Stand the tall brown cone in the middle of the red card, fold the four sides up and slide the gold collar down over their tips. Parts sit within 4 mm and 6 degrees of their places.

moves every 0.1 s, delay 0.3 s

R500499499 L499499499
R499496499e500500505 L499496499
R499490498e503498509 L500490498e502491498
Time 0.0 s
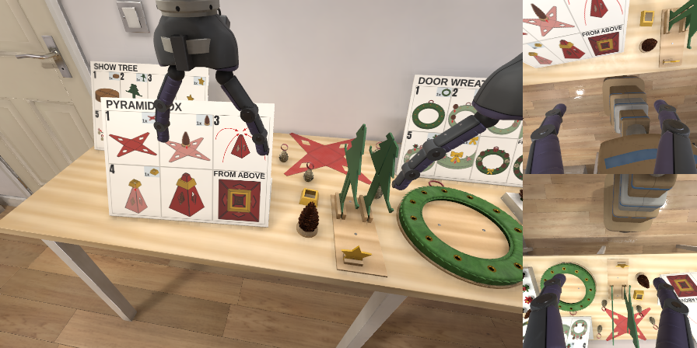C540 R559548301500600500402500522126t500426646i500574647e582478248 L480543321500600500598500478126t500575646i500426647e439477280

R499481498e504492511 L500481498e502482495
R500474498e500485508 L500474498e503476494
R500470499e495479504 L499470499e505475493
R499474499e494478502 L499474499e504477495
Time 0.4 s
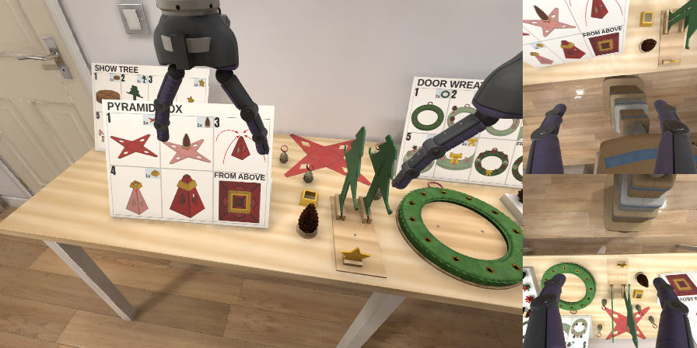C540 R559547301500600500402500522126t500426646i500574647e583480249 L480543322500600500598500478126t500575646i500426647e439478279

R499475499e495478501 L499475499e503477496
R499478499e497480501 L499478499e502479498
R500478499e497480501 L500477499e502479498
R500482499e500481502 L500482499e500480500
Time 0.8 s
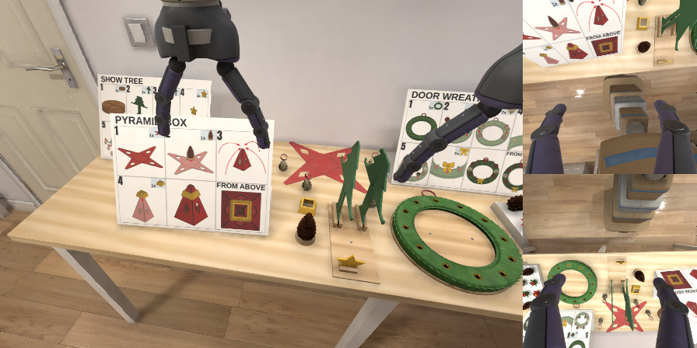C540 R559546302500600500402500522126t500426646i500574647e582482252 L480542323500600500598500478126t500575646i500426647e440477278

R499489499e503487504 L500489499e498484502
hold
hold
hold
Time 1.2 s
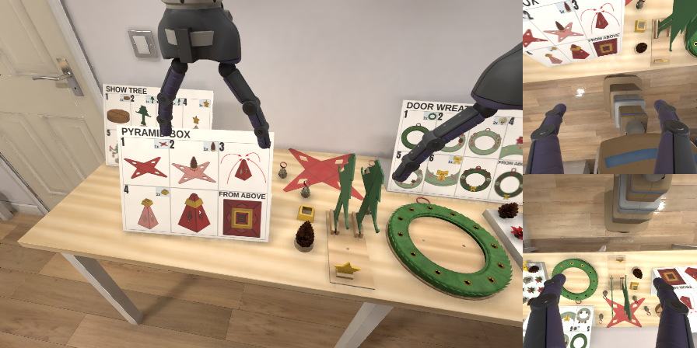C540 R559547303500600500402500522126t500426646i500574647e582482253 L480543324500600500598500478126t500575646i500426647e441477277

R500498498 L499498498
hold
B503502500
B509505500
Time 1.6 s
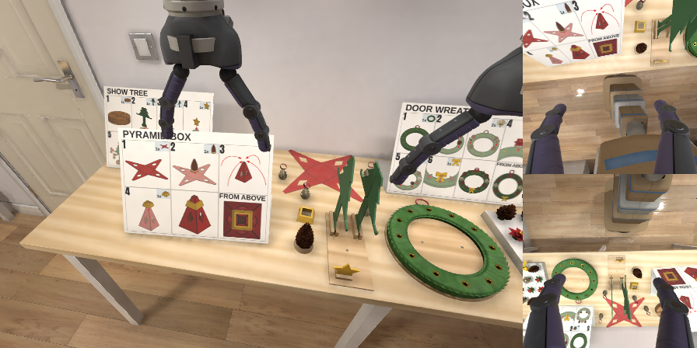C540 R559548303500600500402500522126t500426646i500574647e583481254 L480544324500600500598500478126t500575646i500426647e440476278

B517510500
B526516500
B533520501
B538523501
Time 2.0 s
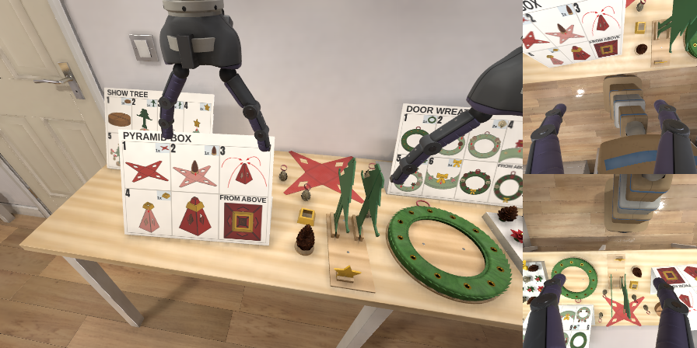C540 R559548304500600500402500522126t500426646i500574647e583482254 L480543324500600500598500478126t500575646i500426647e440476278

B540525500
B540525500
B540524501
B535521501
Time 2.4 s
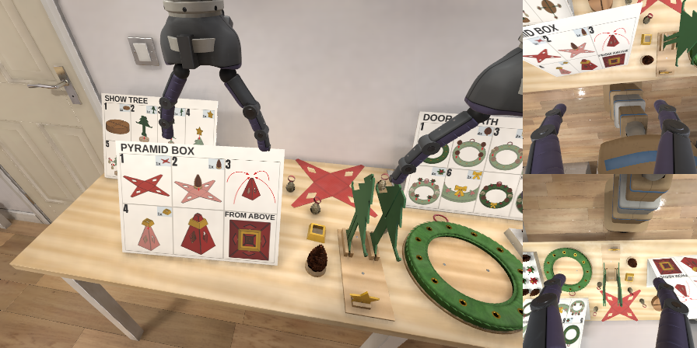C540 R559548304500600500402500522126t500426646i500574647e583482252 L480544324500600500598500478126t500575646i500426647e441476276

B528517500
B521513500
B512507500
hold
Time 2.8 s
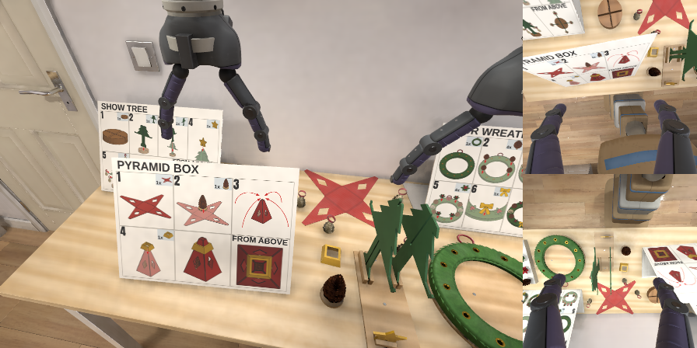C540 R559548303500600500402500522126t500426646i500574647e584481251 L480544324500600500598500478126t500575646i500426647e441476275

hold
hold
hold
hold
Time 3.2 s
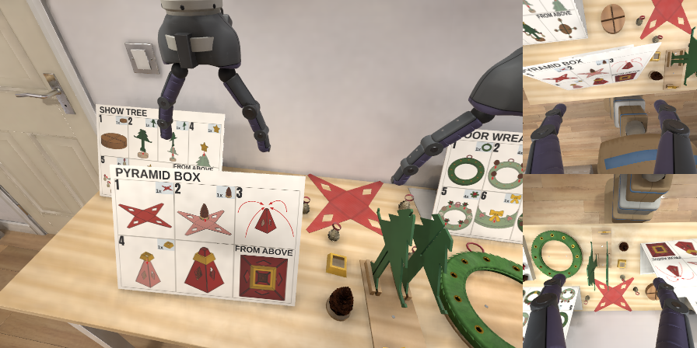C540 R559548303500600500402500522126t500426646i500574647e584481253 L480543323500600500598500478126t500575646i500426647e440475277

hold
hold
hold
R484499498500497500500t500512500i500488500e488497501
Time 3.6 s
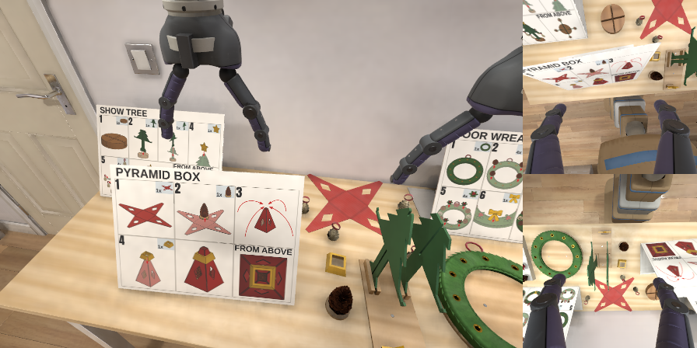C540 R559548303500600500402500522126t500426646i500574647e583481254 L480544324500600500598500478126t500575646i500426647e440476277

R469502498500494500500e480496501
R466514498500491500500t500511500i500489500e487502507
R472529498500489500500t500507499i500490499
R483540499500489501500t500506500i500489500
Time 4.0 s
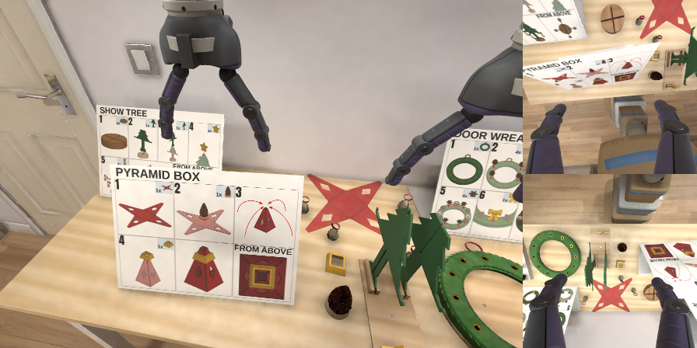C540 R555548303500600500402500519119t500432647i500568647e581481254 L480544324500600500598500478126t500575646i500426647e440476278

R492545499501489501500t500506500i500489500
R497547498501489501500t500506500i500488500
R497548498501489501500t500507500i500489500
R497547498500490500500t500507500i500496500e505522519
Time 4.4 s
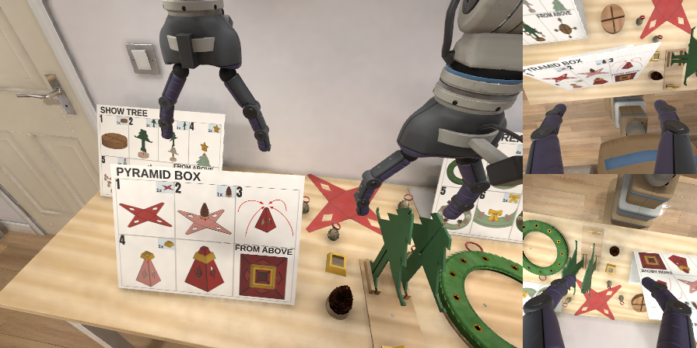C540 R545561303501600499400501505095t500442646i500554647e580484259 L480544324500600500598500478126t500575646i500426647e440476278

R497548498500490500500t500508500i500495500e501522519
R497547499501490500500t500508500
R497546499501491501500t500499500i500495500
R498541498501492501500t500511499i500477496
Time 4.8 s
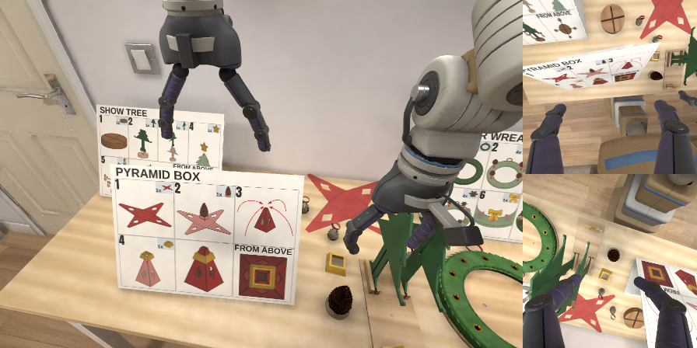C540 R544579303500600499400500491078t500449646i500544647e584493267 L480544324500600500598500478126t500575646i500426647e440476277

R498536498501492500500t500502500i500499500
R498530499500493500500t500503500i500504500
R498522499500495500500t500499500
R499512499
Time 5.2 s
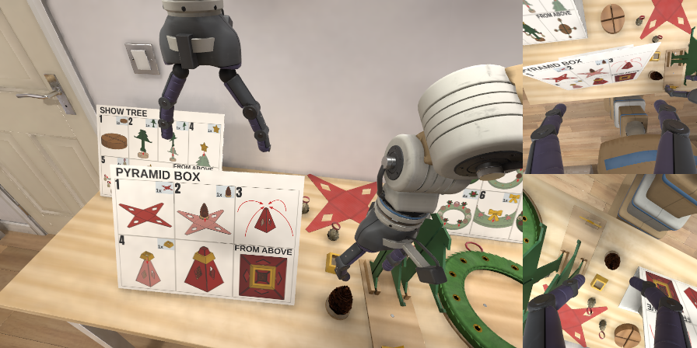C540 R543601303500600500403500476057t500458646i500532646e584504274 L480544324500600500598500478126t500575646i500426647e440476277

hold
hold
hold
hold
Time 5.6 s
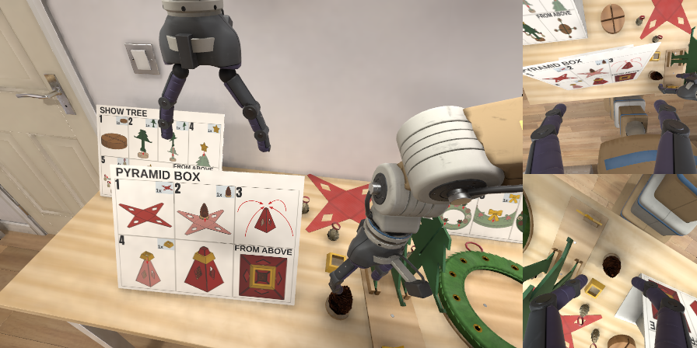C540 R542609303500600499405500470065t500459646i500540647e582510278 L480544324500600500598500478126t500575646i500426647e440476277

hold
R500498499
hold
R500498498
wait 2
R496513502e493509506
R493529505e488520511
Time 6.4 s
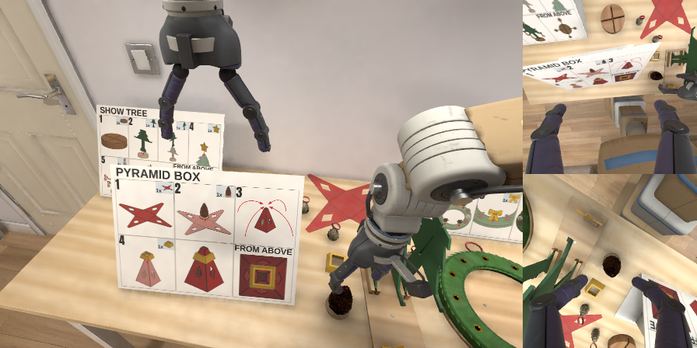C540 R542609303500600500405500470065t500459646i500541646e583510278 L480544324500600500598500478126t500575646i500426647e440476277

R494537504e489528513
R497539501e492528511
R500534499
R500528499
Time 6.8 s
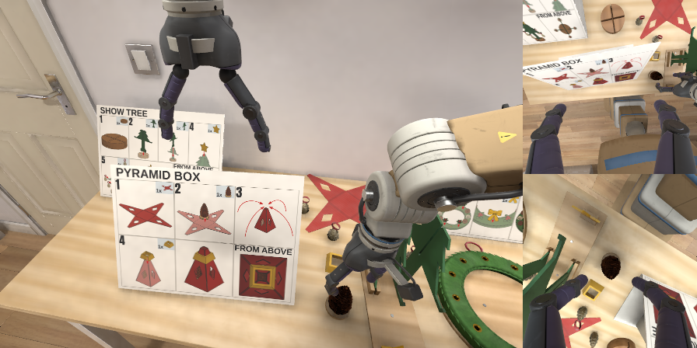C540 R541615304500600499404500470065t500459646i500541646e580514281 L480544324500600500598500478126t500575646i500426647e440476278

R500521499
R500516498
R500508499
R500502499
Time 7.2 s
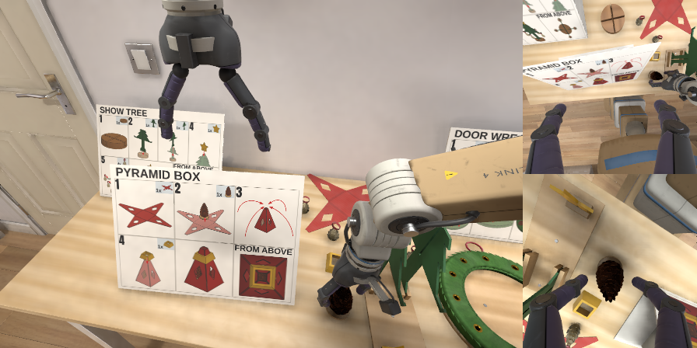C540 R540629304500600499404500470065t500459646i500541646e577524284 L480544324500600500598500478126t500575646i500426647e440476277

hold
Rt500505500i500495500
hold
Rt500505500i500495500
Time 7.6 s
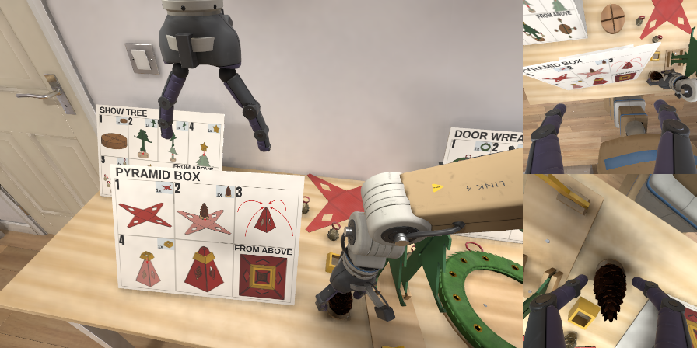C540 R540634304500600500404500470065t500459646i500541646e577528285 L480544324500600500598500478126t500575646i500426647e440476277

Rt500505500i500495500
Rt500505500i500495500
Rt500505500i500495500
Rt500505500i500495500
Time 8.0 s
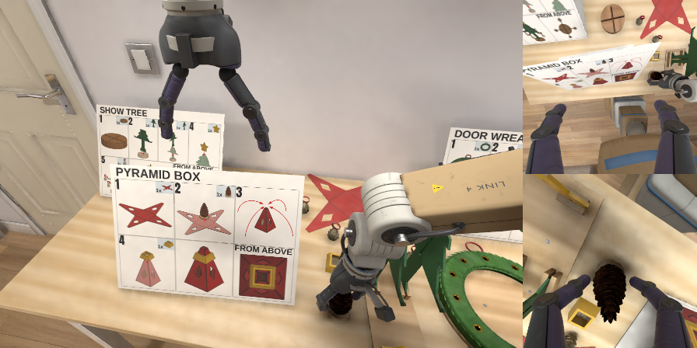C540 R540634304500600500405500470057t500463646i500537647e577528285 L480544324500600500598500478126t500575646i500426647e440476277

Rt500505500i500495500
Rt500502500i500497500
Rt500505499i500491498
Rt500509498i500486497
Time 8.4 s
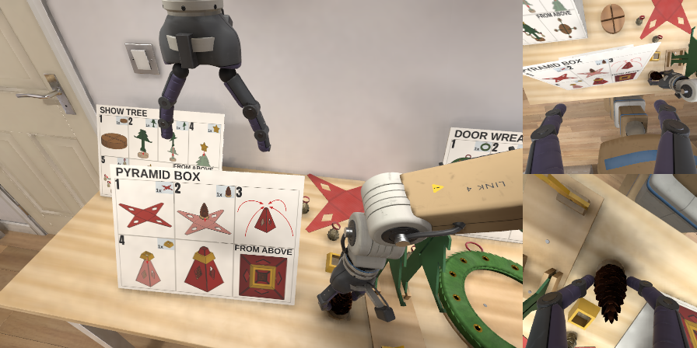C540 R540634304500600500404500470047t500469646i500532647e577528285 L480544324500600500598500478126t500575646i500426647e440476277

Rt500510497i500484496
Rt500511497i500484496
Rt500511497
hold
hold
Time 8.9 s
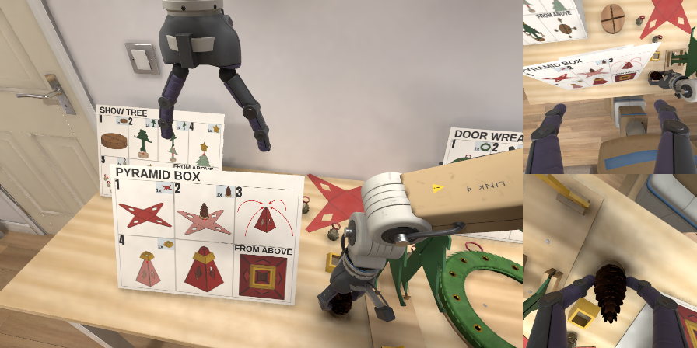C540 R540634304500600500404500470043t500470646i500530646e577528285 L480544324500600500598500478126t500575646i500426647e440476277

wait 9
R500482499 L496503497500492500500t500488500i500512500
R500465499 L493507495500484500500e490505513
R499453499500497500500 L491508494500480500500t500489500i500511500
R499449499500493500500 L490508494500480500500t500493499i500510499
R500447499500491500500 L491508494500480500500t500494500i500511500
R500447499500490500500e501464483 L491508493500480500500t500494500i500511500
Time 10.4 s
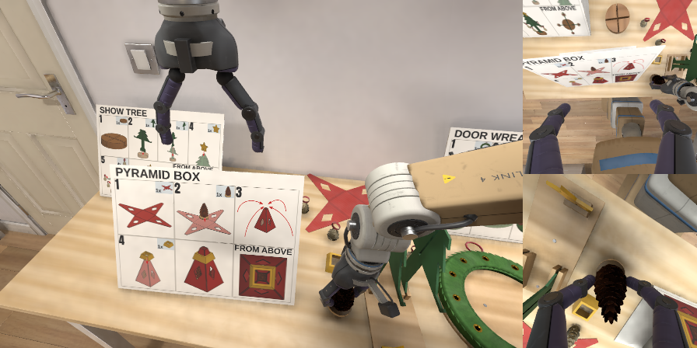C540 R540628304500600500404500470043t500471646i500530646e578523284 L479545323500600500599500489114t500565647i500435647e437476279

R501448499499489500500e499465482 L491508494500480500500t500494500i500510500
R502448498499489500500e500468481 L491508494500480500500t500493500i500505500
R509449495499488499500e506469478 L492508494500480500500t500493500i500504500
R517454491499487500500e512473476 L492508494500481501500t500500501i500505500
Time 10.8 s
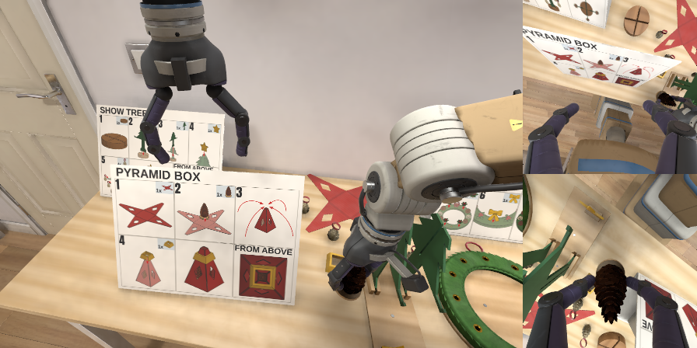C540 R540606304500600501409500459043t500471646i500530646e580508277 L475549321500600500598500518093t500557646i500447647e431478283

R530463487500486500500 L492508494500480500500t500490500i500524497e490504504
R540476483500486500500 L492507493500480500500t500498500i500501500e489504504
R545488480499487499500 L492507493500481500500t500497499
R548495479499489499500 L491508494500480500500
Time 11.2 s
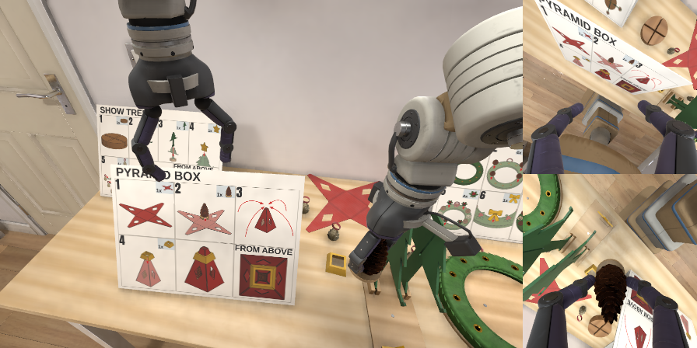C540 R544586303500600500417500444043t500471646i500530646e584494268 L471553319500600500589500545080t500550646i500453647e425480286

R548499479499490500500 L491508495500480500500i500494500
R549499479500489500500 L491508494500480500500e491504503
R548500479500489499500e536511474 L491508494500480500500e492503501
R547502479499489499500 L491507494500480500500
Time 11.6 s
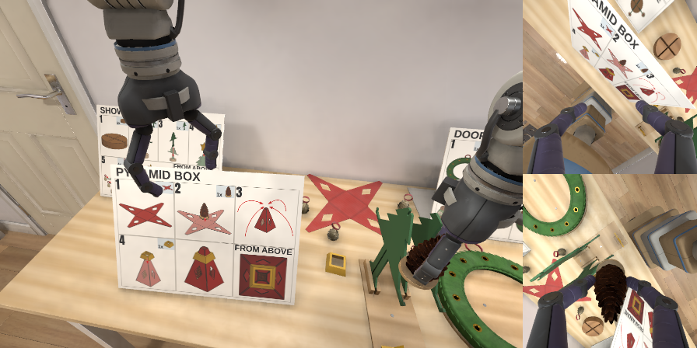C540 R559579297500600500428500431043t500471646i500530646e598490256 L468556318500600500575500566073t500547646i500458647e419482288

R546509480499487499500 L490508495500480500500
R541518483500487499500 L491508495500481500500
R527529487500488499500 L491508494500480500500
R513537493500490499500e514525507 L490508494500480500500
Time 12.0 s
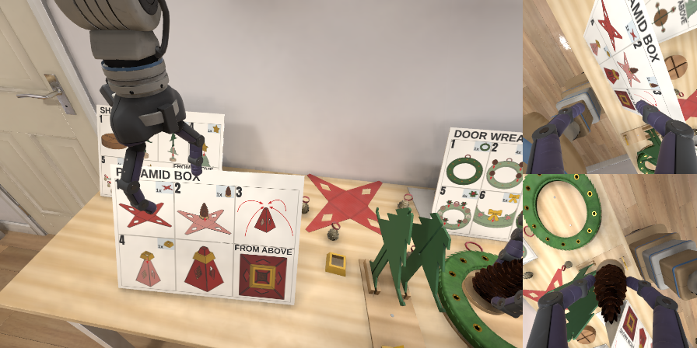C540 R582580287499600500441500419043t500471646i500530646e614494244 L464560316500600500549500587076t500547646i500454647e414484289

R504535497500492498500e509523514 L490508495500480500500
R501528499500494499500e505519513 L490507495500482500500
R499514499e501508507 L494504496499489500500
R499504499501499500500 L497501497
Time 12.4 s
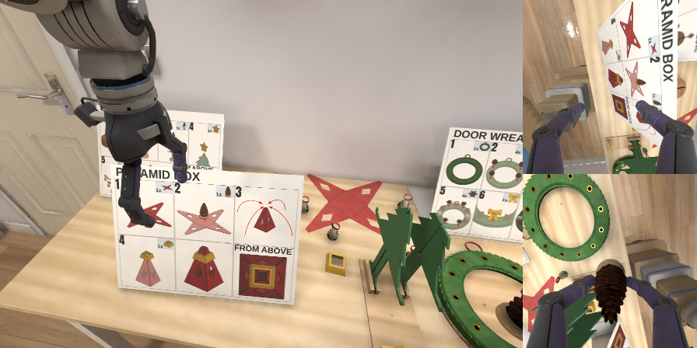C540 R594591282499600500456500410043t500471646i500530646e623503240 L460564314500600501522499598076t500547646i500454647e409487291

L499499498500499500500
hold
hold
hold
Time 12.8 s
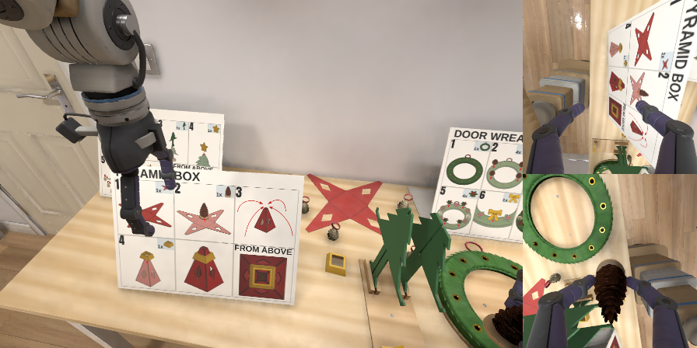C540 R595599282500600500461500408043t500471646i500530646e625508242 L458566313500600500505500600076t500547646i500454647e407488291

hold
L498499499
L498498498
hold
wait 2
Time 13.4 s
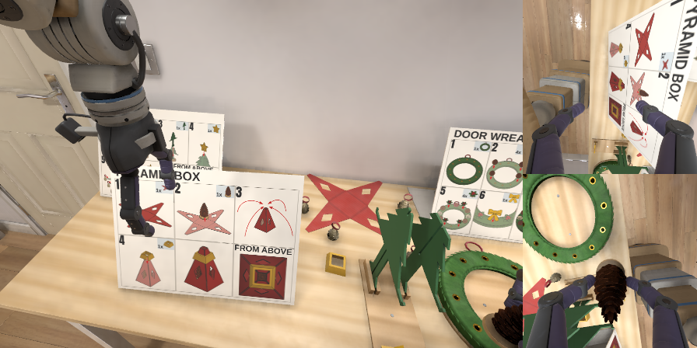C540 R595600282500600500461500408043t500471646i500530646e625508242 L458566313500600500504500600076t500547646i500454647e407488291

B500500498
B500500491
B500500480
B500500469
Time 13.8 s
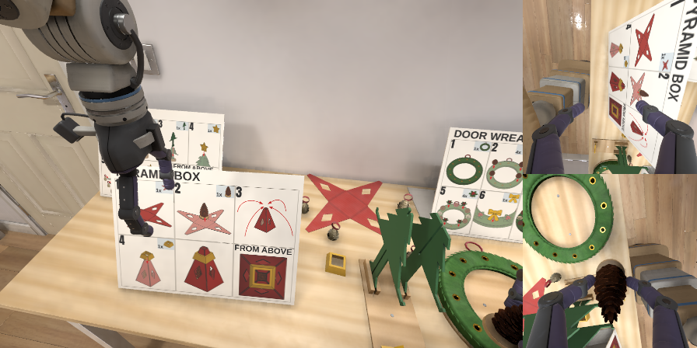C540 R595599282500600500461500408043t500471646i500530646e625508242 L458566312500600500504500600076t500547646i500454647e407488291

L500499499 B500500459
B500500449
B500501441
B500501433
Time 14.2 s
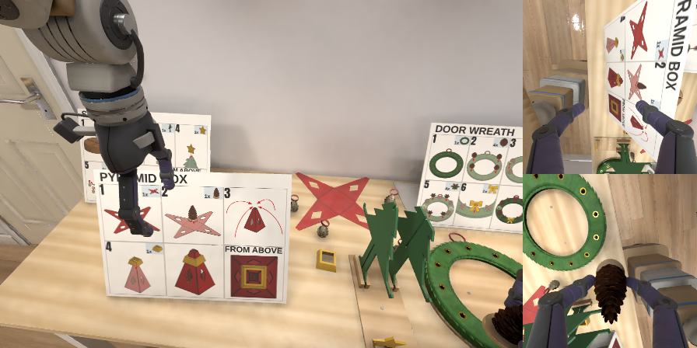C540 R595599282500600500461500408043t500471646i500530646e625508244 L458566312500600500504500600076t500547646i500454647e406488290

B500500426
B501500424
B501500420
B500500417
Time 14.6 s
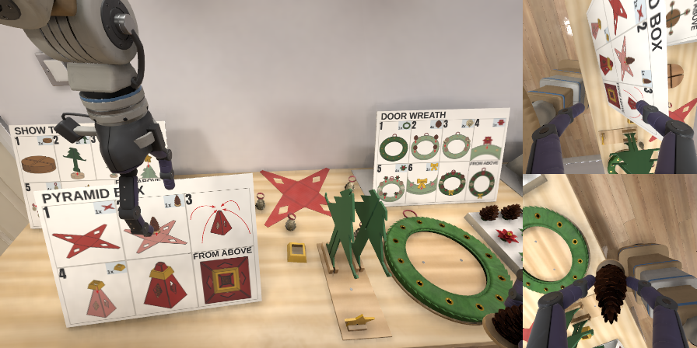C540 R595599282500600500461500408043t500471646i500530646e625508242 L458566312500600500504500600076t500547646i500454647e407488291

B500500417
B500501417
B500501420
B500500425
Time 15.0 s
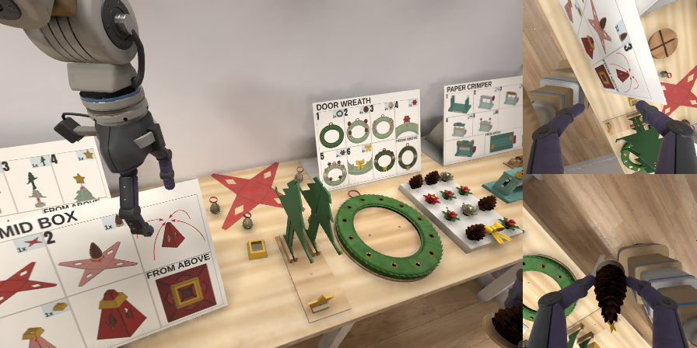C540 R595600282500600500461500408043t500471646i500530646e625508242 L458566312500600500504500600076t500547646i500454647e407488291

B500500433
L499499499 B500500438
B500500447
B500500456
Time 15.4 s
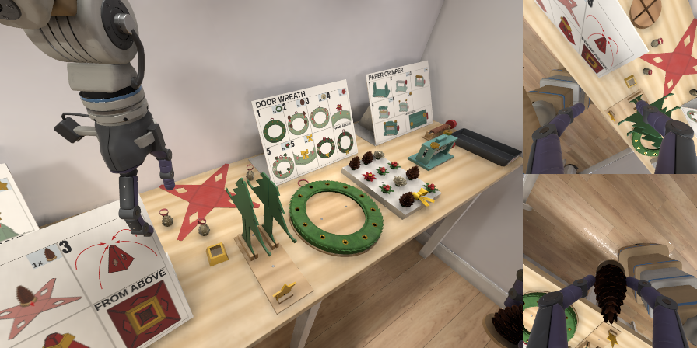C540 R595599282500600500461500408043t500471646i500530646e624508245 L458566312500600500504500600076t500547646i500454647e405488289

B500500466
B500500477
B500500488
hold
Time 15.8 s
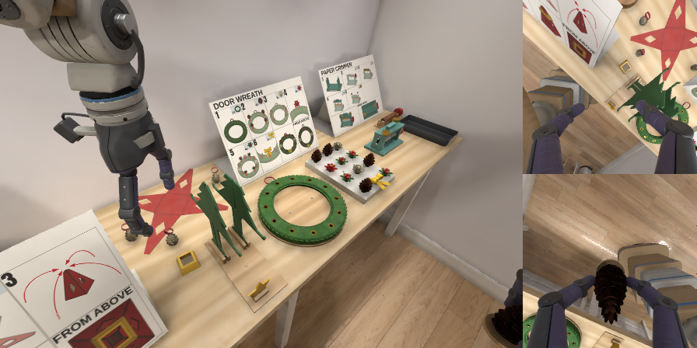C540 R595600282500600500461500408043t500471646i500530646e625508244 L458566312500600500504500600076t500547646i500454647e406488290

hold
L497501500 B500500500
L491510505e496504502
L483521511e491509506
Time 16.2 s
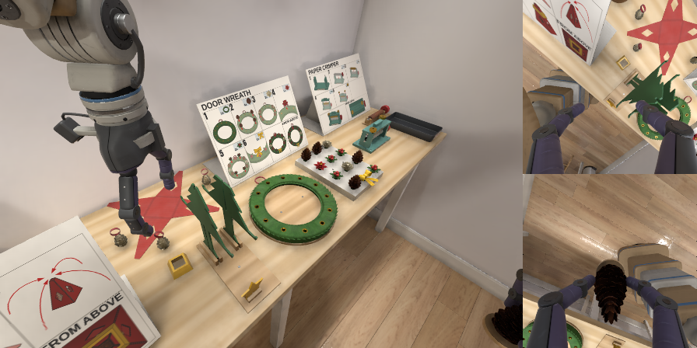C540 R595599282500600500461500408043t500471646i500530646e625508242 L458566312500600500504500600076t500547646i500454647e407488291

L476530516
L472535519500501500500
L470537521
L470537521
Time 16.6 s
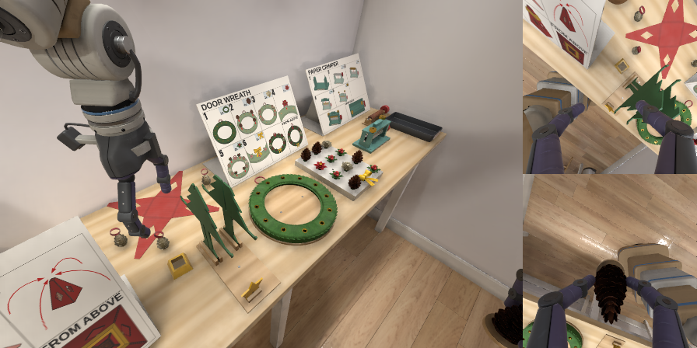C540 R595600282500600500461500408043t500471646i500530646e625508242 L453573316500600500504500600076t500547646i500454647e404490292

L470538521
L470538521501501500500
L471537521
L471538521e487532509
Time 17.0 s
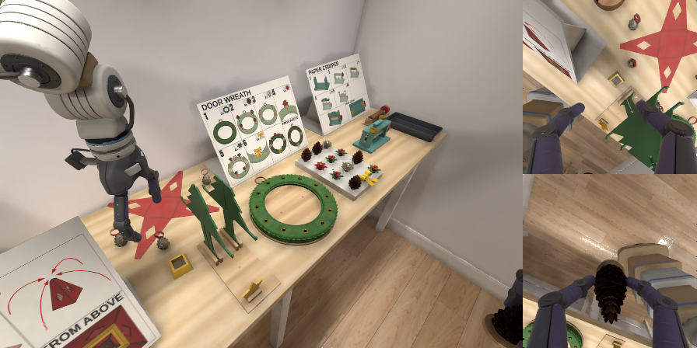C540 R595600282500600500461500408043t500471646i500530646e625508242 L441589325500600499505501600076t500547646i500454647e398500297

L471537521e488533508
L470537521e489534507
L473533519502501500500e493529506
L477529516e495527505
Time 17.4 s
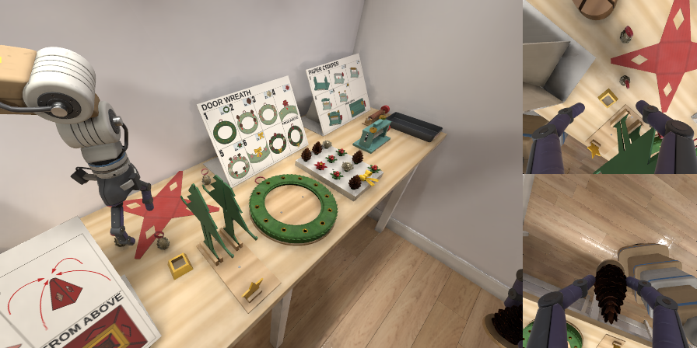C540 R595600282500600500461500408043t500471646i500530646e625508242 L431603333500600499506501600076t500547646i500454647e392512301

L482523513e499522505
L486517510
L492509506
hold
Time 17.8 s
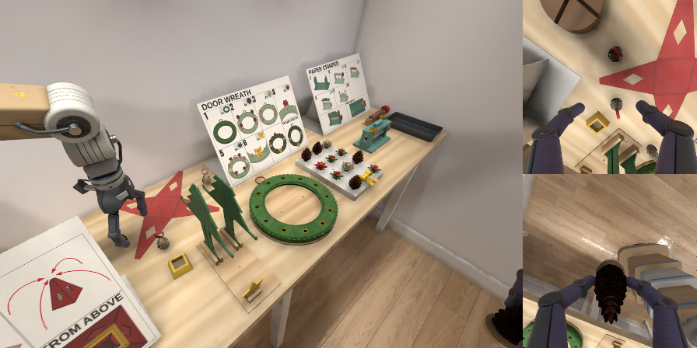C540 R595599282500600500461500408043t500471646i500530646e625508242 L419619342500600499507501600076t500547646i500454647e389524303

hold
hold
hold
hold
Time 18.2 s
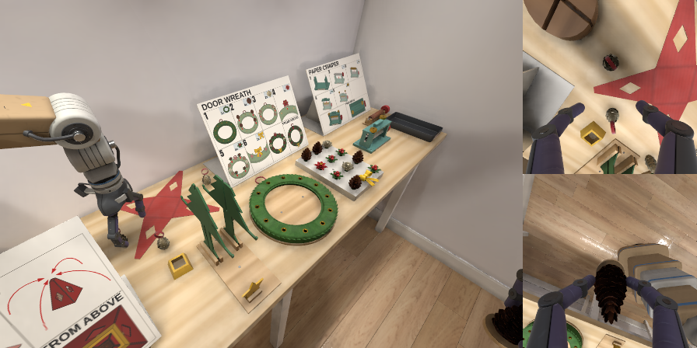C540 R595599282500600500461500408043t500471646i500530646e625508242 L416623344500600500507500600076t500547646i500454647e388528304

L502498498
hold
hold
hold
L499516498e503513504
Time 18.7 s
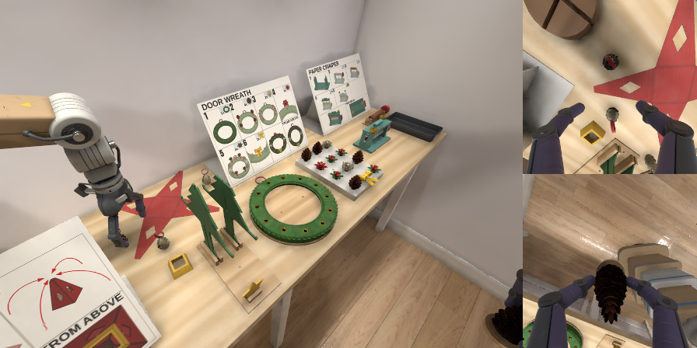C540 R595599282500600500461500408043t500471646i500530646e625508242 L416623344500600500507500600076t500547646i500454647e388528304

L498533497499499501500e503525507
L497538498e507525508
L499533499500500500500
L500523498
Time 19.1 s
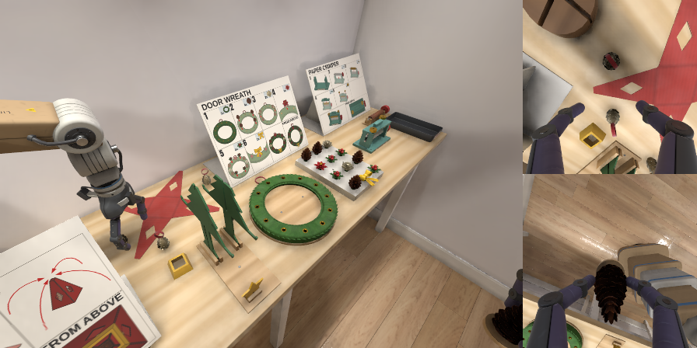C540 R595599282500600500461500408043t500471646i500530646e625508242 L416627344500600500507500600076t500547646i500454647e388530305

L500511498
L500505498
L500502499t500498500i500501500
L500501500t500494500i500508500
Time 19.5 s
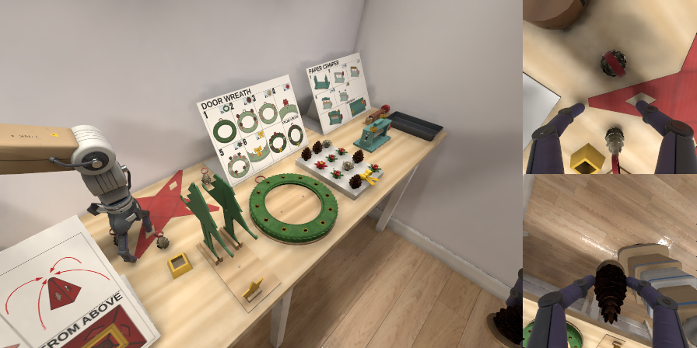C540 R595599282500600500461500408043t500471646i500530646e625508241 L416638343500600499506501600076t500547646i500454647e390537307

L500501500t500489500i500516499
L500502499t500483499i500526497
L499503499t500481497i500528494
L499504497
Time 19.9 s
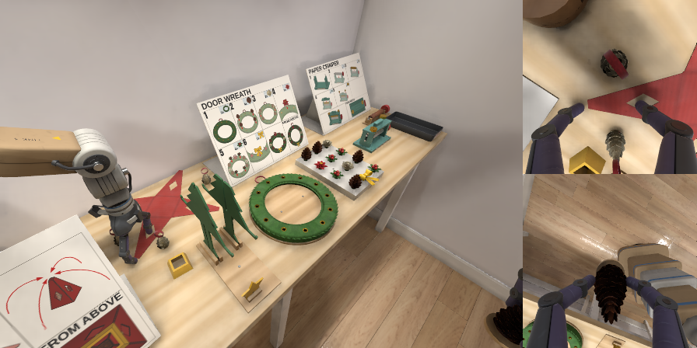C540 R595599282500600500461500408043t500471646i500530646e625508242 L415640344500600499507501600074t500545646i500455646e391539307

L499505498t500487497
Lt500489497i500515495
hold
L499500498
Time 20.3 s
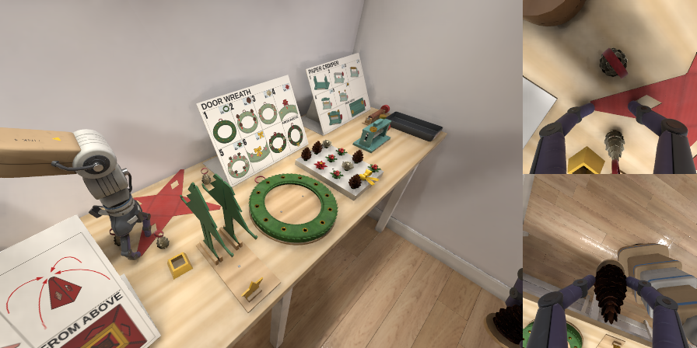C540 R595599282500600500461500408043t500471646i500530646e625508242 L416641344500600500506500600049t500535645i500470645e390539307

L499495498
L499489498
L499484498
L500488498
L500495499
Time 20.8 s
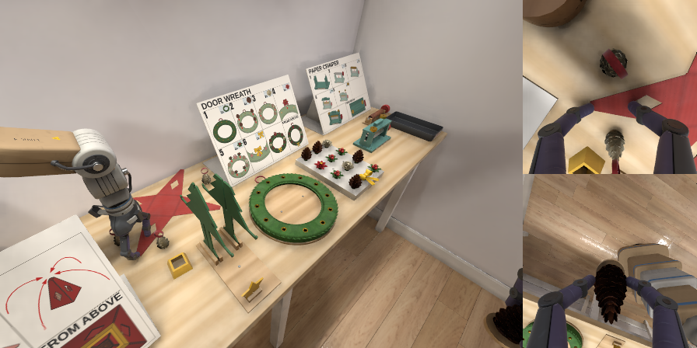C540 R595599282500600500461500408043t500471646i500530646e625508242 L416640343500600500507500600049t500535644i500469644e390539307

hold
hold
L501490499
L502480500
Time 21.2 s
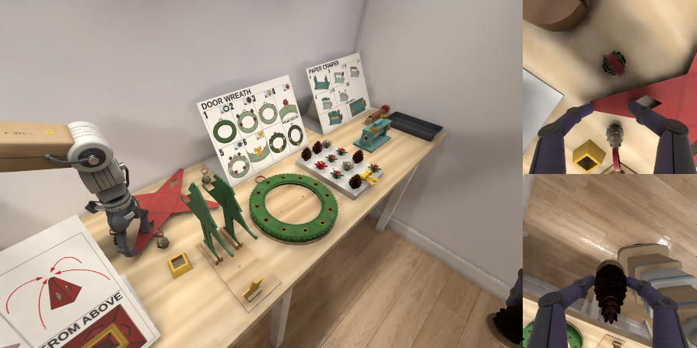C540 R595599282500600500461500408043t500471646i500530646e625508242 L416636343500600499506501600049t500535644i500469644e390537306

L503476500
L504476501
L505477502
L507477503500500500500
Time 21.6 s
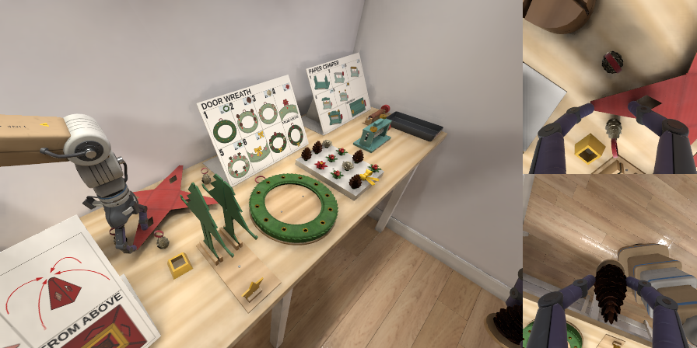C540 R595599282500600500461500408043t500471646i500530646e625508241 L416631344500600500506500600049t500535644i500469644e389535306

L509479504
L510479506
L510479506
L509478506
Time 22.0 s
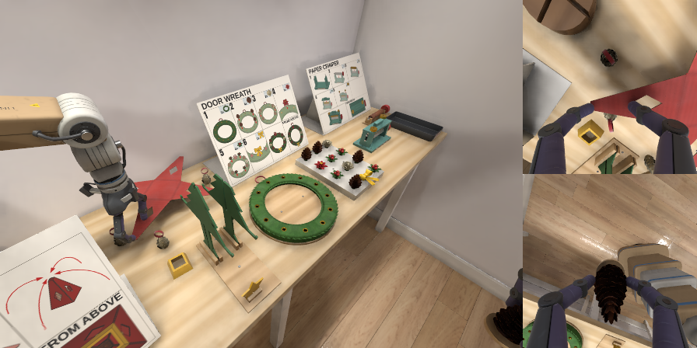C540 R595599282500600500461500408043t500471646i500530646e625508242 L418622345500600500506500600049t500535644i500469644e389530305

L506478503
L504476501
L502473500e505484499
L501470500e507478498
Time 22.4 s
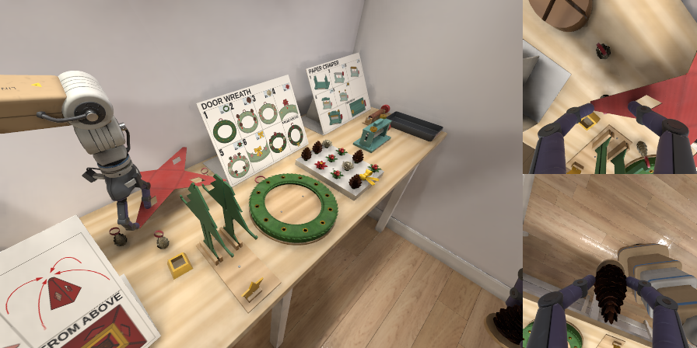C540 R595599282500600500461500408043t500471646i500530646e625508241 L422614348500600500506500600049t500535644i500469644e393526307

L500463499e507473495
L500456499e510469493
L500451499e513466491
L500451499e515467490
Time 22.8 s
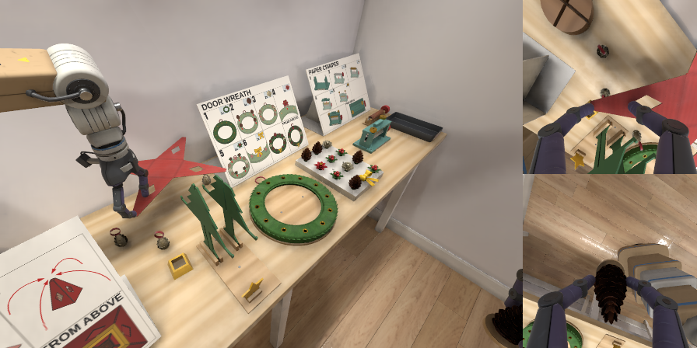C540 R595599282500600500461500408043t500471646i500530646e625508242 L423603348500600500506500600049t500535644i500469644e394520306

L501451498e518468490
L502451496e519468488
L507456488500504500500e516468484
L513465478500509500500e509474482
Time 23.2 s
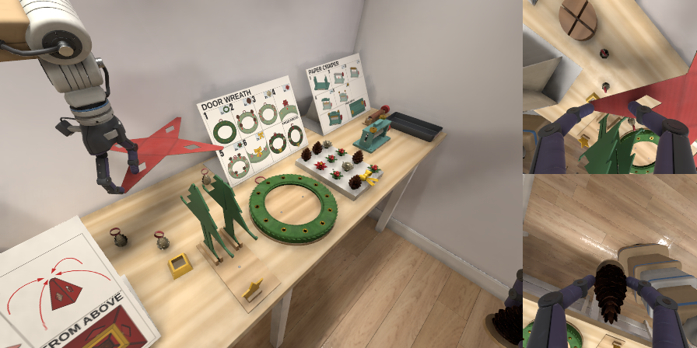C540 R595599282500600500461500408043t500471646i500530646e625508242 L423584349500600500506500600049t500535644i500469644e398506301

L520479467500513501500
L525492461499515500500
L528498460499516500500
L529500460499517500500
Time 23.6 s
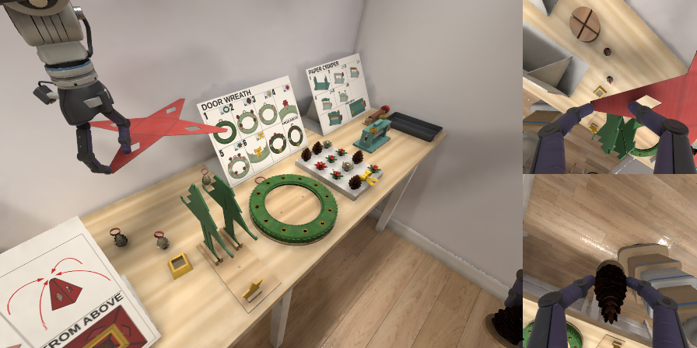C540 R595599282500600500461500408043t500471646i500530646e625508242 L427567343500600501515499599049t500535644i500469644e402493294

L530500461499517500500
L532500460499518499500
L532499462499518499500
L534499462499518499500e512492498
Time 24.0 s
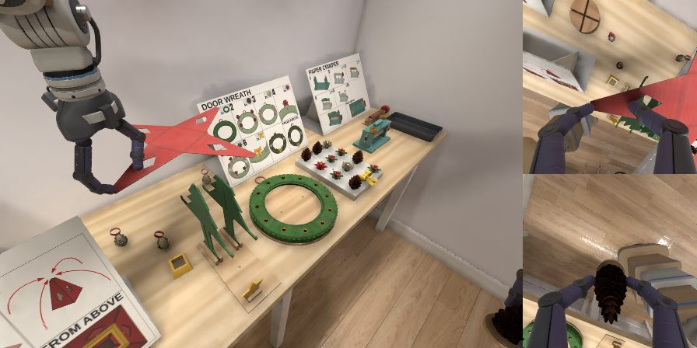C540 R595599282500600500461500408043t500471646i500530646e625508242 L439566326499600501538500593049t500535644i500469644e399490289

L535499464499518499500e516493502
L535499465499518499500
L536500467499518499500
L538500467499518499500
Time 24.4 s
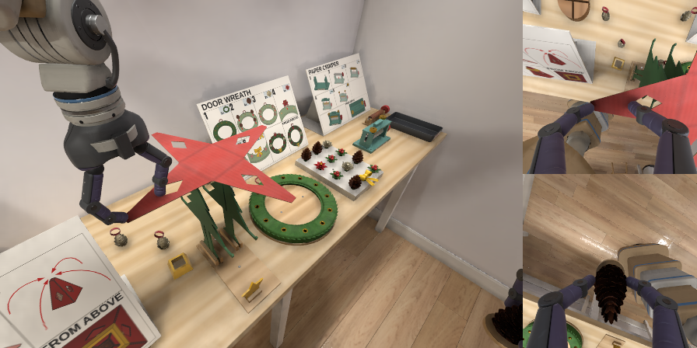C540 R595599282500600500461500408043t500471646i500530646e625508242 L451566313499600501557500582049t500535644i500469644e402487287

L539499468499518499500
L538499470499518498500
L534499474499515498500
L529500479499512499500
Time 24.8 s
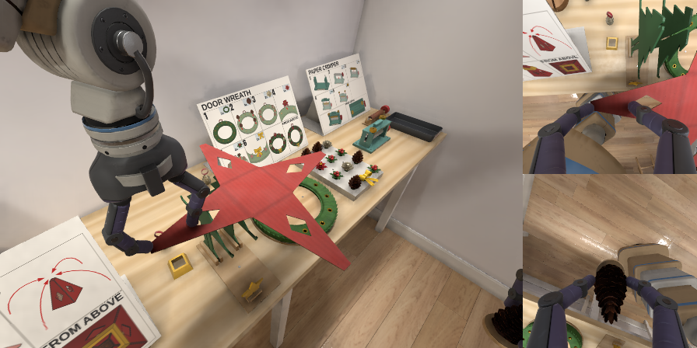C540 R595600282500600500461500408043t500471646i500530646e625508242 L467566298499600501578501562049t500535644i500469644e412484289

L517500488499507499500
hold
hold
L498499499
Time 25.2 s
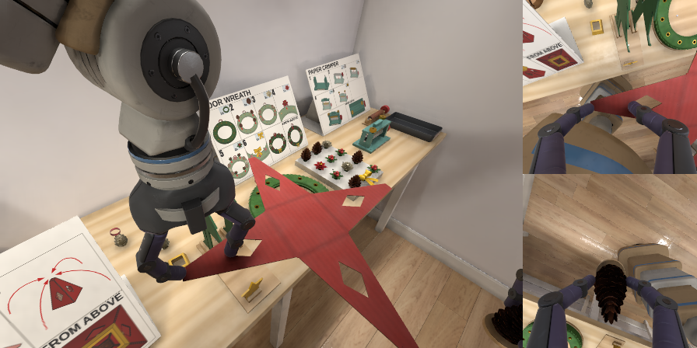C540 R595600282500600500461500408043t500471646i500530646e625508242 L481567288499600501589501545049t500535644i500469644e424482289

hold
hold
L498499499
hold
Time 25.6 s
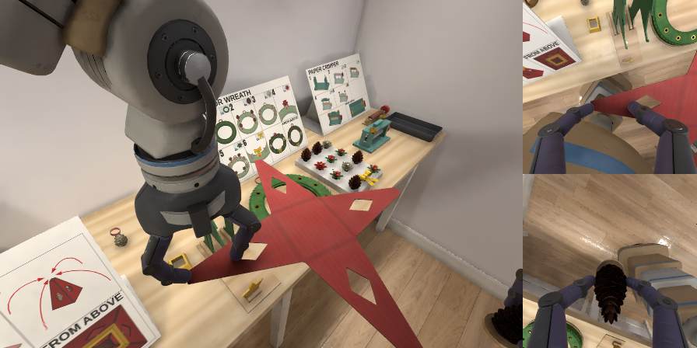C540 R595600282500600500461500408043t500471646i500530646e625508242 L481567288500600500590500544049t500535644i500469644e426482289

hold
hold
hold
B494501499
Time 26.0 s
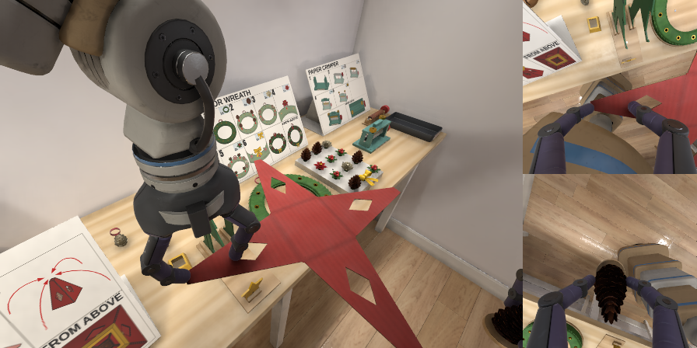C540 R595600282500600500461500408043t500471646i500530646e625508242 L481567288500600500590500545049t500535644i500469644e425482289

B484503497
B472504495
B461506493
B452508492
B444510490
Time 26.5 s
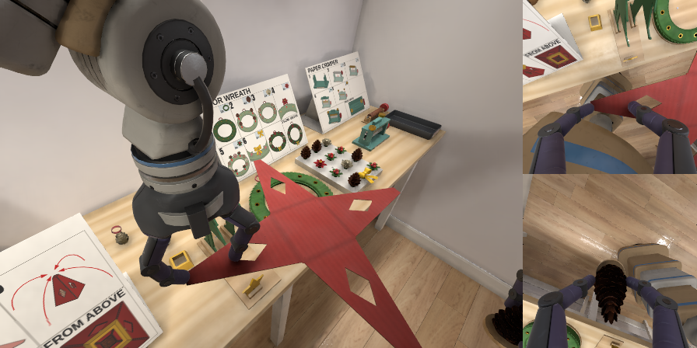C540 R594600281500600500461500408043t500471646i500530646e625508242 L481567287500600500590500545049t500535644i500469644e425482289

B437510489
B433511488
B433511488
B433511488
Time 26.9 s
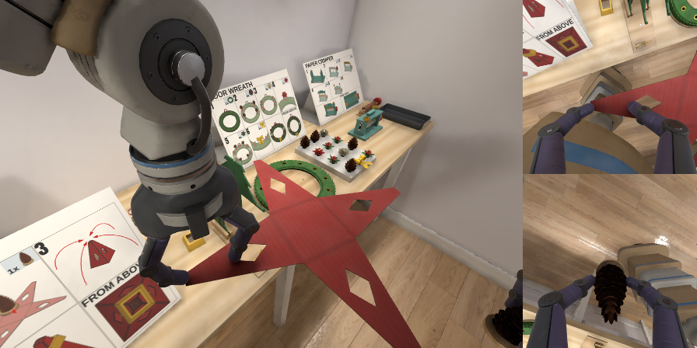C540 R594599282500600500461500408043t500471646i500530646e624508241 L481567287500600500590500545049t500535644i500469644e425482288

B436511489
B441510490
B449508491
B458507492
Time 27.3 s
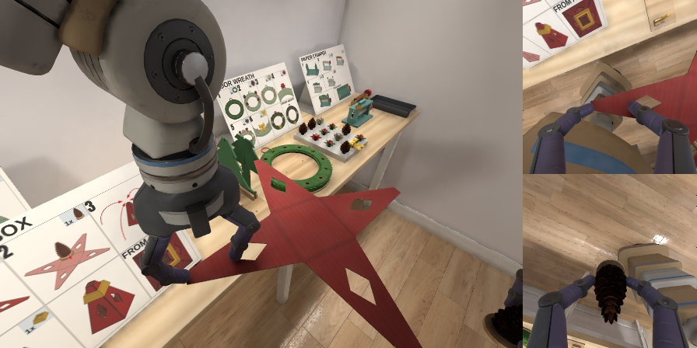C540 R595600282500600500461500408043t500471646i500530646e626508246 L481567288500600500590500544049t500535644i500469644e426482292

B468505494
B478503496
B491502498
B495502499
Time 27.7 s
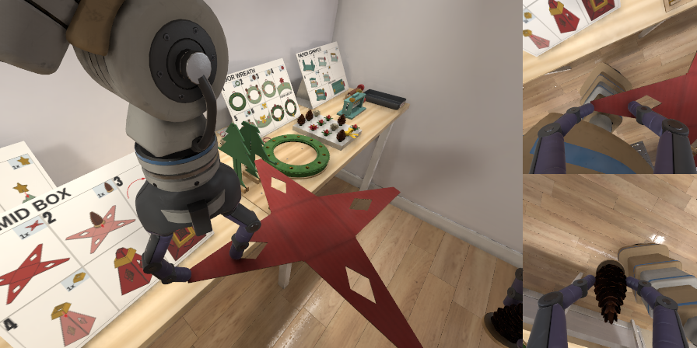C540 R595599283500600501461500408043t500471646i500530646e625508244 L481567289500600500590500544049t500535644i500469644e426482291

B493504499
B486507499
B480511498
B474514497
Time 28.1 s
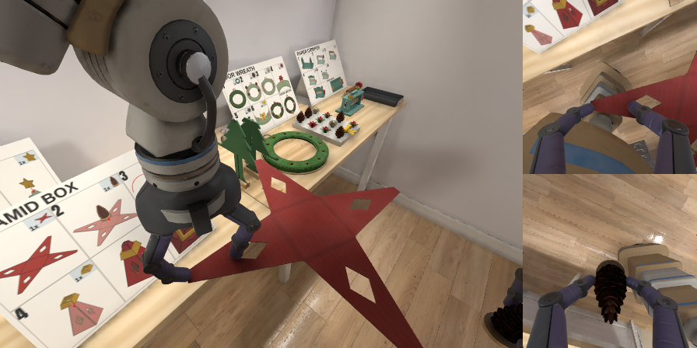C540 R595600282500600500461500408043t500471646i500530646e625508243 L481567288500600500590500545049t500535644i500469644e425482289

B469517496
B463520495
B458522494
B452525494
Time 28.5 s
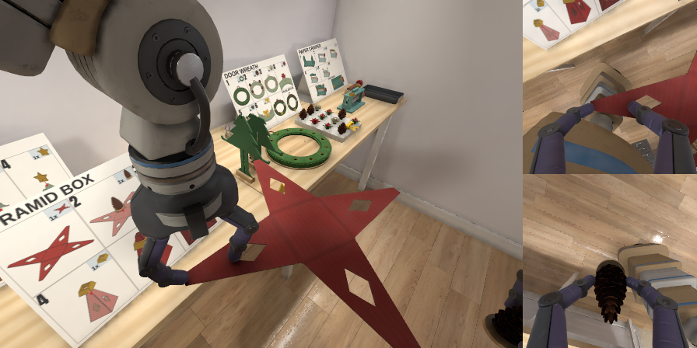C540 R594599282500600500461500408043t500471646i500530646e624508242 L481567287500600500590500545049t500535644i500469644e424482289

B448527493
B444530493
B442531492
B439532492
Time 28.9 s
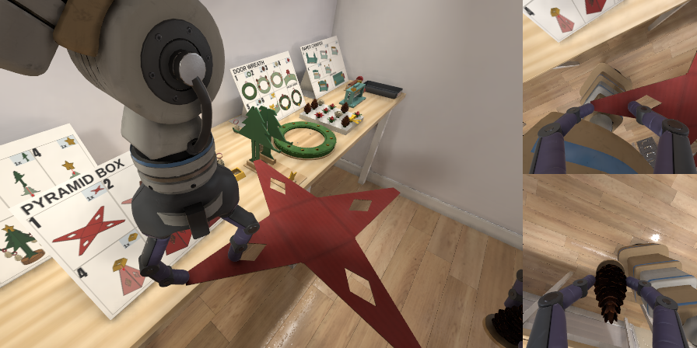C540 R594600282500600500461500408043t500471646i500530646e626508244 L481567288500600500590500545049t500535644i500469644e426482291

B436534492
B435535492
B432536491
B434535491
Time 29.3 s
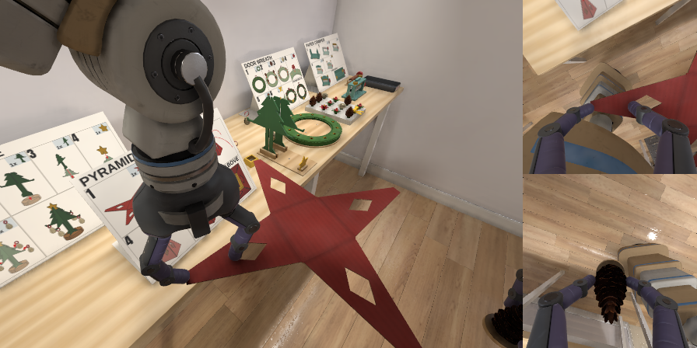C540 R595599282500600500461500408043t500471646i500530646e627508245 L481567288500600500590500545049t500535644i500469644e427482292

B432536491
B434535492
B434535491
B438533492
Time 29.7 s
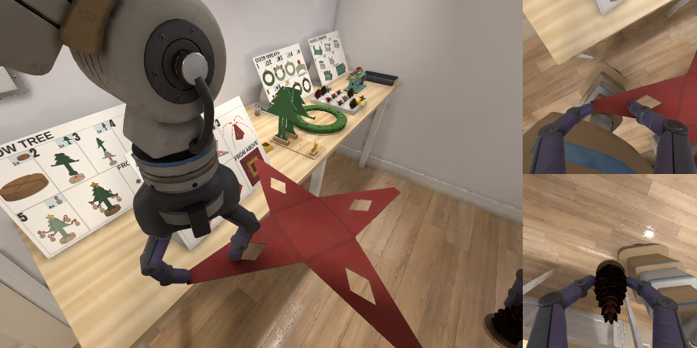C540 R595599282500600500461500408043t500471646i500530646e627508246 L481567288500600500590500544049t500535644i500469644e428482292

B439532492
B441531492
B446529493
B450527494
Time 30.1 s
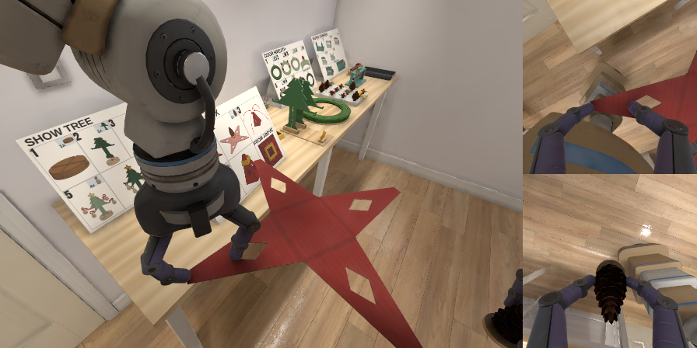C540 R595600282500600500461500408043t500471646i500530646e627508246 L481567288500600500590500544049t500535644i500469644e428482292

B454524494
B459521494
B465518495
B470516496
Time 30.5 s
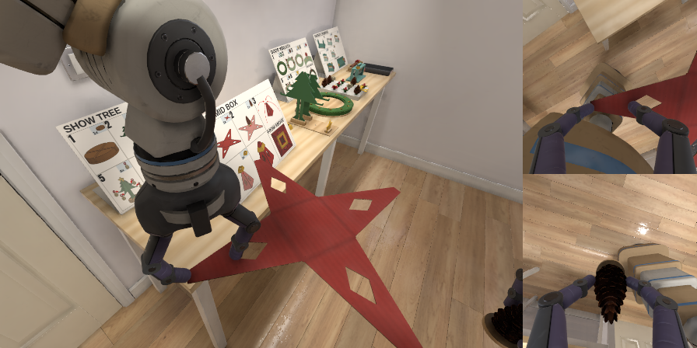C540 R595600282500600500461500408043t500471646i500530646e627508245 L481567288500600500590500544049t500535644i500469644e427482292

B475513497
B482510498
B488507499
B494503499
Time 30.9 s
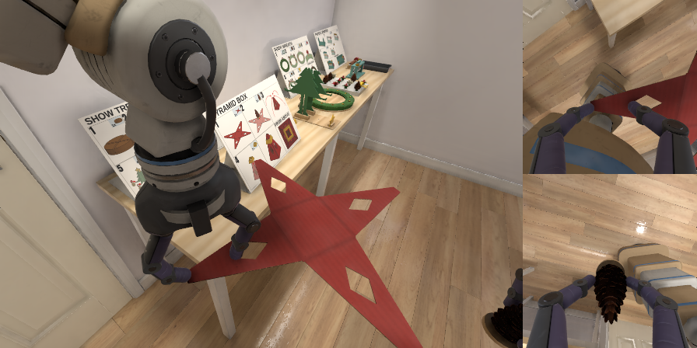C540 R595600282500600500461500408043t500471646i500530646e626508244 L481567288500600500590500545049t500535644i500469644e426482291

B500505499
B505513498
B510525496
B514537494
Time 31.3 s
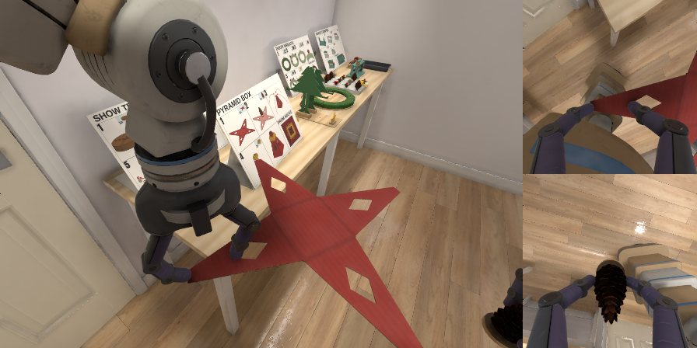C540 R595600283500600500461500408043t500471646i500530646e625508243 L481567288500600500590500544049t500535644i500469644e426482290

B518546493
B521554491
B523560490
B523562490
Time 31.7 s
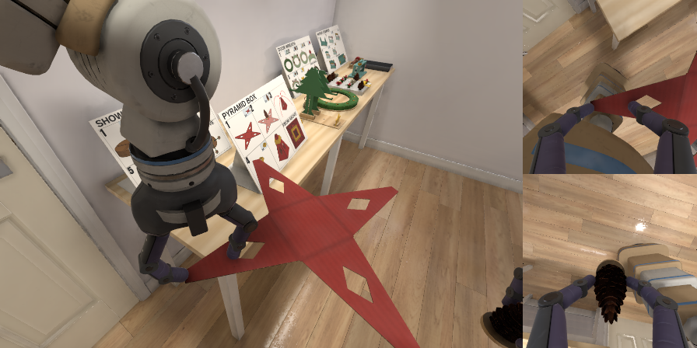C540 R594600283499600500461500408043t500471646i500530646e623508244 L480567289500600500590500545049t500535644i500469644e423482290

B523560491
B522558491
B520553492
B516544493
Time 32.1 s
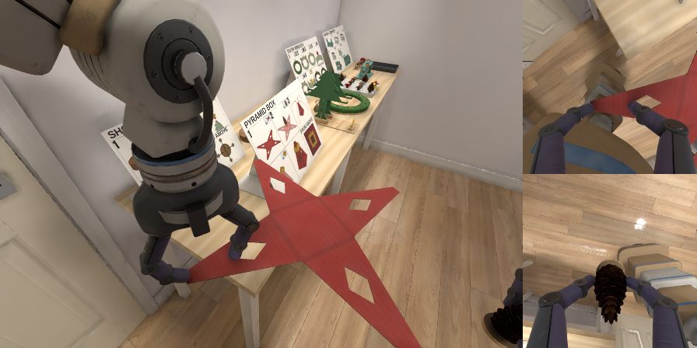C540 R595599282500600500461500408043t500471646i500530646e627508241 L481567288500600500590500545049t500535644i500469644e428482287

B513534495
B508522496
B504510498
hold
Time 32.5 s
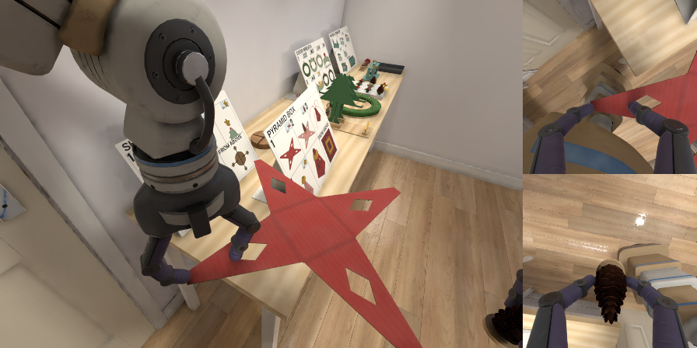C540 R595599282500600500461500408043t500471646i500530646e627508241 L481567288500600500590500545049t500535644i500469644e428482287

hold
hold
hold
B500501500
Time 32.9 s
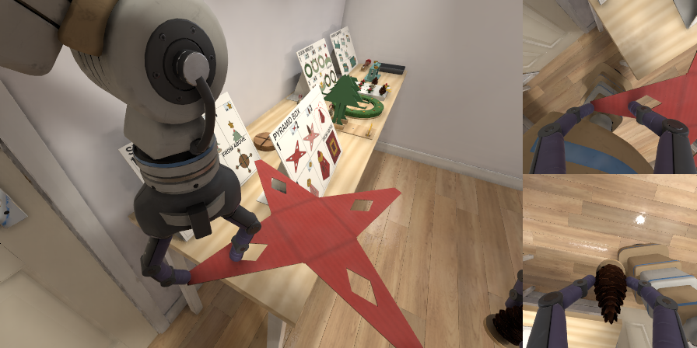C540 R595600282500600500461500408043t500471646i500530646e625508242 L481567288500600500590500544049t500535644i500469644e426482289

B504509499
B511522496
B516534494
B518540493
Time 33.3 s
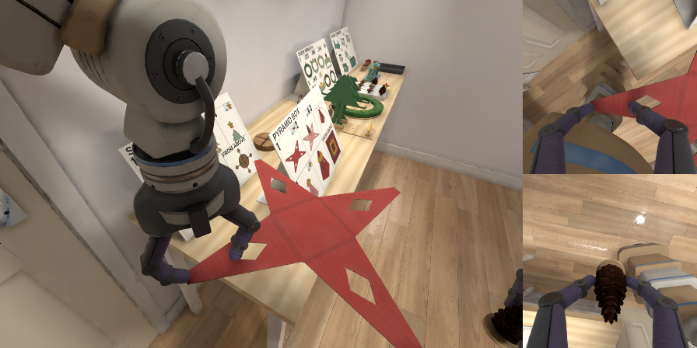C540 R595600282500600500461500408043t500471646i500530646e625508242 L481567288500600500590500545049t500535644i500469644e425482289

B517536494
B511523496
hold
hold
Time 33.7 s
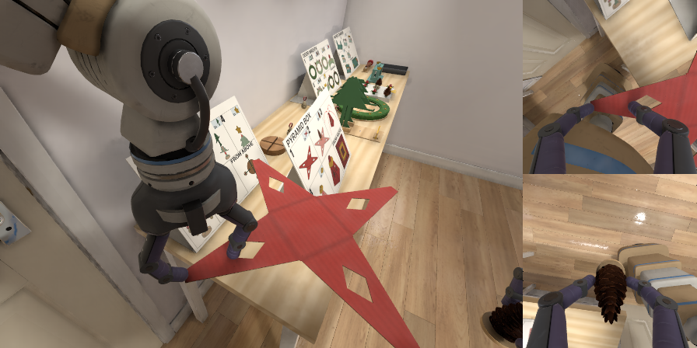C540 R594599282500600500461500408043t500471646i500530646e626508242 L480567288500600500590500545049t500535644i500469644e426482287

hold
hold
hold
hold
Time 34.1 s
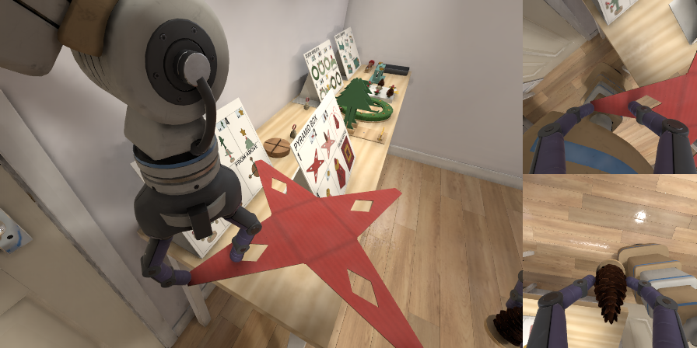C540 R595600282500600500461500408043t500471646i500530646e625508242 L481566288500600500590500544049t500535644i500469644e425482289

hold
hold
hold
hold
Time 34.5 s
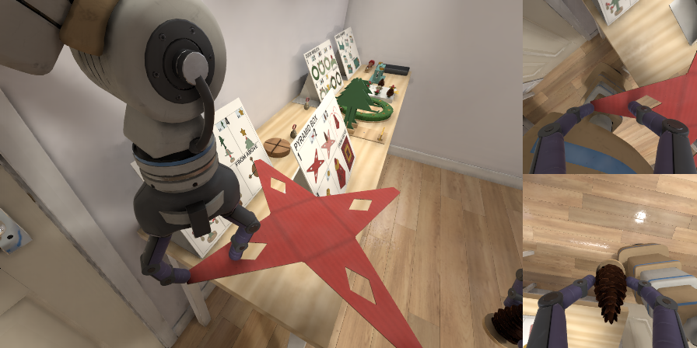C540 R595600282500600500461500408043t500471646i500530646e625508242 L481567288500600500590500545049t500535644i500469644e425482289

L501511511
L504524521
L504536521
L503545515
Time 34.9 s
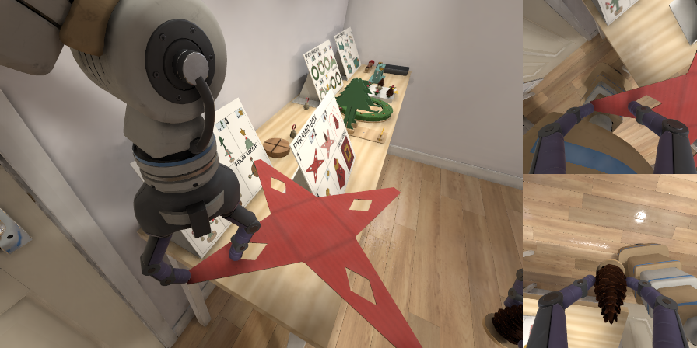C540 R595600282500600500461500408043t500471646i500530646e625508242 L481567288500600500590500544049t500535644i500469644e425482289

L501550507
L499551501e517527522
L498552499e518529520
L499551499e518532519
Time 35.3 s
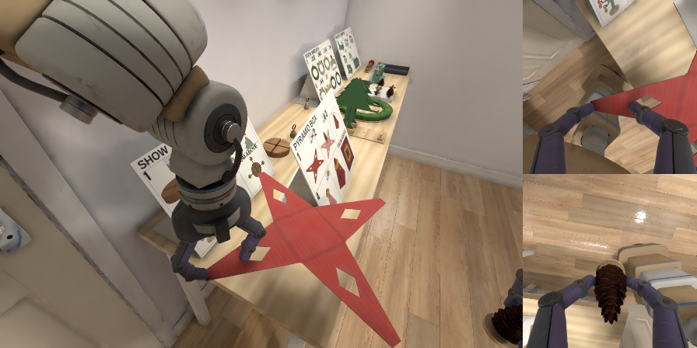C540 R595600282500600500461500408043t500471646i500530646e625508242 L483583296499600499590501545049t500535644i500469644e431490297

L499552499e518536519
L499551498e518538517
L499551499e516540515
L499550499e515540512
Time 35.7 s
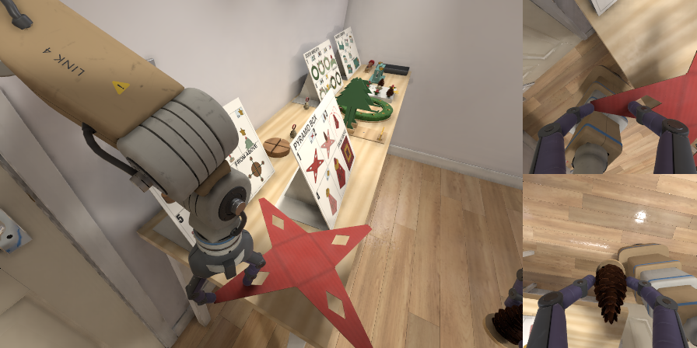C540 R595599282500600500461500408043t500471646i500530646e625508242 L483605297499600499590501545049t500535644i500469644e439502306

L499546499
L499539499
L499530499
L498520499
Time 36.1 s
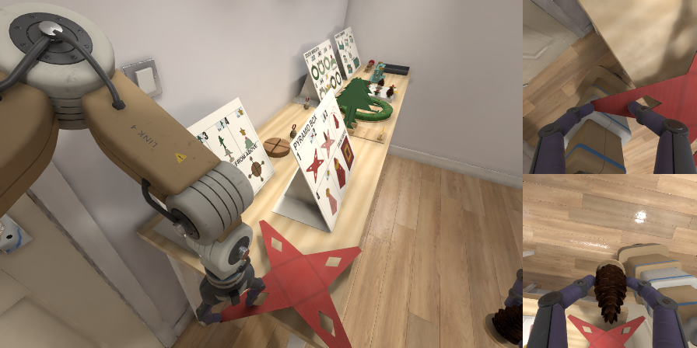C540 R595599282500600500461500408043t500471646i500530646e624508242 L483627296499600499590501544049t500535644i500469644e446518312

L499514499
L499510499e499514502
L499505499
Lt500492497i500512496
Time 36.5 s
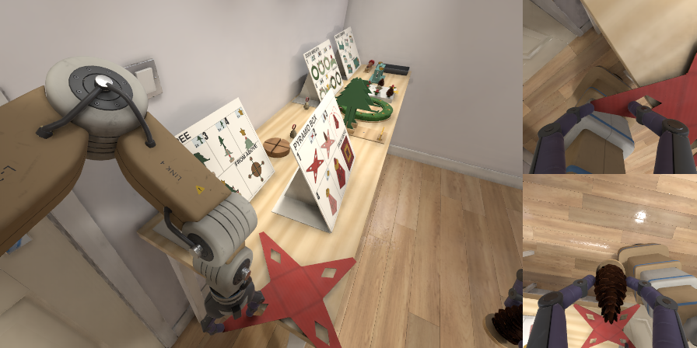C540 R595599282500600500461500408043t500471646i500530646e624508242 L483638296499600500590501544049t500535644i500469644e449530314

L499498499t500497499i500504499
L499497499t500501502i500499502
L499496499t500503503i500497503
L499495499i500497503
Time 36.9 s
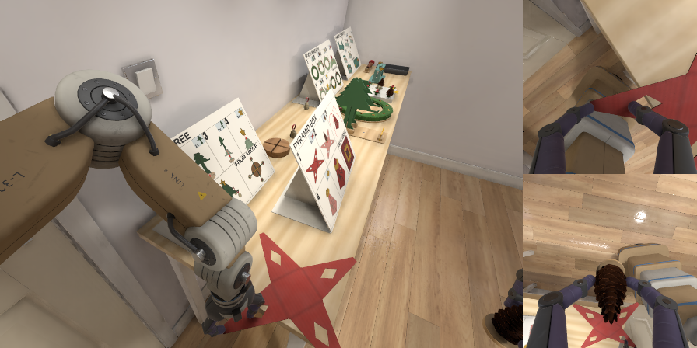C540 R595600282500600500461500408043t500471646i500530646e625508242 L483641296500600500590500544049t500535644i500469644e449533315

L499492499t500505501i500494502
L499489500t500506500i500492501
L499486500t500506500i500491500
L499484499t500505499i500492499
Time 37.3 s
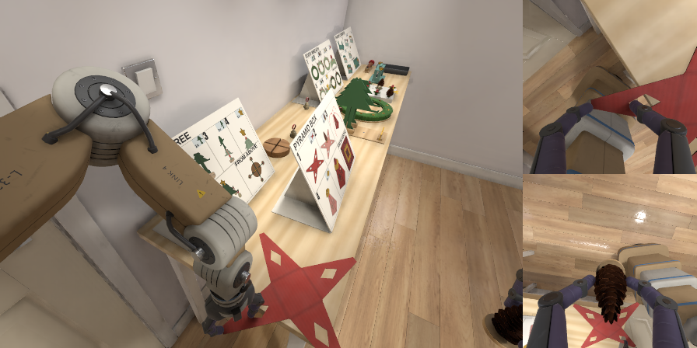C540 R595600282500600500461500408043t500471646i500530646e624508242 L483640296500600500590500544054t500538646i500467646e449532315

L499489499t500504499i500494499
hold
hold
hold
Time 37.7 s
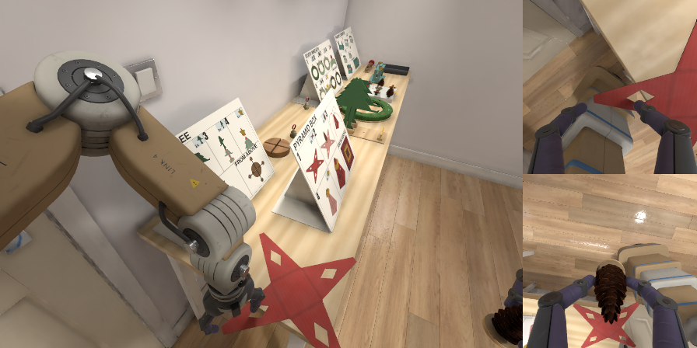C540 R595600282500600500461500408043t500471646i500530646e625508242 L483635296500600500590500545069t500544646i500458647e448528314

hold
B503496500
B507491500
B507490500
hold
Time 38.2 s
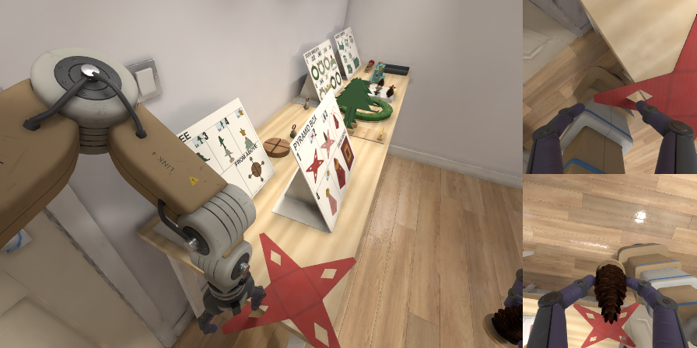C540 R595600282500600500461500408043t500471646i500530646e624508242 L483634296500600500590500545075t500546646i500455646e447527314

hold
hold
hold
hold
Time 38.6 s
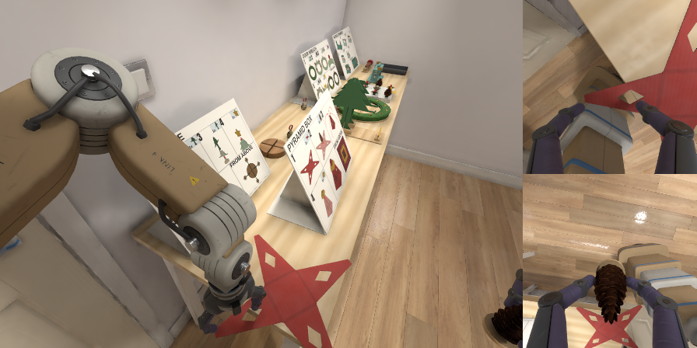C540 R594600282499600500461500408043t500471646i500530646e624508242 L483634296499600500590501545075t500546646i500455646e446527314

hold
hold
hold
hold
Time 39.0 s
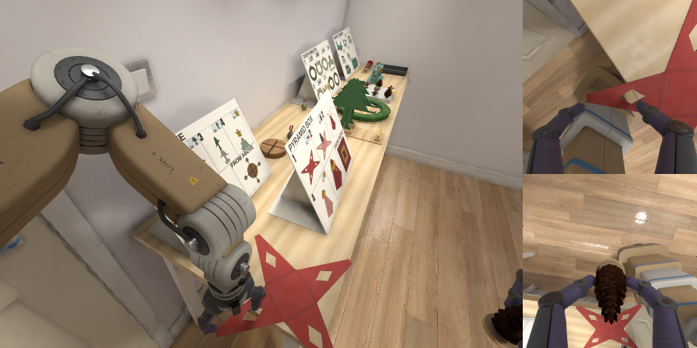C540 R595600282500600500461500408043t500471646i500530646e625508242 L483634296500600500590500545075t500546646i500455646e448527314

Re502506502
Re506514503
Re507518503
Re506517504 Lt500499500i500501500
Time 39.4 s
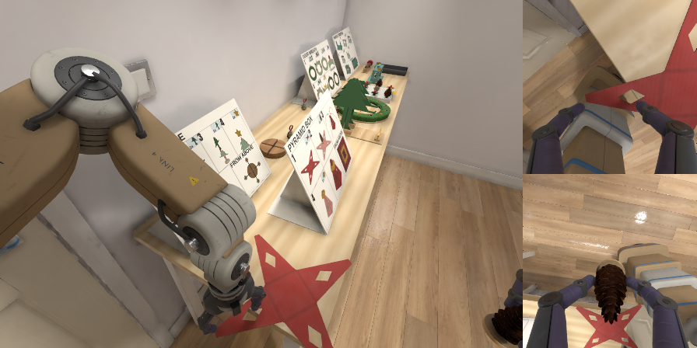C540 R595600282500600500461500408043t500471646i500530646e625508242 L483634296500600500590500545075t500546646i500455646e447527314

R492501502500498500500e501515510 L498499499500495500500t500491494i500512486
R482505506500495500500e494509519 L497500499500487500500t500487488
R472509509500492500500 L497501498500482500500t500488485i500512486
R465510512500490500500 L497501498500481500500t500491490
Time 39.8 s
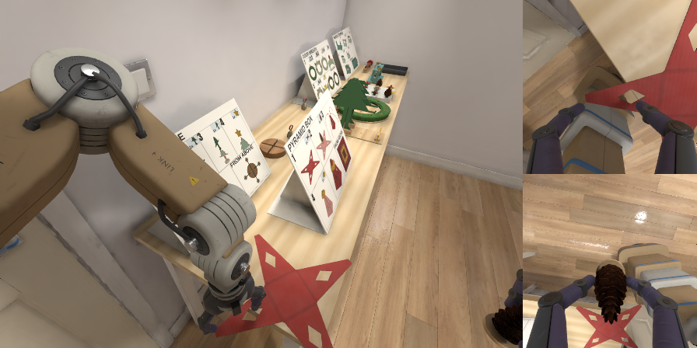C540 R595600282500600500461500408043t500471646i500530646e627514243 L483634296500600500590500545075t500546646i500455646e447527314

R461512513500488500500 L497501499500480500500t500494495i500503497
R459513514501488500500 L496501499500480500500i500503499
R459513514501488500500 L496501498500481500500t500498500i500501500
R459512514500488500500 L497501498500481500500t500505505i500507498
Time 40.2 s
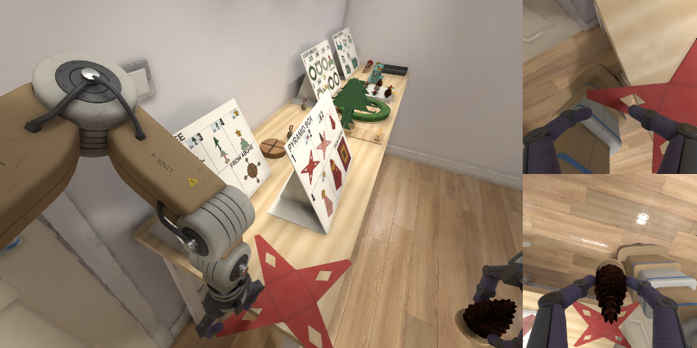C540 R585603286500600500471500404043t500471646i500530646e622516253 L482635296500600500577500563046t500532631i500469631e447529315

R460512513500488500500 L497500498500481500500t500504503i500502500
R459513514501488500500e465505527 L497500498501481500500t500499498
R459513514501488501500 L497501498501481500500t500496496
R459513515501487500500 L497501498500480499500
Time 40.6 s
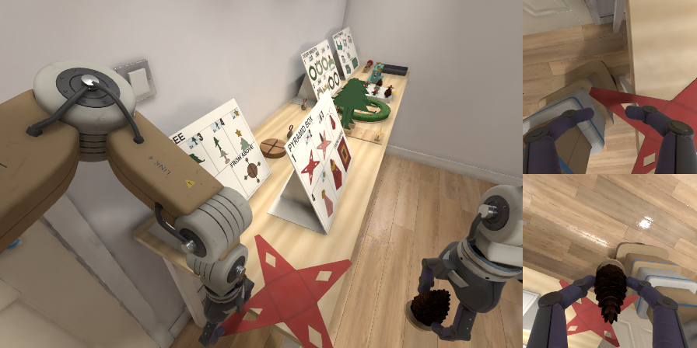C540 R568609292500600500489500401043t500471646i500530646e610519268 L481636296500600500556501583041t500529632i500472630e445531315

R460513514500487500500 L497501499500480499500
R460513514500488500500 L497501499500481500500e497503501
R460514514501488501500 L497501498500481500500
R460514514501488501500 L497501498500480500500
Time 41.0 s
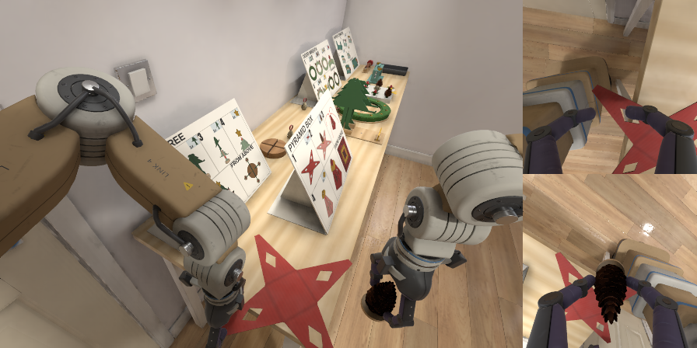C540 R551615298500600500507500400043t500471646i500530646e594522278 L480636295500600500531500595038t500528630i500473630e444533316

R462512513501488500500 L498501498500481500500
R461512513501488500500 L498500498500481500500
R465511512501490500500 L498500498500480500500
R471509510501491500500 L497501498500480500500e498502500
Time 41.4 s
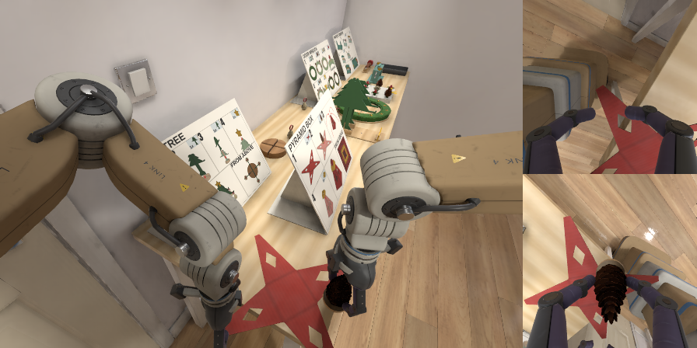C540 R535622305500600499524499403043t500471646i500530646e577527285 L479637295500600500503500600038t500528630i500473630e443534316

R477507509501493501500 L498501498500481500500
R481506507501494501500 L498500498500481500500
R488504504501496500500 L499500498500485500500
R495500500
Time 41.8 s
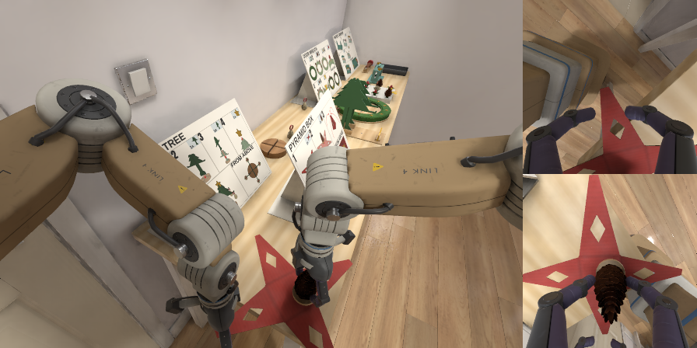C540 R520627310501600499539499408043t500471646i500530646e561531286 L479638294500600500474500597038t500528630i500473630e442536316

hold
hold
hold
hold
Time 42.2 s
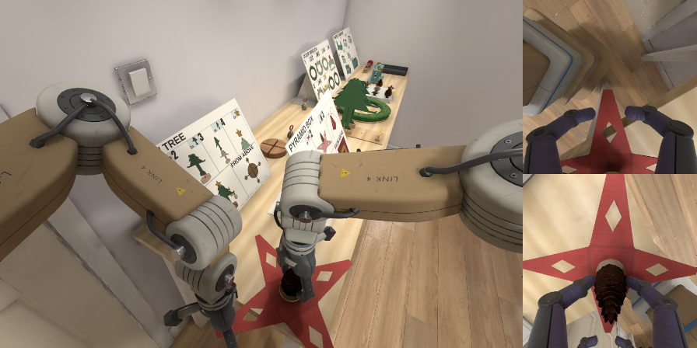C540 R514629312501600499544499410043t500471646i500530646e554533285 L478639294501600500455500589038t500528630i500473630e441537317

R501499499
R502499499 L501498499
R502499498
hold
hold
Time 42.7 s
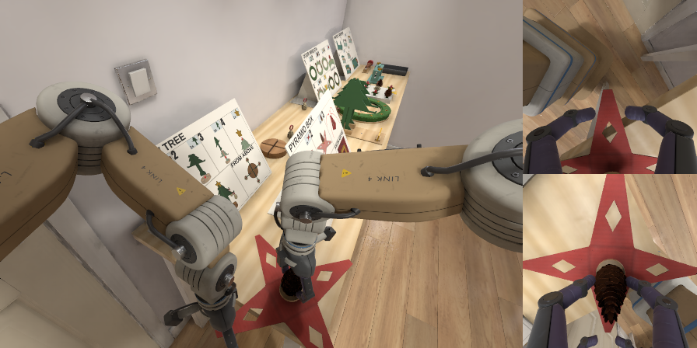C540 R515629312501600500544500410043t500471646i500530646e554533285 L478639294501600500455500590038t500528630i500473630e441537317

R501500499
R500504498
R499509498
R499511498
R500509498e499512501
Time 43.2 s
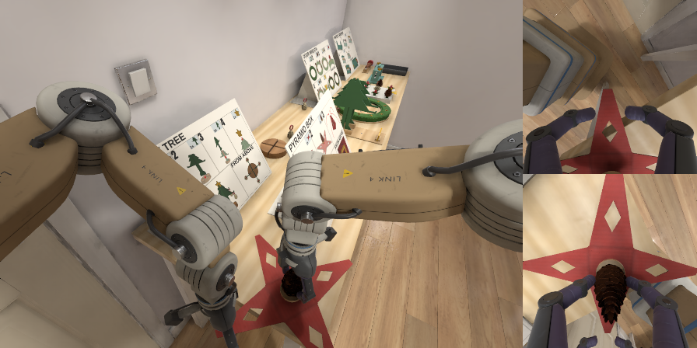C540 R515629312501600500544500410043t500471646i500530646e554533286 L478639294501600500455500590038t500528630i500473630e441537317

R500504498e501510500
R501501498t500508498i500488497
R501499499t500503499i500496499
Rt500499500i500501500
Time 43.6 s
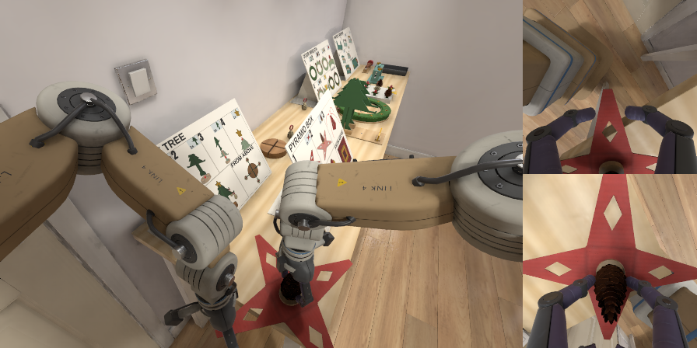C540 R514634312501600500544499410043t500471646i500530646e554537286 L478639294501600500456500590038t500528630i500473630e441537317

Rt500497500i500503500
Rt500496500i500504500
hold
Rt500497500i500502500
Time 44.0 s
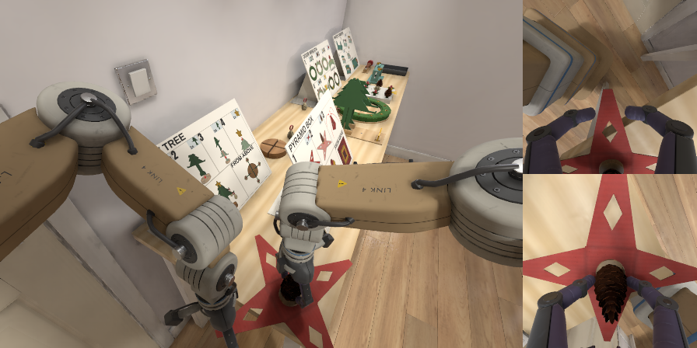C540 R514634312501600500544500410044t500470646i500531646e554538286 L478639294501600500456500590038t500528630i500473630e441537317

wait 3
Rt500497501i500502501
Rt500488503i500511503
Rt500475503i500525503
Rt500470501i500533500
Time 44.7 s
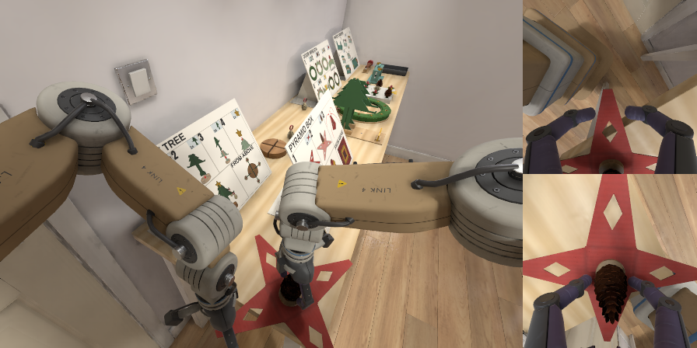C540 R514634312501600500544500410054t500465646i500535646e554538286 L478639294501600500456500590038t500528630i500473630e441537317

Rt500475498i500529497
Rt500484497
Rt500490497
hold
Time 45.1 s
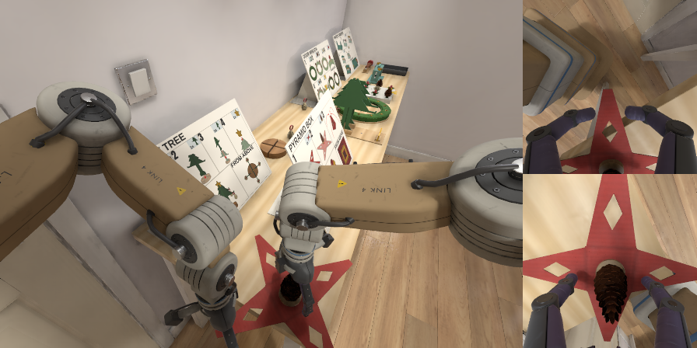C540 R514634312501600500544500410108t500438649i500562649e554538286 L478639294501600500456500590038t500528630i500473630e441537317

Rt500498500
hold
R505499501t500513500i500488500
R512499504t500513500
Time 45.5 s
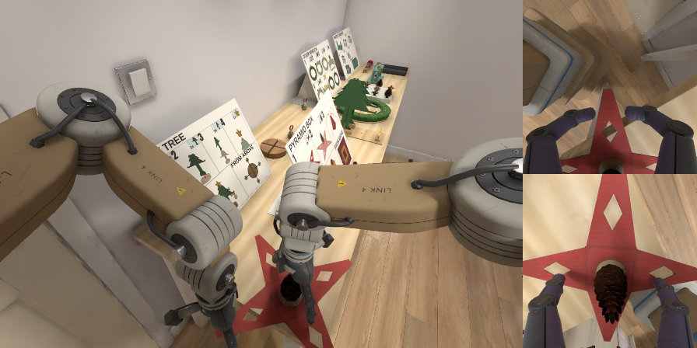C540 R514634312501600500544500410126t500425646i500574647e554538286 L478639294501600500456500590038t500528630i500473630e441537317

R519499508i500489500
R523499510t500507499i500490499 L501499498
R526500511t500506500i500489500
R526501511t500506500i500489500
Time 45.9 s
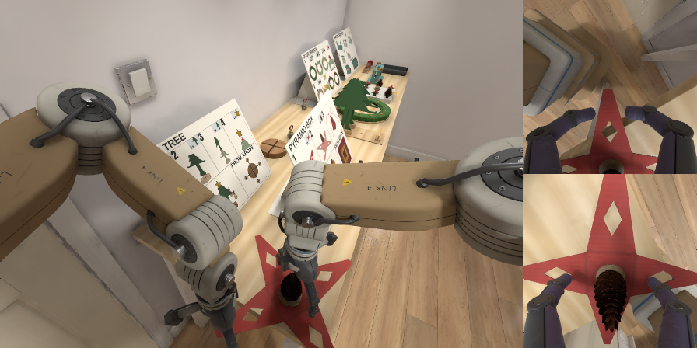C540 R517634313501600500544500410110t500436647i500563647e555538286 L478639294501600500456500590038t500528630i500473630e441537317

R527502511t500506500i500488500
R527502511t500507500i500488496
R527503511t500508500i500488492
R526503511t500508500i500487485
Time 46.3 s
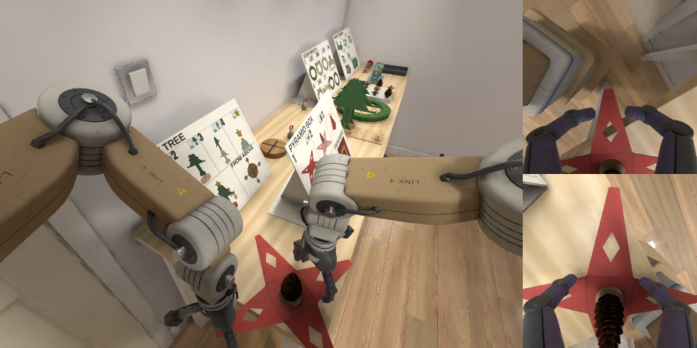C540 R526635318501600500544500410094t500443646i500553647e562538287 L478639294501600500455500590038t500528630i500473630e441537317

R525503510t500508498i500489487 L500499498
R524502509t500508495i500490492
R522502508t500508491i500497497
R519502508t500510488i500497499
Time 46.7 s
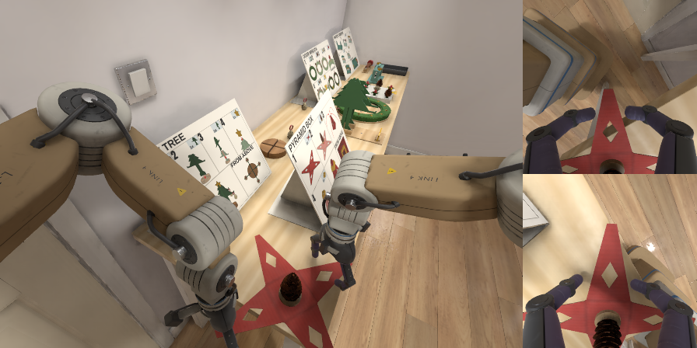C540 R539637324501600500544500410065t500453646i500534636e567539287 L478639294501600500455500590038t500528630i500473630e441537316

R516501506t500511488
R513501505t500510493 L500498498
R510500503t500503501i500497499
Rt500497505i500493498
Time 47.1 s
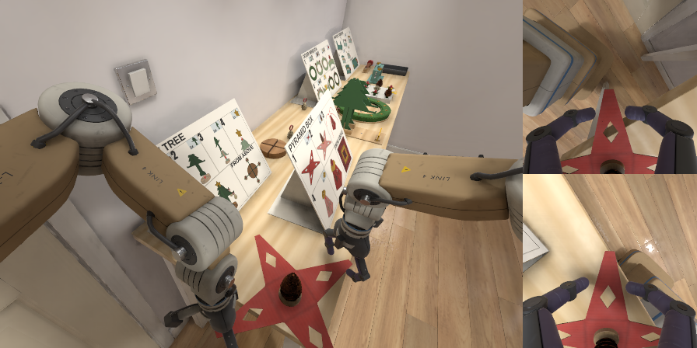C540 R547638327501600500544499410050t500463638i500529631e571540287 L478639294501600500456500590038t500528630i500473630e441537316

Rt500497501i500499500
Rt500501496i500501501
Rt500503495
R500499499500500501500t500503497
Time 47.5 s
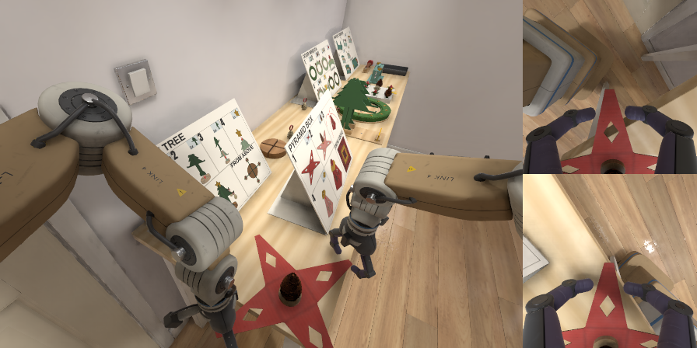C540 R551639329501600500544500410039t500468635i500524629e572541286 L478639294501600500456500590038t500528630i500473630e441537316

R500500499t500502499 L500500499500500501500
R500506499t500502500i500501500 L500507499
R499512499 L500513499
R498513499 L500513499
R499510499 L500510500
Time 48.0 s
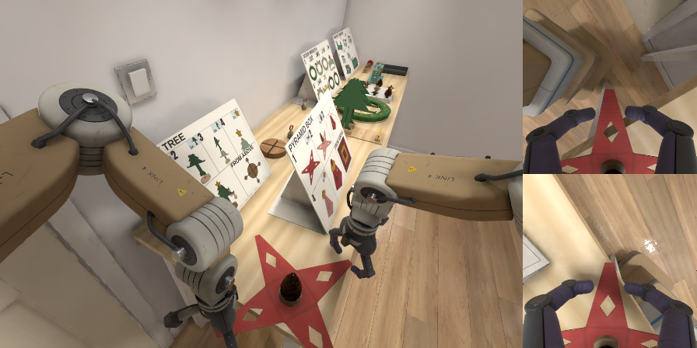C540 R551639329500600500544500410039t500471630i500526631e573541286 L478639294500600500456500590038t500528630i500473630e442537316

R500506498501501500500 L500506499
R500504498 L500504499
hold
hold
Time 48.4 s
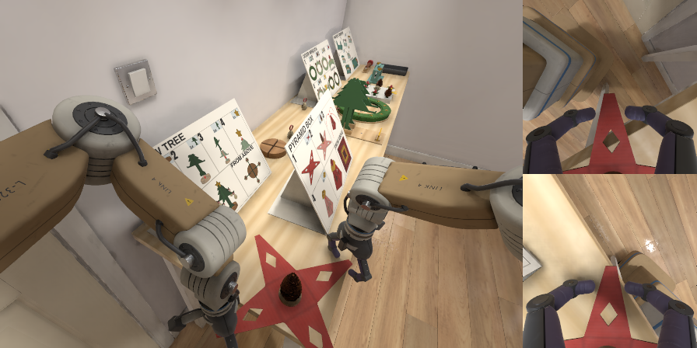C540 R550644329500600500544500410038t500473630i500527631e570545286 L478644294500600500456500590038t500528630i500473630e443542316

hold
Rt500510501i500489500 Lt500489500i500510500
Rt500501500i500496499 Lt500498499i500503499
Rt500502499i500495498 Lt500497500i500504500
Rt500499499i500496497 Lt500499500i500505500
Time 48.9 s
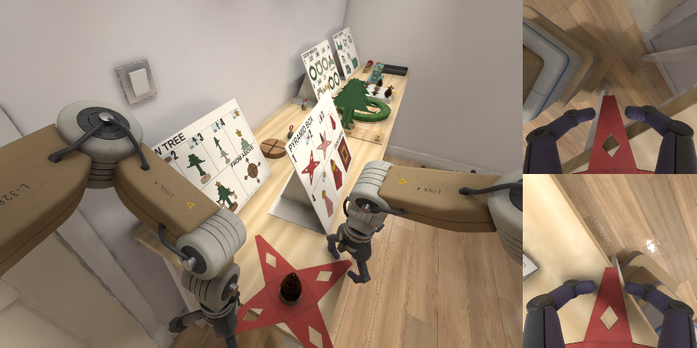C540 R550645330500600501544501410038t500473629i500527631e571546286 L478646294500600500456500590038t500528630i500473630e443543316

Rt500502500i500495498 Lt500498500i500504500
Lt500497500i500505500
Lt500496500
Ri500494498
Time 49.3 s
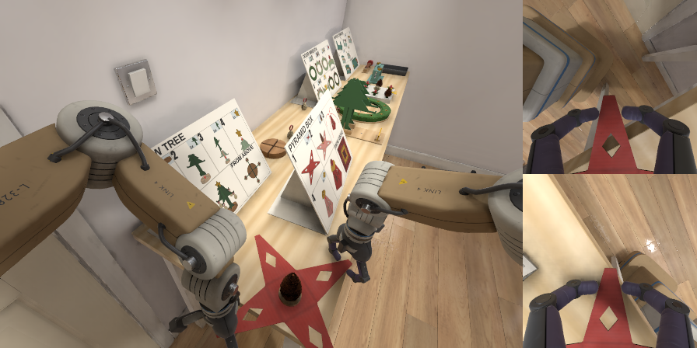C540 R550646330500600500544501410030t500477629i500523630e571546286 L478646294500600500456500590029t500524630i500478630e443543316

Rt500501500 Lt500501500
Lt500500499i500504498
Lt500499498i500506497
Lt500497498
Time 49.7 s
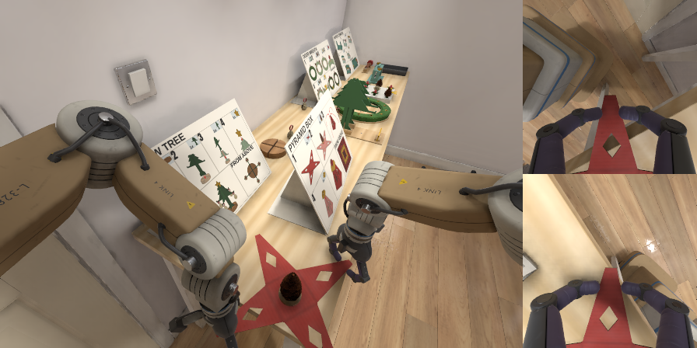C540 R550646329500600500544501410027t500479629i500523630e571546286 L478646294500600500456500590021t500520630i500482631e443543316

hold
R500497499501500499500 L500498499499500501500i500505498
R499496499501500497500 L500496499499500503500
R499494499502500496500t500501500 L500494499499500504500
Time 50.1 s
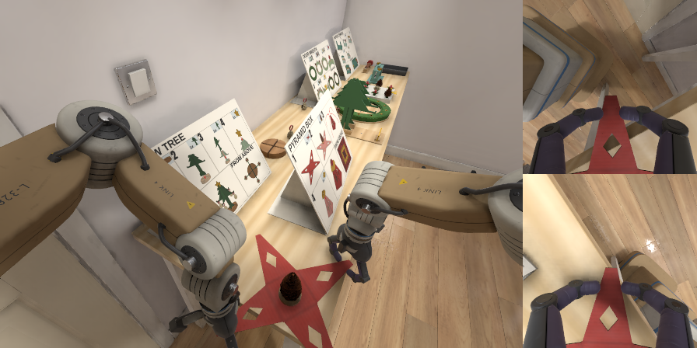C540 R550646329500600500544500410026t500479628i500522630e571546286 L478646294500600500456500590020t500521630i500484630e443543316

R499492499503500496500i500495498 L500493499498500505500
R499491498503500495500t500502500i500496499e496499501 L500493499497500505500
R499492498503500493500 L501492500497500507500
R498491497503500492500t500502500i500497500 L501491500496501508500
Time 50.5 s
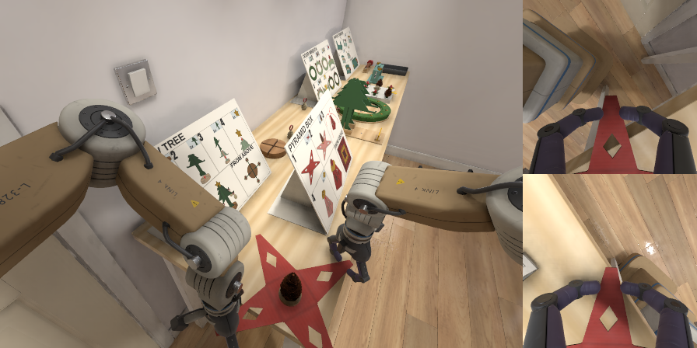C540 R550645329502600501544500410026t500480628i500522630e570545286 L478645294497600499456500590020t500521630i500484630e444542316

R499491497503500493500t500499501i500501501 L502491500497500507500
Rt500501500i500498500 L501495499
Rt500500501i500501501
Rt500502500i500497500
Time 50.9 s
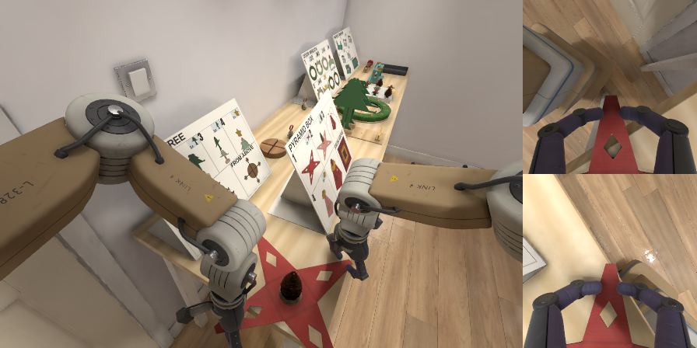C540 R550642329512599506544501410018t500481629i500516629e568543287 L478641294487599494456500590020t500520630i500484630e449539315

Rt500499501i500502502
R501499499499500503500t500497501i500504501
R501500499498500506500t500493501i500509501
R502501499497500507500t500491501i500510501
R502501499496500507500i500508500
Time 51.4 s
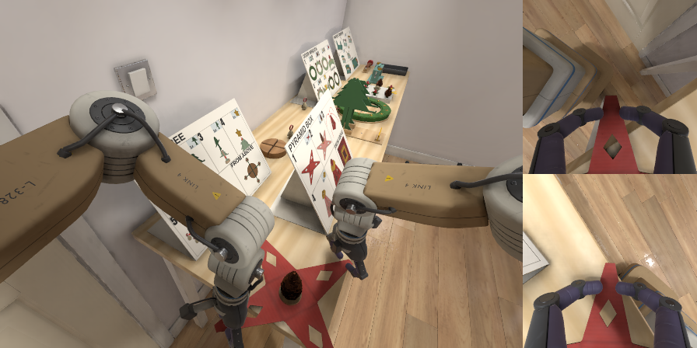C540 R550641329515599508544500410016t500482629i500515630e567542287 L478641294484598493456499590020t500520630i500484630e451539314

R501501499496501507500t500496500i500505500
R502502499497501506500
R501504499498500504500
R500506498 L500498499
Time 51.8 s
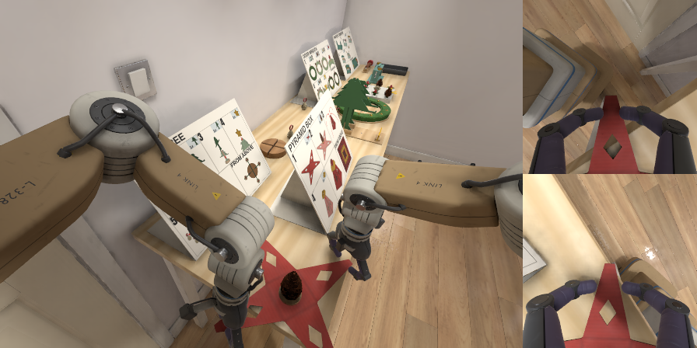C540 R550641329507600504544501410032t500475631i500523631e570543286 L478641294484598493456499590020t500520630i500484630e451539314

R500506498
R500504498
hold
hold
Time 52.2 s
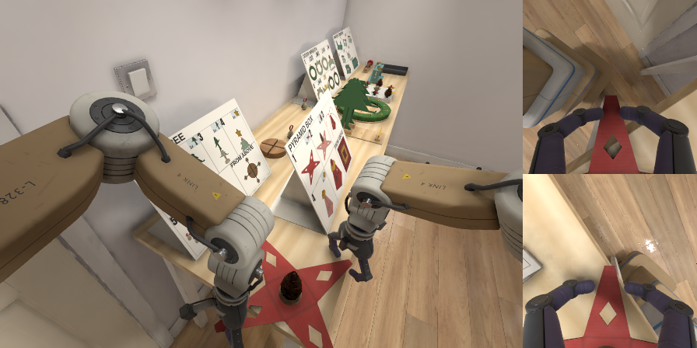C540 R550644329500600500543500410038t500472630i500527631e571545286 L478640294484598493456499590020t500520630i500484630e451539314

Rt500506500i500494500
Ri500490500
Ri500495500
Rt500503500i500495500
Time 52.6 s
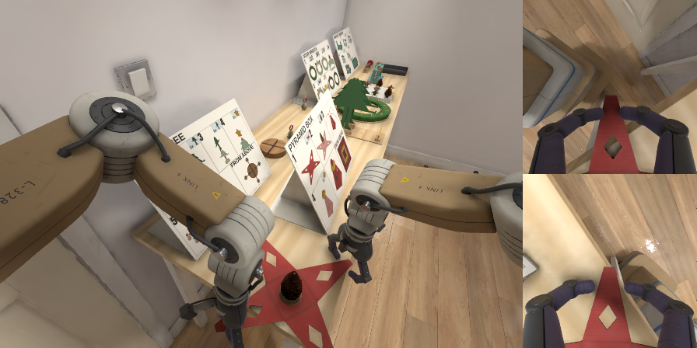C540 R551645329500600500543500410038t500472630i500527631e571546286 L478640294484598493456499590020t500520630i500484630e451539314

R500499499i500500499
Rt500502500
Rt500503500
Rt500504500
Rt500500499i500496498
Rt500501499i500494498
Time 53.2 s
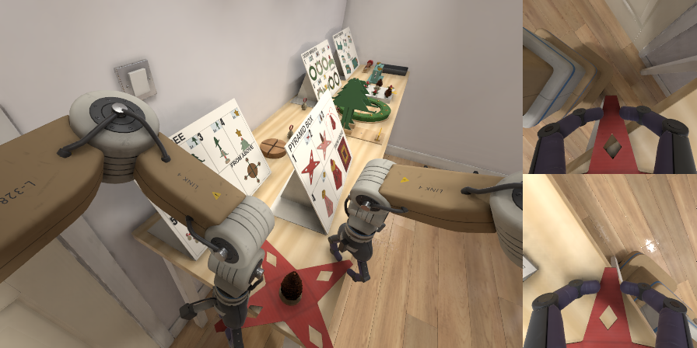C540 R551645329500600500543500410025t500480630i500522631e571547286 L479640294484598493456499590020t500520630i500484630e451539314

hold
R500498498501500499500i500494498
R499497499501500498500
R499495499501500497500t500502499i500494498
R499494498502500496500
R499492498503500495500t500503499
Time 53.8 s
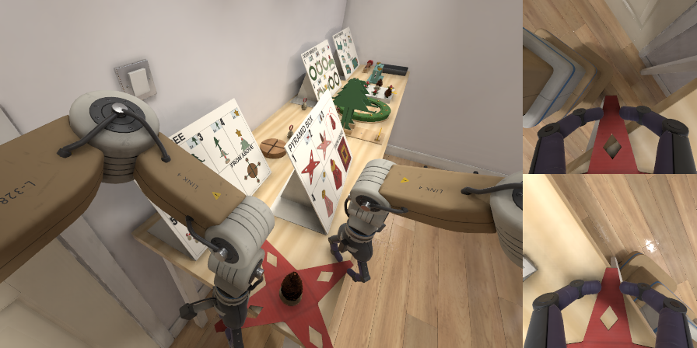C540 R551645329500600501543500410023t500481630i500520630e571546286 L478640294484598493456499590020t500520630i500484630e451539314

R499491498503500494500 L500499499
R499490498503500492500
R498491497503500492500
R499493497502500495500
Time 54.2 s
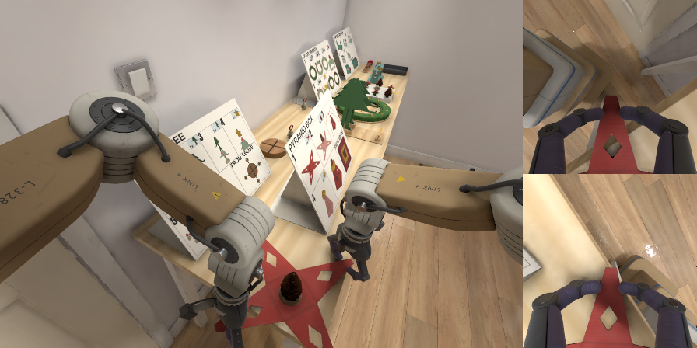C540 R551643329506600503543501410023t500480630i500519630e570545286 L478640294484598493456499590020t500520630i500484630e451539314

R500496498501500498500
hold
hold
hold
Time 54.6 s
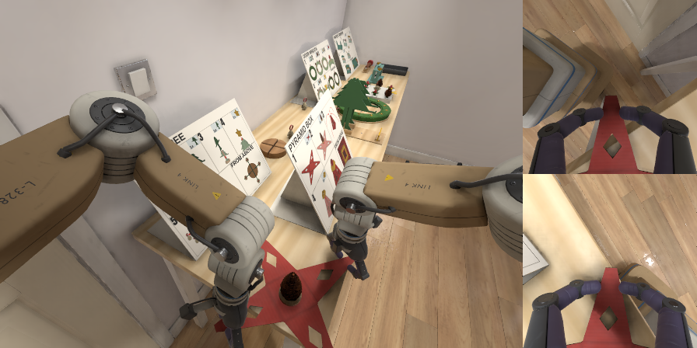C540 R550640329515599507543500410023t500480630i500520631e567542287 L479640294484598493456499590020t500520630i500484630e451539314

hold
R499499498
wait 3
R498491497503500495500 L502492500497500505500
R495484496505500490500 L504485501495500509500
R493480496504500491500 L507479502496500508500
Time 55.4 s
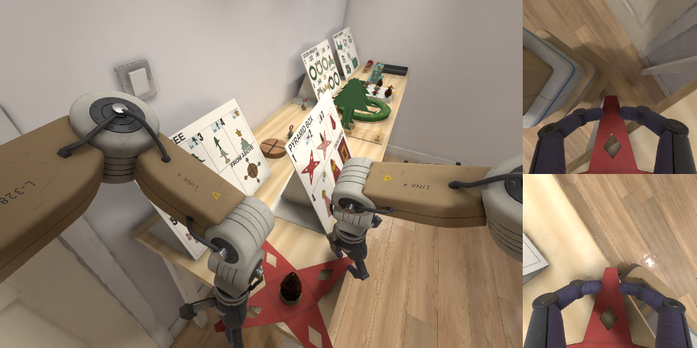C540 R550640329516598508543500410023t500480630i500520631e566542287 L478640294484598493456499590020t500520630i500484630e451539314

R491478495 L509477503
R489476493498500504500 L511475504502500496500
R487475492495500510500 L513474506505500490500
R484476491494500513500 L516475507506500487500
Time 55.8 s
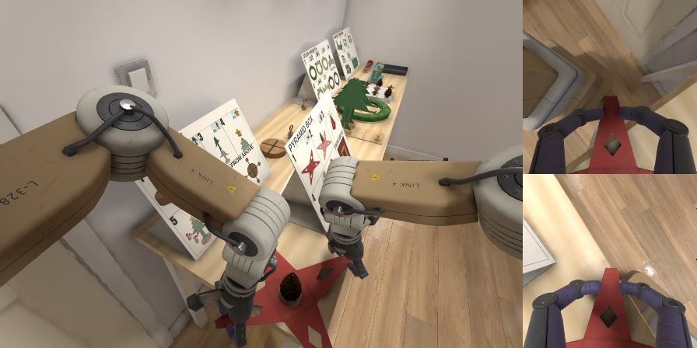C540 R549635329525596512543500410023t500480630i500519631e562539287 L479635294475596488456500590020t500520630i500484630e456536312

R482478490493500513500 L518478508506500486500
R481481490493500513500 L519480509507500487500
R480483489493500513500 L520483509507500487500
R479485488493500514500 L522485510507500486500t500497500
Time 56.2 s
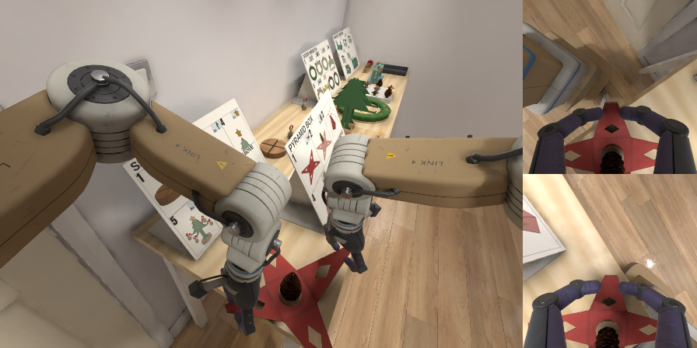C540 R544626326515599508543501410023t500480630i500519630e567532286 L485626297485599493456500590020t500521629i500484630e451529313

R478488488493500515500 L523488511507500485500t500498500i500503499
R478492488493500514500 L523491510507500486500t500498500
R479494488494500513500t500501500i500498500 L522493510507499487500t500499500
R480496489494501512500t500501500i500498500 L519496508506500488500e493502502
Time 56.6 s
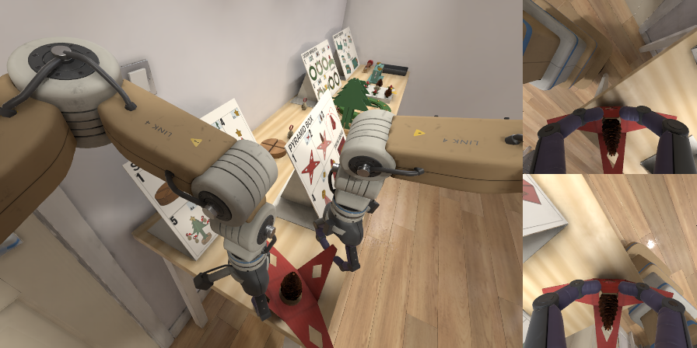C540 R535619322496600498543500410020t500481629i500517630e572530286 L494619302505600503456500590018t500520629i500485630e446524314

R483498490495501510500t500498501i500502502 L517498507505500490500t500499500
R488499493497500507500t500501500i500499500 L512499505503500494500i500499501
R493500495t500500501i500503502 L507499503501500497500
R503499500501500498500i500502501 L497499498499500502500t500500501i500497502
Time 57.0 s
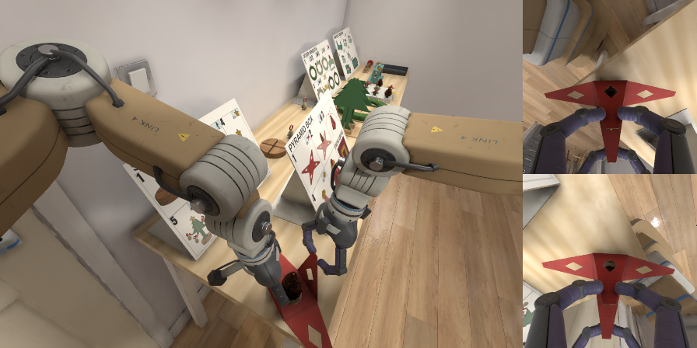C540 R525617317477597489543500410014t500483629i500514629e576532286 L504616306523597512455500590014t500518629i500487629e443525315

R512498504503500493500i500502501 L487498493497500506500i500497501
R519499508505500490500 L480499488495500510500
R523501510506500488500 L477502487494500512500
R524504510507500486500 L477505487493500514500
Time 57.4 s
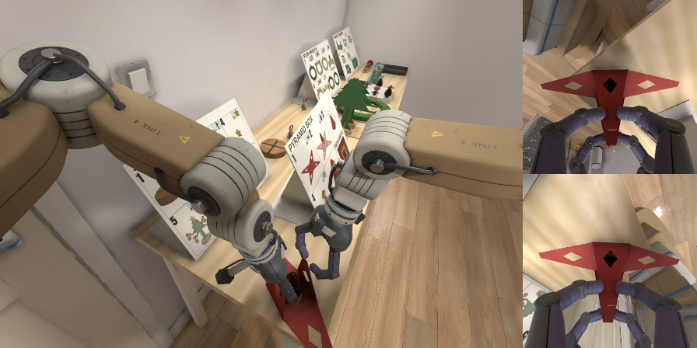C540 R522617316473595487543500410016t500483630i500516630e576534286 L506616308527595514455500589015t500517630i500486630e443525315

R524507510507500485500 L476507487493500515500
R522509509506500486500 L477509488493500514500
R520510508506500488500 L480511489494500511500
R516511506504500492500 L484512490496500508500
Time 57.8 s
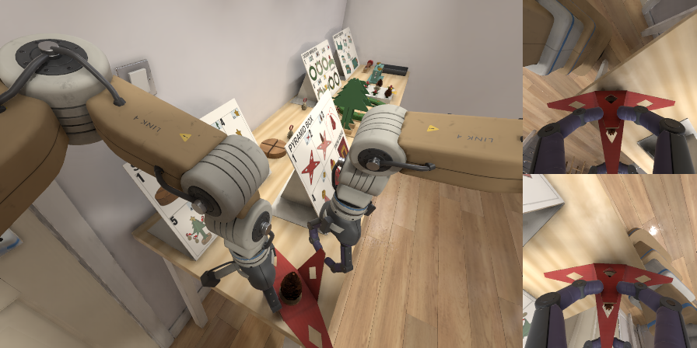C540 R532618320489599495543500410017t500483630i500516630e574530286 L497618303512599506455500589017t500517630i500484631e444524314

R512510504502500496500t500494500i500506500 L487510493t500505500i500494500
R509507503t500489501i500511500 L490507494t500511501i500489500
R506504502i500510500 L494504496t500510501i500490500
R505500501 L495501496t500506500
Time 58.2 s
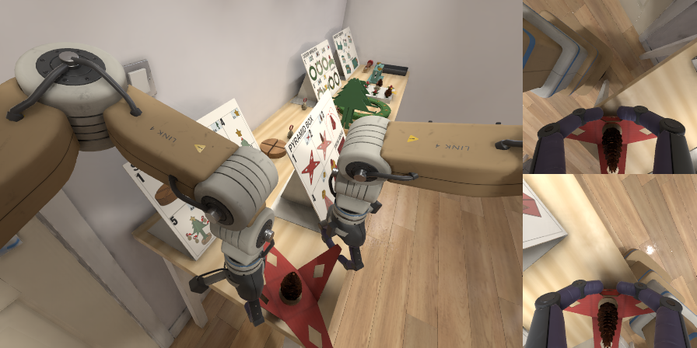C540 R540623324505600502543500410017t500483630i500516630e570531286 L488622299496600497455500589017t500517630i500484631e447526314

R507496501500500502500t500498499 L494497496501500499500
R512489504499500503500 L489490494502500497500t500500499
R516482506498500504500 L485483491502500496500
R518478507 L482479490502500497500
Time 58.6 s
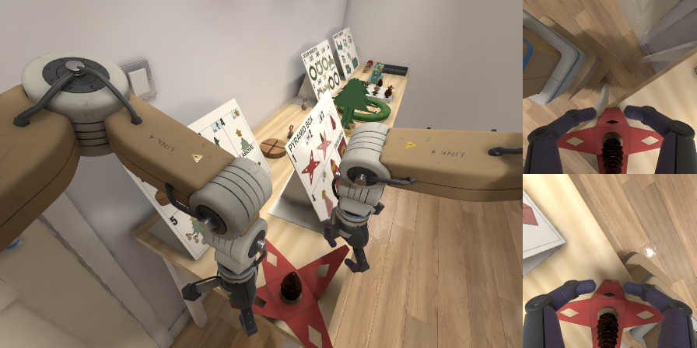C540 R543625326506600503543500410037t500473631i500526631e570533286 L485625297494600497455500589037t500527631i500474631e446528314

R517478506499501502500 L483479492501501498500
R513486498499504502500 L487486500500505499500e483487498
R509495490500508501500 L492494508499509500500
R507500485500510500500 L494499513500510500500
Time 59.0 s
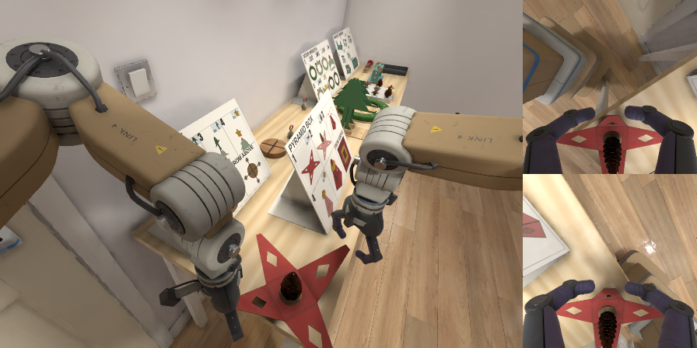C540 R549619329502600501543500410038t500472630i500527631e575529285 L480619294499600500455500589038t500528630i500473631e439524315

R506501483500511500500 L494500515500511500500
R506501478500514500500e518499495 L494501519500515500500
R506501474500517500500e519494493 L494502524500518501500
R505502470500519500500e519497493 L495502527501519501500
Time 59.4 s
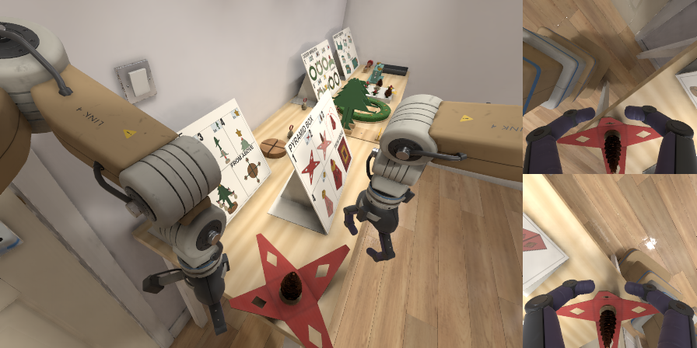C540 R554616326500600500534500406038t500472630i500527631e582527284 L475616297501600500465500594038t500527630i500473631e432520315

R502503470499520500500e518501494 L498502527501519500500
R500504470499520500500e513500495 L500504528501520500500
R498506471499520500500e510500496 L501506528500520500500
R496508471500520500500e509503497 L503507526501520500500
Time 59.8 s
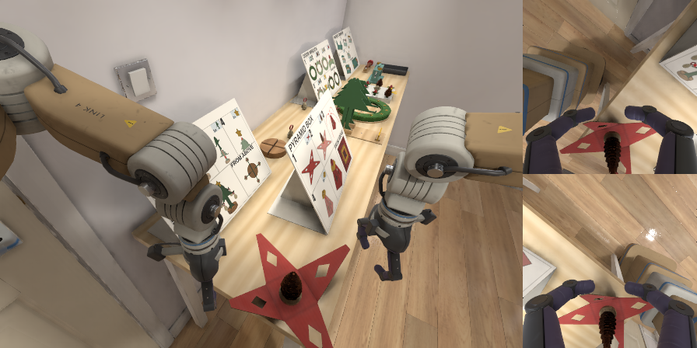C540 R556617317500600501512501401038t500472630i500527631e591526281 L473617307500600500488500599038t500527630i500473631e427521315

R494509472500520500500 L506508525501520499500
R491510472499519500500 L508510525501520499500
R490512473499519501500 L510512525501519500500
R488513474500520500500 L512513525501520500500
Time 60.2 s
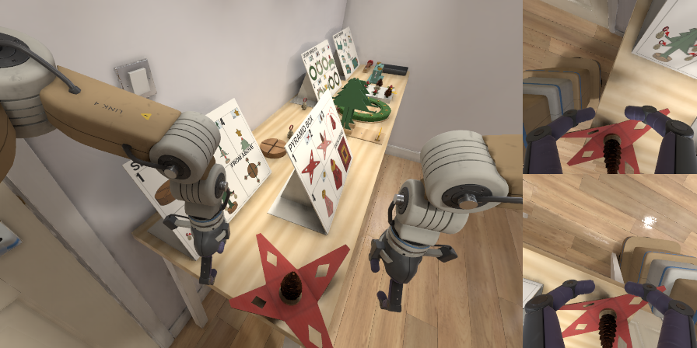C540 R555620305501600501483501402038t500472630i500527631e596526279 L474620319500600499517501599038t500527630i500473631e427522315

R487513475500520500500 L513512523501519500500
R484513475500520500500 L515512522501520499500
R483512477500519501500 L517512520501520499500
R481512479499519501500 L518512519501520500500
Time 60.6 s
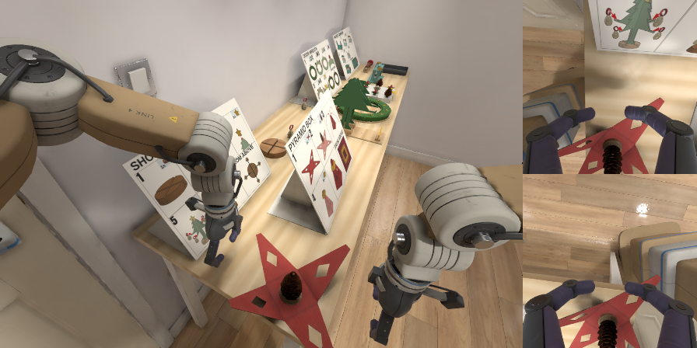C540 R551625294500600501456501410038t500472630i500527631e596531279 L478625330500600499544501590038t500527630i500473631e434526316

R480512479499520500500 L520512519501520500500e531519496
R479512482500520500500e475506508 L520512516501519500500e530524493
R478513483500520500500e473504506 L521513515501519500500e533527490
R478512485500519500500e475508506 L521512513501519499500e534527487
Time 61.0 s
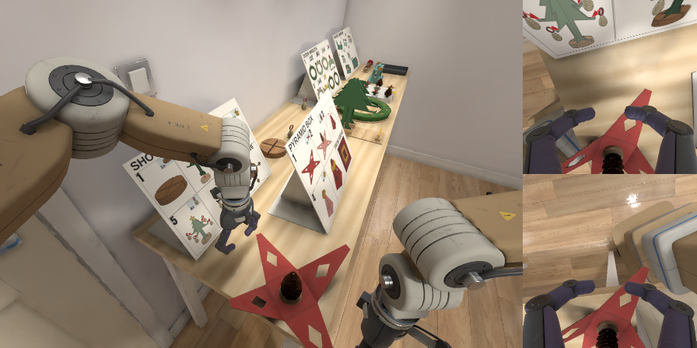C540 R544631284500600500432500427038t500472630i500527631e591538282 L485631339500600499568501573038t500527630i500473631e445531315

R479511486500517500500 L520512510501517499500e534527484
R486506492500510500500 L513506505501511500500
R495501497500504501500 L506500501502504500500
hold
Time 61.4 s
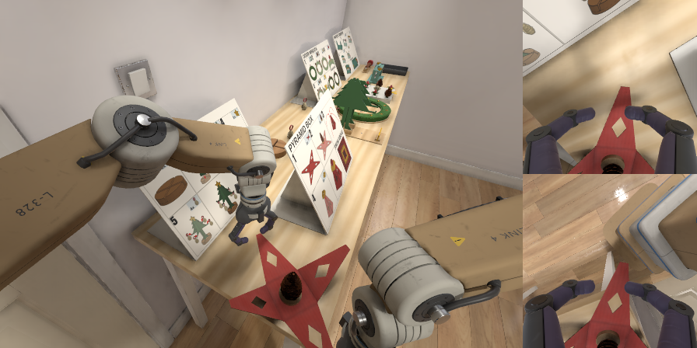C540 R536636278501600500416500446038t500472630i500527631e580541285 L492636346500600499584501554038t500527630i500473631e458541311

R500499499
L498499498
hold
hold
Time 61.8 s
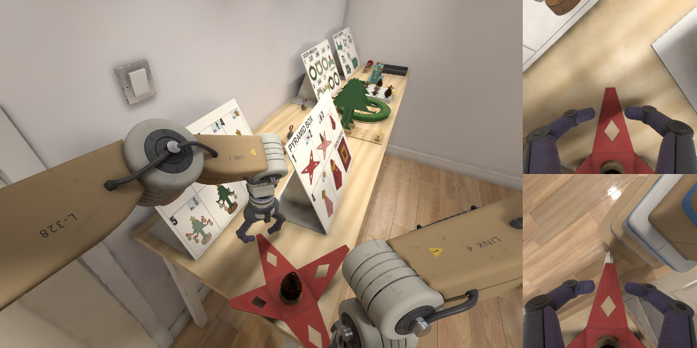C540 R532639276500600500409500458038t500472630i500527631e576544286 L497639348500600500590500543038t500527630i500473631e464545308

R500499500
hold
hold
hold
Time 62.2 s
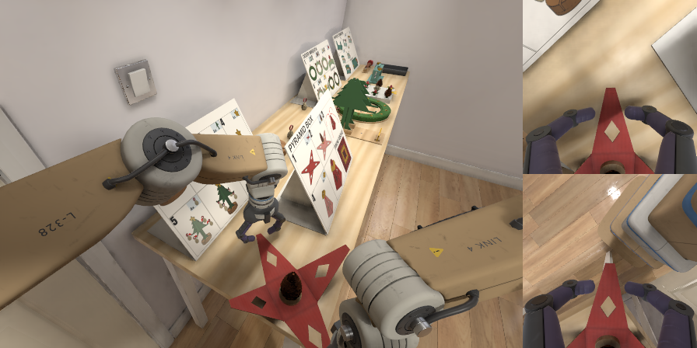C540 R532639276500600500410500457038t500472630i500527631e576544286 L497639348500600500590500543038t500527630i500473631e464545309

R500505500500500499500 L499506499
R500511500 L500513501500501500500
R500512500 L500514500
R500510499 L500509499
R500506499501500500500 L499506498
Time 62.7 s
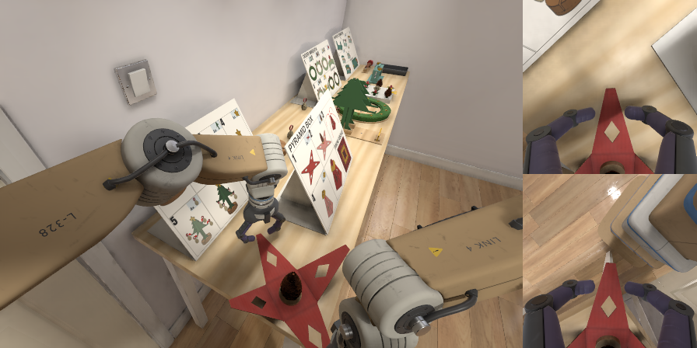C540 R532640276500600500410500457038t500472630i500527631e576544286 L497640348500600500590500543038t500527630i500473631e464546308

R499504498 L499503498500500499500
L499501498
hold
R500499500
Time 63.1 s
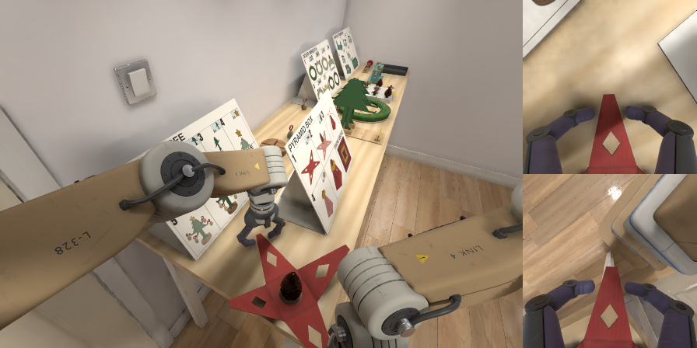C540 R532645276501600500410500457038t500472630i500527631e576548286 L497645349500600500591500542038t500527630i500473631e467551306

Rt500507500i500494500 Lt500494500i500506501
Ri500489500 Lt500499500i500501500
Ri500493500 Lt500498499i500504499
Ri500495500 L498500497t500498499i500504499
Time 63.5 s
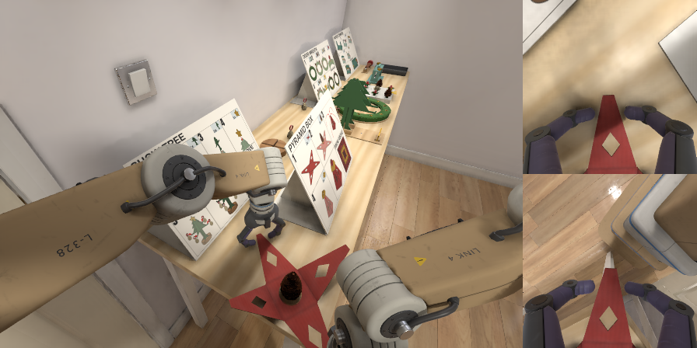C540 R532646276501600500410501457038t500472630i500527631e576549286 L498645349501600500591500542038t500527630i500473630e467552306

Ri500497500
Rt500501500
Rt500498500i500499499 Lt500498500i500503500
Rt500500499i500496498 Lt500498500
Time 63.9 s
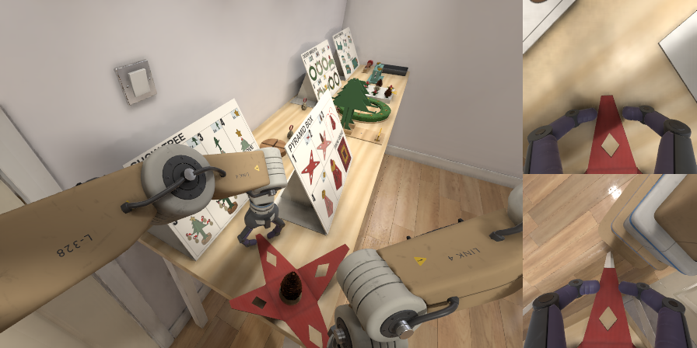C540 R532646276501600500409501457024t500479630i500519631e576549286 L498646349501600500591500542032t500524629i500476629e467552306

Rt500501499 Lt500498500i500502500
R500498499499500500500t500503499i500495498 L498498498501500501500t500497500i500503500
R500497499498500499500 L499497498502500501500
R499495499497500498500 L499496497503500501500
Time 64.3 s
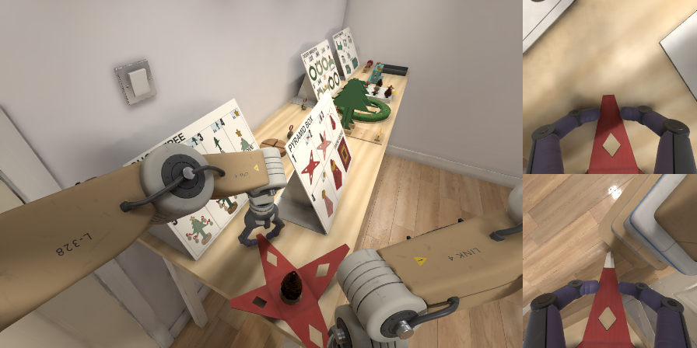C540 R532646276501600500410501457023t500478630i500517630e576549286 L498646349501600500591500542025t500521629i500480629e467552306

R499494500496500498500t500503499 L498494497504500502500t500498500
R499493500495500498500i500495498 L499492497505500503500e500496501
R499493500494500497500t500504499 L500491497506500503500i500502499e499498500
R499491500493500496500 L499491496507500503500
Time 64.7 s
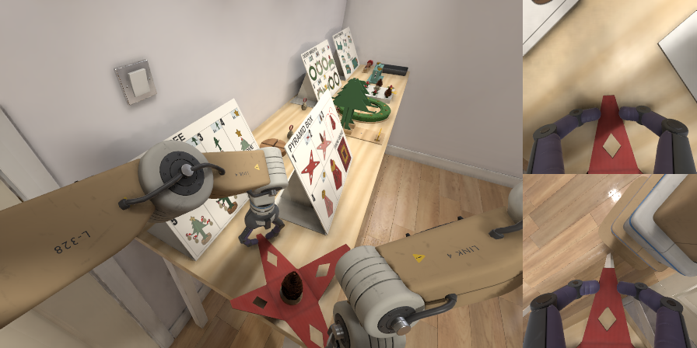C540 R532645276502600498410501457022t500479630i500517630e575548286 L497645349499600502591500542023t500520629i500480630e466551307

R498490501493501496500 L499490496508500503500
R498493500495501498500 L500493496505500502500
hold
hold
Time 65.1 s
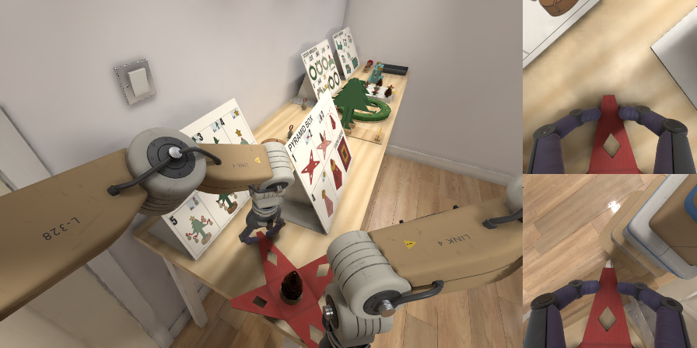C540 R532642276506599489410501457021t500479630i500517630e573546286 L497642349495599511591500542023t500520630i500480630e464547308

hold
R499493502495500497500e490491501 L500492496505500503500t500498499i500503499
R498486504490500495500e482483501 L501485494510500505500i500504499
R496480506492500496500e483480501 L502479492509500504500t500497499
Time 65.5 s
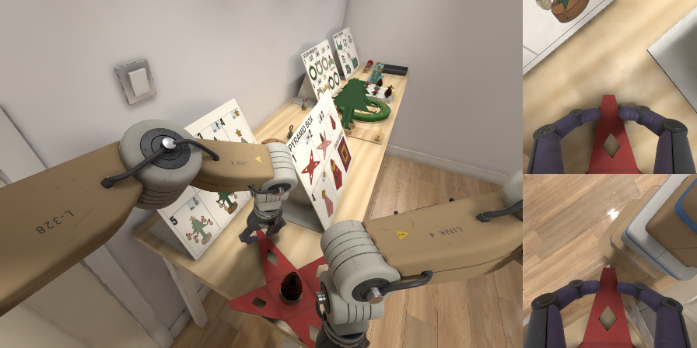C540 R532640276508598484409500458021t500479630i500517630e571545286 L498641349493599516591499542023t500520630i500480630e464546309

R495477507 L503478490i500505498
R495476510504500502500 L505476487496500499500
R494475513510500505500 L506475485490500496500t500496498
R492476515513500506500 L507476483487500494500
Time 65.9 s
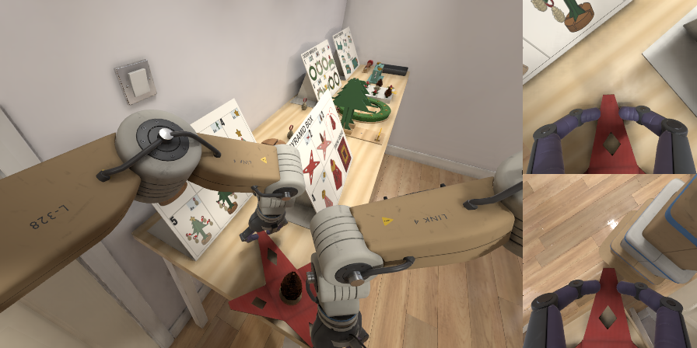C540 R531637277512596476409501458021t500479630i500517630e566540287 L498637348489596524591500542023t500520630i500480630e464542308

R491477517514500506500 L508478481486500493500
R490480519513500506500 L508481479486500494500
R490483520513500507500 L509483478486500494500
R490485521514500507500 L510485476486500493500
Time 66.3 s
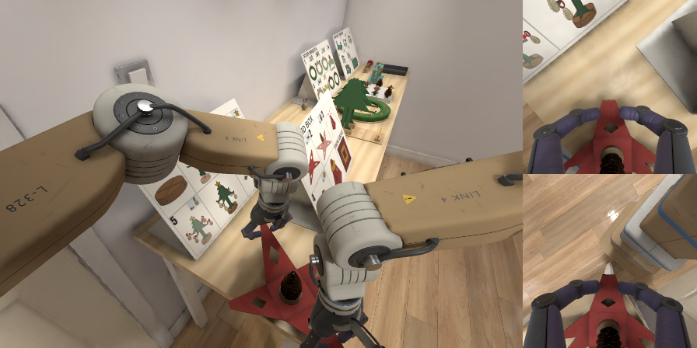C540 R529626283508599485409501458021t500479630i500517630e569532286 L500626342493599515591500542024t500520630i500480630e461535310

R489488522515500507500t500502499i500495498 L510488476486500493500
R489492522515500507500i500498500 L509491476485500494500
R490494521514500506500t500501500 L509494477486500494500
R491496518512500505500 L508496479488500494500
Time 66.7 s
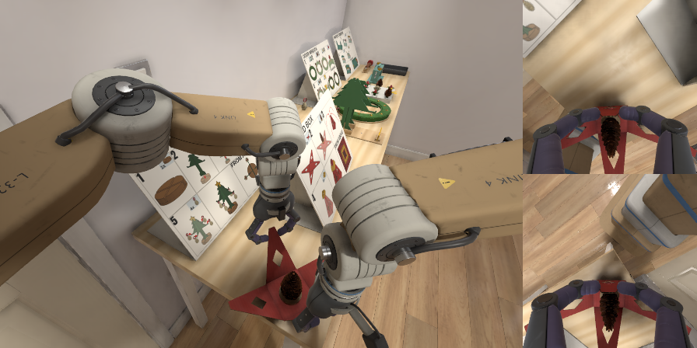C540 R524619292498600504409500458019t500480629i500516630e573526285 L505619333503600496591499542024t500520630i500480630e458531311

R492498516510500505500t500501501i500503501 L507498481490500495500
R494499511506500503500 L505499486494500497500
R497500506503500501500 L503499491
R501499496499500499500 L498499501502500501500
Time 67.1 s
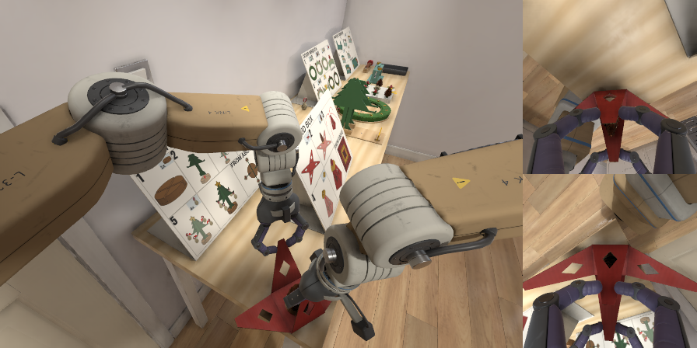C540 R520617301491597522409501458015t500482629i500513629e574526285 L509617324510597478591500542023t500519630i500480630e457533312

R505498486494500497500 L493499510506500503500
R509499480490500496500e500495499 L490499518510500505500
R510501476488500495500 L488501522512500506500
R511504475486500494500 L488504523514500506500
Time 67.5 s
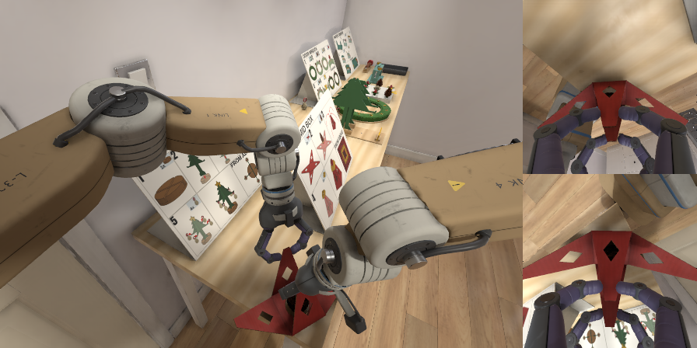C540 R519617304488595528409501458017t500483630i500516630e574527285 L511617320513595473591500542022t500519630i500480630e457534312

R511507475485500493500 L489507522515500507500
R510510477486500493500 L489509520514500506500
R509511479488500494500 L490511518512500505500
R507511482492500496500 L491511515508500504500
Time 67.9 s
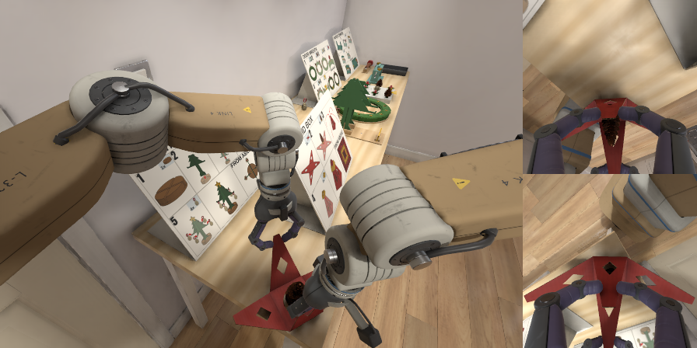C540 R522618296493599515409500458017t500483630i500516630e574526285 L507618329507599485591500542022t500519629i500481630e458532311

R505510486496500498500t500494500i500506500 L494509512505500502500t500499500i500502500
R504507490t500490500i500511500 L496507507t500502501i500498501
R503505493 L496505505t500507502i500492502
R502501493 L497500504500500500500t500511502i500489502
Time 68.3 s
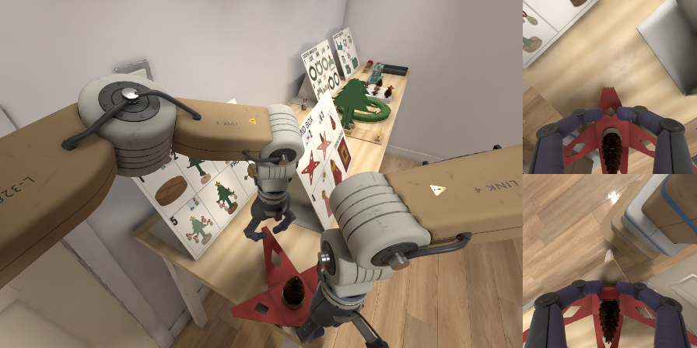C540 R527622287502600496409500458017t500483630i500516630e572529286 L502623338499600503591500542016t500517628i500484628e460533311

R503496492502500501500 L497496505499500499500i500490501
R505489488503500501500 L494489510497500499500i500494501
R508482482504500502500 L491482515496500498500
R509478480503500502500e512480494 L491477517497500498500
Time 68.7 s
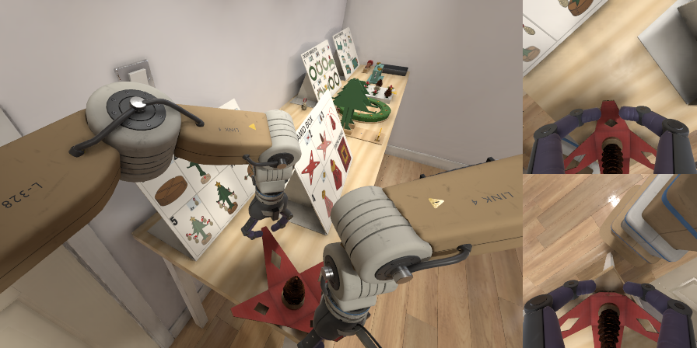C540 R529626283503600494409501458036t500473630i500526630e573531286 L501626342498600506591500542027t500522630i500479630e460535310

R508478482502500501500e506470492 L490477516498499499500
R504486489501500500500 L494485508
R501494495 L497494501
hold
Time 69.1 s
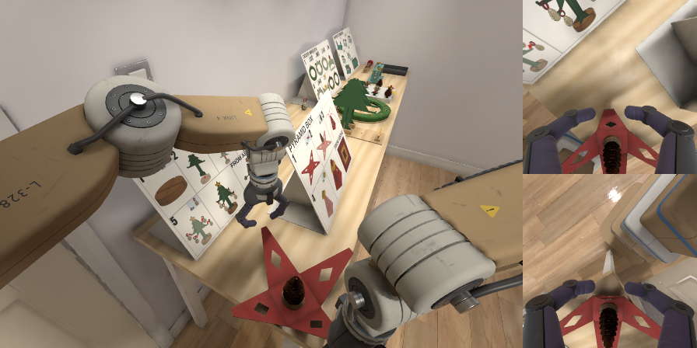C540 R531620277501600500409500458038t500473630i500527630e577526284 L498620348500600501591500542038t500528630i500473631e460533310

hold
hold
hold
L498499497
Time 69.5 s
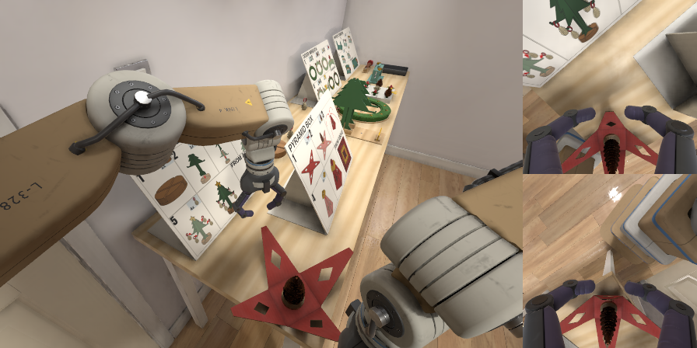C540 R533616274500600501409501458038t500473630i500527630e577520283 L497616351500600500590500543038t500528631i500473631e462532309

R499498498 L497499496
hold
hold
hold
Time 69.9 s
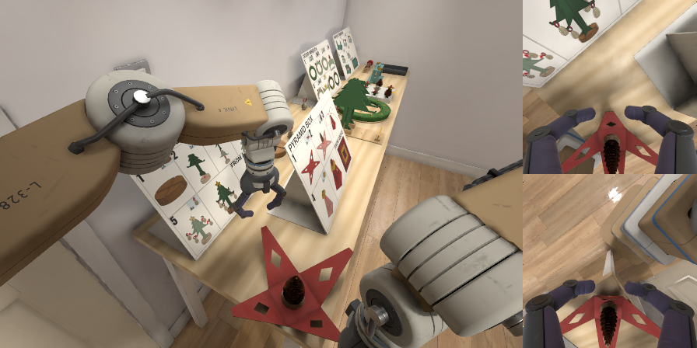C540 R532616274500600500409501458038t500473630i500527630e577520283 L496616350500600500590500543038t500528631i500473631e462532309

Lt500501501i500499501
Lt500509508i500491508
Lt500523515i500475515
Lt500538515i500461515
Lt500533509i500466509
Lt500523501i500477502
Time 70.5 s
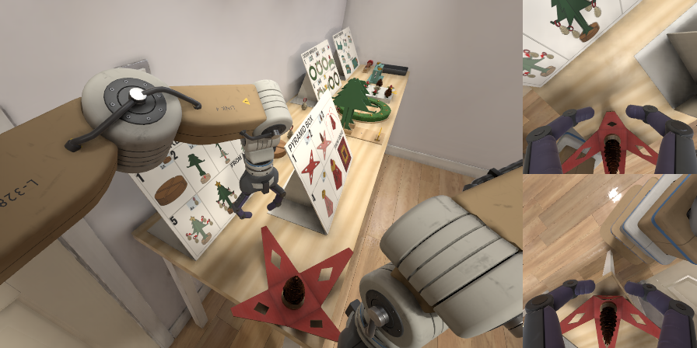C540 R532616274500600500409501458038t500473630i500527630e577520283 L496616350500600500590500543042t500530633i500471633e461531310

Lt500512498i500489499
hold
Lt500503499
Rt500499501i500501501
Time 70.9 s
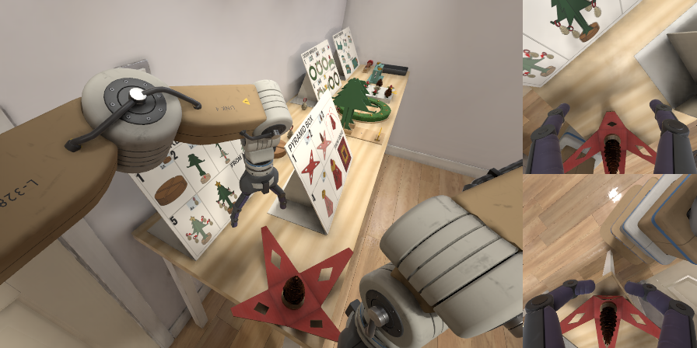C540 R532616274500600500409501458038t500473630i500527630e577520283 L496616350500600500590500543124t500570647i500429647e461531310

Rt500491509i500509509
Rt500480515i500525516
Rt500466515i500538515
Rt500466509i500533509
Rt500475502i500523501
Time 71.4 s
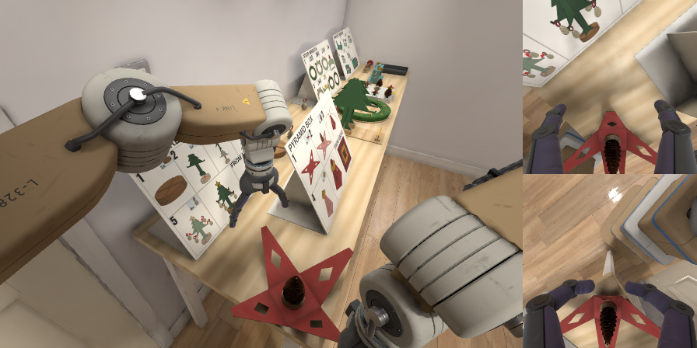C540 R532616274500600500409501458039t500472631i500527631e577520283 L496616350500600500590500543126t500575646i500426647e461531310

Rt500486499i500512499
hold
Rt500497499
R501496499500499500500t500508500i500489500 L498495497500498500500t500490500i500509500
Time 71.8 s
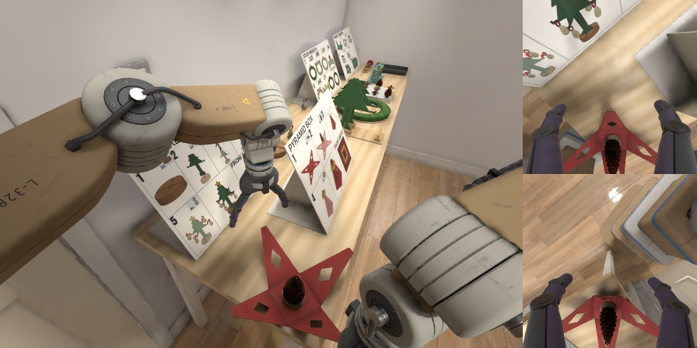C540 R532616274500600500409501458120t500432648i500568648e577520283 L496616350500600500590500543126t500575646i500426647e461531310

R503488500500496500500t500513500i500488500 L496485493500490500500t500487500i500512500
R505481501500493500500t500512500i500489500 L494476490500484500500t500488500i500511500
R506476502500491500500t500508499i500490499 L493472489500482500500t500491500i500510499e488479501
R507474502500490500500t500506500i500489500 L493472489499481500500t500494500i500511499e488476499
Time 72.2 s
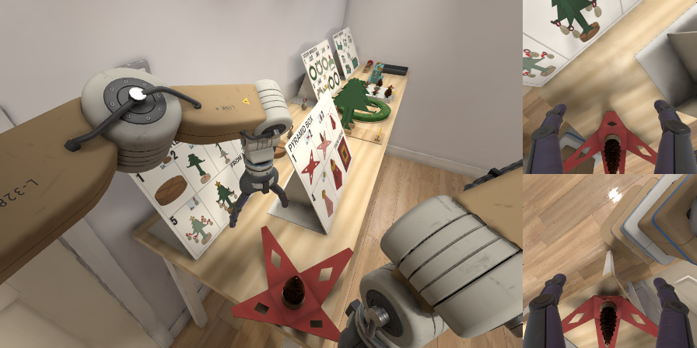C540 R533615274500600500410501457126t500428646i500572647e577520283 L496616350500600500590500544126t500573646i500428647e460531310

R507474502500490500500t500505500i500489500 L493474488499481500500t500495500i500511500e488480499
R508475503500490500500t500505500i500488500 L493477487499481500500t500495500i500512500e488483499
R510476504500490499500t500506500i500488500 L492479486499481500500t500494500i500513500e487482498
R511479504499489499500t500507500i500488500 L491481484499481500500t500493500i500512500e485484498
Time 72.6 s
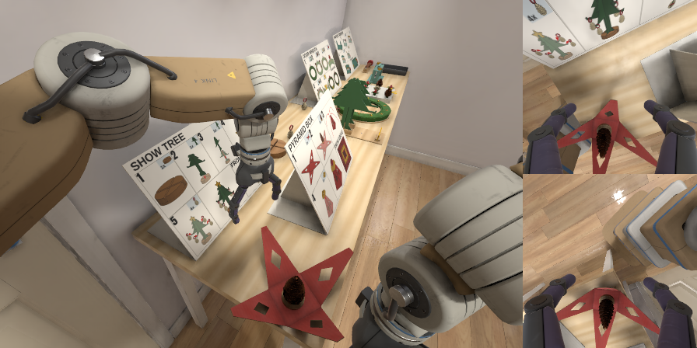C540 R535608275500600500414500448102t500440646i500559647e582513279 L494607347500600501578499562102t500559646i500441647e454522311

R513482504499489500500t500508500i500495500 L490485482500481500500t500492500i500512500e484486499
R515485505500490500500t500508500i500495500 L489488480500481500500t500492500i500512500e483488499
R518488506500490500500t500508500 L488491478499481500500t500492500i500512500e483489499
R520492507500490500500t500503500i500499500 L487494478499481500500t500492500i500512500e483490498
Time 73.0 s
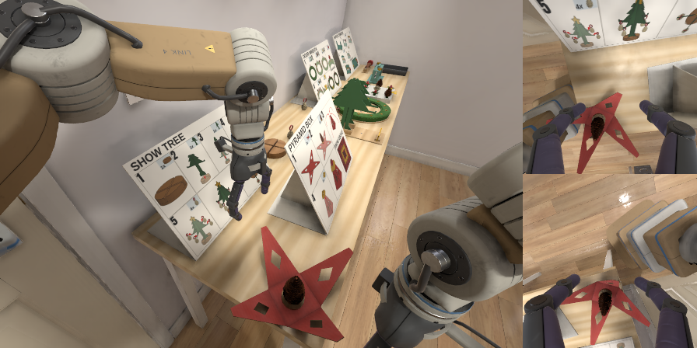C540 R539597277501600500425501434078t500448646i500543647e588506274 L491597341501600500555499583077t500551646i500457647e447514310

R523494509500490500500t500499500i500493500 L487496477499481500500t500491500i500512500e483491498
R524497509500490499500t500502500i500499500 L486498476499481500500t500488500i500512500e484492498
R522498508500490499500i500497500e513495489 L487499477499481500500t500488500i500511500e486492498
R521499507500490499500t500502500i500502500e511493487 L487501477499481500500t500488500i500505500e487494499
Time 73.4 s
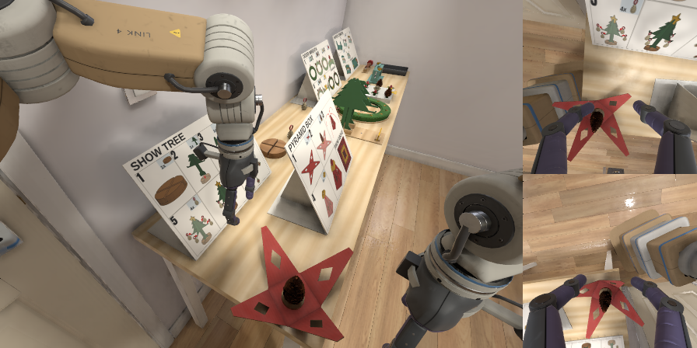C540 R546592280500600500434500425066t500457646i500539647e596504269 L487593334501600501534499594057t500543646i500469647e438509310

R520498507501490500500t500503500i500502500e511497489 L487502477499481500500t500488500i500504500
R520499508501491500500e512502491 L487505477499481500500t500488500
R520499508500493500500 L487510477499481500500t500498499i500507498
R518499507500494499500 L487514476499481500500t500498500i500501500
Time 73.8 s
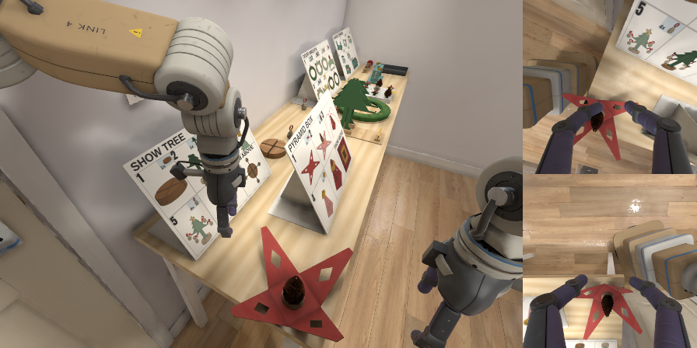C540 R556592284500600500447500415061t500459646i500536647e603503264 L481593324501600501503499600028t500528646i500483647e431505309

R516498505500494499500 L488516478499481500500t500497499i500503499
R511498504501495499500 L491514483499485500500t500492498i500506498
R506499501 L495508491499491500500t500499500i500499500
R502499500500500500500 Lt500499501i500497501
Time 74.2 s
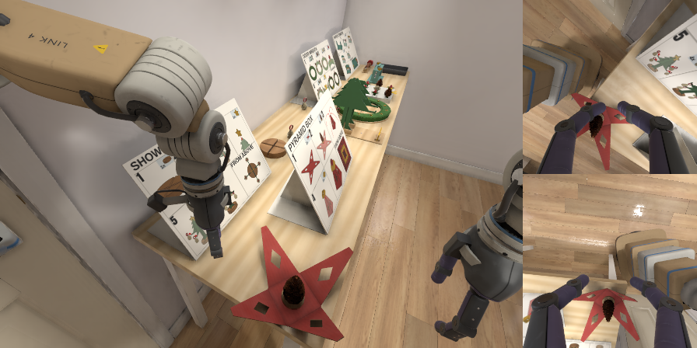C540 R564592287500600499456499410061t500461646i500538647e608503260 L476596316501600500479500598016t500519646i500486646e425508310

hold
R499499499500500500500
hold
hold
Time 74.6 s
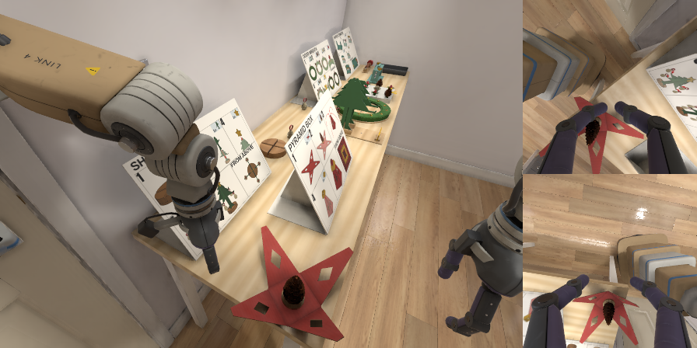C540 R568591289500600500462500408061t500461646i500538647e610504259 L473601310501600499462501592010t500515645i500489645e423511311

L500498500
hold
L500499500
hold
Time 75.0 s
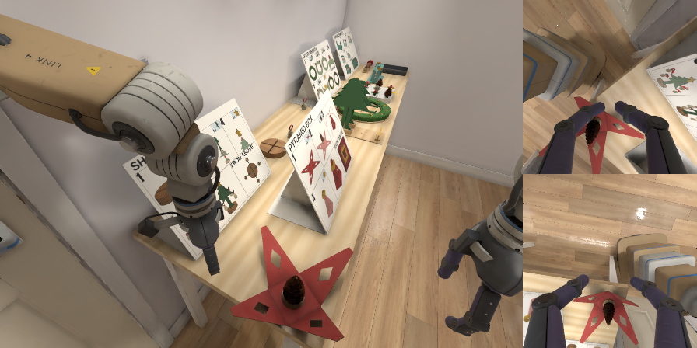C540 R568591289500600500461500408061t500461646i500538647e610504259 L473601310501600499462501592013t500515646i500485647e423511311

hold
hold
B499497503
B498491508
B496483515
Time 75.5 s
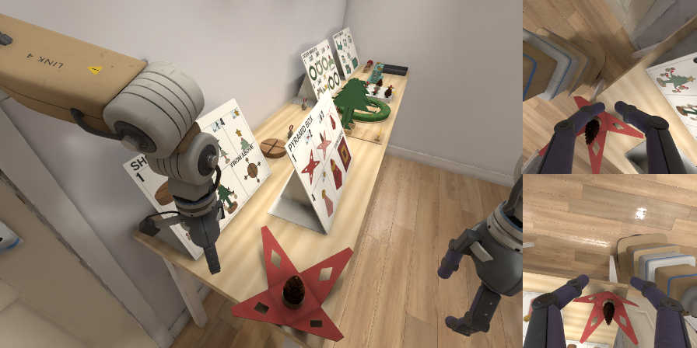C540 R568591289500600500461500408061t500461646i500538647e610504259 L474601311501600499462501592013t500515646i500485647e423511311

B494475522
L502498498501500501500 B492467528
L501498498 B490459534
B489453539
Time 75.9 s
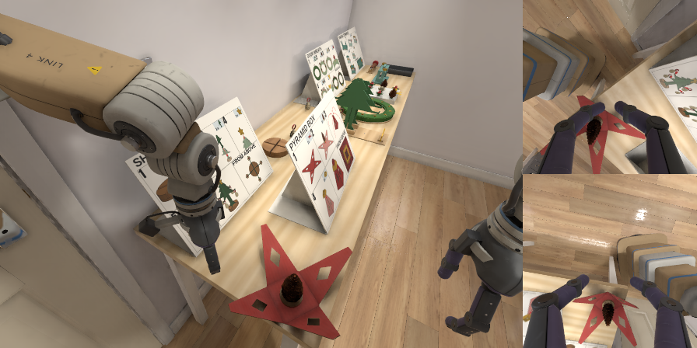C540 R568591289500600500461500408061t500461646i500538647e609504259 L474602311501600499462501592013t500515646i500485647e424511312

B488447545
B488444549
B487440552
B487437553
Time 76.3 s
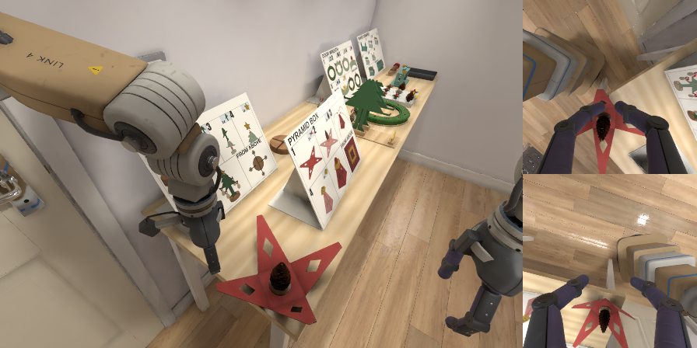C540 R568591289500600500461500408061t500461646i500538647e608504259 L474601311500600500462500592013t500515646i500485647e423510314

B486434555
B486433557
B486434556
B486434556
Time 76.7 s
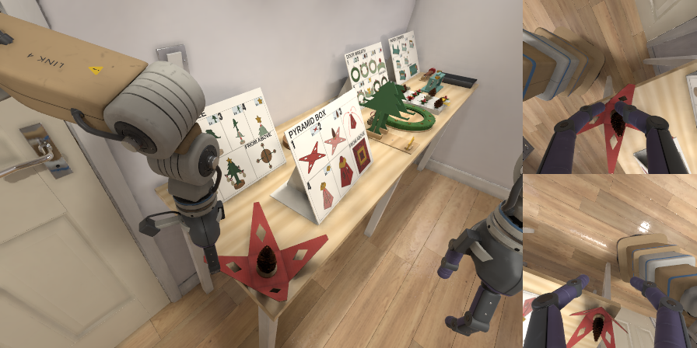C540 R568591289500600500461500408061t500461646i500538647e607504259 L474601311500600500462500592013t500515646i500485647e423510314

B487438552
B488441550
B488446546
B489452542
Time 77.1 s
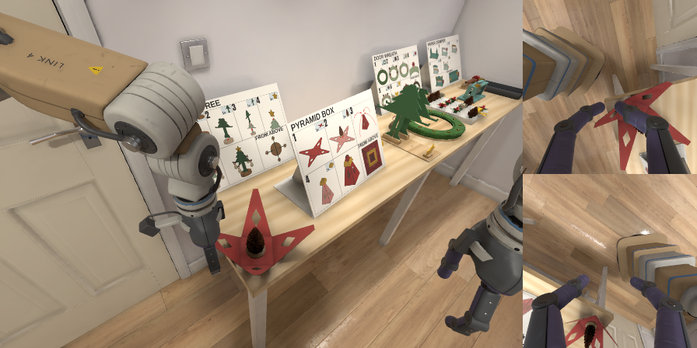C540 R568592289500600500461500408061t500461646i500538647e607504259 L473601311500600500462500592013t500515646i500485647e422510315

B490457537
B492463531
B493470525
B495479518
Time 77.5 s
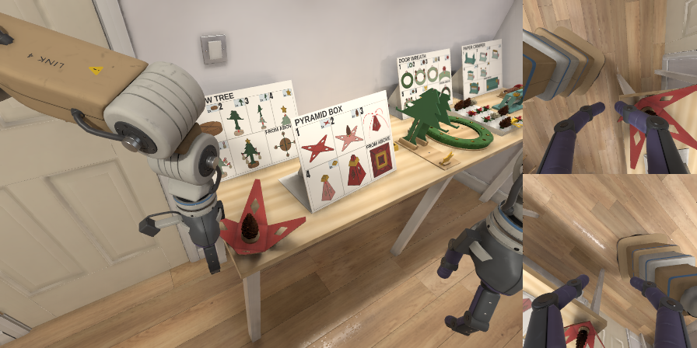C540 R568592289500600500461500408061t500461646i500538647e609504260 L473601311500600500462500592013t500515646i500485647e423510312

B497487511
B499494505
B502495504
B506491507
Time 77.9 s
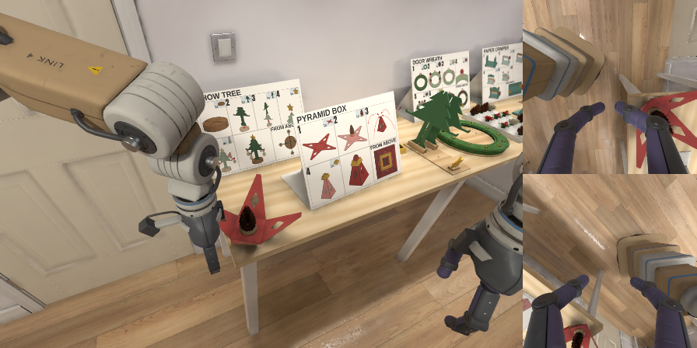C540 R568592289500600500461500408061t500461646i500538647e608504260 L473601311500600500462500592013t500515646i500485647e423510312

B511484513
B516478518
B520472523
B524466527
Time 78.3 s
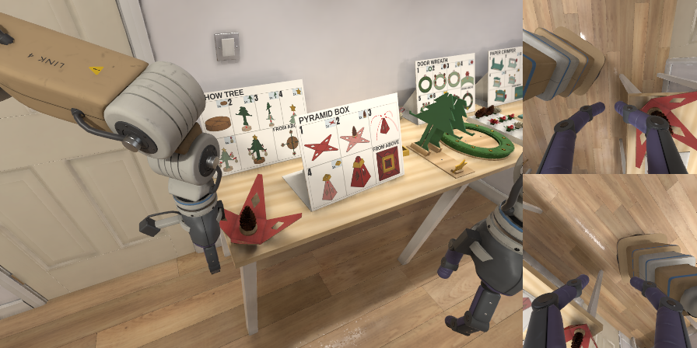C540 R568591289500600500461500408061t500461646i500538647e610504259 L474601311500600500462500592013t500515646i500485647e424510312

B528460532
B532455536
B535451540
B537448542
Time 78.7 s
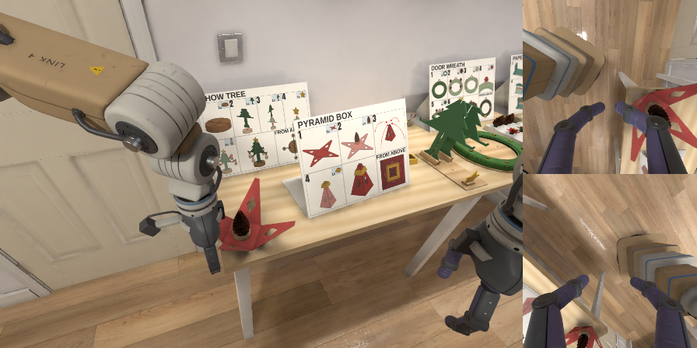C540 R568591289500600500461500408061t500461646i500538647e608504258 L474601311500600500462500592013t500515646i500485647e423511311

B540445545
B543442548
B544441549
B543441548
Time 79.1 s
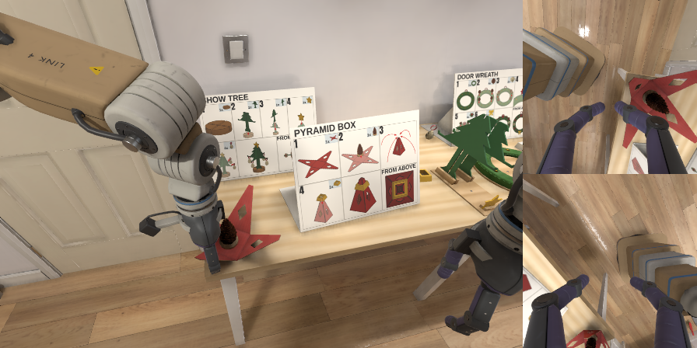C540 R568592289500600500461500408061t500461646i500538647e609504260 L474601311500600500462500592013t500515646i500485647e424510311

R498498498 B544439549
B543440549
B542442548
B541443546
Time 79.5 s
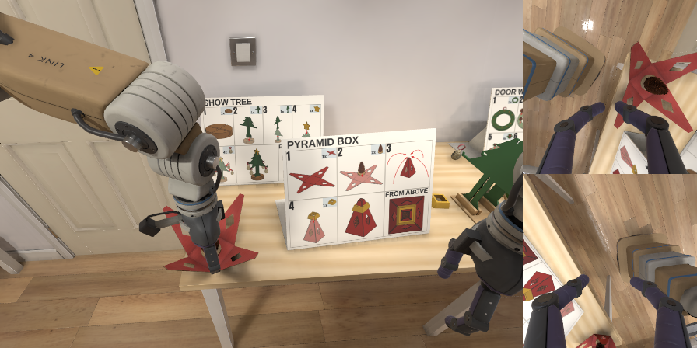C540 R568592289500600500461500408061t500461646i500538647e606504256 L474601311500600500462500592013t500515646i500485647e422510311

B539447543
B537449542
B534453538
B529459533
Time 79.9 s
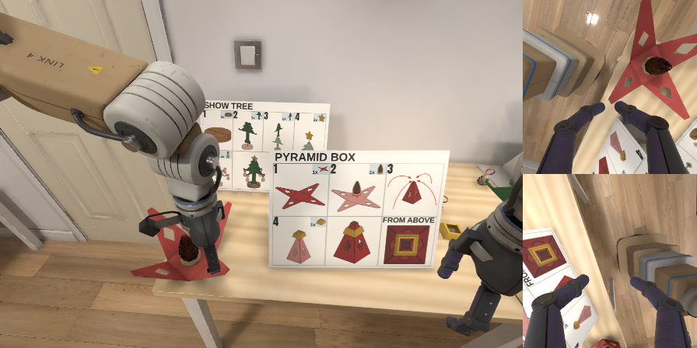C540 R568592289500600500461500408061t500461646i500538647e606504256 L473601311500600500462500592013t500515646i500485647e421510311

B526463530
B522468526
B518474521
B514480516
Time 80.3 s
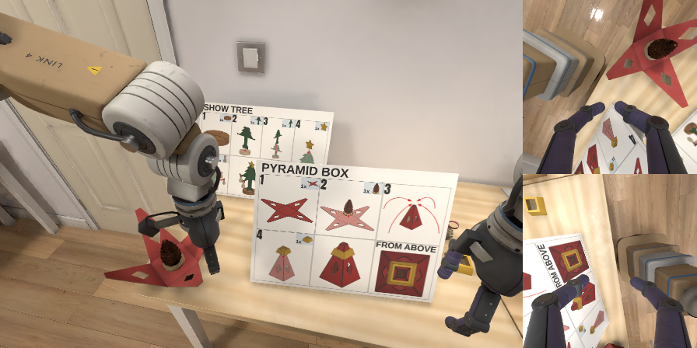C540 R568592289500600500461500408061t500461646i500538647e607504257 L473601311500600500462500592013t500515646i500485647e422510311

B509486511
B505493506
hold
hold
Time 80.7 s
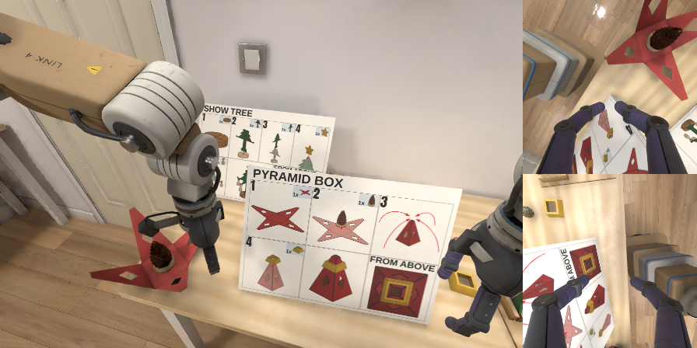C540 R568592289500600500461500408061t500461646i500538647e609504259 L473601310500600500462500592013t500515646i500485647e423510311

hold
hold
hold
hold
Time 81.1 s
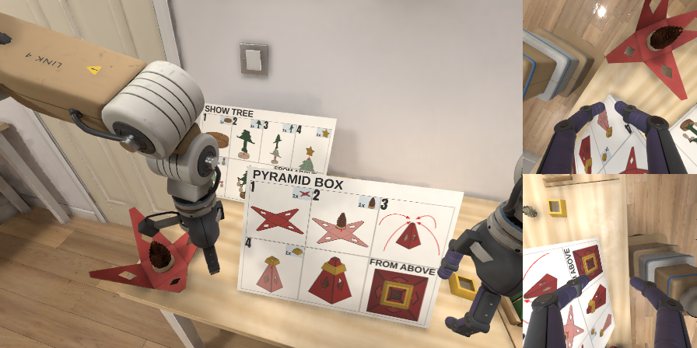C540 R568591289500600500461500408061t500461646i500538647e610503259 L473601311500600500462500592013t500515646i500485647e424510311

hold
R513501494500508500500
R526503490500516500500
R533504488500519500500e521503478
R533504488500520500500e518500477
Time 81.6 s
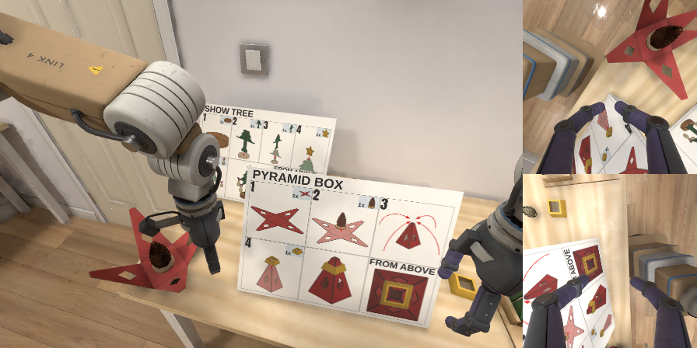C540 R568592289500600500461500408061t500461646i500538647e610504259 L474601311500600500462500592013t500515646i500485647e424510311

R533504489500520499500
R531505491500520499500
R529507494500520499500
R526508499500519500500
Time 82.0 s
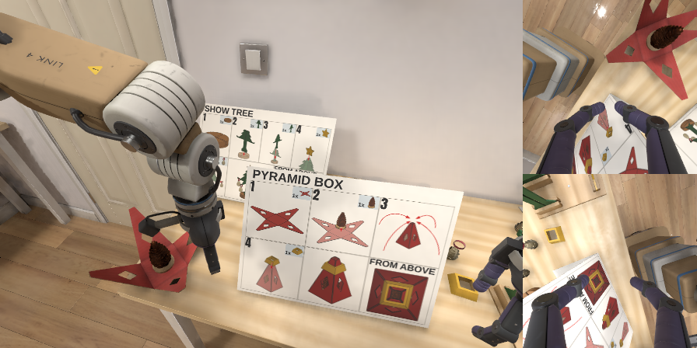C540 R580594285500600500439500421061t500461646i500538647e618505251 L473601311500600500462500592013t500515646i500485647e424510311

R525509503500520499500
R522510508500520499500
R519512512500520499500
R517514517501520499500
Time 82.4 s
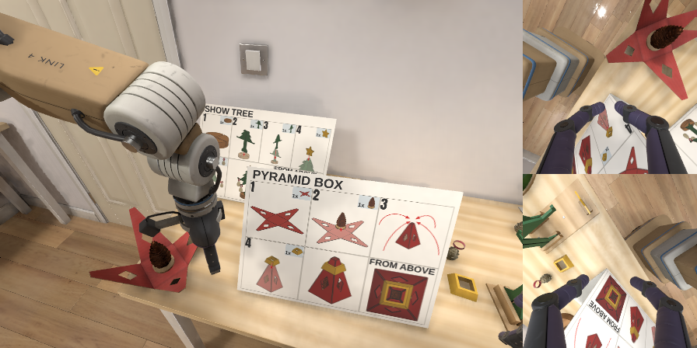C540 R592596283500600500421500438061t500461646i500538647e625510243 L473601311500600500462500592013t500515646i500485647e424511311

R514516521501519499500
R513517524501520500500
R512517525501520499500
R511517526501519499500
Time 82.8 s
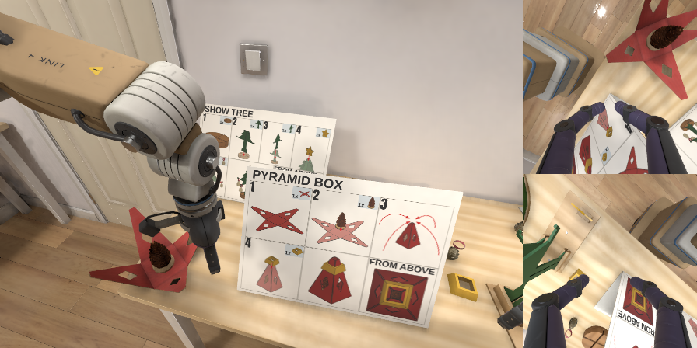C540 R602603288500600499406500467061t500461646i500538647e627515244 L473601311500600500462500592013t500515646i500485647e424510311

R511517526501519499500
R512517526501520500500
R511516526501520500500
R511516526501519499500
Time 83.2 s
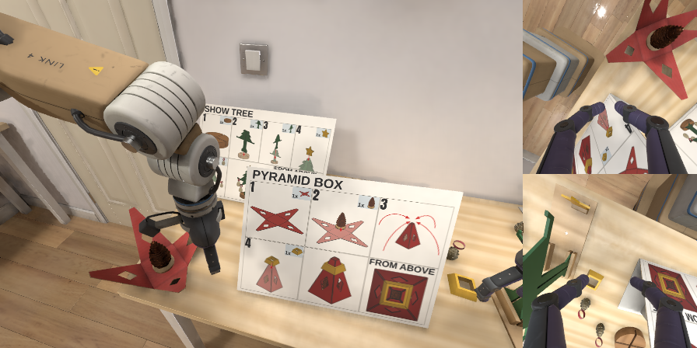C540 R608611299500600499400500495061t500461646i500538647e624520252 L473601311500600500462500592013t500515646i500485647e424510311

R510515524501518499500
R509513520501515499500
R505507512501509499500
hold
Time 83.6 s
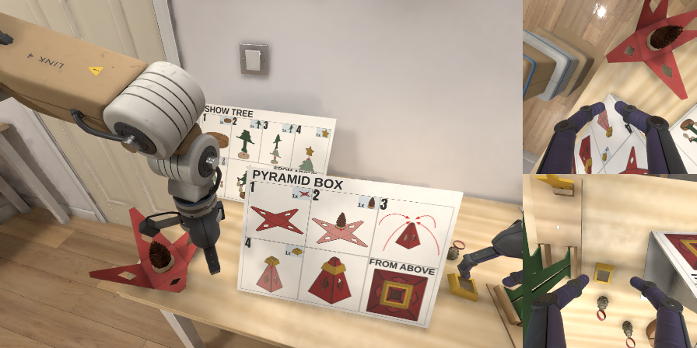C540 R613618310500600499403500524061t500461646i500538647e619526261 L473601311500600500462500592013t500515646i500485647e424510311

hold
R498498498501500500500
hold
hold
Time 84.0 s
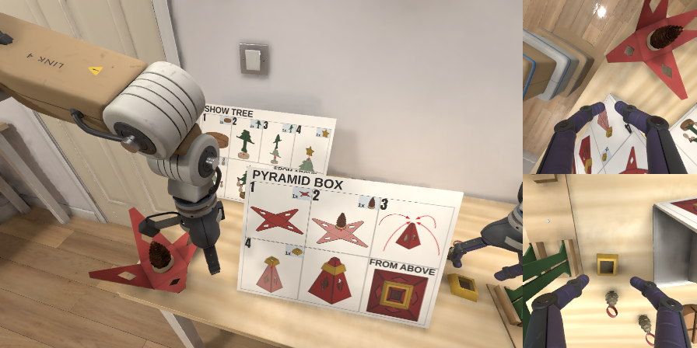C540 R616622316500600499407500538061t500461646i500538647e616530266 L473601310500600500462500592013t500515646i500485647e424510311

hold
hold
R502513499
R505528499499500500500
R505533498
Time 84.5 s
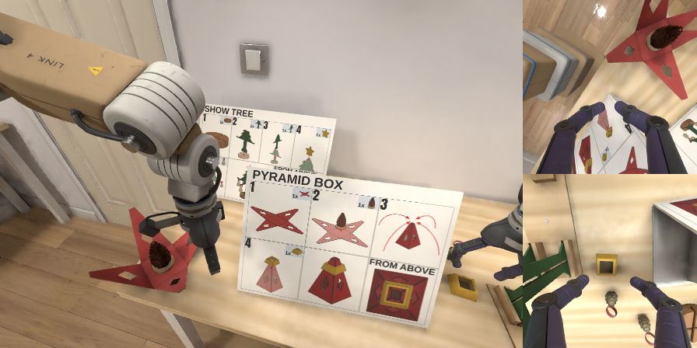C540 R616622316500600500407500538061t500461646i500538647e616530265 L473601311500600500462500592013t500515646i500485647e424510311

R502528498
R500523498
R499517499
R499509499
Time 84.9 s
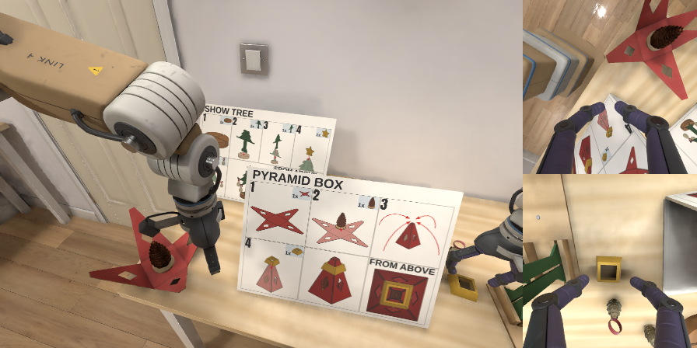C540 R617632316500600499407500538061t500461646i500538647e615536267 L473601311500600500462500592013t500515646i500485647e424510311

hold
hold
Rt500505500i500495500
hold
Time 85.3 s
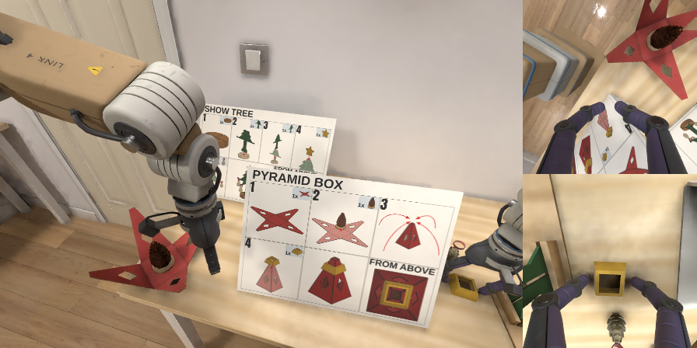C540 R618640315500600499407500537061t500461646i500538647e614541269 L473601311500600500462500592013t500515646i500485647e424510311

Rt500505500i500495500
Rt500505500i500495500
Rt500506500i500495500
Rt500506500i500495500
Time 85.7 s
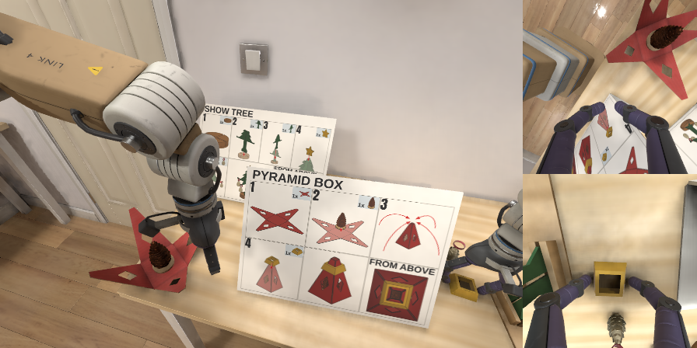C540 R618640316500600499407500538053t500465646i500535647e614541268 L473601311500600500462500592013t500515646i500485647e424510311

Rt500506500i500495500
Rt500502499i500499499
Rt500509497i500486496
Rt500517494i500474491
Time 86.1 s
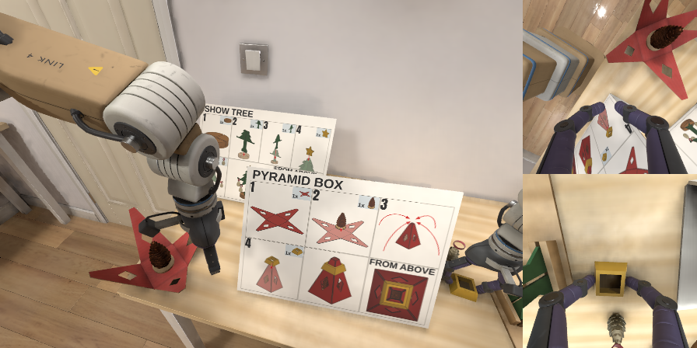C540 R618640316500600499407500538043t500471647i500530647e614541268 L473601311500600500462500592013t500515646i500485647e424510311

Rt500523492i500467487
Ri500468488
Ri500468488
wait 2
R497480498 L499498499
R495461497 L499496499
R493455491500496500500 L499495499
R490460485500491500500 L499495498
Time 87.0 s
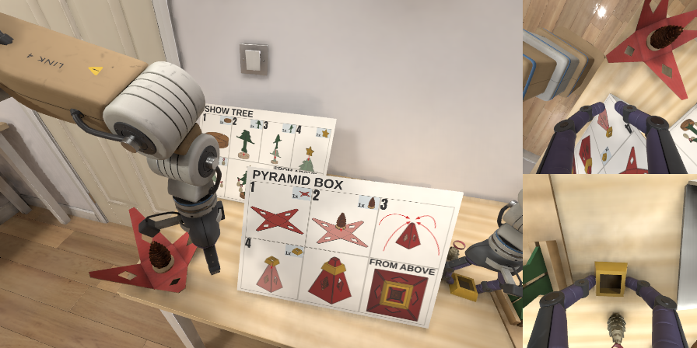C540 R618640316500600499407500538039t500473646i500528646e614541268 L473601311500600500462500592013t500515646i500485647e424510311

R489468482500486500500 L499495499
R489476480499482500500 L499495499
R488480478499480501500 L499496499
R486480477499480501500 L500496499
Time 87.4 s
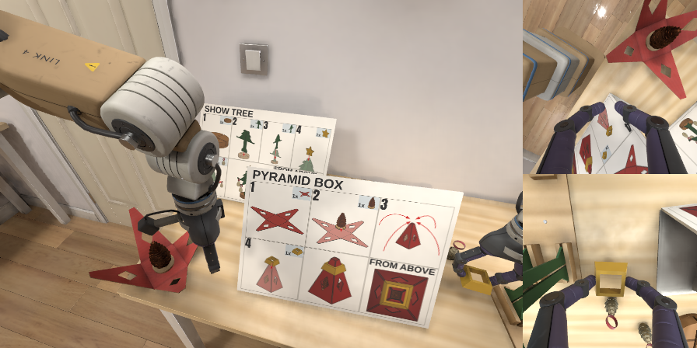C540 R615625313500600500405500532039t500473646i500528646e619531263 L474600310500600500462500592013t500515646i500485647e423510311

R487480476499480500500 L500495499
R487481476499480500500 L499494499
R487481476499480500500 L499495499
R486480476499480500500 L499495498
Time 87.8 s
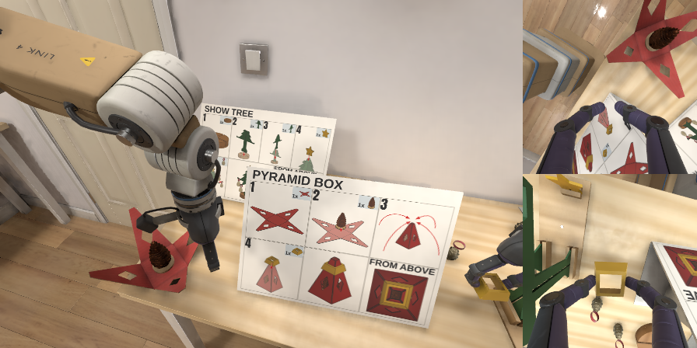C540 R611616304500600500400500505039t500473646i500528646e623525256 L474599311500600500462500592013t500515646i500485647e423509310

R486480477500480501500 L499495498
R486481479500481501500e502488488 L499495499
R485483481499481500500e497483493 L499495499
R483483483499480500500e495483496 L499495499
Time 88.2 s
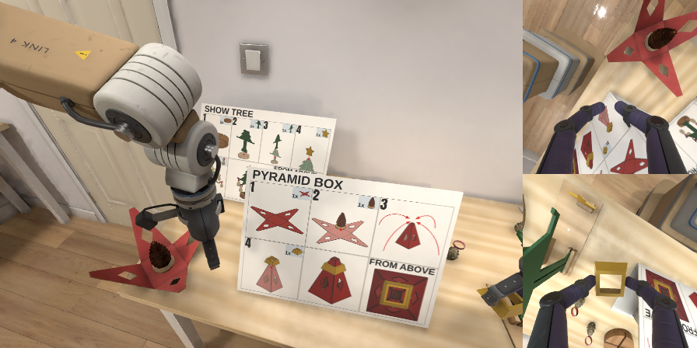C540 R606609296501600500402501480039t500473646i500528646e626520249 L474597311500600500462500592013t500515646i500485647e423508310

R481484486499480500500e495486499 L499496499
R480485489499481500500e494489502 L499496499
R478486492499480500500e492489505 L499496499
R476487496499480501500 L499495499500499500500
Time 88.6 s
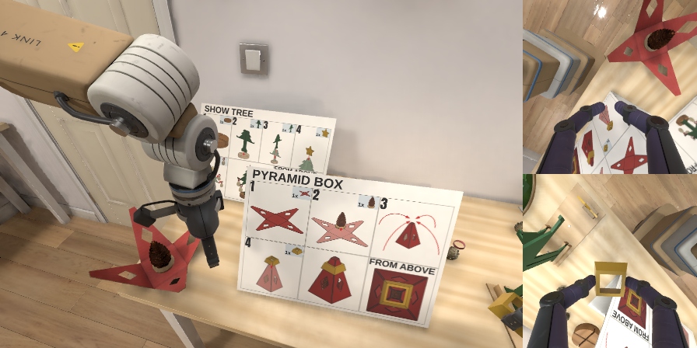C540 R600601287500600500414501449039t500473646i500528646e627514244 L474595310500600500462500592013t500515646i500485647e423507309

R475489499500481501500 L499495499
R473490501500481500500 L499496499
R472491504500480500500 L499496499
R470491507500480500500 L499496499e501493497
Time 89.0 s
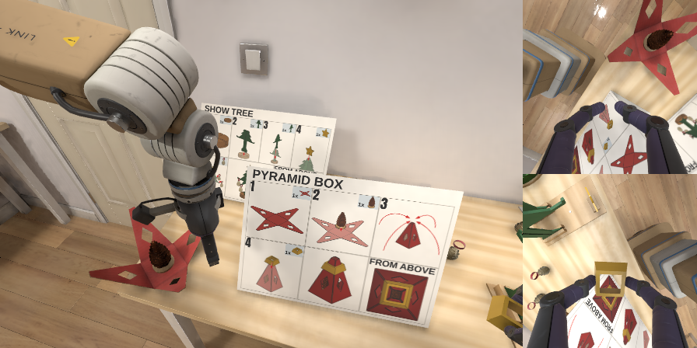C540 R591596284501600500432500427039t500473646i500528646e624509245 L474593310500600500462500592013t500515646i500485647e423506309

R470491508500480501500 L499496499e502491495
R470492508500480501500 L499496499e501493496
R470492507500481500500 L499497499e501497498
R470492508500480500500 L500496499
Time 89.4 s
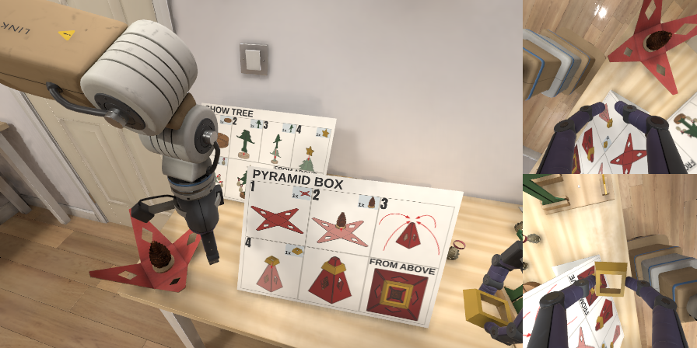C540 R580592285501600500455500410039t500473646i500528646e617505252 L474592310500600500461500592013t500515646i500485647e423504308

R470492508500480501500
R471492508500481501500 L500496499
R472492508500482500500 L500496499
R474493507500483500500e476493511
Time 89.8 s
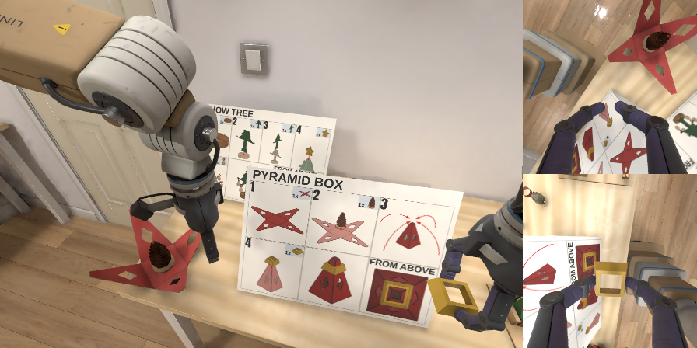C540 R567589289501600500483500401039t500473646i500528646e608501259 L474591310500600500461500592013t500515646i500485647e423502307

R483496504500489501500e485495506 L499498499
Re495498502
L500498498
hold
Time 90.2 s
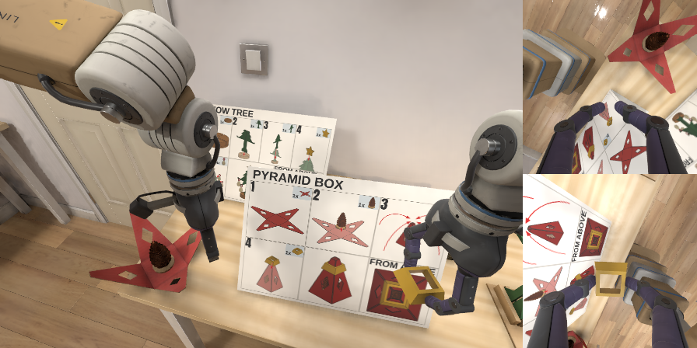C540 R556587293501600499510499400039t500473646i500528646e598498264 L474590310500600500461500592013t500515646i500485647e423501306

hold
hold
R500498499
R501498499
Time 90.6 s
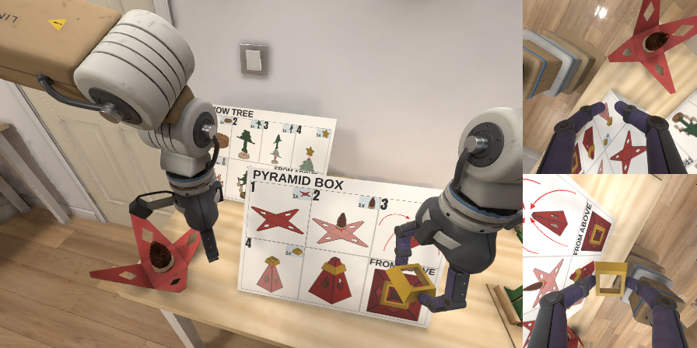C540 R554587293500600499513499401039t500473646i500528646e597498264 L474590310500600500461500592013t500515646i500485647e423501306

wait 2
L500499499
hold
B500501500
B498505498
B495512496
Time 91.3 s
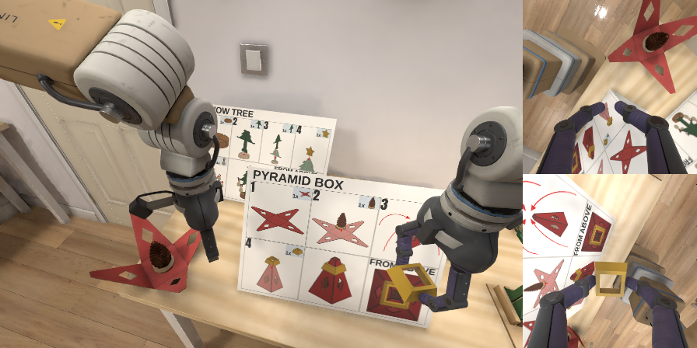C540 R555587293500600499513500401039t500473646i500528646e598498264 L474590310500600500461500592013t500515646i500485647e423501306

B492519495
B490524494
B487530491
B485536489
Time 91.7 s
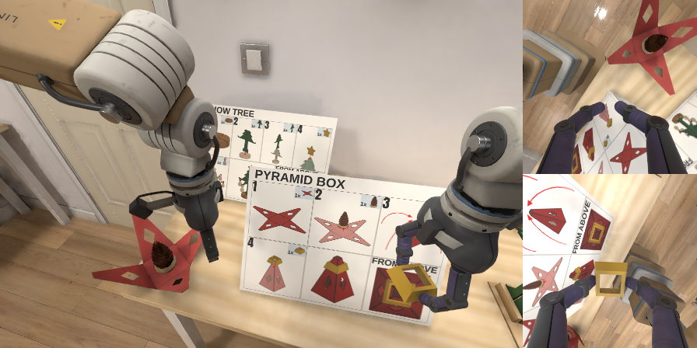C540 R554587293499600499513499401039t500473646i500528646e597498264 L474590310500600500461500592013t500515646i500485647e422501306

B483542488
B482546487
B480550486
B478555485
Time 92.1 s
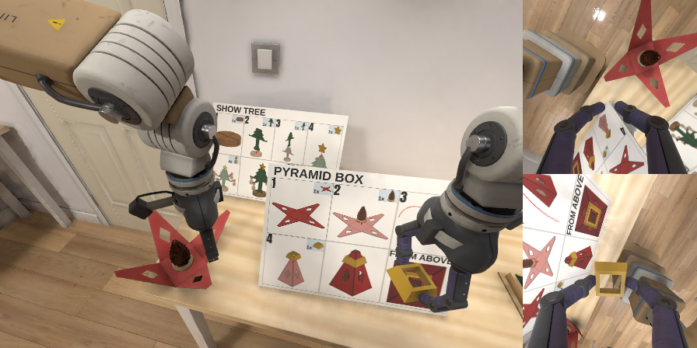C540 R555587293500600499513500401039t500473646i500528646e597498264 L474590310500600500461500592013t500515646i500485647e422501306

B476558484
B476560483
B475561483
B474564482
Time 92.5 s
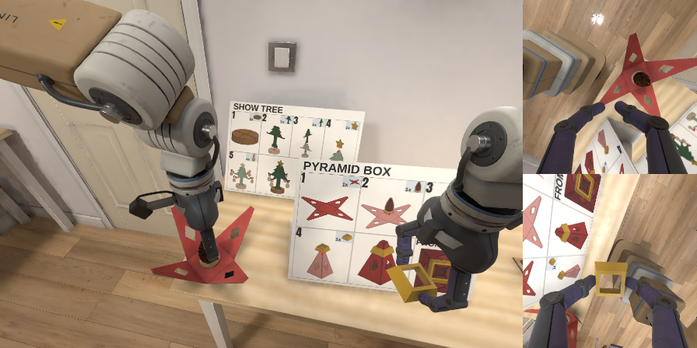C540 R555587293500600499513500401039t500473646i500528646e597498264 L474590310500600500461500592013t500515646i500485647e423501306

B475564482
B475564482
B475562482
B476560483
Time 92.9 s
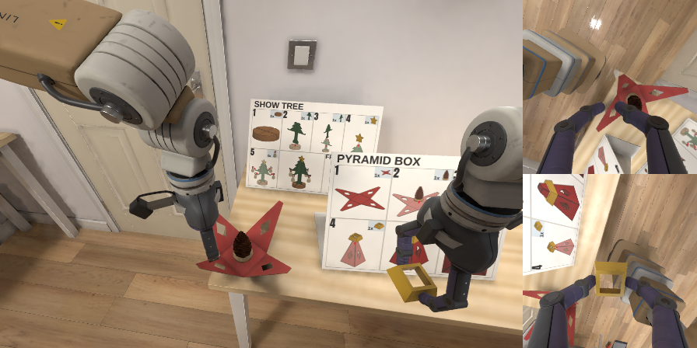C540 R555587293500600499513500401039t500473646i500528646e601498266 L474590310500600500461500592013t500515646i500485647e426501307

B476559483
B477555484
B479553485
B481547487
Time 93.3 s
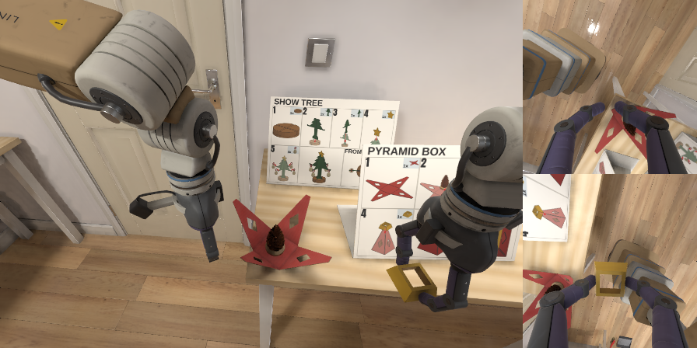C540 R555587293500600499513500401039t500473646i500528646e601498265 L474590310500600500461500592013t500515646i500485647e426502307

B483543488
B484538489
B487532491
B489527493
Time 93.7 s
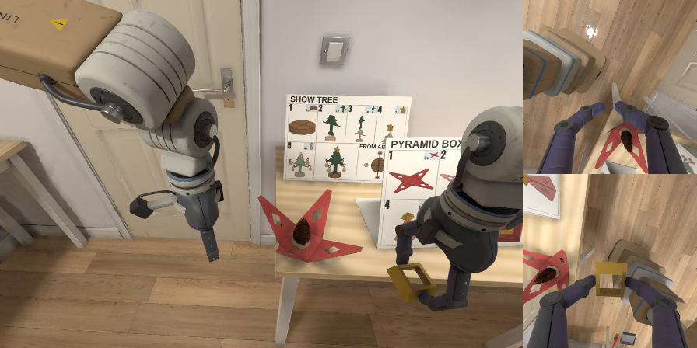C540 R555586293500600500513500401039t500473646i500528646e598498264 L474591311500600500461500592013t500515646i500485647e424502307

B491521494
B494514496
B497508498
B500505497
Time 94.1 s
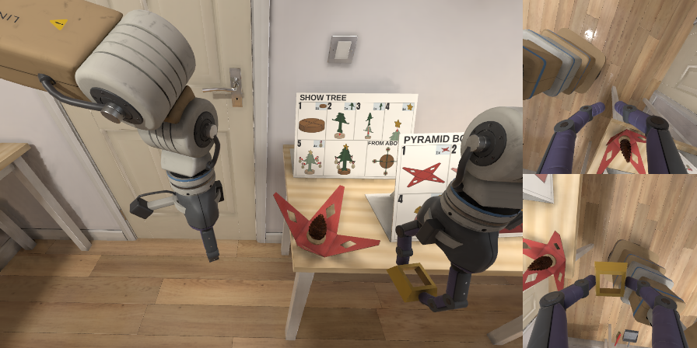C540 R555587293500600499513500401039t500473646i500528646e598498264 L474590310500600500461500592013t500515646i500485647e424502307

B503507490
B508515479
B512523467
B516531456
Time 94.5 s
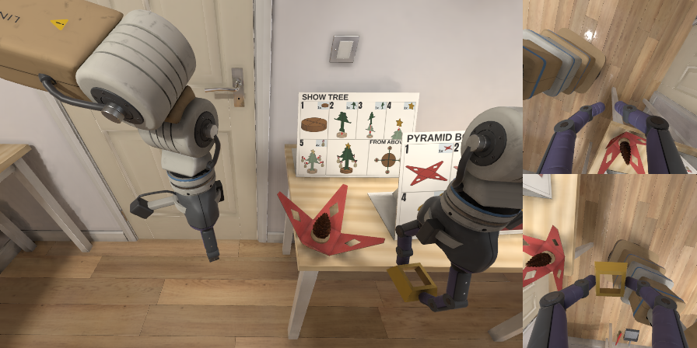C540 R555587294500600499513500401039t500473646i500528646e598498265 L474590311500600500461500592013t500515646i500485647e423502306

B520538446
B523544438
B526549431
B529552425
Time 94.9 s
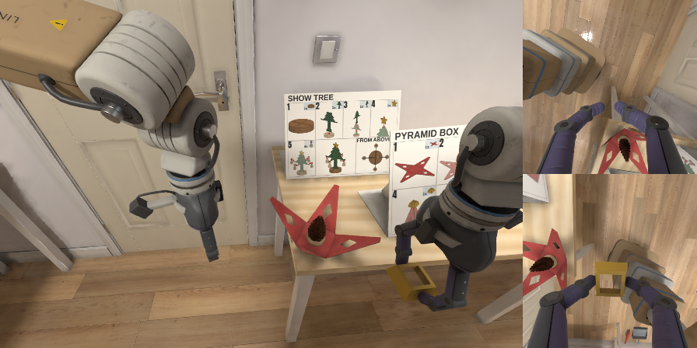C540 R555587294500600499513500401039t500473646i500528646e598498265 L474590311500600500461500592013t500515646i500485647e423502304

B531556420
B531557420
B531557419
B531556420
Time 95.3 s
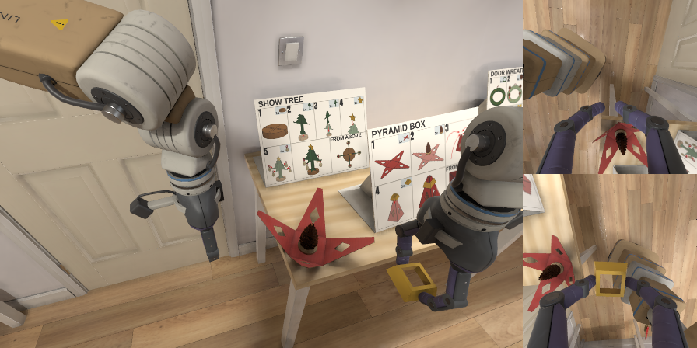C540 R555587294500600500513500401039t500473646i500528646e599498266 L474590311500600500461500592013t500515646i500485647e424502303

B531556421
B528552426
B526548431
B522543440
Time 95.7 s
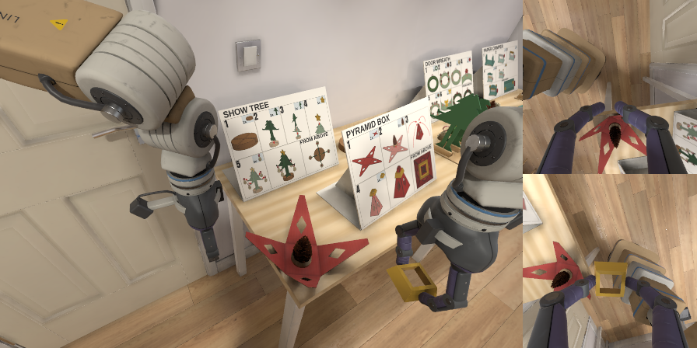C540 R555587293500600500513500401039t500473646i500528646e598498265 L474590311500600500461500592013t500515646i500485647e423502307

B519537448
B515530458
B512523469
B507515481
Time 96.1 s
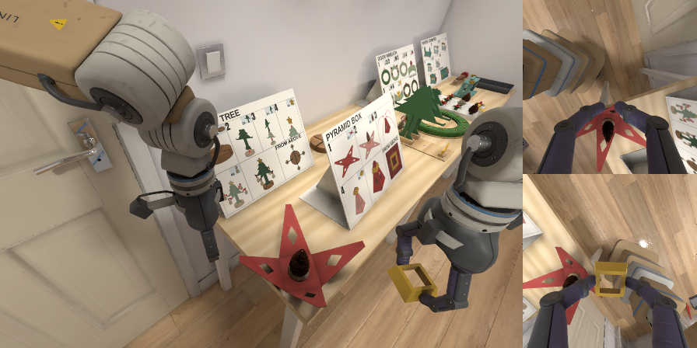C540 R555587293500600499513499401039t500473646i500528646e599498264 L474591310500600500461500592013t500515646i500485647e424501303

B503506491
hold
hold
hold
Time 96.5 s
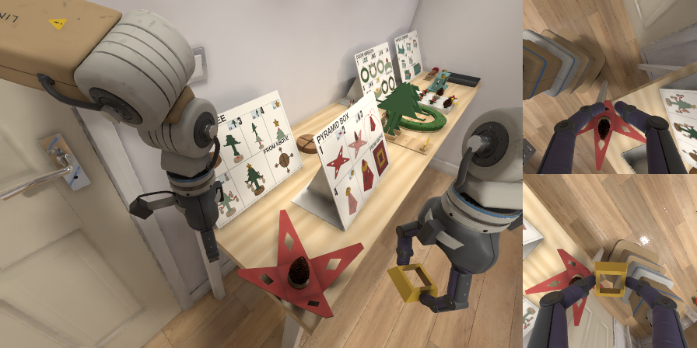C540 R555587293500600499513499401039t500473646i500528646e599498263 L474591310500600500461501592013t500515646i500485647e424501305

hold
hold
hold
hold
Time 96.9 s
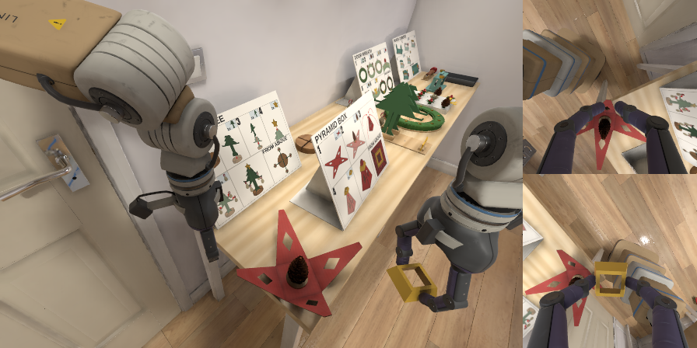C540 R555587293500600500513500401039t500473646i500528646e597498264 L474590310500600500461500592013t500515646i500485647e423501307

B502503495
B506513481
B513525464
B518535449
B521539442
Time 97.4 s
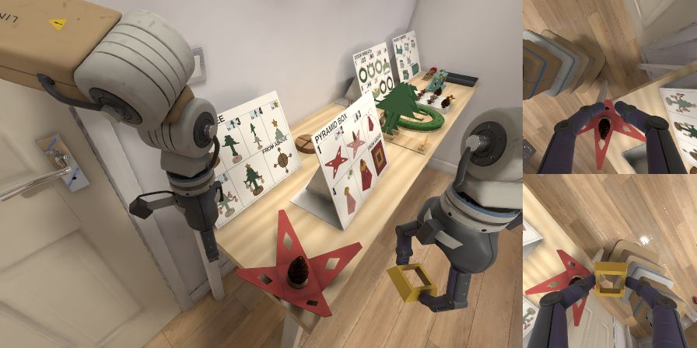C540 R555587293500600499513500401039t500473646i500528646e597498264 L474590310500600500461500592013t500515646i500485647e423502307

B520537445
B517531454
B510520470
hold
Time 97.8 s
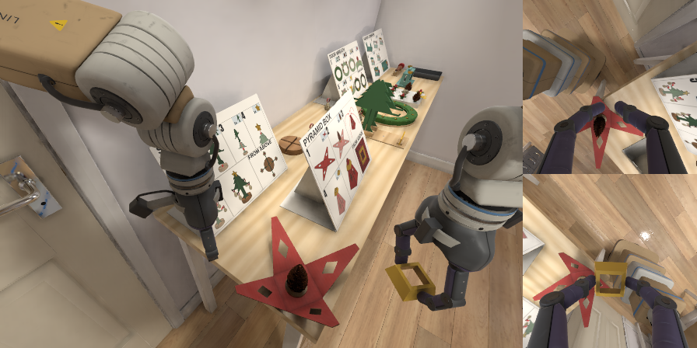C540 R554587294500600499513499401039t500473646i500528646e596498264 L474591311500600500461500592013t500515646i500485647e423502310

hold
hold
hold
hold
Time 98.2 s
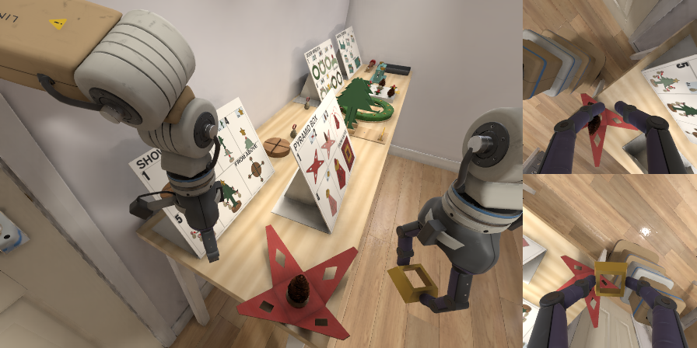C540 R555587293500600499513499401039t500473646i500528646e599498263 L475591310500600500461501592013t500515646i500485647e424501305

hold
hold
hold
R501507512499497503500 L502511487500499501500
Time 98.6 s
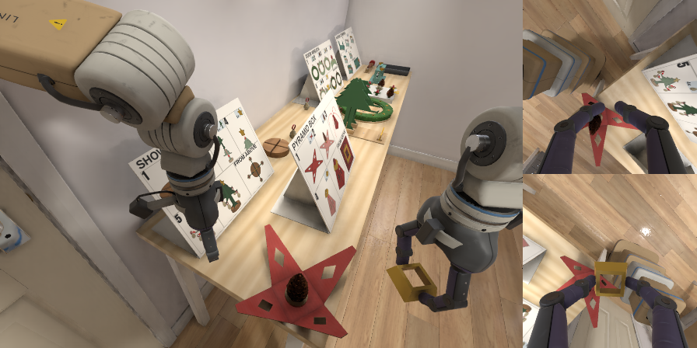C540 R555587293500600499513500401039t500473646i500528646e597498264 L474590310500600500461500592013t500515646i500485647e423502307

R502517526498493507500 L504524475499498503500
R504525537497491510500 L506535467498497504500
R505527542498490511500 L506538465498497504500
R505527543498490511500 L505542468499498503500
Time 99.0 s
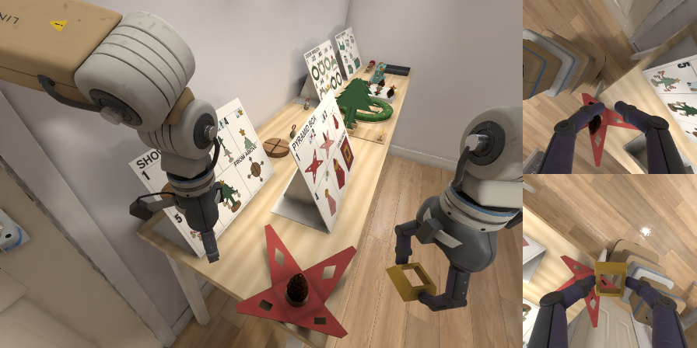C540 R555588295498600499515499401039t500473646i500528646e598499265 L474592309500600500461500592013t500515646i500485647e424502307

R504527542498489511500 L504545473499498502500
R503526540498490510500 L502543484e522532508
R503524537499491510500 L501540493
R502519530500493508500 L505529501502500497500
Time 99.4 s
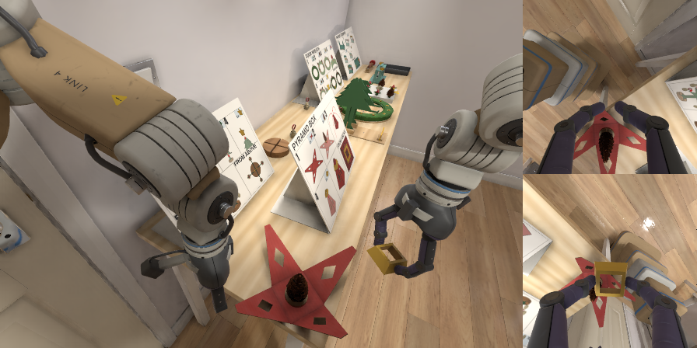C540 R556599312484598492528497404039t500473646i500528646e596510273 L477608295494600497457500590013t500515646i500485647e436512312

R501514523500495506500 L510520504503500494500
R500507513501497503500 L508510503503500495500
L503502501
R500499499501500500500
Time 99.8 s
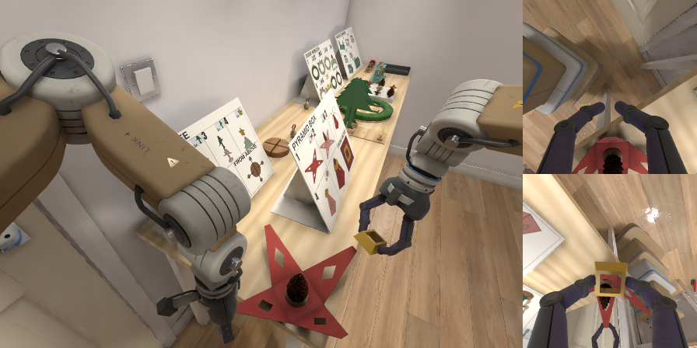C540 R557609327472595486541499409039t500473646i500528646e586522281 L478625292494600497456500590013t500515646i500485647e444524314

hold
hold
hold
hold
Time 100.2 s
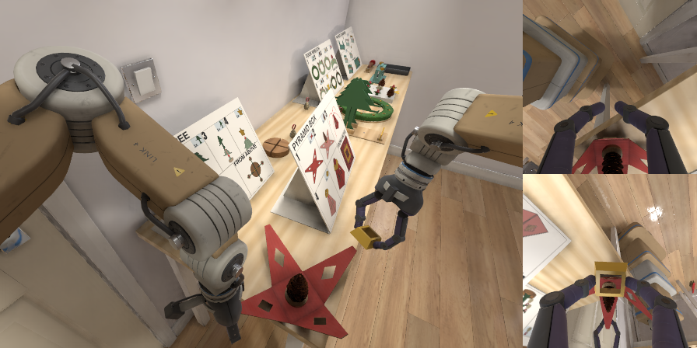C540 R557611331469594485544500410039t500473646i500528646e582526283 L481628293498600500456499590013t500515646i500485647e444527315

R499498497
hold
hold
hold
R496505495498500505500 L503499501501500498500
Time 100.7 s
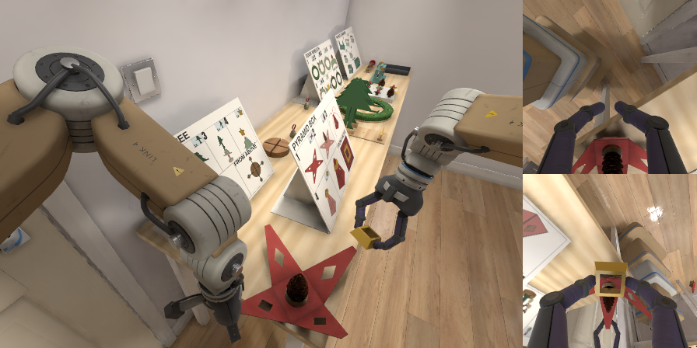C540 R557611330469594485543500410039t500473646i500528646e582526283 L481628293498600500456499590013t500515646i500485647e444527315

R492511492496500509500 L507499503501501496500
R491514492494500511500 L508499504502501495500
R490513493495500511500 L507498503502500495500
R489512493496500508500 L507498502502500496500
R489510493498501505500 L507498502501500497500
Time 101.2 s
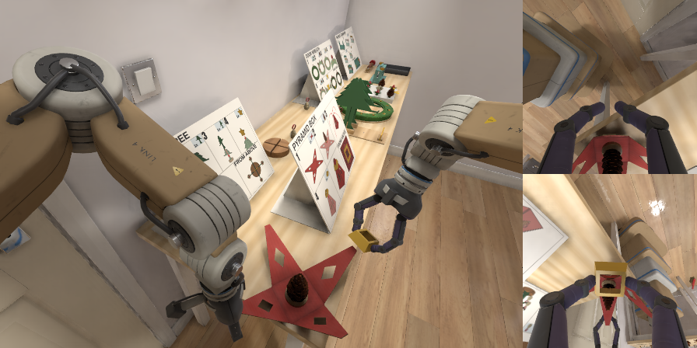C540 R556613329464592483544500410039t500473646i500528646e583529284 L482628294501600500457500590013t500515646i500485647e444527315

R487505492 L508493503
R485499491500500501500 L509487504
R484491490 L511484504502500497500
R484484490 L511484504503500494500
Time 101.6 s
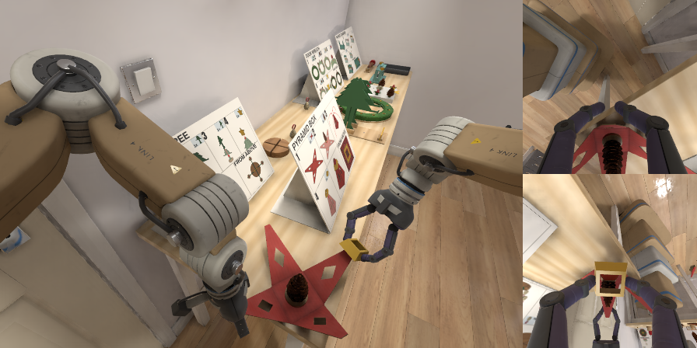C540 R551619327453585477543500410039t500473646i500528646e583536284 L485628295506600503457500590013t500515646i500485647e443528315

R483482490 L512485505504500491500
R481483490 L512487506505500489500
R480485489 L513488506506500488500
R479487488 L515489506506500487500
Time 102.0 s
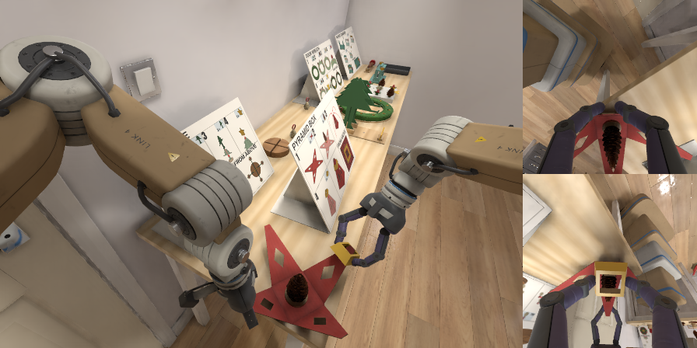C540 R545616324452585477543500410039t500473646i500528646e585533284 L490622297511599505457500590013t500515646i500485647e442524314

R478489488 L515490506507500487500
R479491489 L515492507506500488500e490504502
R479493489 L516495507506500488500
R480496489 L517496507506500487500
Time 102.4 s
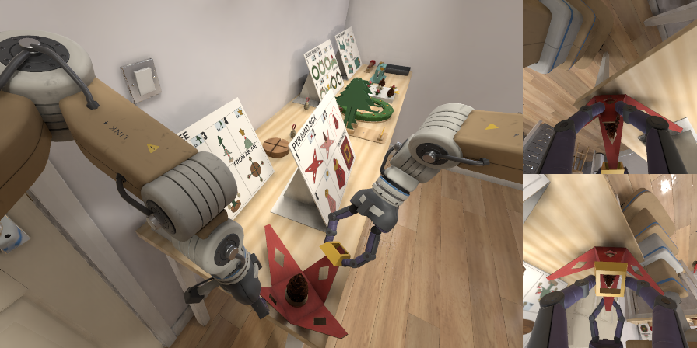C540 R537611320453585477543500410039t500473646i500528646e587530283 L496617301527595512457501590013t500515646i500485647e437523315

R482498489 L516498505506500488500
R484499490 L514499505505500489500
R485499491 L512500505505500490500
R488500493 L510500504504500492500
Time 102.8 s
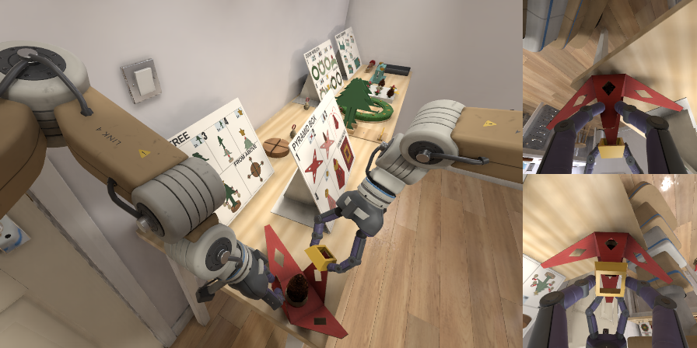C540 R529608316453585477543500410039t500473646i500528646e587529283 L503615304541589520457500590013t500515646i500485647e434527316

R490500494 L508500503503500494500
R492500495500500499500 L507500502502500495500
R494500495503500493500
R495499496507500487500
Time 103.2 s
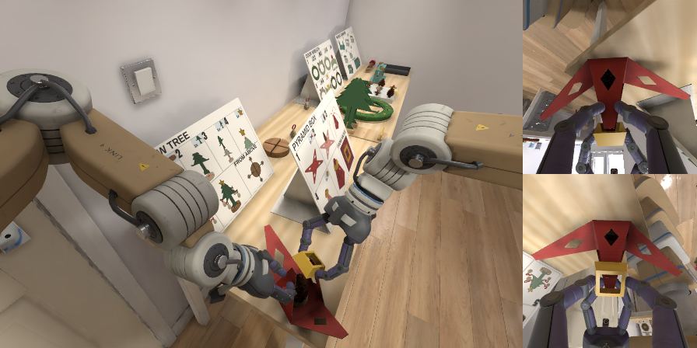C540 R522608313453585477543500410039t500473646i500528646e586530283 L509615307555580526457500590013t500515646i500485647e431534317

R495498497508500484500
R496499497508500483500
R496500497509500482500
R497499497509500482500
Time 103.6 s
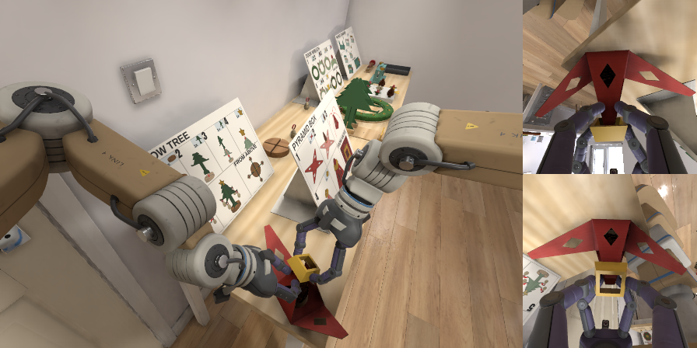C540 R519609311461590481543500410039t500473646i500528646e582528284 L511616308558577527457501590013t500515646i500485647e429537317

R497499497509500483500
R497499497508500484500 L499499498
R497499497505500489500 L491500494498500504500
L480501489496501509500
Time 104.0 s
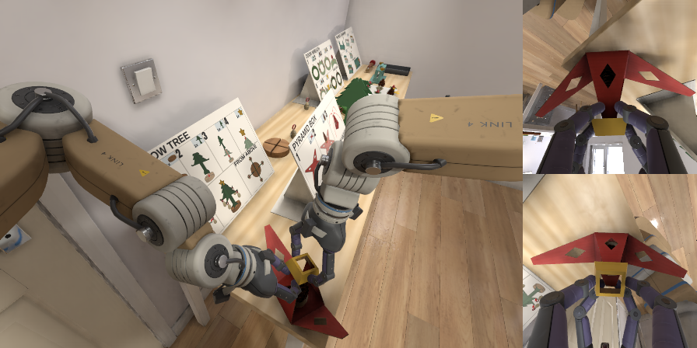C540 R518610311482598491543500410039t500473646i500528646e570521284 L511616308558577527457501590013t500515646i500485647e429537318

L473501489495504513500
L470501492495508514500
L469500496495512514500
L471500500495514513500e482485496
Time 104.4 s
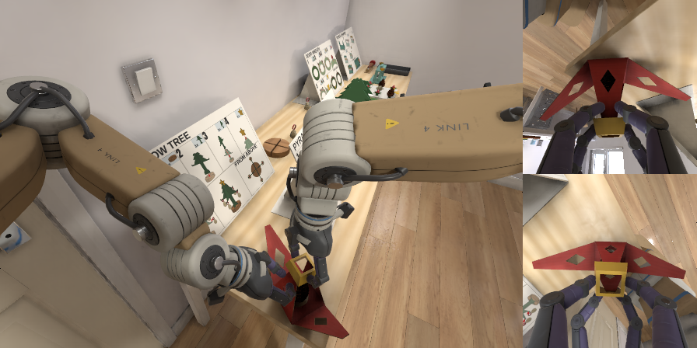C540 R518610311500600500543500410039t500473646i500528646e560518283 L507616306554580525458501591013t500515646i500485647e430534317

R501499499501500500500 L474500506496515512500
L476500510498516511500
L479500514499517509500
L482501517499518508500
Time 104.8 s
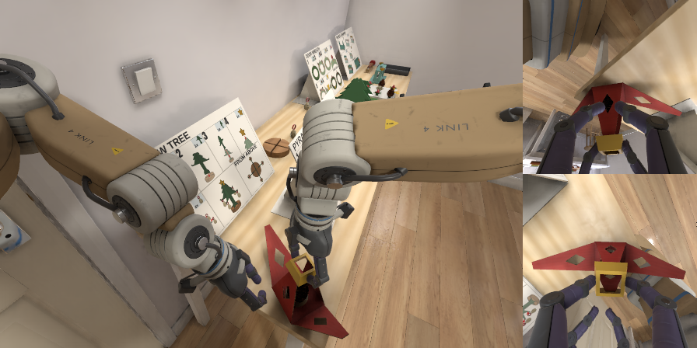C540 R518610311500600500543500410039t500473646i500528646e560518283 L494617304541591512472500596013t500515646i500485647e423528316

L485500520500518508500
L487500522500518507500
L490500523501518507500
L493501524502518506500
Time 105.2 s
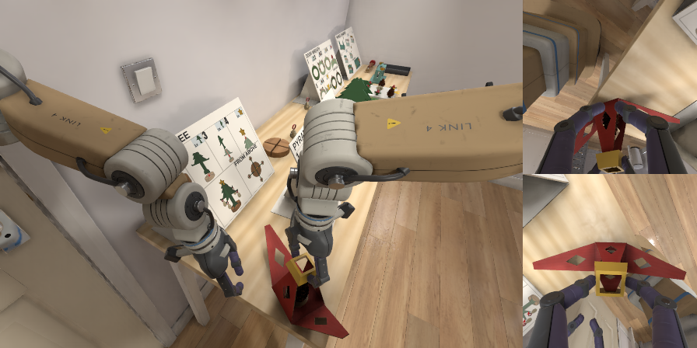C540 R518609311500600501543500410039t500473646i500528646e560518283 L485618310530595501496500600013t500515646i500485647e417525315

L496501525502518506500
L498501526502518507500
L502502526503518507500
L505503525505517507500e535496500
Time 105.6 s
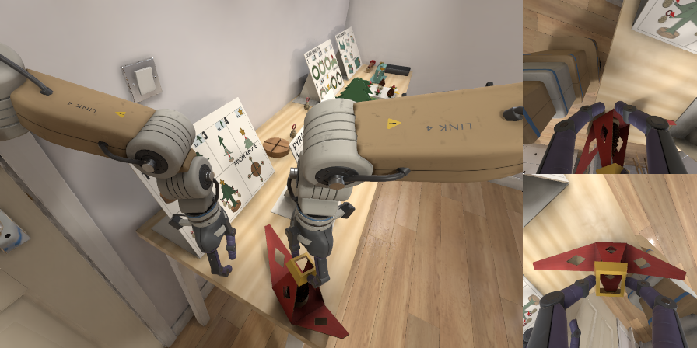C540 R518609311500600501543500410039t500473646i500528646e561518283 L480619320520598495522500597013t500515646i500485647e419523315

R500498498 L507504524505517507500
L510503524506517507500
L512505524506517507500e536511498
L514506524507518507500e537517497
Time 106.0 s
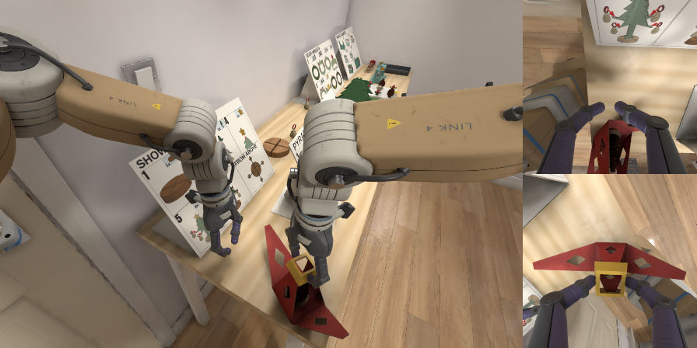C540 R518610311500600501543500410039t500473646i500528646e560518283 L480620331509599495547501588013t500515646i500485647e430522315

R501499499 L516507522506517506500e535520496
L518509521506518505500e534524495
L522511519505518503500e535528491
L524513515503518501500e535530490
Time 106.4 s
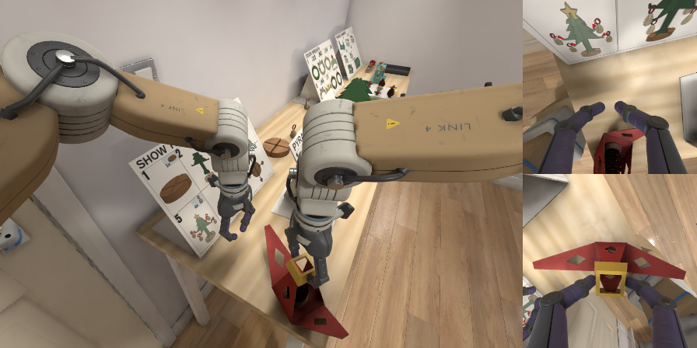C540 R518609311500600501543500410039t500473646i500528646e560518283 L484623342499600501567500574013t500515646i500485647e445525314

L524514507501516500500e533529487
L522514499499513499500
L514508496499507498500
L505502497500503499500
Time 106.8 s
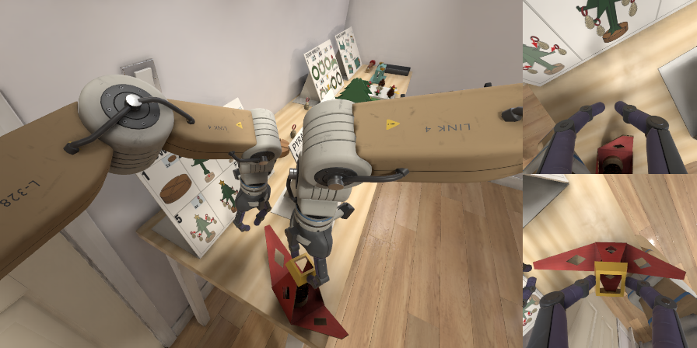C540 R518610311500600501543501410039t500473646i500528646e560518283 L492628351495600507584500554013t500515646i500485647e459535311

hold
hold
hold
hold
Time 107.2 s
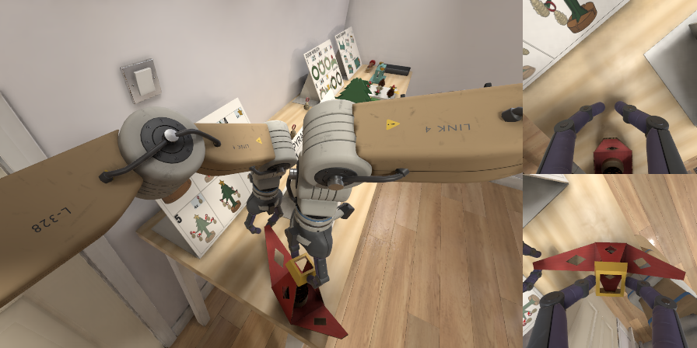C540 R518610311500600501543501410039t500473646i500528646e560518283 L499632351497600506590500543013t500515646i500485647e466541308

hold
L499498497
hold
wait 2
R499499501499499500500 L499498492497499498500
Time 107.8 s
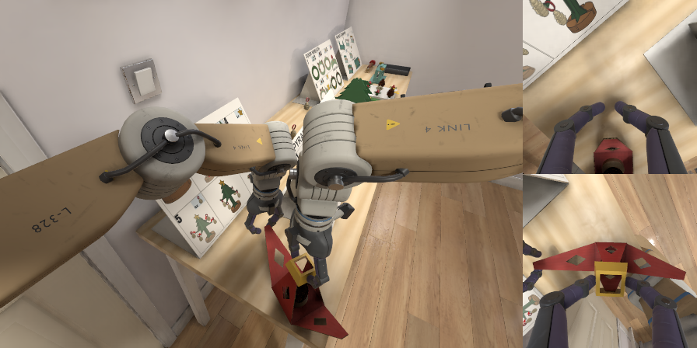C540 R518610311500600501543500410039t500473646i500528646e560518283 L499632350497600506590500543013t500515646i500485647e466541308

R498499503 L501497486495498497500
R498499503 L503497483495498497500
L505497483
L505492485
L504486488
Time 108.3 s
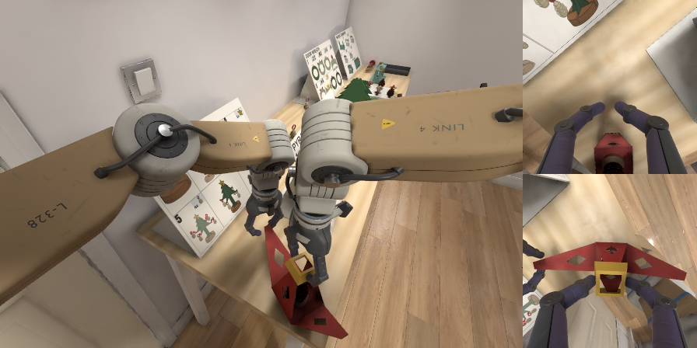C540 R517610312500600500544500410039t500473646i500528646e559519283 L499632348499600503590499544013t500515646i500485647e464540309

L503483490
L503483489
L504483488498500500500
R501499498501500500500 L505484487496500499500
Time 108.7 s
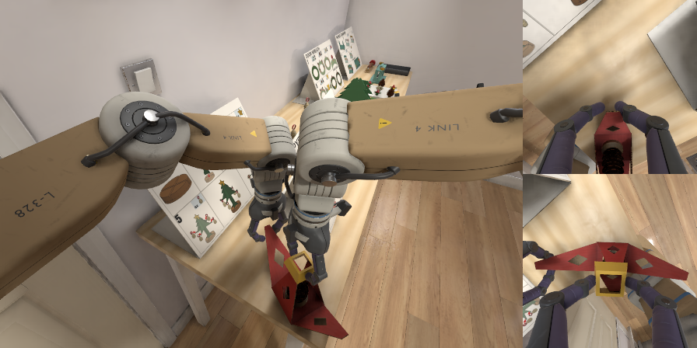C540 R517610312500600500544500410039t500473646i500528646e558519283 L501629343501600501589499545013t500515646i500485647e461537310

R502499497507500503500 L505486487493500496500
R502498495514500506500 L505487487489500494500
R503497494517500508500 L505488487486500494500
R503497494517500509500e531495497 L506489486485501493500
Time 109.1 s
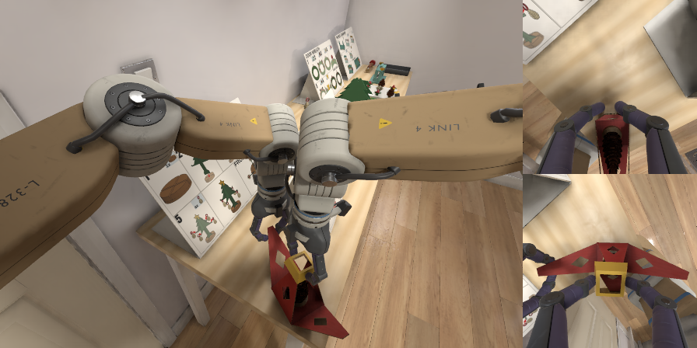C540 R517610312500600500544500410039t500473646i500528646e559519283 L503623338501600498589500545013t500515646i500485647e461532310

R502498494517500509500e526498497 L506490484486500493500
R501498494517500509500 L505492484486500493500
R501498494517499509500 L505493484486500493500
R502499495516500508500 L506495484486500493500
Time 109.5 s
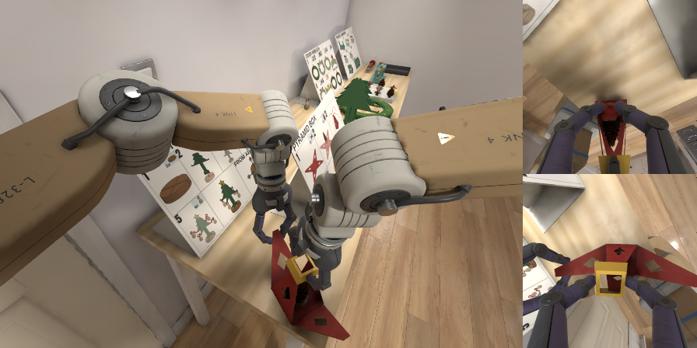C540 R518609311490597522543524413039t500473646i500528646e571517283 L506618333510598481589500545013t500515646i500485647e460532310

R501499496510500505500 L506497484487500493500
L506498484488500494500
L505499484489500494500
L504500485490500495500
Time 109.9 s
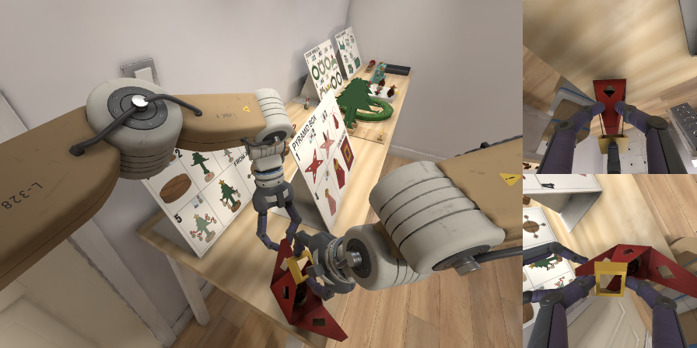C540 R518609310478587545538550422039t500473646i500528646e578518282 L509615327519590462589500545014t500515646i500485647e461535310

L503501488491500496500
L503500490493500496500
L502500492495500497500
R500499500499500499500
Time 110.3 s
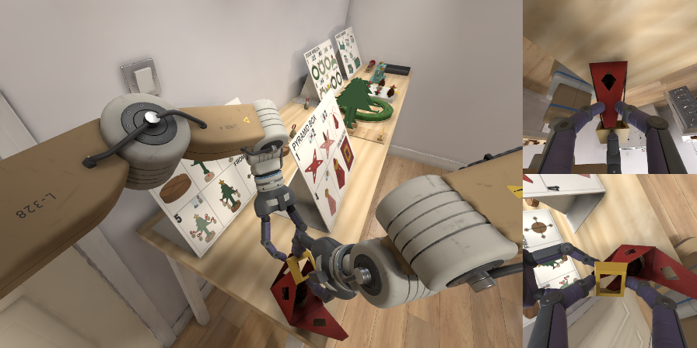C540 R518609310477585547538553424039t500473646i500528646e579519282 L512615321526582449589500545013t500515646i500485647e462539310

R499499501493500496500
R498499503487500493500 L499499498
R497499504484500492500
R497499503483500492500 L498499499
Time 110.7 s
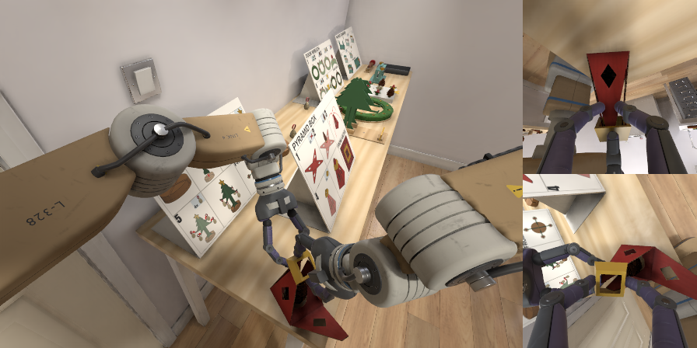C540 R518609310477585547538552423039t500473646i500528646e579519282 L513615318529576441590500544013t500515646i500485647e462541309

R497499503483500492500
R497499503483500491500
R498499504483500491500 L499499498
R498499503484500492500 L498499499
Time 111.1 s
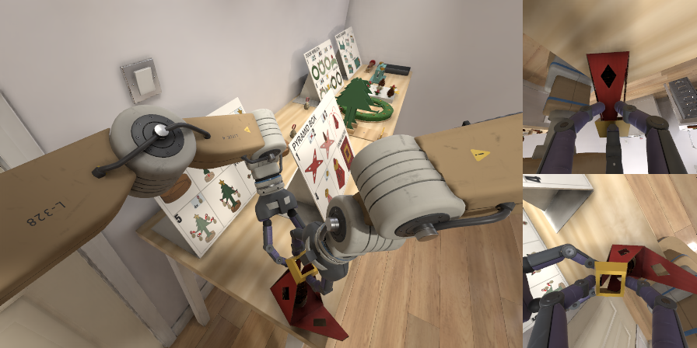C540 R518609311487595527542530415039t500473646i500528646e574517282 L513615319529576442590500544013t500515646i500485647e462541309

R498499501490500495500 L497500502
L495501506502500501500
R500500499 L493501511505500502500
R501502498 L491500514508500504500t500506500i500495500
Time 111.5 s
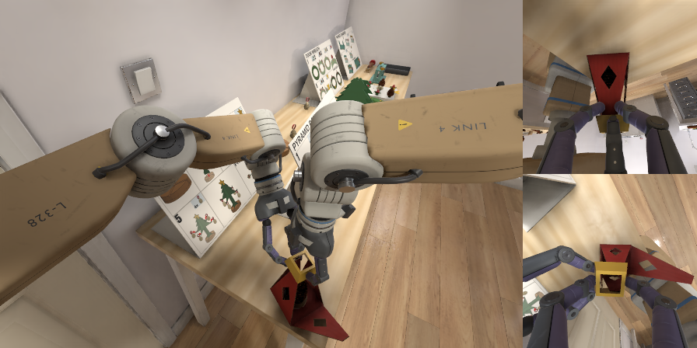C540 R517609312499600502545503410039t500473646i500528646e561518283 L513615319529576441590500544013t500515646i500485647e463542309

R501504498 L490498516510500505500t500518500i500483500e498490501
R501505497 L490496517512499506500t500523500i500477500e498487501
R501505497 L491494515513499506500
R501505497 L493493511513500506500
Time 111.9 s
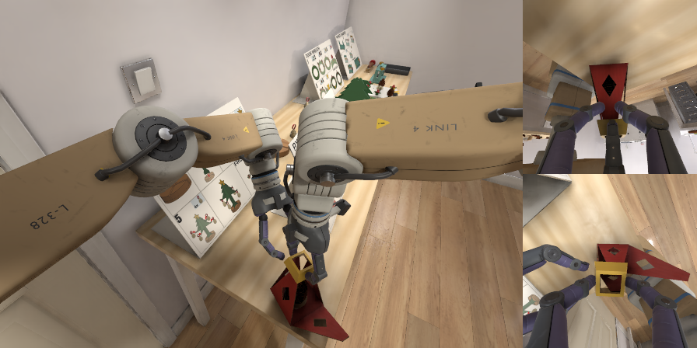C540 R517610312500600500545499410039t500473646i500528646e558519283 L511616324527580446590500544015t500516646i500484647e463541309

R501504498 L495492506510501505500
R500503498t500517495i500476493 L497492502507500504500
Rt500506498i500491498 L499494499
Rt500499500i500501500
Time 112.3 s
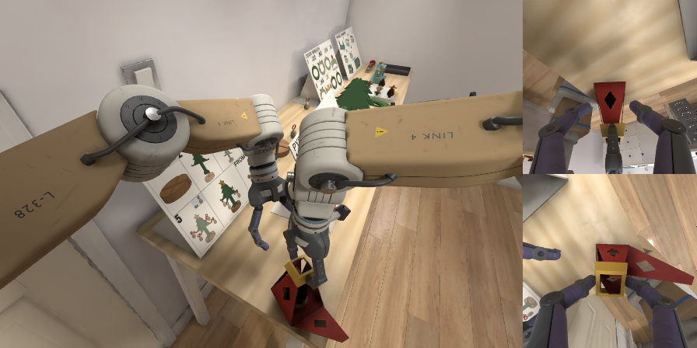C540 R517613312501600500544499410039t500473646i500528646e558520283 L507615331520590461589499545058t500538646i500463647e461535310

Rt500497500i500503500 L499498497
Rt500495500i500504500
Rt500491500i500507500
hold
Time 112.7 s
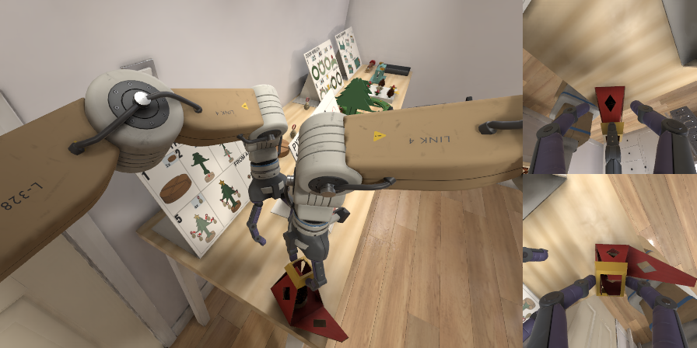C540 R517614312501600500544500410041t500472646i500530646e558521284 L506613333517593467589500545061t500539646i500462647e461532310

Rt500496500i500504500
R502498499i500501500
R506494501 L500498496
R510489503 L501496495
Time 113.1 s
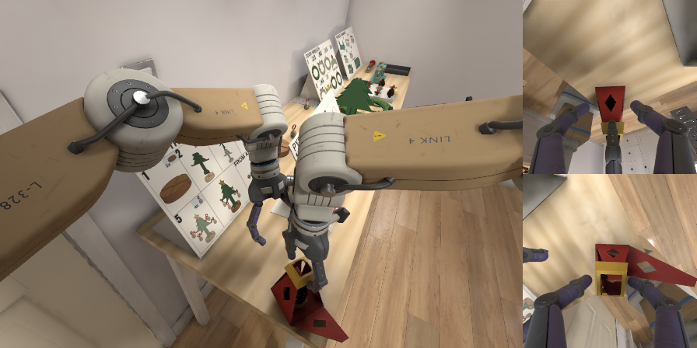C540 R517614311500600500544500410055t500464646i500536646e558521284 L506613333517593467589500545061t500539646i500462647e461532310

R513486504500501500500 L501495495501500500500
R518485506500503500500t500506500i500494500 L500495496
R526489508500507500500t500512500i500488500 L500496496
R534494508500511500500i500488500 L500496496501500501500
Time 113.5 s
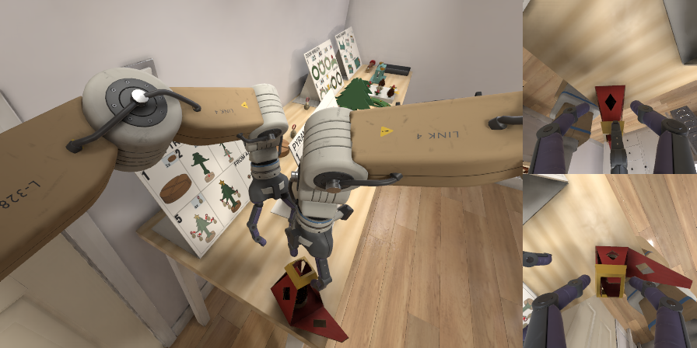C540 R519612312500600500545500410057t500463646i500537646e560520283 L507613332517593467589500545061t500539646i500462647e460531310

R535499503500515499500t500512500i500488500 L500495496
R532501496500517499500t500511500i500488500 L500495495
R528502491500519499500t500502500i500497500 L501495495501500500500
R524503487500519499500t500508497i500487496 L501495494502500501500
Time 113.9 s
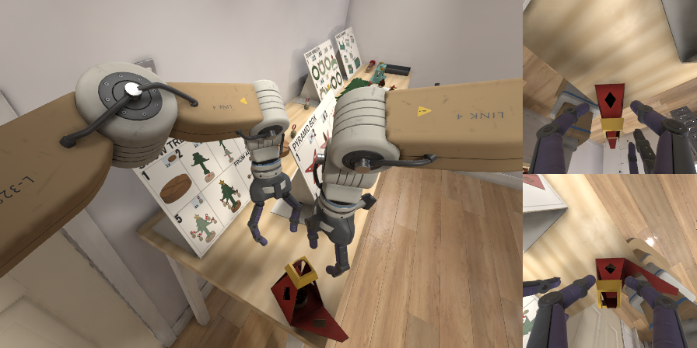C540 R528608315500600500538500408043t500471646i500530646e568517283 L507612331517593467589499545061t500539646i500462647e460530310

R522503484500519498500t500501500i500498500 L501495493
R521503481500518498500t500510498i500487496e520500495 L501496493501500501500
R517503479500518498500t500501502i500501502 L501497493501500500500
R514504477500519499500t500503499i500493498 L502498493502500500500
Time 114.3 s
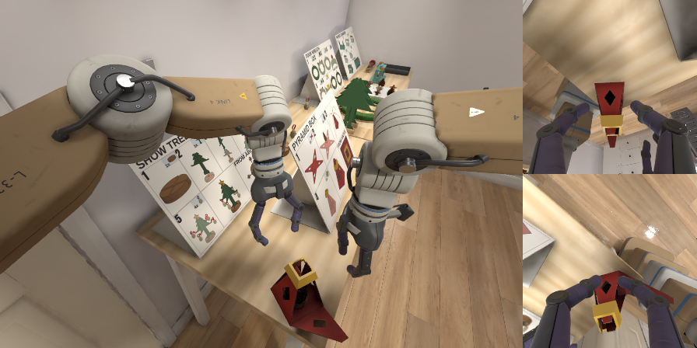C540 R542609313501600500510500401022t500481645i500519646e580518282 L507610330516594469589500545061t500539646i500462647e459528310

R510504476499519499500t500510496i500485494 L501498492
R507505474499518499500t500498501i500503502e510502497 L502497492501500501500
R503505474499518498500i500507503e504498498 L501497493501500501500
R501506473499519499500e502501499 L501498493
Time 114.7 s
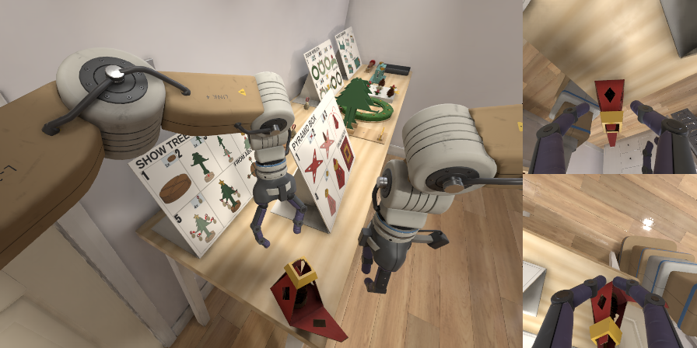C540 R549611306503600500487500401009t500487645i500512645e588519280 L508609328515594471589499545061t500539646i500462647e457527310

R498506473499519499500 L501499493501500500500
R495507473499519499500 L501498493
R492507473499519499500 L501498494501500501500
R491507474499517499500 L501498495
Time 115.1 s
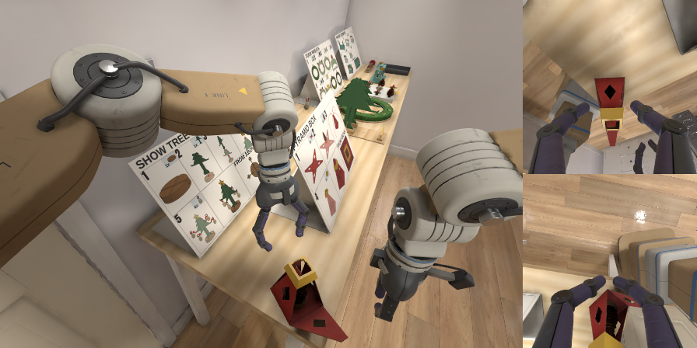C540 R551614296505600498461500408010t500486646i500512646e592519278 L509609326514595472589500545061t500539646i500462647e457526310

R493504484499511499500
L499499497
L499499498
hold
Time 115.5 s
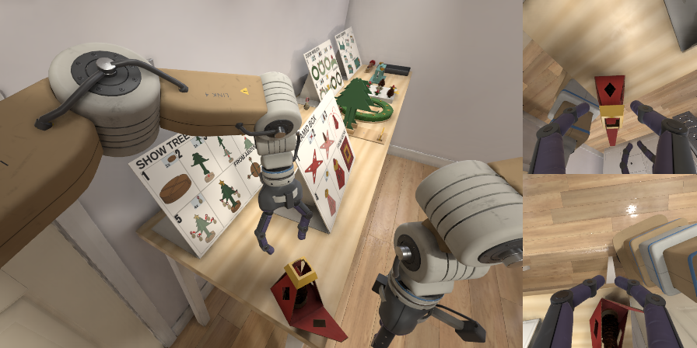C540 R549618284505600496435500424014t500484646i500515646e591522280 L510609324513596474589500545061t500539646i500462647e457525310

hold
hold
hold
R498498499
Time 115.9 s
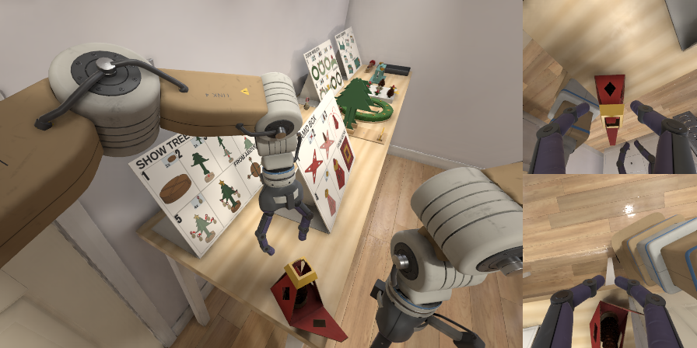C540 R548618283505600495432500426014t500484646i500515646e591523280 L511609324513596474589500545061t500539646i500462647e457525310

hold
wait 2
R492503491500508500500 L500499497501500500500
R485507483500516500500 L500499495
R479509482500519500500 L500498495
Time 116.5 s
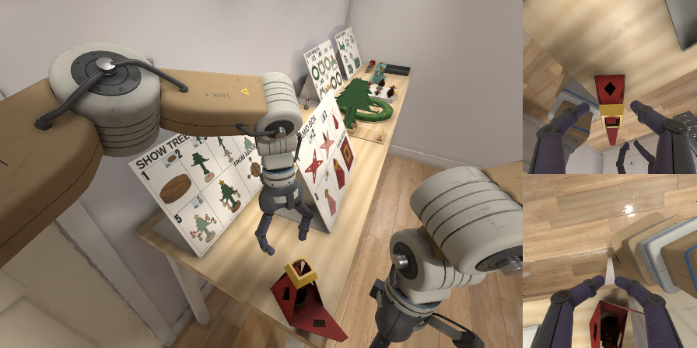C540 R548618283505600495432500426014t500484646i500515646e590523280 L511609324513596474589500545061t500539646i500462647e457525310

R476510487500518500500 L501498495
R474510496501516500500 L501498495501500500500
R476508503502513501500 L501499495
R485504504501508501500
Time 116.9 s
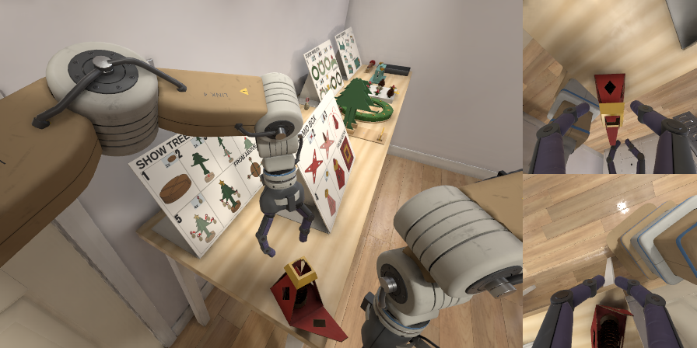C540 R542621277504600494418500442014t500484646i500515646e586526282 L511609323513596475589500545061t500539646i500462647e457525311

R495501501
hold
hold
hold
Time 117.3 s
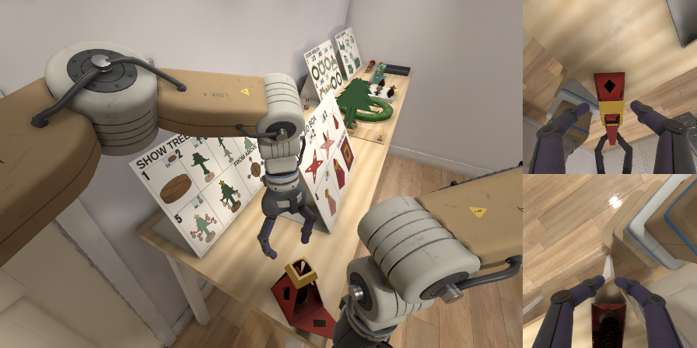C540 R534624278503600494410500456014t500484646i500515646e579530285 L512609322513596475589499545061t500539646i500462647e457525310

hold
L504501489503500502500
L510504481505500503500
L511506479506500503500
L508508482505500503500
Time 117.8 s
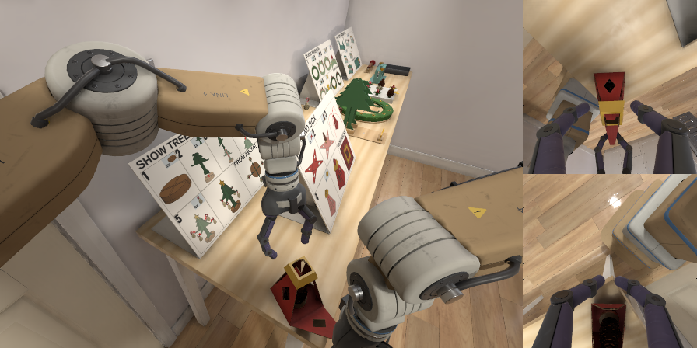C540 R534625278503600495410500456014t500484646i500515646e579530285 L512609322513596475589499545061t500539646i500462647e457525310

L505508486504500502500
L503506490
L502503494501500500500
L501501497
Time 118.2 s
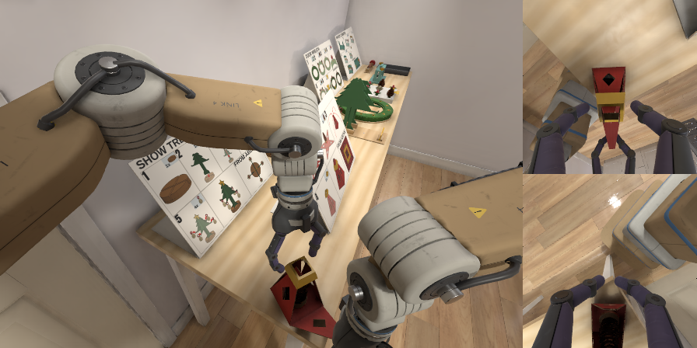C540 R534625278503600495410500456014t500484646i500515646e579530285 L515611315509598482589500545061t500539646i500462647e460526309

hold
L499499498
Lt500495500i500505500
hold
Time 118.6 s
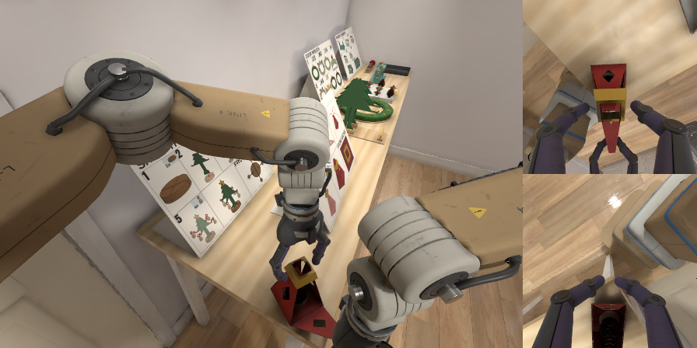C540 R534625278503600495410500456014t500484646i500515646e579530285 L517614312508598484589500545061t500539646i500462647e462527309

Lt500495500i500505500
Lt500495500i500505500
Lt500494500i500505500
Lt500494500i500505500
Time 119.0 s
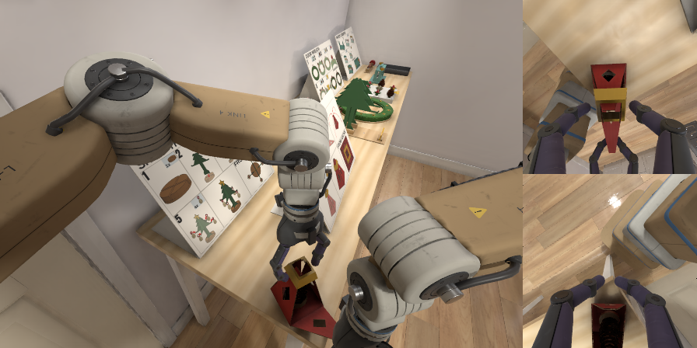C540 R534625278503600495410500456014t500484646i500515646e579530285 L517614312508598484589500545055t500536646i500465647e461527309

Lt500494500i500505500
Lt500499500i500505500
Lt500492497i500512497
Lt500484494i500524492
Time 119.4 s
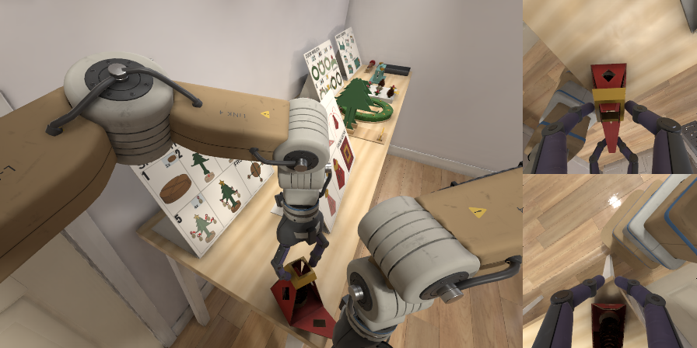C540 R534625278503600495410500456014t500484646i500515646e579530285 L517614312508598484589500545045t500530646i500469647e461527309

Lt500476491i500532487
hold
Li500532487
hold
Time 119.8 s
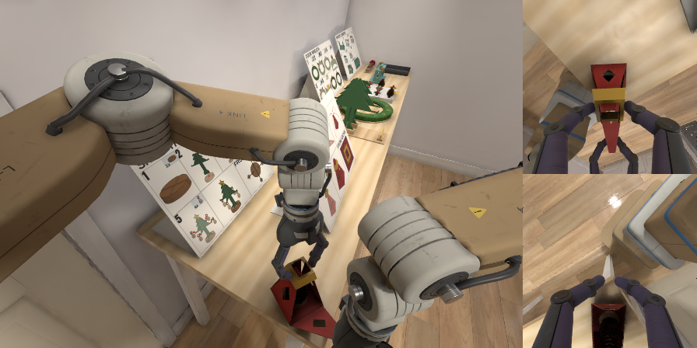C540 R534625278503600495410500456014t500484646i500515646e579530285 L517614312508598484589500545039t500528646i500472647e461527309

hold
hold
hold
L499499500
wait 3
R496499506501499500500 L499495500
R493498511e493496500 L498492501
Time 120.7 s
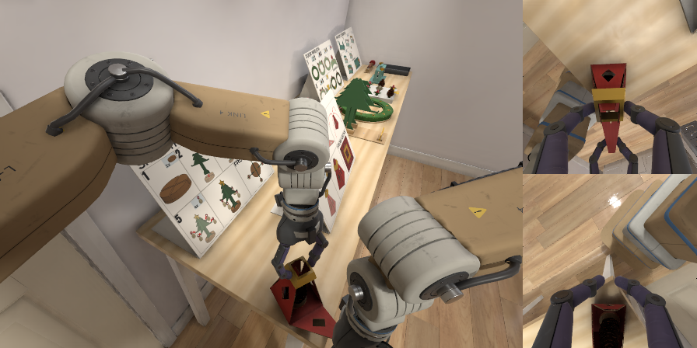C540 R534625278503600495410500456014t500484646i500515646e579530285 L517614312508598484589500545038t500527645i500472646e461527309

R493493512503500501500 L498490501
R494489511505500502500 L498491499499499500500
R494487510508500504500 L499491500493499497500
R494488510511500506500 L498493502487500493500
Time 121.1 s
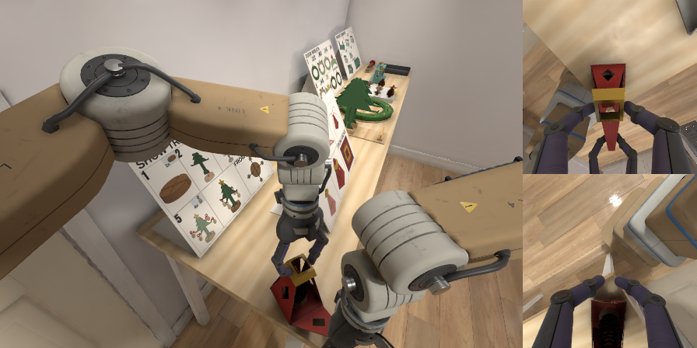C540 R533624280503600495411500455014t500484646i500515646e577530285 L517612313508598485589500545038t500527645i500472646e461526309

R493488512514500507500 L497496503484500491500
R492489514516500507500 L497498502483500491500
R491490515516500508500 L497499502482500491500
R491491515516500508500 L497499502482500491500
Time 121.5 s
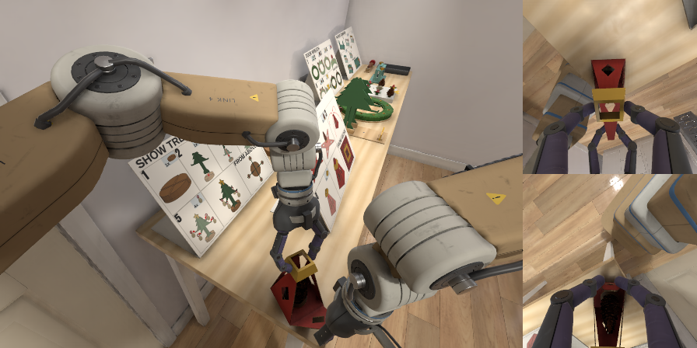C540 R530620286497600506411500455014t500484646i500515646e579526284 L517609313512596475589500545038t500527645i500472646e459526310

R492493515515500508500 L498499502483500491500
R492495514515500507500 L498499501485500492500
R492497514515500507500 L498499500490500495500
R492498513514500507500 L499499498496500498500
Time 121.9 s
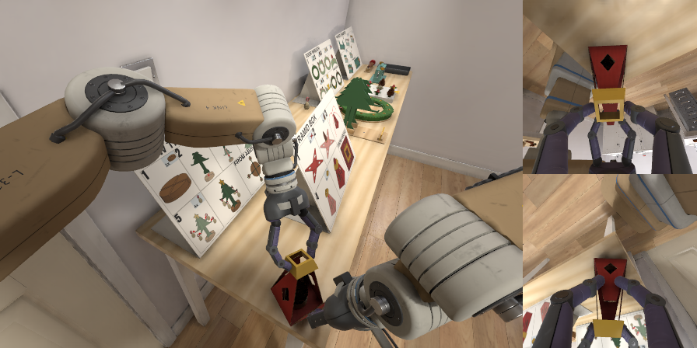C540 R526615294485594530411500455014t500484646i500515646e581524283 L516608314525583450589500545038t500527645i500472646e457531312

R493499511513500507500
R494500510511500506500
R495501508509500504500
R495501507508500504500
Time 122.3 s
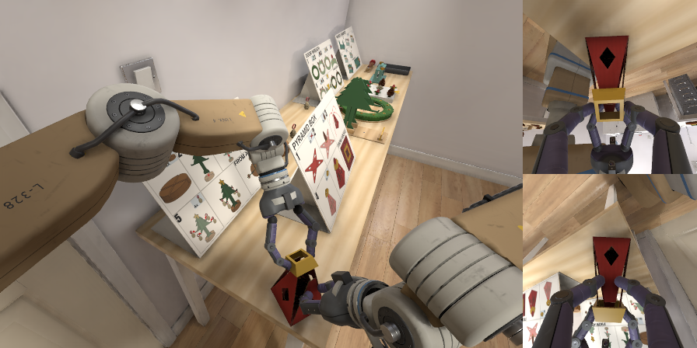C540 R523614300476584549411500455014t500484646i500515646e582528284 L516608314530574440589500545038t500527645i500472646e459536311

R496500504506500503500
L499499498501500500500
L500499496507500503500
R499499498501500500500 L500499494513500507500
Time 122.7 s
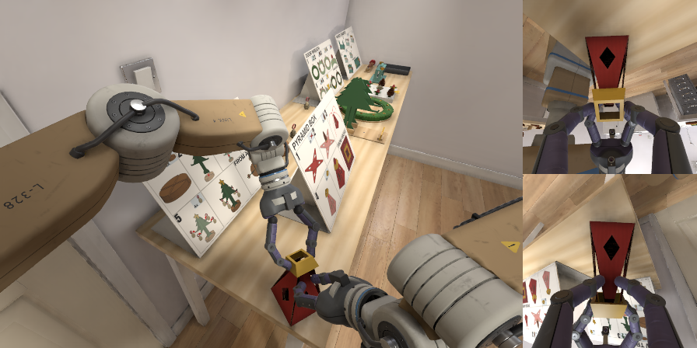C540 R521615305471576558411500455014t500484646i500515646e583534284 L516608314530574440589500545038t500527645i500472646e459536311

L500498494517500509500
L501498494517500509500
R500498498 L501498494518500509500
L502498493518500509500
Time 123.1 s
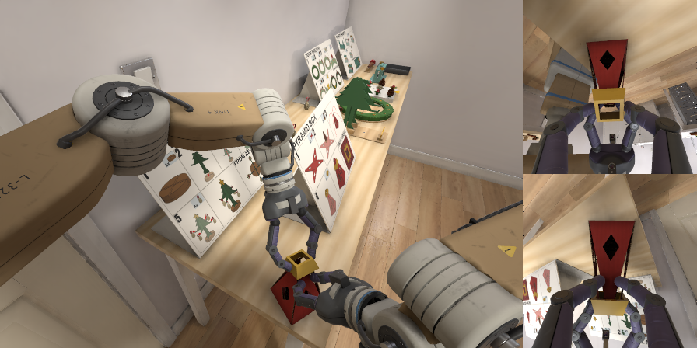C540 R521615305470574560411501455013t500485646i500515646e584536284 L516608314525583450589500545038t500527645i500472646e457533311

L502498493518500509500
R499499497 L502499494516500508500
R501500493498500499500 L500499496510500505500
R503501490496500498500
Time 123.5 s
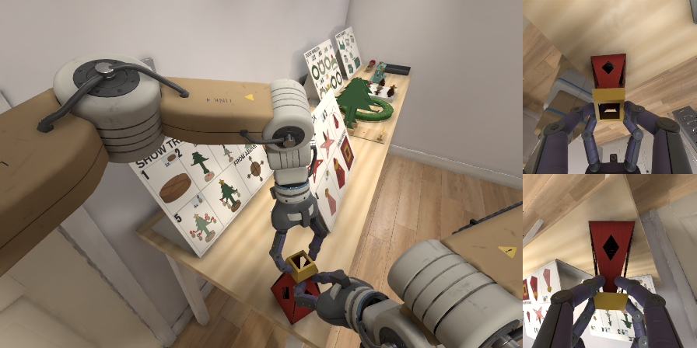C540 R521615305470574560411501455014t500485646i500515646e584536284 L517608312514595473589500545038t500527645i500472646e457528311

R505501486494500497500 L499500499
R507500482492500496500t500494500i500506500 L499502499e502498499
R508498481490500495500t500482500i500518500 L499504498
R508496480488500494500t500477500i500523500 L500506497
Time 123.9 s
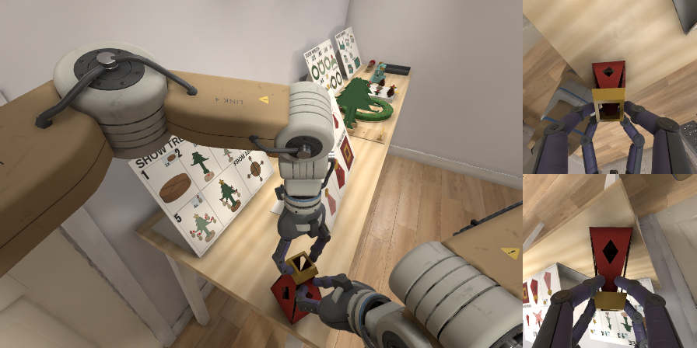C540 R522616302472577557411500455014t500485646i500515646e583535285 L517609312508598485589500545038t500527645i500472646e461525308

R508495482487500493500 L500508497
R506493486487500493500e501480496 L500507498
R503492490490500495500 L499506498
R501490493493500496500 L499505498
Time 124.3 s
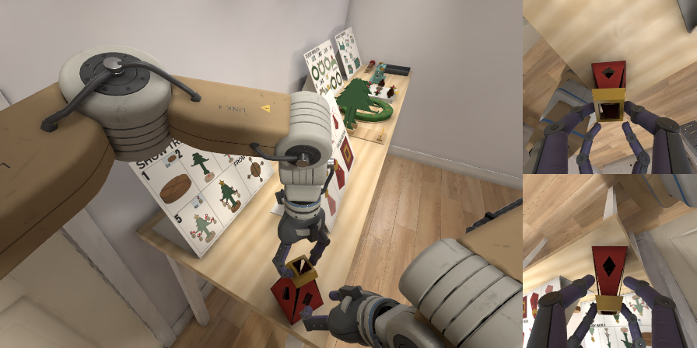C540 R526616294477586545411500455049t500466646i500531647e582530284 L517612311508598484589500545038t500527645i500472646e461525308

R504488490494500496500 L499504499
R507486484492500496500 L499504499
R508483481491500496500 L499503499
R508481481491500496500
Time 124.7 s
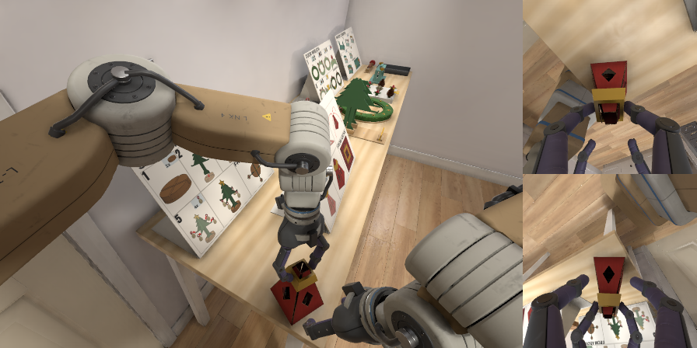C540 R528613290484593533411500455061t500461646i500538646e582523283 L517615311508598484589500545038t500527645i500472646e462527309

R507481483491500495500 L499500499
R506484485492500496500
R503490491495500497500
hold
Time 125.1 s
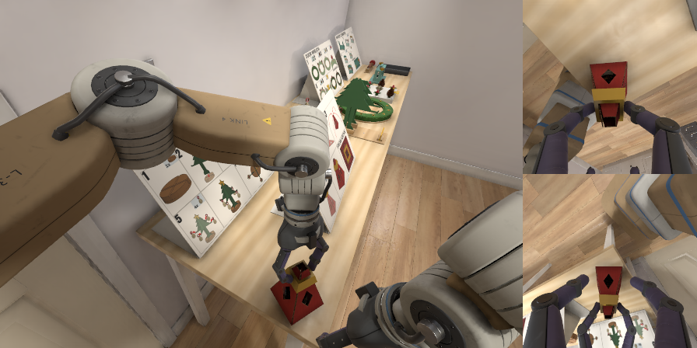C540 R532607283489597522411500455061t500461646i500538646e583515280 L517616311508598484589500545038t500527645i500472646e462529309

hold
hold
Lt500484495i500525491
Lt500494499i500509498
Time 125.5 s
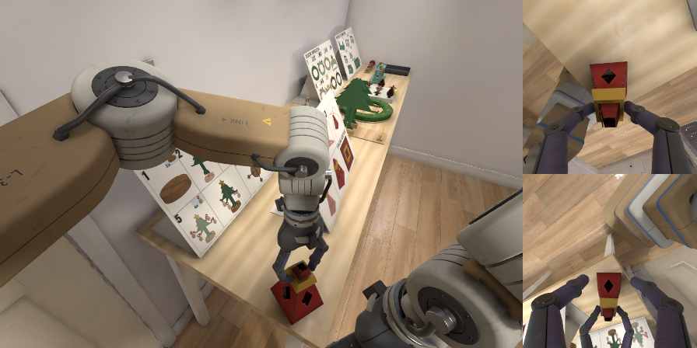C540 R533604280493598516411501455061t500461646i500538646e584511278 L517616311508598484589500545038t500527645i500472646e462529309

Lt500501500i500499500
Lt500503500i500497500
Lt500505500i500495500
Lt500511500i500490500
Li500492500
Lt500506500
hold
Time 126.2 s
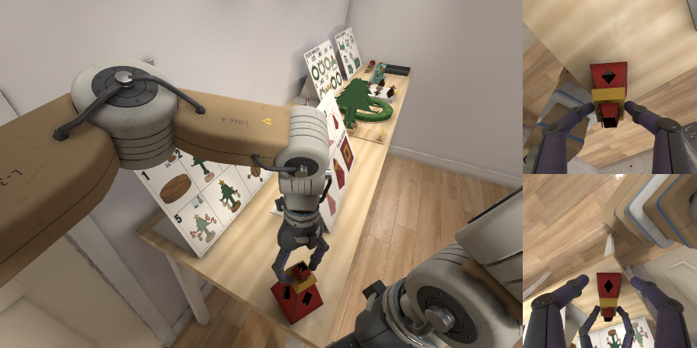C540 R533604280493598516411501455061t500461646i500538646e584511278 L517616311508598484589500545043t500529646i500470646e462529309

hold
L499497499
L499490500
L497482502
L493474505
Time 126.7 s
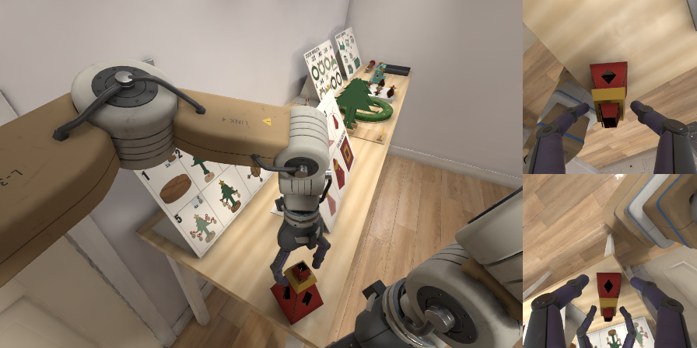C540 R533604280493598516411501455061t500461646i500538646e584511278 L517616311508598484589500545061t500539646i500461646e462529309

L487470510
L478471519
L471476525
L469479527
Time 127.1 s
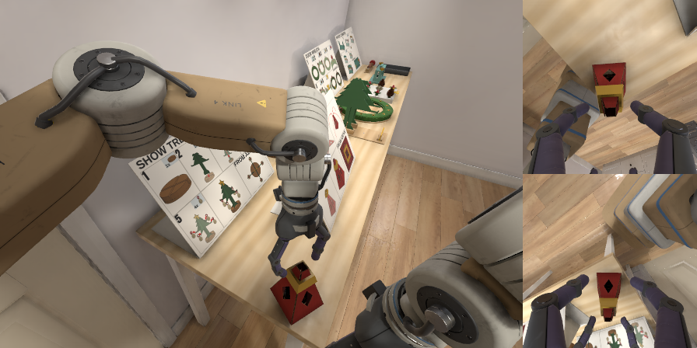C540 R533604280493598516411501455061t500461646i500538646e584511278 L516608313508598485589500545061t500539646i500461646e460525309

L472482523e484483499
L476484519
L481487514
L489493508
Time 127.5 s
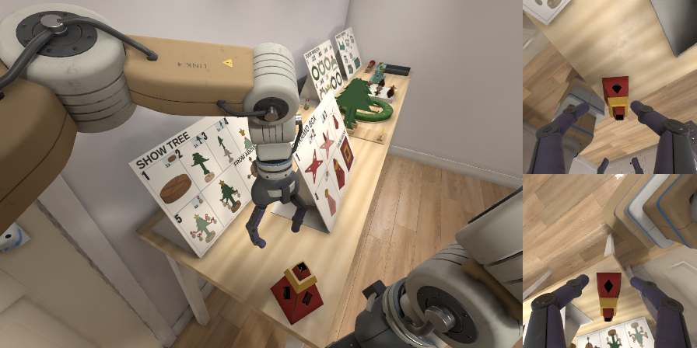C540 R533604280493598516411501455061t500461646i500538646e584511278 L505599324508598484589500545061t500539646i500461646e452517310

L496497502
hold
hold
hold
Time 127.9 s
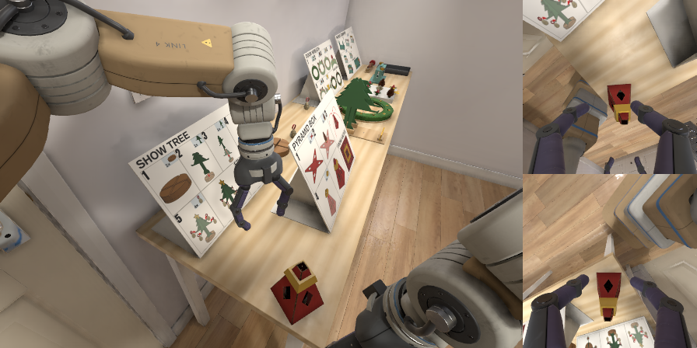C540 R533603280493598516411501455061t500461646i500538646e584511278 L499595329508598484589500545061t500539646i500461646e447512310

hold
hold
hold
hold
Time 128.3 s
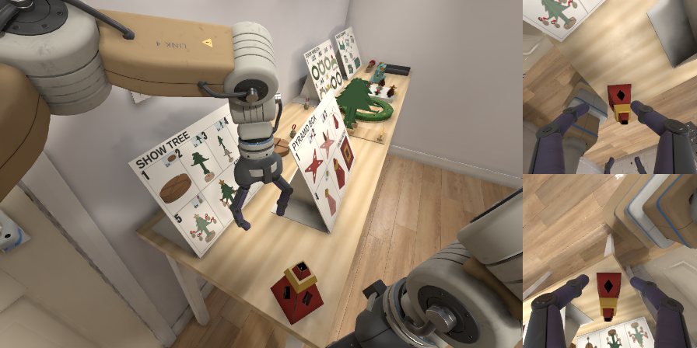C540 R533603280493598516411501455061t500461646i500538646e584511278 L498595329508598484589500545061t500539646i500461646e447512310

hold
hold
hold
hold
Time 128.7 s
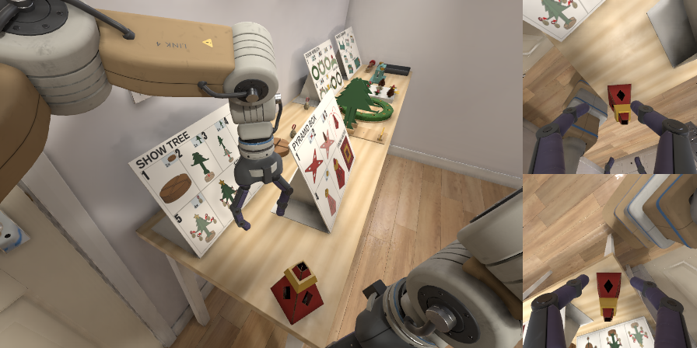C540 R533603280493598516411501455061t500461646i500538646e584511278 L498595329508598484589500545061t500539646i500461646e447512310

hold
hold
hold
hold
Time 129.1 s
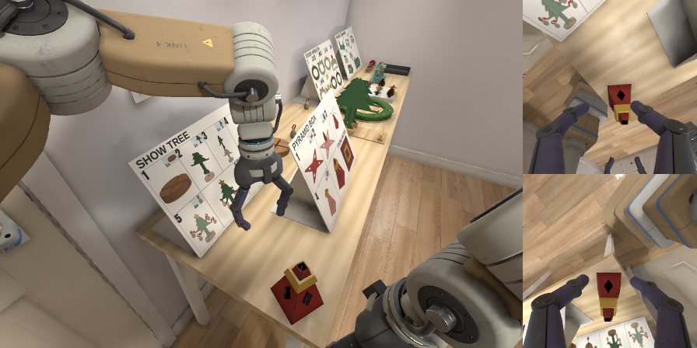C540 R533603280493598516411501455061t500461646i500538646e584511278 L498595329508598484589500545061t500539646i500461646e447512310

done
